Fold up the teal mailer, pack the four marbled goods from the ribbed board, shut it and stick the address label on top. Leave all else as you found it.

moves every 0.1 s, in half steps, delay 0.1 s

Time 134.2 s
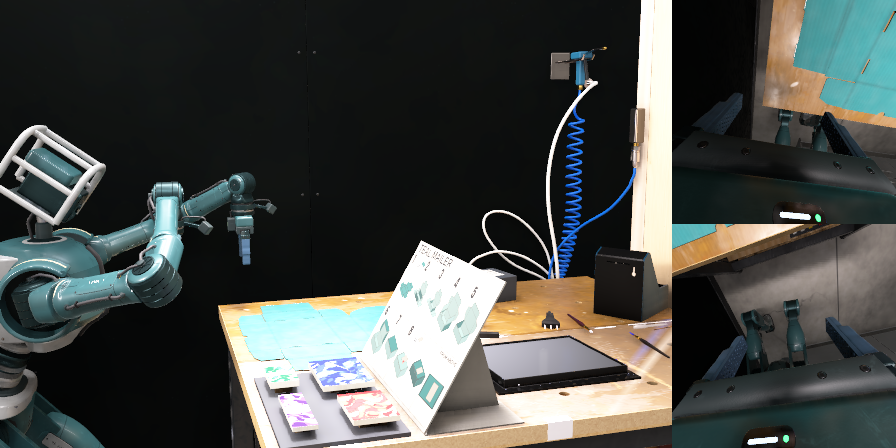C509 R400605675500600500518500402110e405584608 L432609775500600499517499401110e371587805

hold
B503498501
B511492502
B522484504
B531476506
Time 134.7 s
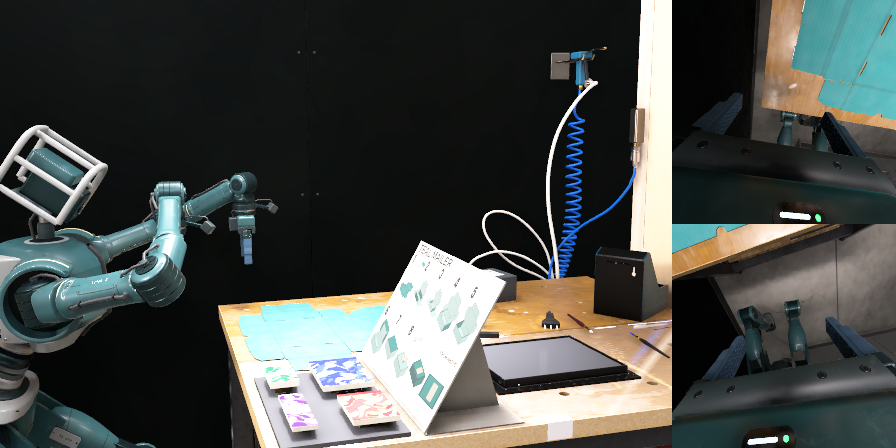C509 R403605673500600499518499402110e407584607 L435609774501600499517499401110e373587804

B538471507
B541469508
B541470508
B538472507
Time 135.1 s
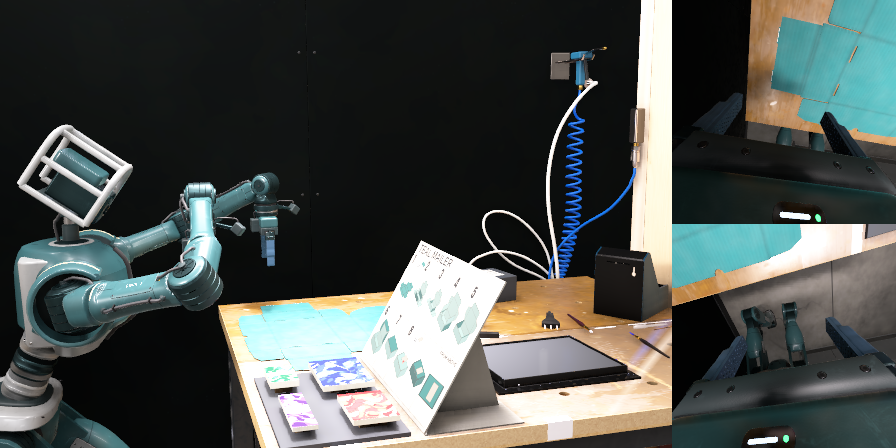C509 R422605666500600500520500402110e426584600 L452609767501600499519499402110e388587796

B532476506
B523483504
B512491502
hold
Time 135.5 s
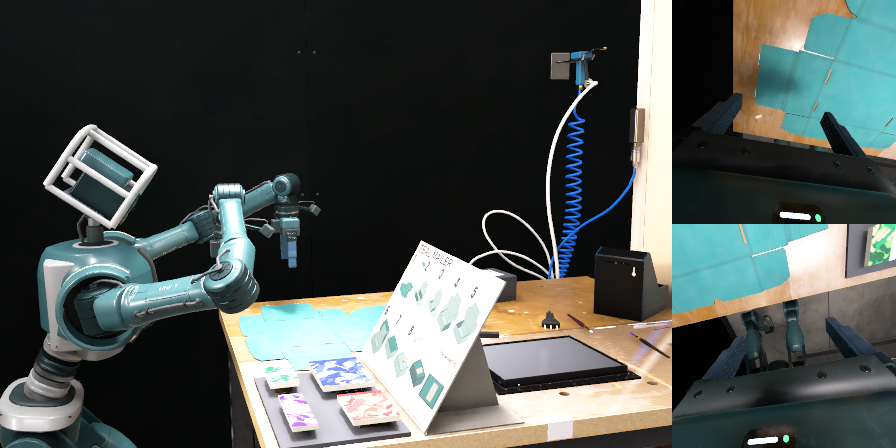C509 R436606661500600500522500402110e443584594 L465609762500600499521499402110e401587790

hold
hold
hold
hold
hold
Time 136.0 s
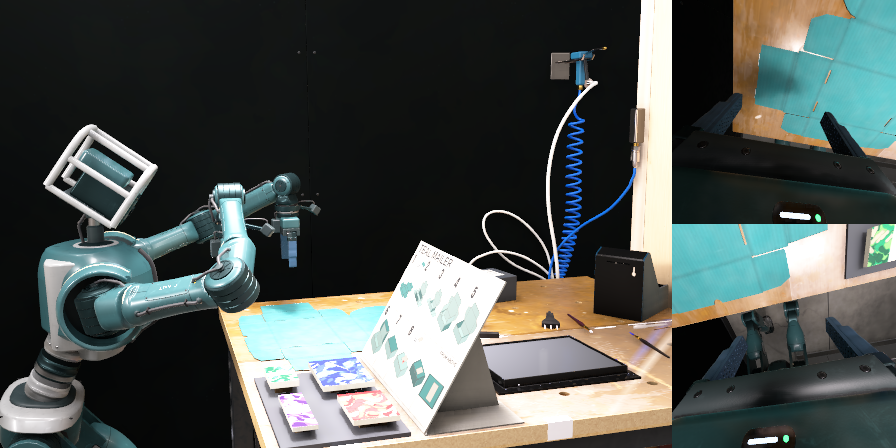C509 R436605661500600500522500402110e444584594 L464609762501600499521499402110e402587789

hold
L504498500501504497500
L506494499501508493500
L510490497499514489500e492494506
L513488500499518485500e488488508
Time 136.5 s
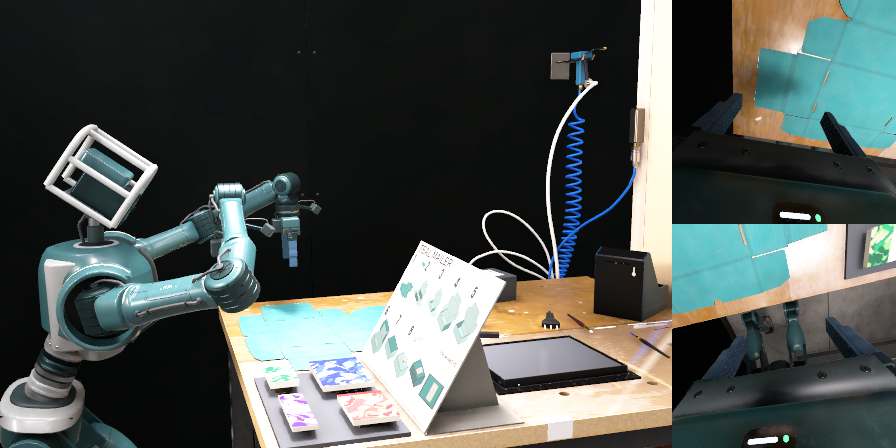C509 R436605661500600500522500402110e444584594 L465608762504600499517499401110e402586790

L517484498502522481500e486488509
L521480497503526479500e486484507
L524474495503532474500e483486511
L524472495507536472500e479486512
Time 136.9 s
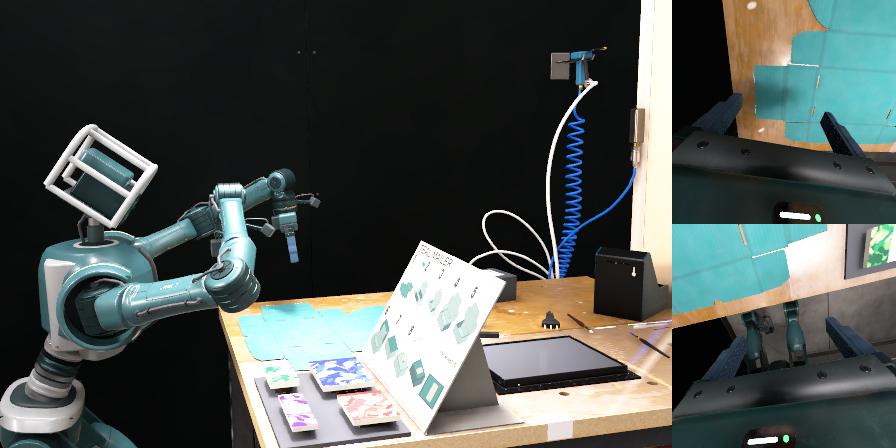C509 R436605661500600500522500402110e444584594 L469605762516599499502499400110e399584791

L526466494509540469500e476484514
L527462491512544465500e471480514
L526456490515546462500e469480515
L524448486518550460500e468482516
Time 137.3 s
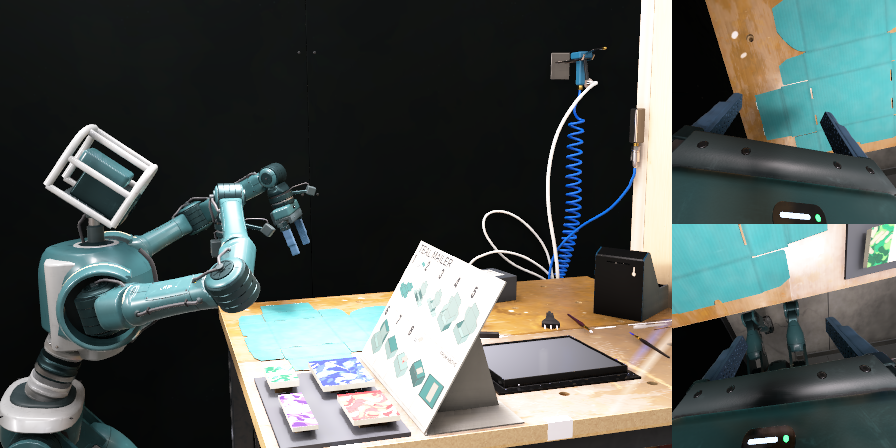C509 R436605661500600500522500402110e444585594 L475597760541591497469510405110e393579795

L523444484524554457500e466482517
L522440481528556453500e461482517
L523438478533556448500e461488517
L529438477537552444500e468496516
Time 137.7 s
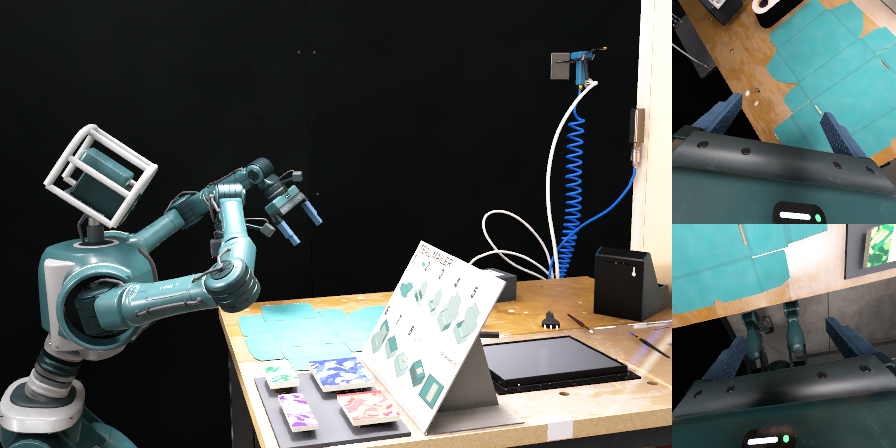C509 R436605661500600500522500402110e444584594 L479586757563577492446537424110e387576797

L537444475538546441500e478504513
L548456475537538440500e490514512
L555470471535532440500e504524507
L556482464533530439500
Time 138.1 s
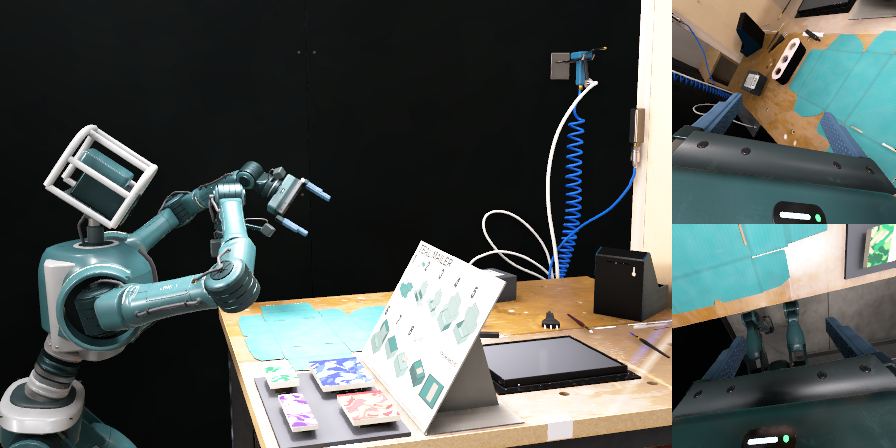C509 R436605661500600500522500402110e444584594 L487575751587547484450577460110e382577800

L548492452531530440500
L533502439530534443500
L516508428529540446500
L500512418527542447500e520544499
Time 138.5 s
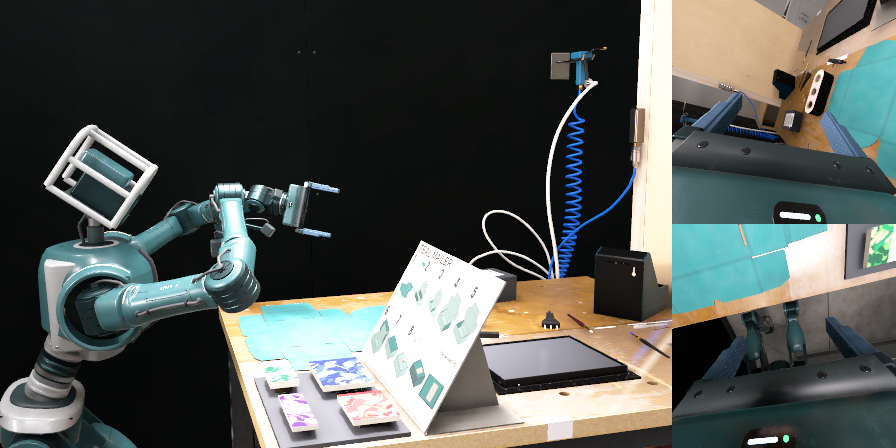C509 R436605661500600500522500402110e444584594 L497573740594509466488599493110e387587800

L483514415525544450500e517540498
L468520416522546458500
L457524421522548463500
L445528420527550464500e516526492
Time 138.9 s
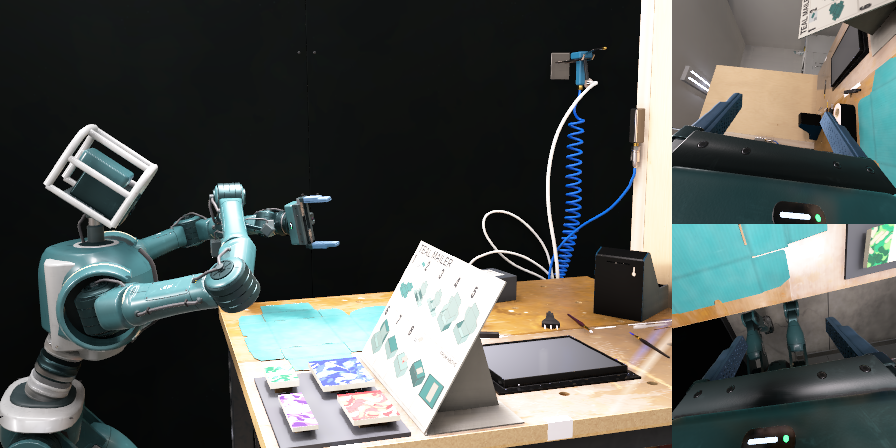C509 R436605661500600500522500402110e444584594 L493576722577487437523597509110e391595800

L431532418538550459500e514522493
L414534420552552448500e509512496
L397532426564554431500e510496493
L387540437573556418500e506488495
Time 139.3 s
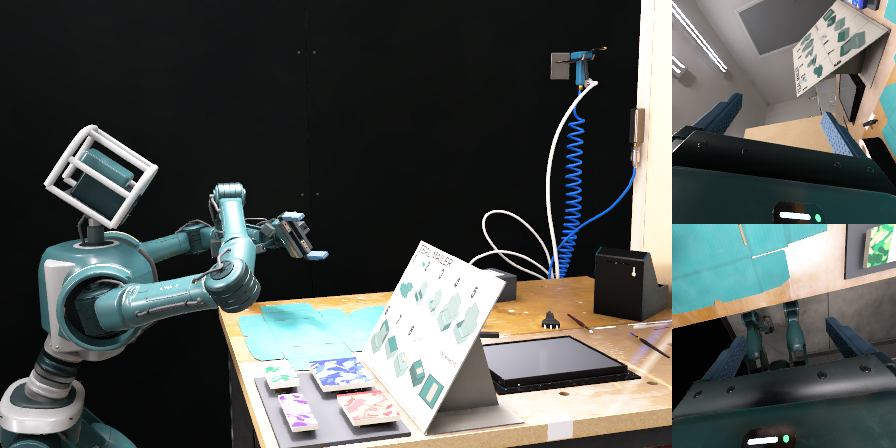C509 R436605661500600500522500402110e444584594 L477583705543491410560577522110e393597798

L386548453577558407500e503480496
L395556476575560403500
L407568496573564404500
L425572519572564411500
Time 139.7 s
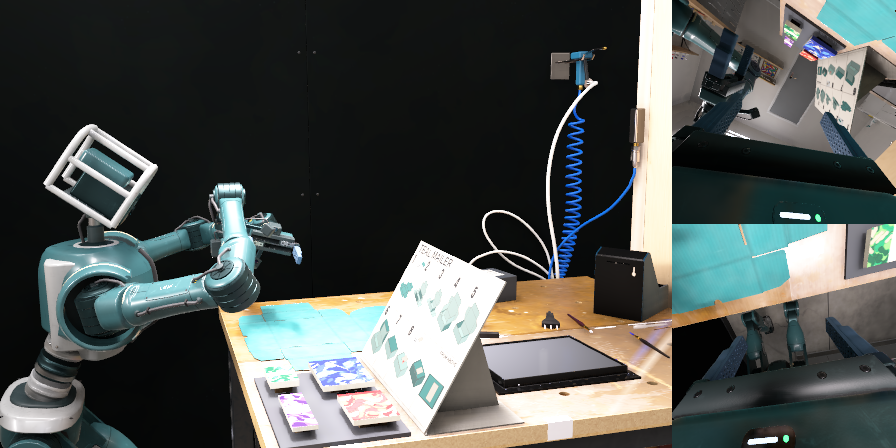C509 R436605661500600500522500402110e444584594 L453594697508528404599507510110e394593798

L445568538571562421500
L462562554568558429500
L478554564566556439500e500480496
L490542571562552450500e502484495
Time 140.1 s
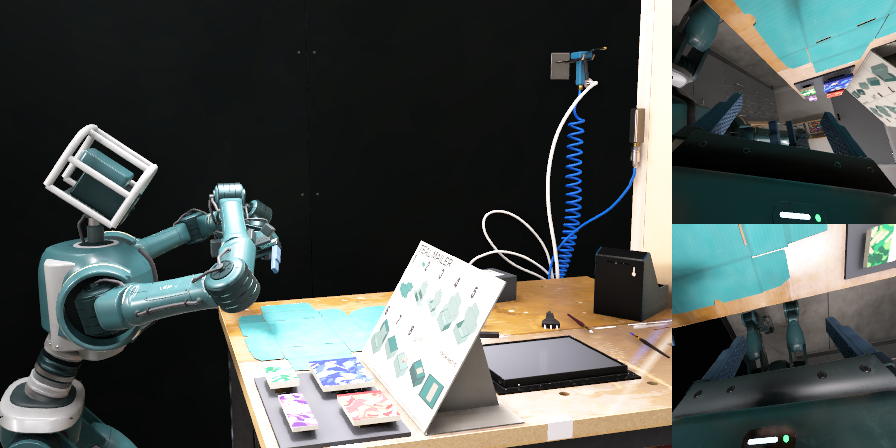C509 R436605661500600500522500402110e444584594 L443607704498566425586463465110e393589797

L498532574559548458500e502484495
L503520574556542464500e500482496
L506508573551536468500e498482496
L510500566548530475500e498484496
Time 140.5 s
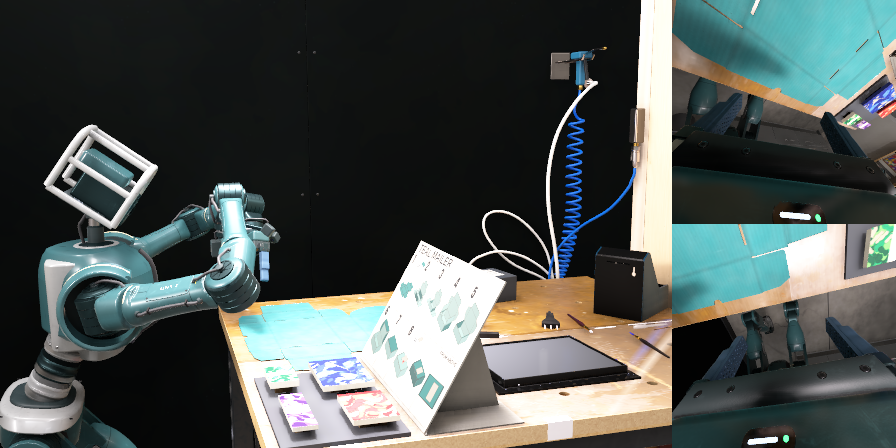C509 R436605661500600500522500402110e444584594 L442615722506593465548466419110e393584796

L509496560544526481500e500486496
L508492552539522483500e500488496
L506488544531518487500e499492498
L504488536525512492500e501492497
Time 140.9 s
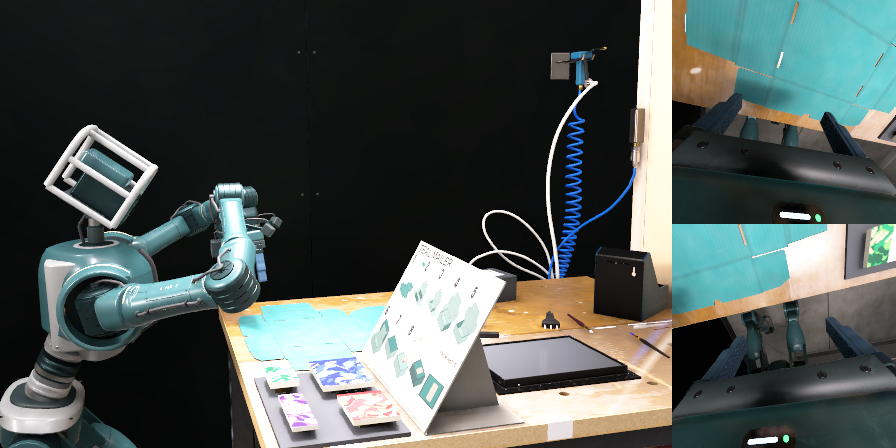C509 R436605661500600500522500402110e444584594 L444614734517598492528488405110e392582796

L504490527520508495500e501494497
L502494519513506496500
L501498511508504498500
hold
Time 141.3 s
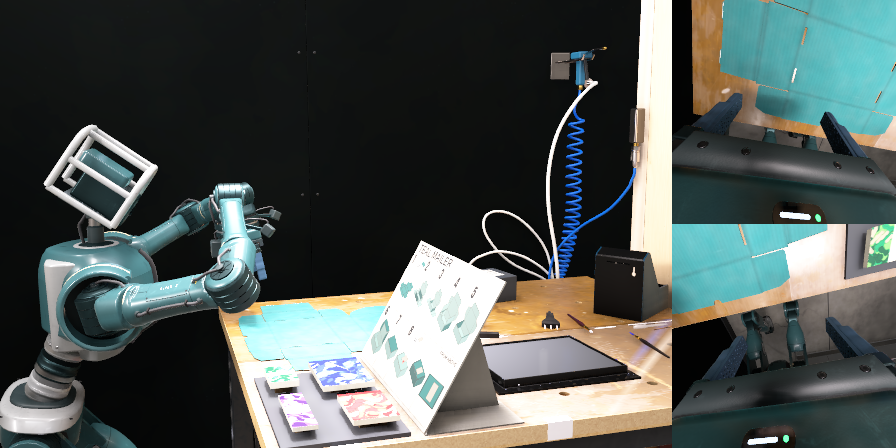C509 R436605661500600500522500402110e444585594 L445612740520598504521499402110e392581796

hold
R533528517502500490460e495488494 L510522497500500496466
R564556536506500479460e491482491 L521544497502500490460
R578568542506500475460e493482495 L523556498503500488460
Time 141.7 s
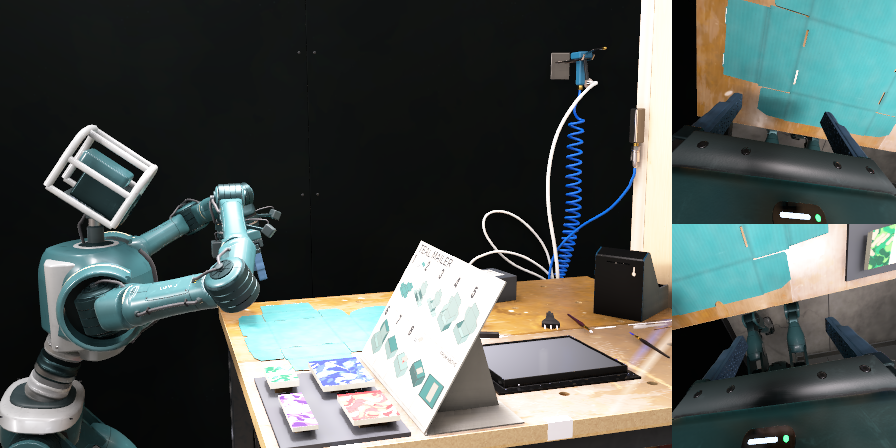C509 R438607662503600500522499402105e444584594 L446614739522598505521500402108e393582796

R579568539507500472500e502500504 L522556496501500488467
R577566538507500472500e511518513 L521554497501500488500
R575570539507500474500 L521556497503500488500
R569574537506500475500 L518554496504500489500
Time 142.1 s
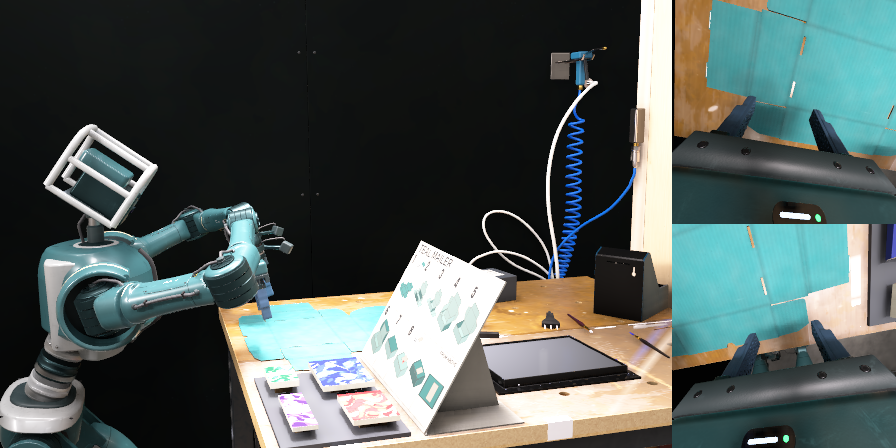C509 R457624672523597505521499402065e445585595 L451627739531595507521500402067e394588797

R561574533506500475500 L516550497502500490500
R536546520506500484500 L510530497501500493500
R512518507 L503512501
R503502501501500497500 L500502500
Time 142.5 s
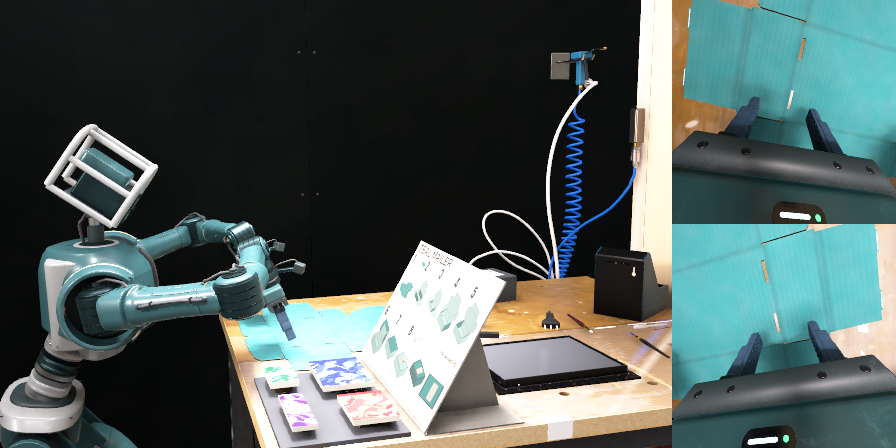C509 R467636677536593508521500402065e447590598 L454636738537593508521500402066e394592797

hold
hold
hold
R493520499 L492520497
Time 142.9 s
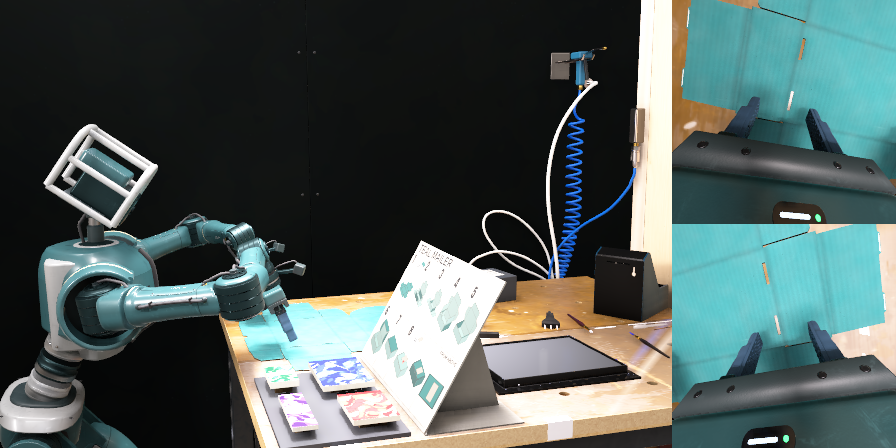C509 R467636677536593508521500402065e447590598 L454636738537593508521500402066e394592797

R488540497 L484540494
R489542496 L488540497
R495530498 L495528498
R500516500 L499516498
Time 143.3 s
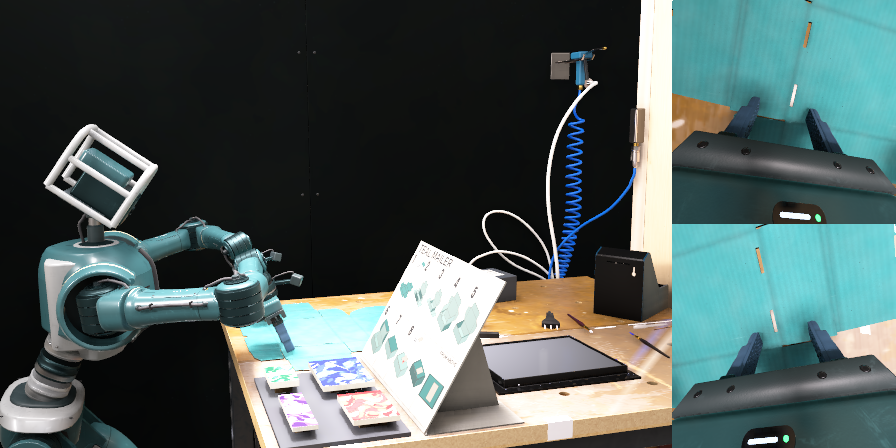C509 R465643677537593508521500402065e447594597 L452643738537593508521500402066e394595798

R500510500 L500512500
hold
hold
R502510517 L502510517
R503510534 L501510533
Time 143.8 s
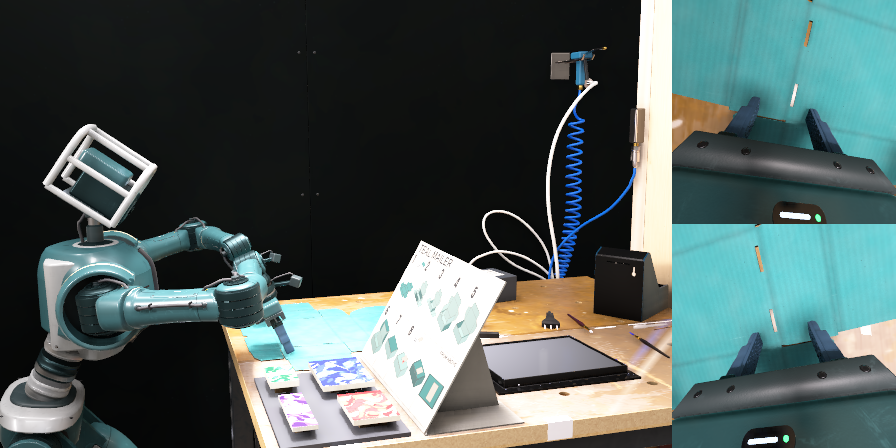C509 R465643677537592508521500402065e447594597 L452643738538592508522500402066e394595798

R504510545 L502510546
R505510542 L503510543
R504510527 L503510530
R503510514 L502510517
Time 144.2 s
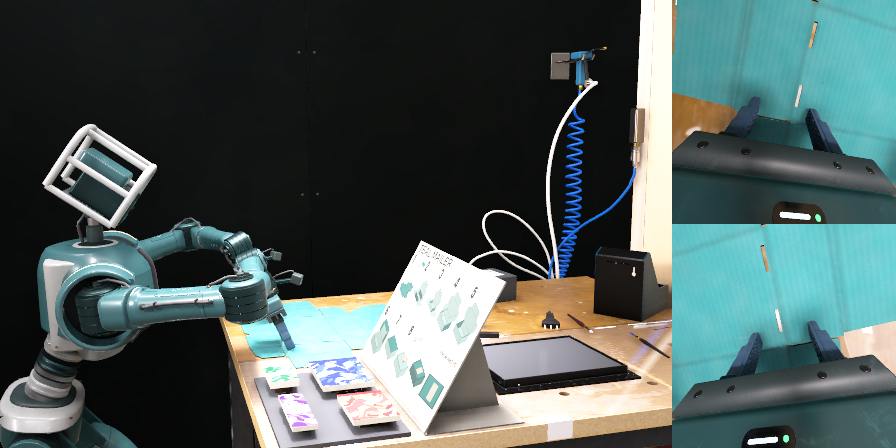C509 R466643685537593508521500402065e450594605 L452643745537592508521500402065e388596802

hold
hold
hold
R486510509 L486510509
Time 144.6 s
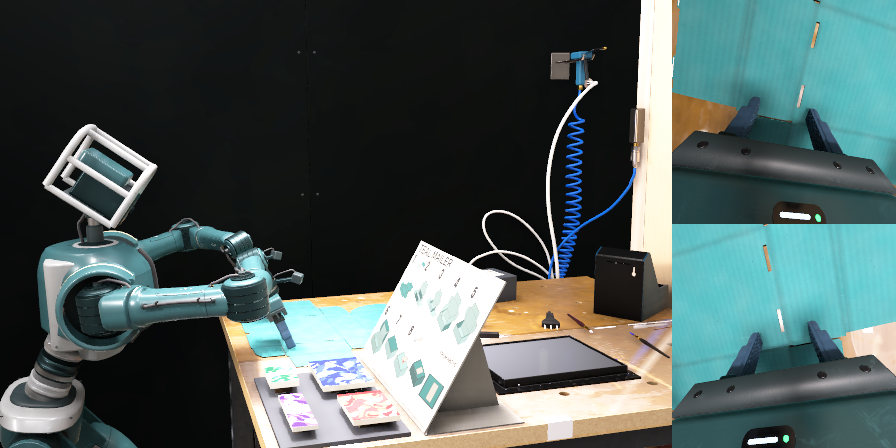C509 R466643685537593508521500402065e450594606 L452643746537592508521500402066e387596802

R475510512 L475510512
R476510510 L477510511
R488510503499498503500
hold
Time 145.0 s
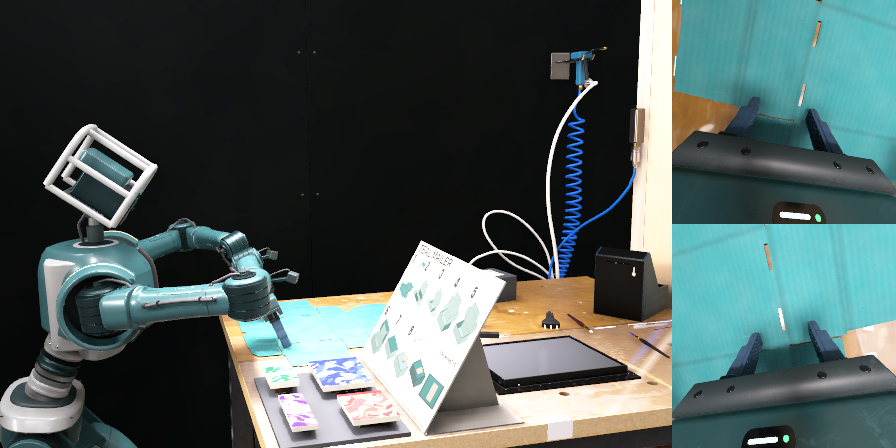C509 R463643687538592508521500402065e450593607 L449643747538592508521500402065e384596803

L496510502
hold
hold
R496480502 L496480502
R504456500 L503456505498500505500
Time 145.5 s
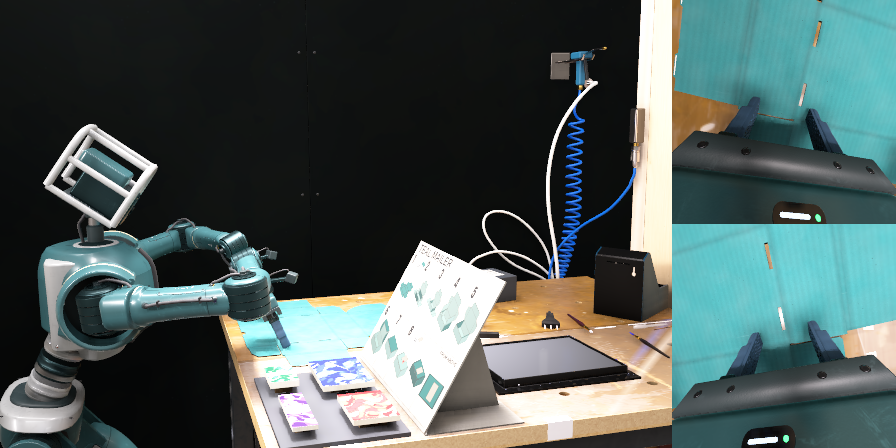C509 R462642687537593508522500402065e450593607 L448642748537593508521500402066e384596803

R540458496501500511500 L537460516496500511500
R577484489500500522500 L569484528494500519500
R599502488500500527500 L588500535490502525500
R600500487499500525500 L589500537490502525500
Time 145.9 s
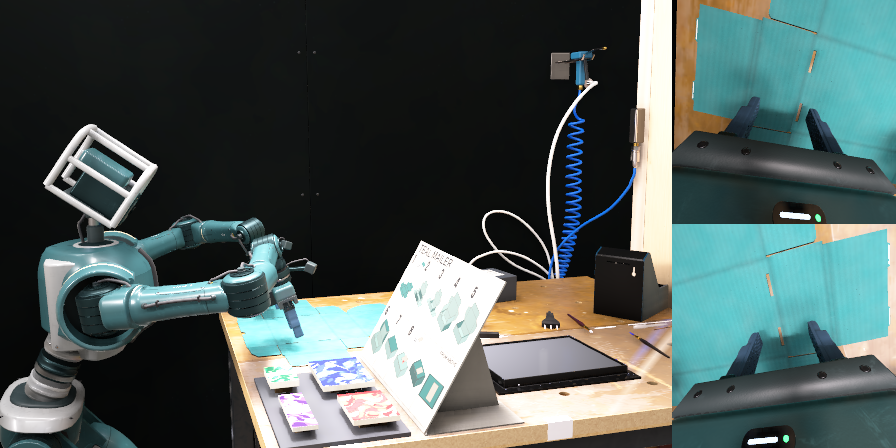C509 R476636685524597508521503402065e450592607 L461636753525597503521498402066e391594799

R596498487499498525500 L586500536491502522500
R596500487499498525500 L586500536491500522500
R589500490500500522500 L578502533493500521500
R576500492498500519500 L569500528494502519500
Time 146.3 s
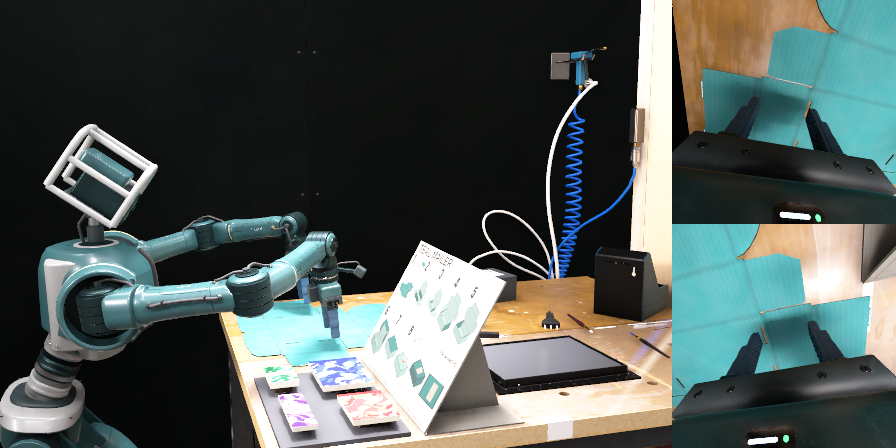C509 R496636683505600508521506403065e451593617 L479636760508600495521494402066e405594788

R558498492498500514500 L553500523495502513500
R533500495499500507500 L530500512499500507500
R511498499 L509500505
hold
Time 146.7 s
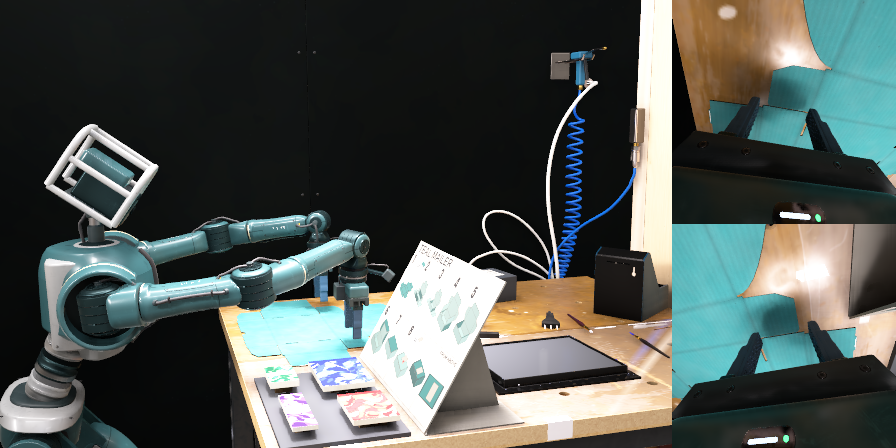C509 R504636682498600507521508403065e451593626 L486636763501600493521493402066e413593779

L501500502500500500500
hold
hold
R503524505 L506524499
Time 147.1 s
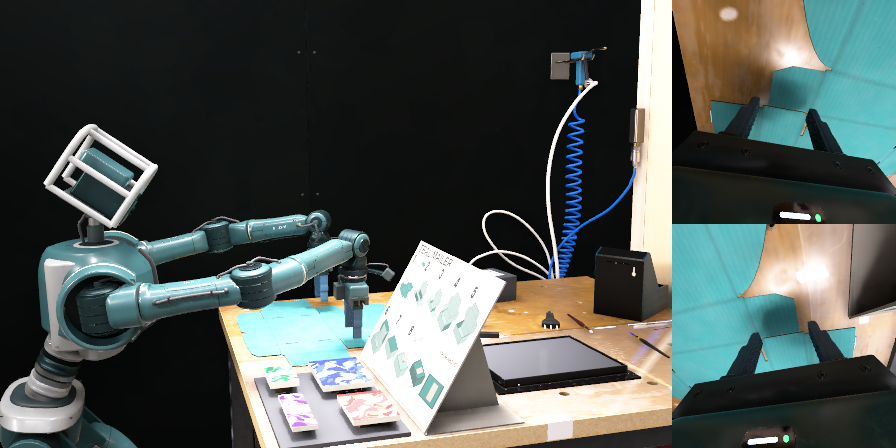C509 R504636682499600507521507403065e451593627 L487636763501600493520493402066e413593779

R503546510500502500500 L515544499
R503548510 L514546497500498500500
R500530504 L505532497
R499514503 L499516498
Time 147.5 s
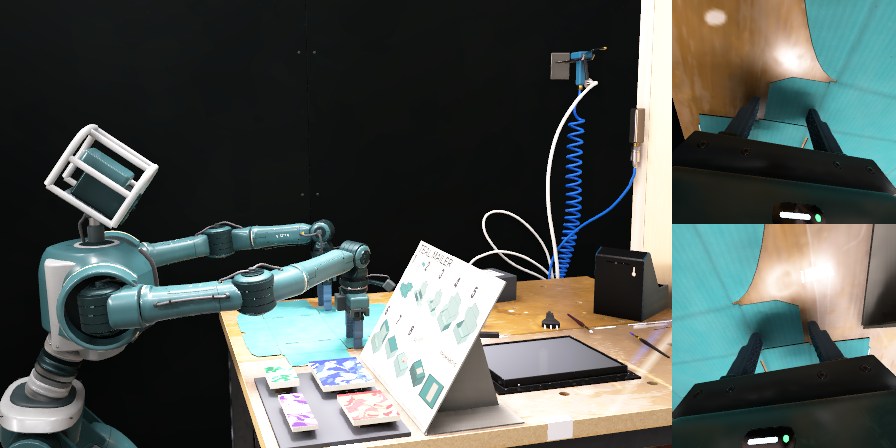C509 R505643683499600507520507402065e452597628 L489643763502600493521493403066e414597777

hold
hold
R497508508 L500508491
R495506513 L500506487
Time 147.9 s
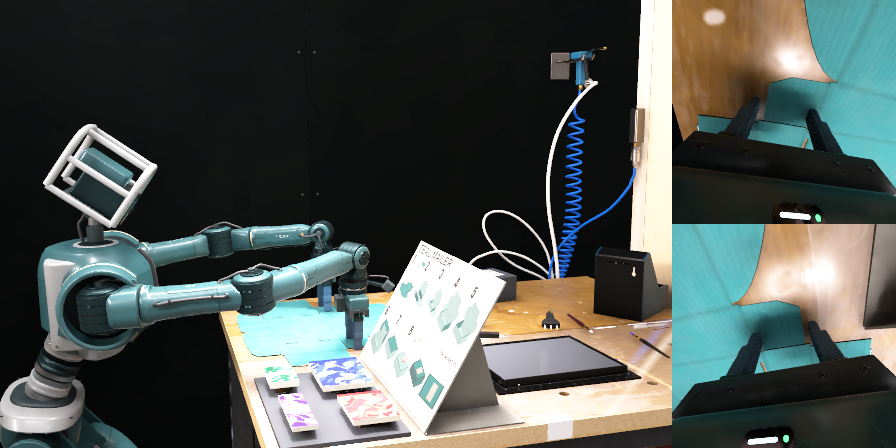C509 R505644684499600506520506402065e452597628 L489643762502600494521494402067e414597777

R495504518 L501504479
R494500521 L503500479
R495484518 L503484483
R495466518 L503466483
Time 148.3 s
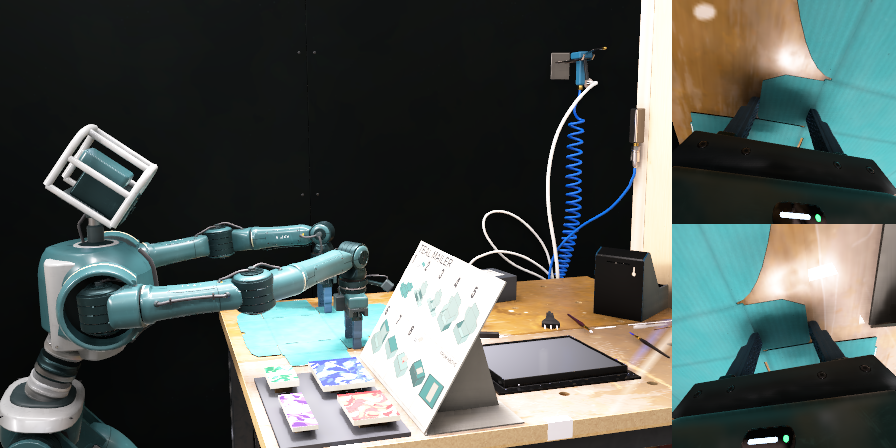C509 R505643685499600505520505402066e451597630 L489643760501600495522495403067e415596776

R494456523 L504456476
R493458530 L506458471
R491464536 L507464465
R490472534505500502474 L507472465495502498473
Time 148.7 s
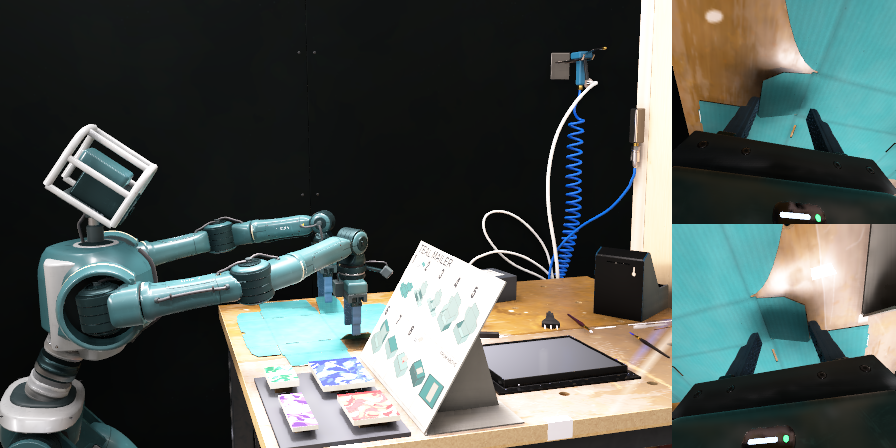C509 R504633688499600505520505402066e450591635 L489633757501600495522495403067e416592773

R496492506508500503500 L502490495492502497500
R505510473512498503500 L494510525488502499500
R509520454513498505500 L490522547487500500500
R509514451511500504500 L489514550488500497500
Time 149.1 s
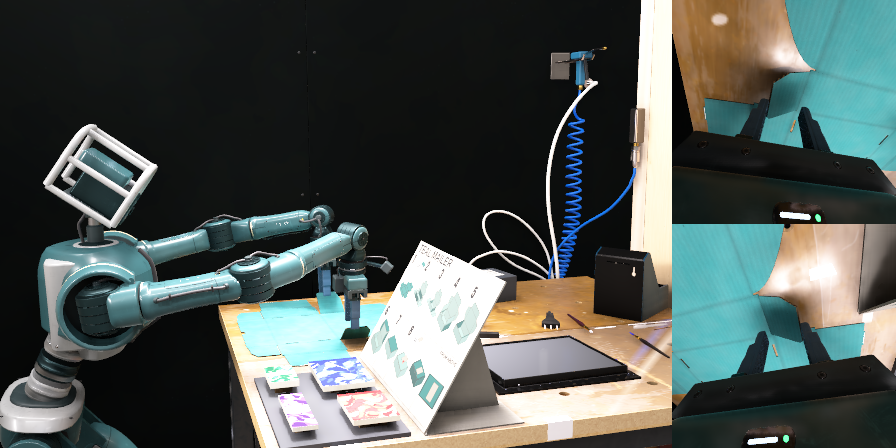C509 R505633684498599511520511403040e451592628 L489633762502599490521490403040e414592776

R507504465507500501500 L491504536
R504500485 L496502515
L501502502498500501500
hold
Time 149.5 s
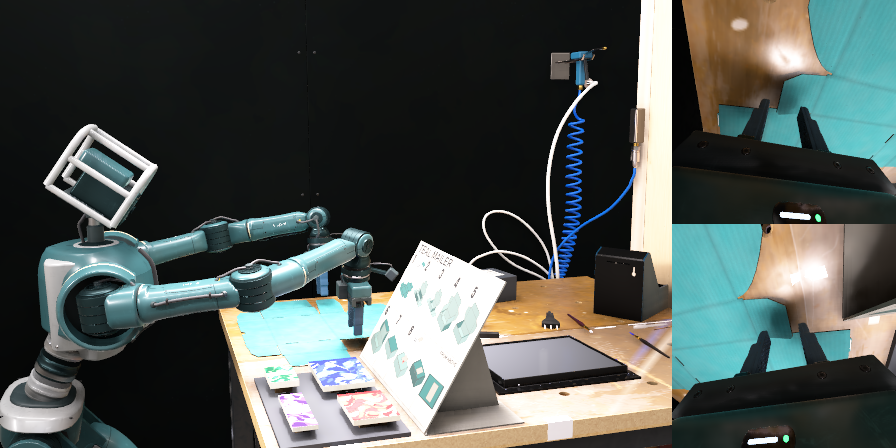C509 R506634679497599514520514403040e451593623 L488634767503599486521486403040e412593779

hold
R501516502 L502514495
R501532506503500501500 L505528491497500499500
R501536511 L505530488
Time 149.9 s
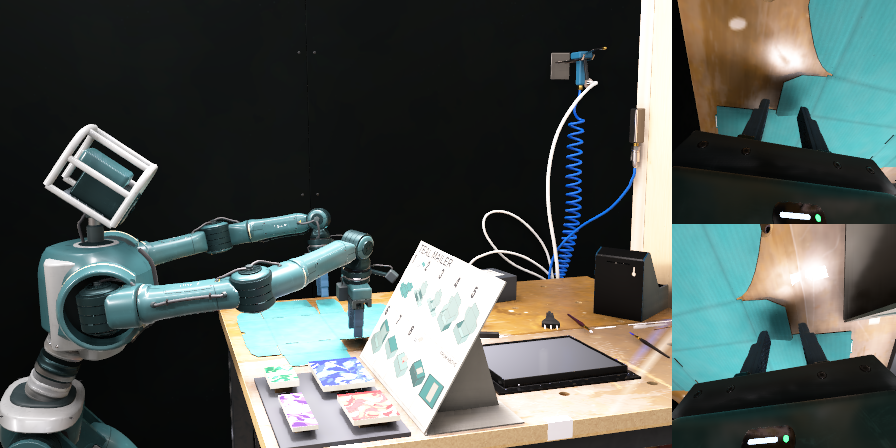C509 R506637680497599515520515403040e452595623 L488636765503599485521485403040e413595779

R500526513504500500500 L505524487497500499500
R497516517 L505516482497502499500
R495506518503500501500 L506508481497502499500
R495482522 L506486479497500499500
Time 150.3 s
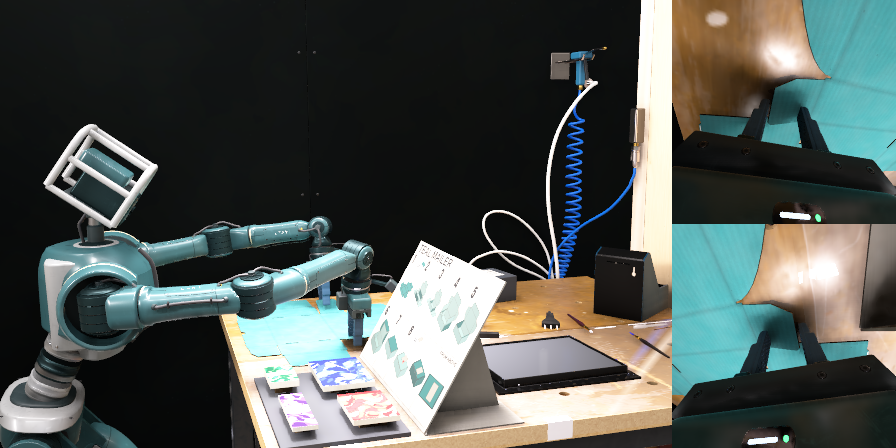C509 R505641683497599516520517403041e452597624 L489640762503599484520483403041e413597779

R494460529 L507462472
R492452542 L508454458
R490458543503500501500 L509458455497500499500
R489464550512500503500 L511464450488500497500
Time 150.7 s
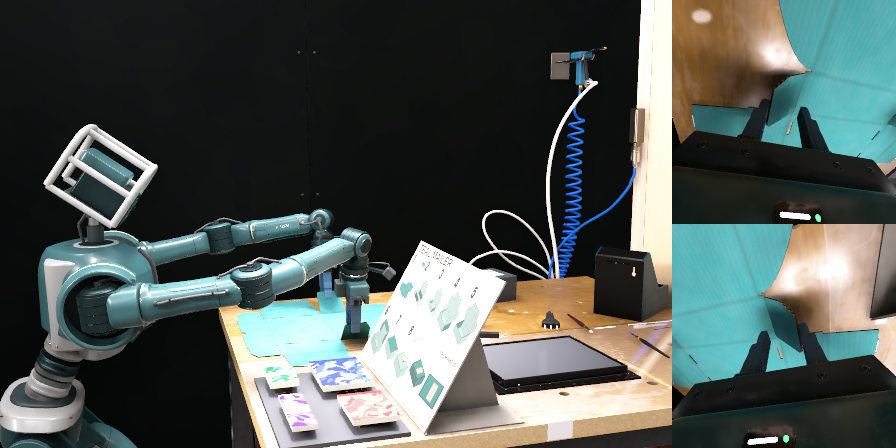C509 R504633689497599517520517404041e451594629 L490633757504598483520483404041e415594776

R489470554522500505500 L513470445476500496500
R489484559529500506500 L514486442471500494500
R488500562534500506500 L512502438468500493500
R489518559534500506500 L510518444467500492500e494528514
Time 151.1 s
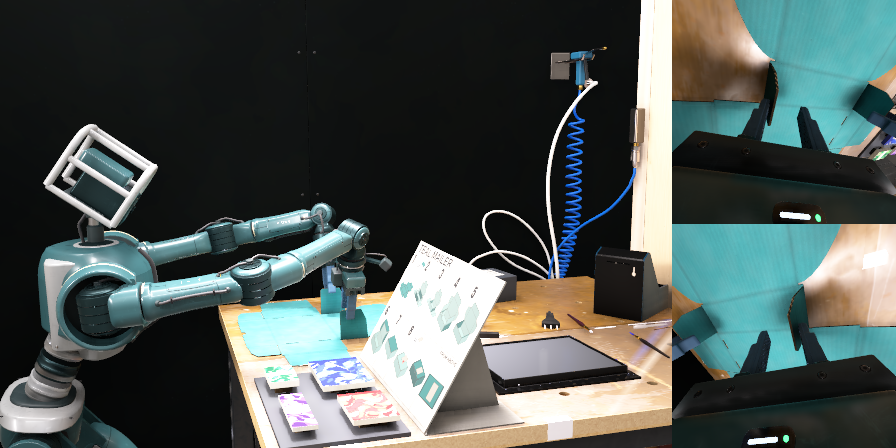C509 R502628701493594533519534408041e451593634 L493628745507594466519466408041e417593773

R491530551529500506500 L509530451470500493500
R492542537518500505500 L508542463483500497500
R495544527 L507544472
R498532514 L504532485
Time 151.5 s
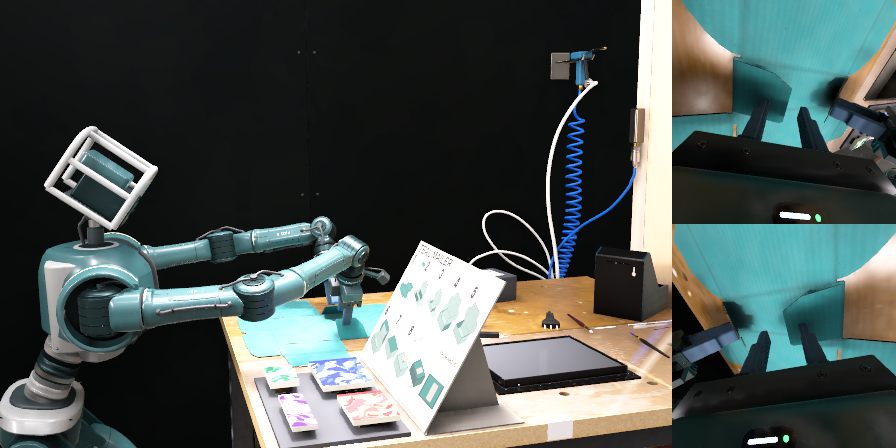C509 R499636711489586549518550415041e451602633 L495636734510587451518450415041e417601774

R498512505
R498502501
L500502500
hold
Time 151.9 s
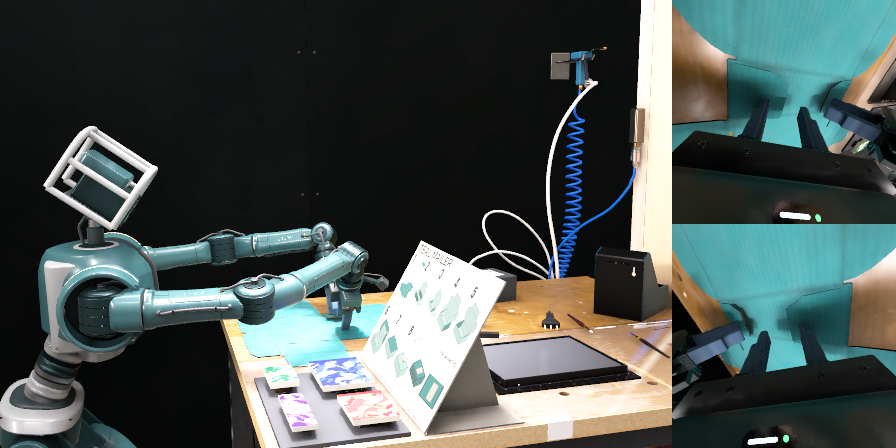C509 R499638712490586549518550415040e451603634 L495637734510587451518450415040e417602774

hold
hold
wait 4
R498484496488500497500 L495482504510500502500
R496464491478500495500 L490464507522500505500
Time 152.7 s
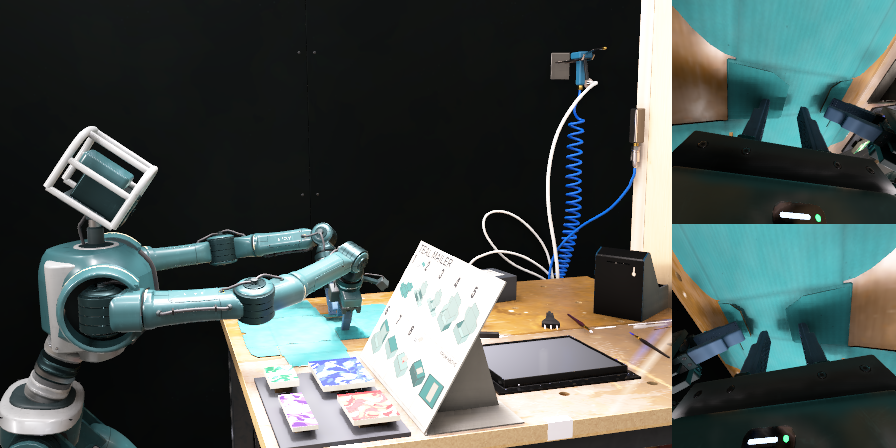C509 R499637711490588546518547413040e451601635 L495636734510588454518453414040e417600774

R487448486472500493500 L482450509528500507500
R481448478472500493500 L476448510529500506500
R476446469473500495500 L467444518527500505500
R470446461476500496525e498452481 L456446524525500506525
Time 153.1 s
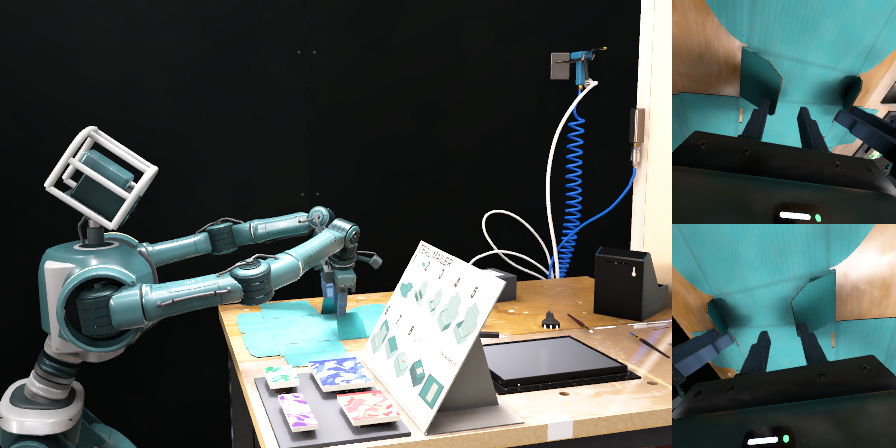C509 R496627708494595529520530407040e450594638 L491627736506595471519470407040e417593772

R454464451483500497500 L436466529518500505500
R436486442488500499500 L419486526510500502500
R425498437491500500500 L407498528507500501500
R420496437493498499500 L401498526505500502500
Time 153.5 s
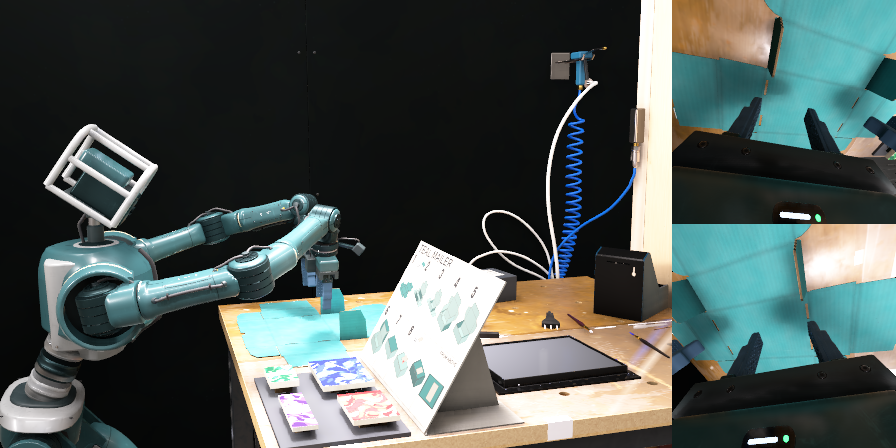C509 R483621695497599517520517404066e451587622 L473621743504598483520483404065e407587785

R417500434493500499500 L398500528506500504500
R417504434494500501500 L400504527506500504500
R421520438494500501500 L404520527506500504500
R426540440494500501500 L408538525506500504500
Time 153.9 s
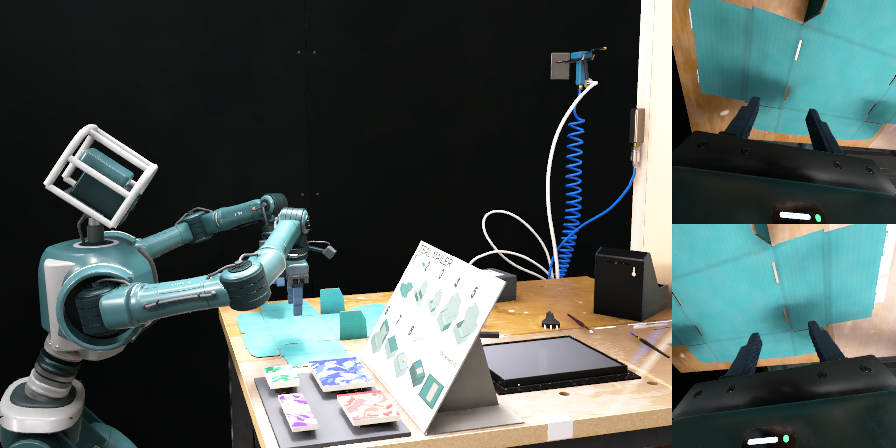C509 R466623681499599512520512403066e449589604 L452623749503599489521488403065e392589798

R434560447494500501500 L417558522506500504500
R445568456494498501500 L432568520506502504500
R464552471494498501500 L455550513
R483524488 L480522505501500502500
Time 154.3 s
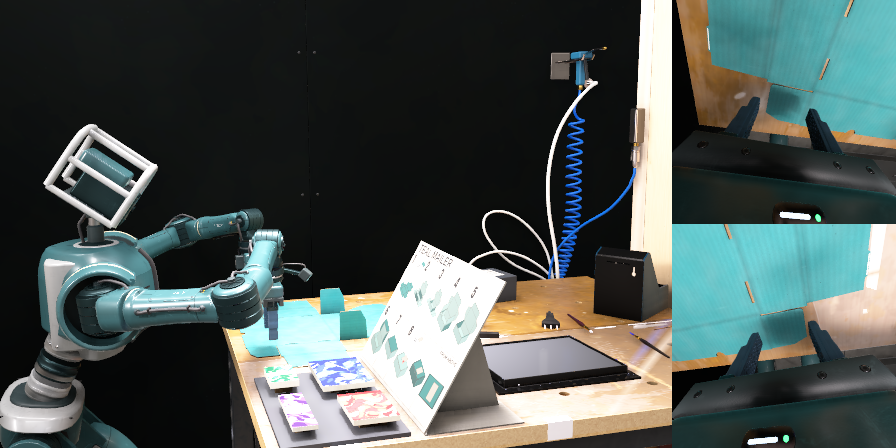C509 R455634672499600508521508403066e446593595 L438634753502600493520493402065e383594804

hold
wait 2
L500500500
hold
R499506498 L498506496
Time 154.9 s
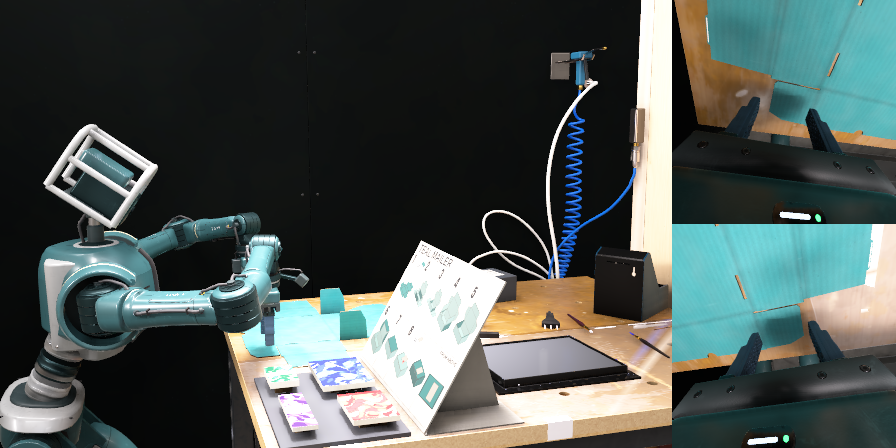C509 R454636671499600507521507402066e446595594 L437635753501600493521493402065e381595805

R495520498 L496520491
R492532497500502500500 L494532487
R492534497e498508496 L494534487500502500500
R496530500 L496530491e500504500
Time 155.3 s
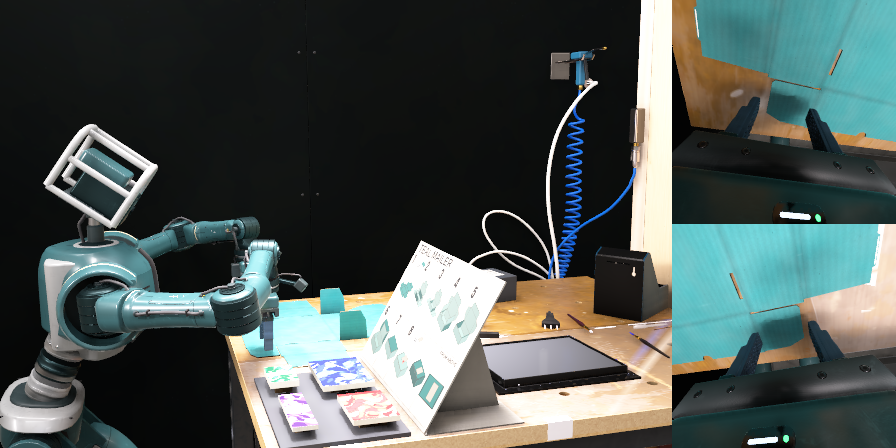C509 R453640671498600507520507402066e446597592 L436640751501600493521493402065e381597805

R498522501 L497524495
R498516501 L500516500
R500510500 L500508500
hold
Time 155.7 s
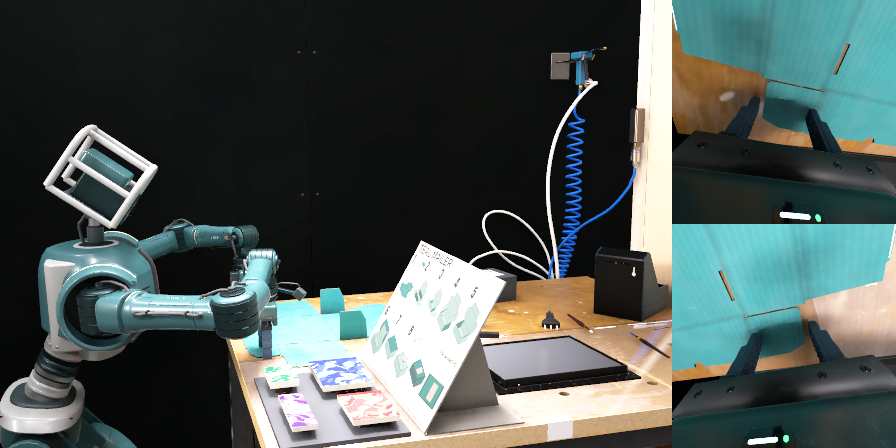C509 R452644671499600507520507402065e446598592 L436643750502600493520493402065e381597805

hold
R499508507 L502508495
R498506514 L505506488
R496504520 L507504483
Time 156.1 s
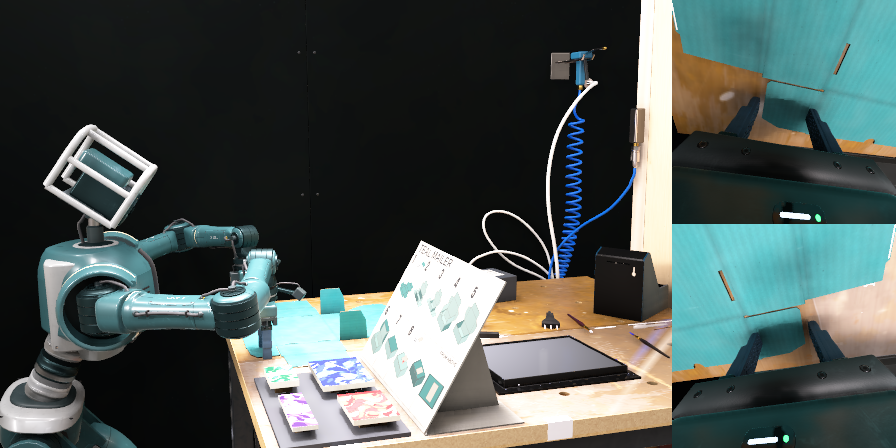C509 R452644671499600505520505402066e446598594 L436644750501600495520495402067e382597805

R496500520 L506500481
R497484517 L506484484
R497466517 L505466482
R495456522 L504458476
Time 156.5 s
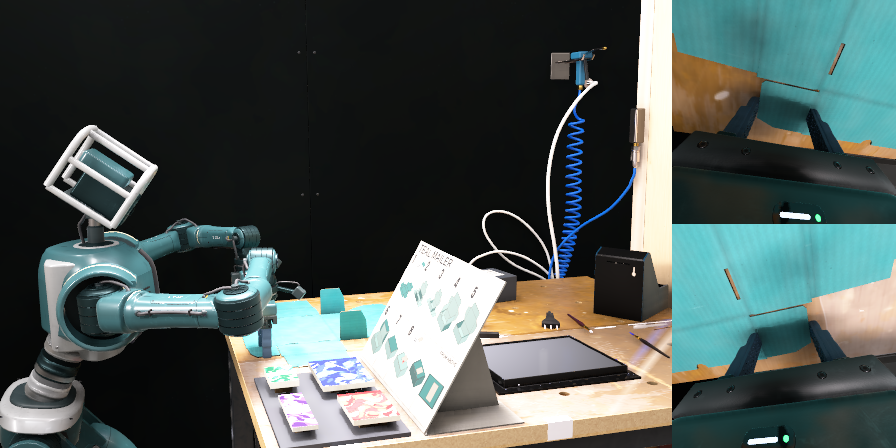C509 R452642673499600504520504402068e447596596 L436642748500600496520496402068e384596803

R493460530 L506460471
R493464535 L507464465
R493472535507498501472 L507472465492502497473
R498492505511500504500 L502494495489502496500
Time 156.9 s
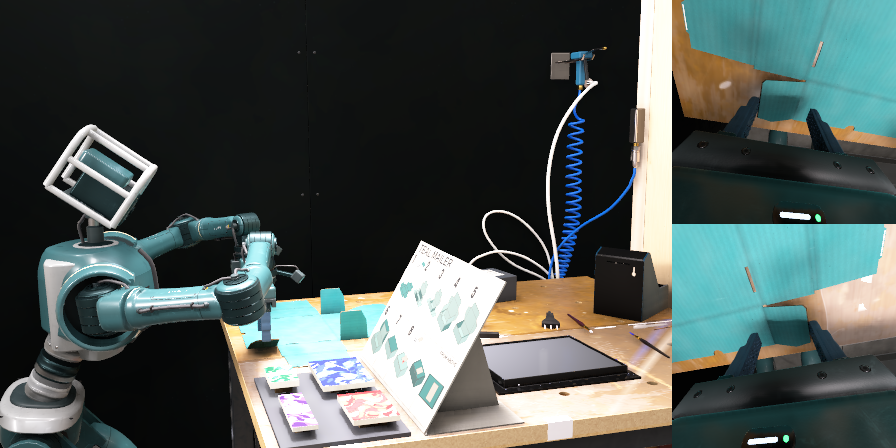C509 R451632676500600504520504402067e448591601 L437632745501600496520496402067e388592801

R505510473515500504500 L494512529486502498500
R509520454515500504500 L491522549486500498500
R509514451512498503500 L491514549488500497500
R507506465 L493506535492500497500
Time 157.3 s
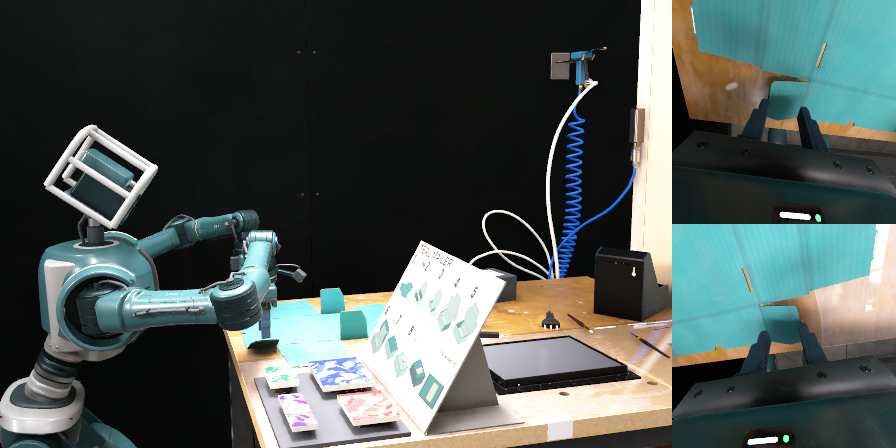C509 R453634670498599512520512403040e444596589 L436634751502599489520489403041e378596806

R504502485503500501500
hold
L500500500
hold
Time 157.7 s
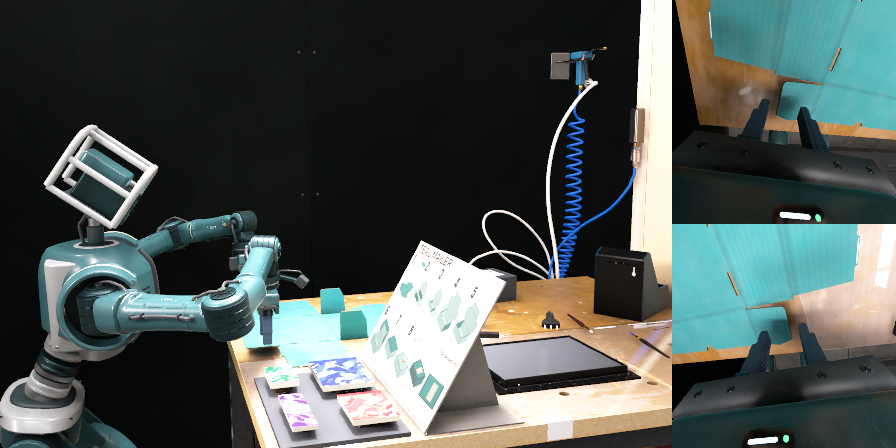C509 R453634667497599514520514403040e443596586 L435634754503599486519486403041e376596807

hold
R502516504502500499500 L503514496498500501500
R504530507503500501500 L507528492496500500500e502502499
R503534512503500501500 L509530487
R501528515503500501500 L506524486497500499500
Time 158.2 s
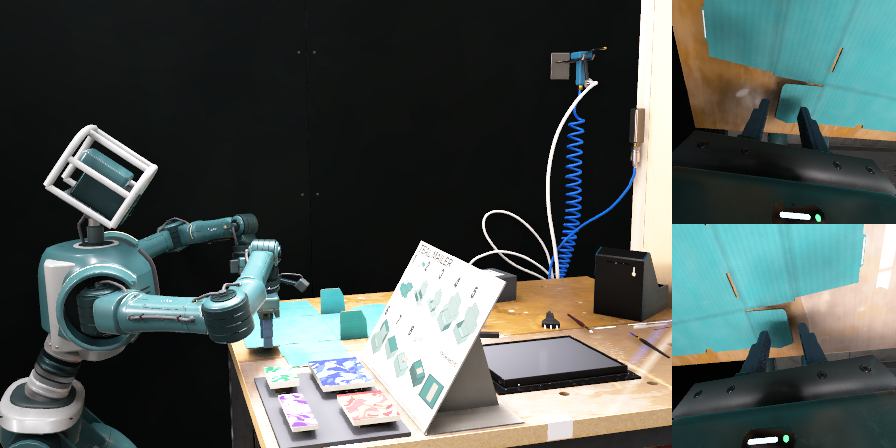C509 R454638668497599515520515403040e443599587 L436638753503599484520484403041e376597807

R497518517503500501500 L503516483497500499500
R496506520 L505508482
R495482522e507482514 L505484478
R494460529503500501500e510474524 L507462470497500499500
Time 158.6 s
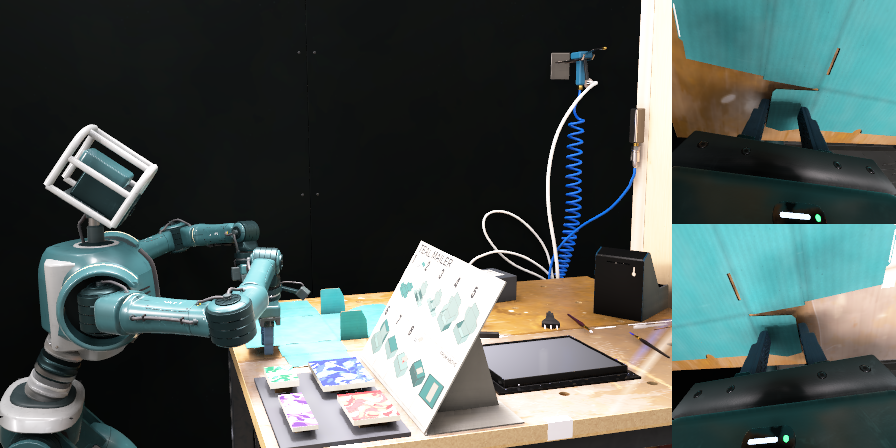C509 R453641671496599516520516403041e445598589 L437640750503599484520484403042e379597806

R492456539504500500500 L509456460
R492458544504500500500 L510460457496500500500
R491462549512500503500 L509464451486500498500
R489470554522500505500 L511472446477500494500
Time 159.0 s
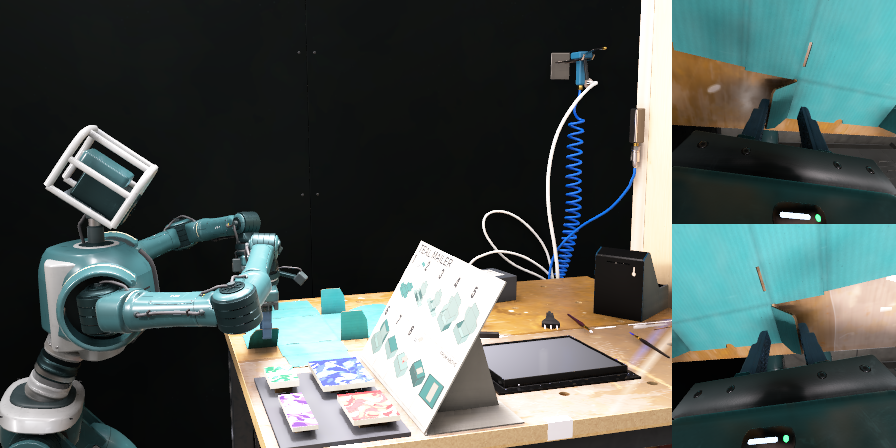C509 R452632679496598519520519404040e447594596 L439631742503598481520481404041e385594803

R487484560529500506500 L513484440470500493500
R490500561532500507500 L513500440468500493500
R490516558534500506500 L512518443468500493500
R489530550529500506500 L509530451471500494500e492524506
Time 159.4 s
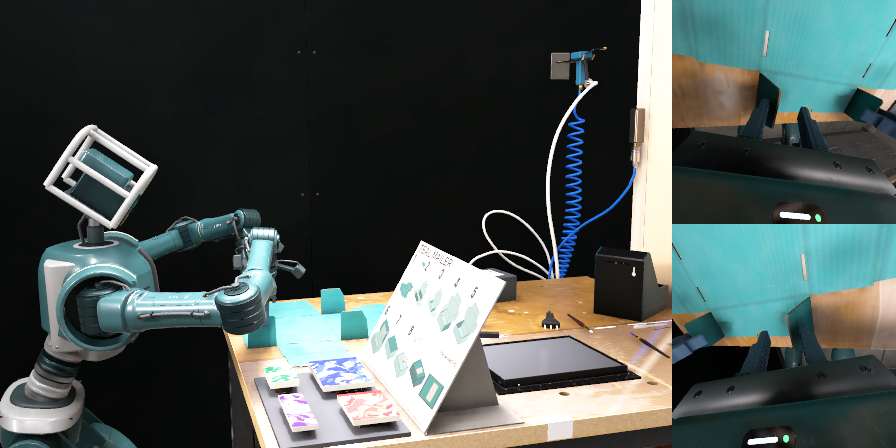C509 R449629690492593536519537409040e448598598 L441629731508593463519462409041e386597803

R492542537517500503500 L507542463483500497500e497520504
R494546525507500501500 L505544473
R498530514 L502530486
R498514505 L502514495
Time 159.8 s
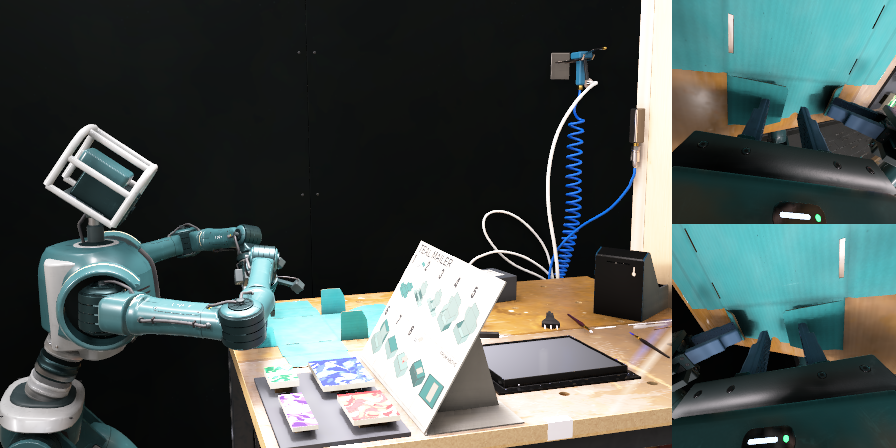C509 R448638699490587549517550415040e448606599 L443637722510587451517450415041e387602803

hold
hold
R500484496488500499500 L500482504510500502500
R501464493478500495500 L499464507522500505500
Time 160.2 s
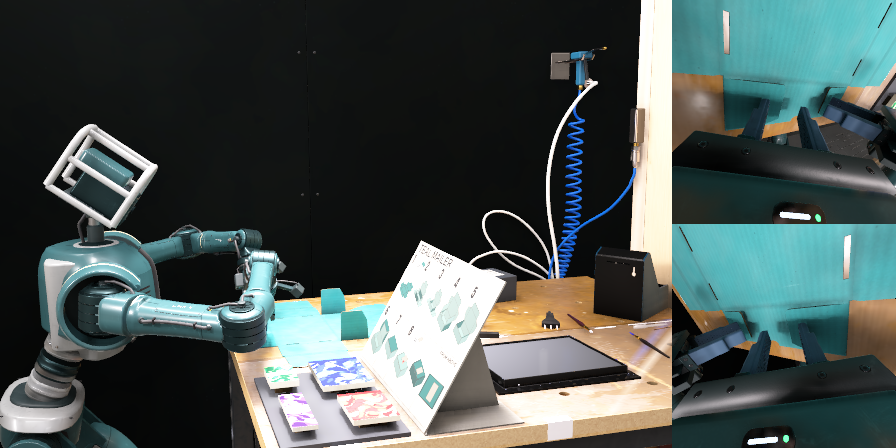C509 R447638699490587548517549415040e449605600 L443638722510587452518451415041e387601802

R504450489472500493500 L498452510527500505500
R504450485473500495500 L496450515527500505500
R504446476473500495500 L494446525527500505500
R512446470473500495540 L493446532527498505495
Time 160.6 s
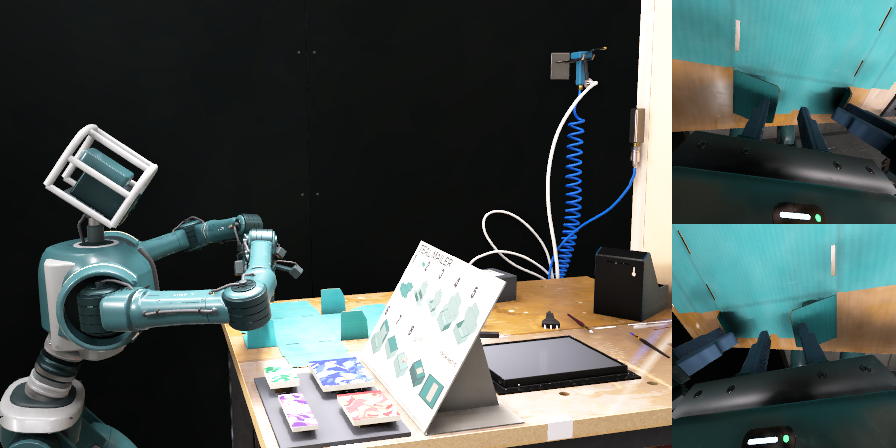C509 R448629697493594532519533408040e450596606 L442629724507594468519467408041e392594799

R543466474478500495540 L484468535526498494500
R575490481483500497540 L477494536526498481500
R590504485486500498540e501490520 L473506536524498473500
R591512487487500495539e502490526 L471504536524496473500
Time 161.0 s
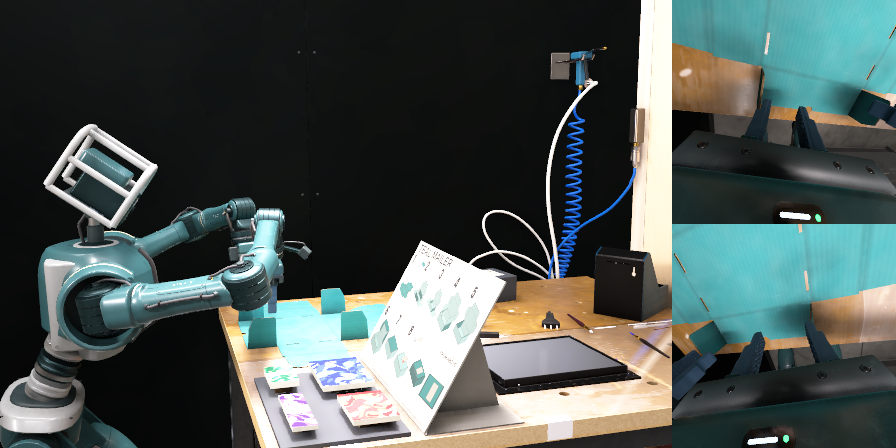C509 R459622691496599515520516403066e450588612 L438622732515598489519487403036e389587799

R585526487487500495500 L470504535523496475500
R577544489487500495500 L474504533522498476500
R564564489485500496500 L485504519513498485500e476490510
R549570492487500495500 L495502507e490492503
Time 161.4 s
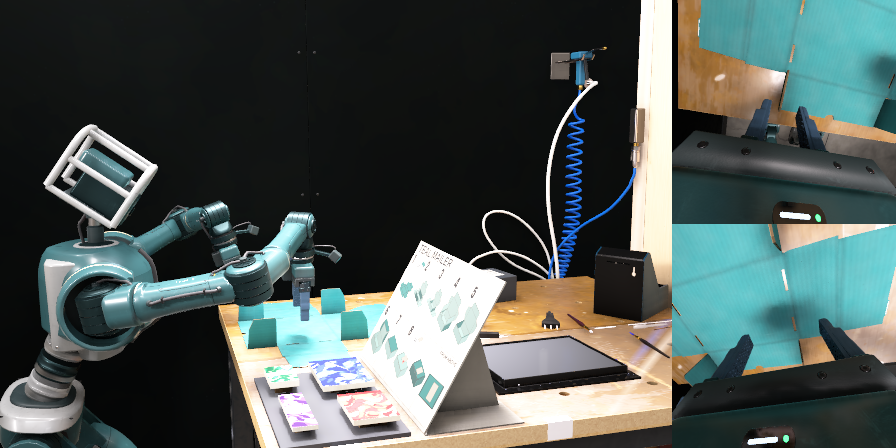C509 R477629689499600505520505402100e451590618 L432623740533594506520499402036e382586803

R529548495492500497500 L500500500
R511518499
hold
R500502500
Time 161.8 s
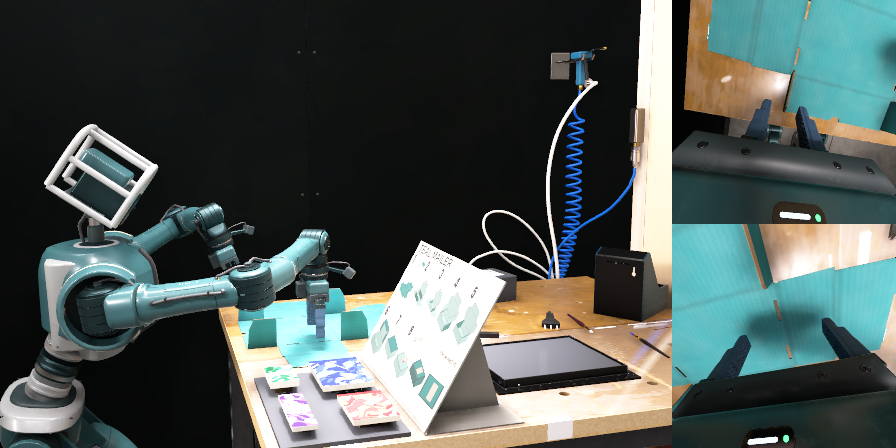C509 R482637688500600500520500402100e451592620 L432623740534594506520499402036e382586803

hold
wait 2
L500500500502500499500
R500506500 L502508499
R499520503 L506522495
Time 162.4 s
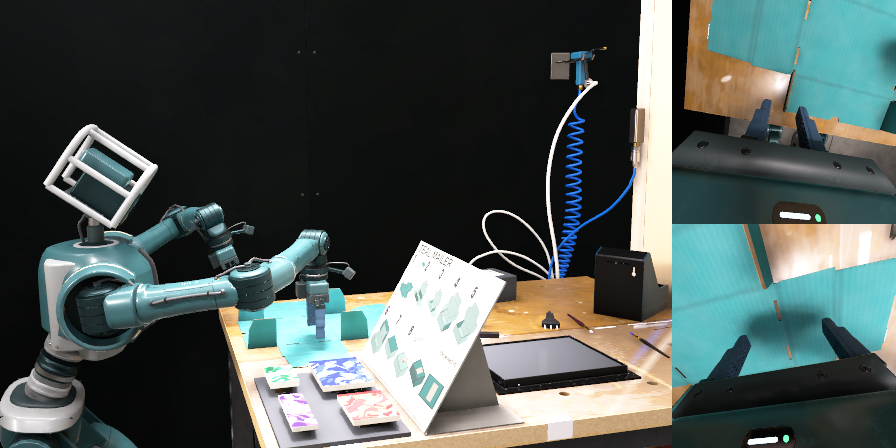C509 R482637688500600500520500402100e451592620 L432624740534594507520500402036e382586803

R500530504 L512534492500500500484
R500532504 L514536491
R500532504 L512528492500500500478
R499532503 L506514495
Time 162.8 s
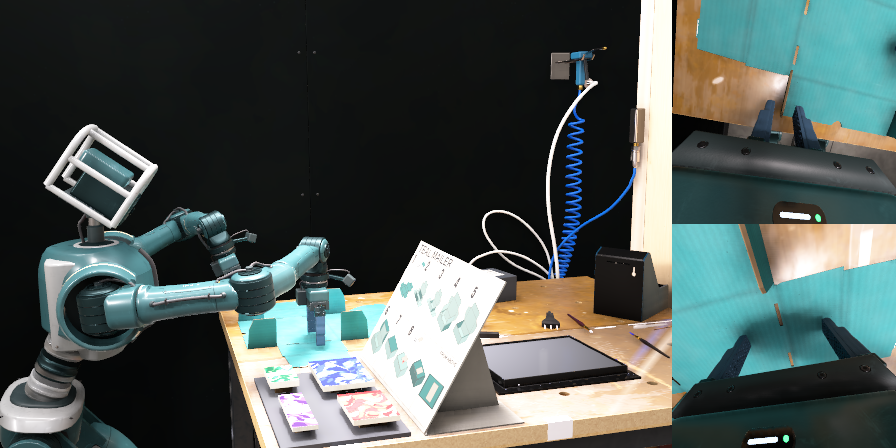C509 R482642689500600500520500402100e452595620 L434630739534594507520500402023e385588802

R501528502500498500500 L502502495
L502502495
L505502496
hold
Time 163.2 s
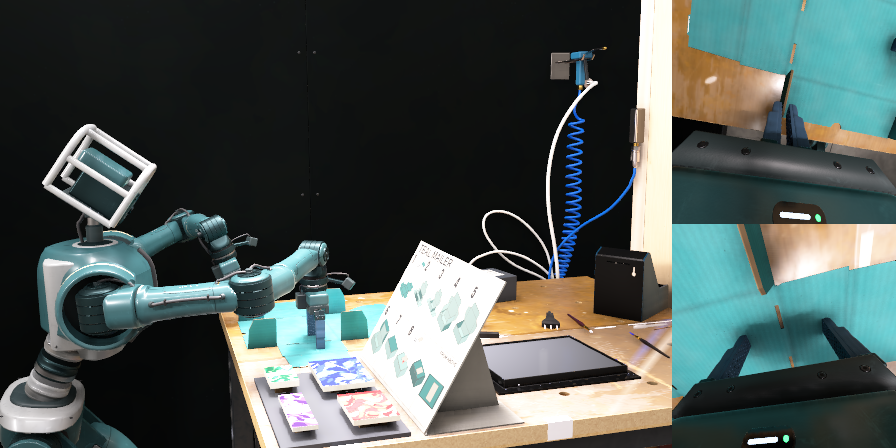C509 R482644689501600500520500402100e452596620 L435631737534594507520500402009e387588801

hold
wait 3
L505500502
hold
hold
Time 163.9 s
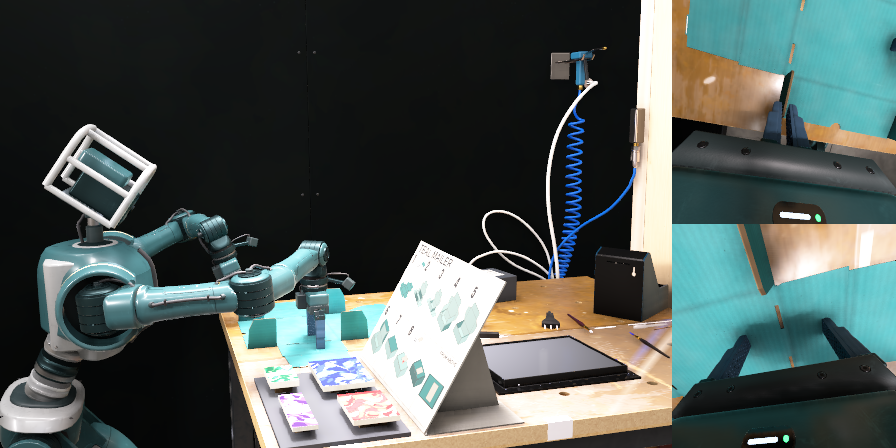C509 R482644689500600500520500402100e452596620 L435631737534594507521500402009e387588801

hold
L504502500500500500497
hold
L503502501
L504502498498500501497
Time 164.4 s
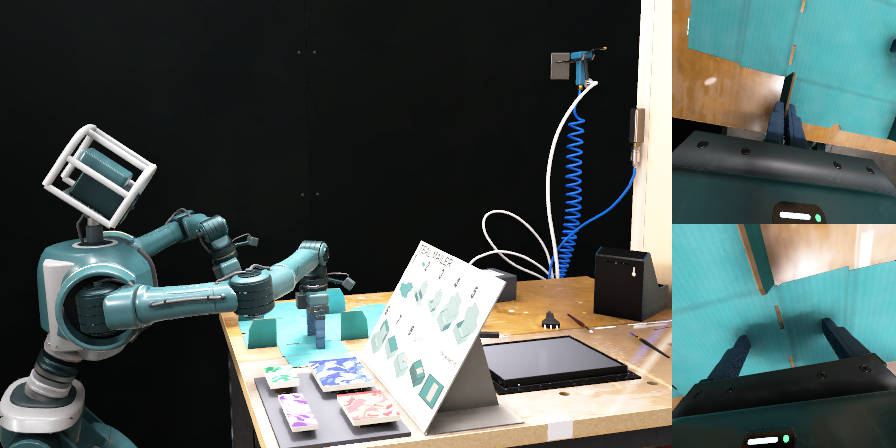C509 R482644689500600500520500402100e452596620 L435631737534594508521500402004e387588801

L504502498
hold
L510498497495500509500
L520492499491498522500
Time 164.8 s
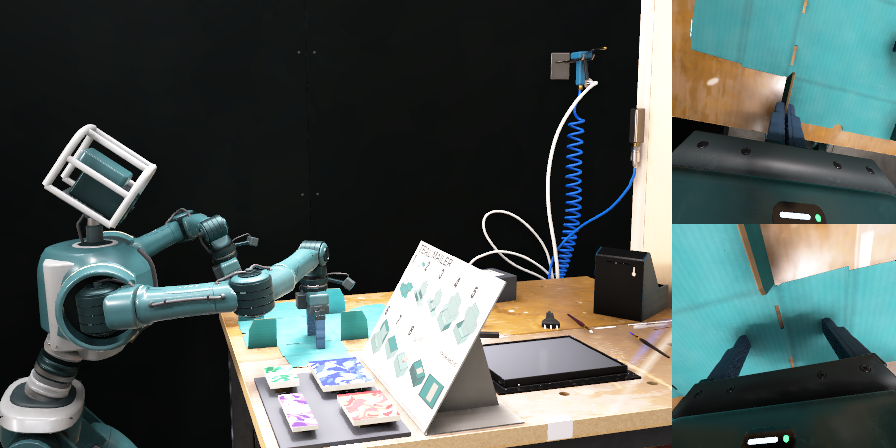C509 R482644689500600500520500402100e452596620 L435631738534594508521501402002e387588801

L527488500489498532505
L532488502489498532500
L537490502491498531500
L539494503491498531500
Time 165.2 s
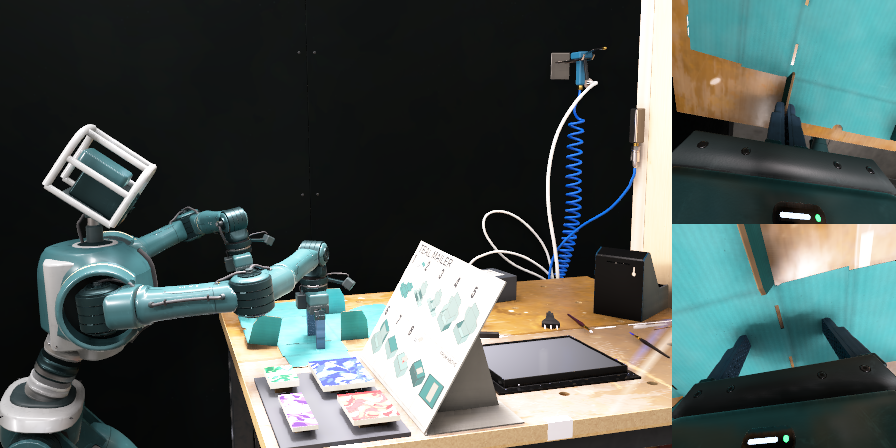C509 R482644689501600500520500402100e452596620 L439628739509600503520501402003e394587796

L542498504490498529500
L545506505490498525500
L550516507494498514500
L558526510498496501505
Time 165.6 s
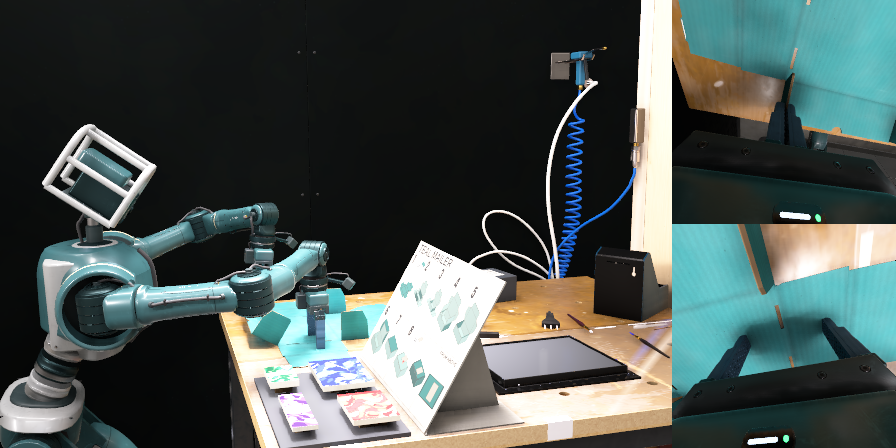C509 R482644689501600500520500402100e452596620 L446626740486599498519501402003e402588790

L563538510500496491500e517506485
L560546509501496488500
L553554508500498491500
L546558507500498491500
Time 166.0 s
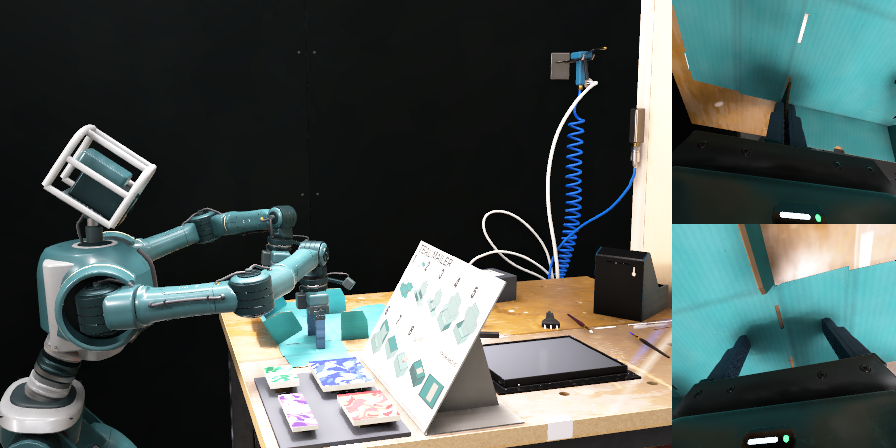C509 R482644689501600500520500402100e452596620 L457630742490599499520501402004e405589787

L533550504
L518536500
L507522496
hold
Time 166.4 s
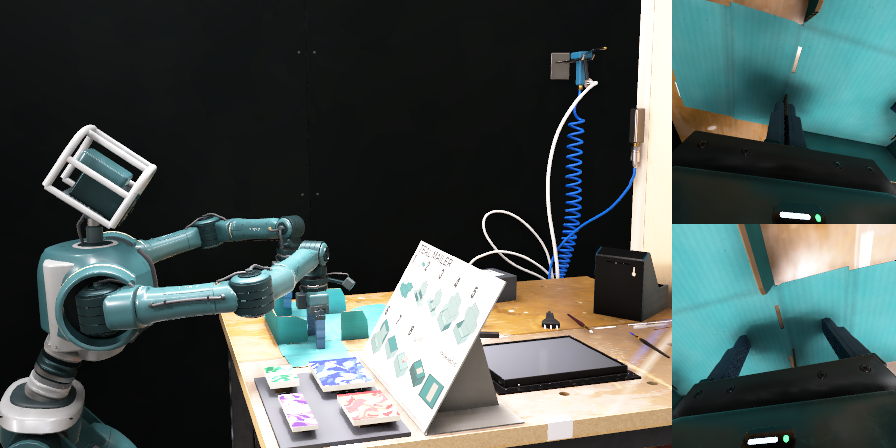C509 R482644689501600500520500402100e452596620 L463636743493600498520500402003e406591786

hold
R497512499502500486472 L501514497500498500490
R496498495506502471500
R496496493507502465500
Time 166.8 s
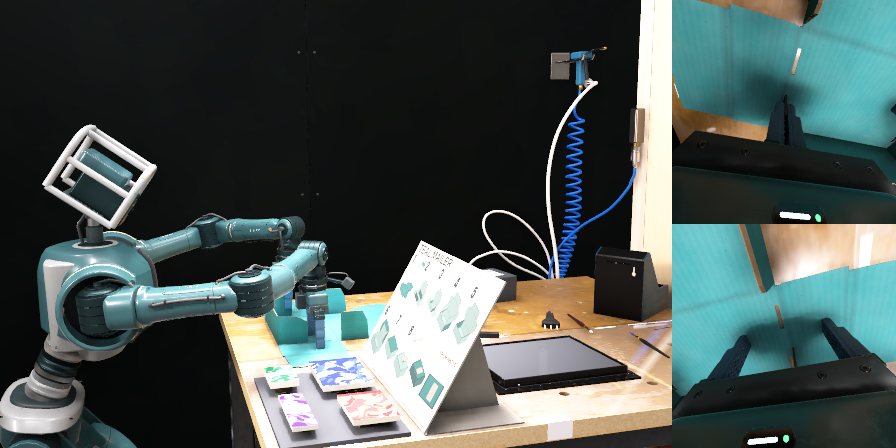C509 R482643689508600502519500402090e451595616 L463637743493600498520500402003e406591787

R500496496507500463500
R500498500506500466500
R501502502505500469500
R500516500505500473500
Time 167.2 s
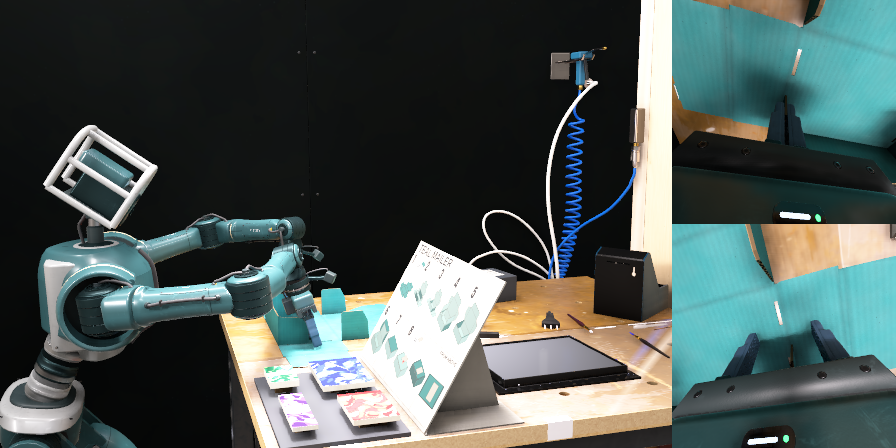C509 R481643688533594506519500402072e450594610 L463637743493600498520500402002e406591787

R500528500505500482500 L502510499502498499528
R500530500 L501508502
L500504504
L501496506
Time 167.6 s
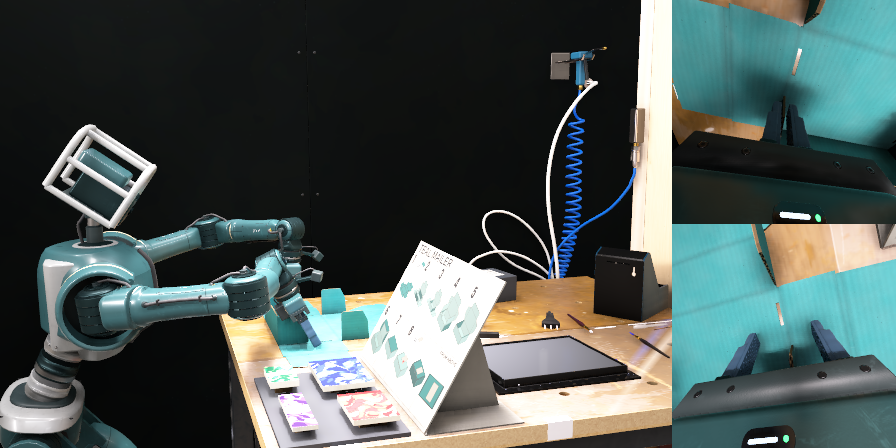C509 R481643688545589509518501402073e450594608 L463637743493600499521500402018e406592787

L504488507499500498513
L515462508500500496500
L533436508503502492500
L561444510502502490500
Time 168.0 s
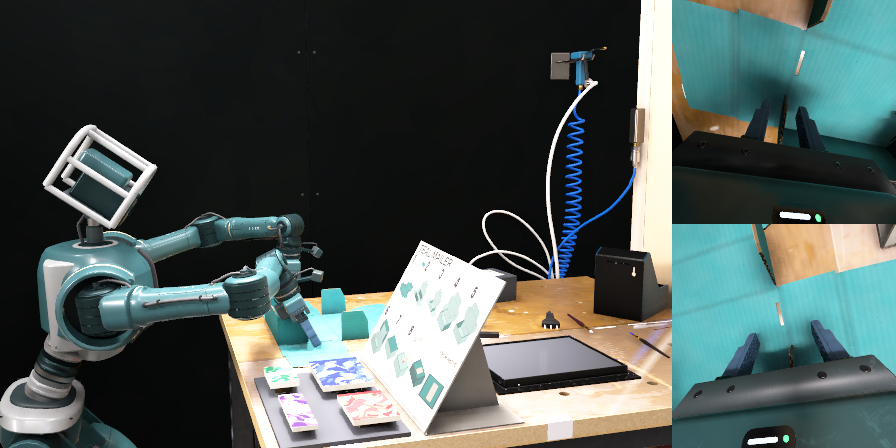C509 R481643688545589509518500402073e450594609 L464631745496600499521500402036e406588786

L586472516502502490500
L597490522504502489500
L599494521503500488500
L596496520503500488500
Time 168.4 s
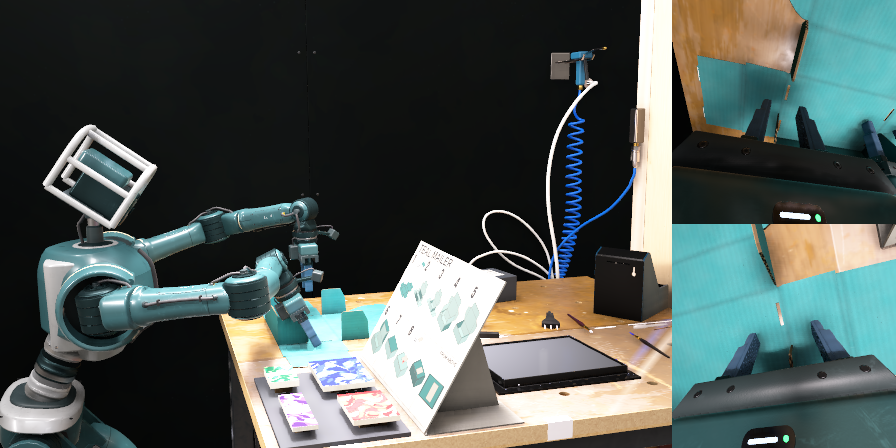C509 R481643688545589509518500402073e450594609 L482624748504600501519500402036e414586775

L591498518504502489500
L562500512
L529502506
L508504503501500497500
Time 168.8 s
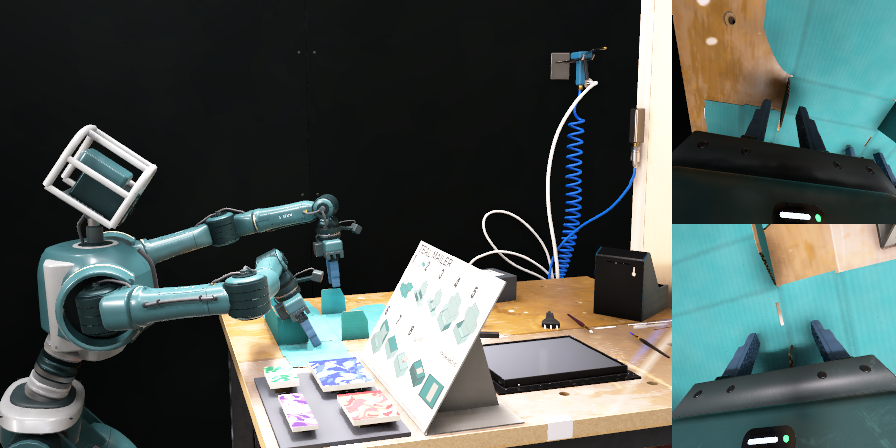C509 R481643688545589509518500402073e450594609 L497623751509600502519500402036e420585762

L504504500
hold
hold
hold
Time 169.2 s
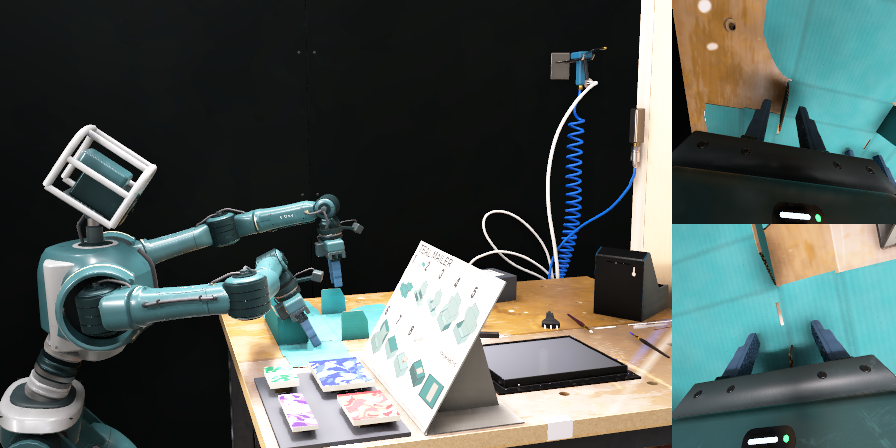C509 R481643688545589509518500402073e450594609 L497623751511599502519500402036e420585763

hold
hold
L503504501
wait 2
L503504501
hold
L503510501
L504524500
L505538502500498500484
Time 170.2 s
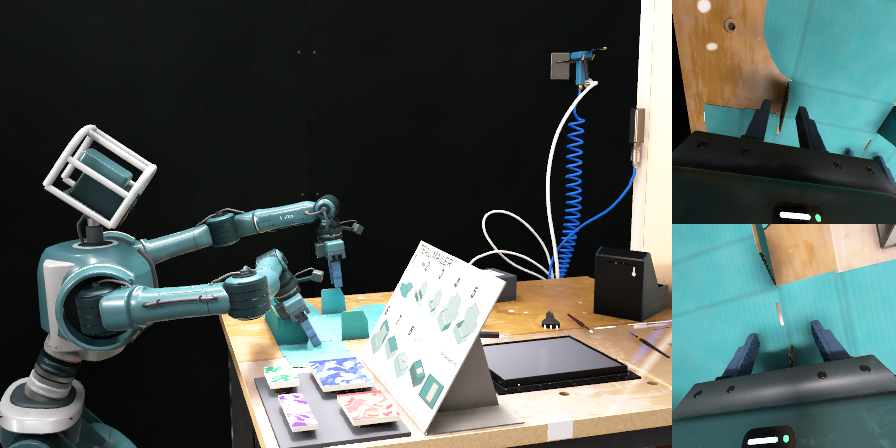C509 R481643688545589509518500402073e450594609 L497624751511599502519500402036e420586763

L505542502
L504534500500498500477
L505518496
L505506496
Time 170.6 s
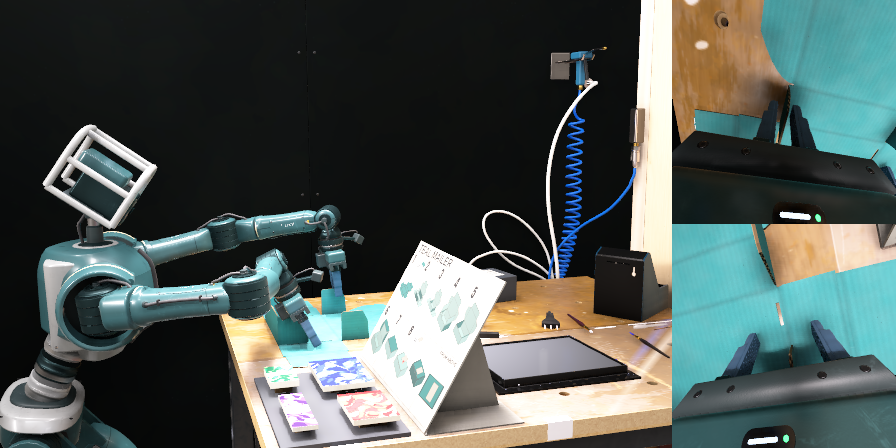C509 R481643688545589509518500402073e450594609 L498631751511599502520500402015e420589765

L505504496
L503504496
hold
hold
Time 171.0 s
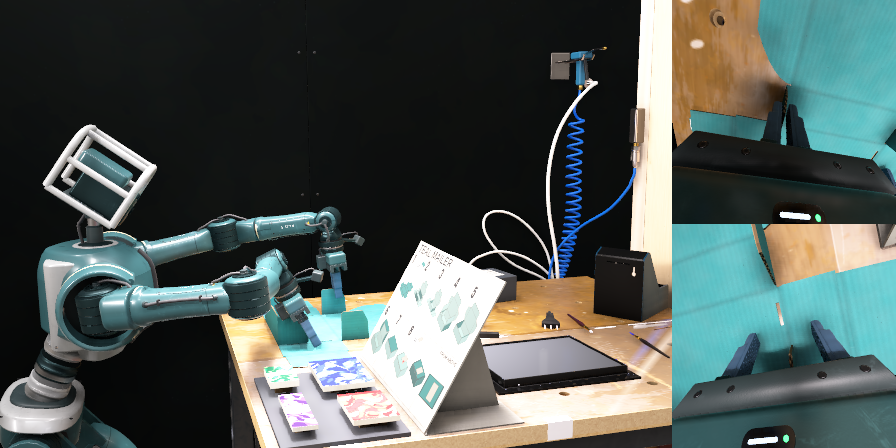C509 R481643688545589509518500402073e450594609 L498631750511599502520500402009e420590764

hold
L503502501501500502497
hold
hold
L503502501498500501497
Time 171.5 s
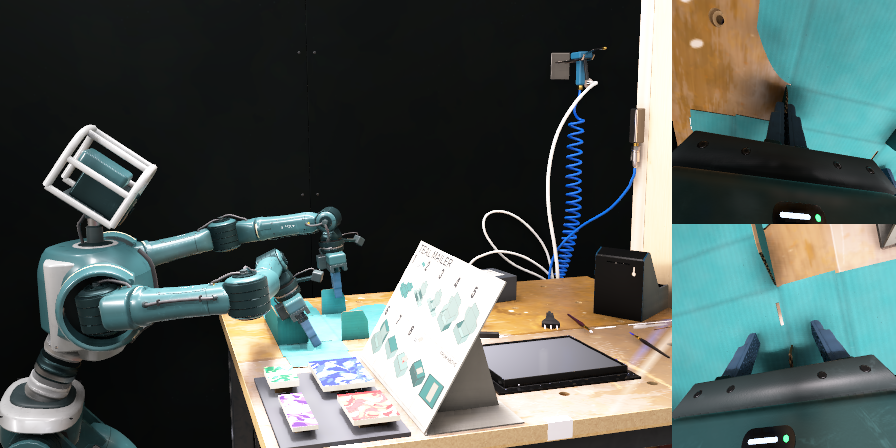C509 R481643688545589509518500402073e450594609 L498631750510599502520500402003e421589764

hold
hold
L500498500502500495505
L493492499506498479500
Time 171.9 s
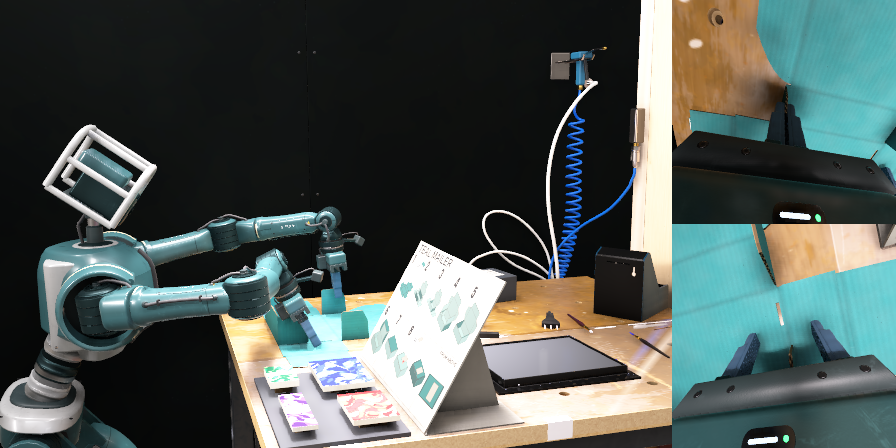C509 R481643688545589509518500402073e450594609 L498631750511599502520500402002e420589765

L486486498507498468500
L481484498506500466500
L478486495506500466500
R500532500499500503500 L477488494506500466500
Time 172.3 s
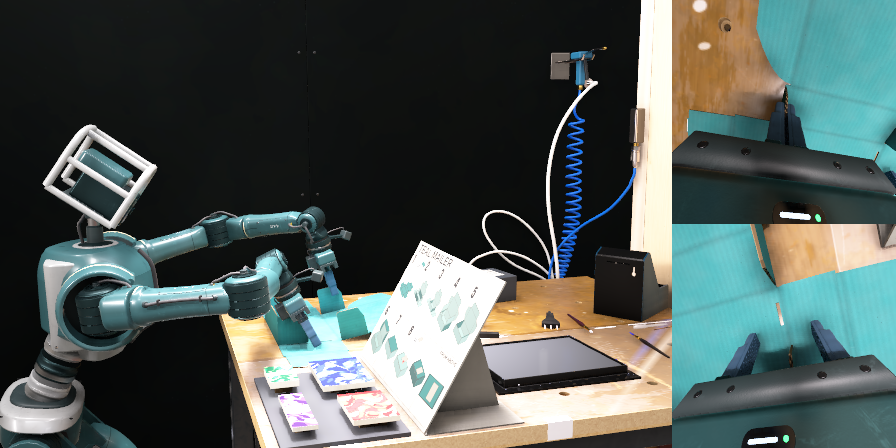C509 R481643689545589509519501402073e450594608 L495629750530595506520500402002e412589778

L477492494506502466500e457494548
R501532497 L476496492507502468500
L471500490504502476500
L463508487
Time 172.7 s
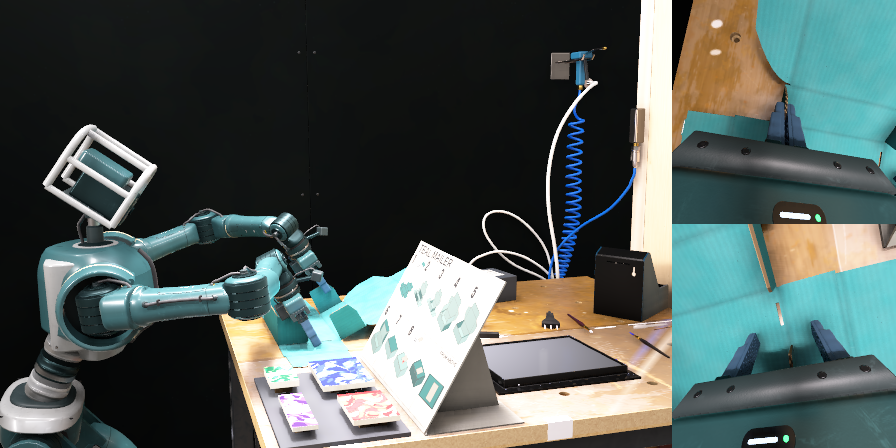C509 R481643689545589510520501402073e450594608 L490627749554583512521501402002e403588789

L456514483496504511500
L453524481492504529500
L450534480491504540505
L453544481490506543500
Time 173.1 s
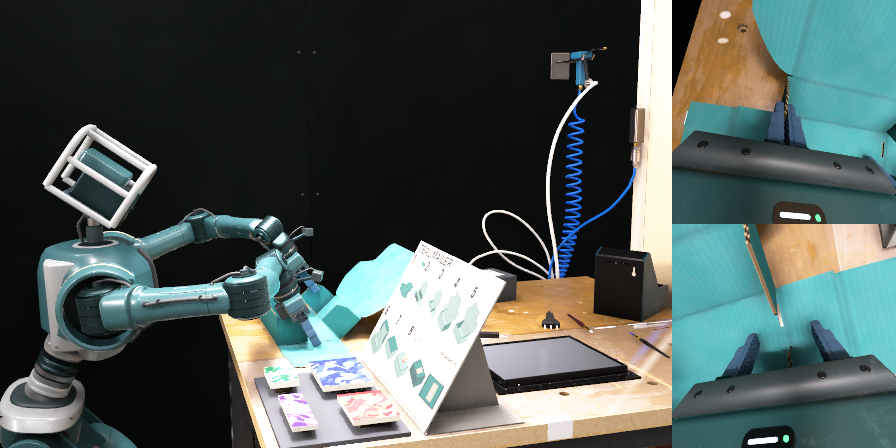C509 R481643689545589509520500402072e450594608 L481628748551585512523500403003e399588793

L458552483492506542500
L463556484493504535500
L472554487493504526500
L486540489494504516500
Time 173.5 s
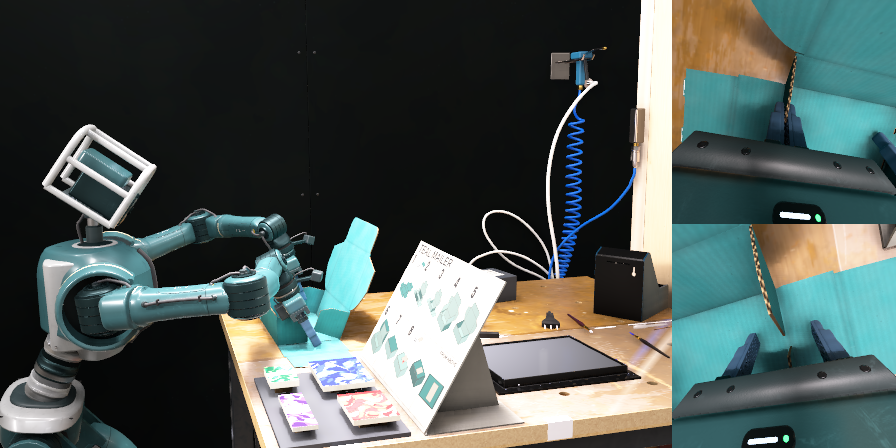C509 R481643689545589509520500402072e450594608 L472634745531595507522501402003e400589792

L496528493496504511500
hold
hold
hold
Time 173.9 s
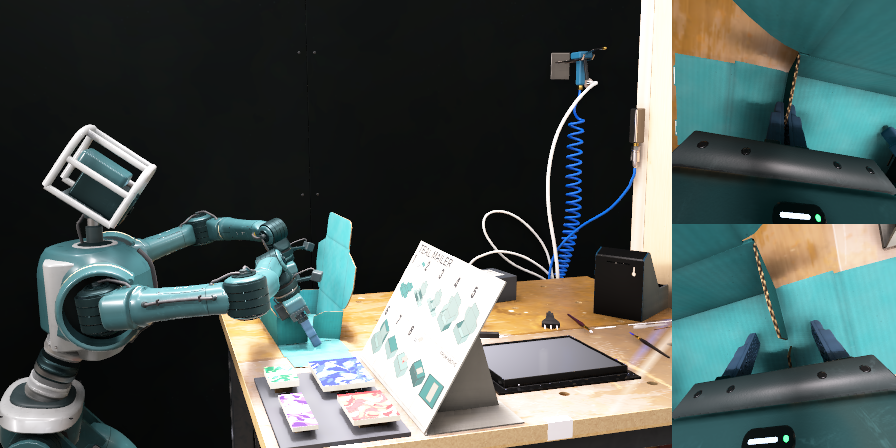C509 R481643689545589509520500402072e450594608 L470636745527596506522500402003e400590792

R501526497499496503486
R503520496499490503460
R503520496499490503460
R502520499500496500460
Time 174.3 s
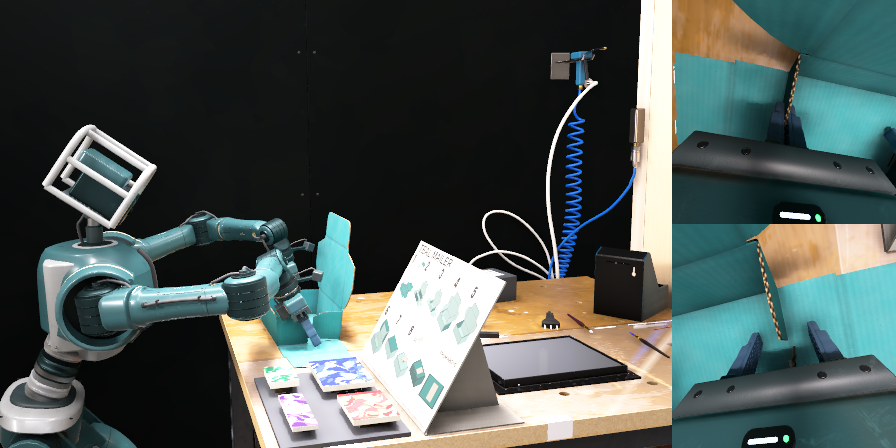C509 R481643688544589511524500403055e450594607 L470636745527596506522500402003e400590792

R500520500500498500460
R500520500498500501460
R502520499499500503463
hold
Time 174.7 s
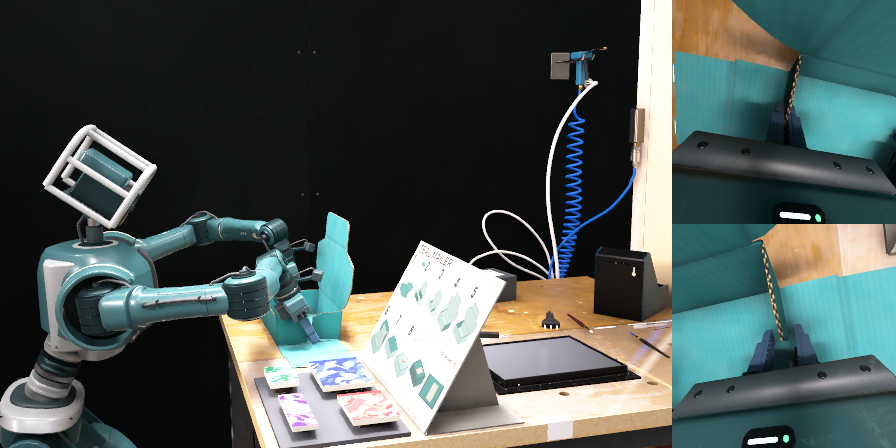C509 R481643689544589511525500403024e450594607 L470637745527596506521500402003e401590792

R503520496500500500500
hold
hold
hold
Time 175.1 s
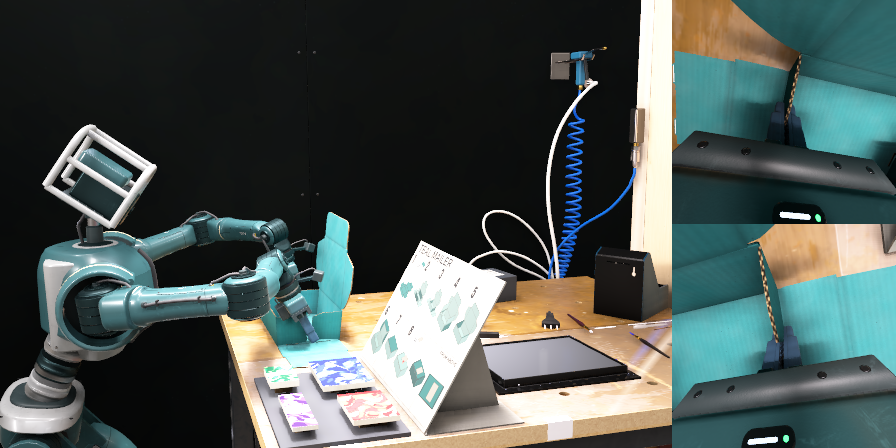C509 R481643688543589511524500403003e450594607 L470637745527596506521500402003e401590792

R501522502
R501524502
R501526502
R501528502
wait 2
L504510498499502503514
L504508498499502503510
L504504498
L502492499499502503500
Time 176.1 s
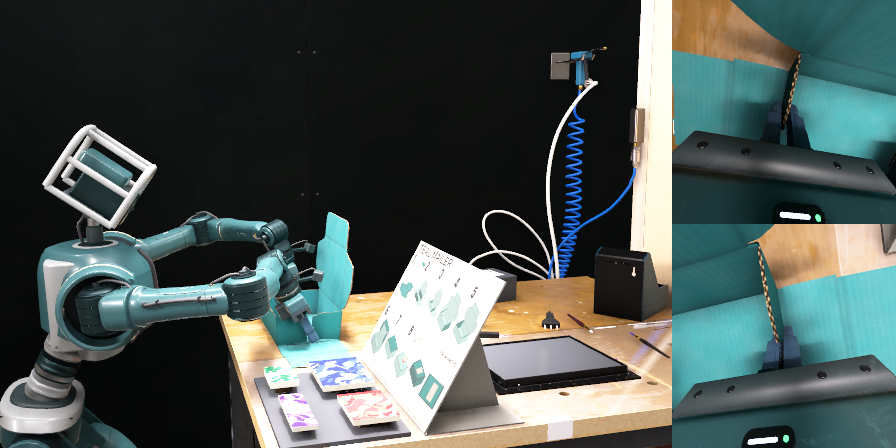C509 R481643688543589511524500403002e450594607 L471637744526596506521500402013e401590791

L496468500
L488446499
L486436498
L484440503499500503540
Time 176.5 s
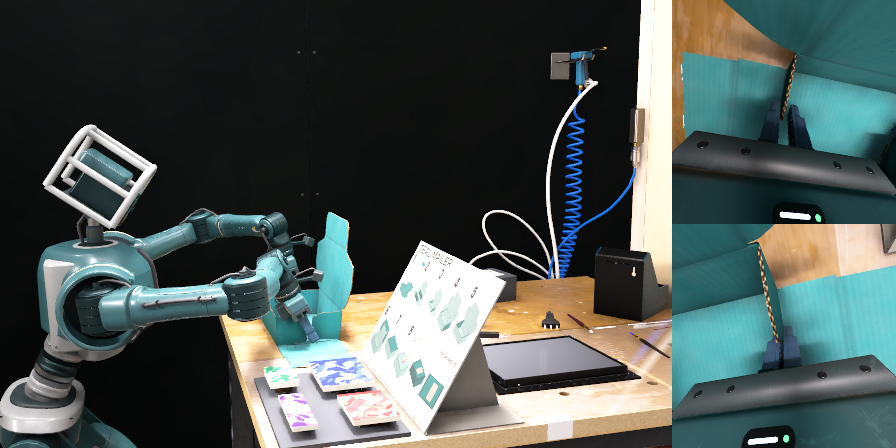C509 R481643688543589511524500403002e450594607 L469630744526596505520500402013e400587791

L482462536497498508540
L478488573494498514540
L476502592492498515538e455506535
L476508592493500517500
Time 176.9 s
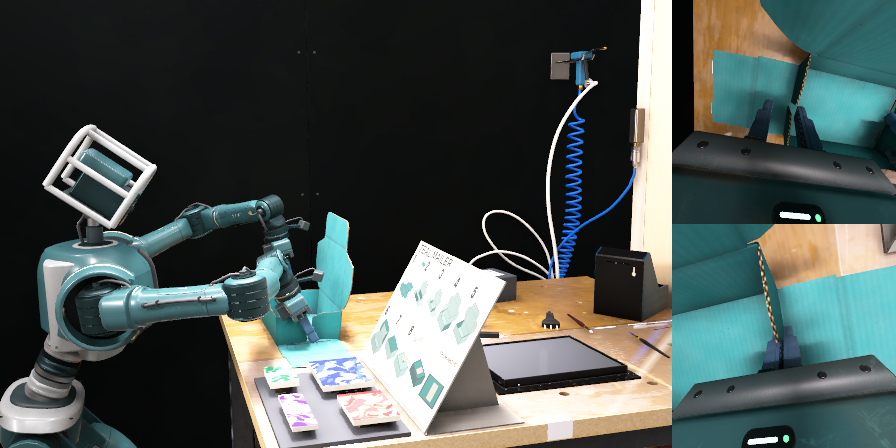C509 R481643688543589511524500403002e450594607 L464622754519598502521498402041e393585797

L476522587493500517500
L477544580491498518500
L481564567493498517500
L487570551494498514500
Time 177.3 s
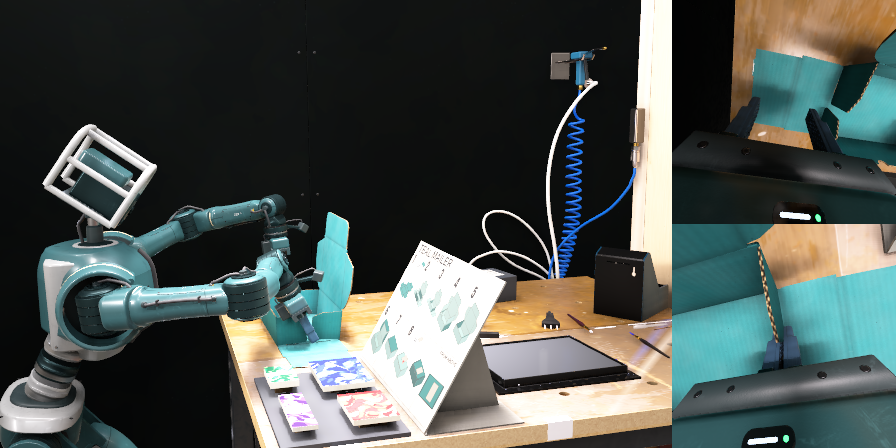C509 R481643688543589511524500403002e450594607 L459626770509600496522494403065e387588801

L493548528496498511500
L499520512
hold
hold
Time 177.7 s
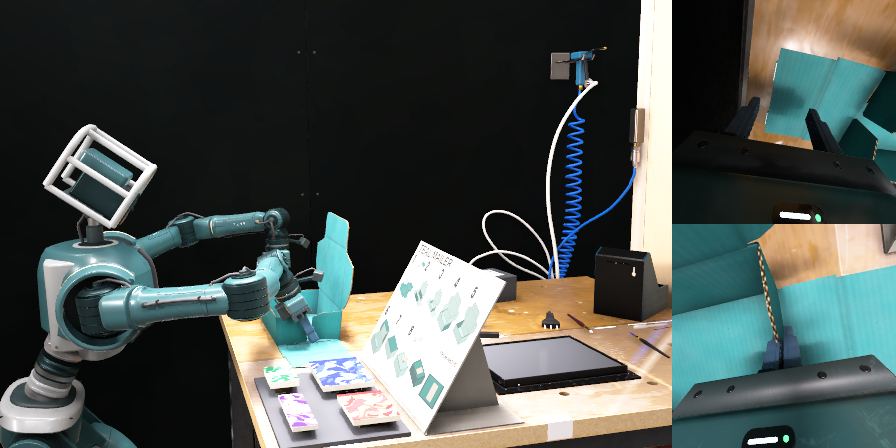C509 R481643688543589511524500403002e450594607 L457636777502600493523493403065e385593803

L501526497
L498546496
L499546498
L503532496
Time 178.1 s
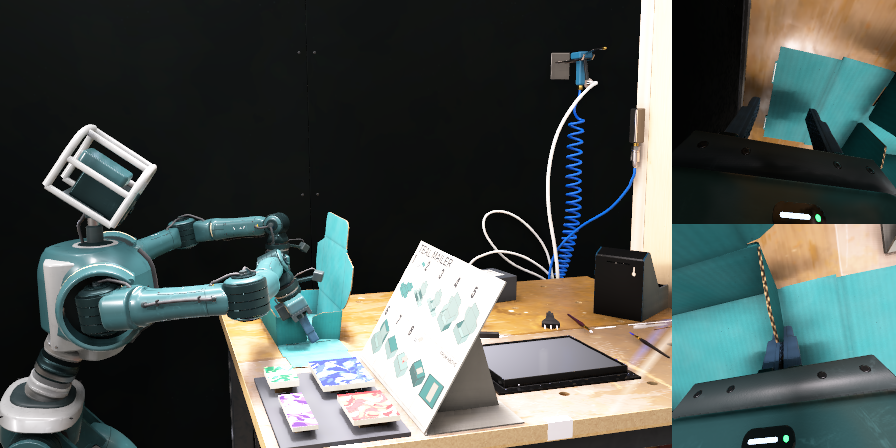C509 R481643688543589511524500403002e450594607 L456640777502600493523493403065e385595803

L505518491
L505508487
L506508481
L507504479
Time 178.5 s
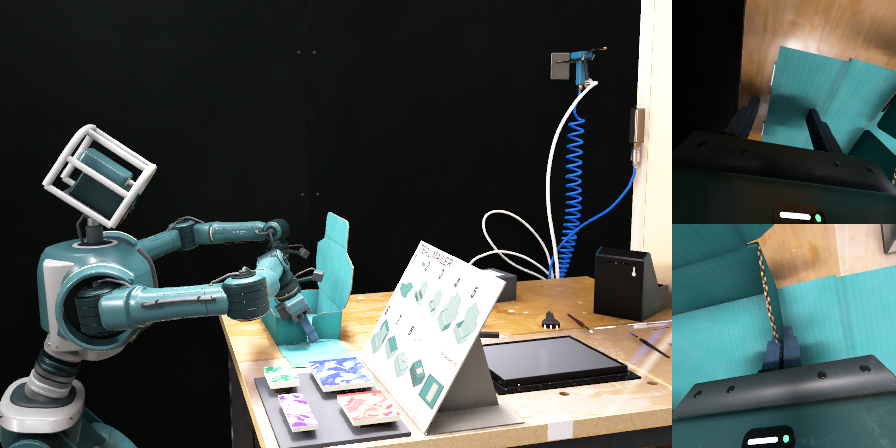C509 R481643688543589511524500403002e450594607 L456643776502600495524494403066e386596803

L506486481
L505466488e503482496
L507454483e504474494
L508456476497500499488e509476491
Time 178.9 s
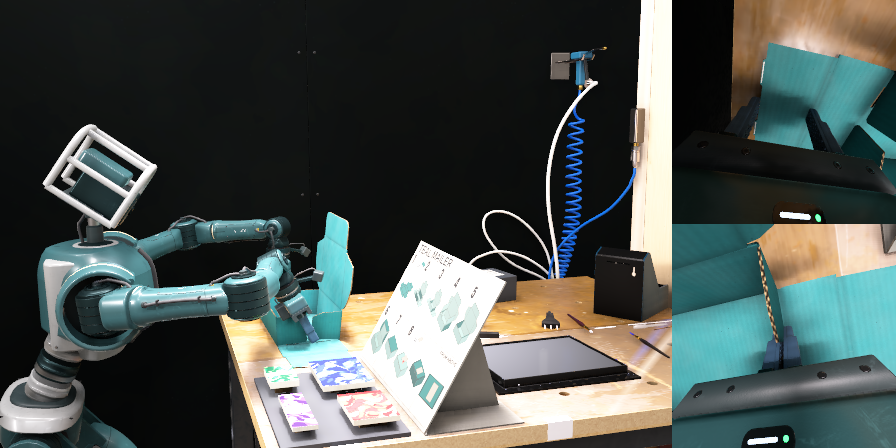C509 R481643688543589511524500403002e450594607 L457639773501600494524494403066e387592802

L509458469e511482490
L511460463493502499480e513484489
L514468455486502498500e514494491
L515472457479500494484
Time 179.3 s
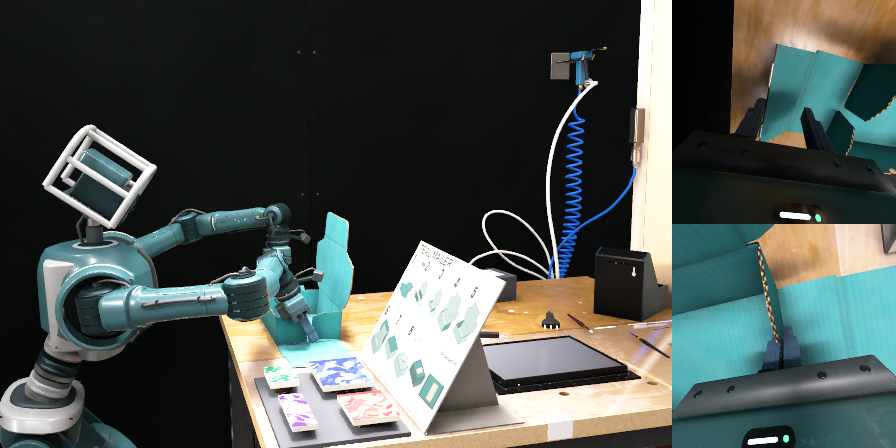C509 R481643688543589511524500403002e450594607 L458630768502600492523492403042e390589799

L512486456477500494500
L511496463478500495467
L504486503483500497500
L492472544488500497500
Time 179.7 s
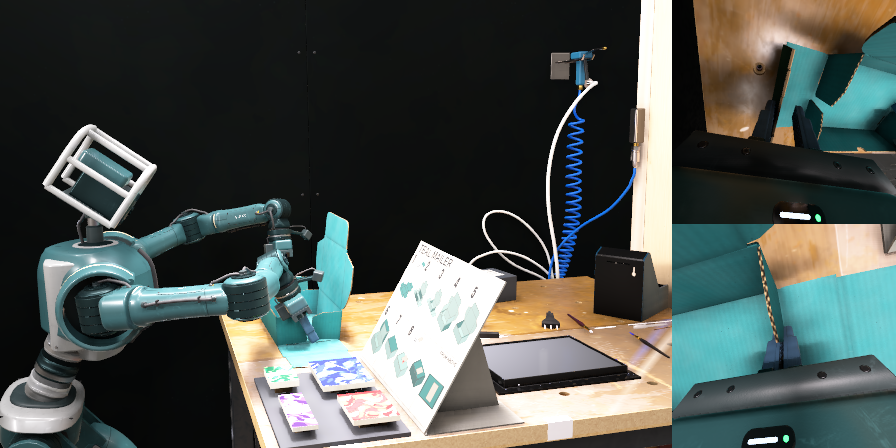C509 R481643688543589511524500403002e450594607 L460626760505597478523477405017e389590800

L486476571490500498500
L482492578493500499500
L481506589496498500500
L479518595498498501500
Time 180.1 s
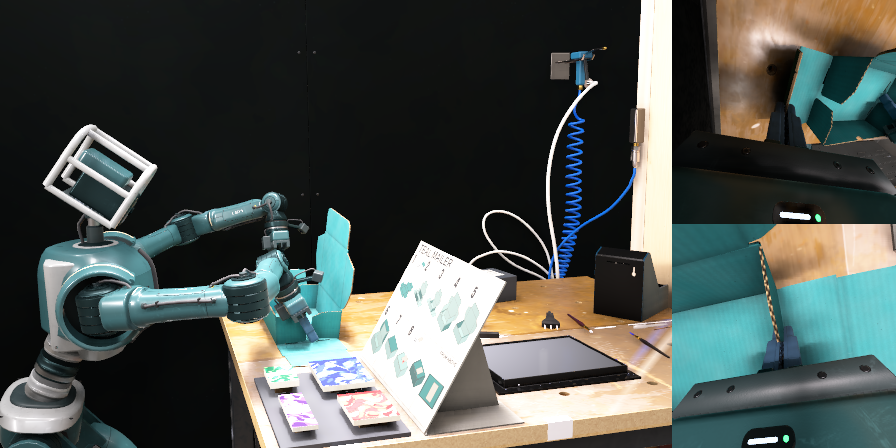C509 R481642690543589516526505404003e450595606 L457622772508595469521468408007e382593804

L482542582501498502500
L486558562503498501500
L493544532
L501520506
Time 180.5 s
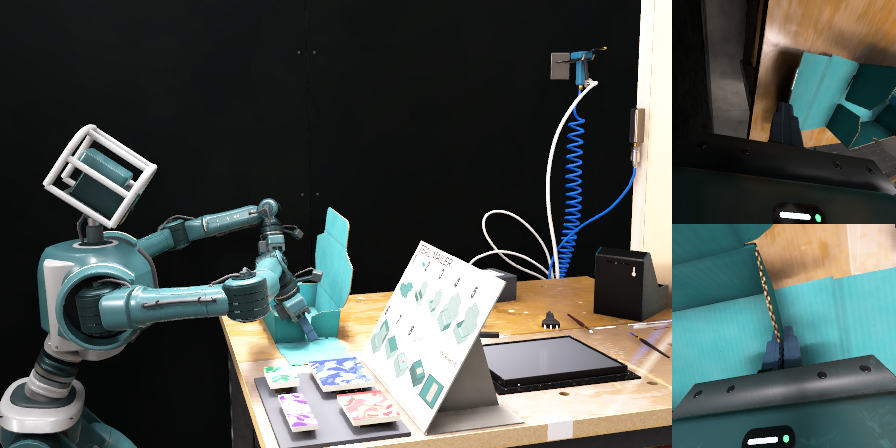C509 R480643690543589514526503403003e450594607 L454630786509593465522463409000e377596807

hold
hold
hold
hold
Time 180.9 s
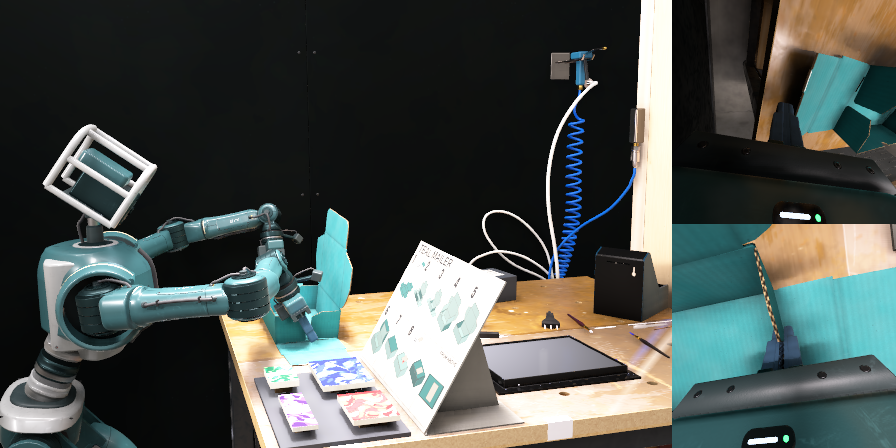C509 R481643690543589513525502403003e450594607 L454632786508594466522465409000e376597807

hold
hold
L504500498
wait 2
L502500499
hold
L503504501
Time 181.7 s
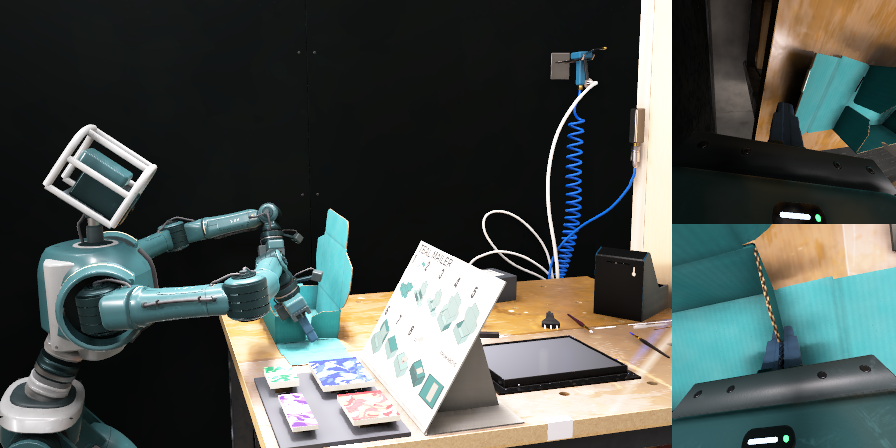C509 R481643690544589513525502403003e450594607 L454632786508594466522465409000e377597807

R504528494 L503516510e498496501
R503528501496502500500 L503528516
R502528504496504502500 L504536509
R501528506 L504540500501502502500
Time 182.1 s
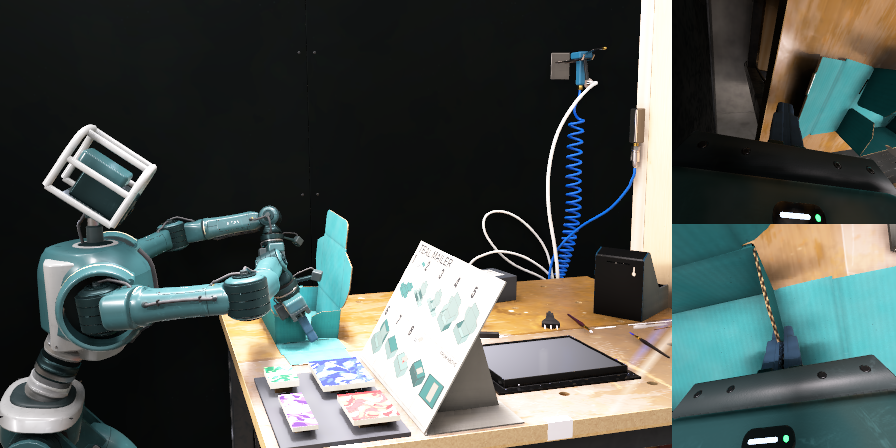C509 R481643690544589511524500403003e450594608 L454635788508594466522465409000e376597807

R501528506 L503526496
L503512496
L503504501
hold
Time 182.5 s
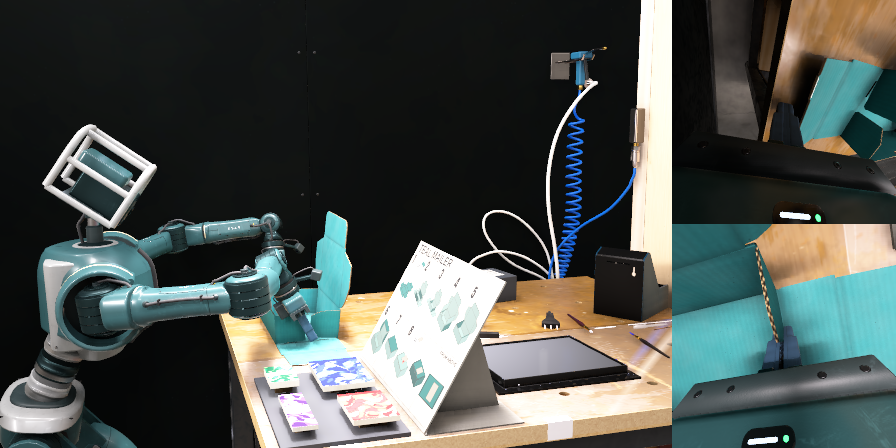C509 R480643691544589511523500403002e450594610 L454640787508594467521466408000e376598807

hold
hold
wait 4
L508510476
L516516450
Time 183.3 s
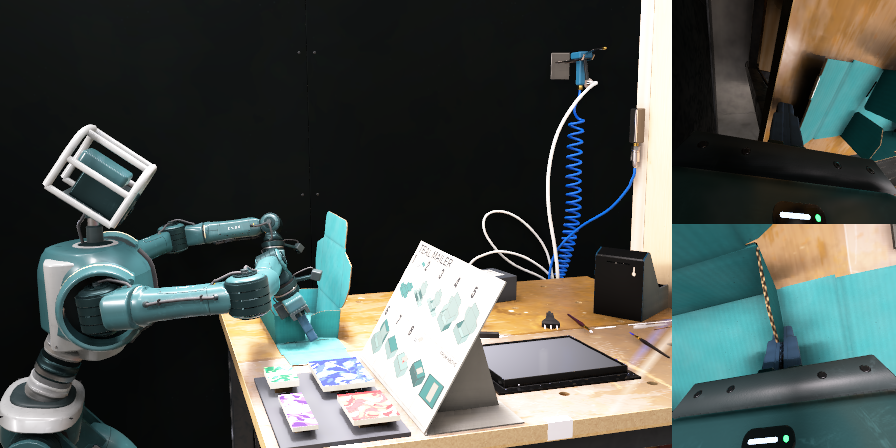C509 R480643691544589511523500403002e450594610 L455640786508594467521466408000e377599807

L518514436
L517504434
L517504425498502501500
L517486447500500500514
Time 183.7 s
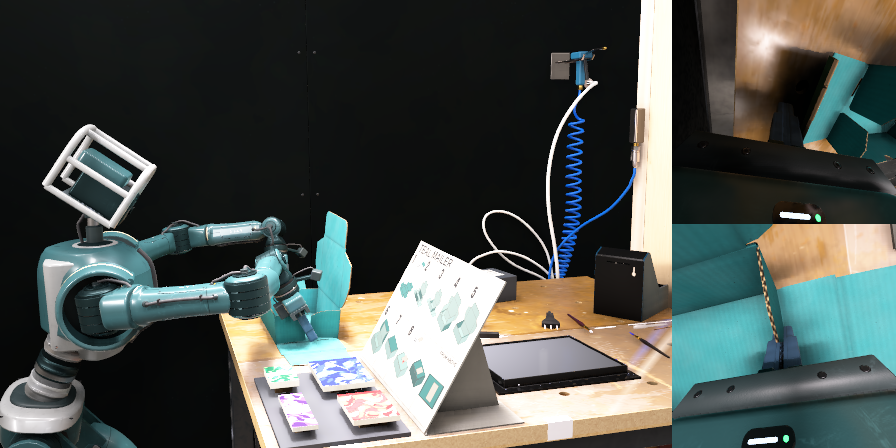C509 R480643691544589511523501403002e450594610 L458641772508594467521466408000e381599805

R503528501498500501500 L513468463499500498508
L511458468497500499516
L511460463493502499500
L512468461490502498521
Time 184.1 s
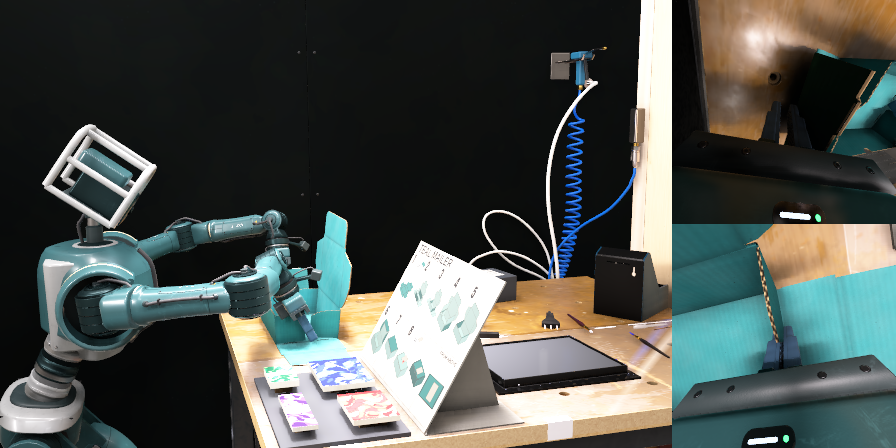C509 R480643691544589510523500403002e451594610 L459632766509593465521464409018e384596804

L513478458488500499500e508490494
L512482461486500498517
L512476465482500495500
L512478465479500494515
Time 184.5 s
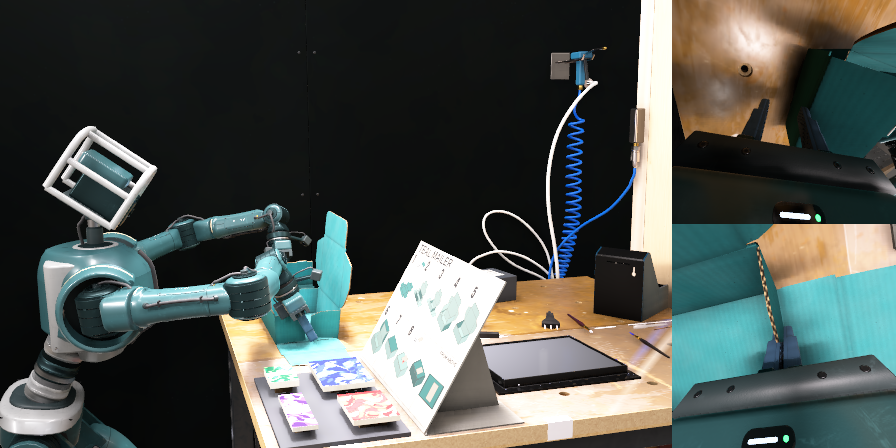C509 R480643691544589512523502403002e450594609 L461627758510589456520455413044e386595802

L513482458480500496500
L514490455486500498500
L509498469493500499500
L505502487
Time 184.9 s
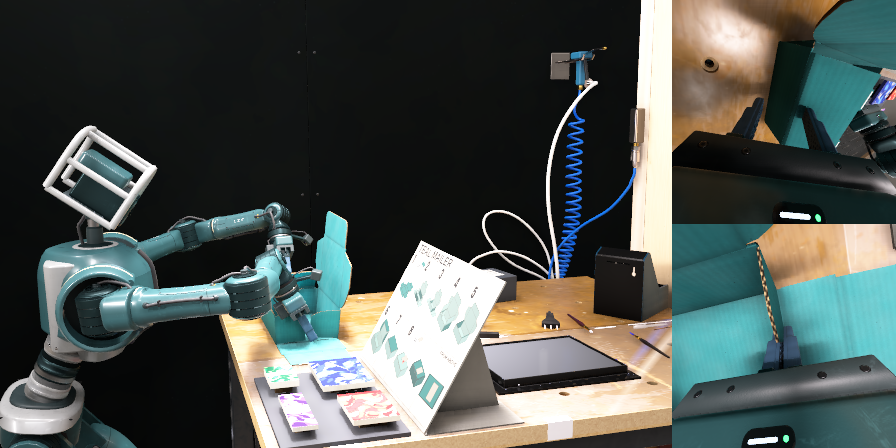C509 R480643691544589511523500403002e450594610 L463624750512584448519446418056e387596802

hold
hold
L506504486503500501500
L511504472505500502500
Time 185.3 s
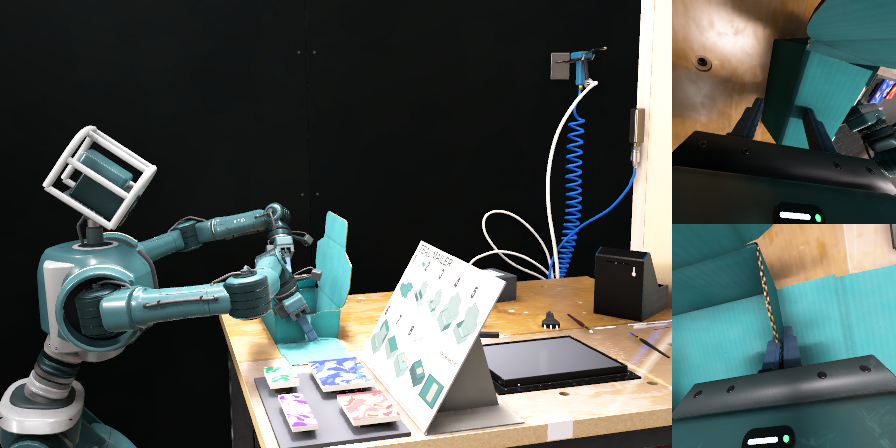C509 R480643691544589510523500403002e450594610 L463624749512584448519446418056e388596801

L512506465510500502500
L511510468514500502500
L507514479522500500500
L506518490530500499495
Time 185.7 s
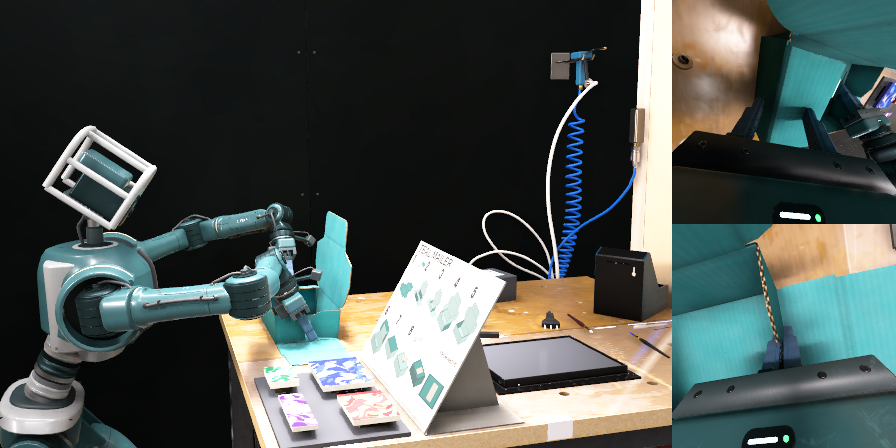C509 R480643691544589510523500403002e450594610 L465625743512588455519453414056e392594799

L507520496533498495500
L507522501534496492494
L506522504532496489500e510474488
L508524503531496487492e505480493
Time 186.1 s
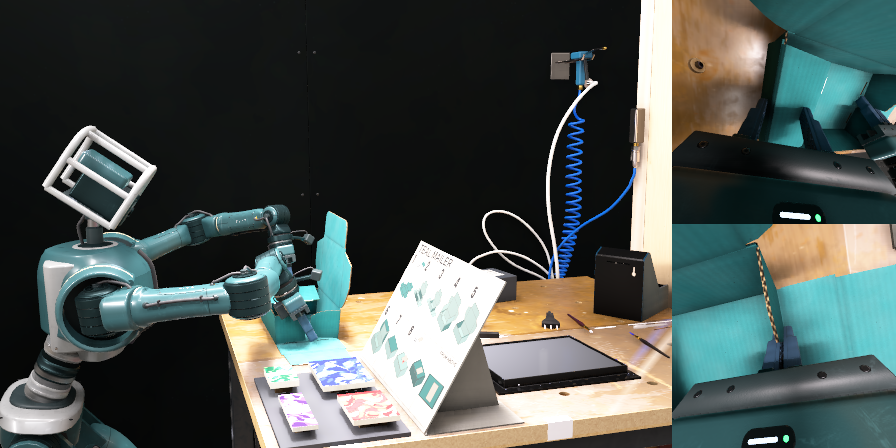C509 R480643691544589510523500403002e450594610 L465628742518597481519478405047e396589795

L508526507528496484500e501490497
L510528506523498480490
L508524512522496476490
L509524509517496476490
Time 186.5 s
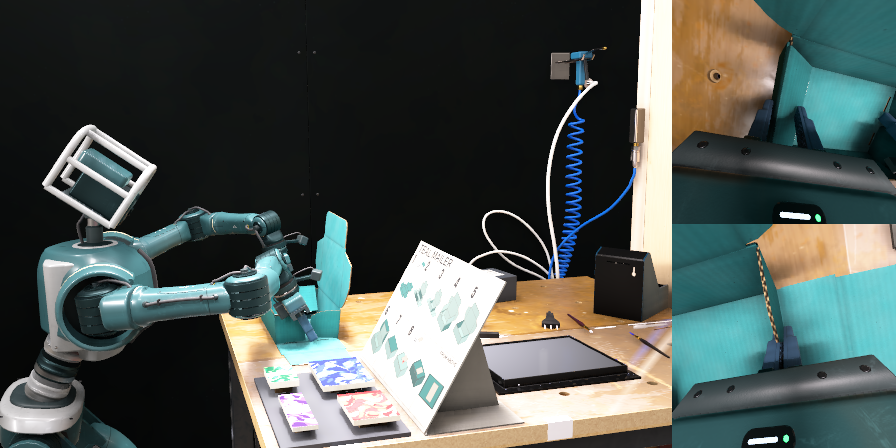C509 R480643691544589510523500403002e450594610 L466632744532595501521494402030e395587795

L509522514515496475490
L508526516512496479490
L508528512507498488490
L508528507501500497491
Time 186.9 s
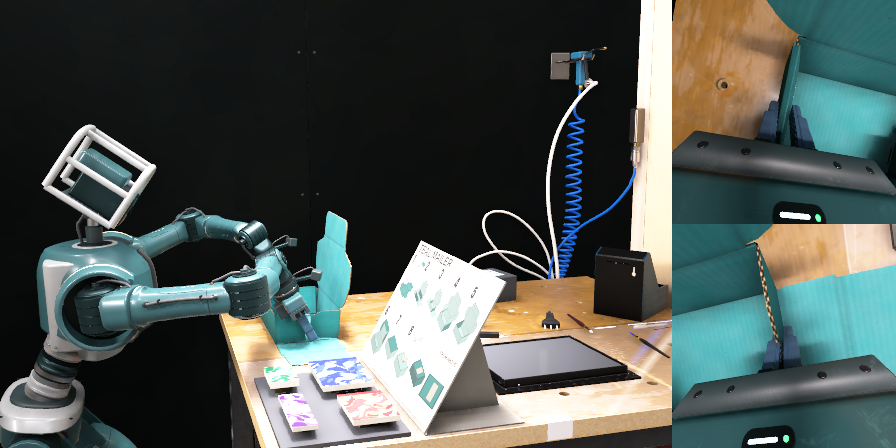C509 R480643691544589510523500403002e451594610 L466634746546588510522500403015e393588797

L506528504
L505532502499500503500
L505538502
L504544500
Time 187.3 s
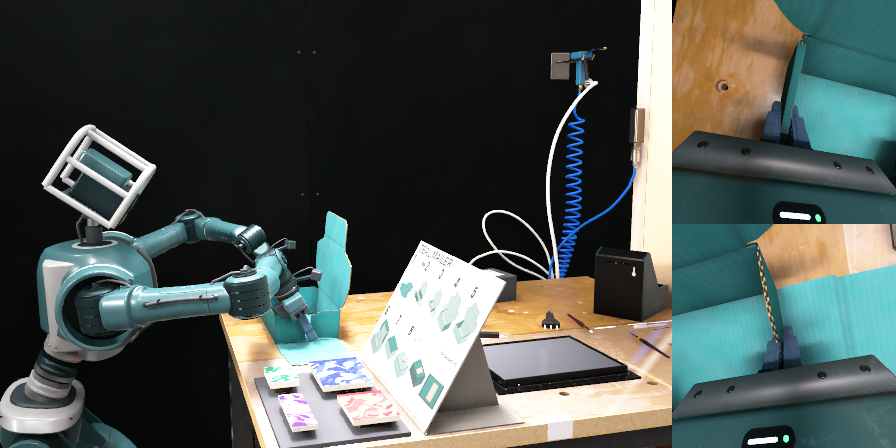C509 R480643691544589510523500403002e451594610 L467637747547588511522500403010e392589798

L504546500
L504544498
L502536499
hold
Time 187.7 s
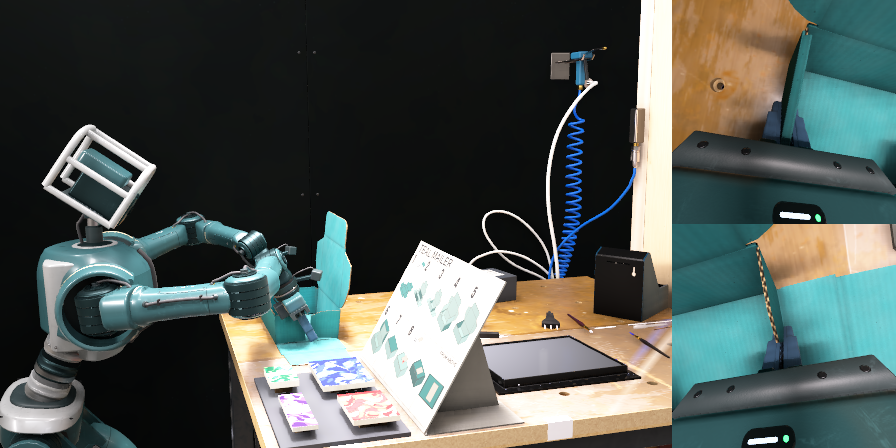C509 R480643691544589510523500403002e451594610 L467640747547587511522500403010e393591798

hold
hold
R503528501500500500515 L504538498
R503528501500500500512 L504546498
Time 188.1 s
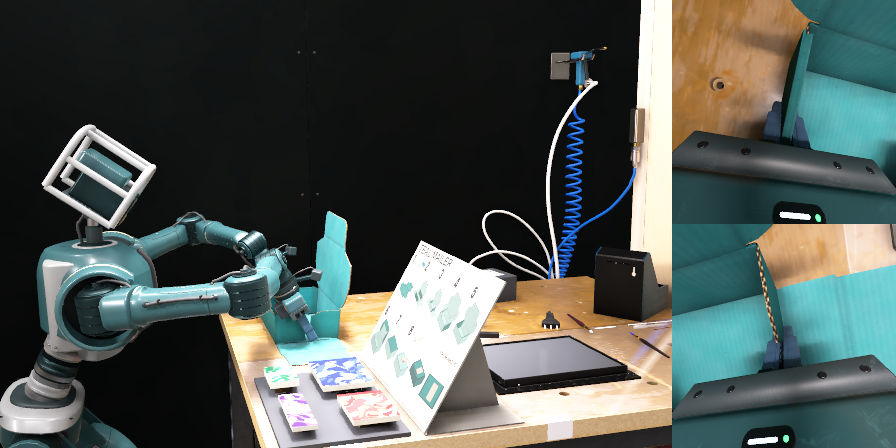C509 R480643691544589510523500403003e451594610 L467640747547588511523500403010e393591798

L504546498
hold
hold
hold
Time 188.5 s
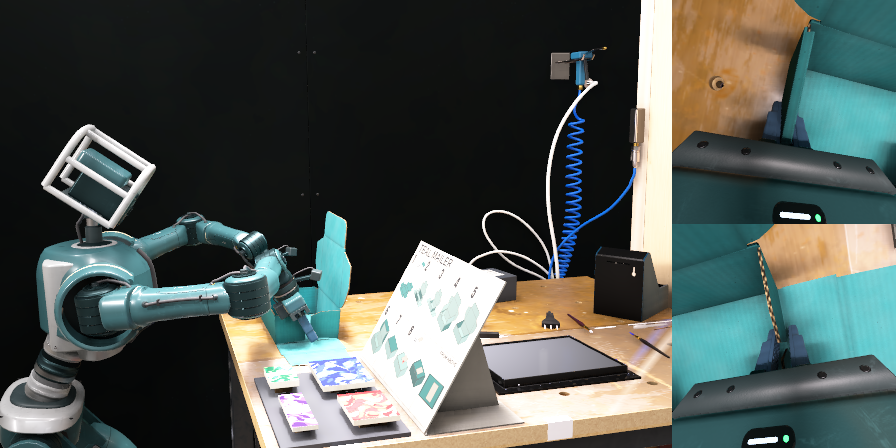C509 R480643691544589511523501403015e451594610 L467641747546588511523500403010e393591798

hold
hold
L504546500
L504548500499502498505
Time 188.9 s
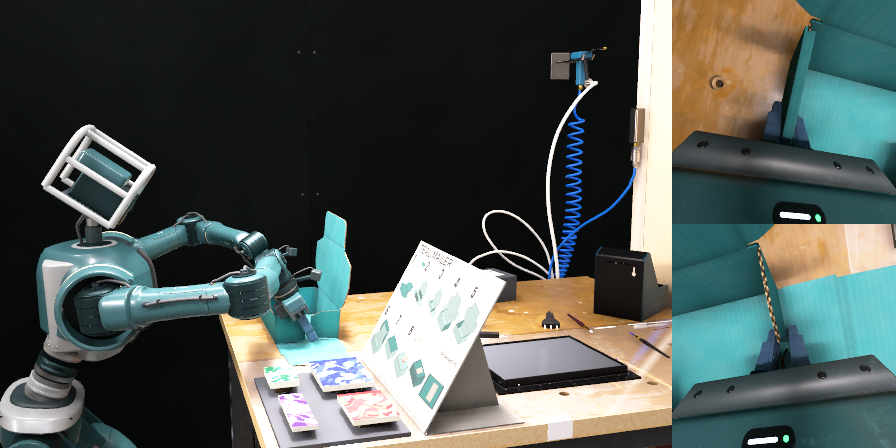C509 R480643691544589511523501403015e451594610 L467641747545588511523500403010e393591798

hold
hold
L505544502501500497496
hold
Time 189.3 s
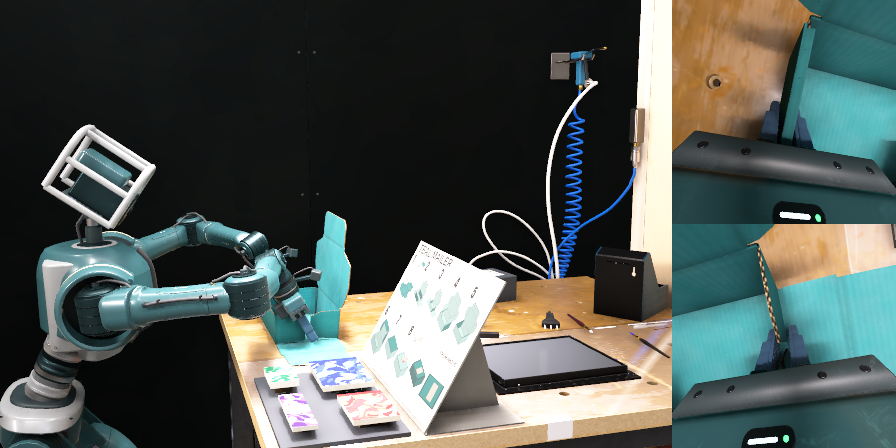C509 R480643691544589511523501403015e451594610 L466642747544589509522498402015e393591798

hold
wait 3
R502518499498498501515
R502506499
R502496499499500498500
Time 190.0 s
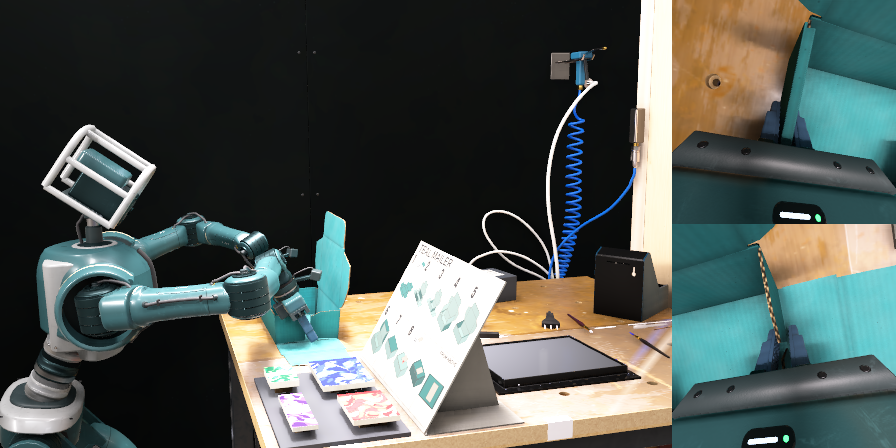C509 R480643691544589511524501403024e450594610 L466642747544589509522498402013e393591798

R500482500500500496500
R486454498
R469428495
R460416491
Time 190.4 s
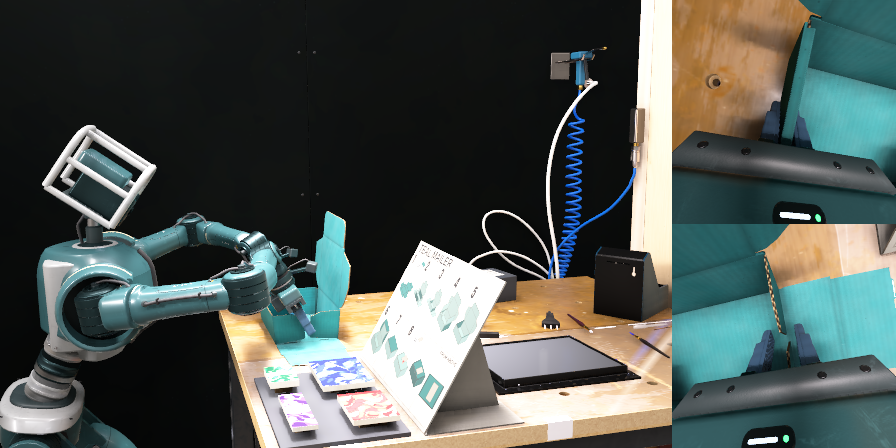C509 R476633690546588511524500403030e450589609 L466642747544589509522498402013e393591798

R464422486499502503535
R495452458498500514500
R528484429498500528500
R544504412497500535500
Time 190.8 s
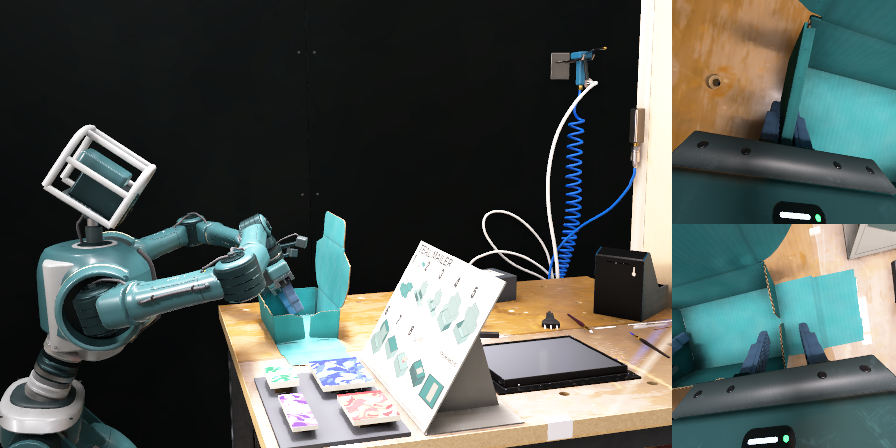C509 R472621683540591511524501403046e448583605 L466642747544589509522499402013e393591798

R544510412497498535500
R539524421496498533500
R537544426496500533500
R529566437496500533500
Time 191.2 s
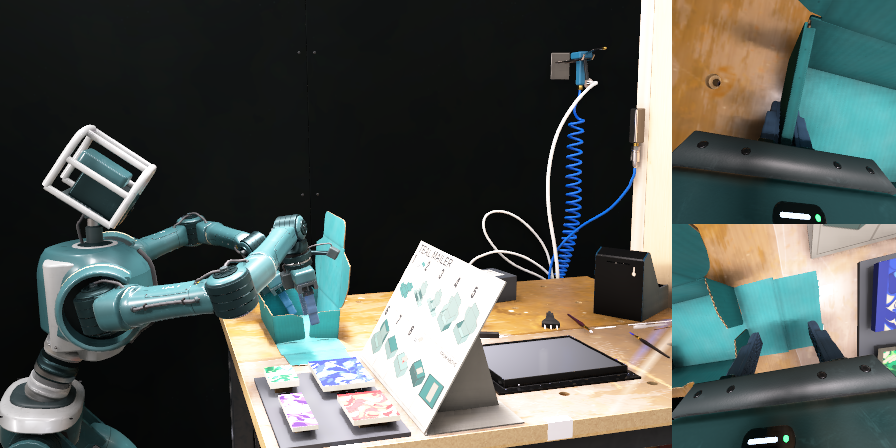C509 R482625663513599509523506403065e445590592 L466642747544589509522499402013e393591798

R521574452494498529500e498526487
R514552473496498520500e501516497
R509522491
hold
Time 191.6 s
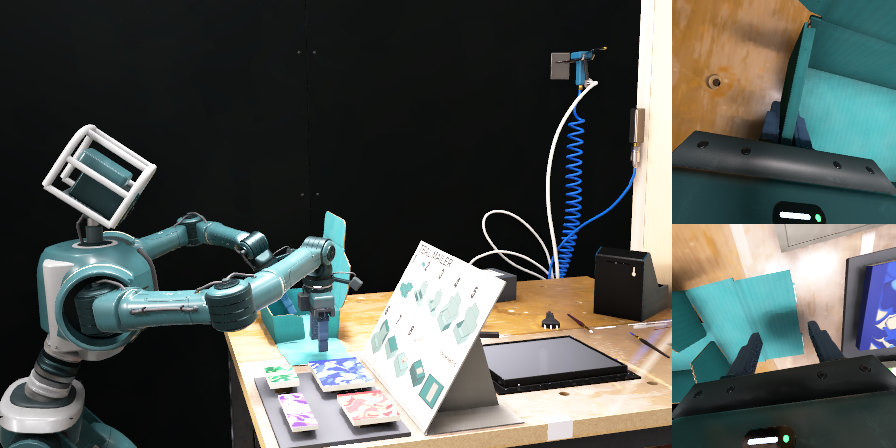C509 R484635656498600507524507403065e445594590 L466642747544589509522499402013e393591798

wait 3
R504504503
R504506505
R507506505
R506506504
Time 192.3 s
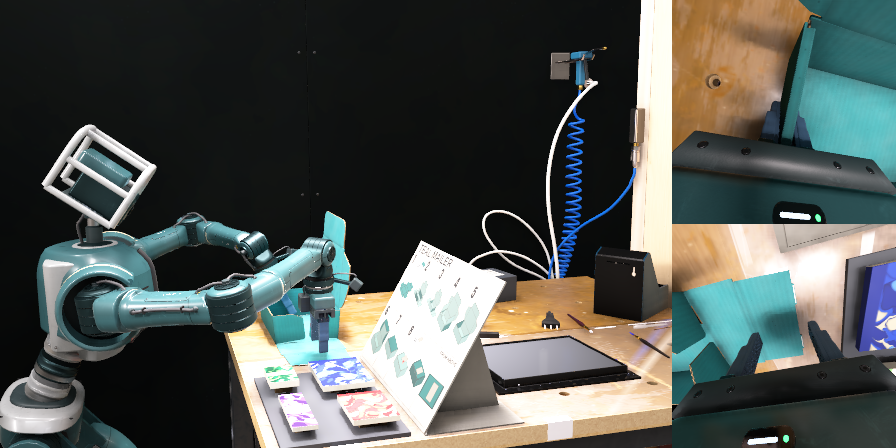C509 R484636656499600507524507403065e445594591 L466642747544589509522499402013e393591798

hold
hold
R503526505 L506538504503500496496
R503546510 L506534504
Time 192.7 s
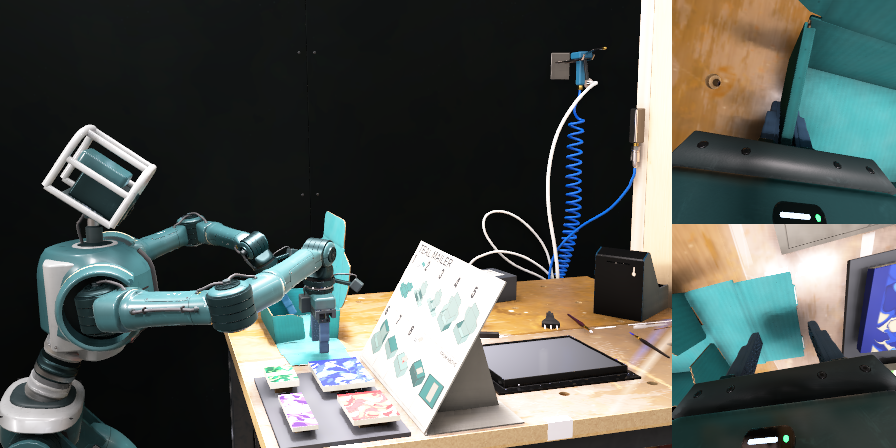C509 R485637657499600507523507403065e445595591 L466642747544589509522499402013e393591798

R503548510 L506528504
R502534508500502500500 L506524504
R500518509
R498510514 L507522501
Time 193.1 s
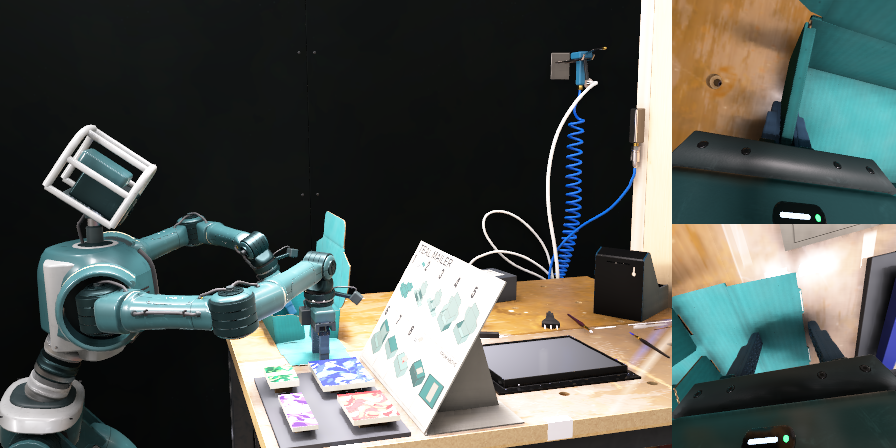C509 R485644658499600506523506403066e445597591 L466642747544589509522499403011e393591798

R496508520
R495504522 L507522501502500495500
R498486519
R497466521
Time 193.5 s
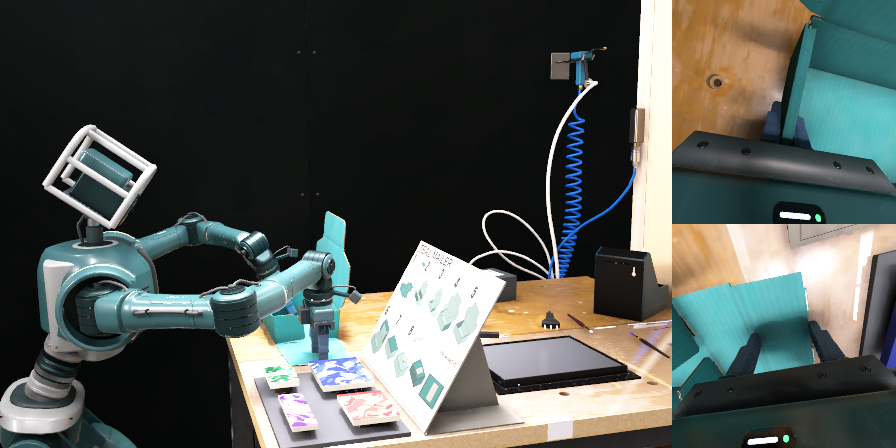C509 R484643660499600505522505403067e446597593 L466641747544589510522500402011e393591798

R494454529
R492456537505498502486
R491458540
R491464545508498503477
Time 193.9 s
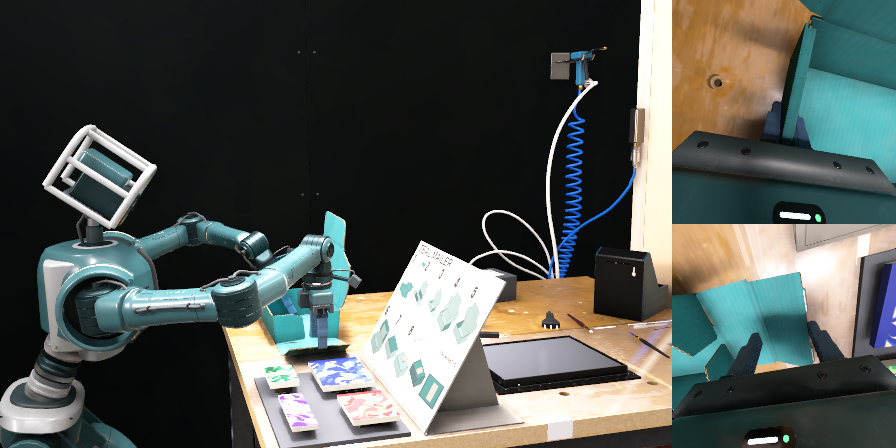C509 R484632663500600504522504402056e447592597 L466641747544589510522500403011e393591798

R488474553518498505500
R489486554524498508483
R490500552527500509500
R491508545526500507500
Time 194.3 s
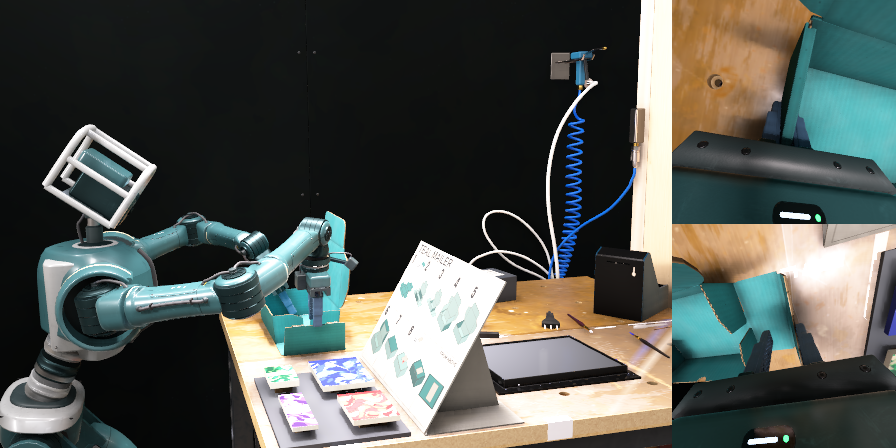C509 R481625672497599516522517404030e448591600 L466641747544589510522500403011e393591798

R498484510519500506500
R509458469513500505470
R519458433510500502500
R522486413508500503500e474498437
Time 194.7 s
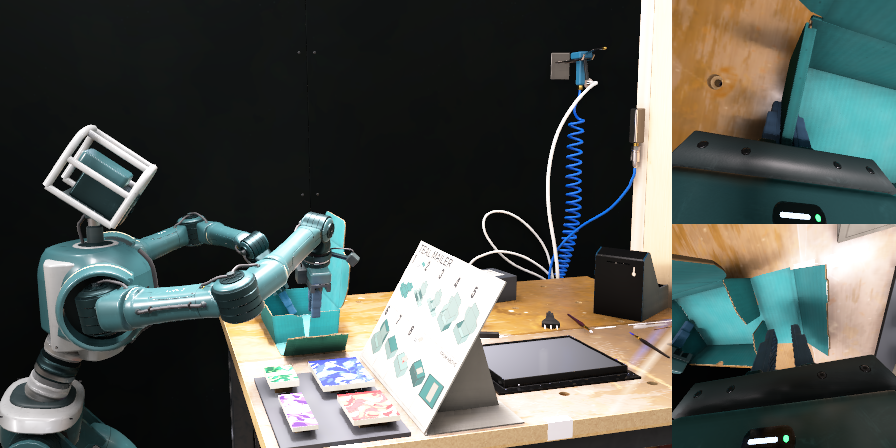C509 R482619670494596526522527406016e447591597 L466641747544589510522500402011e393591798

R522516409508500503500e473512435
R521534416507500501500
R516562441505500502500
R511576468505500502500
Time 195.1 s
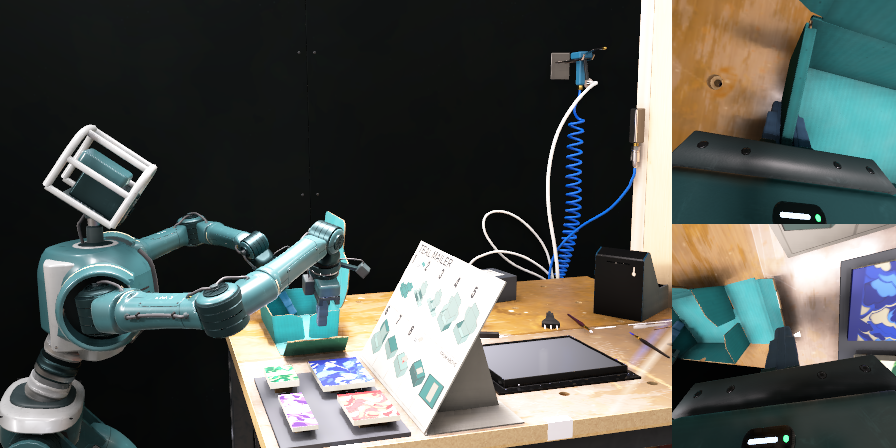C509 R486623652494595532521532408000e441594584 L466641747544589509522500402011e393591798

R506556486
R502524495
hold
hold
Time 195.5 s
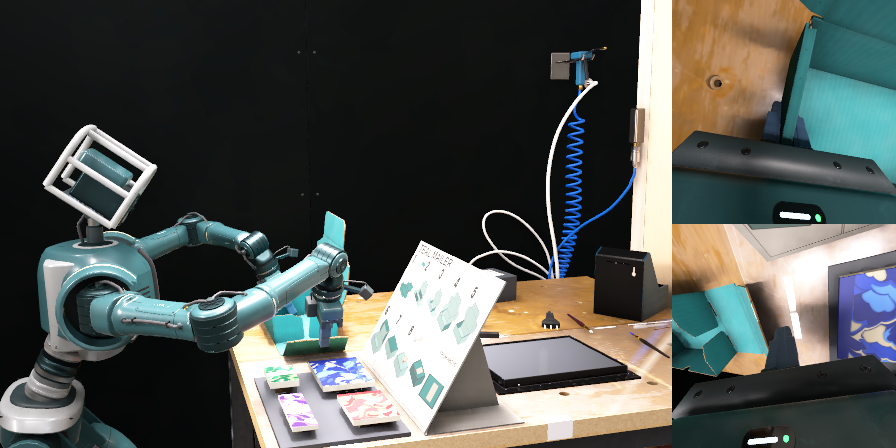C509 R487632649493594533521534408000e439599579 L466641747544589509522499402011e393591798

hold
hold
hold
R502502499
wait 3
R499528507
R494552516
R491552531
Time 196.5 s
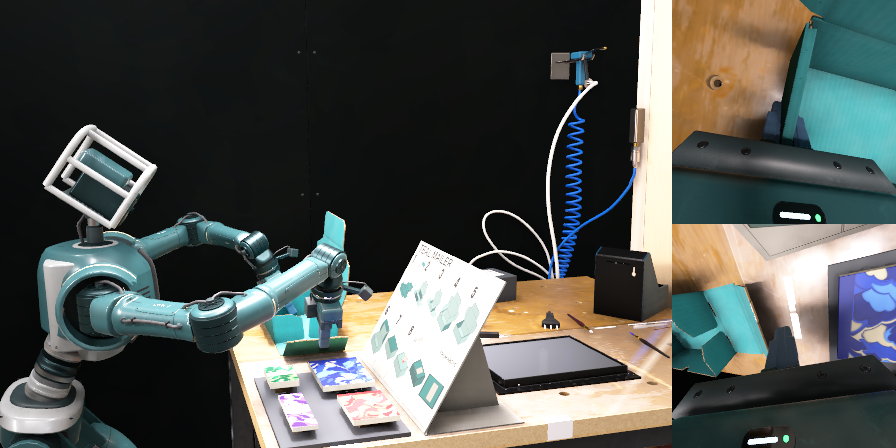C509 R486636650493594533521534408000e439601579 L466641747544589509522499402011e393591798

R490536547
R489518559
R488506562
R488492557
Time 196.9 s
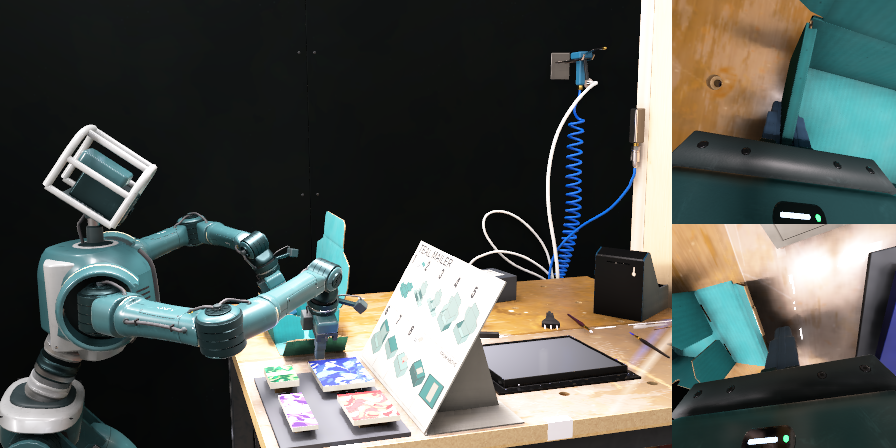C509 R483642660493594533521534408000e442603584 L466641747544589509522499402010e393591798

R491482551501500502514e517484530 Le501512502
R495468540501500502508
R495458536503500501519
R493460537507500501500
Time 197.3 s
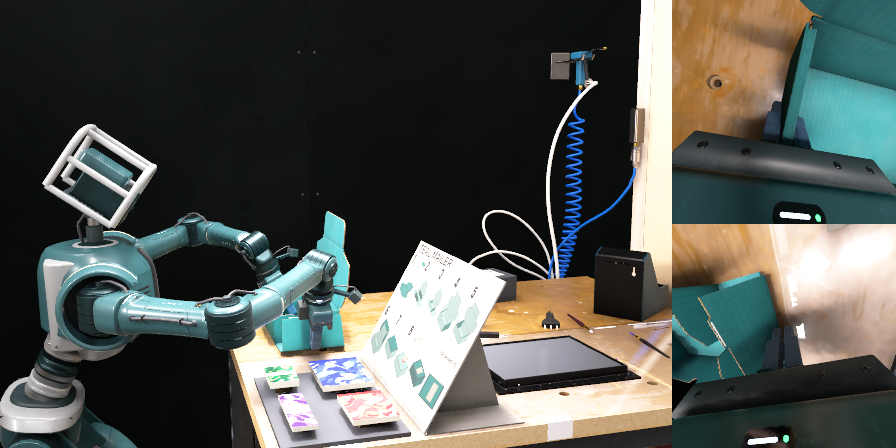C509 R481637668492594533520534408005e445599590 L466641747544589509522499402010e393591798

R494466538510500502527
R494474538512500503500
R494480543515500504521
R493486541518500505500
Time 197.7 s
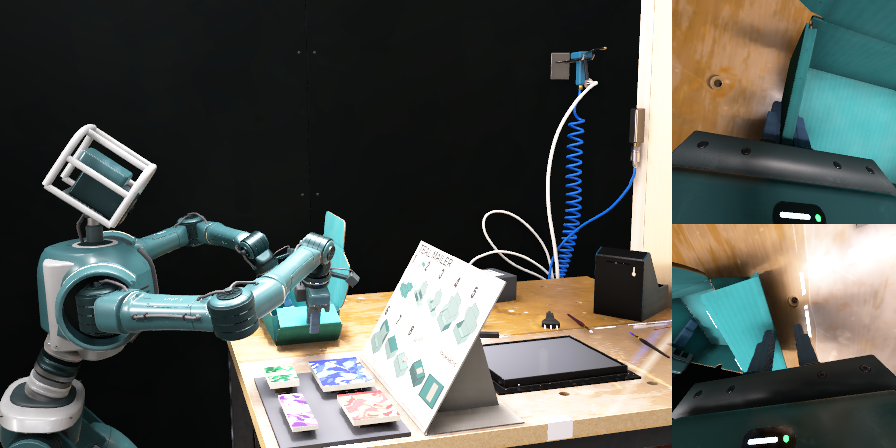C509 R480629674492592539520539410032e446598592 L466641747544589509522499402010e393591798

R493488541520500504515
R491490546518500505500
R492492548513498505500
R496496533
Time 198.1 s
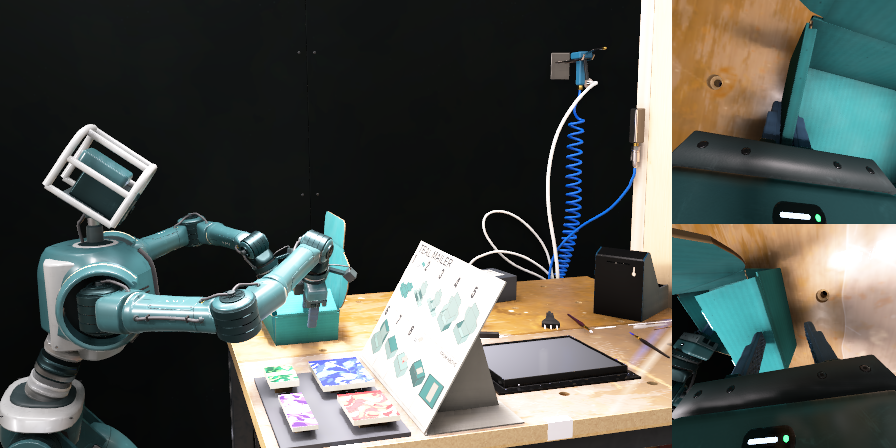C509 R477625685488585551518553417055e447600595 L466641747544589509522499402010e393591798

R502500513503500501500
hold
hold
R502504499
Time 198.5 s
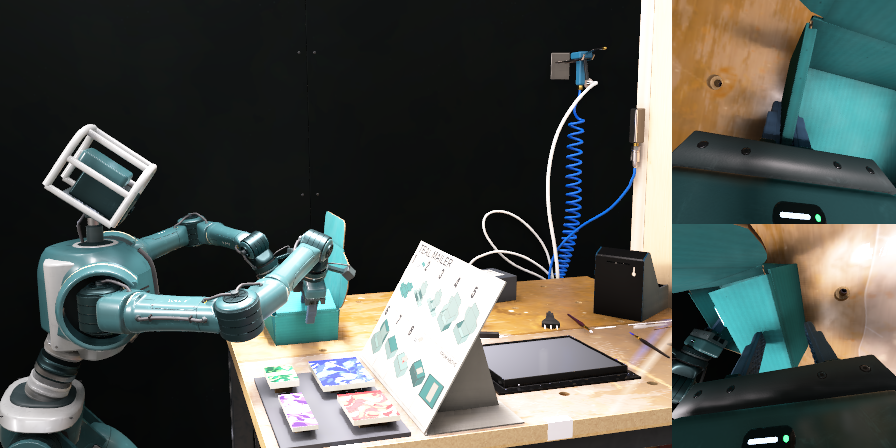C509 R477624687488584553518555418056e447600596 L466641747544589509522499402010e393591798

hold
R500504509497500499500
R496504524495500498500
R496506533492500497500
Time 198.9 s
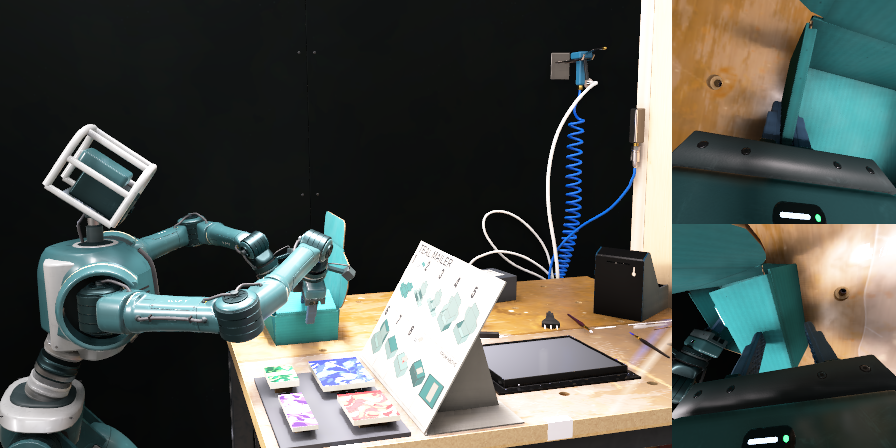C509 R477624688488584552519554418055e448599598 L466641747544589509522499402010e393591798

R496506533489500496500
R497508526484500494500
R499514516477502489500
R503518510472502483495
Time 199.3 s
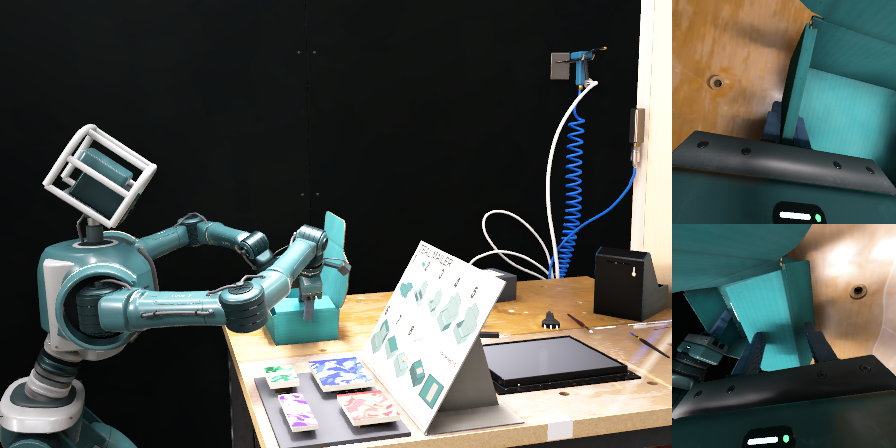C509 R475625694492590544520544413056e450596605 L466641747544589509522499402010e393591798

R504520505472502478500
R507520501473502477493
R508522503477504476500e499474521
R508524503481504474492e499478516 Le500502500
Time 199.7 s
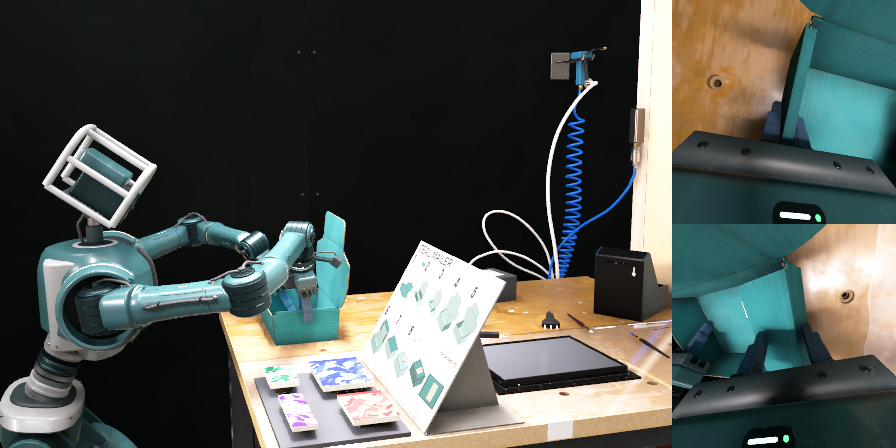C509 R476628694505596526524524406047e450591610 L466641747544589509522499402010e393591798

R510526497486504471500e498486505
R510530497490502469490
R511528495493504472490
R511524495496504473490
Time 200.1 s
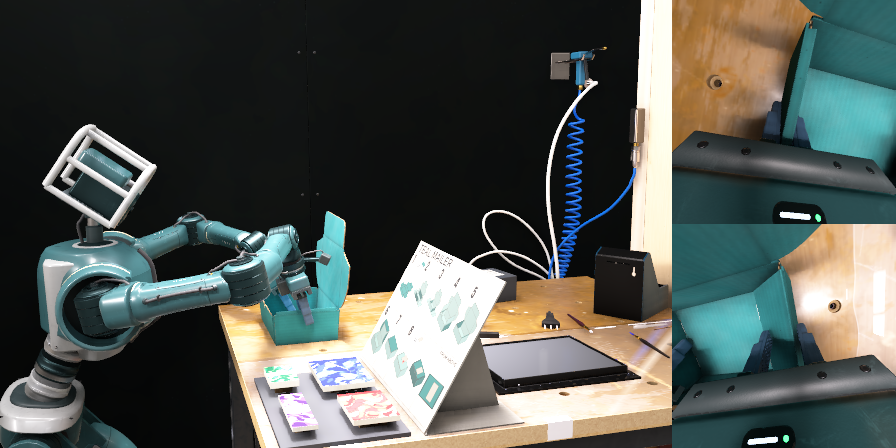C509 R478633693530595513524506403031e450587612 L466641747544589509522500402010e393590798

R514524491498504472490
R512526492499502480490
R511528495498502492490
R511530499500500500491
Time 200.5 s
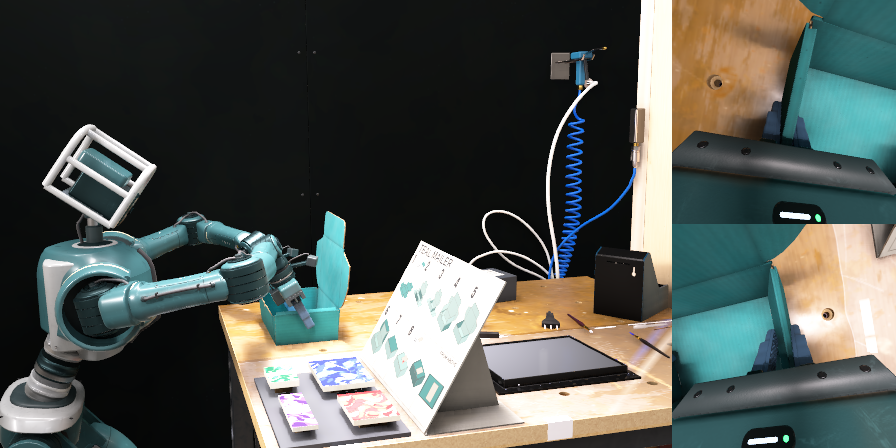C509 R478634691546588511522500402018e449586610 L466641747544589510522500403010e393590798

R507530501
R504532505499500503496
R504536503
R503542505
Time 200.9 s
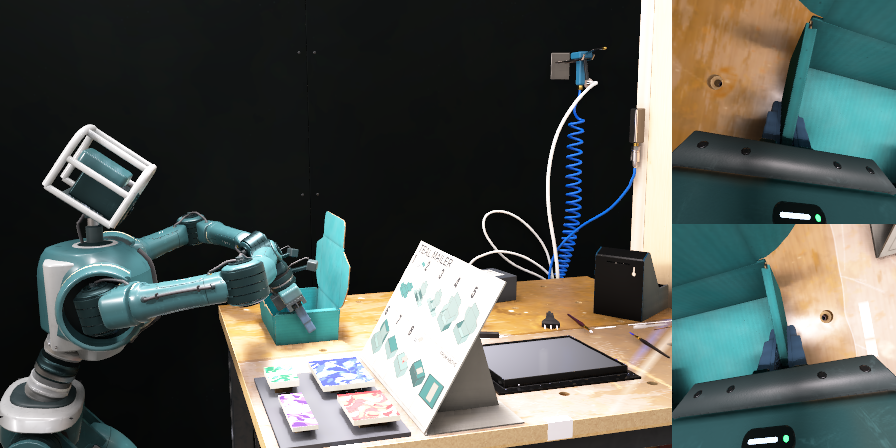C509 R480637691547588510521500402010e450588610 L466641747544589510522500403010e393590798

R501546506
R500536504
R498532505
hold
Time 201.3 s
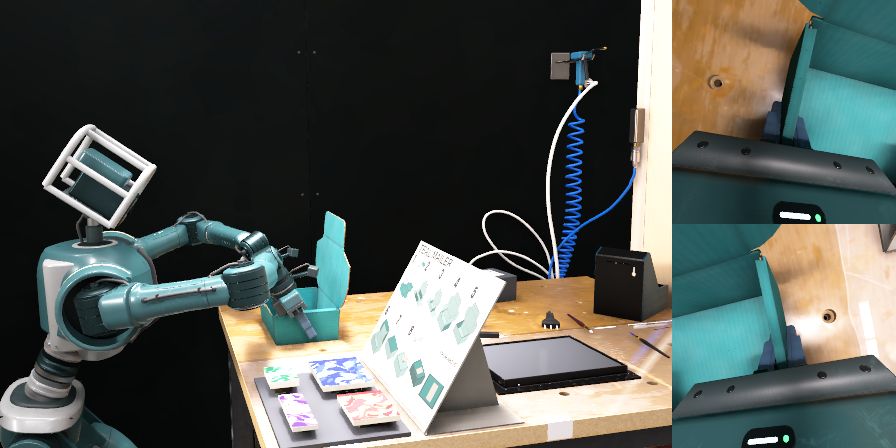C509 R480641690547588510521500402010e450589610 L467641747544589510522500403010e393590798

R499530507501498502500
hold
hold
R501534506
R501538506
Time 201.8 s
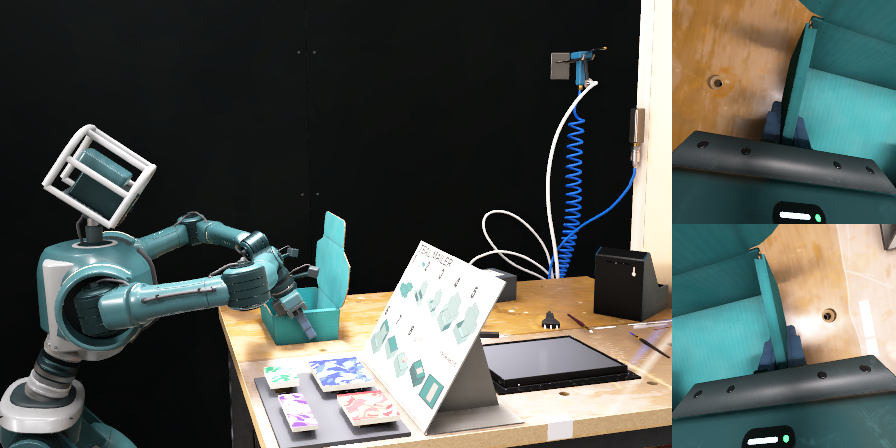C509 R480641690546588510521500402009e450589610 L467641747544589510522500403010e393590798

R501542506
R501546506
R501546506
hold
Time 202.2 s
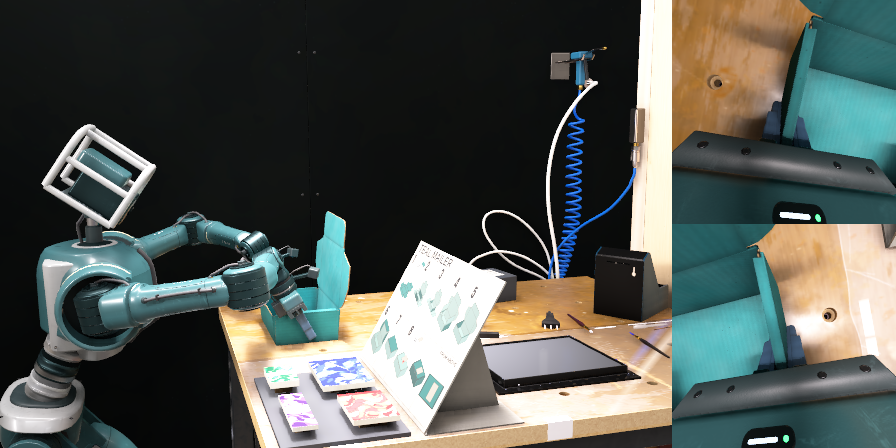C509 R480641690545589510521500402010e450590610 L467641747544589510522500403010e393590798

hold
hold
R501546506501498497504
R501548506
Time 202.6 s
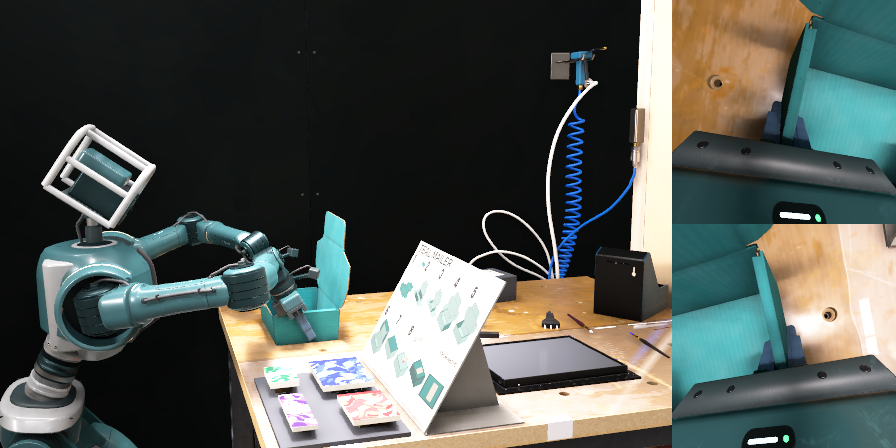C509 R479642690545589509521500402010e450590610 L467641747544589510522500403010e393591798

hold
R504546503498500496497
hold
hold
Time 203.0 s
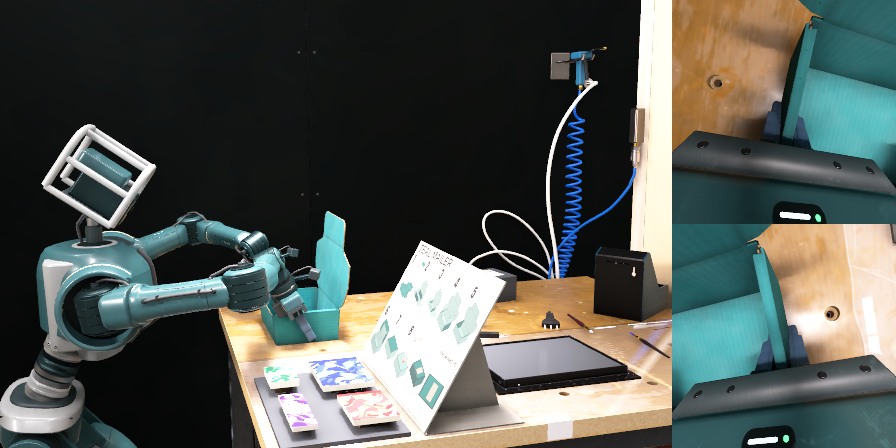C509 R479642691543590511522502402014e450590610 L467641747544589510522500403010e393591798

R504544505
hold
hold
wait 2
R504530505499500494518 L507514501502500495520
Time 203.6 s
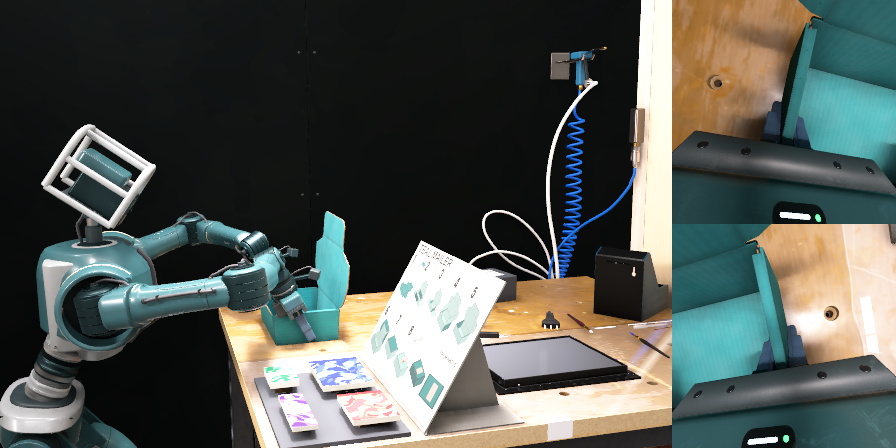C509 R479642691543590510522501402012e450590610 L467641747544589510522500403010e393591798

R504514505 L509506500502502495500
R504500505501500493500 L510498502
R502484504 L508488503502502495500
R488458499 L494464501
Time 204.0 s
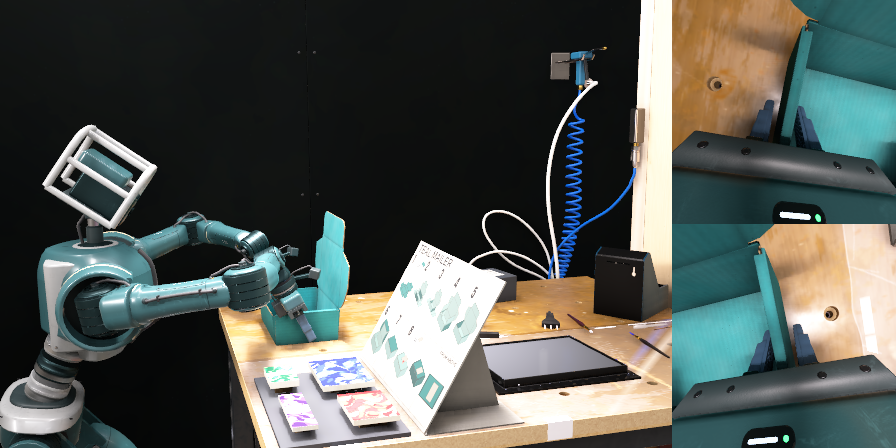C509 R479641691544589510522500402030e450589610 L467640747545589509521500402030e393590798

R473432495 L474436497501500497500
R465424493 L463424493
R465426493 L465426493
R467428492 L465428493
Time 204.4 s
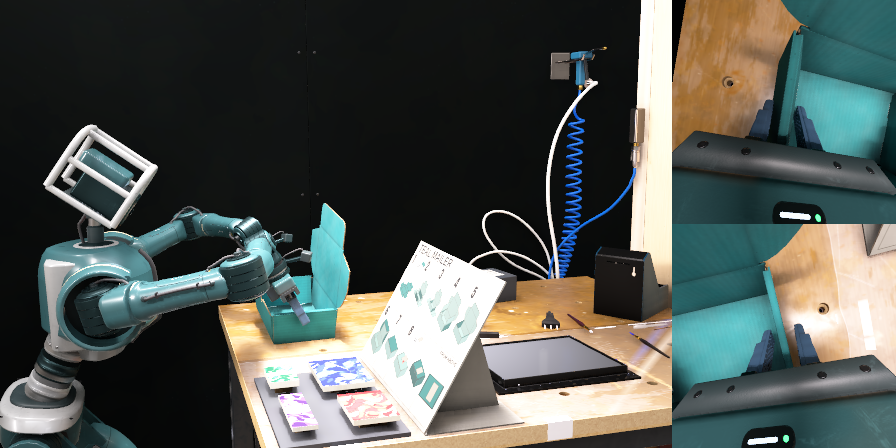C509 R473627690546588510522500402030e448581609 L462627746546588510520500402031e389584799

R467434492 L468432493
R478458495 L478456495e488476499
R493486499
hold
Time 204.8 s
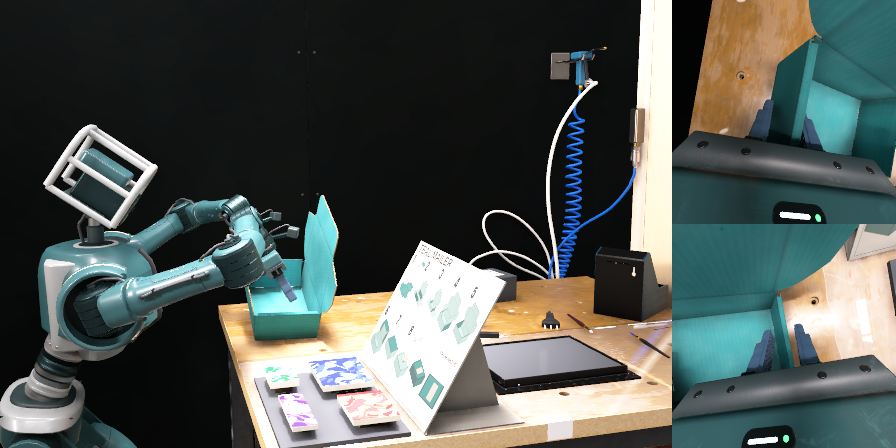C509 R468616689546588510522500402030e446576608 L456615745546588510520500402031e387580799

hold
L500500500
hold
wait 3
R497502499 L499500498
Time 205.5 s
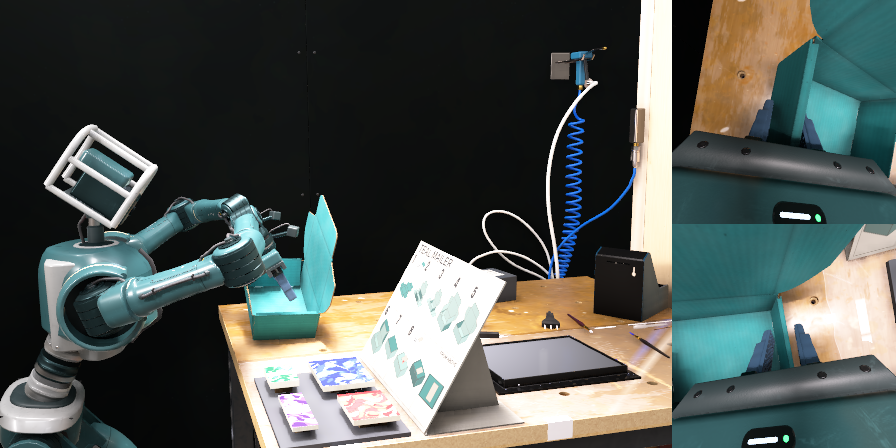C509 R468616689546588510522500402030e446576608 L456615745546588510520500402031e387580799

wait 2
L500500500
hold
L504510503
R500500500 L512526503
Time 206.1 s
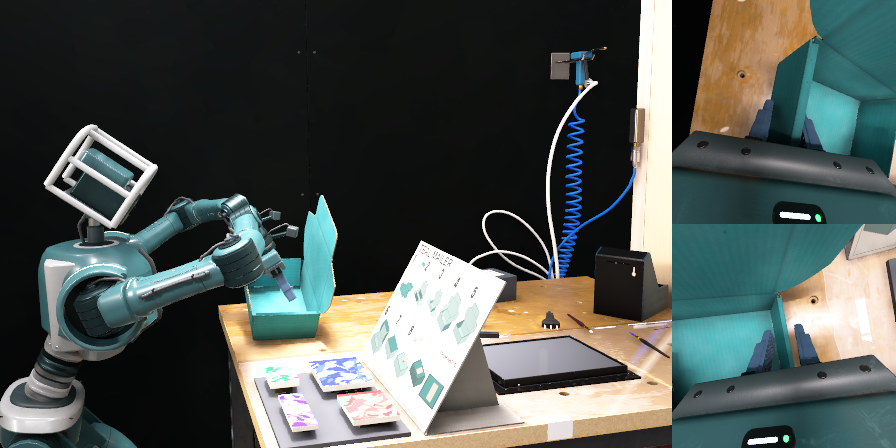C509 R468616688546588510522500402030e446576608 L456616745546588510520500402031e387580799

L518540505498500501493
L520544504
L520544504500500500494
L520542504
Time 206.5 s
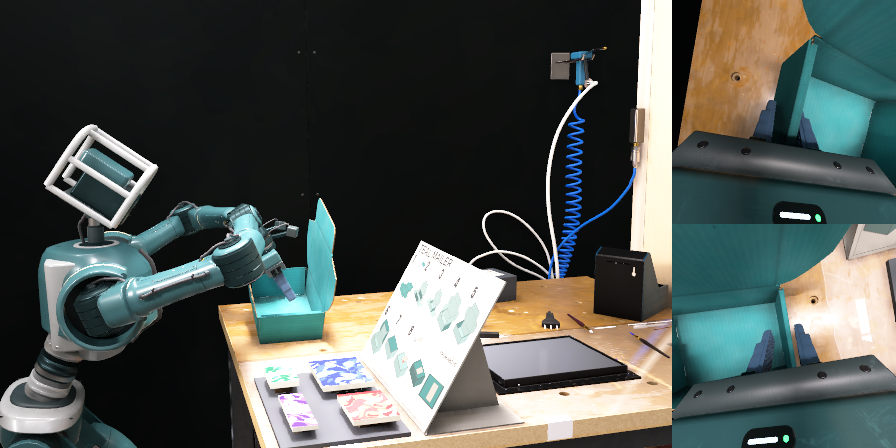C509 R468616688546588510522500402030e446576608 L460624746546588509520500402021e389584799

L520540504
L515534504
L512526503500500500494
L512524501500500500496
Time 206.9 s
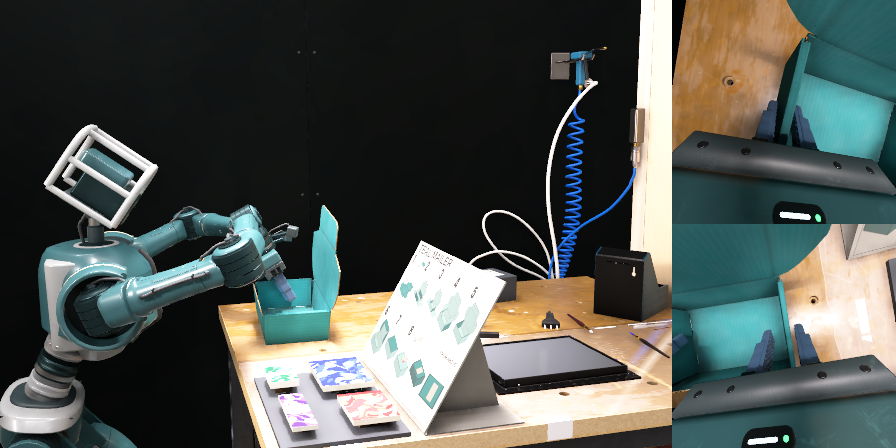C509 R468616689546588510522500402030e446576608 L464632746546588509520500402015e391587798

L512526501
L511524504
L508518503500500500497
hold
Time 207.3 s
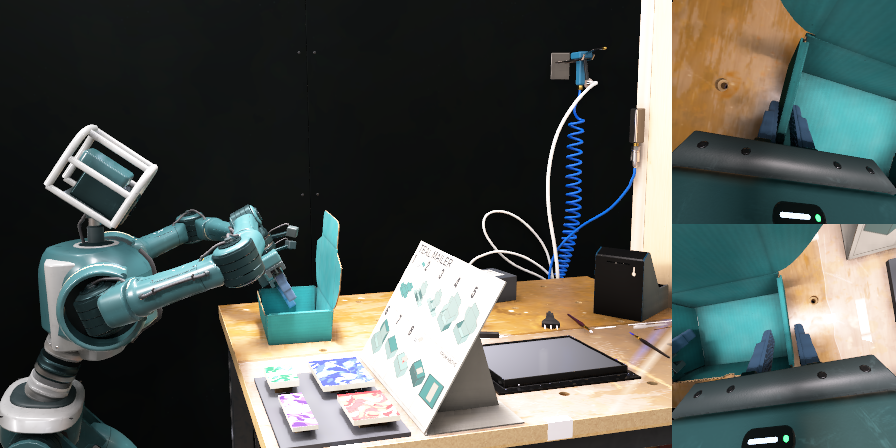C509 R468616689546588510522500402030e446576608 L466636747546589509520500402017e392589798

L502502499
hold
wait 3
L500506500500502500494
L502508499500504500500
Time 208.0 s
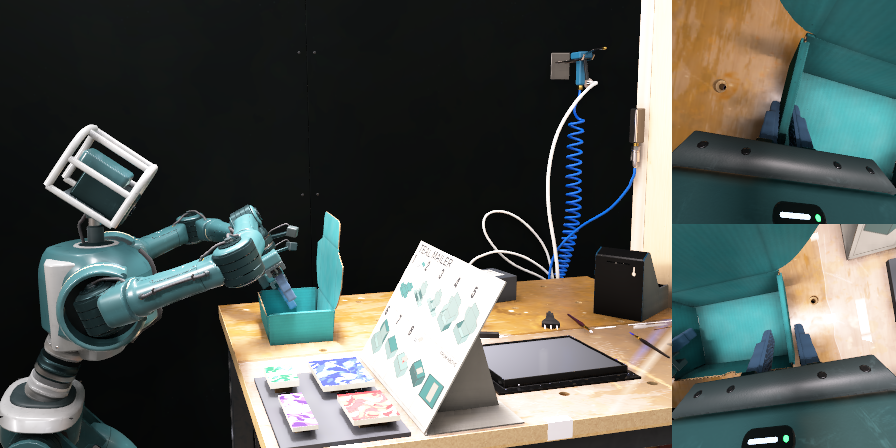C509 R468616688546588510522500402030e446576608 L467637747546588509520499402014e392590798

L502512499502504499500
L504514498500504500500
L502524499
L502536499
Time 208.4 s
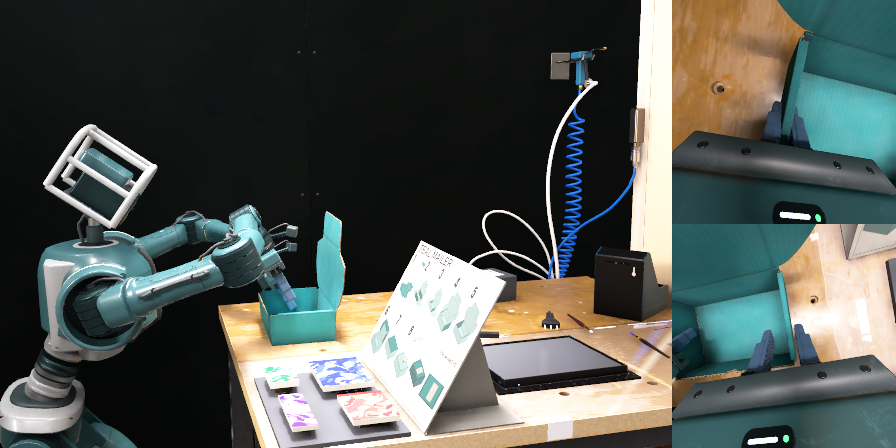C509 R467616688546588510522500402030e446576608 L467638747547588508517500401009e392590798

L500542500501502502496e501510502
L500542500e504506498
L500540500499500503497e501510502
hold
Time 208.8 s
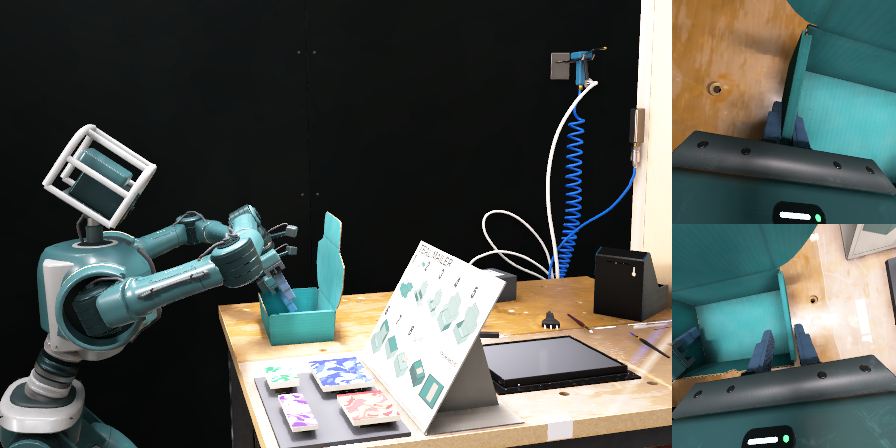C509 R467615688546588510522500402030e446576608 L467640746548587508517500401009e392590798

hold
hold
hold
hold
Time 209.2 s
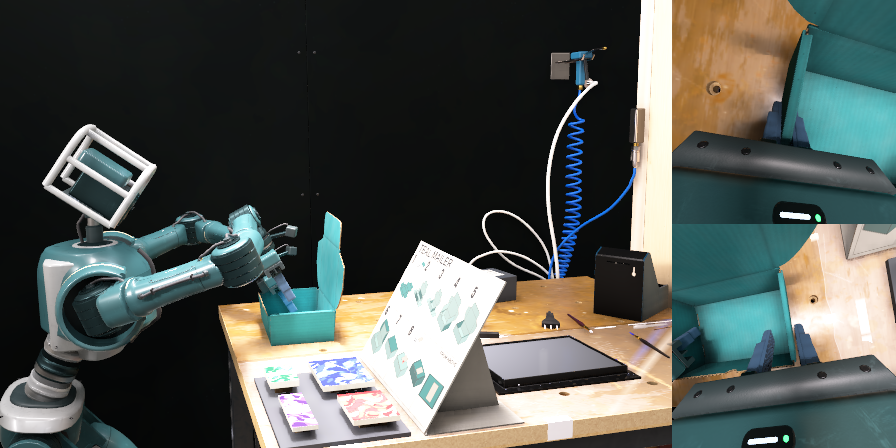C509 R467616688546588510522500402030e446576608 L467640746548587508517500401009e392590798

L498542501
L498546501
hold
L498546501500500504508
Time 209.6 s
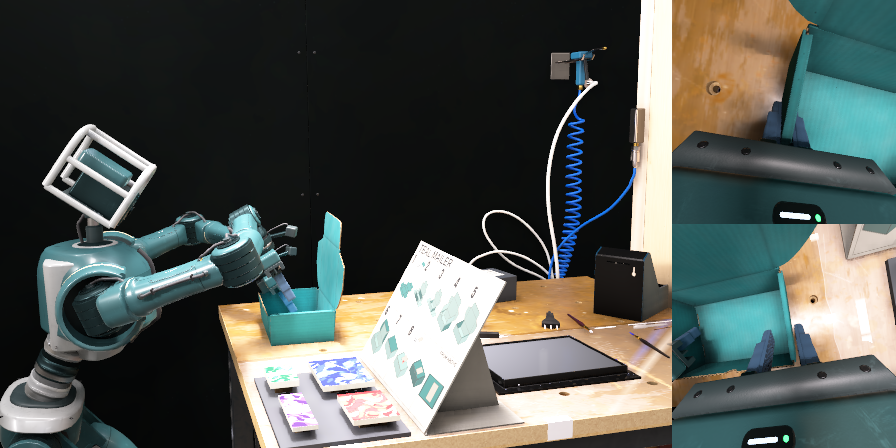C509 R467615688546588510522500402030e446576608 L467640746548587508517500401009e392590798

hold
L501540502
hold
hold
hold
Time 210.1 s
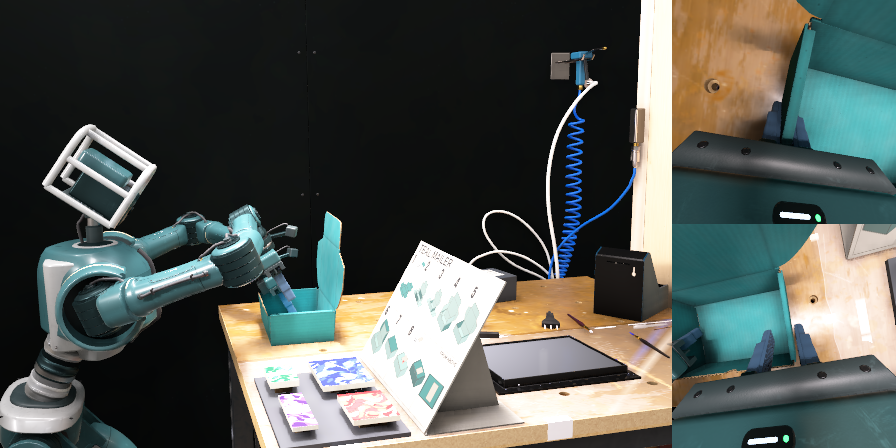C509 R467615688546588510522500402030e446576608 L467641746546589508517500401010e392590798

hold
L503542501
L503546501
hold
L503546501499500498515
hold
L504544503501500497497
hold
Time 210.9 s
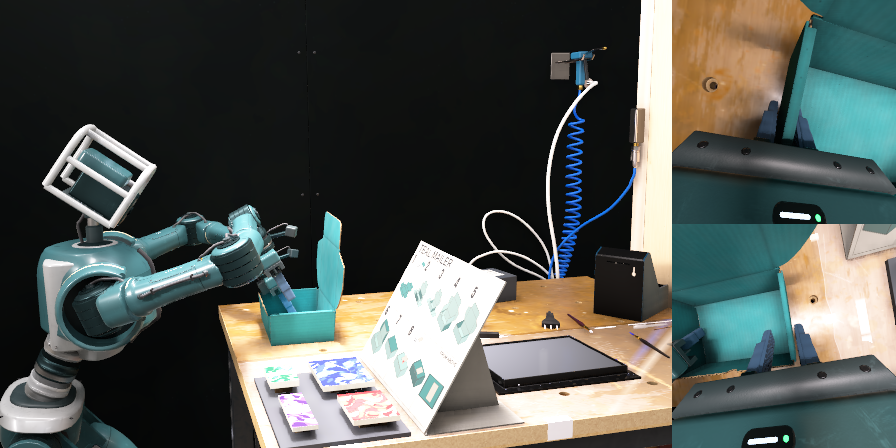C509 R467615688546588510522500402030e446576608 L466642746544589506517499401025e392591798

hold
L504542505504500494500
hold
hold
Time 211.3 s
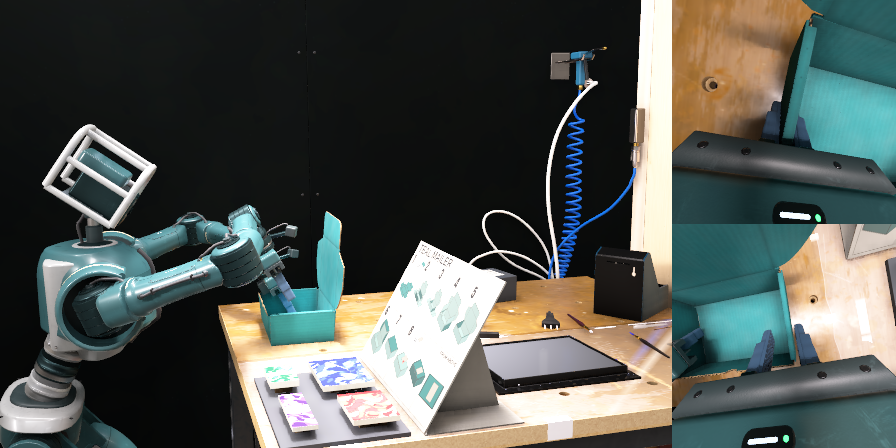C509 R467615688546588510522500402030e446576608 L466642746544589507517499401012e392591798

hold
hold
L504532505502500495519
L504522505
L504512505
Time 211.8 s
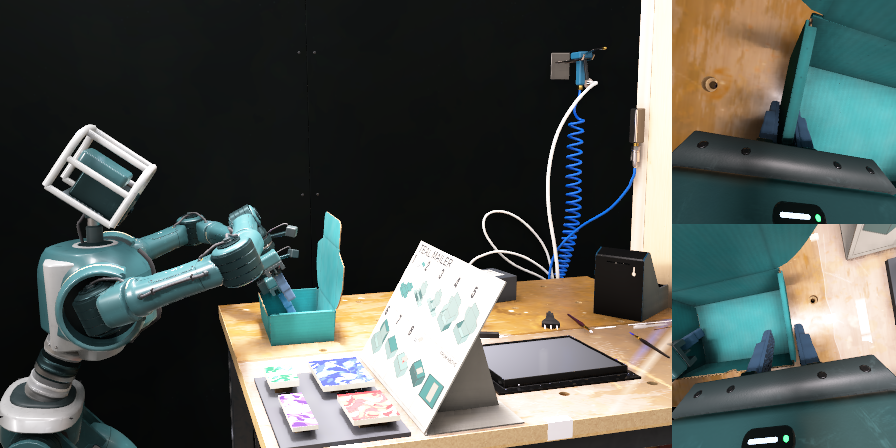C509 R467616688546588510522500402030e446576608 L466642746544590506517499401024e392591798

L504502505
L499486503
L496472502
L496474500
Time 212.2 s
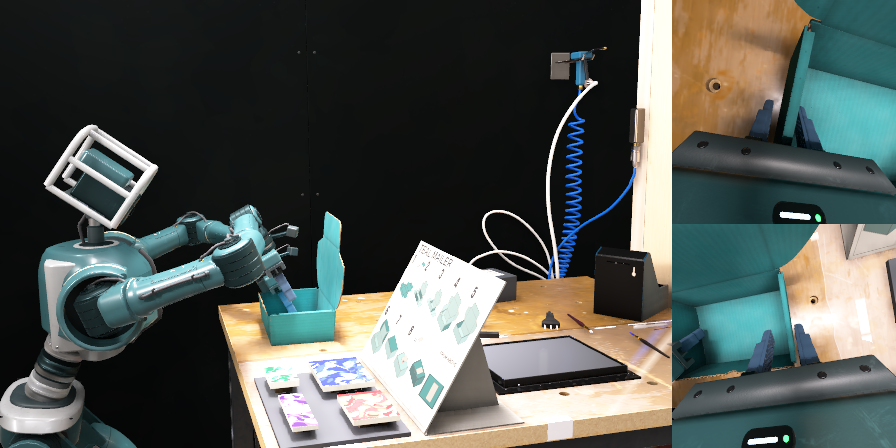C509 R468616688546588510522500402030e446576608 L466640746545589507517500401031e392590798

hold
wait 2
L500500500
hold
R502502495501502502540 L497494499
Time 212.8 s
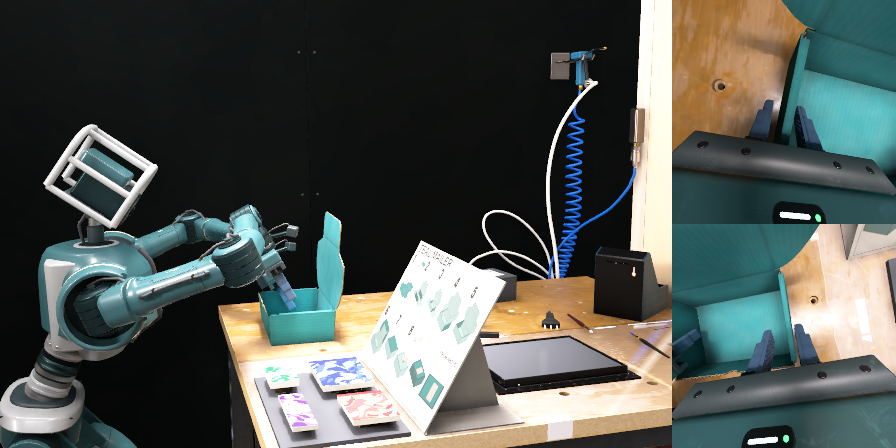C509 R468616689546588510522500402030e446576608 L466637746546588507517500401031e391589799

R509504473504514505540 L482460495
R518506451506528508540 L465424493
R522508440507534510540 L455406495501500502500
R522508440505534511540e490504461 L455412509501500506500
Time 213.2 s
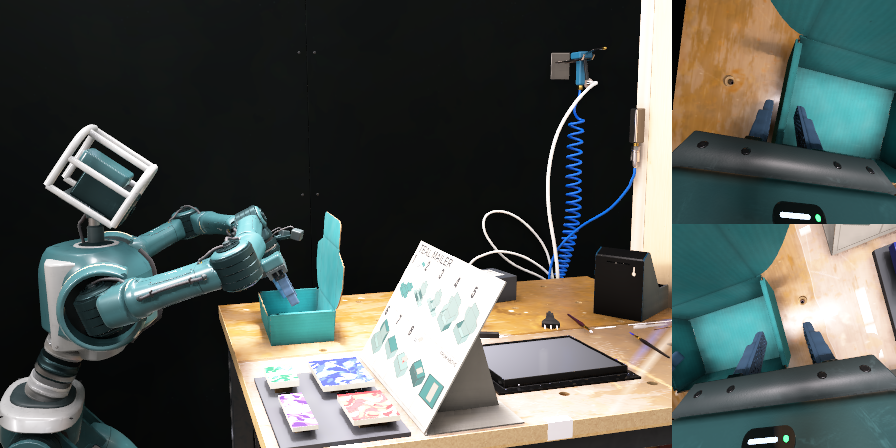C509 R471617680543590506505505400061e445578602 L459623745546588508517500401031e388584799

R521508438505534511540 L459436544499498512500
R521506438507534510540 L467462583496498515500e444500527
R522508440507534510500 L474480602496500515500e439510530
R522508440505536511500 L477488598498500514500e449512523
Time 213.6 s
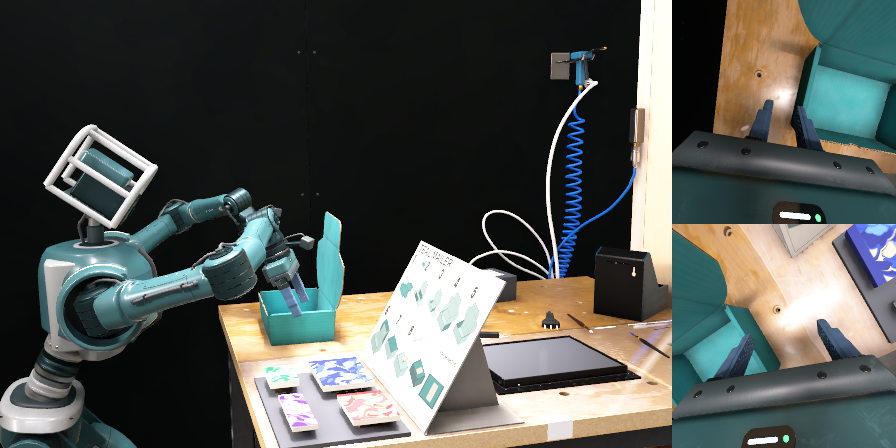C509 R476618667536593501479509403097e443580593 L452613760538592506517499401031e377583804

R521508438505536511500 L486494562499498512500
R522506440505534511500 L495498522500498504500
R522508440505534511500
R521508438505534511500
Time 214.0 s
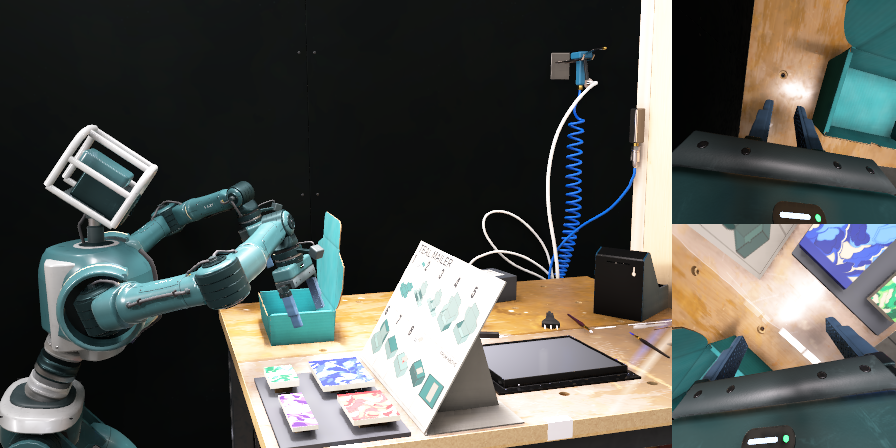C509 R480619656529596497457510410110e441581588 L450612768534594505517499402031e373584806

R522506440506534508500
R522506440506534508500
R520506441507534510500
R520508441505534511500
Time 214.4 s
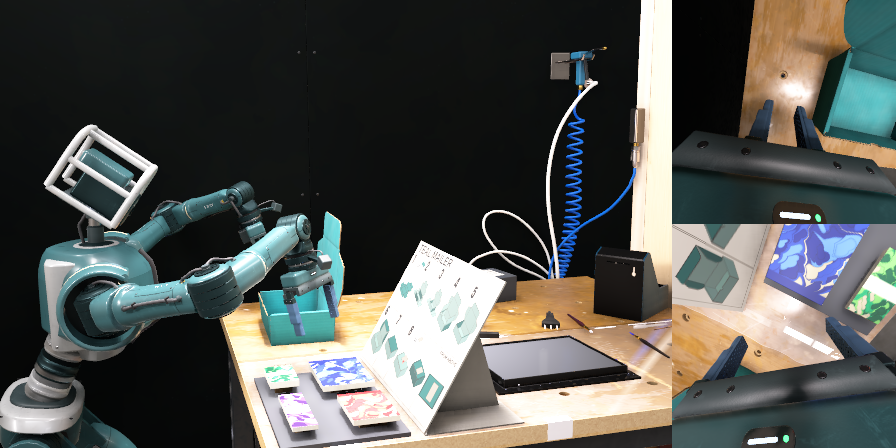C509 R484620643521598495435510425110e438584582 L450612768534594506518500402031e373584806

R521508443505534511500
R519510444507534510500
R519512444506534508500
R519514444504536509500e491504486
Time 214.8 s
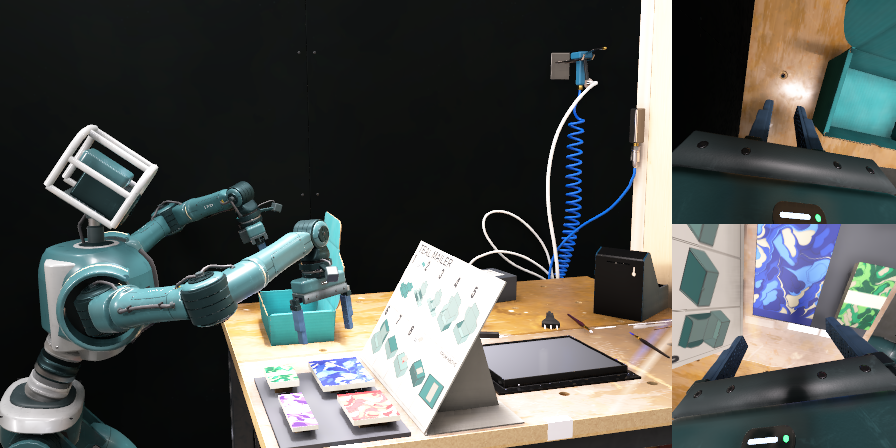C509 R489623629511599496415507447110e435587576 L450612768534594506518500402031e373584806

R521518443505536511500e492502488
R520522446507534510500
R519526448507532510500
R517526454506530508500
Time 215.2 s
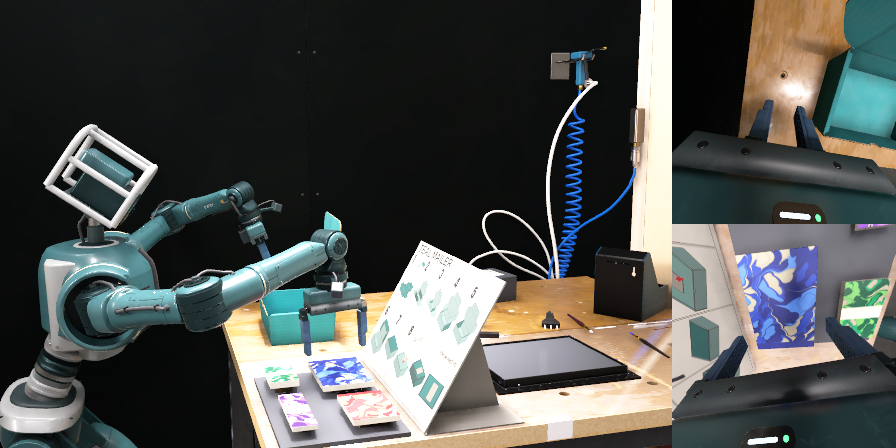C509 R494627617502600499404502471110e434589574 L450612768534594506518500402031e373584806

R510516471503520505500
hold
hold
hold
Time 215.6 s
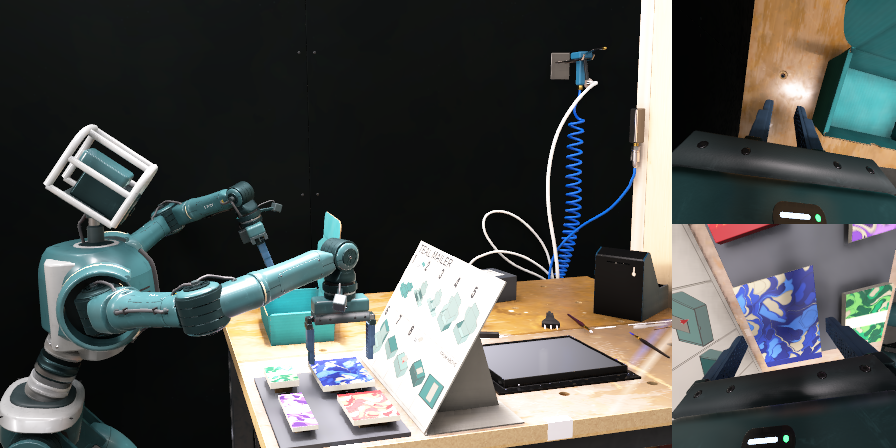C509 R495629613500600500402500480110e433590573 L450612768534594506518500402031e373584806

hold
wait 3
R500498500
hold
hold
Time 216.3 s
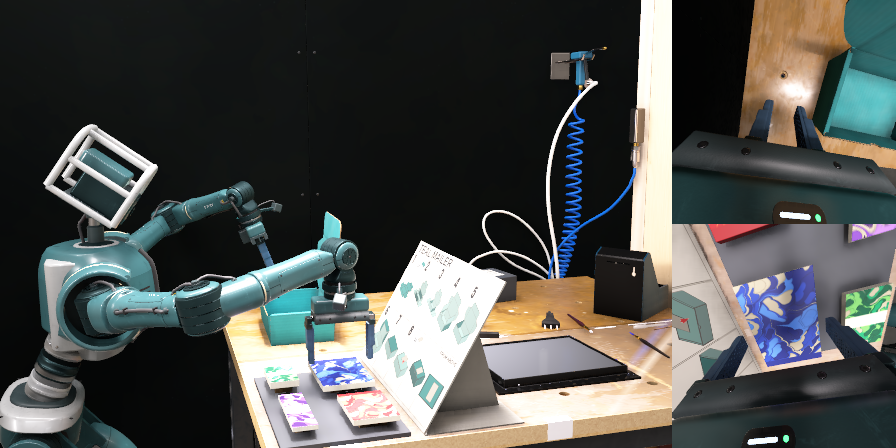C509 R495629613500600500402500480110e433590573 L450612768534594506518500402031e373584806

hold
R497520512
R495540522500498500500
R497544517
R498532505500498500500
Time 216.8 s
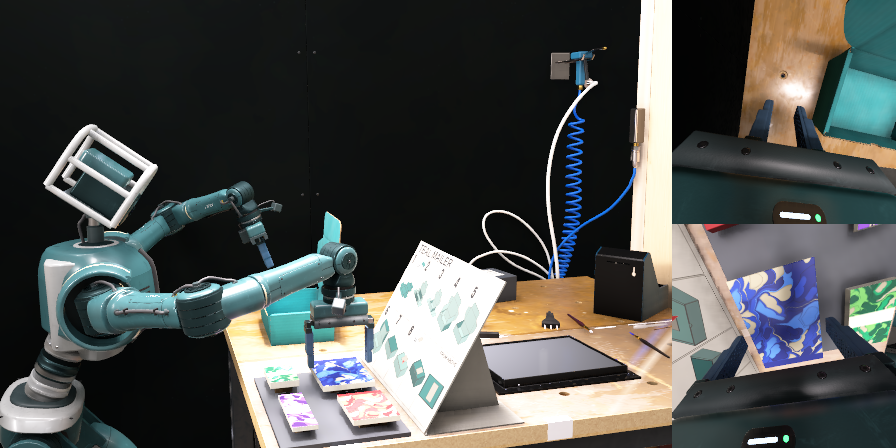C509 R495633616500600500402500479110e434591573 L450612768534594506518500402031e373584806

R498518501
R500506500
hold
R500500500500500500490
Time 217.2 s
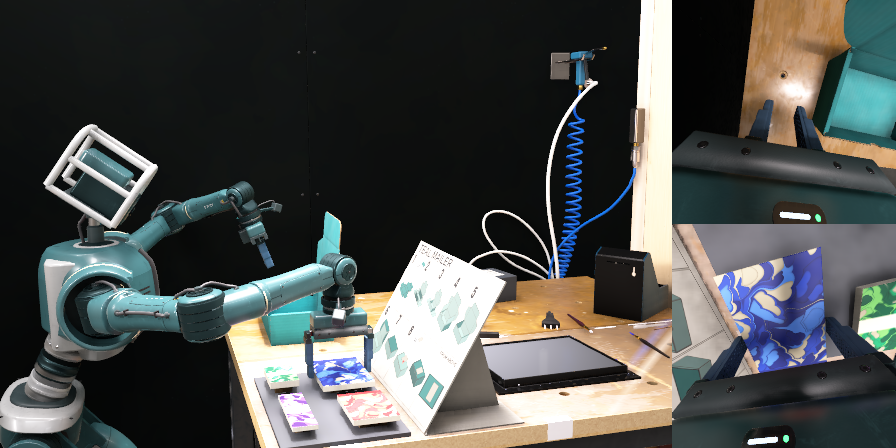C509 R495638617500600500402500478110e434593573 L450612768534594506518500402031e373584806

hold
hold
hold
R500496500
R500480500500500500494
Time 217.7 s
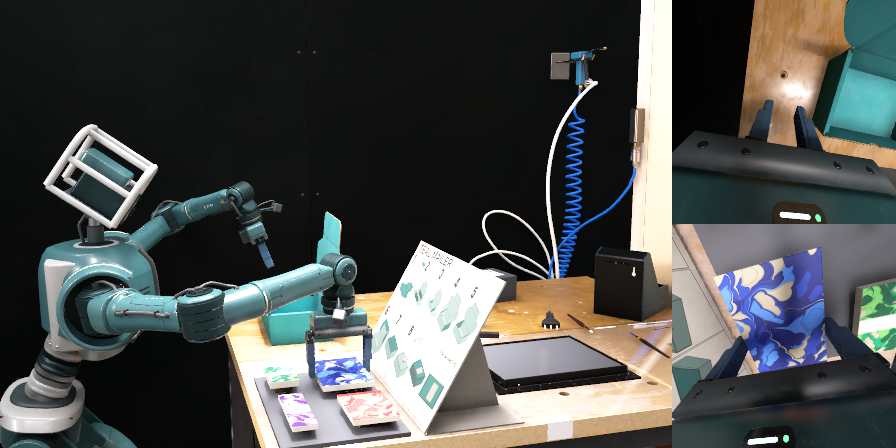C509 R494637617500600500402500478105e434593573 L450612768534594506518500402031e373584806

R500462500
R500454500
R500458500
R500472500
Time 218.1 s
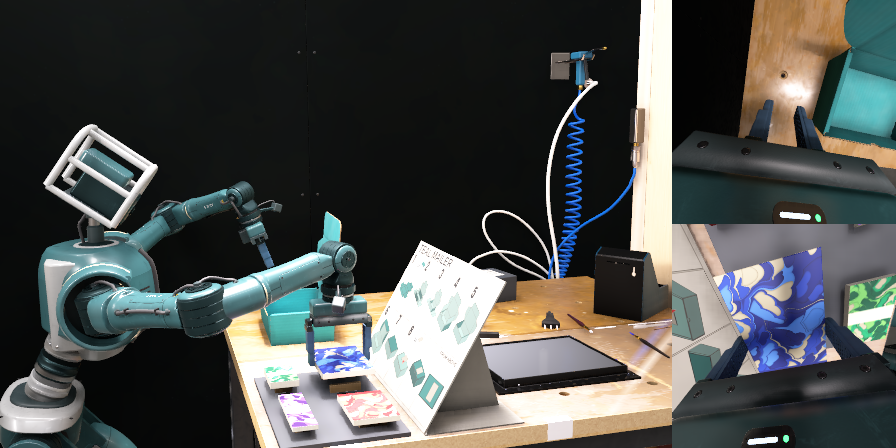C509 R494630616500600500402500478104e434591574 L450612768534594506518500402031e373584806

hold
R500498500
hold
hold
R475484536
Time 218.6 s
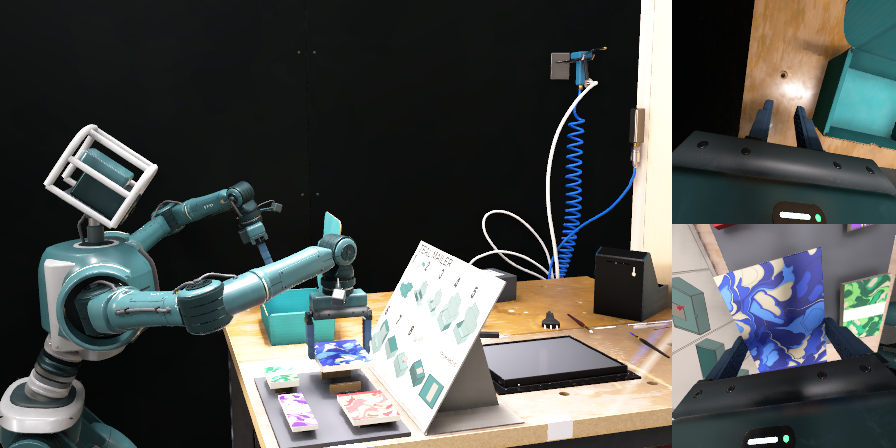C509 R494628617500600500402500478104e434589574 L450612768534594506518500402031e373584806

R451472573
R445470593e510478520
R452478597
R459482602503502501500
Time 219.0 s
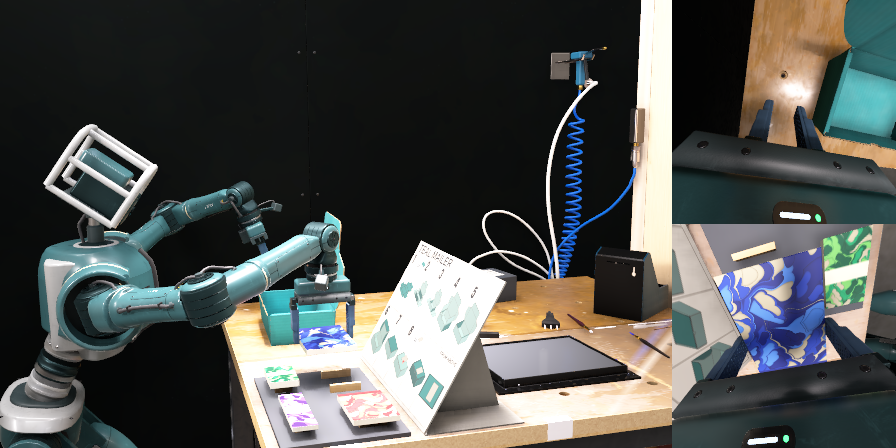C509 R484622634500600499402500478104e437586579 L450612768534594506518500402031e373583806

R464484604
R465486606
R467488605500500500500
R471488605e525476574
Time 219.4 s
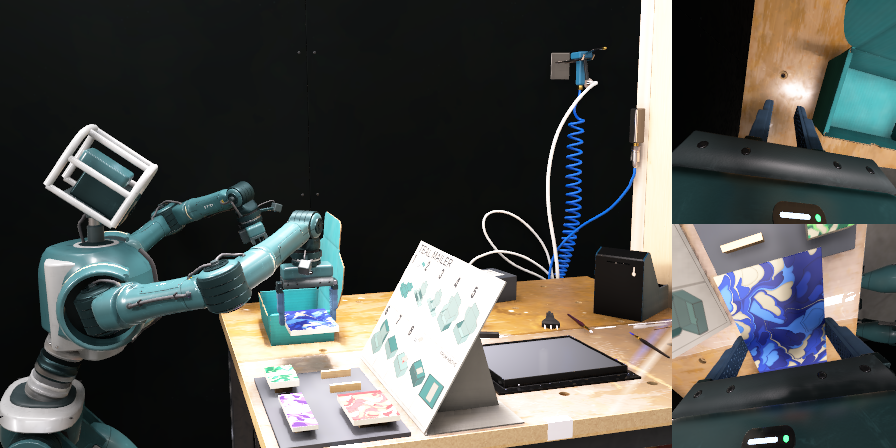C509 R476620657500600500402500479104e443583591 L450612768534594506518500402031e373584806

R475490608500502500500
R482494609
R485498612
R489500610
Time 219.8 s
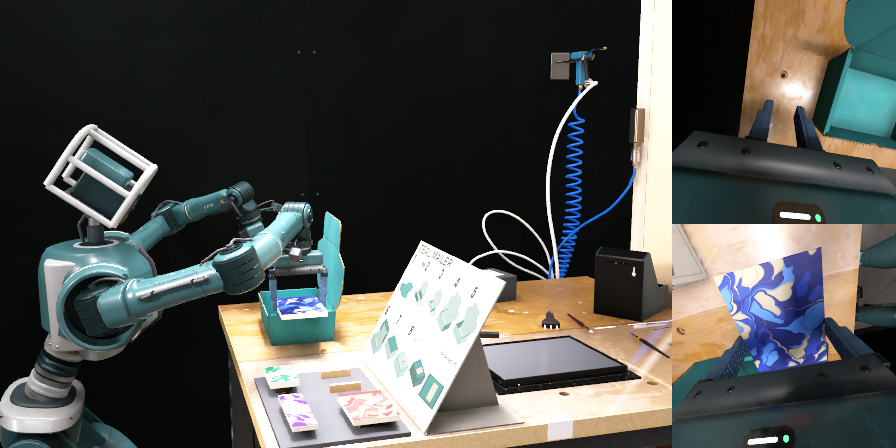C509 R472618677500600499402499480104e447579606 L450612768534594506518500402031e373584806

R489500610502502499500
R490500612
R492502611
R490510607
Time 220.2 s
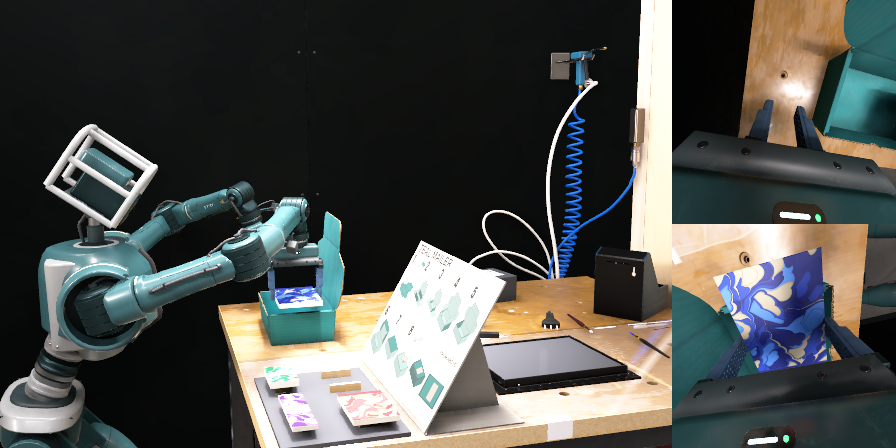C509 R469618704499600500402499481104e447578634 L450612768534594506518500402031e373584806

R492526597
R494560570
R499586538
R503586514
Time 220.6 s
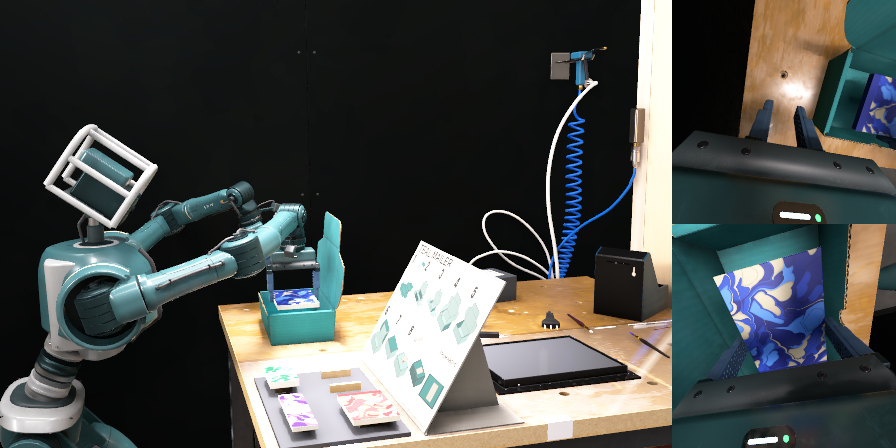C509 R468628719500600500402500481104e445581648 L450612768534594506518500402031e373584806

R502570504
R500552500
R499536498
R499518498
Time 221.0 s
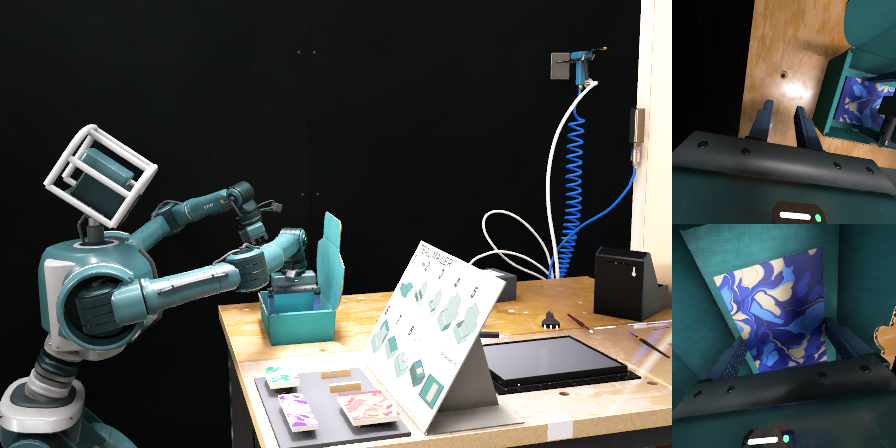C509 R468642720500600500402500481104e447590648 L450612768534594506518500402031e373584806

R500508500
hold
hold
hold
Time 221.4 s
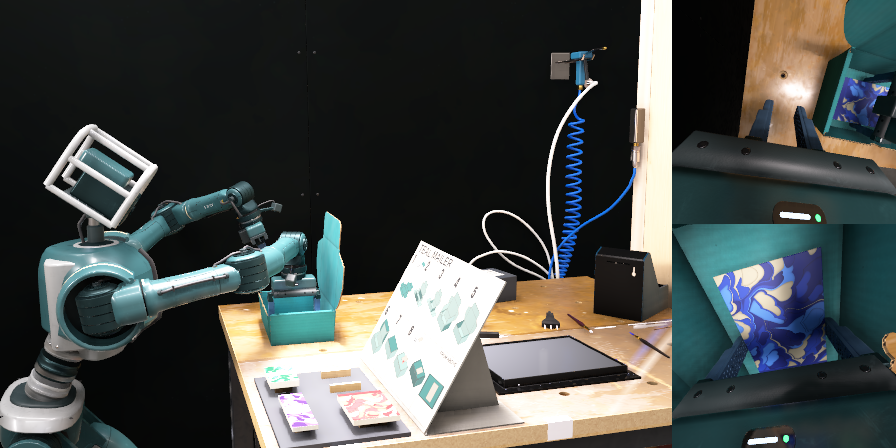C509 R468643720500600500402500481104e447590648 L450612768534594506518500402031e373584806

R500500500502500499514
hold
hold
hold
hold
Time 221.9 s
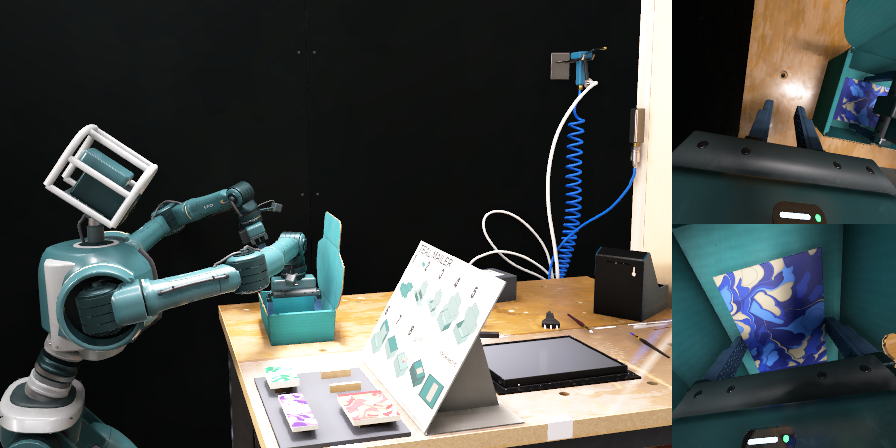C509 R468643720500600500402500481110e447590648 L450612768534594506518500402031e373584806

hold
R500474500
R502430499
R501400493
R501394479
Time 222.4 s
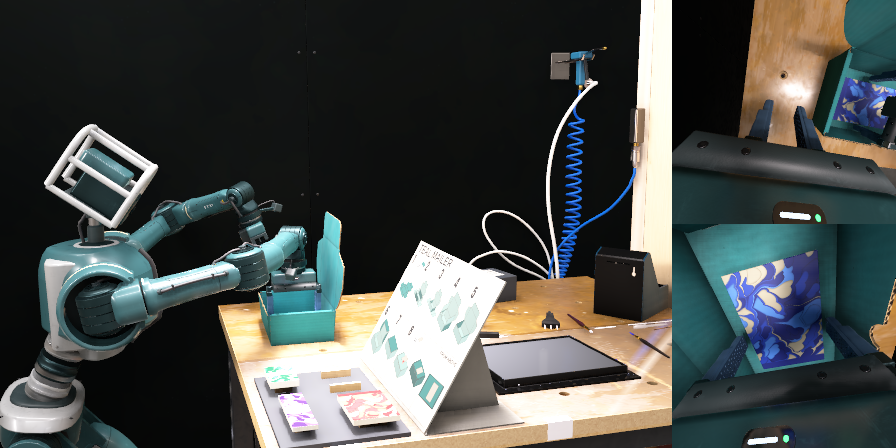C509 R468634720500600501402500481110e445584648 L450612768534594506518500402031e373584806

R505414451
R508446420
R509474400e514480402
R509490391
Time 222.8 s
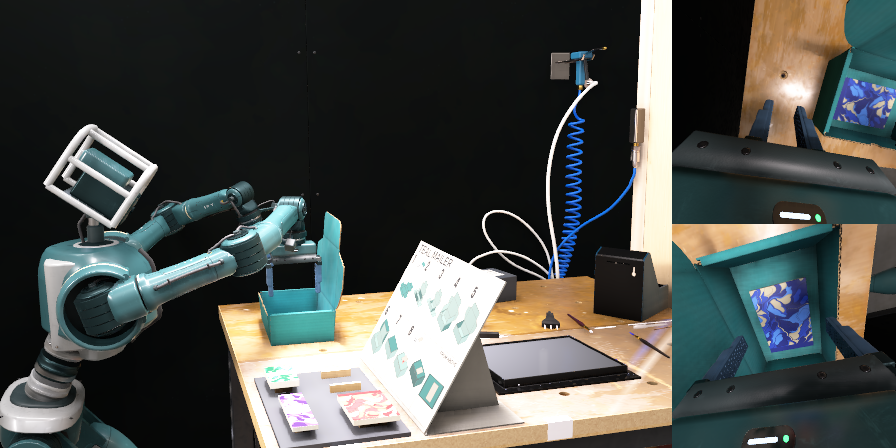C509 R469618707500600501402500481110e447577633 L450612768534594506518500402031e373584806

R509502391
R511504390
R513504389
R512504392
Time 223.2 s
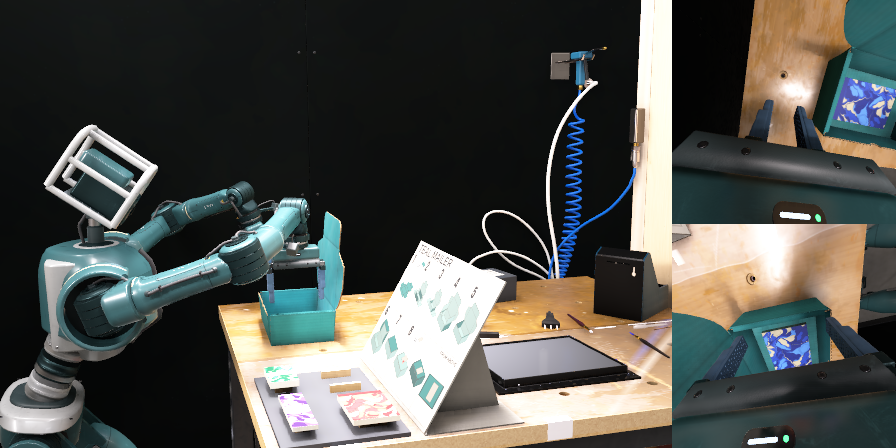C509 R472618684500600501402501481110e447579611 L450612768534594506518500402031e373584806

R514504391
R518504391498502501500
R523506393
R528506393
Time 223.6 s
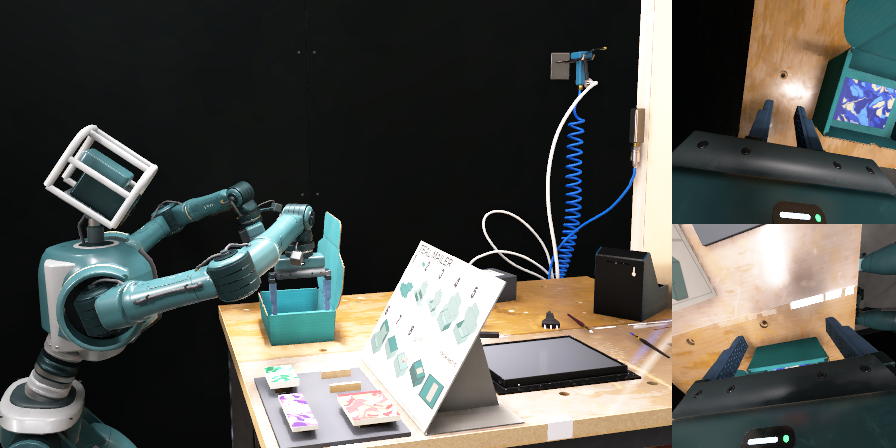C509 R475618660500600501402500482110e443582592 L450612768534594506518500402031e373584806

R531506394e470512434
R532504393e468510440
R531504396e471510450
R531506394e470512452
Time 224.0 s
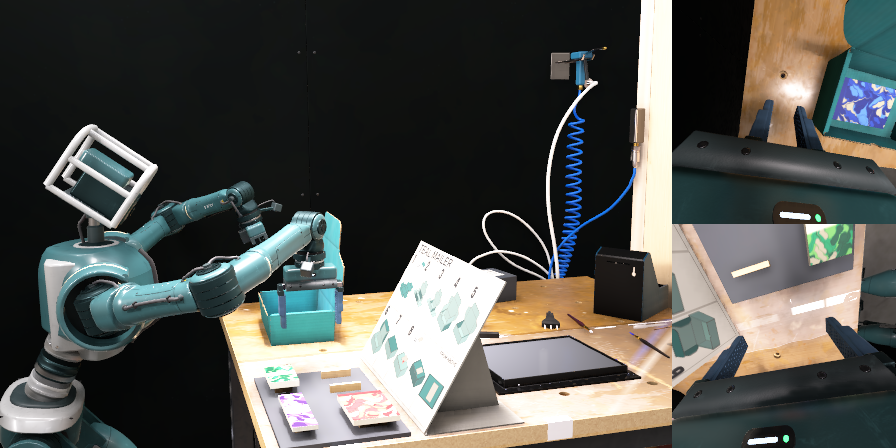C509 R482620638500600501402500482110e436585579 L450612768534594506518500402031e373584806

R532504393
R532504393
R531506396
R531506396498500501500
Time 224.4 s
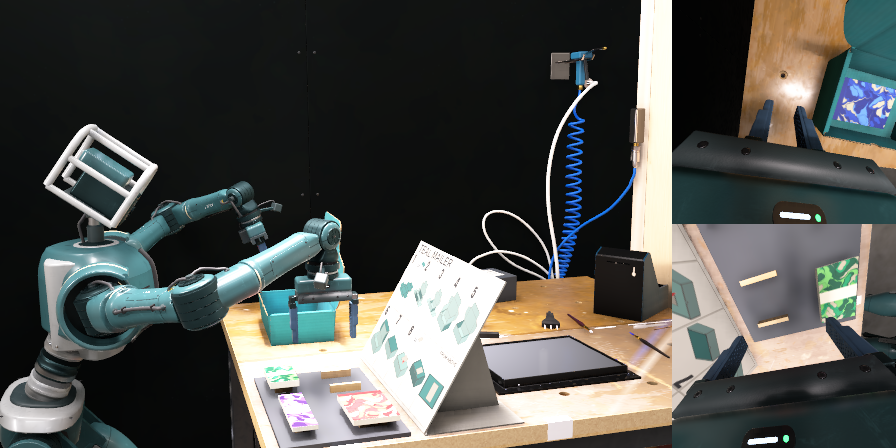C509 R489620615500600501402500482110e430588570 L450612768534594506518500402031e373584806

R532506393
R533506395
R534512397
R538518399
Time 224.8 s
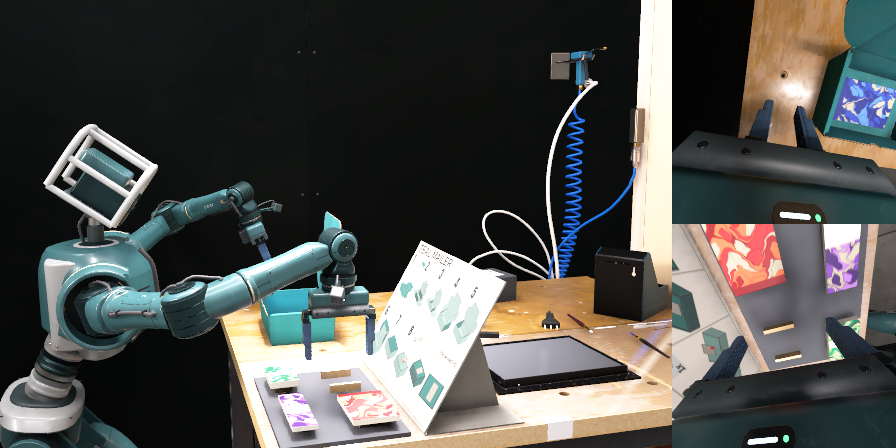C509 R496622592499600501402500482110e428589568 L450612768534594506518500402031e373584806

R543526406
R547534410
R539532434
R522516467
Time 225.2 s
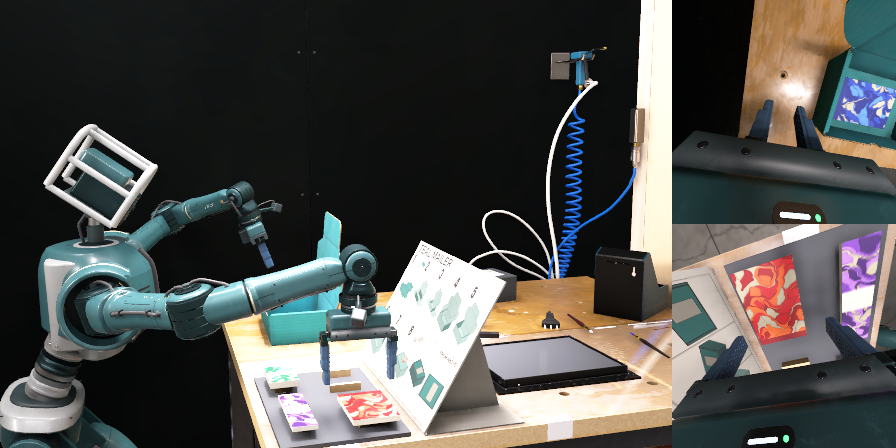C509 R504627574499600501402499482110e431590571 L450612768534594506518500402031e373584806

hold
hold
R501500502
hold
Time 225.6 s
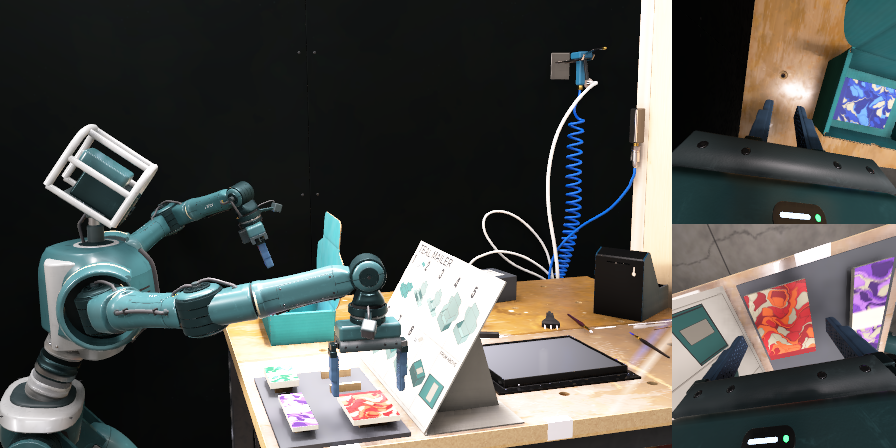C509 R507629570500600501402500482110e433591573 L450612768534594506518500402031e373584806

hold
R498520505500496500500
R498540510500492500500
R499544507
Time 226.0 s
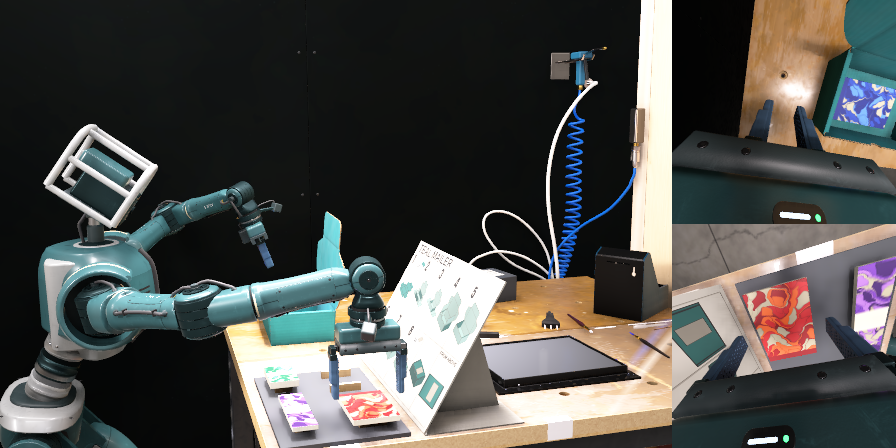C509 R506633571500600500402500479110e433592572 L450612768534594506518500402031e373584806

R501532502
R500518500
hold
hold
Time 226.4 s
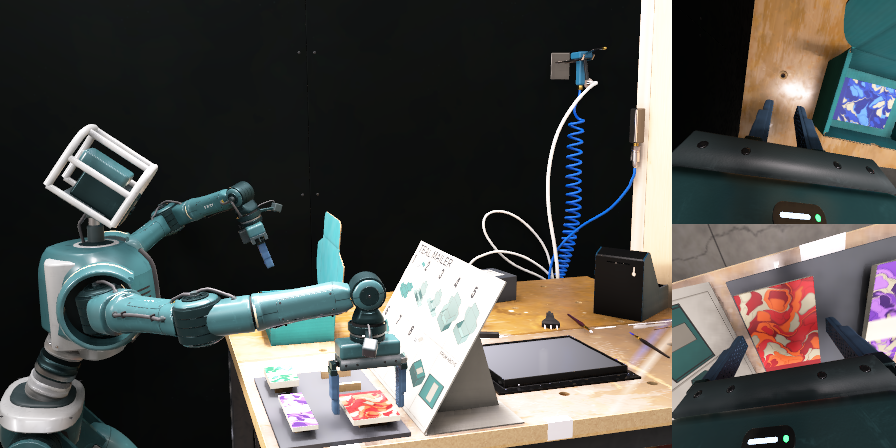C509 R507638571500600500402500478110e432594571 L450612768534594506518500402031e373584806

R500500500500500500470
hold
hold
hold
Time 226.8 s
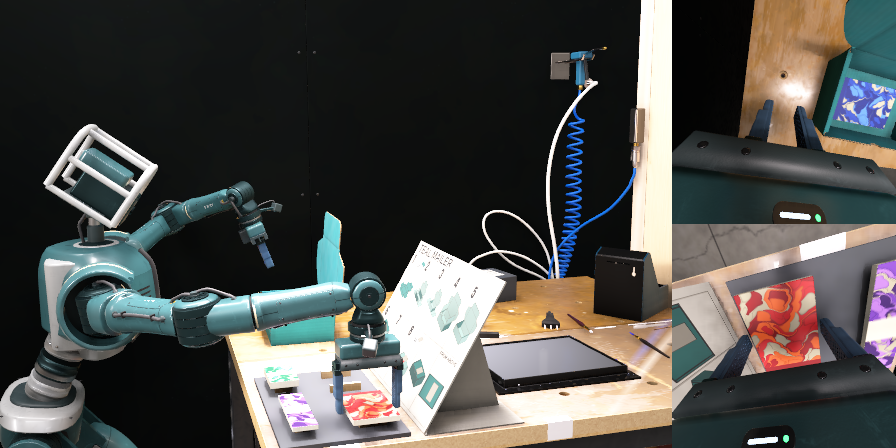C509 R507638571500600500402500478091e432594571 L450612768534594506518500402031e373584806

hold
hold
R500496500
R500480500500500500494
R500462500
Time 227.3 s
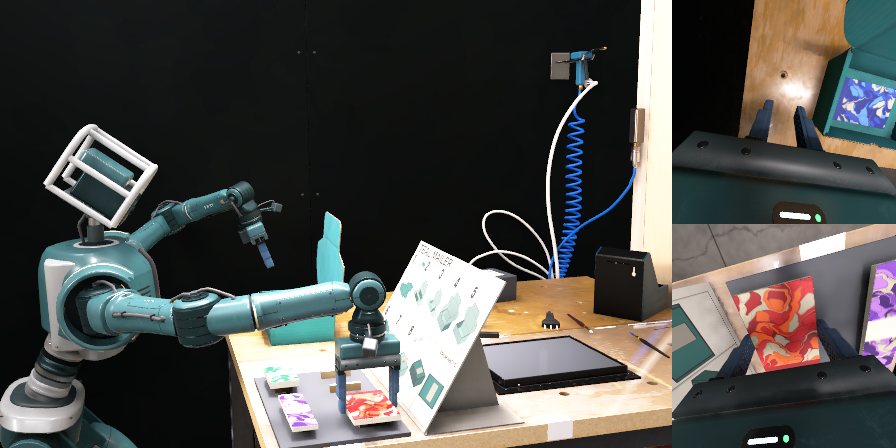C509 R506637571500600500402500478084e432594571 L450612768534594506518500402031e373584806

R501454502
R500458500
R500472500
hold
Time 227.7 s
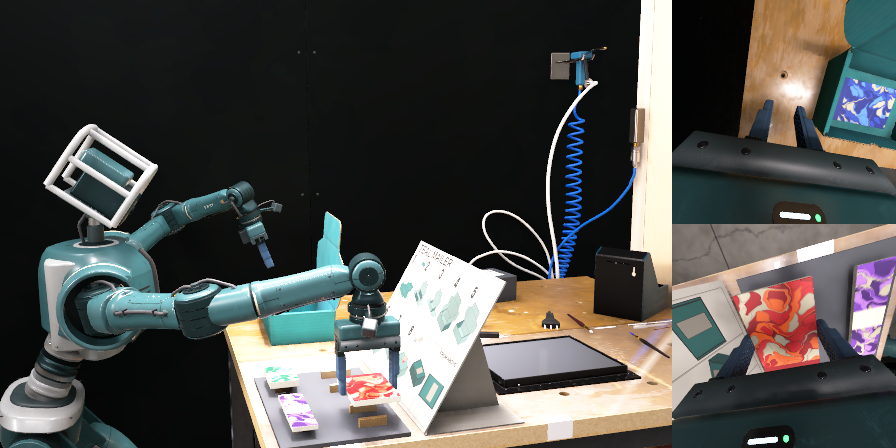C509 R506628571500600500402500478084e433590573 L450612768534594506518500402031e373584806

R500498500
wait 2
R468490522e469492468
R436480542e443496443
R422478558e447508446
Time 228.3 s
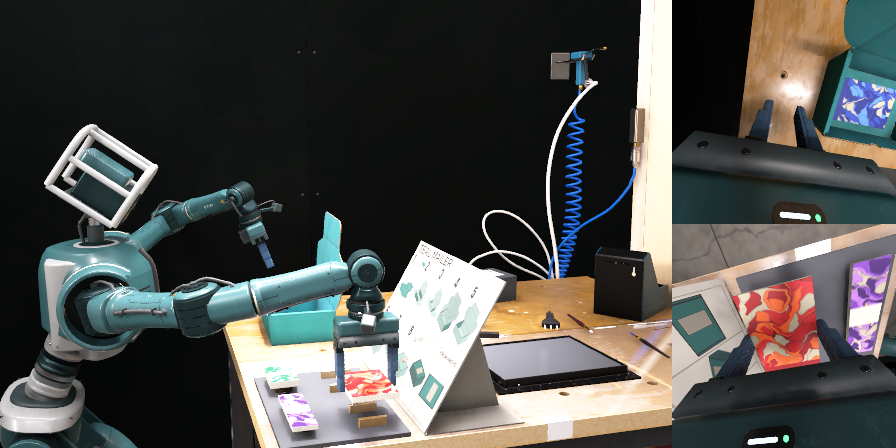C509 R504627573500600500402500478084e431590570 L450613768534594506518500402031e373584806

R429480573e460508464
R441486589e478500482
R453488599501502502500
R462490605
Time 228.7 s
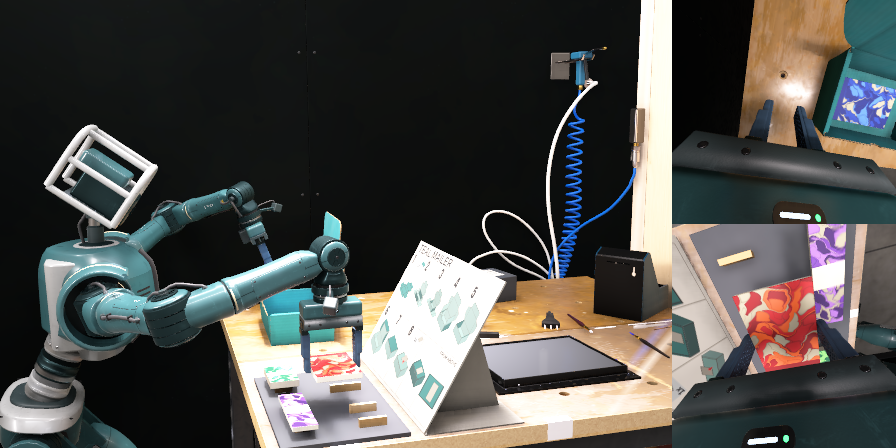C509 R488623591500600500402500479084e422590562 L450612768534594506518500402031e373583806

R464494609
R465494606
R465492606
R466492608
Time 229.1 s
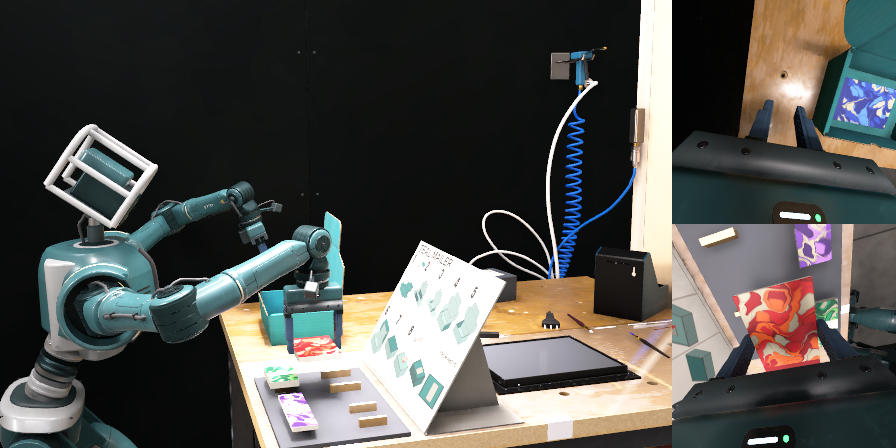C509 R480621613500600500402500479084e427589567 L450612768534594506518500402031e373584806

R467494605502502499500e532482538
R467494605e533476544
R466492603e536478551
R465492606e537478558
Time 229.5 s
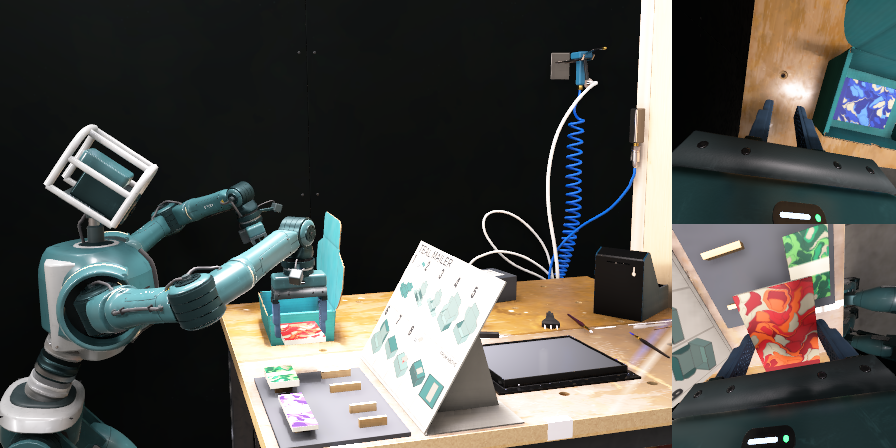C509 R473620636500600500402500480084e434584576 L450612768534594506518500402031e373584806

R465494606
R469494606501502502500
R476494605
R486496607
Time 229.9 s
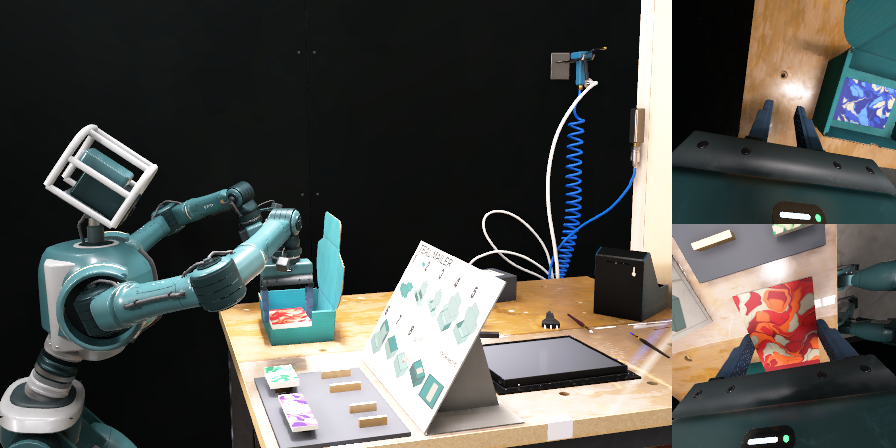C509 R466619656500600500402500481084e440581587 L450612768534594506518500402031e373584806

R495498609502500499500
R504500609e521482597
R509500609
R512498607
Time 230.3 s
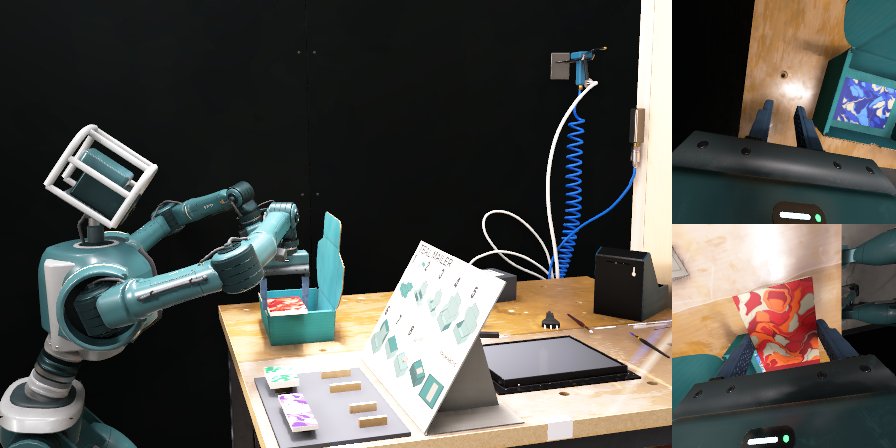C509 R465618682499600500402499481084e447577613 L450612768534594506518500402031e373584806

R512498607
R512502607
R511506606
R511532590
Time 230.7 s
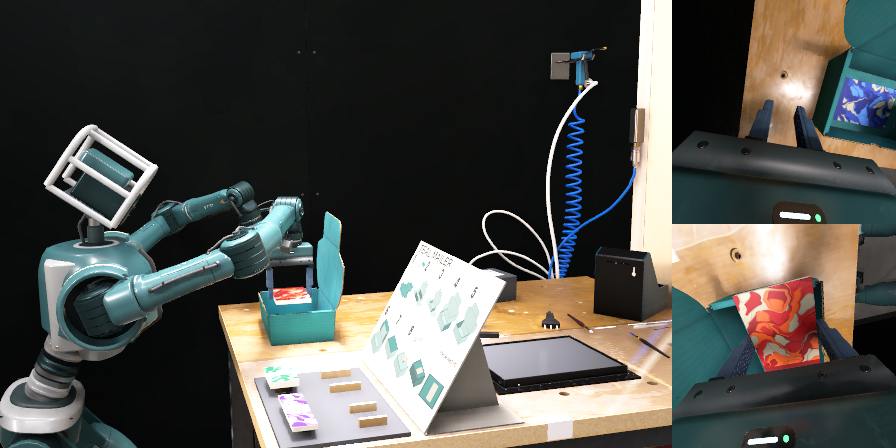C509 R467618702499600500402499481084e447577631 L450612768534594506518500402031e373584806

R509564569
R507580541
R505578515
R503562501
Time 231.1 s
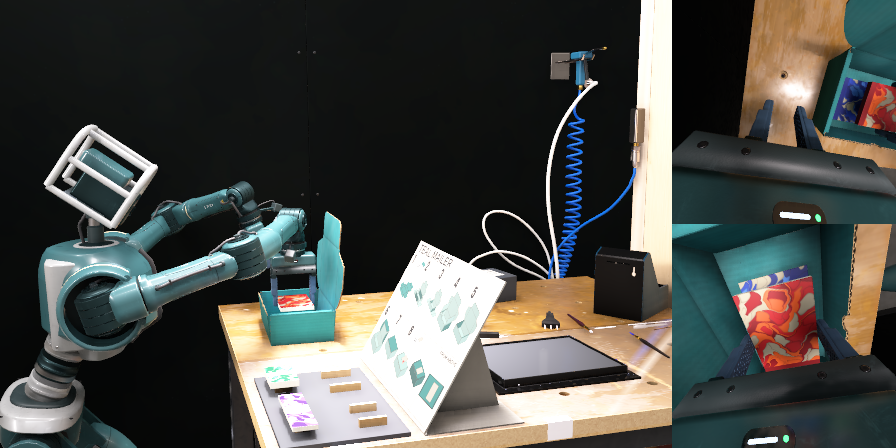C509 R468630718499600500402499481084e445583647 L450612768534594506518500402031e373584806

R503544496500502500500
R501524497
R499512498
R500504500
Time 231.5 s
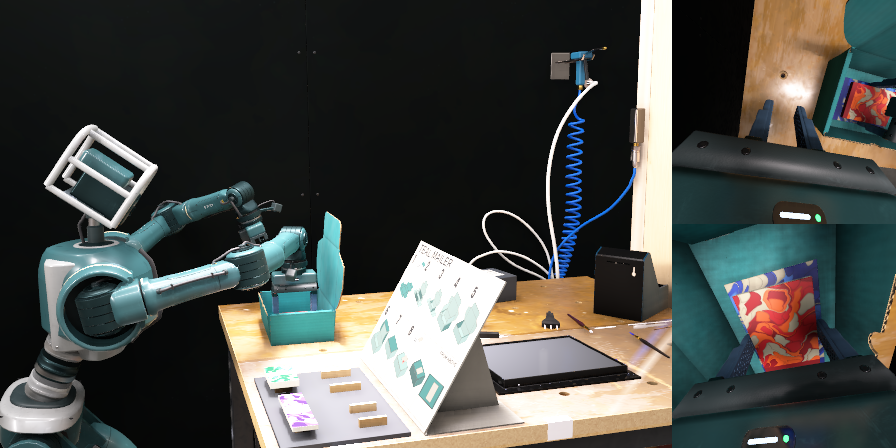C509 R468640718500600500402500482084e447588646 L450612768534594506518500402031e373584806

hold
hold
R500500500500500500514
R500498500500500500513
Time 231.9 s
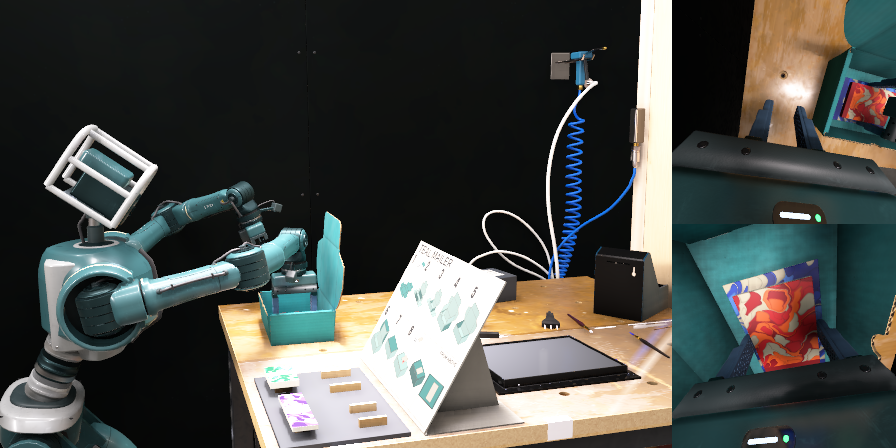C509 R468640718500600500402500482085e447588646 L450612768534594506518500402031e373584806

hold
hold
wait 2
R500498500
R500468500
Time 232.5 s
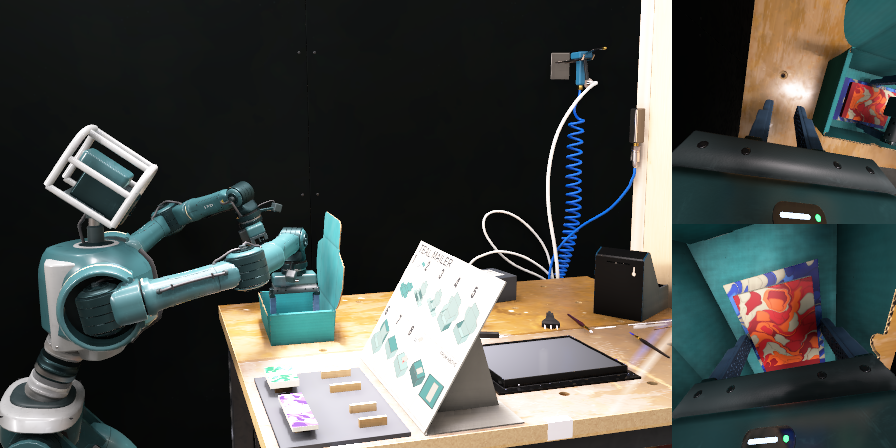C509 R468640718500600500402500482097e447588646 L450612768534594506518500402031e373584806

R499424498
R497402484
R496406464
R495432436
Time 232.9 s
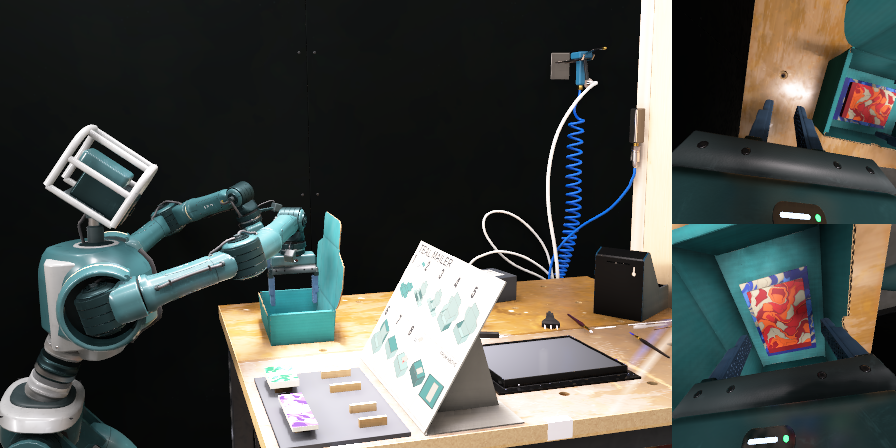C509 R468622715500600500402500482097e445579643 L450612768534594506518500402031e373584806

R490464411500500500485
R488488397500498500500
R488498393e506494388 L500500500
R487502391
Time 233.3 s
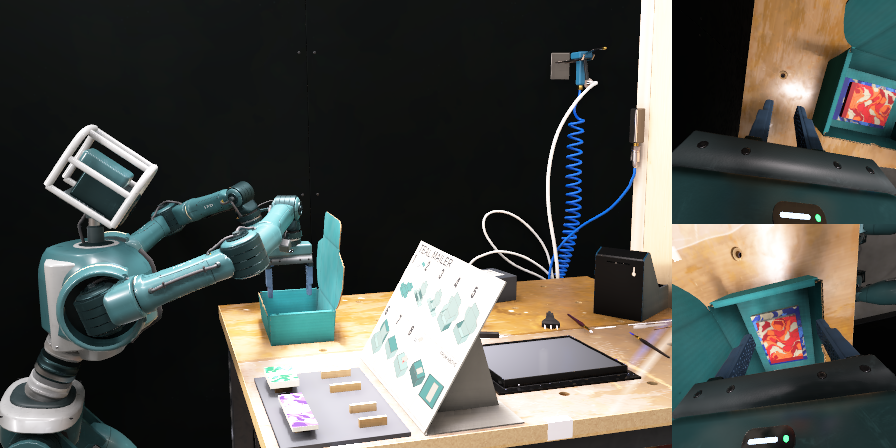C509 R466617697500600501402501481082e447577628 L450612768534594506518500402031e373584806

R487504391
R488506393499498503500
R489506390
R489506390498498501500
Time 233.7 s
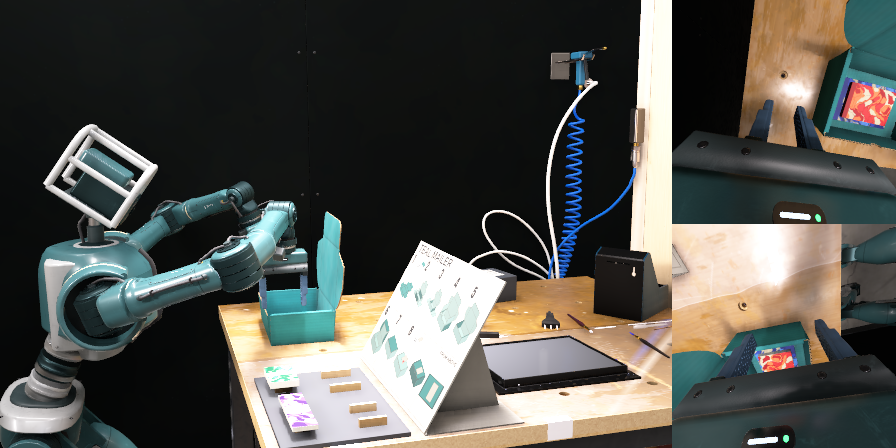C509 R463618671500600501402500480082e445579599 L450612768534594506518500402031e373584806

R491506391498498501500
R494508392
R496510391498498501500e453520412
R498510390e446520417
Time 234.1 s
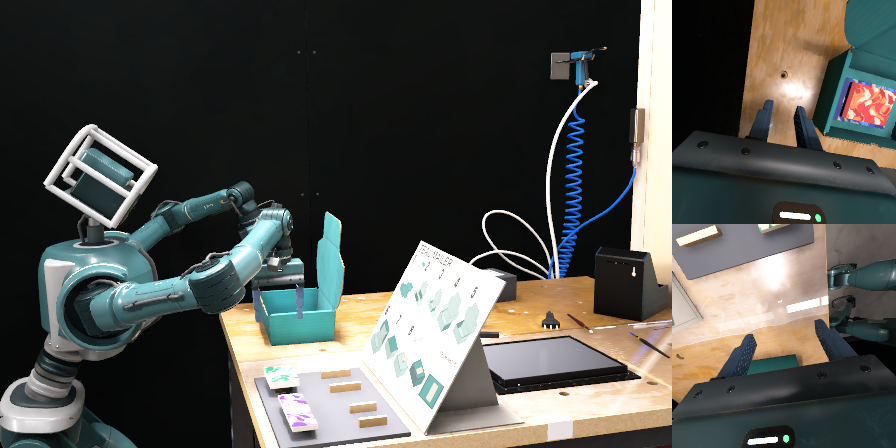C509 R462619648500600500402500479082e436583579 L450612768534594506518500402031e373584806

R498510392500498500500e443524423
R502516394e442528431
R506520395498498501500
R514530400
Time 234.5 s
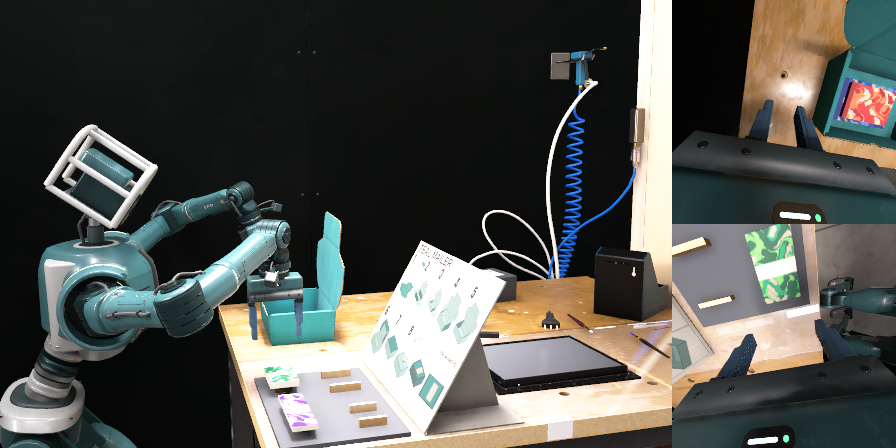C509 R462622627501600501402501478082e426587566 L450612768534594506518500402031e373584806

R522538405498498501500
R519530433
R507514470
R502502495
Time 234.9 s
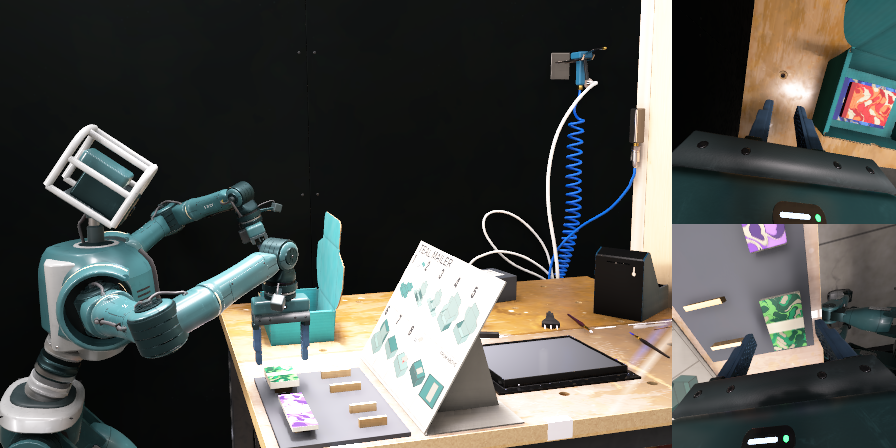C509 R466628610500600500403500477082e416594557 L450612768534594506518500402031e373584806

hold
hold
R496520506500502500500
R494540510500504500500
R495544507
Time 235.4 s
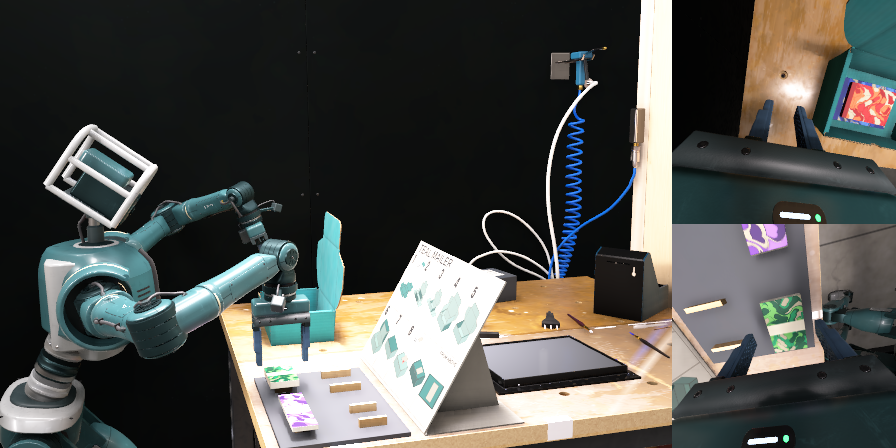C509 R465631611500600500403500478082e416595557 L450612768534594506518500402031e373584806

R499532503
R500518500
hold
hold
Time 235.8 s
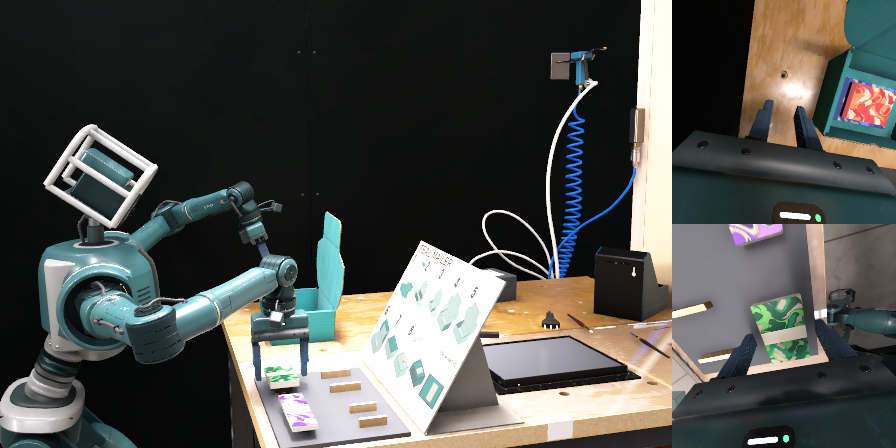C509 R465637612500600500402500478082e415596557 L450612768534594506518500402031e373584806

R500500500500500500471
hold
hold
hold
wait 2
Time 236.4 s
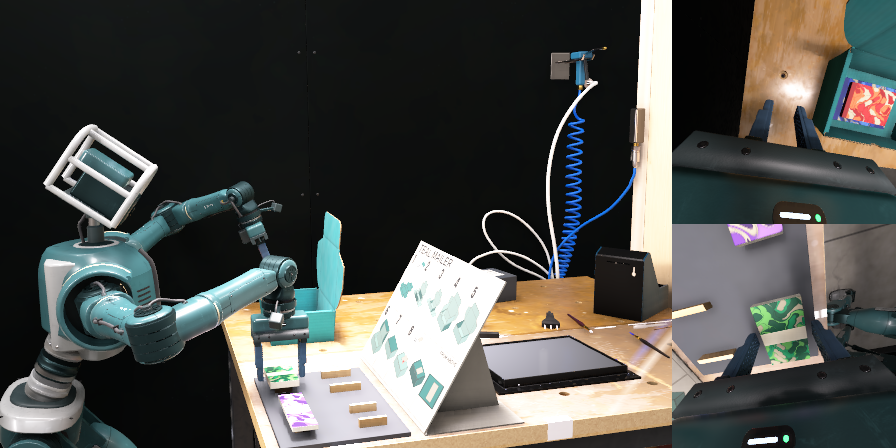C509 R465637612500600500402500478064e415596557 L450612768534594506518500402031e373584806

hold
hold
R500496500
R500480500500500500495
R501462502
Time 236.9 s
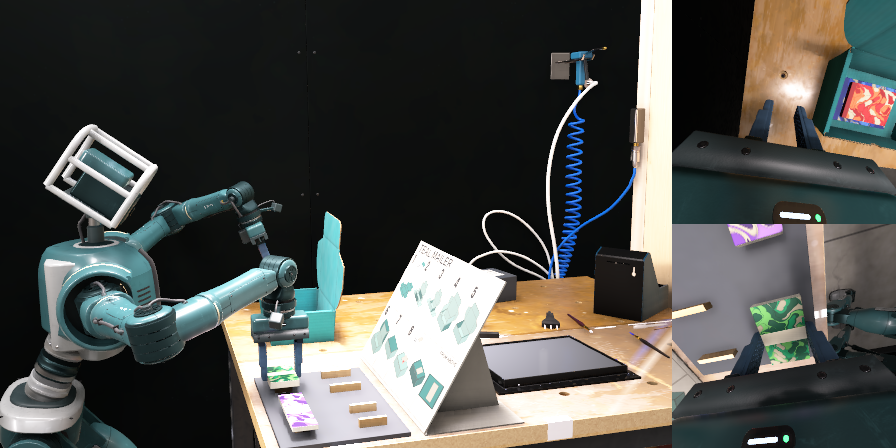C509 R465636612500600500402500478057e416596557 L450612768534594506518500402031e373584806

R501454502
R500458500
R500474500
R500488500
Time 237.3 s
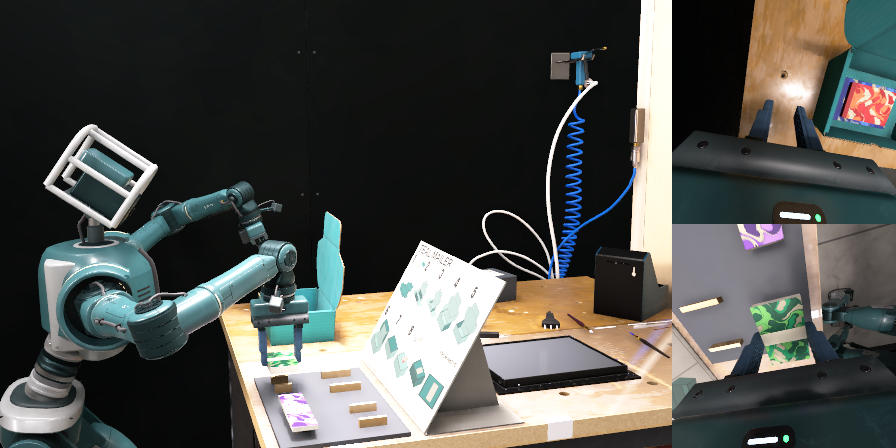C509 R465628612500600500402500479057e417594558 L450612768534594506518500402031e373584806

hold
hold
hold
R488486539e515482513
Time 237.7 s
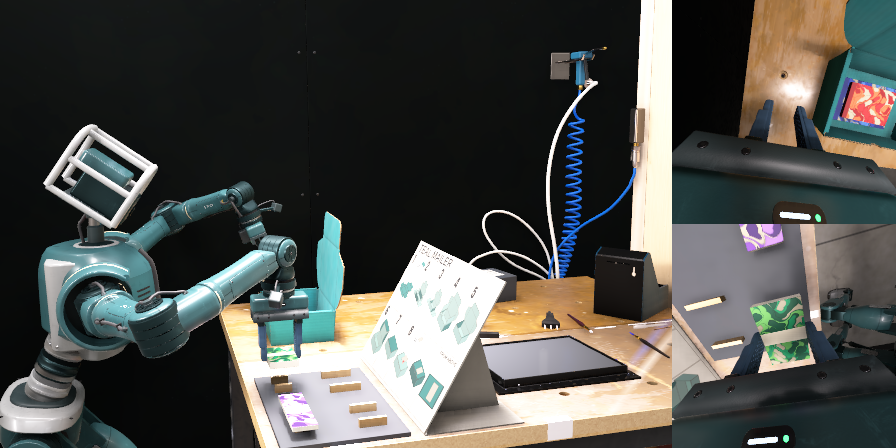C509 R465627612500600500402500478057e417594558 L450612768534594506518500402031e373584806

R477474580
R480470601
R490478603
R496486602503502501500
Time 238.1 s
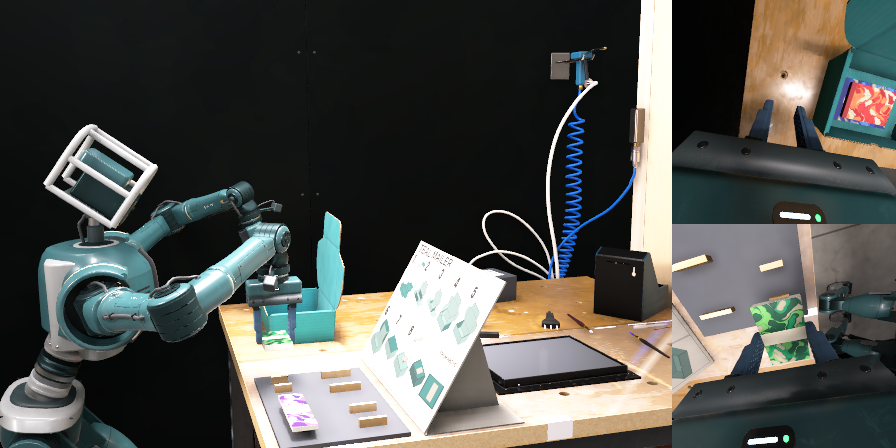C509 R461622631500600499402500479057e427587567 L450612768534594506518500402031e373584806

R500488605
R503488603502502499500e550470576
R504490605e547470582
R505490606500502500500e543474588
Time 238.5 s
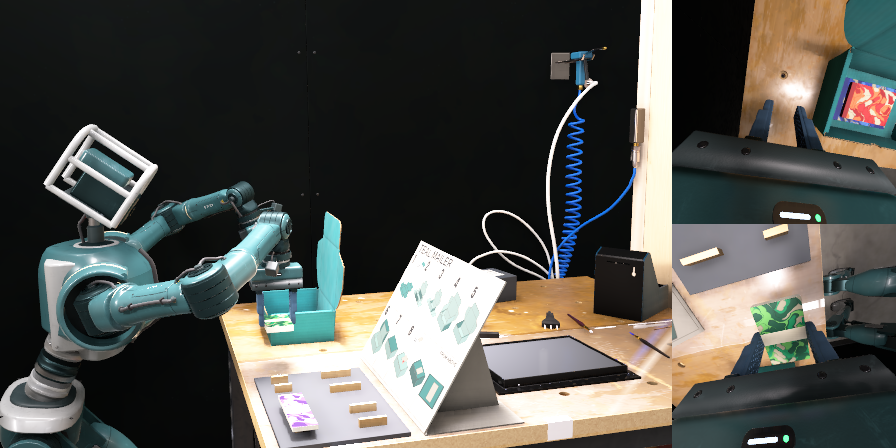C509 R461620651500600500402500480057e436583579 L450612768534594506518500402031e373584806

R506492604e538480591
R510496602e531484592
R512498603502502499500e525486592
R512500603
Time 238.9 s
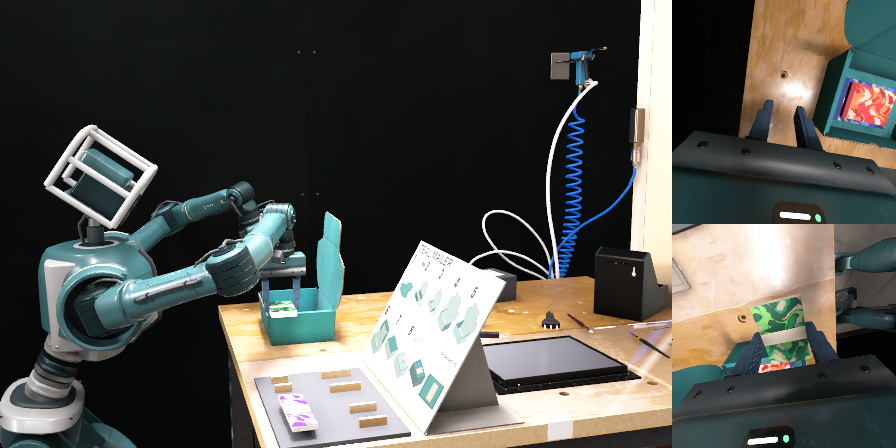C509 R463618676499600500402499481057e446578604 L450612768534594506518500402031e373584806

R512500603
R514500602
R514500602501502497500
R514502602
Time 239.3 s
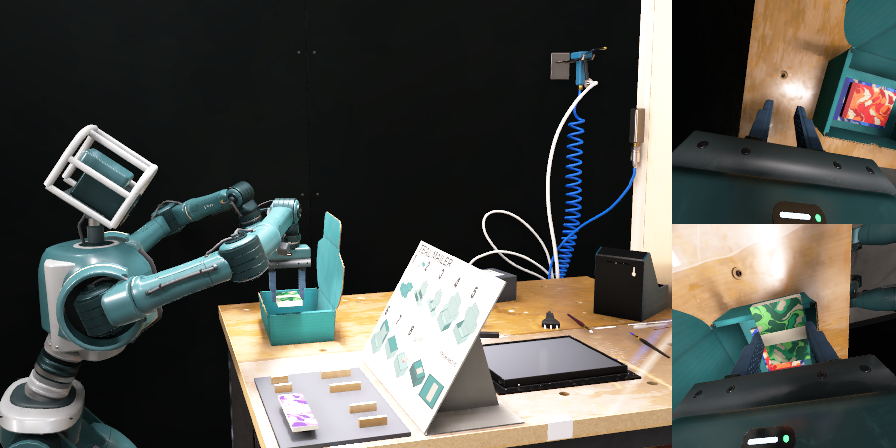C509 R466618698500600500402500482057e447577626 L450612768534594506518500402031e373584806

R513508600
R513534585500500500500
R511558564
R506566535
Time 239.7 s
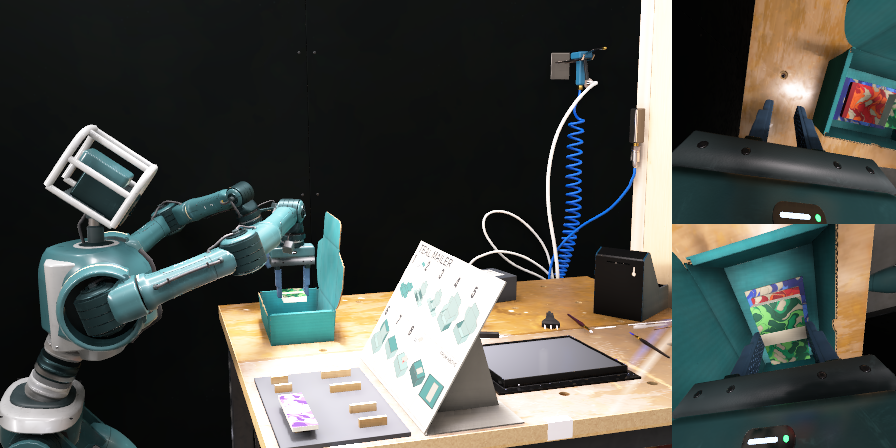C509 R468625717499600499401499483057e445580646 L450612768534594506518500402031e373584806

R503562512
R503550501
R501536497
R499518498
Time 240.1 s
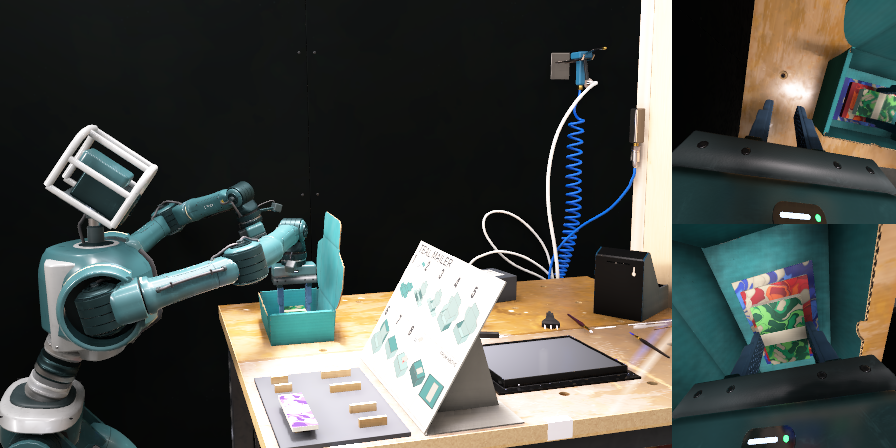C509 R468636718500600500402500483057e446586646 L450612768534594506518500402031e373584806

R500508500
hold
R500500500
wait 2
R500500500500500500514
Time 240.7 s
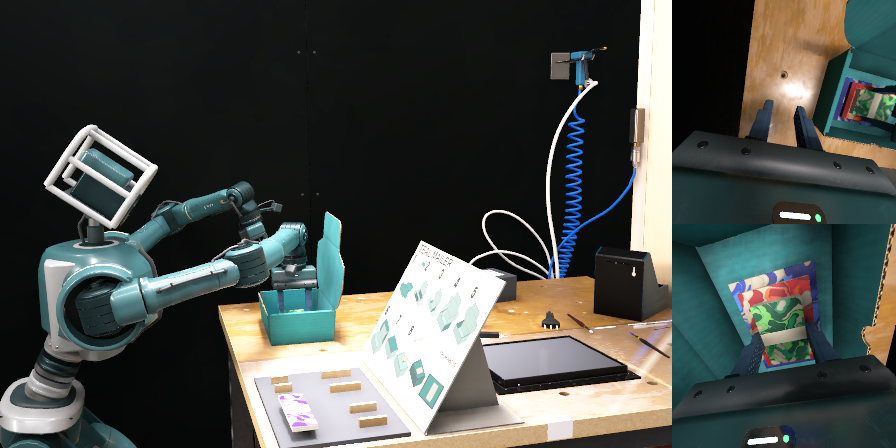C509 R468637718500600500401500483057e446586646 L450612768534594506518500402031e373584806

R500498500500500500513
hold
hold
hold
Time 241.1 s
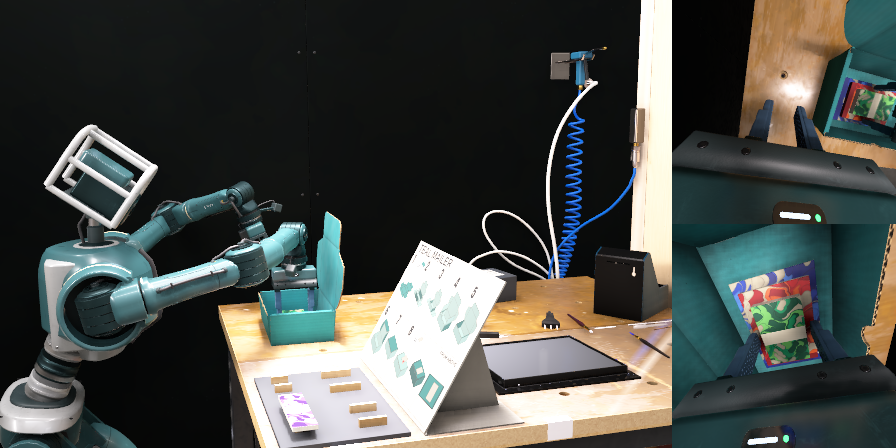C509 R468637718500600500401500483070e446586646 L450612768534594506518500402031e373584806

hold
R500474500
R501430497
R498408479
R497420448
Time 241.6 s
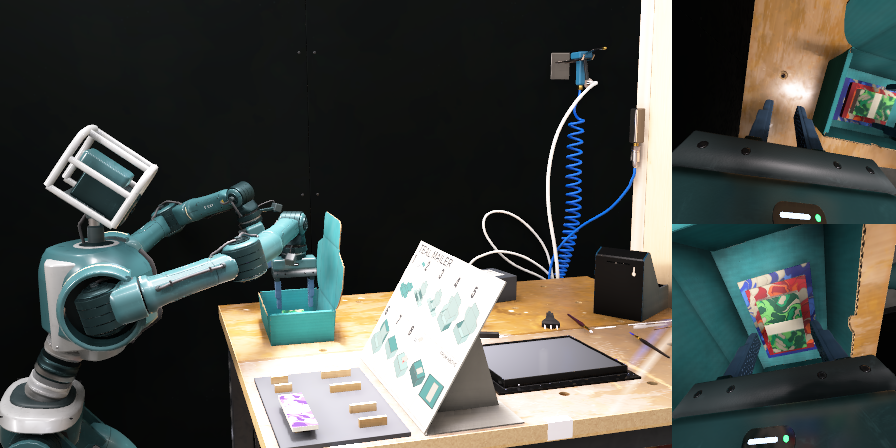C509 R468627718500600500401500483070e445583647 L450612768534594506518500402031e373584806

R496446419
R496474400
R494494392
R496502386e503500383
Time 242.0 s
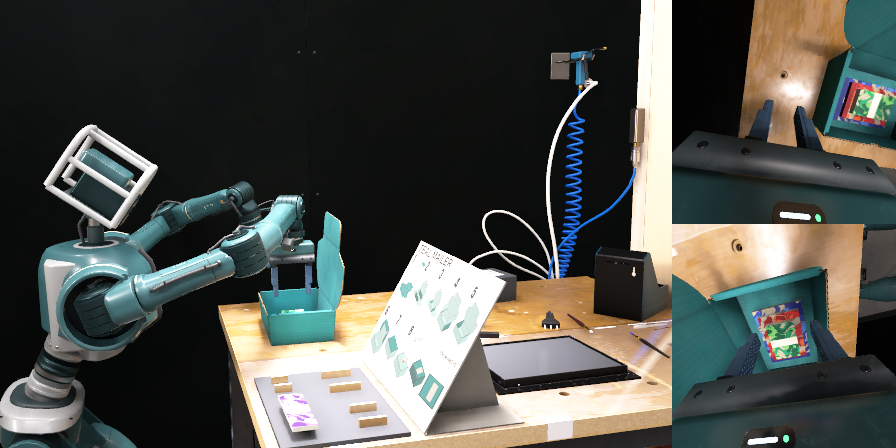C509 R467617697500600500402500483070e448577625 L450612768534594506518500402031e373584806

R494504387e495500389
R495504389
R495506389
R498506390
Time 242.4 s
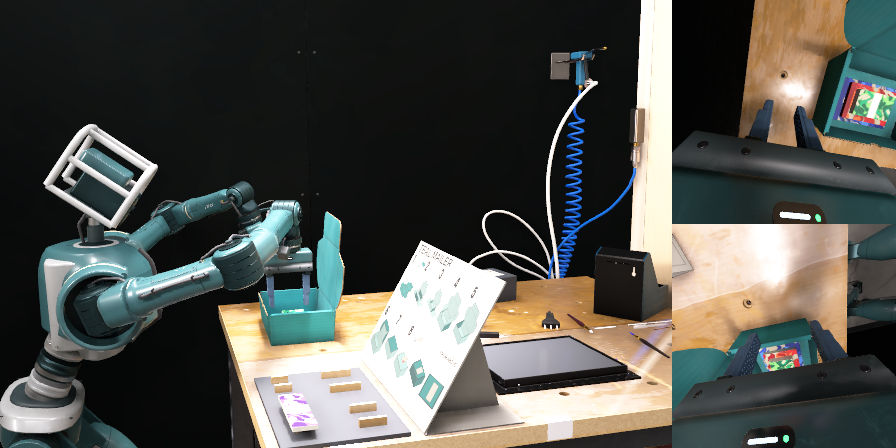C509 R466618673500600500401500483070e445578602 L450612768534594506518500402031e373584806

R499506389
R503506387498498501500
R503506387
R504506389
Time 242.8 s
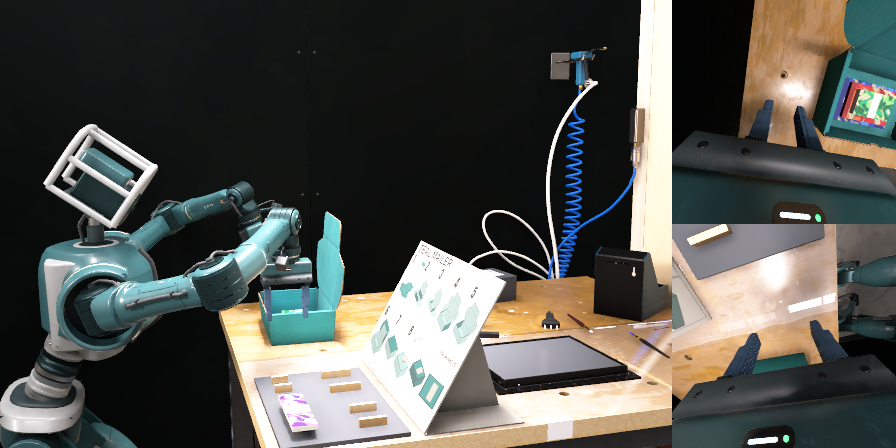C509 R467619649500600500402500482070e438583581 L450612768534594506518500402031e373584806

R506506390e447518423
R505506391e443516430
R504504389
R506504390
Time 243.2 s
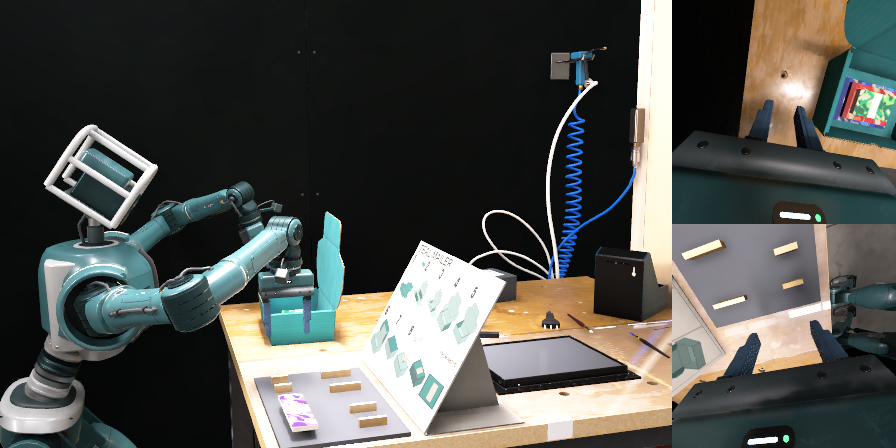C509 R468620625500600500402500482070e426587566 L450612768534594506518500402031e373584806

R506506390500498500500
R505506391
R505506391
R506506390498500501500
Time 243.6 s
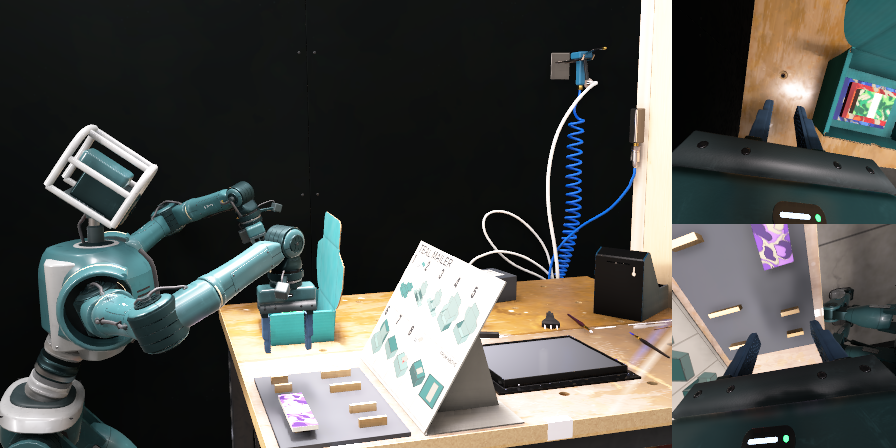C509 R469621601500600501402500481070e414593556 L450612768534594506518500402031e373584806

R508510389
R512516392
R517526394
R524536399
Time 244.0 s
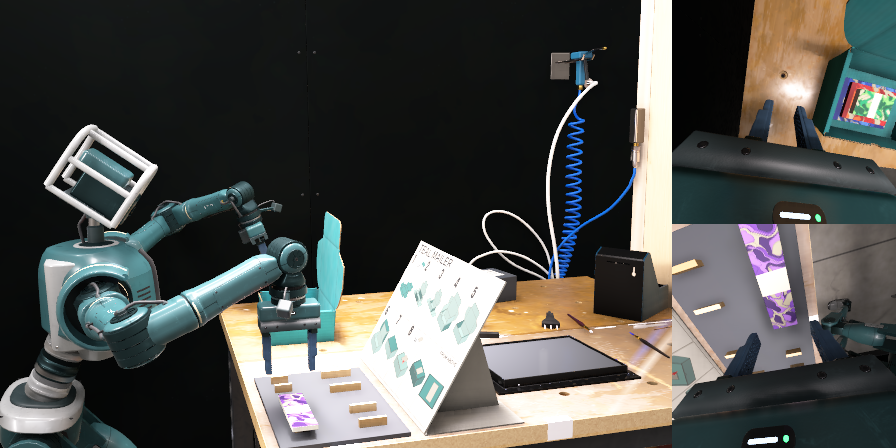C509 R471624581500600501402500481070e408596552 L450612768534594506518500402031e373584806

R523534424
R513518463
R505504493497498499500
hold
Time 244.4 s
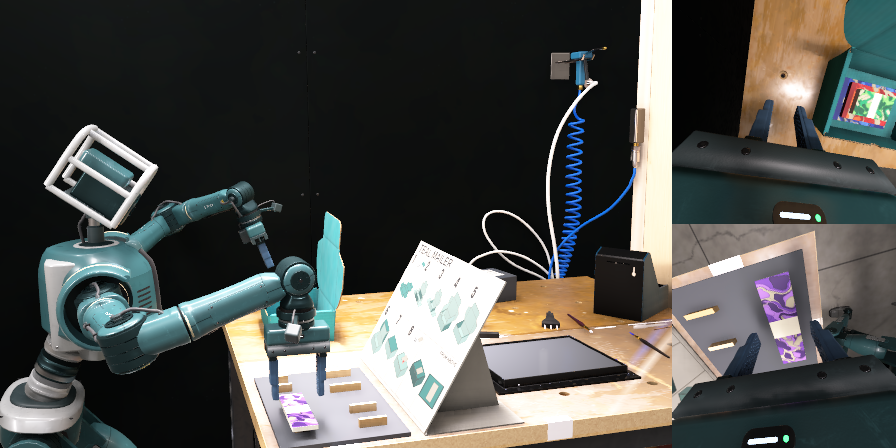C509 R475629568500600500402500480070e405598551 L450612768534594506518500402031e373584806

hold
R500500500
hold
R499510503
R496530506500498500500
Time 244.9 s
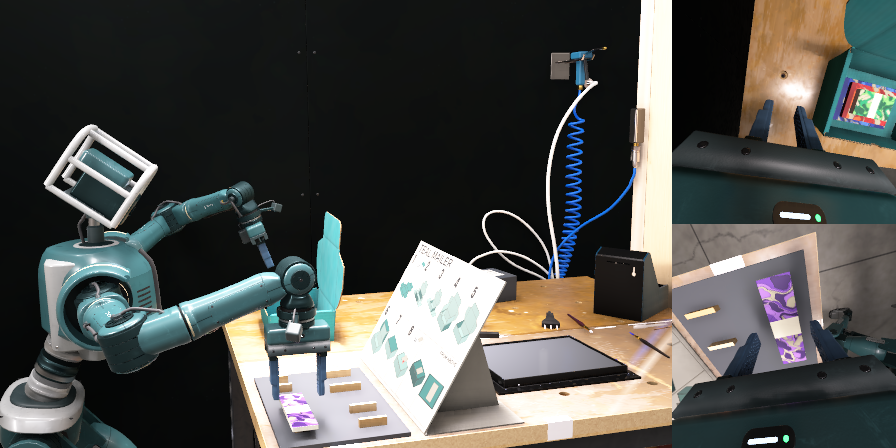C509 R475630568500600500402500480070e405598551 L450612768534594506518500402031e373584806

R495542507
R497538504500498500500
R500524500
R500512500
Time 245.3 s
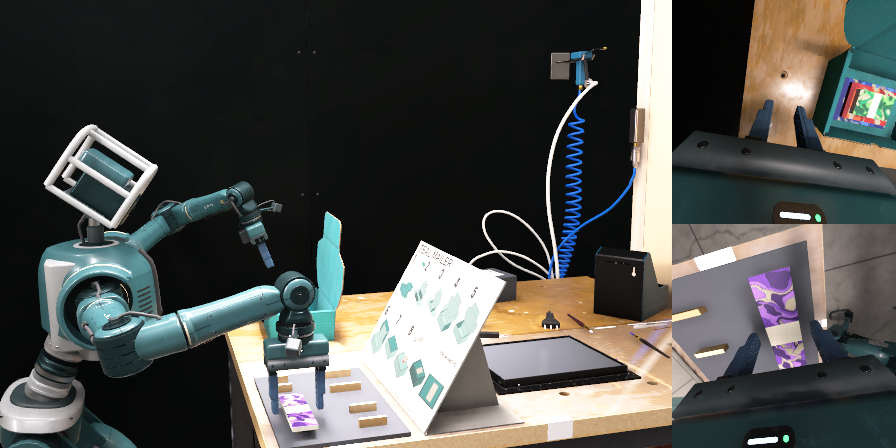C509 R474637569500600500402500478070e404599550 L450612768534594506518500402031e373584806

hold
hold
R500500500500500500469
hold
hold
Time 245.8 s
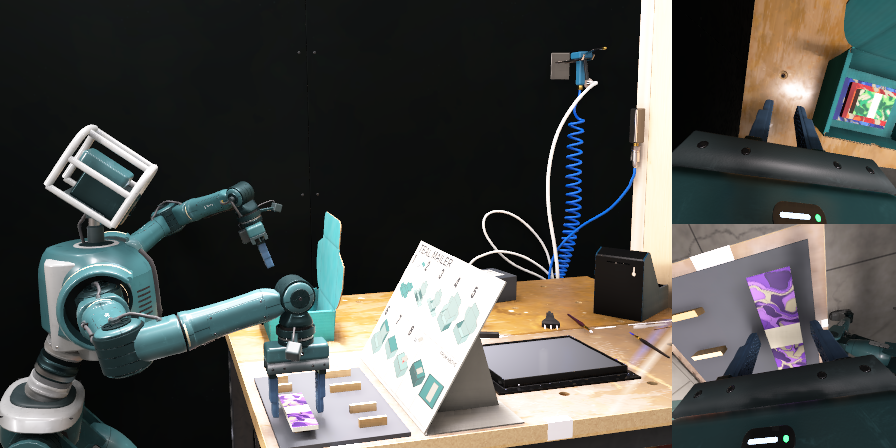C509 R475638569500600500402500478070e403599550 L450612768534594506518500402031e373584806

hold
hold
hold
hold
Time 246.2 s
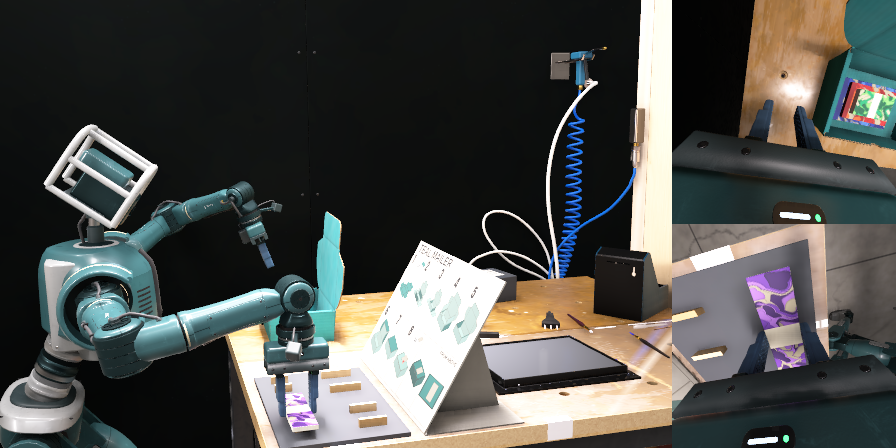C509 R475638569500600500402500478044e403599550 L450612768534594506518500402031e373584806

R500500500500500500493
R500488500500500500504
R500470500
R500458500
R500454500
R500464500
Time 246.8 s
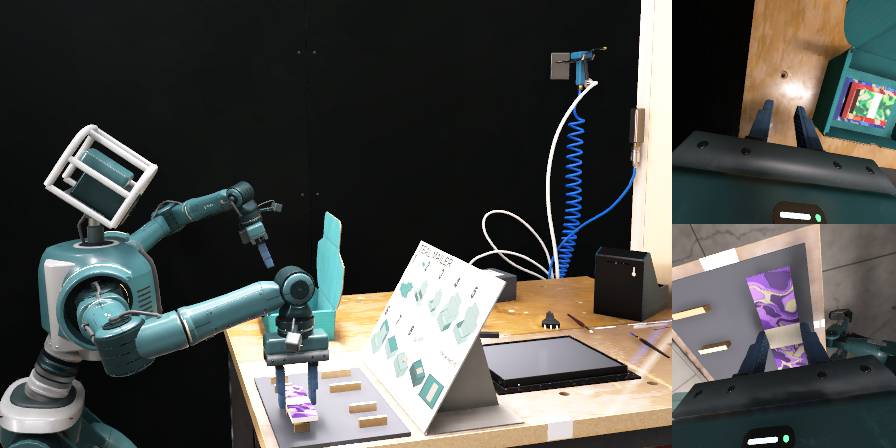C509 R474633569500600500402500478044e404599551 L450612768534594506518500402031e373584806

R500482500
hold
hold
R499486543e510488506
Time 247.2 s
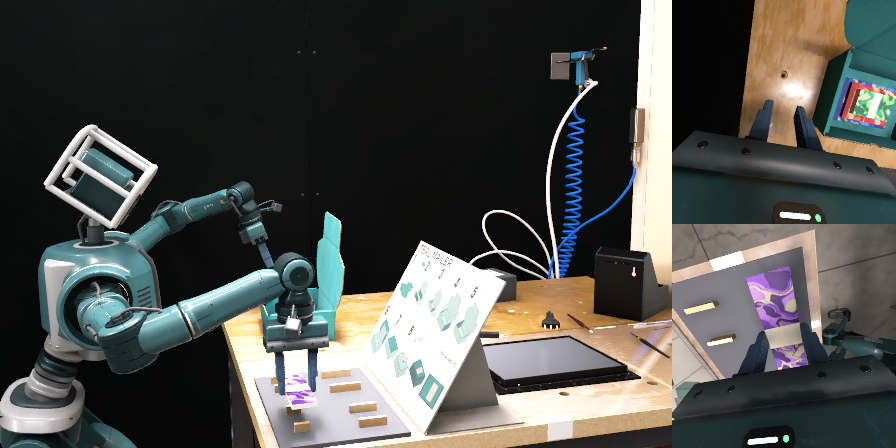C509 R474628569500600500402500478044e406598551 L450612768534594506518500402031e373584806

R497474586e524480513
R496472606500500500500e533482517
R496482606e537484522
R498490606e538484524
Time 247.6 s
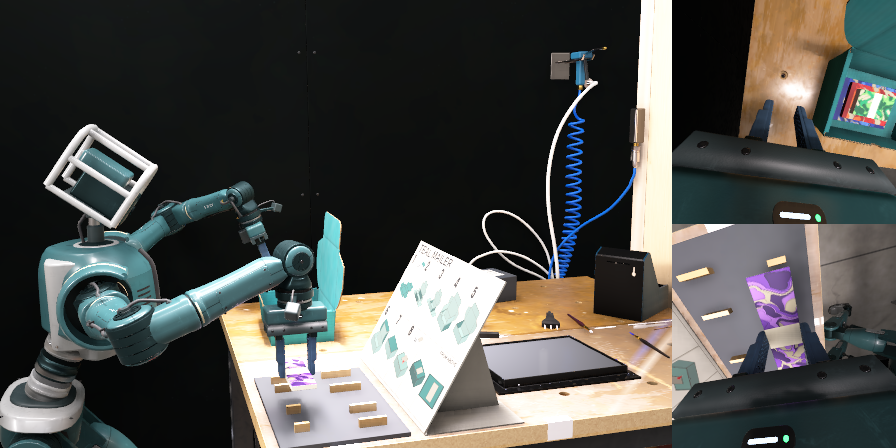C509 R474623586500600499402500478044e412594555 L450612768534594506518500402031e373584806

R498492606502502499500e540482527
R495492609
R495492609
R497494608
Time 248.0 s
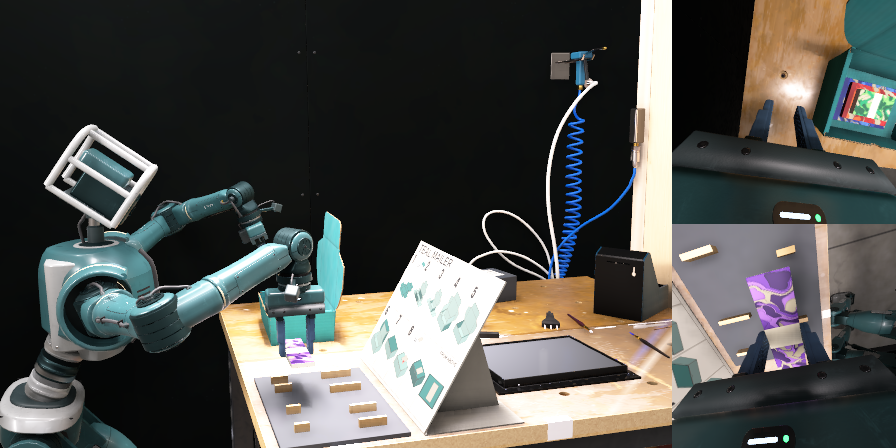C509 R473621609500600499402500479044e422590562 L450612768534594506518500402031e373584806

R496494606
R496494606503502501500
R496492606e548472561
R497492608
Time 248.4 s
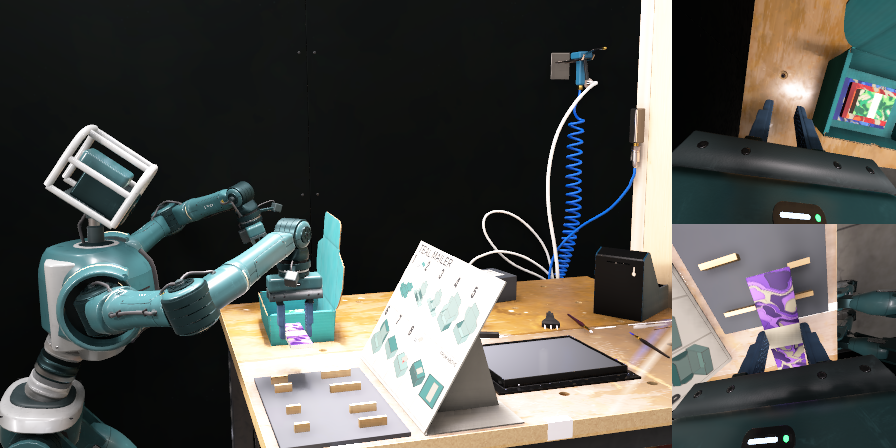C509 R472620632500600500402500480044e433585574 L450612768534594506518500402031e373584806

R495492609
R494494607
R496494606500502500500
R497496604
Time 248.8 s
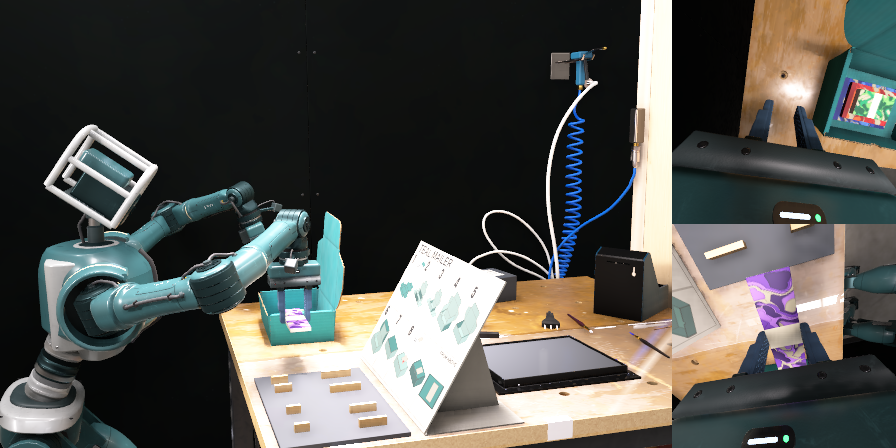C509 R471619653499600500402500480044e440582586 L450612768534594506518500402031e373584806

R495498605
R496498606
R496498606e515482595
R496500606502502499500
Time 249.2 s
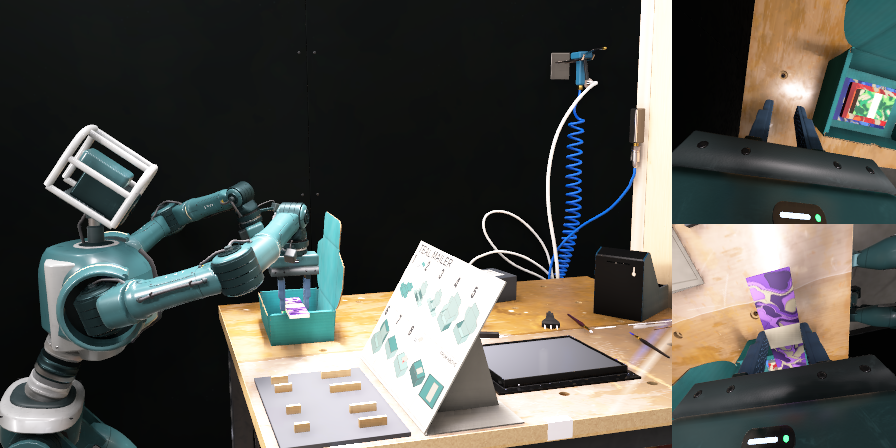C509 R470618675499600499402499481044e447579606 L450612768534594506518500402031e373584806

R496500606
R497500608
R496502606
R495514603
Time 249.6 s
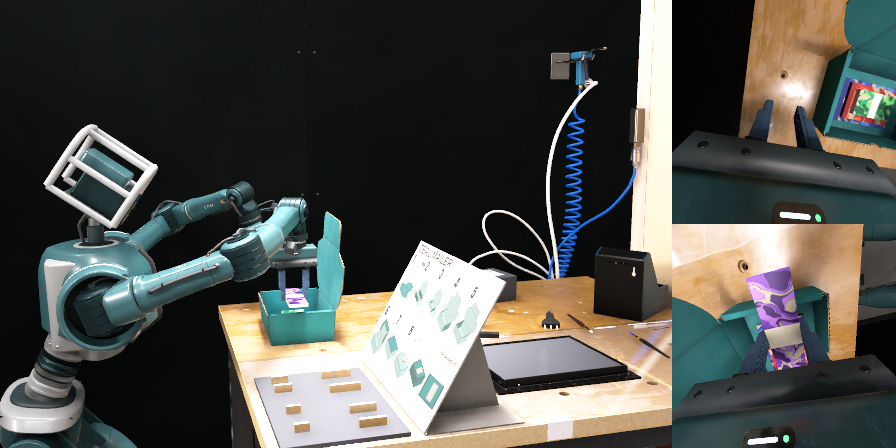C509 R469618701499600500402499482044e447577633 L450612768534594506518500402031e373584806

R496530593
R499552561
R500566527
R503558505
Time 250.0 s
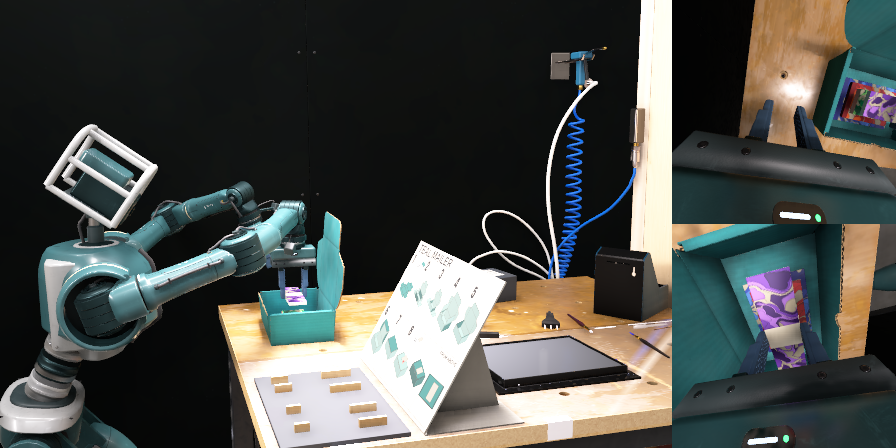C509 R468626718499600500402499482044e445582647 L450612768534594506518500402031e373584806

R502540499
R501520497
R502508499
R500502500
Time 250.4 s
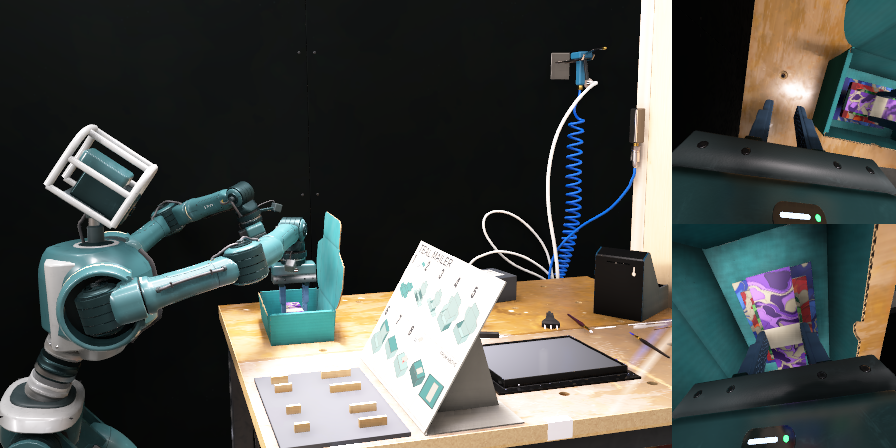C509 R468634718500600500402500482044e446585646 L450612768534594506518500402031e373584806

hold
hold
hold
R500500500500500500514
R500500500499500498512
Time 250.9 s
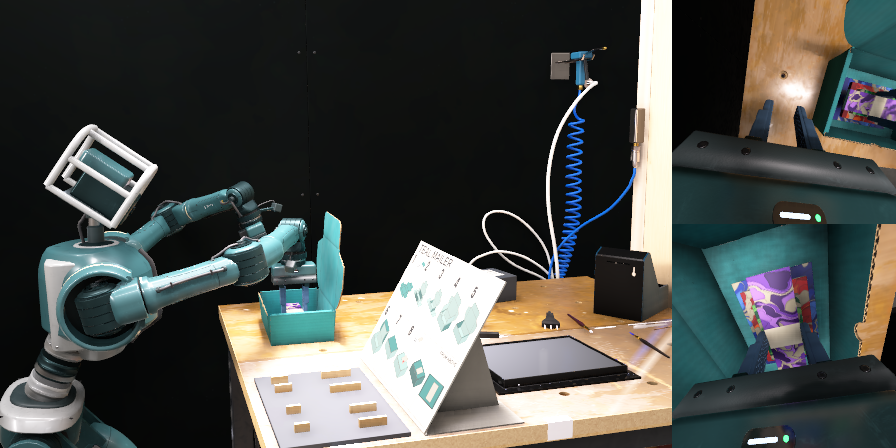C509 R468634718499600500402500482044e446585646 L450612768534594506518500402031e373584806

hold
R500498500500500500500
hold
hold
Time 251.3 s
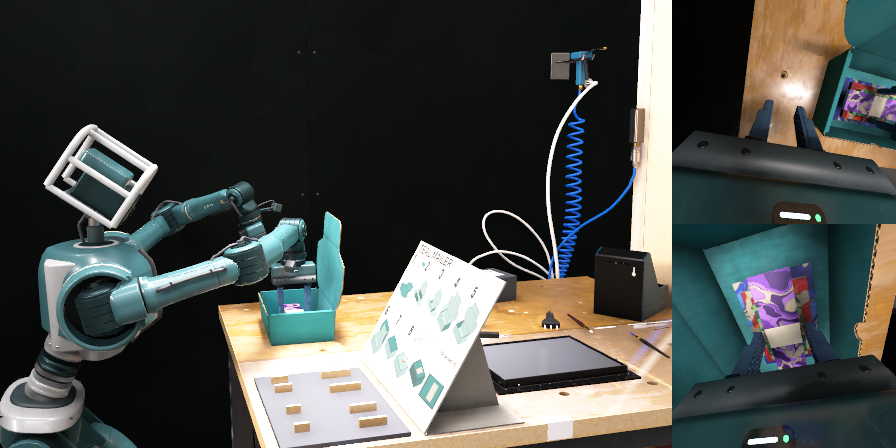C509 R468634718500600500402500482056e446585646 L450612768534594506518500402031e373584806

R500480500
R499446498
R493424490
R482422477
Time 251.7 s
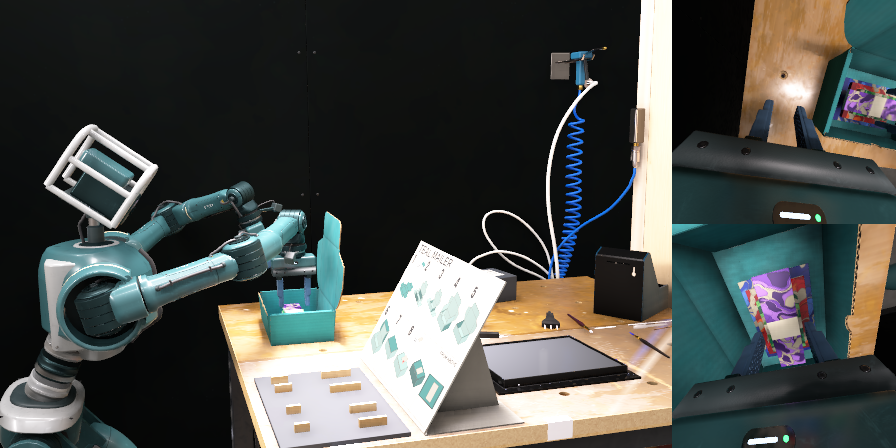C509 R468624717500600500402500482056e445580646 L450612768534594506518500402031e373584806

R471438459
R461458443
R469476446498492496540 L504498498499502498521
R493484463495480489540 L511492495500504496500
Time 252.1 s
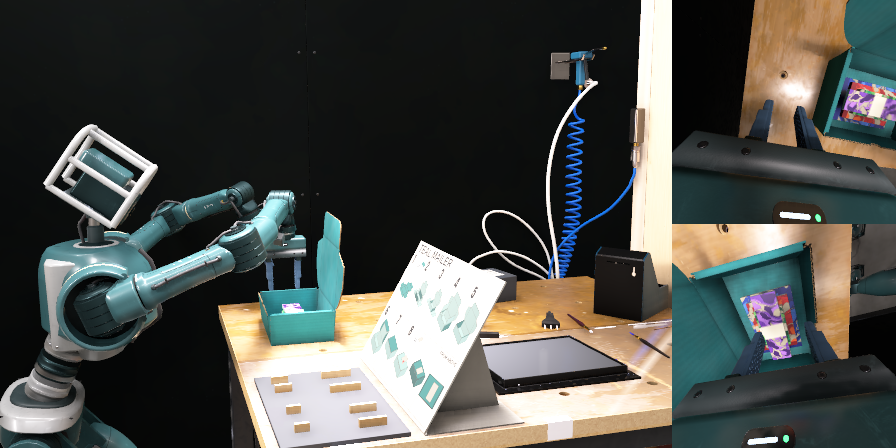C509 R461614707502600500402502480060e446575634 L450612768534594505517499401034e373584806

R512488479490472485540 L514490493501506493539
R518490482489472483540 L516488492501506493500
R516490483491470482500 L516488492501506493540
R517490485491470482500 L517488489500504491533
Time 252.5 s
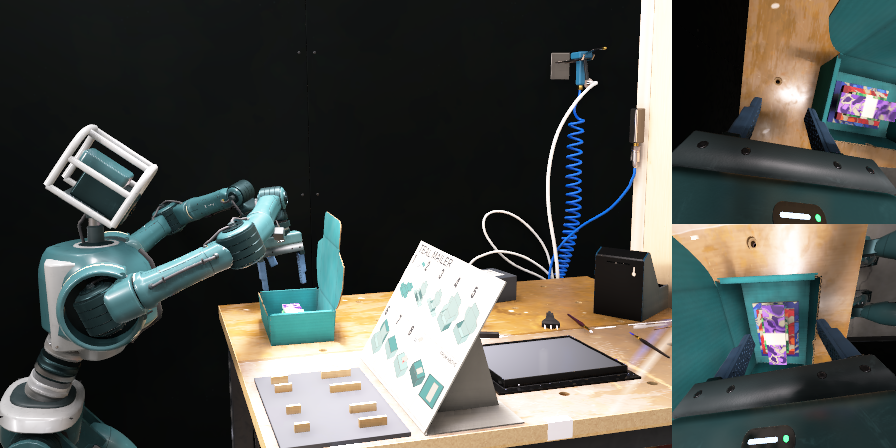C509 R464612702515599495409512459096e445572632 L454610766539592504513499401070e375583805

R519488484491470482500 L515488490500504491540
R519488484491470482500 L516488492501506493500
R517488485490470480500 L516488492501506493500
R517488485490470480500 L516488492500506491500
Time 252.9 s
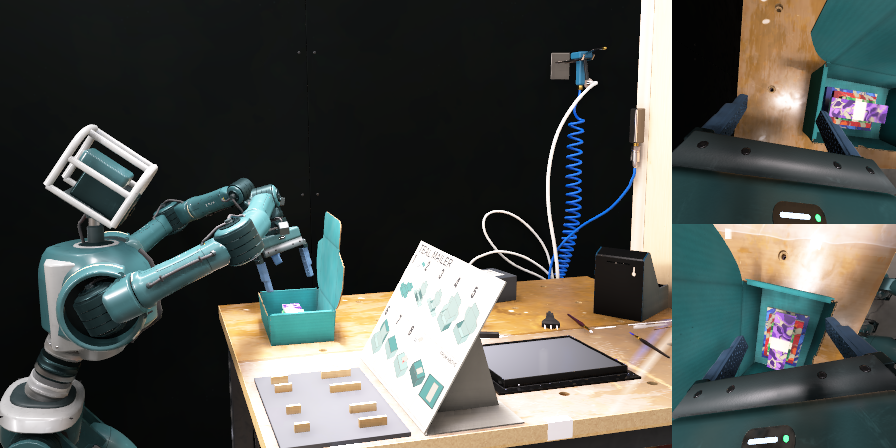C509 R468609699530595494423520439109e444569629 L457607764545589503509499400106e376583805

R517488485491470482500 L516488492498506492500
R518488487491470482500 L516488492499506494500
R518488487491470482500 L516488492501506493500
R516488488491470482500 L515488490500504491500
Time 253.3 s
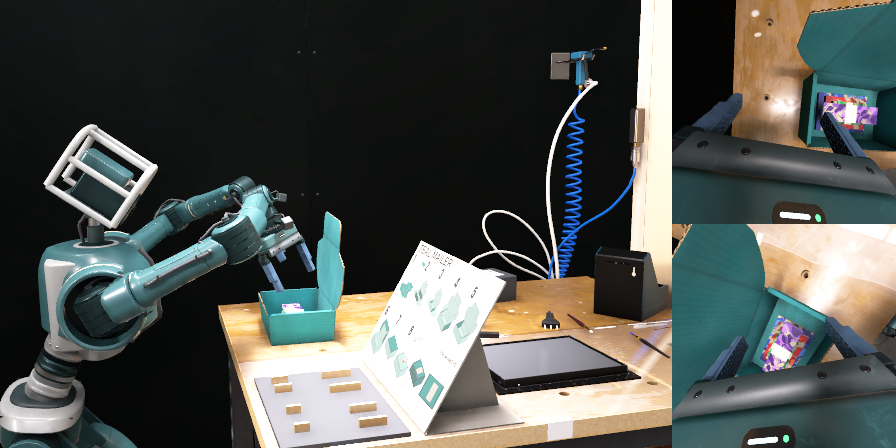C509 R472607696544590496442525422109e444568624 L461605762550587501505498400110e377582804

R518488487491470482500 L515488490500504491500
R518488487491470482500 L516488492501506493500
R516488488491470482500 L516488492500506491500
R515486486490470480500e493490468 L516488492500506491500
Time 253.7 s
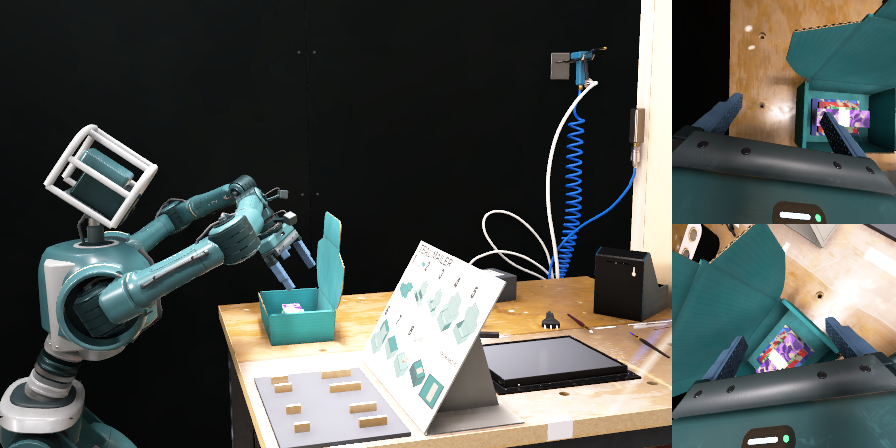C509 R475604694554584501462526411109e443567619 L464602761554584499501498400110e378582804

R516486488491470482500 L516488492501506493500
R516486488491470482500 L516488492501504493500
R516488488491470482500 L515488490500504491500
R514488489491470482500 L515488490498506492500
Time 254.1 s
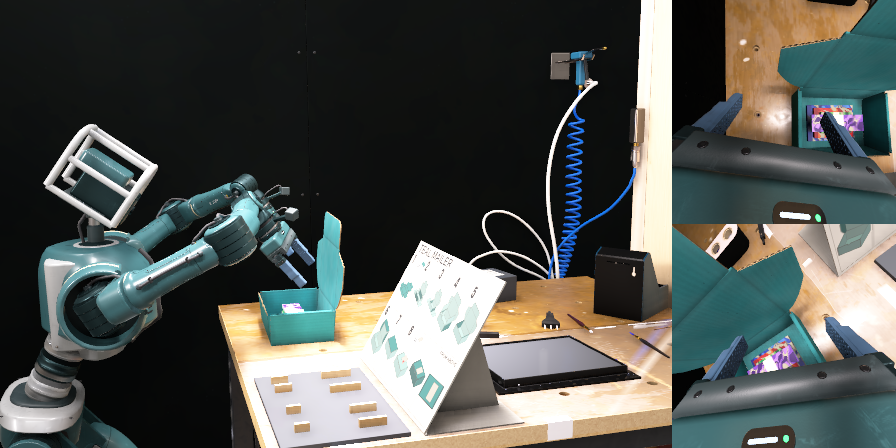C509 R479601691565575510490522403109e442566610 L468599759560580497497499400110e379582803

R514486489491472482500 L515488490499506494500
R514486489491472482500 L516488492501506493500
R514486489491470482500 L516486492500506491500
R514486489491470482500 L514486493500504491500
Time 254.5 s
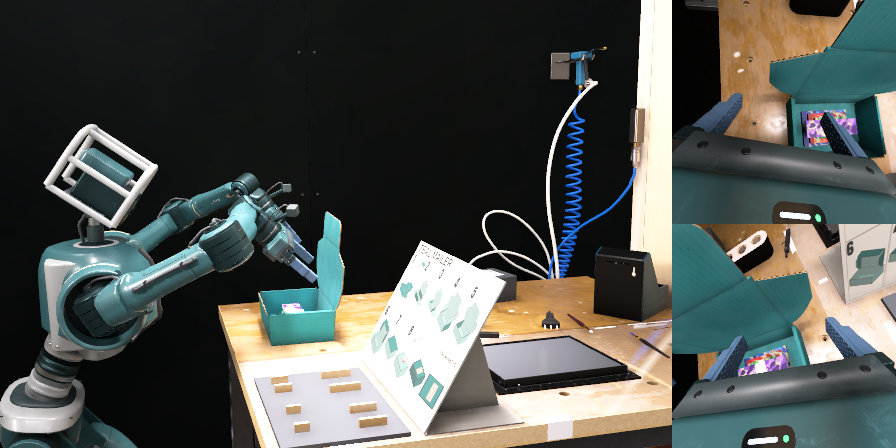C509 R482598688572567521514515402109e441568601 L471597757564577494492499400110e380582803

R513488489491470482500 L515488490500504491500
R513488489491470482500 L515488490501506493500
R513488489491470482500 L514488493501506493500
R513488489491470482500 L514490493501506493500
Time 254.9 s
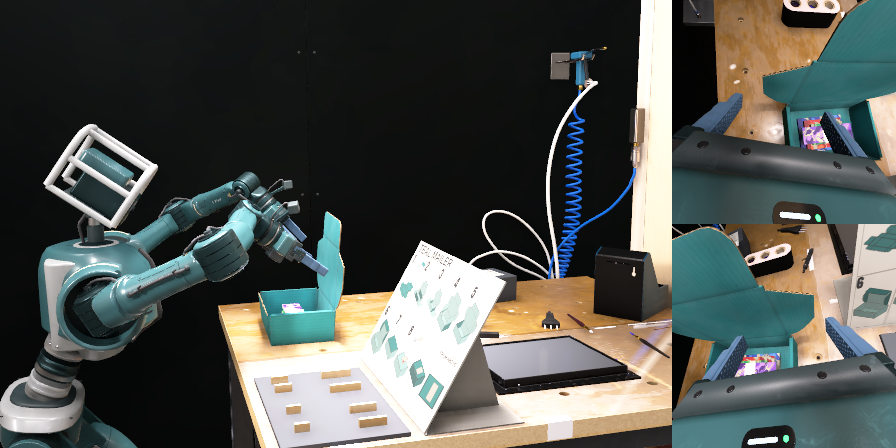C509 R485595686574558534538505408109e439571593 L474594755568573492488500401110e382582802

R510490493493478486500 L510492493499504494500
R505496497498490492500 L506494495
R502500499
R502500499500500500500
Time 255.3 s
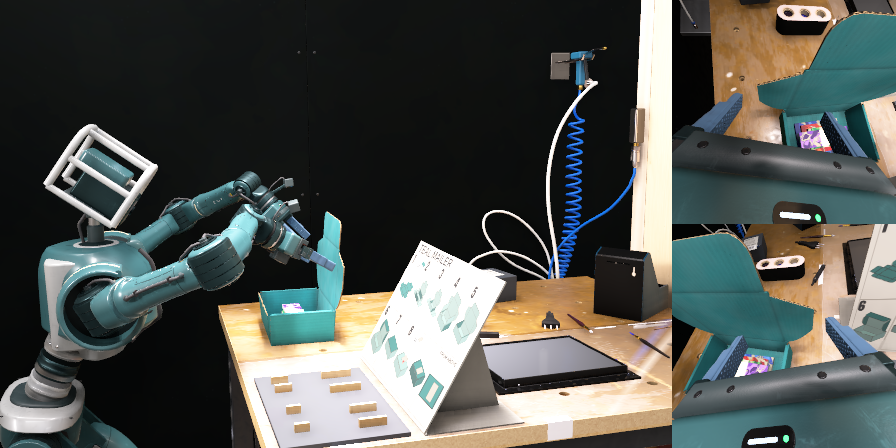C509 R486594685574554540547500412109e438573589 L476593754570571490487500401110e382582802

hold
L501500502
hold
R506506504 L508508498
R520516510 L520520495
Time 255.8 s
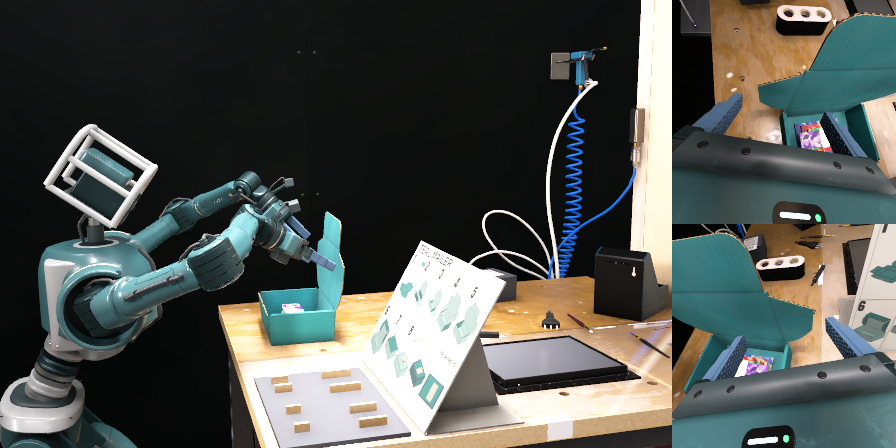C509 R486594685574554540547500412109e438573589 L476593754570571490487500401110e382582802

R532524516 L528530493
R533526517 L532534493
R528522515 L530530492
R525518515 L524524490
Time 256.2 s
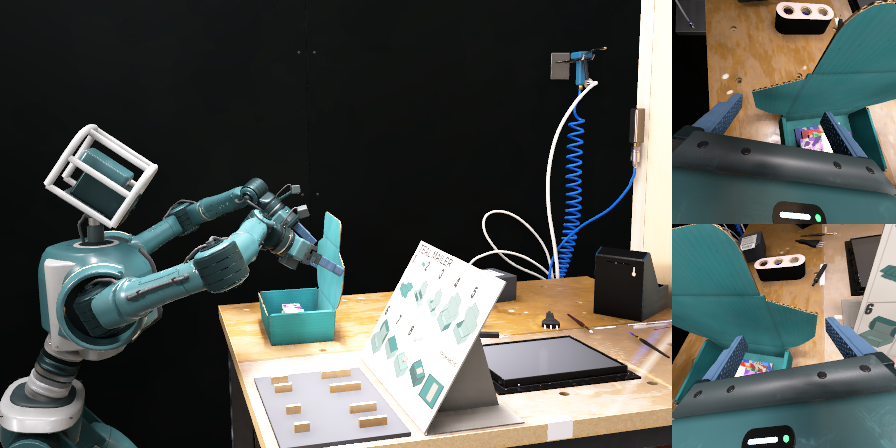C509 R493599688574554540547500412109e441575593 L482599753570571490487500401110e387584800

R515512517 L518516487
R506506517 L510508484e511490490
R491500513 L497500484500498500497e504488494
R477498507500504500500e497486508 L479496484500496500507
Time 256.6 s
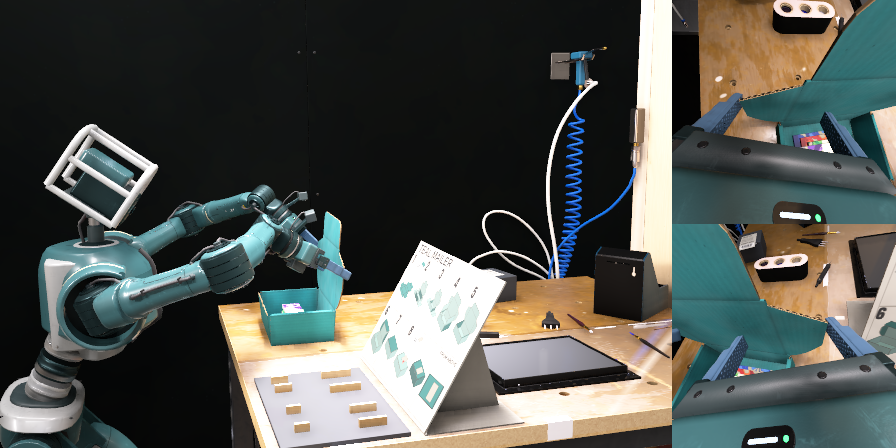C509 R495601692574554539547500412110e442576596 L485602750570571491487500401110e389583798

R467496505500506500485 L470494484499494498490
R466496503500508500500 L473494486499492498487
R472498502500510500474 L477496489500490500478
R476500501501512502500 L479498493500488500500
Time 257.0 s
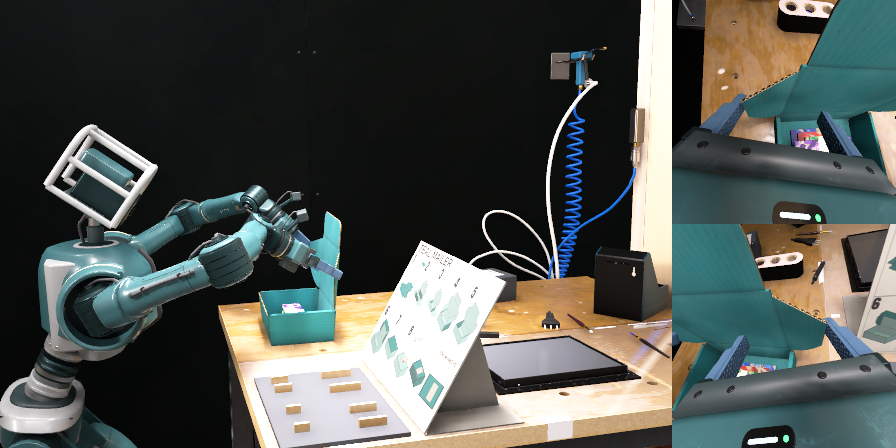C509 R490600691577554534541500409095e442573597 L480601749571571496495500400092e387582799

R479502499501514502480 L479500493500486500484
R479500499500514500500 L481500494500486500500
R479500502500514500484 L482502491500486500484
R481500502500514500500 L483500493500486500500
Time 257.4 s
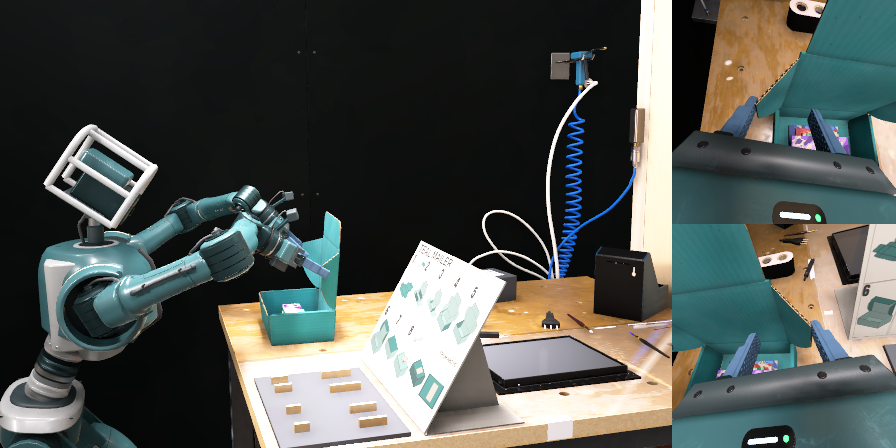C509 R486601690580555525530500405066e442570601 L476601748571571504505500400067e387580799

R480500505500514500484 L484502490500486500484
R481502507500514500500 L487502486500486500500
R482502509500512500484 L488502484500488500485
R485502510 L489502483500492500500
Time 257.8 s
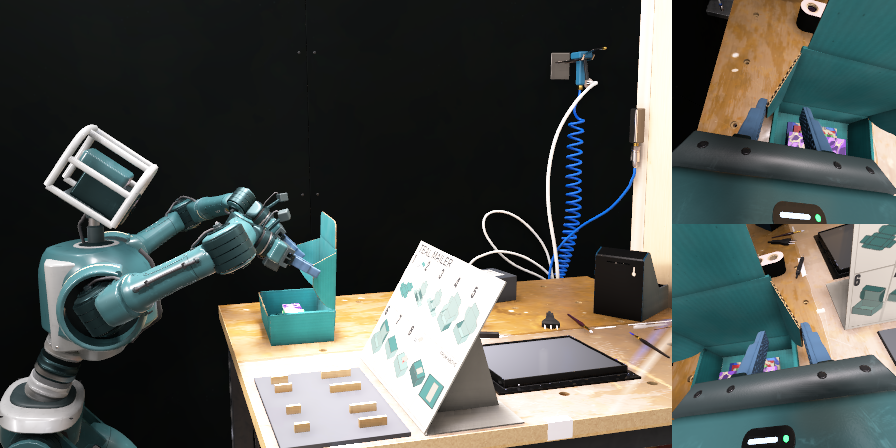C509 R482601691582555518521500402046e442568606 L473602746570571510515500401047e388579797

R486502511500502500485 L491502482500498500484
R487502515 L492502484
R492502511500500500484 L496502491500500500483
R497502499 L497502499
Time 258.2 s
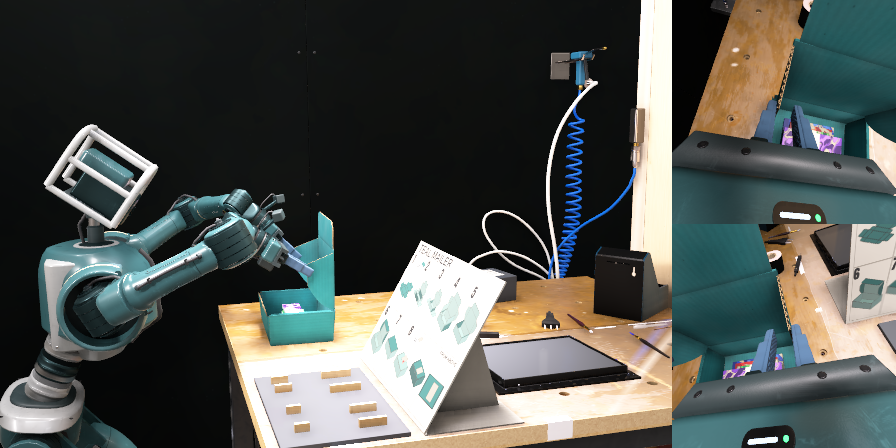C509 R479602694582554515518500402018e443567610 L471602742570570513518500402018e390577796

R499502494 L498500505
R500500491 L497500508
R501500493 L499500507
L500500504
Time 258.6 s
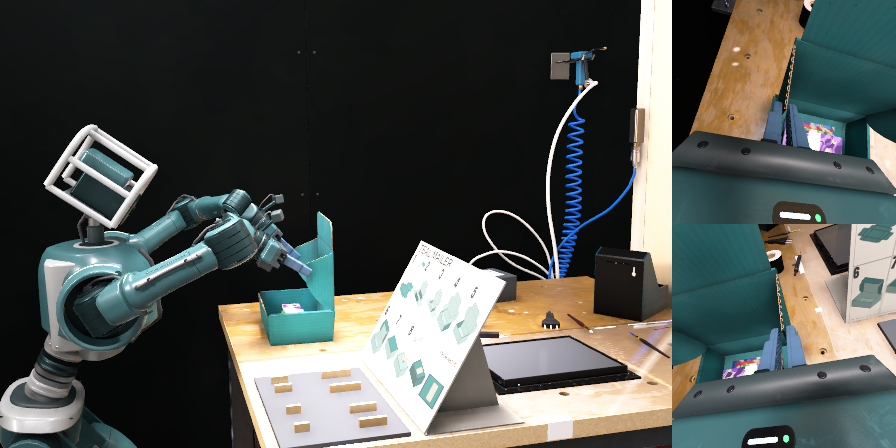C509 R479602692582555515518500402009e442567609 L470602744570570513518500402008e389578796

R501500497
hold
hold
hold
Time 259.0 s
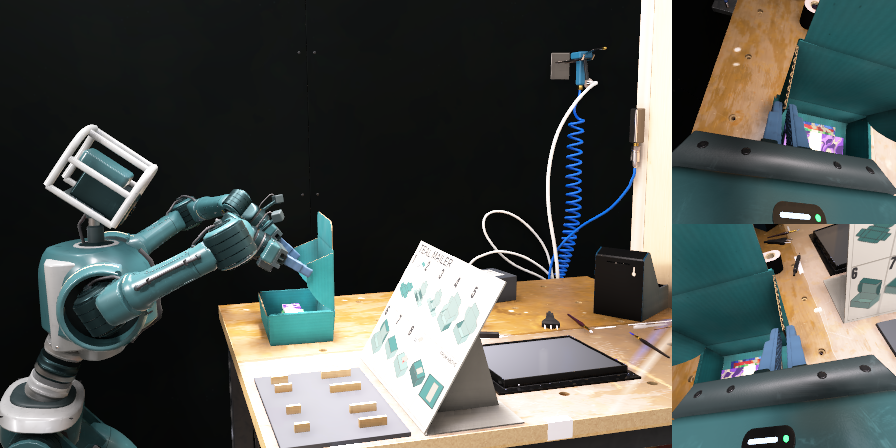C509 R479602692582555515518500402009e442568608 L470602744570570513518500402008e389578797

R500500500500500500497 L500500500500500500497
hold
hold
hold
R492506502500500500497 L492506497
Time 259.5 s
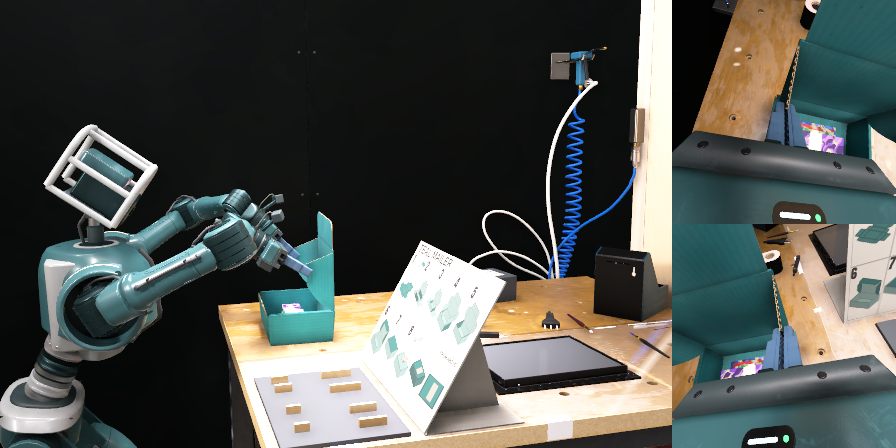C509 R479602692582554515518500402003e442568608 L470602744570571513519500402003e389578797

R479516499 L479516494500500500496
R470528497 L470528493
R468536498500498504508 L469536491
R470542499 L471542492498502505508
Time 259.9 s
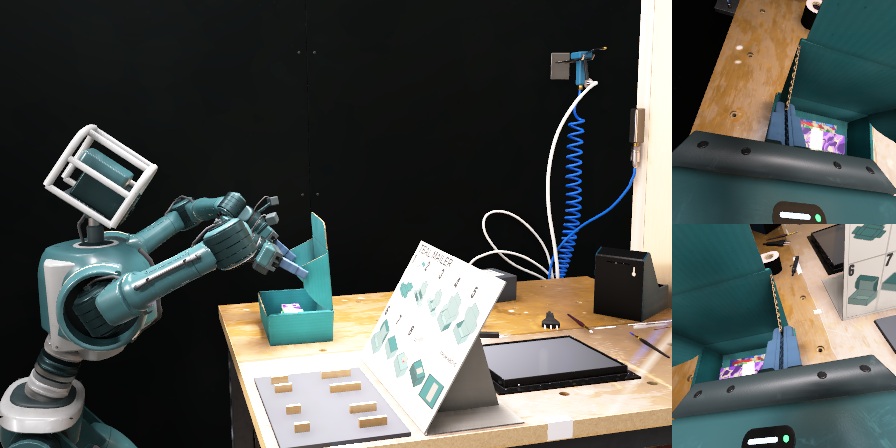C509 R475604691584552515517500401002e443568609 L466605744571569514519500402002e387579798

R472544498499498507508 L474544493
R479542499499498503508 L479544494499504507508
R484540499 L485544496
R487532500 L489534496
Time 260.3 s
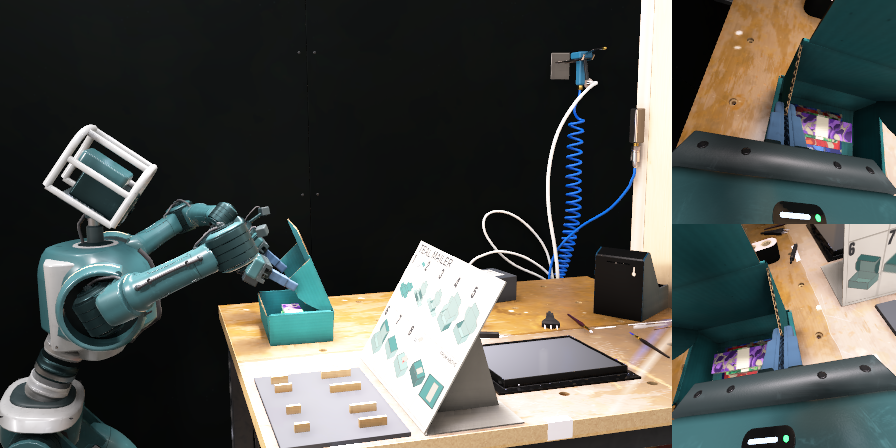C509 R470612690583554515518500402003e444570610 L461612742570570513518500402004e385582800

R492518502 L494522496
R498508501 L497512499499500503508
R501504502
hold
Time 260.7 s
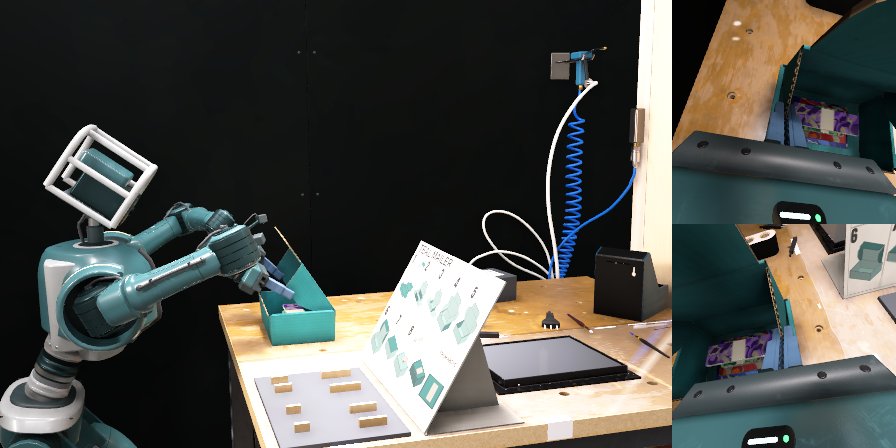C509 R468615690583554515518500402003e444571611 L459615742570570513518499402003e385583801

hold
R501502502501500502490 L502504499501500502517
hold
hold
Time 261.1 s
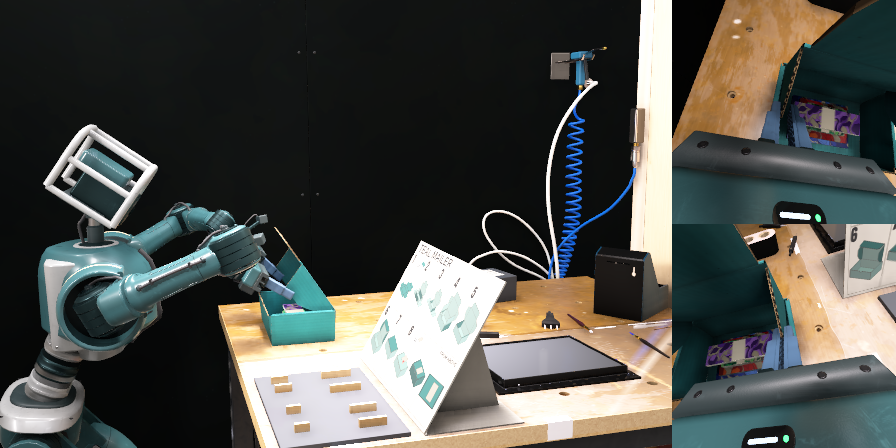C509 R468615690583554515517500402002e444571611 L460616742569571513519500402020e386583800

hold
L501502502
hold
L486484503498498501500e489486501
L458456500496494500500
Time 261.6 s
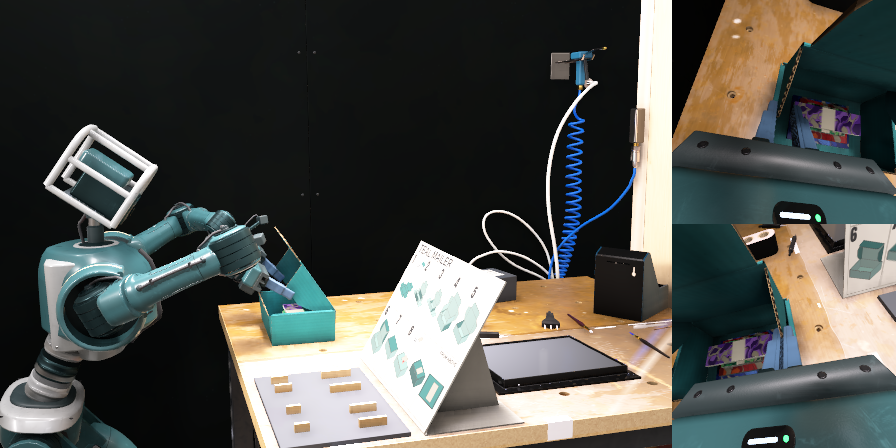C509 R468615690583554515517500402002e444571611 L459615742569571513519500402020e385582800

L444440505492486502500
L452442515485478505500
L460448524480472505500
L464450531480468505500
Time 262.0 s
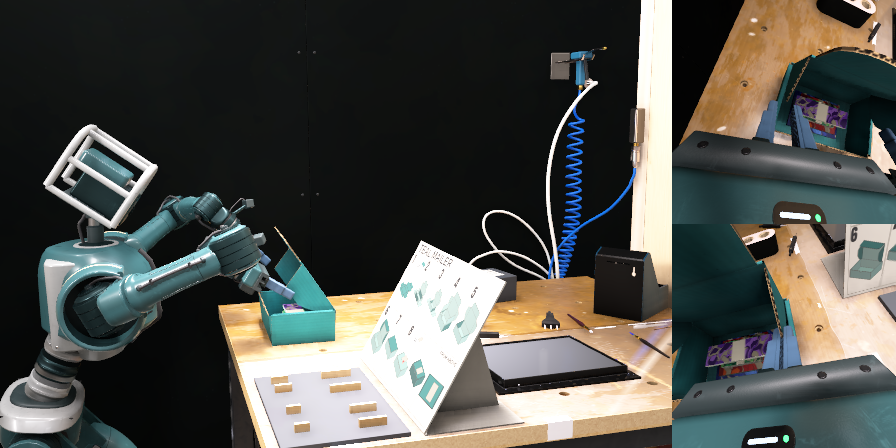C509 R468615690583554515517500402002e445571611 L449604744566573515530492405020e380578801

L467448532480468505540
L472444529478468506540
L483444520478468506540
L497442508480470505540e506464481
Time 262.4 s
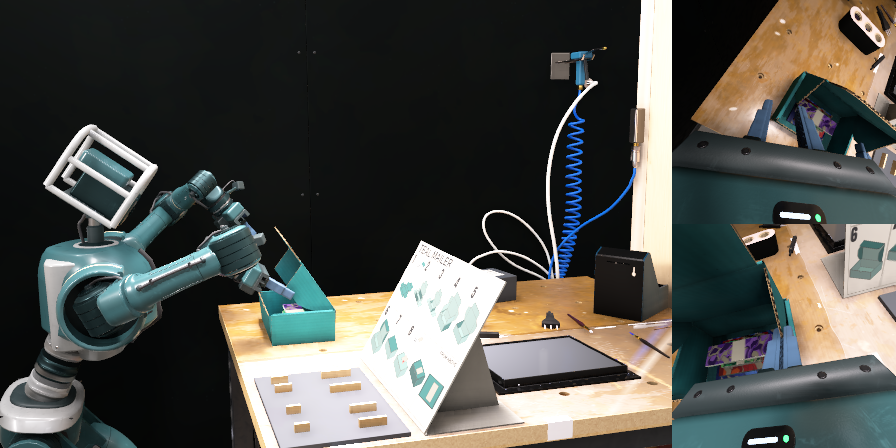C509 R468615690583554515517500402002e445571611 L442591751558579519555478419042e376574802

L513442496480470505534
L525446483480470505500
L534454474480470505500e536454456
L539458470482468504500e529448450
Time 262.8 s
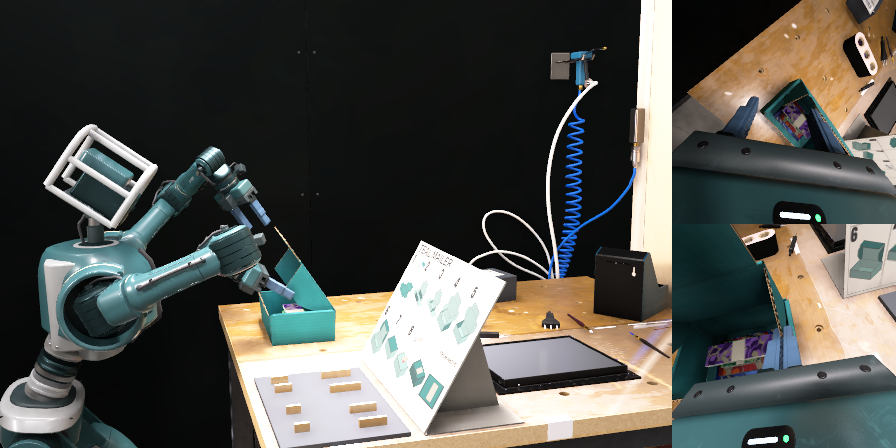C509 R468615690583554515517500402002e445571611 L446579748551584519572470437076e382565794

L541462466482468504500e532452447
L542466462480470505500e528454444
L541470460479470503500e526456443
L541472456479468503500e529466441
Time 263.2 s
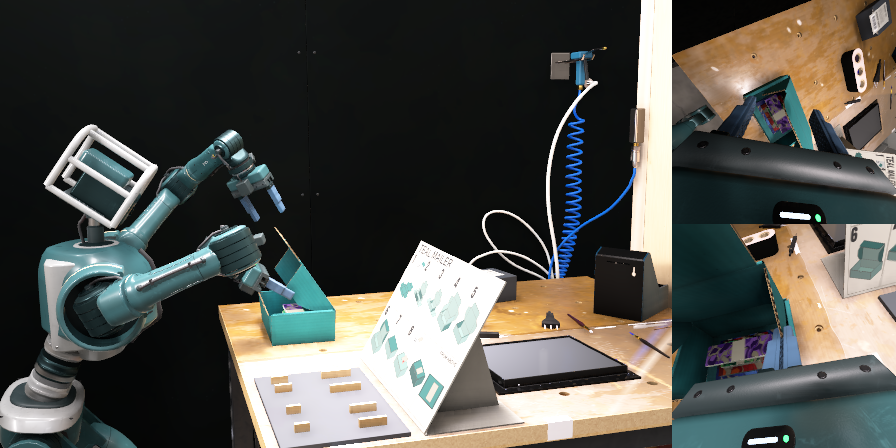C509 R468615690583554515517500402002e445571611 L454572741544588518584467458076e387557785

L539478452479470503500
L537482448481470502500
L535488445481470502500
L534492441480470505500
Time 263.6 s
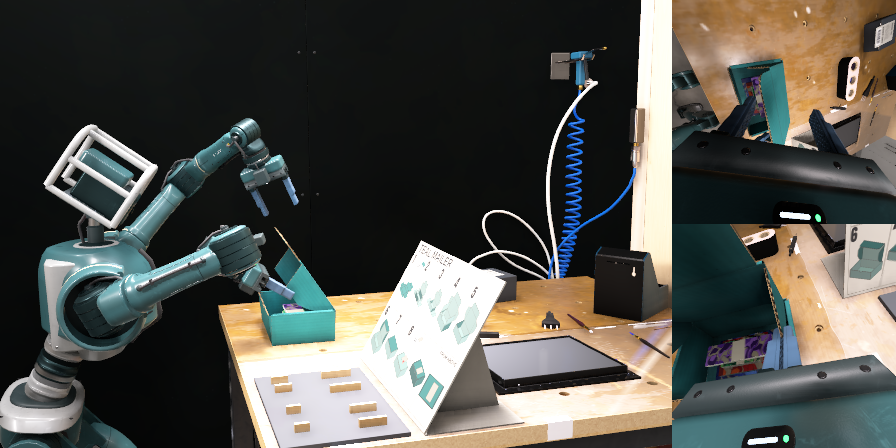C509 R468615690583554515517500402002e445571611 L463567728537592513593465487076e396550768

L533496439480470505500
L533496439479470503500
L533506439481474502500
L533520439487482502500
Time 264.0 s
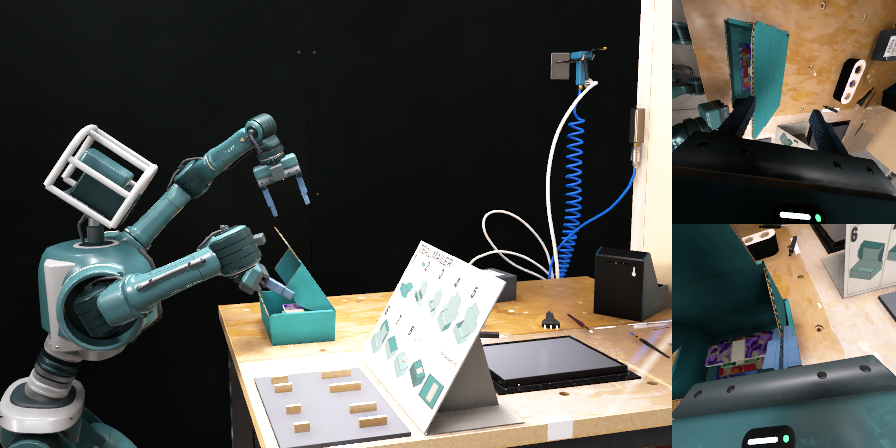C509 R468615690583554515518500402002e445571611 L469566717531595507594468510076e402549758

L526524452494490501500
L513514476
hold
hold
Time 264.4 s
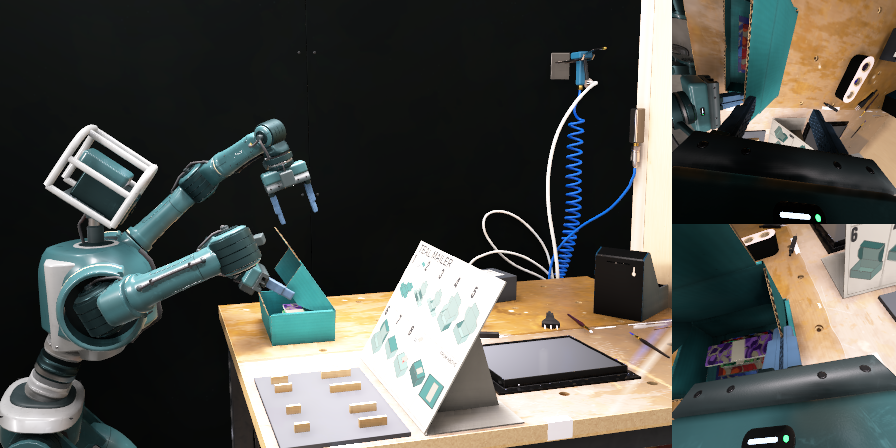C509 R468615690583554515517500402002e444571611 L474569709530595506594469518076e406551749

hold
L508518498
L516538497
L521546497
L515542495500498500500
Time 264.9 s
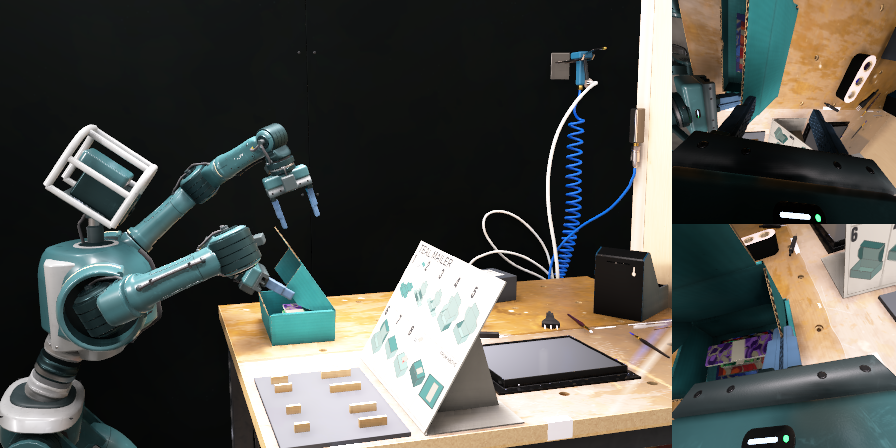C509 R468615690583554515518500402002e445571611 L476575708530595506594469518076e408554750

L495538494499498503500
L472532493499500507500
L466532494498500510500e494502521
L470538493497500512500
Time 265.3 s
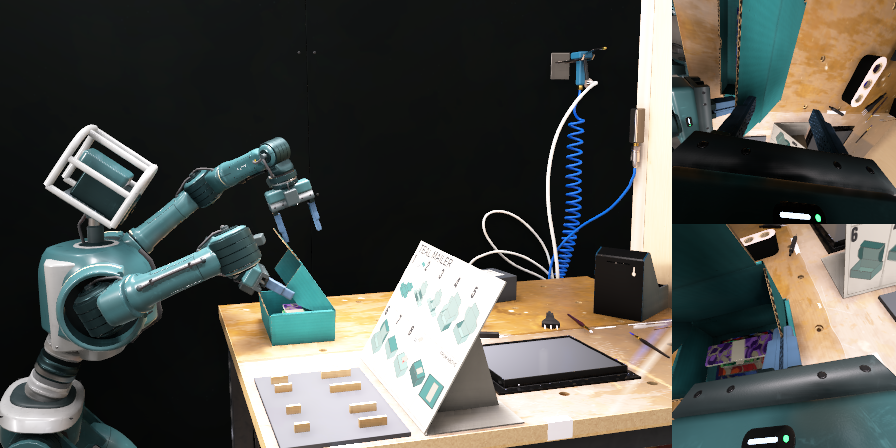C509 R468615690583554516518500402002e445571611 L474582707527596506594472519075e408555754

L477546494497502512500
L484550494497502512500
L495552498497500512500
L502554499497500512485
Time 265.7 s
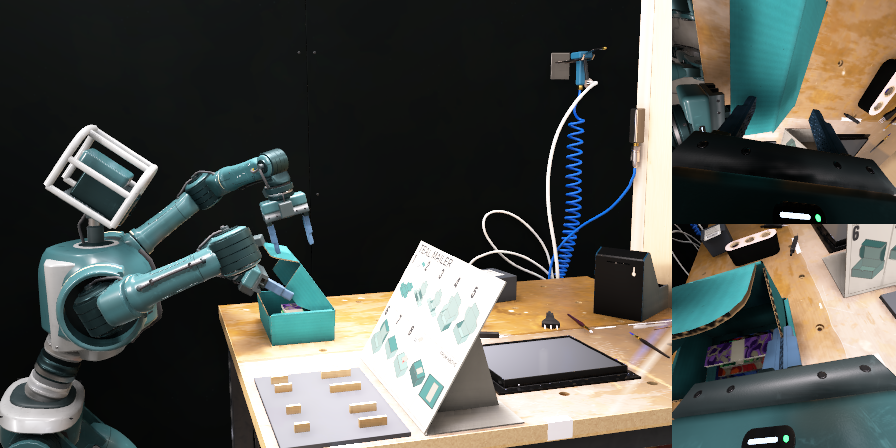C509 R468615690583554516518500402002e445571611 L470591706520598504596480519075e410559757

L509552500498500510500
L516546501500500504475
L512532501
L503514501
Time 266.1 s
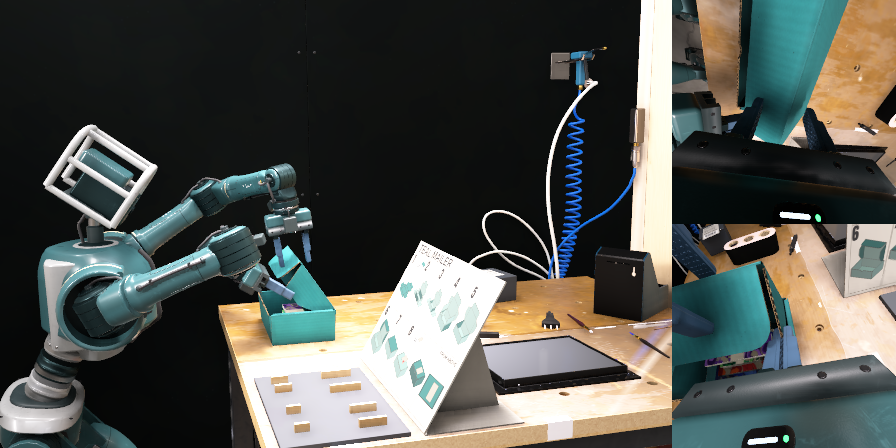C509 R469615690582555515518500402002e445571611 L471600706513599503597487519048e413563757

L497506499
L497504499
hold
L500502500500500500500
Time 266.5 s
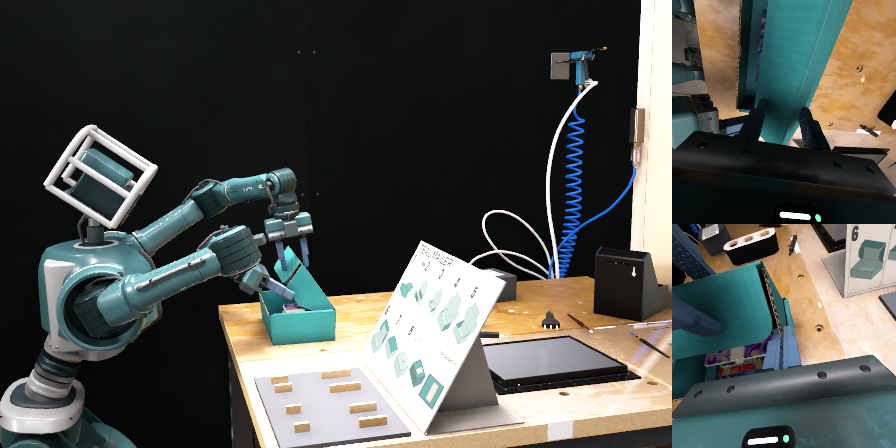C509 R468615690583554515518500402002e445571611 L470601706513599503597486519045e412563758

hold
hold
R500500500500500500516
hold
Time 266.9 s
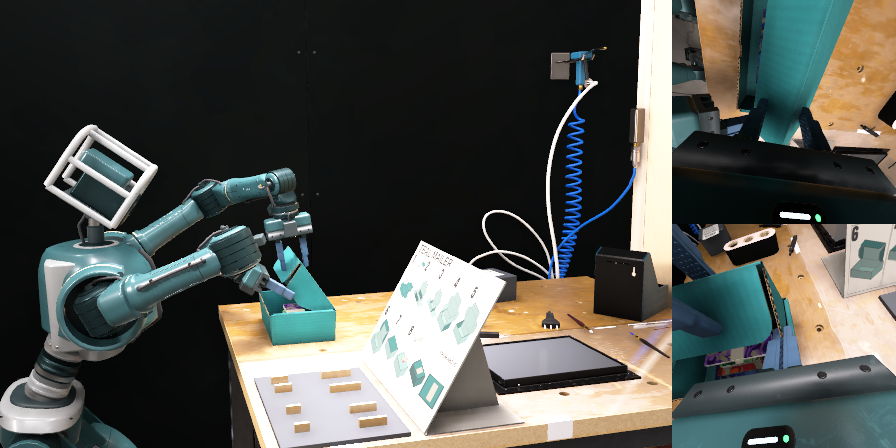C509 R468615690583554515518500402002e445571611 L470601706513599503597487519046e412563758

hold
hold
hold
hold
R496498500499500503500
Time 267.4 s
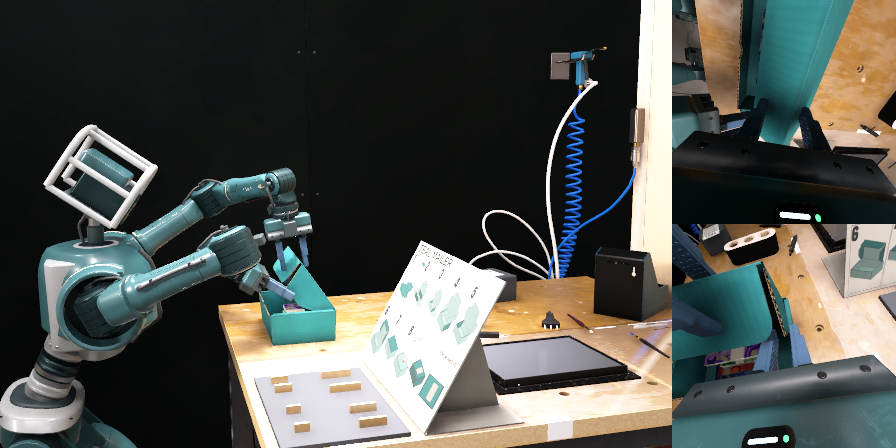C509 R468615690583554515518500402018e445571611 L470601706513599502597486519046e412563758

R469484495498498514500
R442468486496498524500
R435462467494500529500
R443466452493500532500 L500506500501500497500
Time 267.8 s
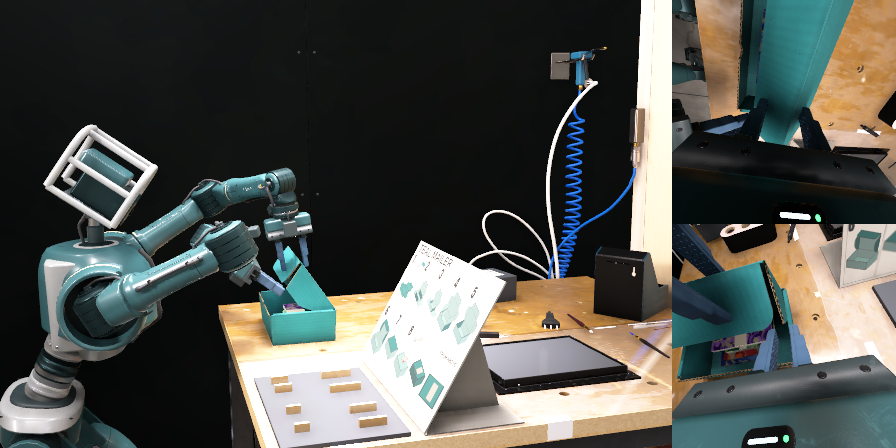C509 R460611688575564514519500402018e443569609 L470601706513599502597486519046e412563758

R456472437493500532500 L492514497503500488500
R466478425493500532500 L482524495505500478500
R472482420495500531500 L479530494506500475500
R477484425495500531500e471510427 L479534494505500473500
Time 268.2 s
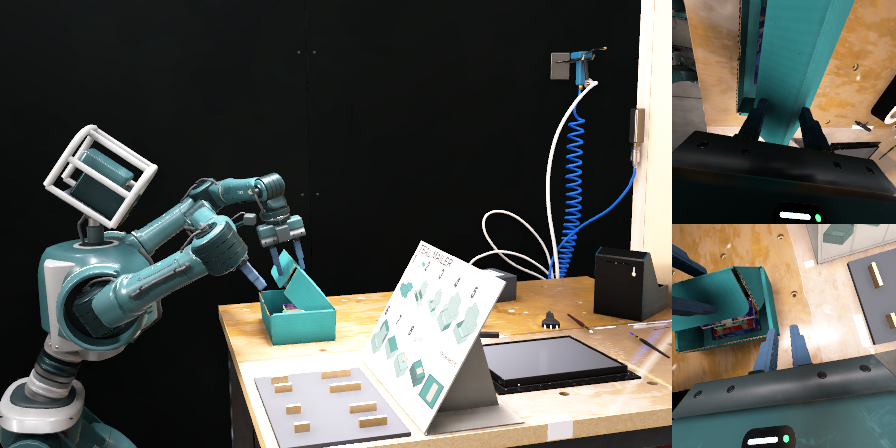C509 R450604672556582511519500402018e437568593 L467605705527596506594473518046e409562763

R486490453496500520500 L482536495505500473500
R496496482 L482536495505500473500e484490517
L485538496503500474500e486490511
L488538497504502476500
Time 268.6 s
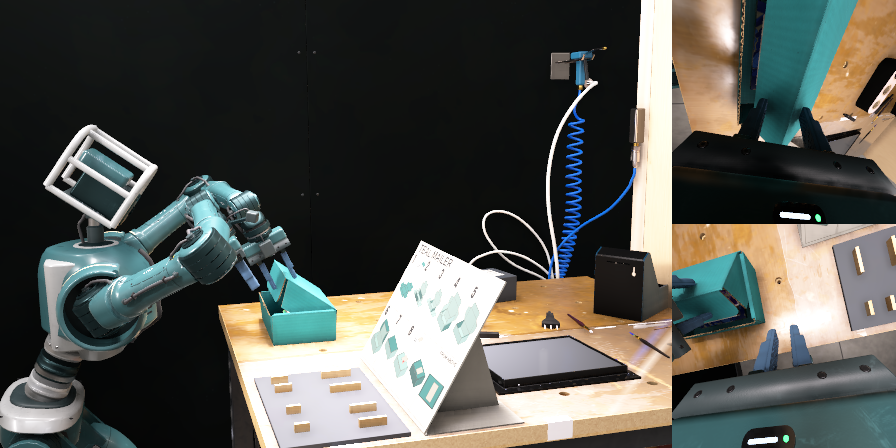C509 R448603665549586510519501402018e435569587 L463612705546589509587453517046e406560767

L490538498506502475500
L492538497505500478511
L489526496499500498500
L488510497496500520518
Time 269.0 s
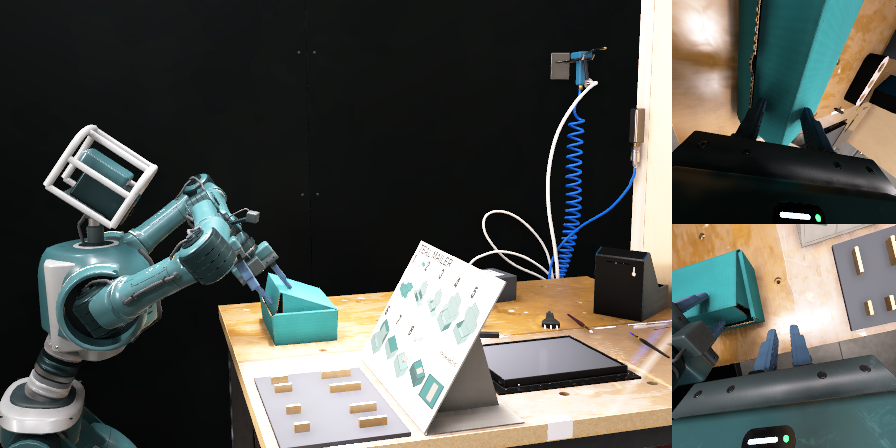C509 R448603665549587510519500402018e435569587 L460619704557581511580442516054e405559767

L486504498494500529500
L482508495493500532510
L480512496494500534500
L483514497494500534500
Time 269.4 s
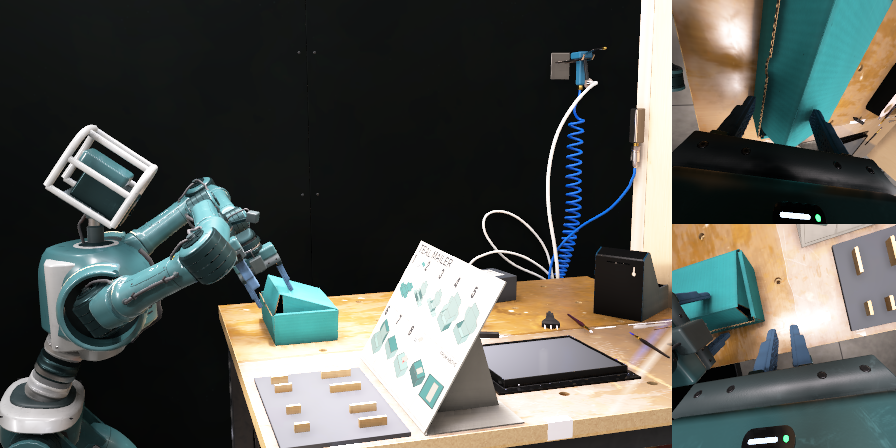C509 R448603665549587510519500402018e435569587 L457620703537593507591463518076e407563768

L488512497493500535500
L490510498494500534500
L493516499495500527500
L496522500496500520500
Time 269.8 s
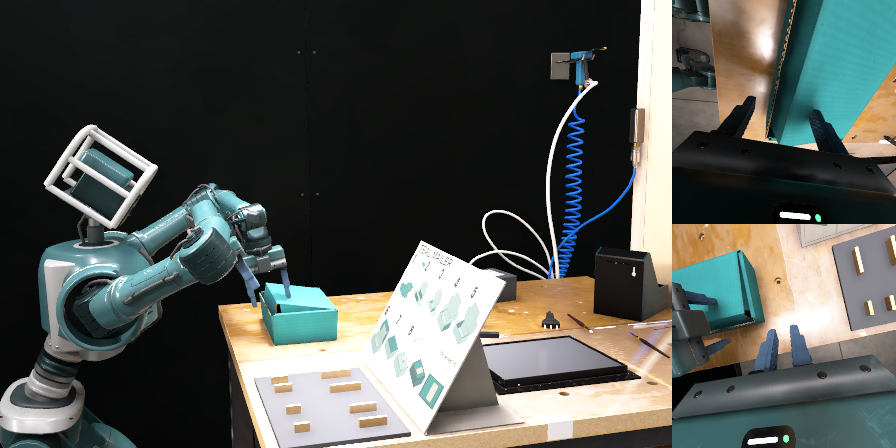C509 R448603665549587510519500402018e435569587 L455622703515599503597485519076e411567767

L497530499
L500532500499500503488
L505522502501500497500
L510510502503500492478e497494499
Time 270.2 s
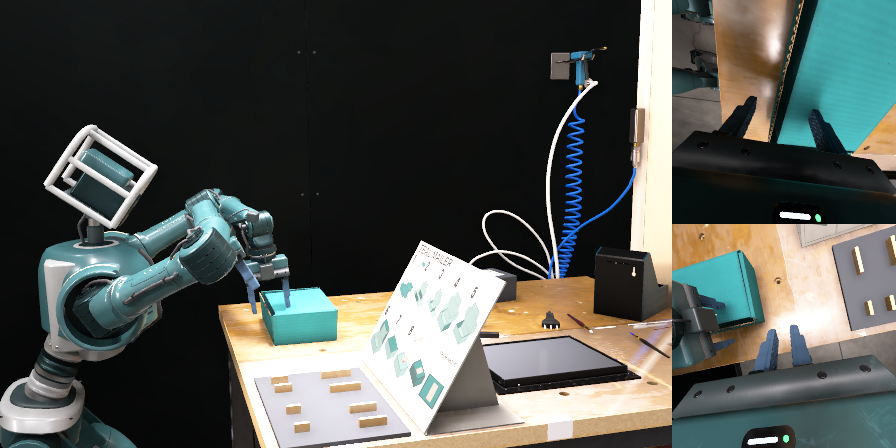C509 R448603665549587510519500402018e435569587 L455627703513599502597487519065e412569767

L510510502503502492500e497492499
L507510501503502492483
L507508501502500495500
L505508502501500497483
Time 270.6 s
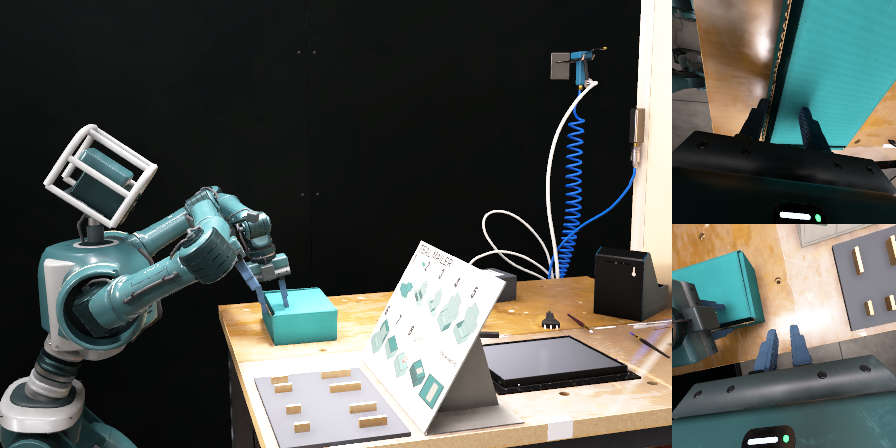C509 R448603665549586510519500402018e435568587 L457627704520598504596480519041e411568767

L507508501
L505508502
hold
hold
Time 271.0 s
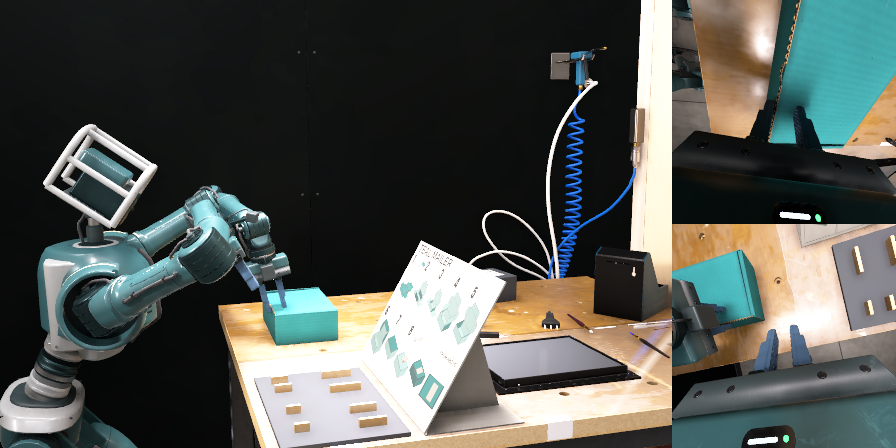C509 R448603665549586510519500402018e435568587 L458627703520598504596479519029e411568767

hold
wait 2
R504502500
hold
hold
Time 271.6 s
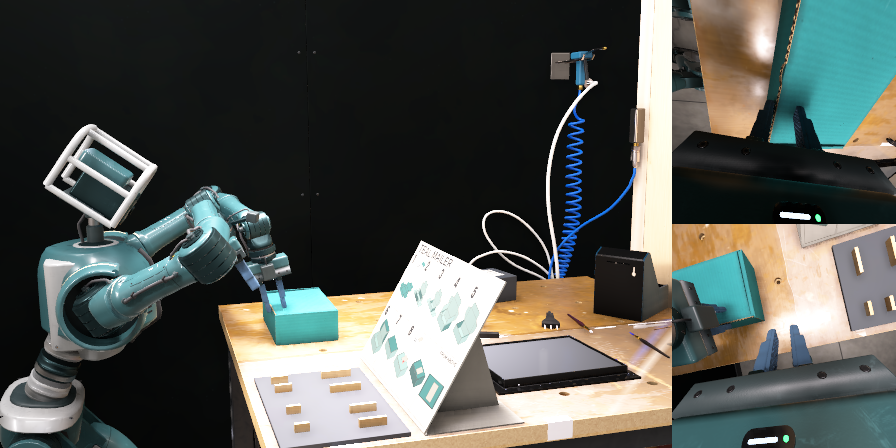C509 R449603665549586510519500402018e435569587 L458627703520598504596480519029e411568767

hold
L505500502500500500514
L505488502
L504458503
L500436500
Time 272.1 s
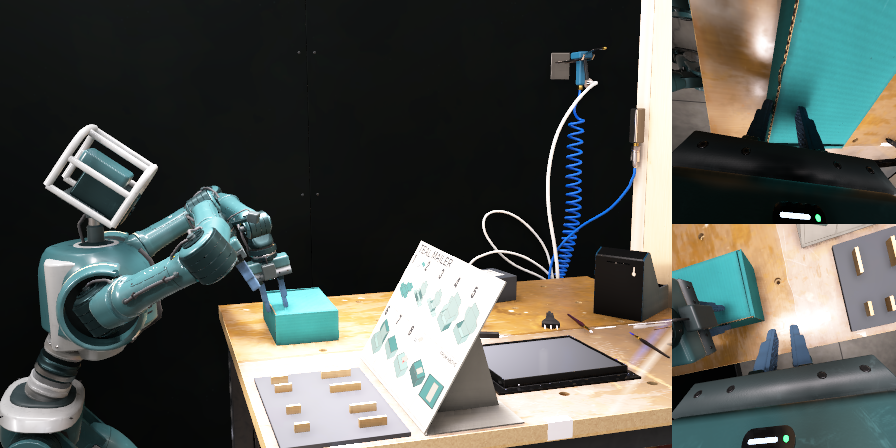C509 R449603665549587510519500402018e435569587 L459626704520598504596480519039e411567767

L500452500
L502482499
hold
hold
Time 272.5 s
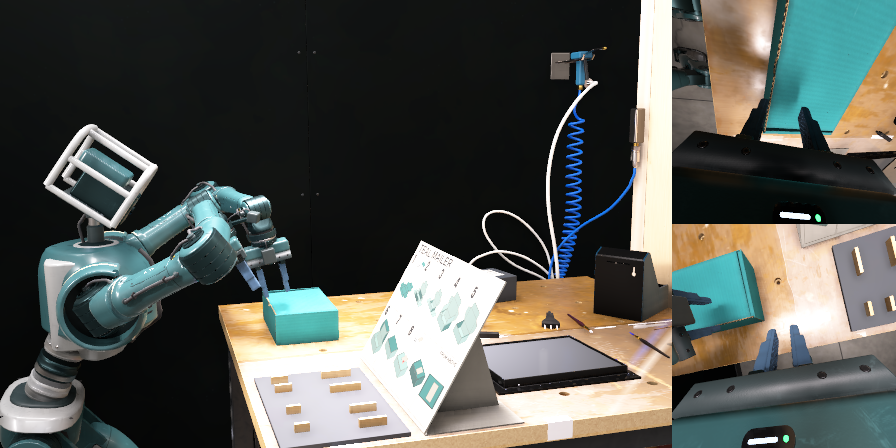C509 R449603665549587510519500402018e435569587 L459617704520598504596480518043e410564766

hold
B499501498
B499504492
R500500500 B498507482
B497511472
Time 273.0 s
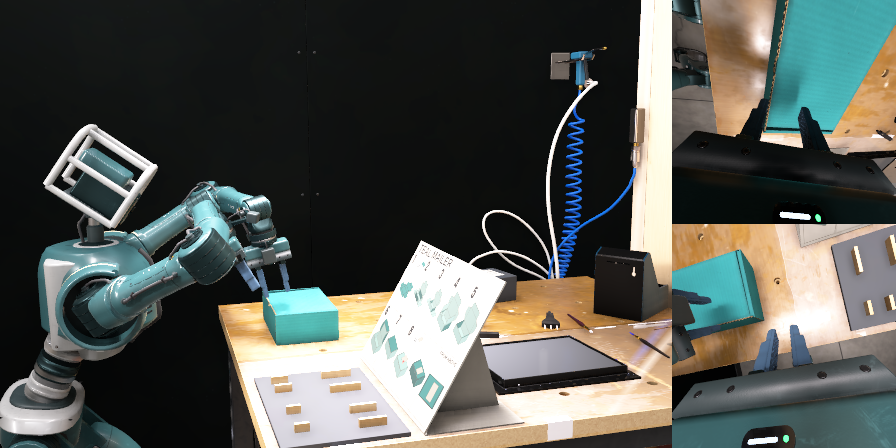C509 R448603665549587509517500401018e432569586 L459617703520598503596480517043e411564766

B496514463
B495518456
B494521448
B494524440
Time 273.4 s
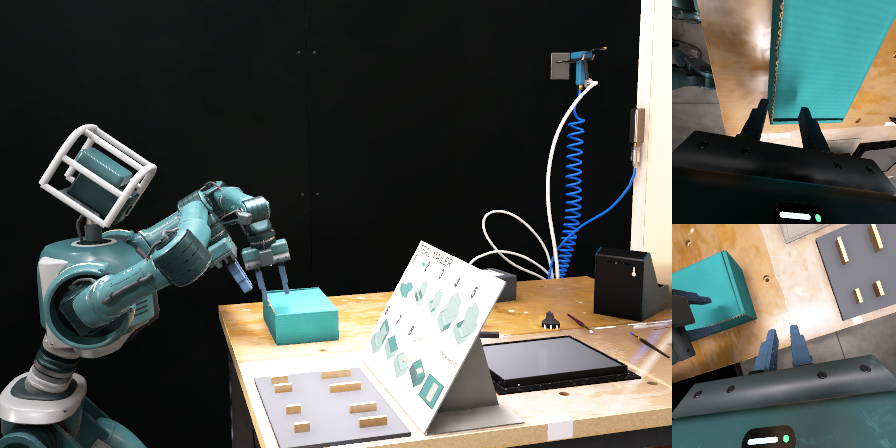C509 R443603659550587503505501400018e416569583 L458617696520598501598480505043e419564764

B494526434
B494528429
B493529426
B493531422
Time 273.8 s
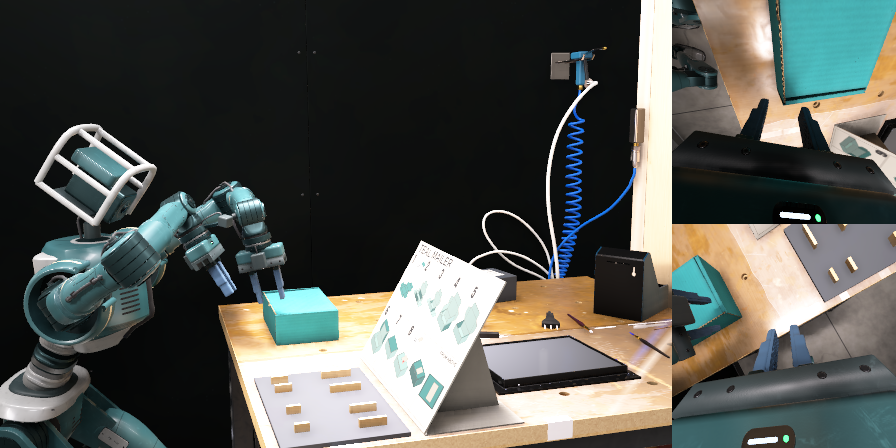C509 R433603652550587493485500401018e390569582 L455617685520598497597480486043e431564759

B493532419
B493533417
B492533418
B492532421
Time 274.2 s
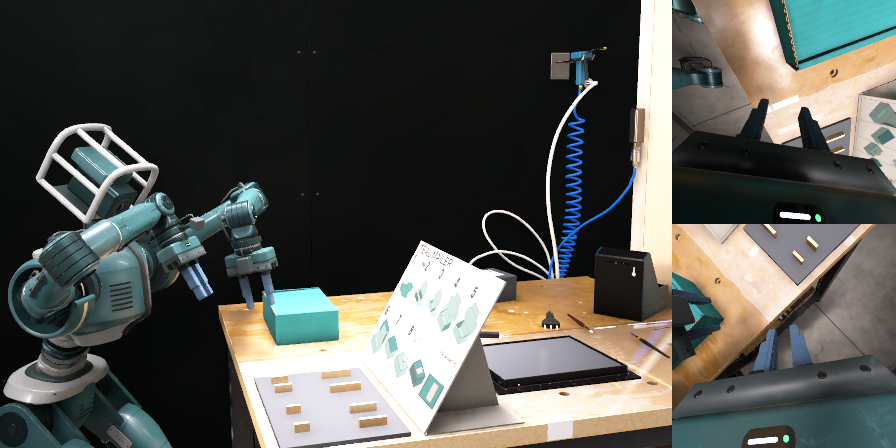C509 R420603645547587481462501408018e361569589 L449617672519598492591480463043e444564750

B493531422
B494529425
B494528429
B493526435
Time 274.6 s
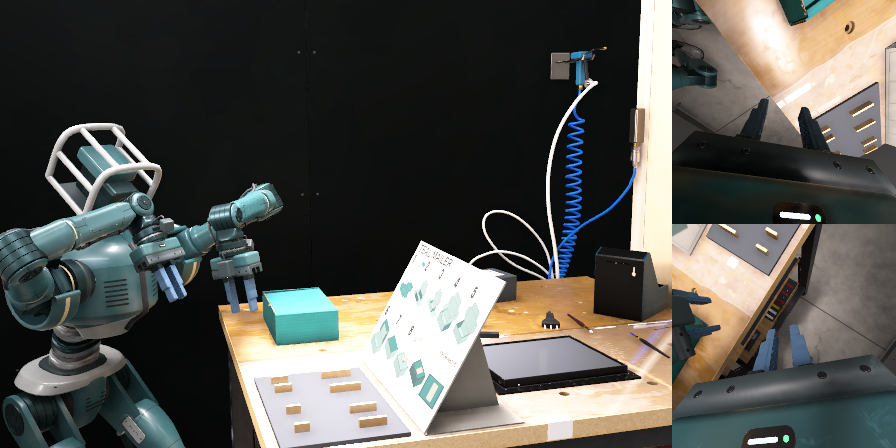C509 R406603642541587471442501419018e336569600 L440617662516598488580480443043e453564739

B494523442
B495520449
B496517457
B496513467
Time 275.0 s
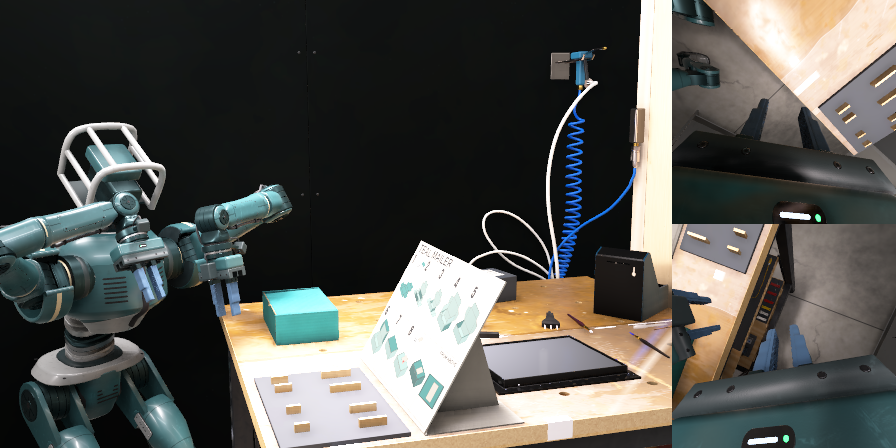C509 R395603643536587465429500430018e321569612 L433617656514598485569480430043e458564731

B497509475
L500500500 B498506484
hold
hold
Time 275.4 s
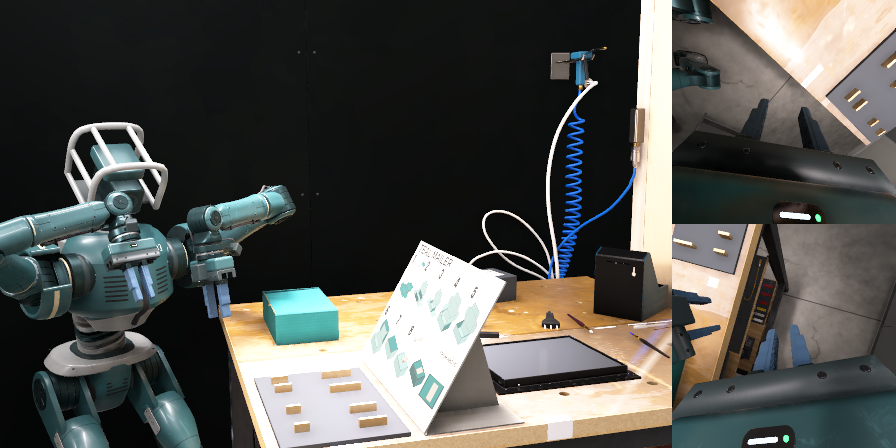C509 R391603643533587462424500435018e316569616 L429617654513598485564480426043e459564728

hold
hold
hold
L542500522498490492493
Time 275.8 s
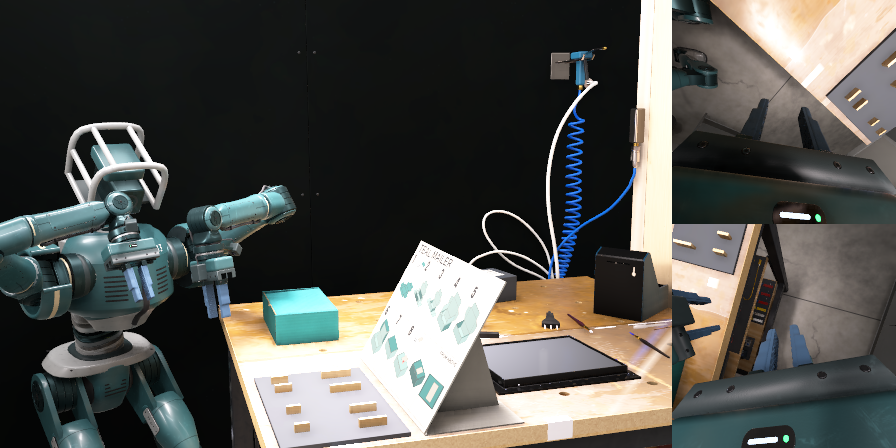C509 R391603643533587462424500435018e316569616 L429617654513598484564480426043e459564728

L581498543497482484500
L600496554496478482500
L599496552496478482500
L597498553496478482500
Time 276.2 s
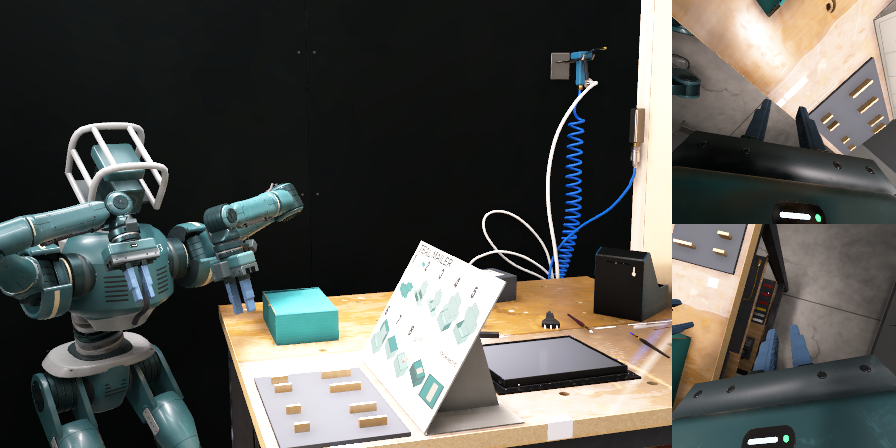C509 R391603643533587462424500435018e316569616 L448616664527595484571469437036e465564740

L596498556496478482500e518498565
L594496556496478482500
L591496558496476482500
L590496561498476481500
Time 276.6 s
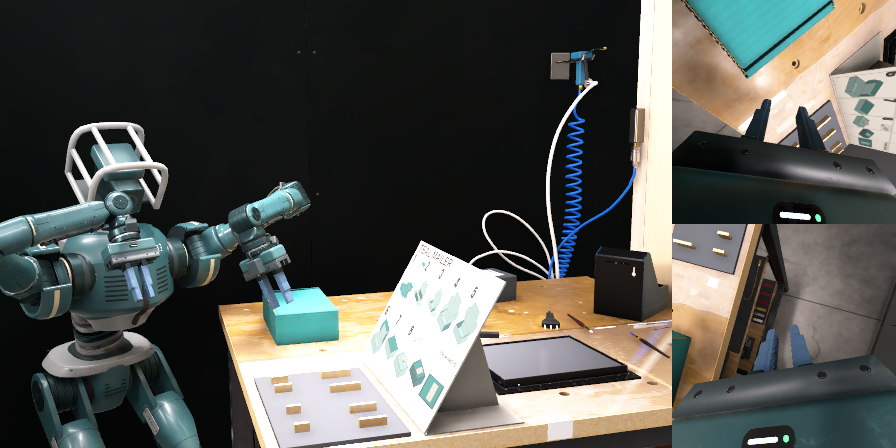C509 R391603643533587462424500435018e316569616 L469616676542590487576458451036e469565754

L590496565497478479500
L588496566496478482500e507512564
L587496569496478482500
L585494570498478481500
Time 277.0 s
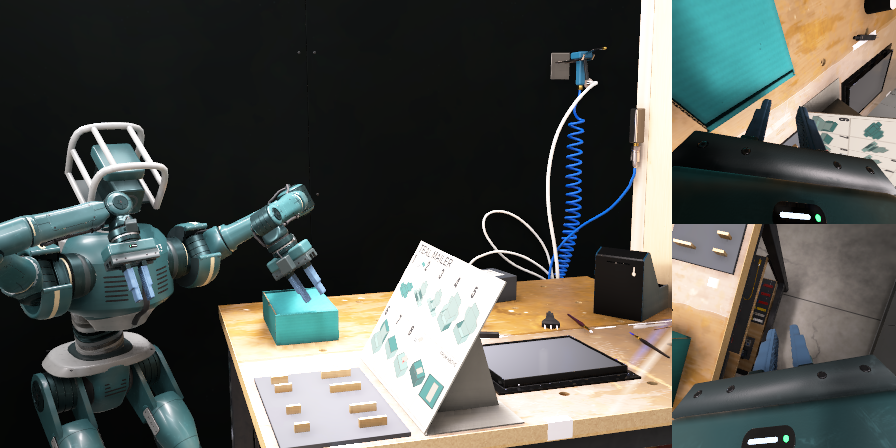C509 R391603643533587462424500435018e316569616 L486615689554584491577447464036e470567765

L582496571498478481500
L582496571495478480500
L582496573495476480500e499524554
L580494572496478482500e497522548
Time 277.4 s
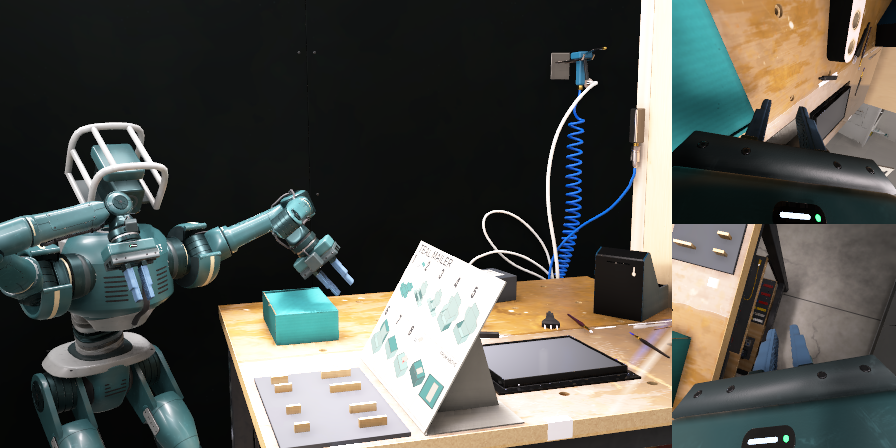C509 R391603643533587462424500435018e316569616 L503614704566575498573436478036e471573778

L580494572498478481500e496526546
L581496574498478481500e496528542
L581496574496478482500e497536539
L580494572495478480500e499540534
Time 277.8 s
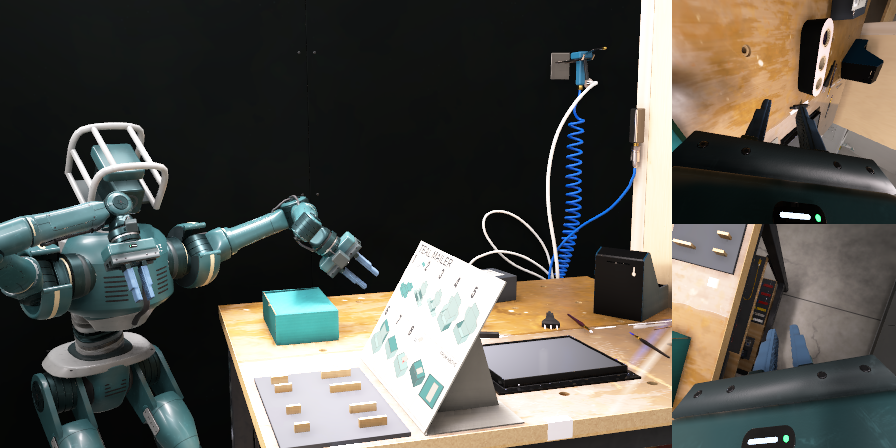C509 R391603643533587462424500435018e316569616 L523613721575565509566425493036e471580790

L582494576495476480500
L578494573496478482500
L578496573498478481500
L579496575498478481500
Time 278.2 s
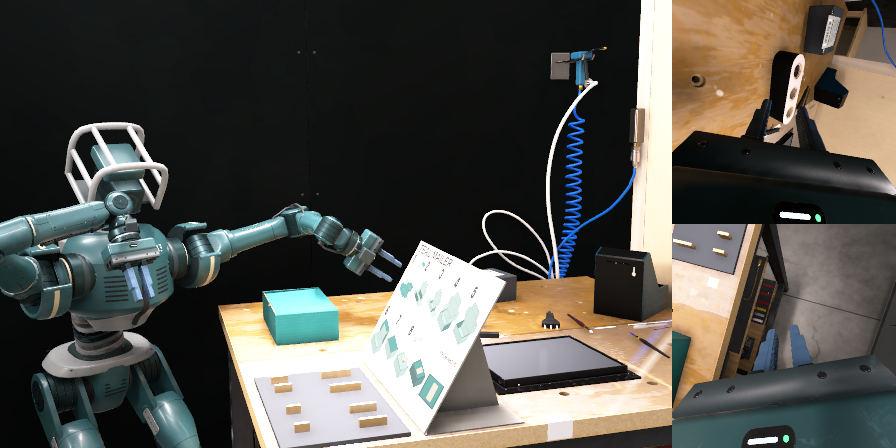C509 R391603643533587462424500435018e316569616 L540612738581555521555417506036e470587796

L578496573496478482500
L578494573497482484500
L577496571498486487500e498504505
L579500571498492492500
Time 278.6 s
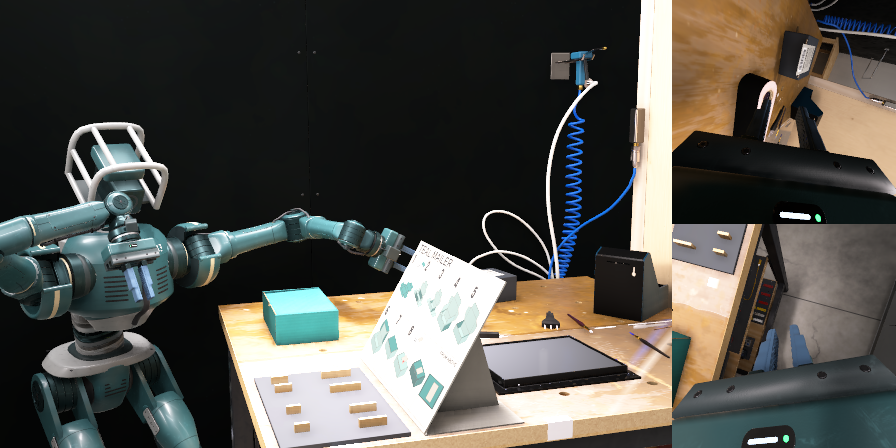C509 R391603643533587462424500435018e316569616 L557611753583546531544411515036e469590798

L580502568
L579510566
L579518562
L575536548500502500500
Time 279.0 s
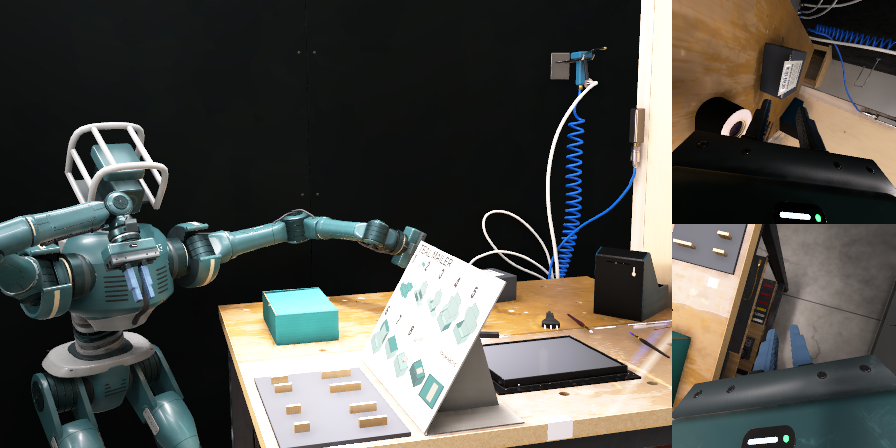C509 R391603643533587462424500435018e316569616 L575613768583545532542411516036e470591797

L567548536
L542536517
hold
L502502495
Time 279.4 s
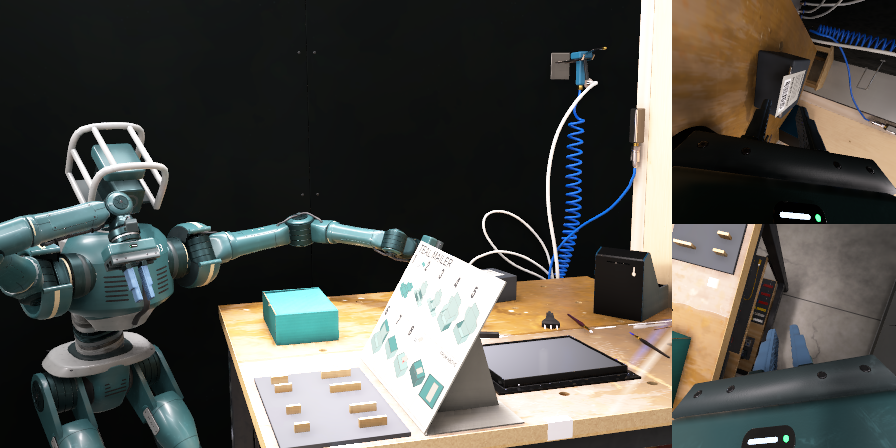C509 R391603643533587462424500435018e316569616 L584620773583545532542411516036e473592792

hold
hold
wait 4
L499498498
hold
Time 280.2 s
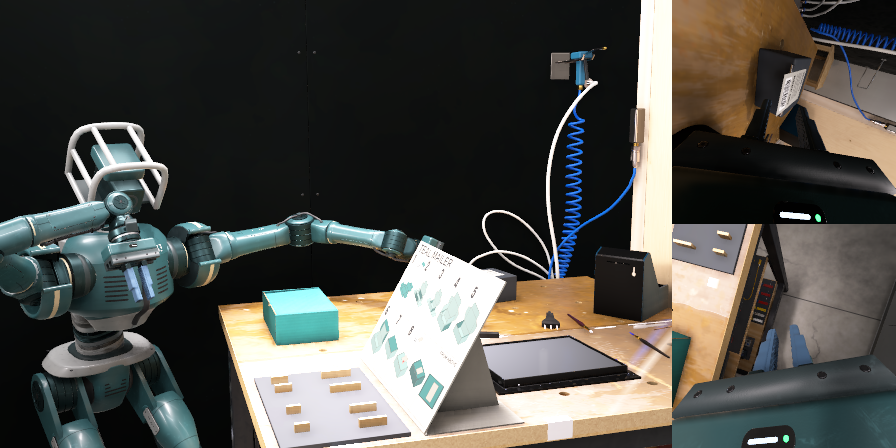C509 R391603643533587462424500435018e316569616 L584620773583545532542411516036e473592792

hold
hold
L511512504
L523524506500498500500
L530528507
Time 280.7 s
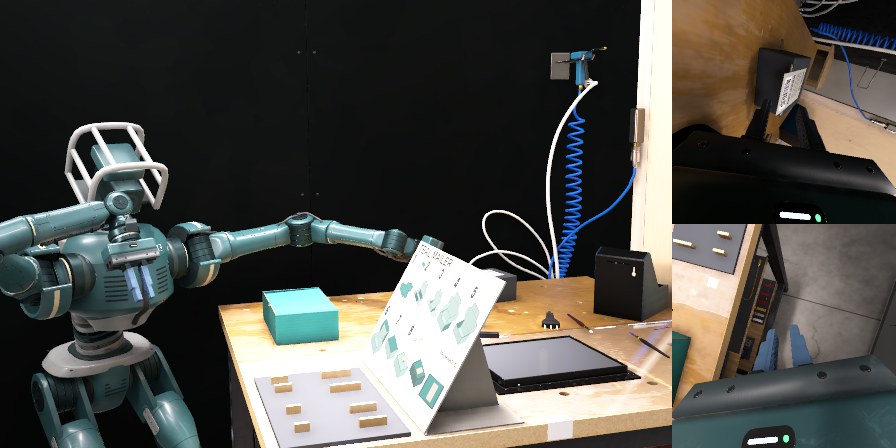C509 R391603643533587462424500435018e316569616 L585621773583545532542411516036e473592791

L531522509500498500500
L533514513501498502500
L533508513501498502464
L520502508
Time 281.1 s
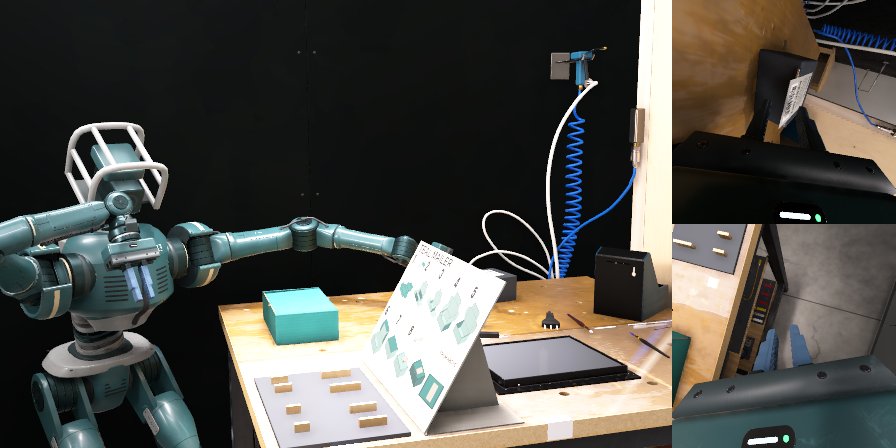C509 R391603643533587462424500435018e316569616 L592626776583545533542411517036e476593782

L506496504
L501492502499500498500
L500492500
L500496500
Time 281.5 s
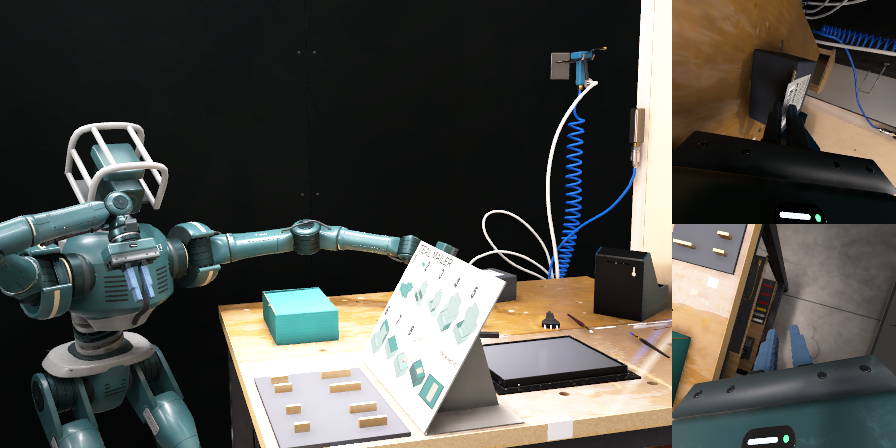C509 R391603643533587462424500435018e316569616 L594625777582545534542411517006e477594778

L499508498
L497508499
L497506499
L500490500
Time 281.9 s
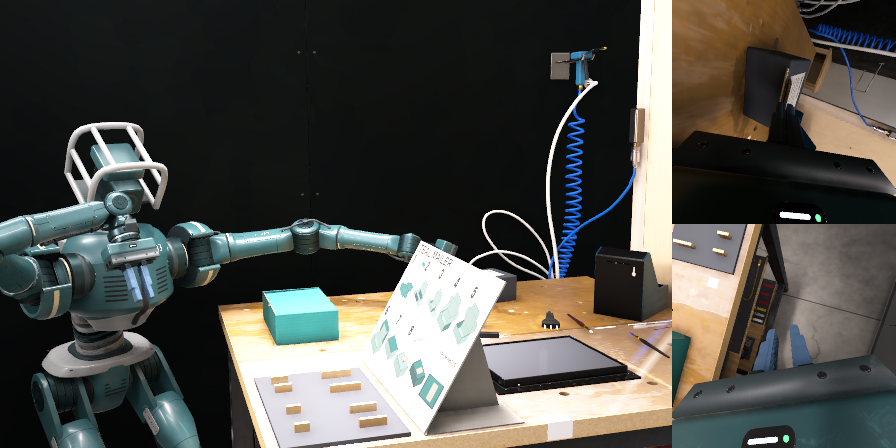C509 R391603643533587462424500435018e316569616 L595623777583544534540410517000e477594778

L503470501
L503456501
L504454503
L503454501
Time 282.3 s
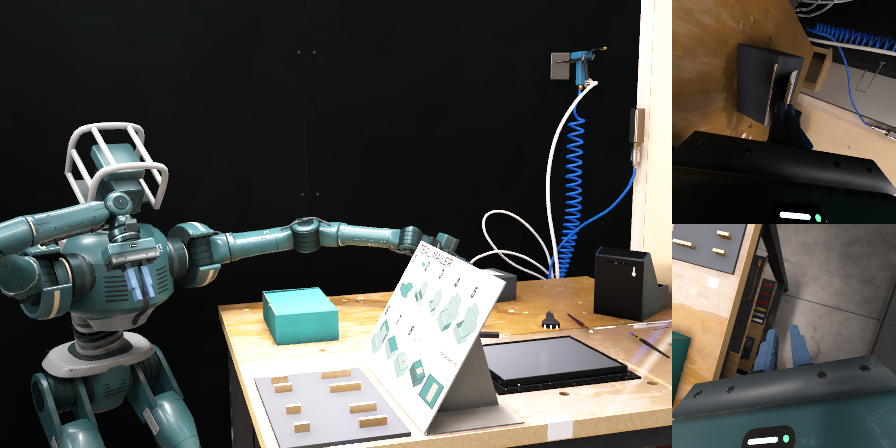C509 R391603643533587462424500435018e316569616 L595617777583545533542411517000e477592776

L499454498
L495454498
L490456498
L489456496
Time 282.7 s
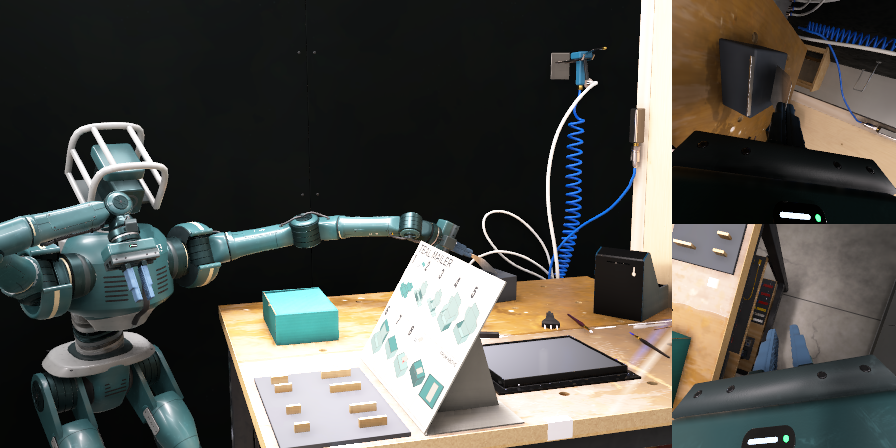C509 R391603643533587462424500435018e316569616 L595607777583545533542411517000e476588776

L490460498
L495474498
L497490499
hold
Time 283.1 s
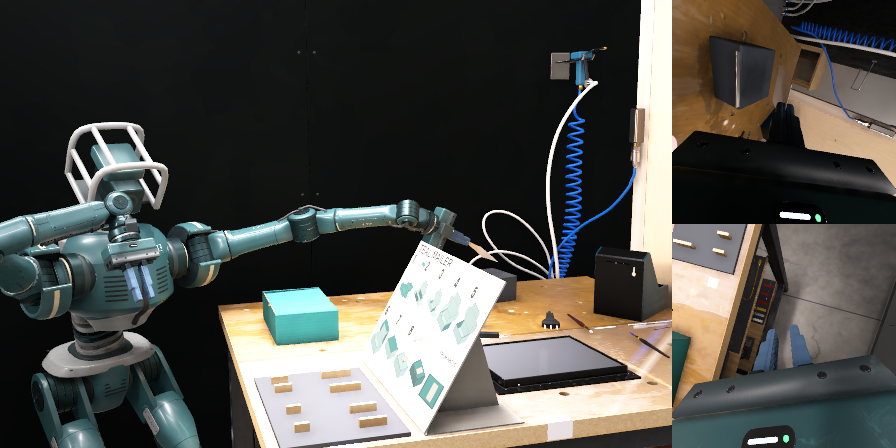C509 R391603643533587462424500435018e316569616 L593600776583545533542411517000e476585776

hold
hold
L473500486
L446500471501502502500
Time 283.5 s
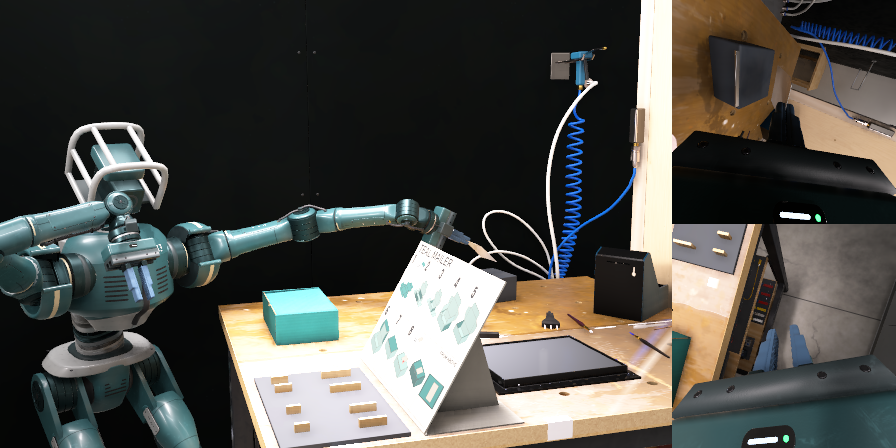C509 R391603643533587462424500435018e316569616 L593600776583545534542411517000e475585780

L431498464499502503500
L422500458499502503500
L413500454499504503500
L406498453497504504500
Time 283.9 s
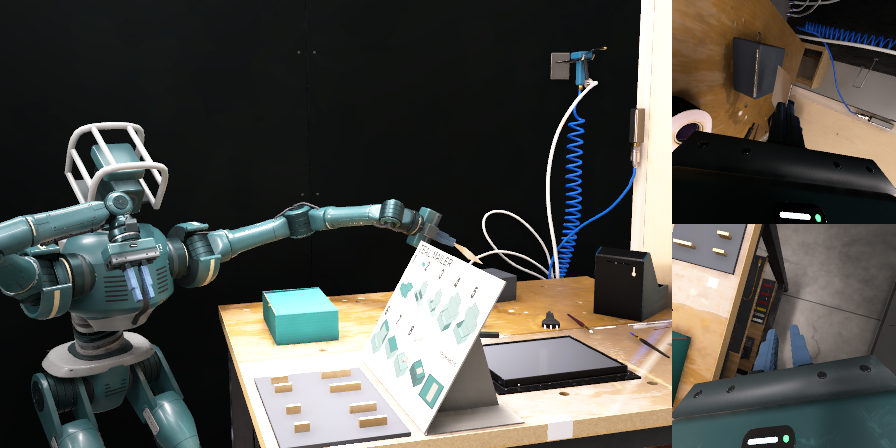C509 R391603643533587462424500435018e316569616 L577600767583547532544412516000e470586794

L405500451497502504500
L407500450499502503500e486504527
L404502449499504503500
L405500451498504505500
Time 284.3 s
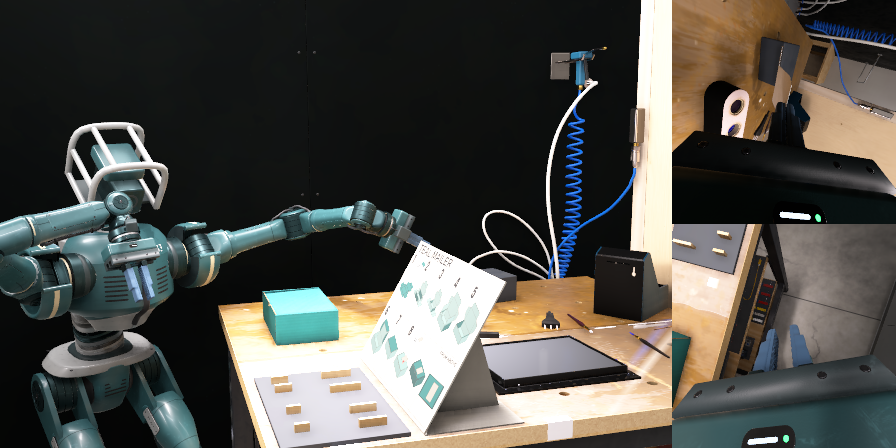C509 R391603643533587462424500435018e316569616 L556600757583548529545412516000e468589801

L404502449498504505500
L406500448
L407502450500502504500
L406502448498504505500
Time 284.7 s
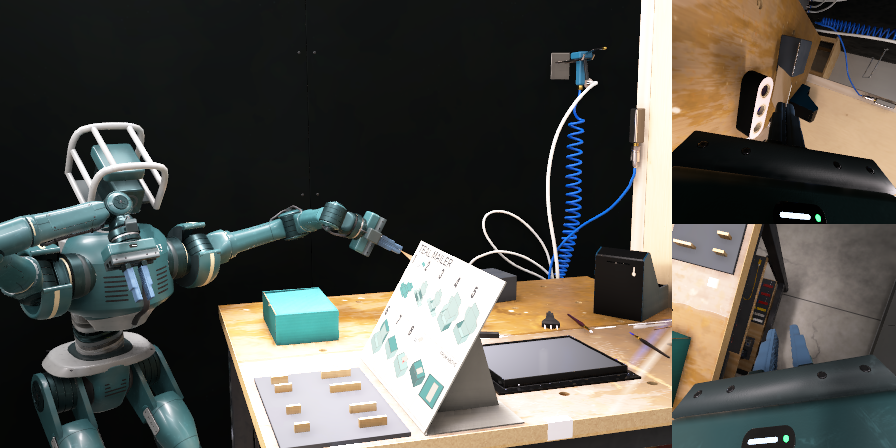C509 R391603643533587462424500435018e316569616 L538600748583550526548413515000e467589802

L406502448498504505500e504470480
L404502449498504505500
L404500449
L406502448500504504500
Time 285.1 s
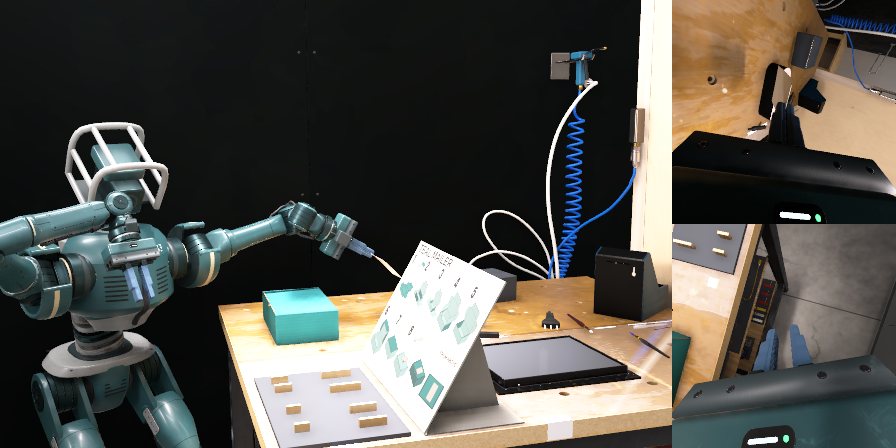C509 R391603643533587462424500435018e316569616 L515600736582553523551415515000e469582796

L403500447498504505500e504450449
L403500447498504505500e495432444
L403500447500504504500e486420440
L404502449500504504500e482422431
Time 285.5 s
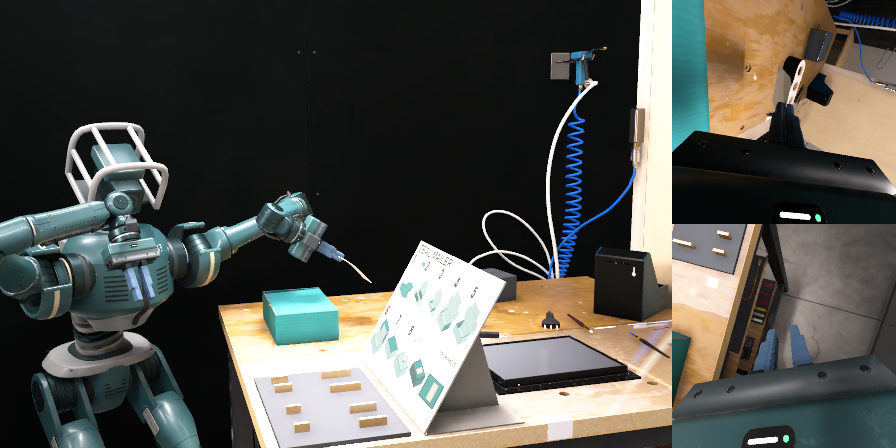C509 R391603643533587462424500435018e316569616 L495600725581555520553416513000e468569784

L404502449498504505500e471420427
L403502447498504505500e456412424
L414502455e455426431
L447500474499502503500e473460458
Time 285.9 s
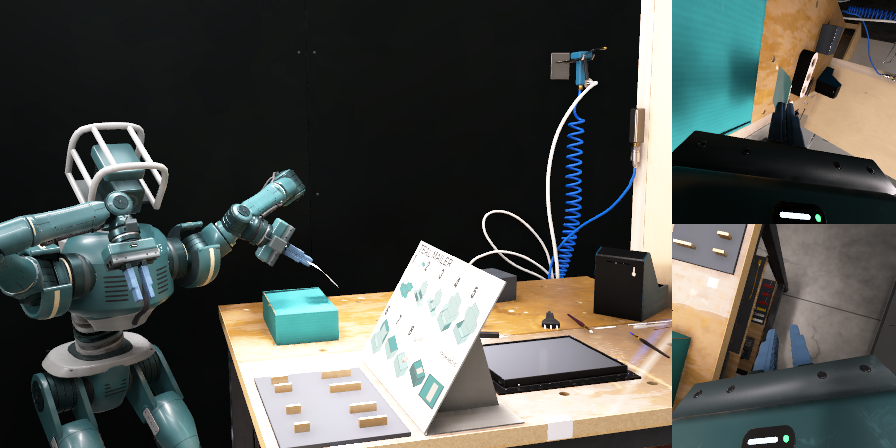C509 R391603643533587462424500435018e316569616 L477600715581556518555417512000e463556773

L481500489e490486485
hold
hold
L500502500
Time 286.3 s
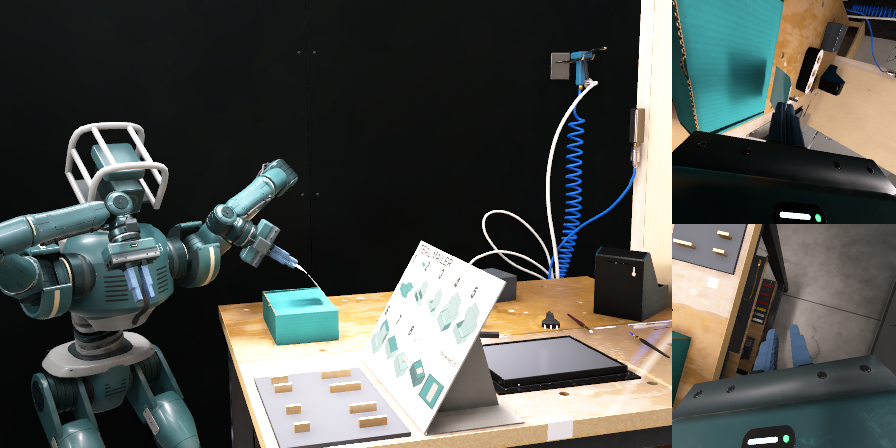C509 R391603643533587462424500435018e316569616 L470600712580557517556418512000e459550767

L499512503
L495522504
L495526504
L495526503500502500500
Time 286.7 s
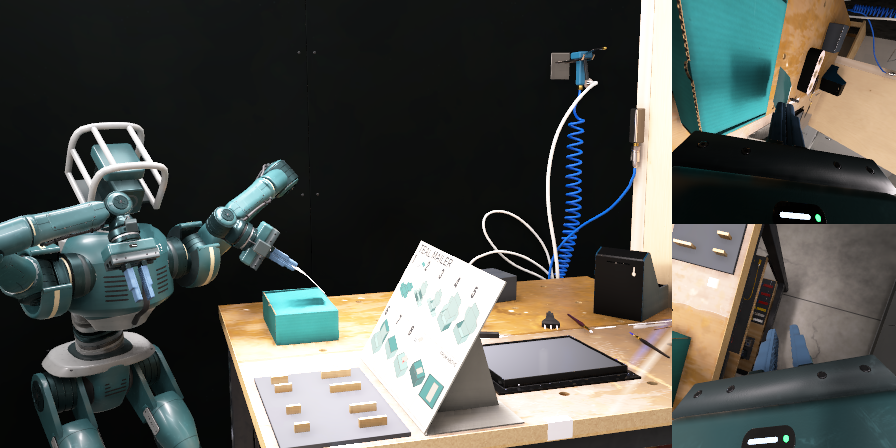C509 R391603643533587462424500435018e316569616 L470603713580557517556418512000e460551766

L487526500e491490486
L480524496e479478479
L478524495e482482473
L478528495
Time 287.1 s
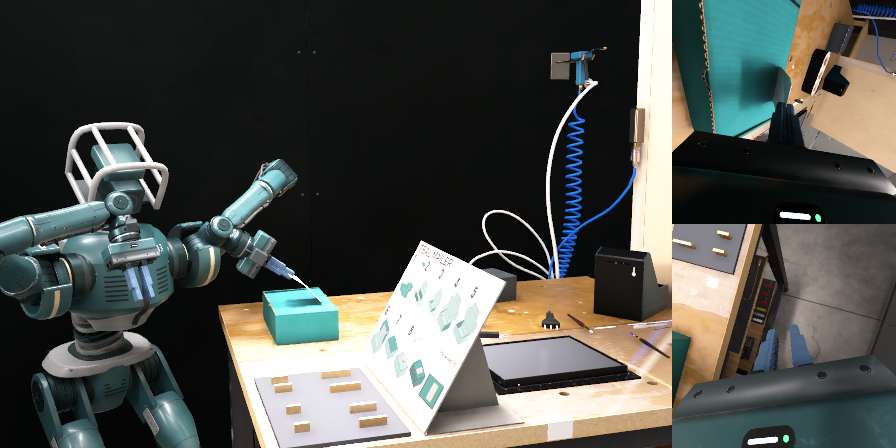C509 R391603643533587462424500435018e316569616 L467609712581557517556418512000e457549762

L480530496
L483532497501500502500
L486532498
L488532497
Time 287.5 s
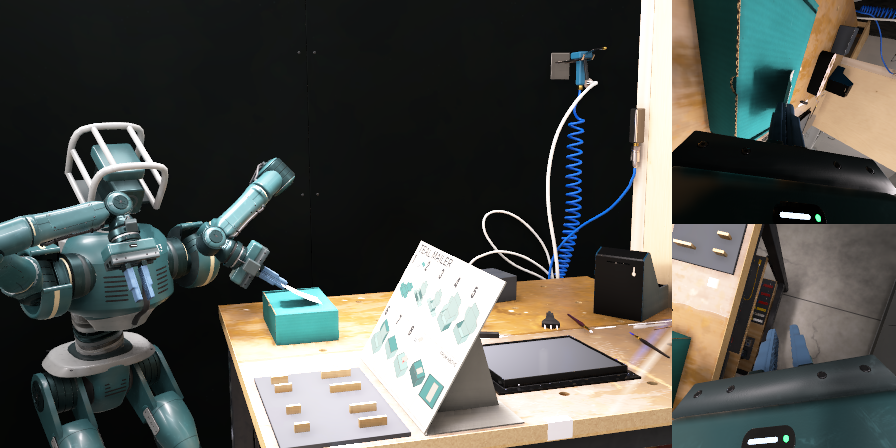C509 R391603643533587462424500435018e316569616 L463614712580557517556418512000e457549757

L491532495
L494530496
L496520500
L498508501
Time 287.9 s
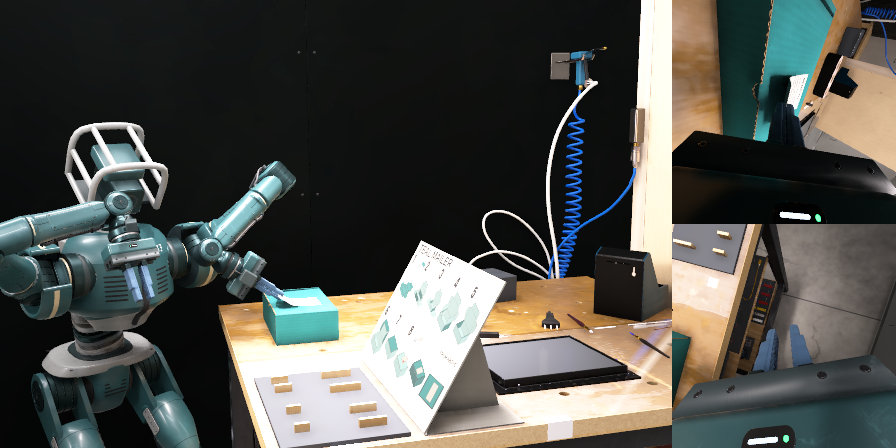C509 R391603643533587462424500435018e316569616 L461621711580557517556418512000e458551751

L498502501
hold
hold
hold
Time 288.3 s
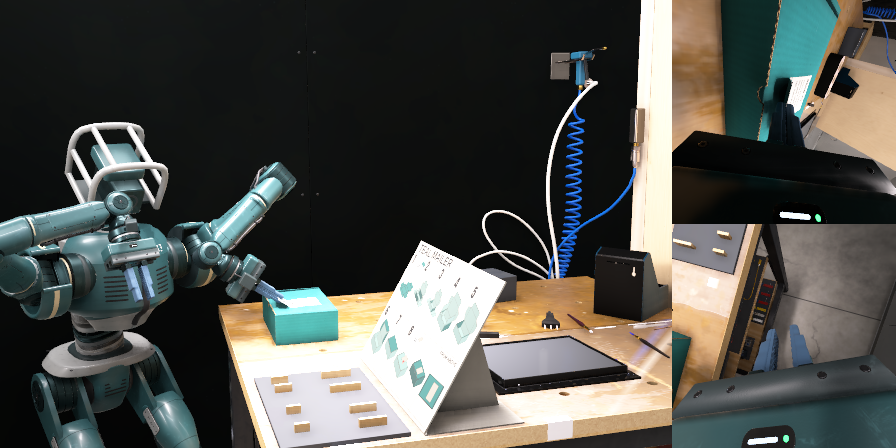C509 R391603643533587462424500435018e316569616 L461622711580557517556418512000e458551750

L502498499500500500514
L503494501500500500512
L505494502
L503494501
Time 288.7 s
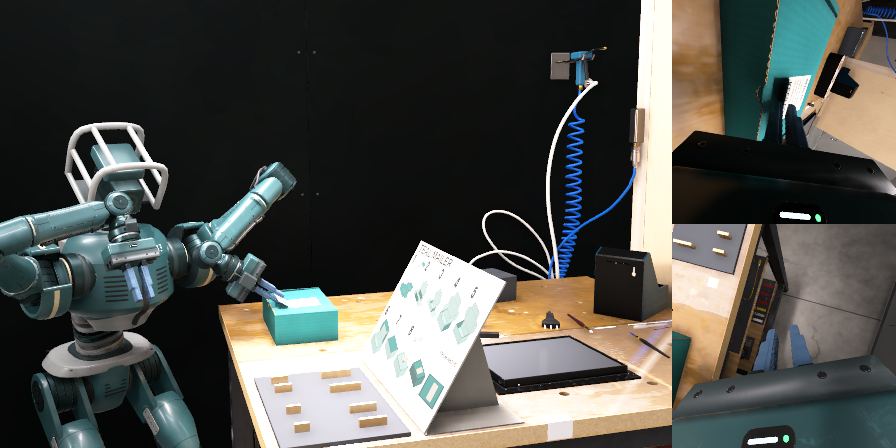C509 R391603643533587462424500435018e316569616 L461622711580557517556418511011e458551751

L489496496
L475496494
L467496492e478484473
L468498493e470476475
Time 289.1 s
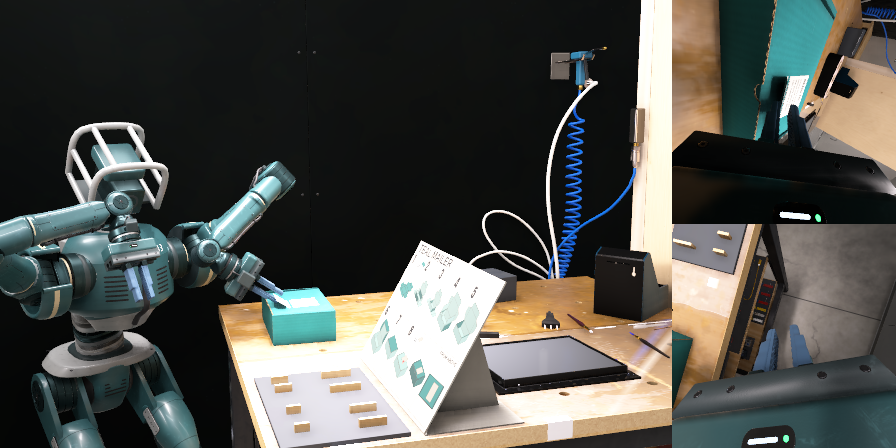C509 R391603643533587462424500435018e316569616 L458621711580557517556418511012e456549748

L480500496e471476485
L493500499e480482496
Le491492500
hold
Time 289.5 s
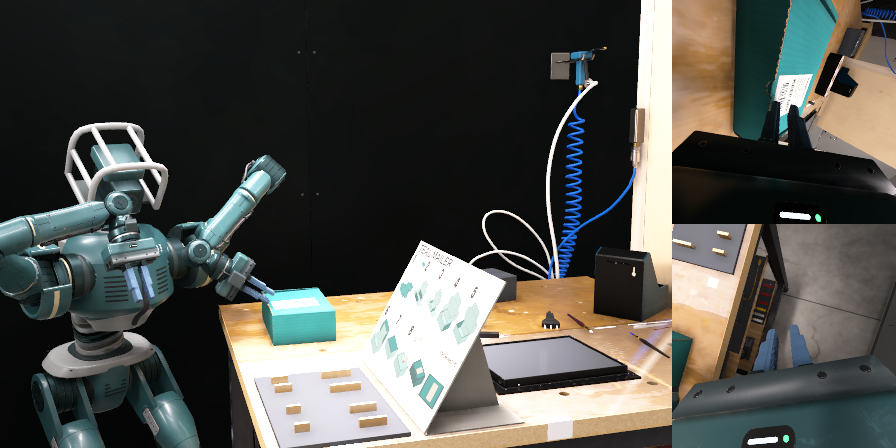C509 R391603643533587462424500435018e316569616 L455620710580557517556418511012e452546746

hold
L504496500496500515488
L507494501493502530500
L510494502493502535500
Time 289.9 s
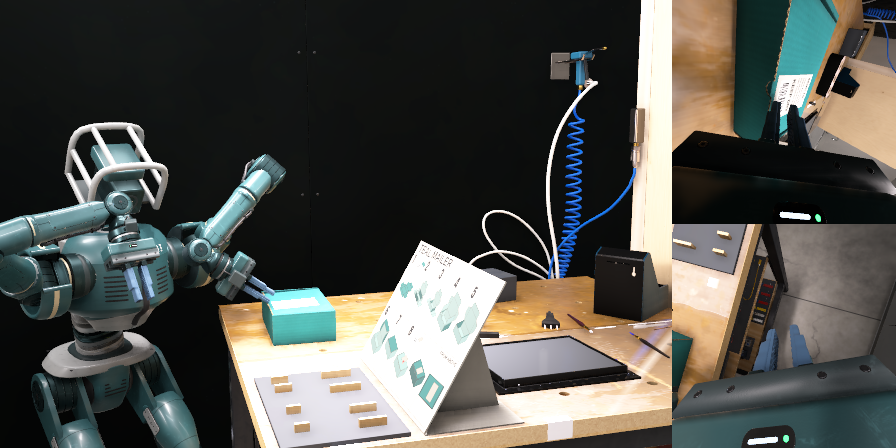C509 R391603643533587462424501435018e316569616 L455620710576563516562423513003e455547753

L511494499493500535500
L511498499493500535500
L512502501493502535500
L512514503494502534500
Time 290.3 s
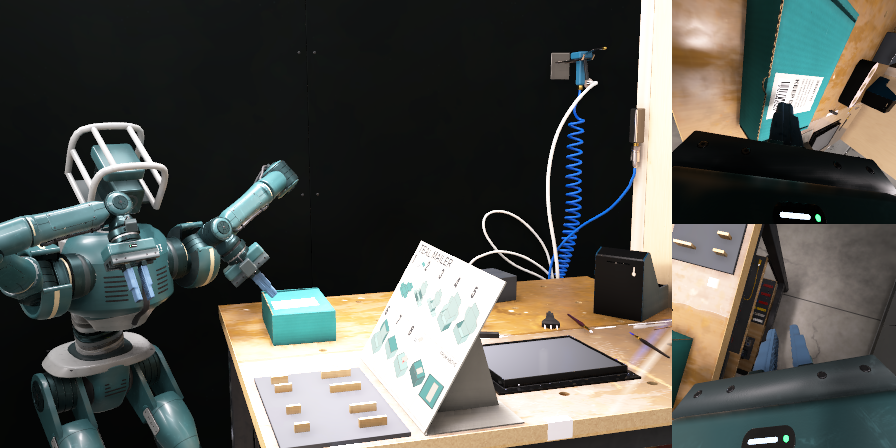C509 R391603643533587462424501435018e316569616 L457619710556582511580443516000e462554768

L512526503496500529500
L504532500497500517500
L496530500
L493520499e499498494
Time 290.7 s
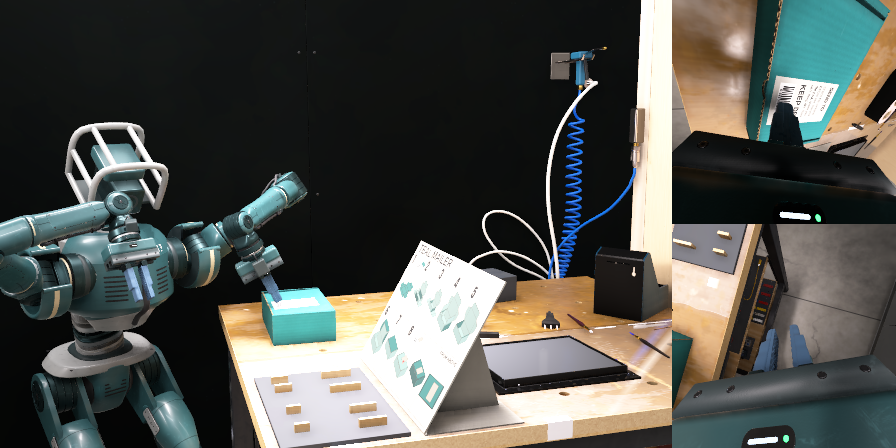C509 R391603643533587462424500435018e316569616 L459625710541591508589458517000e466560773

L497506499
L500494500
L505482502
L525482506
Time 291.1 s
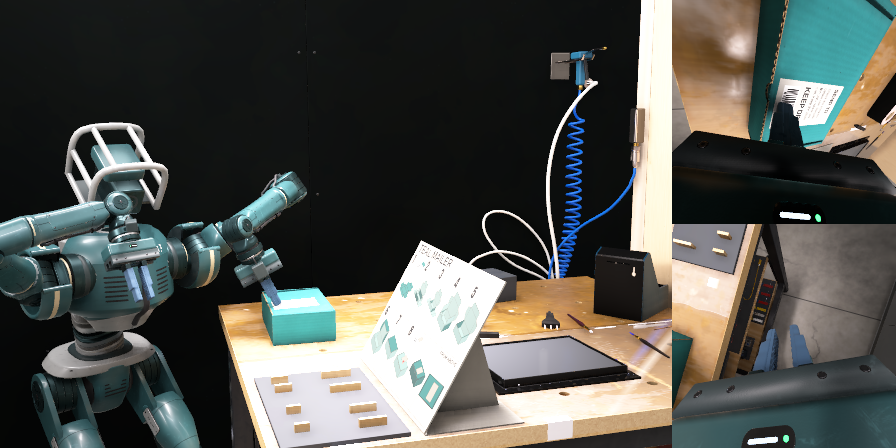C509 R391603643533587462424500435018e316569616 L459625710542590508589457517000e465560773

L540494509
L529512506
L504524500
L495518498
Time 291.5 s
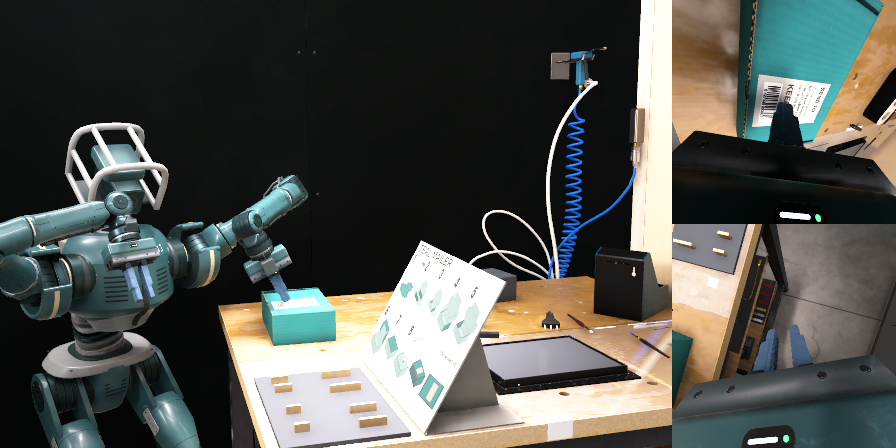C509 R391603643533587462424500435018e316569616 L464624711541591508589458517000e467563776

L497506499
L501494502
L507482501
L527482505
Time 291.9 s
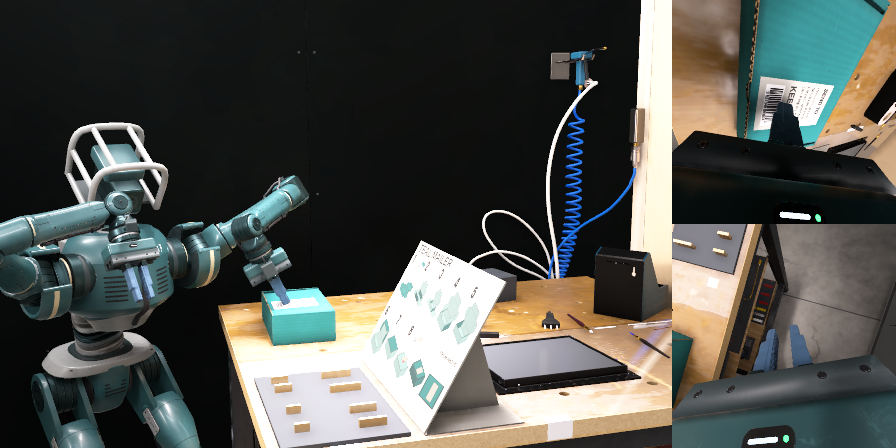C509 R391603643533587462424500435018e316569616 L464624711542591508589458517000e466563777

L540494509e502510521
L528514507
L504522500
L495518498
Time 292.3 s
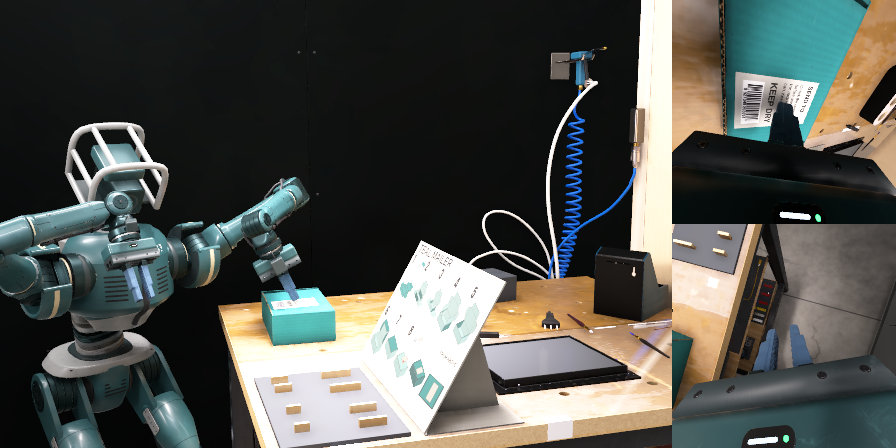C509 R391603643533587462424500435018e316569616 L470624712541591508589458517000e467565779

L497506499
L500494500
L507482501
L527482505
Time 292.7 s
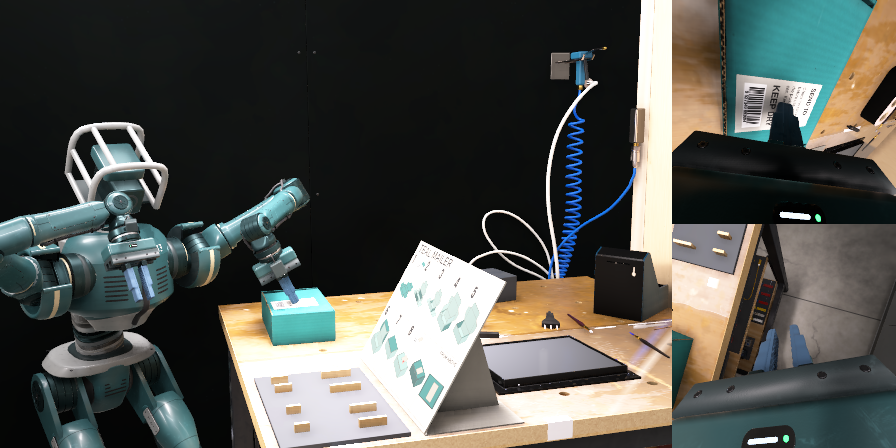C509 R391603643533587462424500435018e316569616 L470624712542591508589458517000e467564780

L540494509
L528512507
L504524500
L495518498
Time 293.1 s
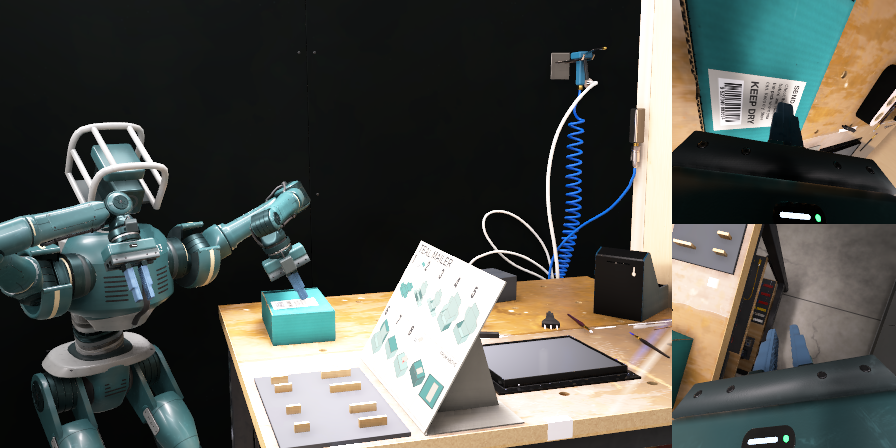C509 R391603643533587462424500435018e316569616 L476624714541591508589458517000e468567782

L497506499
L500494500
L507482501
L527480505e495498512
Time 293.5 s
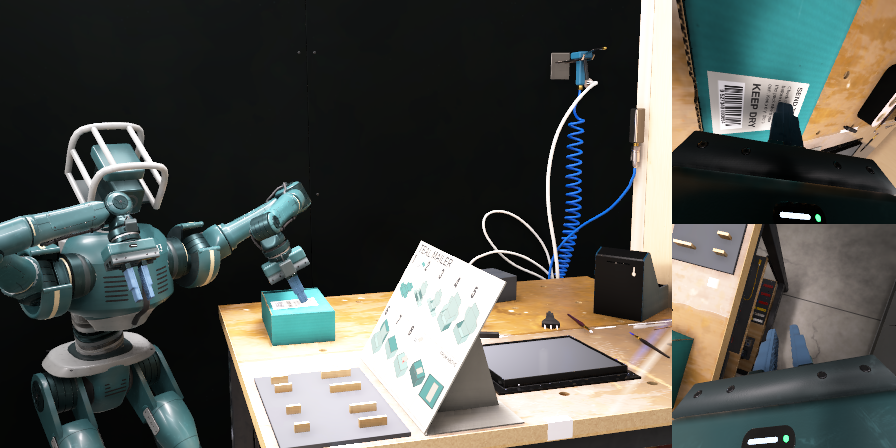C509 R391603643533587462424500435018e316569616 L476624713542591508589458517000e468567782

L540494509e499508516
L528514507e508520507
L505524502e513524498
L495518498e509516496
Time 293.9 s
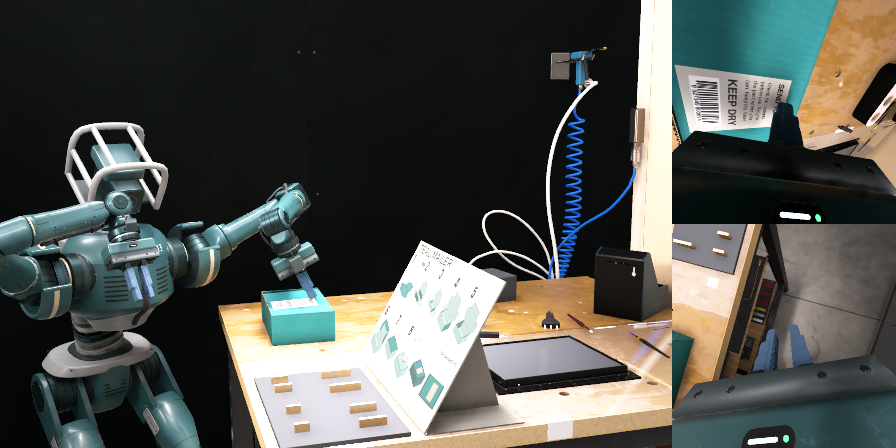C509 R391603643533587462424500435018e316568616 L481624715541591508589458517000e469570784

L497506499e503506496
L500496500e499500498
L503484501
L503482501
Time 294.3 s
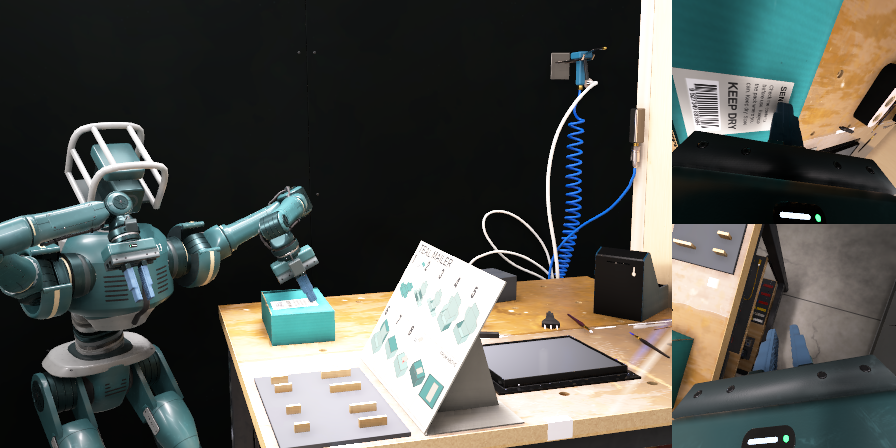C509 R391603643533587462424500435018e316569616 L481624714542591508589458517000e469571784

L502488499
hold
hold
hold
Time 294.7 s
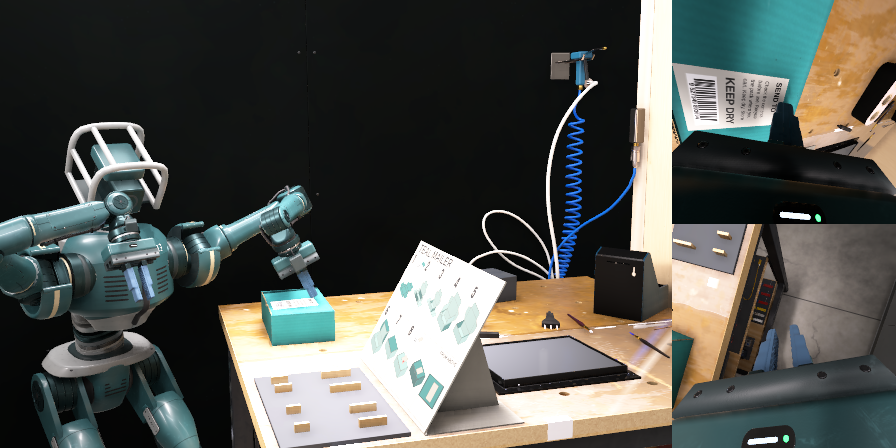C509 R391603643533587462424500435018e316569616 L481622714541591507589458517000e469570784

L495460503500500500540
L487424504500500500540
L465416506500500500540
L443432510502498499540
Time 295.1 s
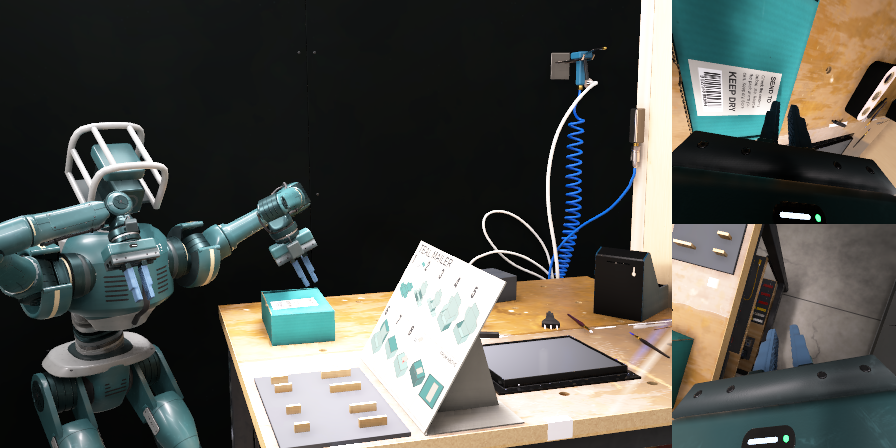C509 R391603643533587462424500435018e316568616 L478609715541591507589458517022e467566785

L427442514502498499538e477460498
L420450514500500500500e473460500
L418452514
L425458514
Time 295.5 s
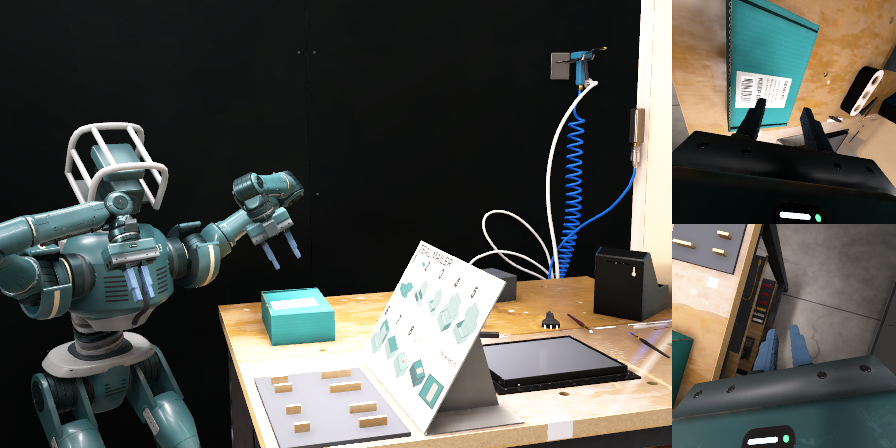C509 R391603643533587462424500435018e316569616 L461598718542590507589457517058e462558784

L452474510
L480492505
L497500499
hold
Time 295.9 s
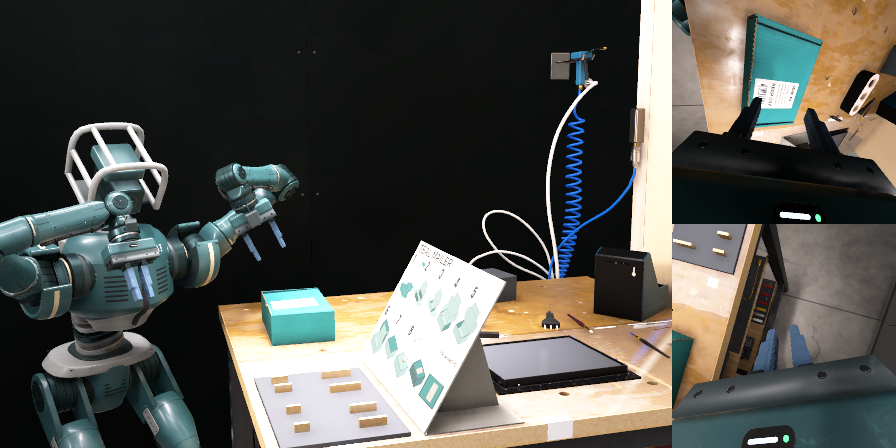C509 R391603643533587462424500435018e316569616 L455594720542590508589457517060e460555784

hold
hold
hold
hold
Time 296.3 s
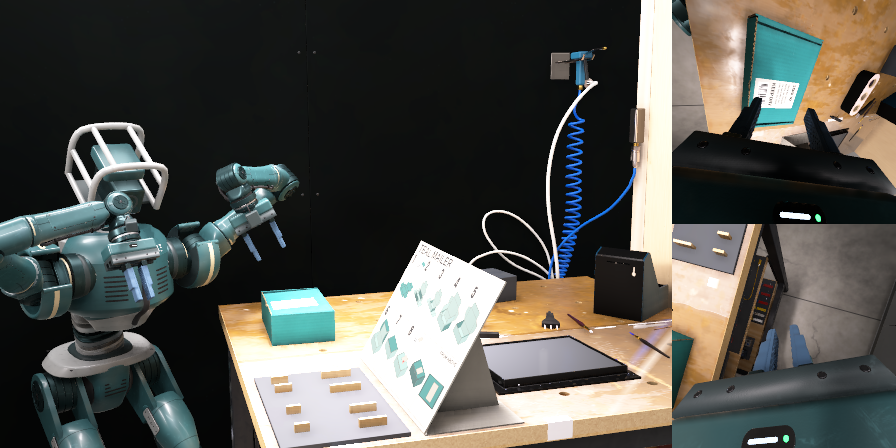C509 R391603643533587462424500435018e316569616 L455594720542590508589457517060e460555784

hold
hold
hold
hold
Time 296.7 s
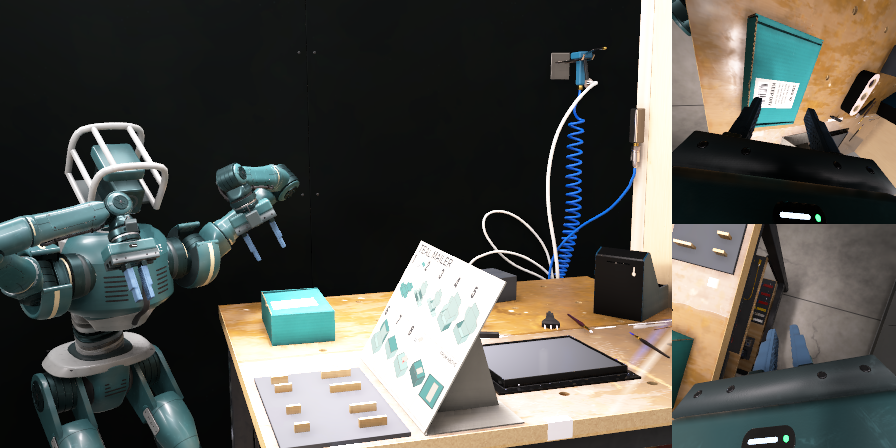C509 R391603643533587462424500435018e316569616 L455594720542590508589457517060e460555784

done
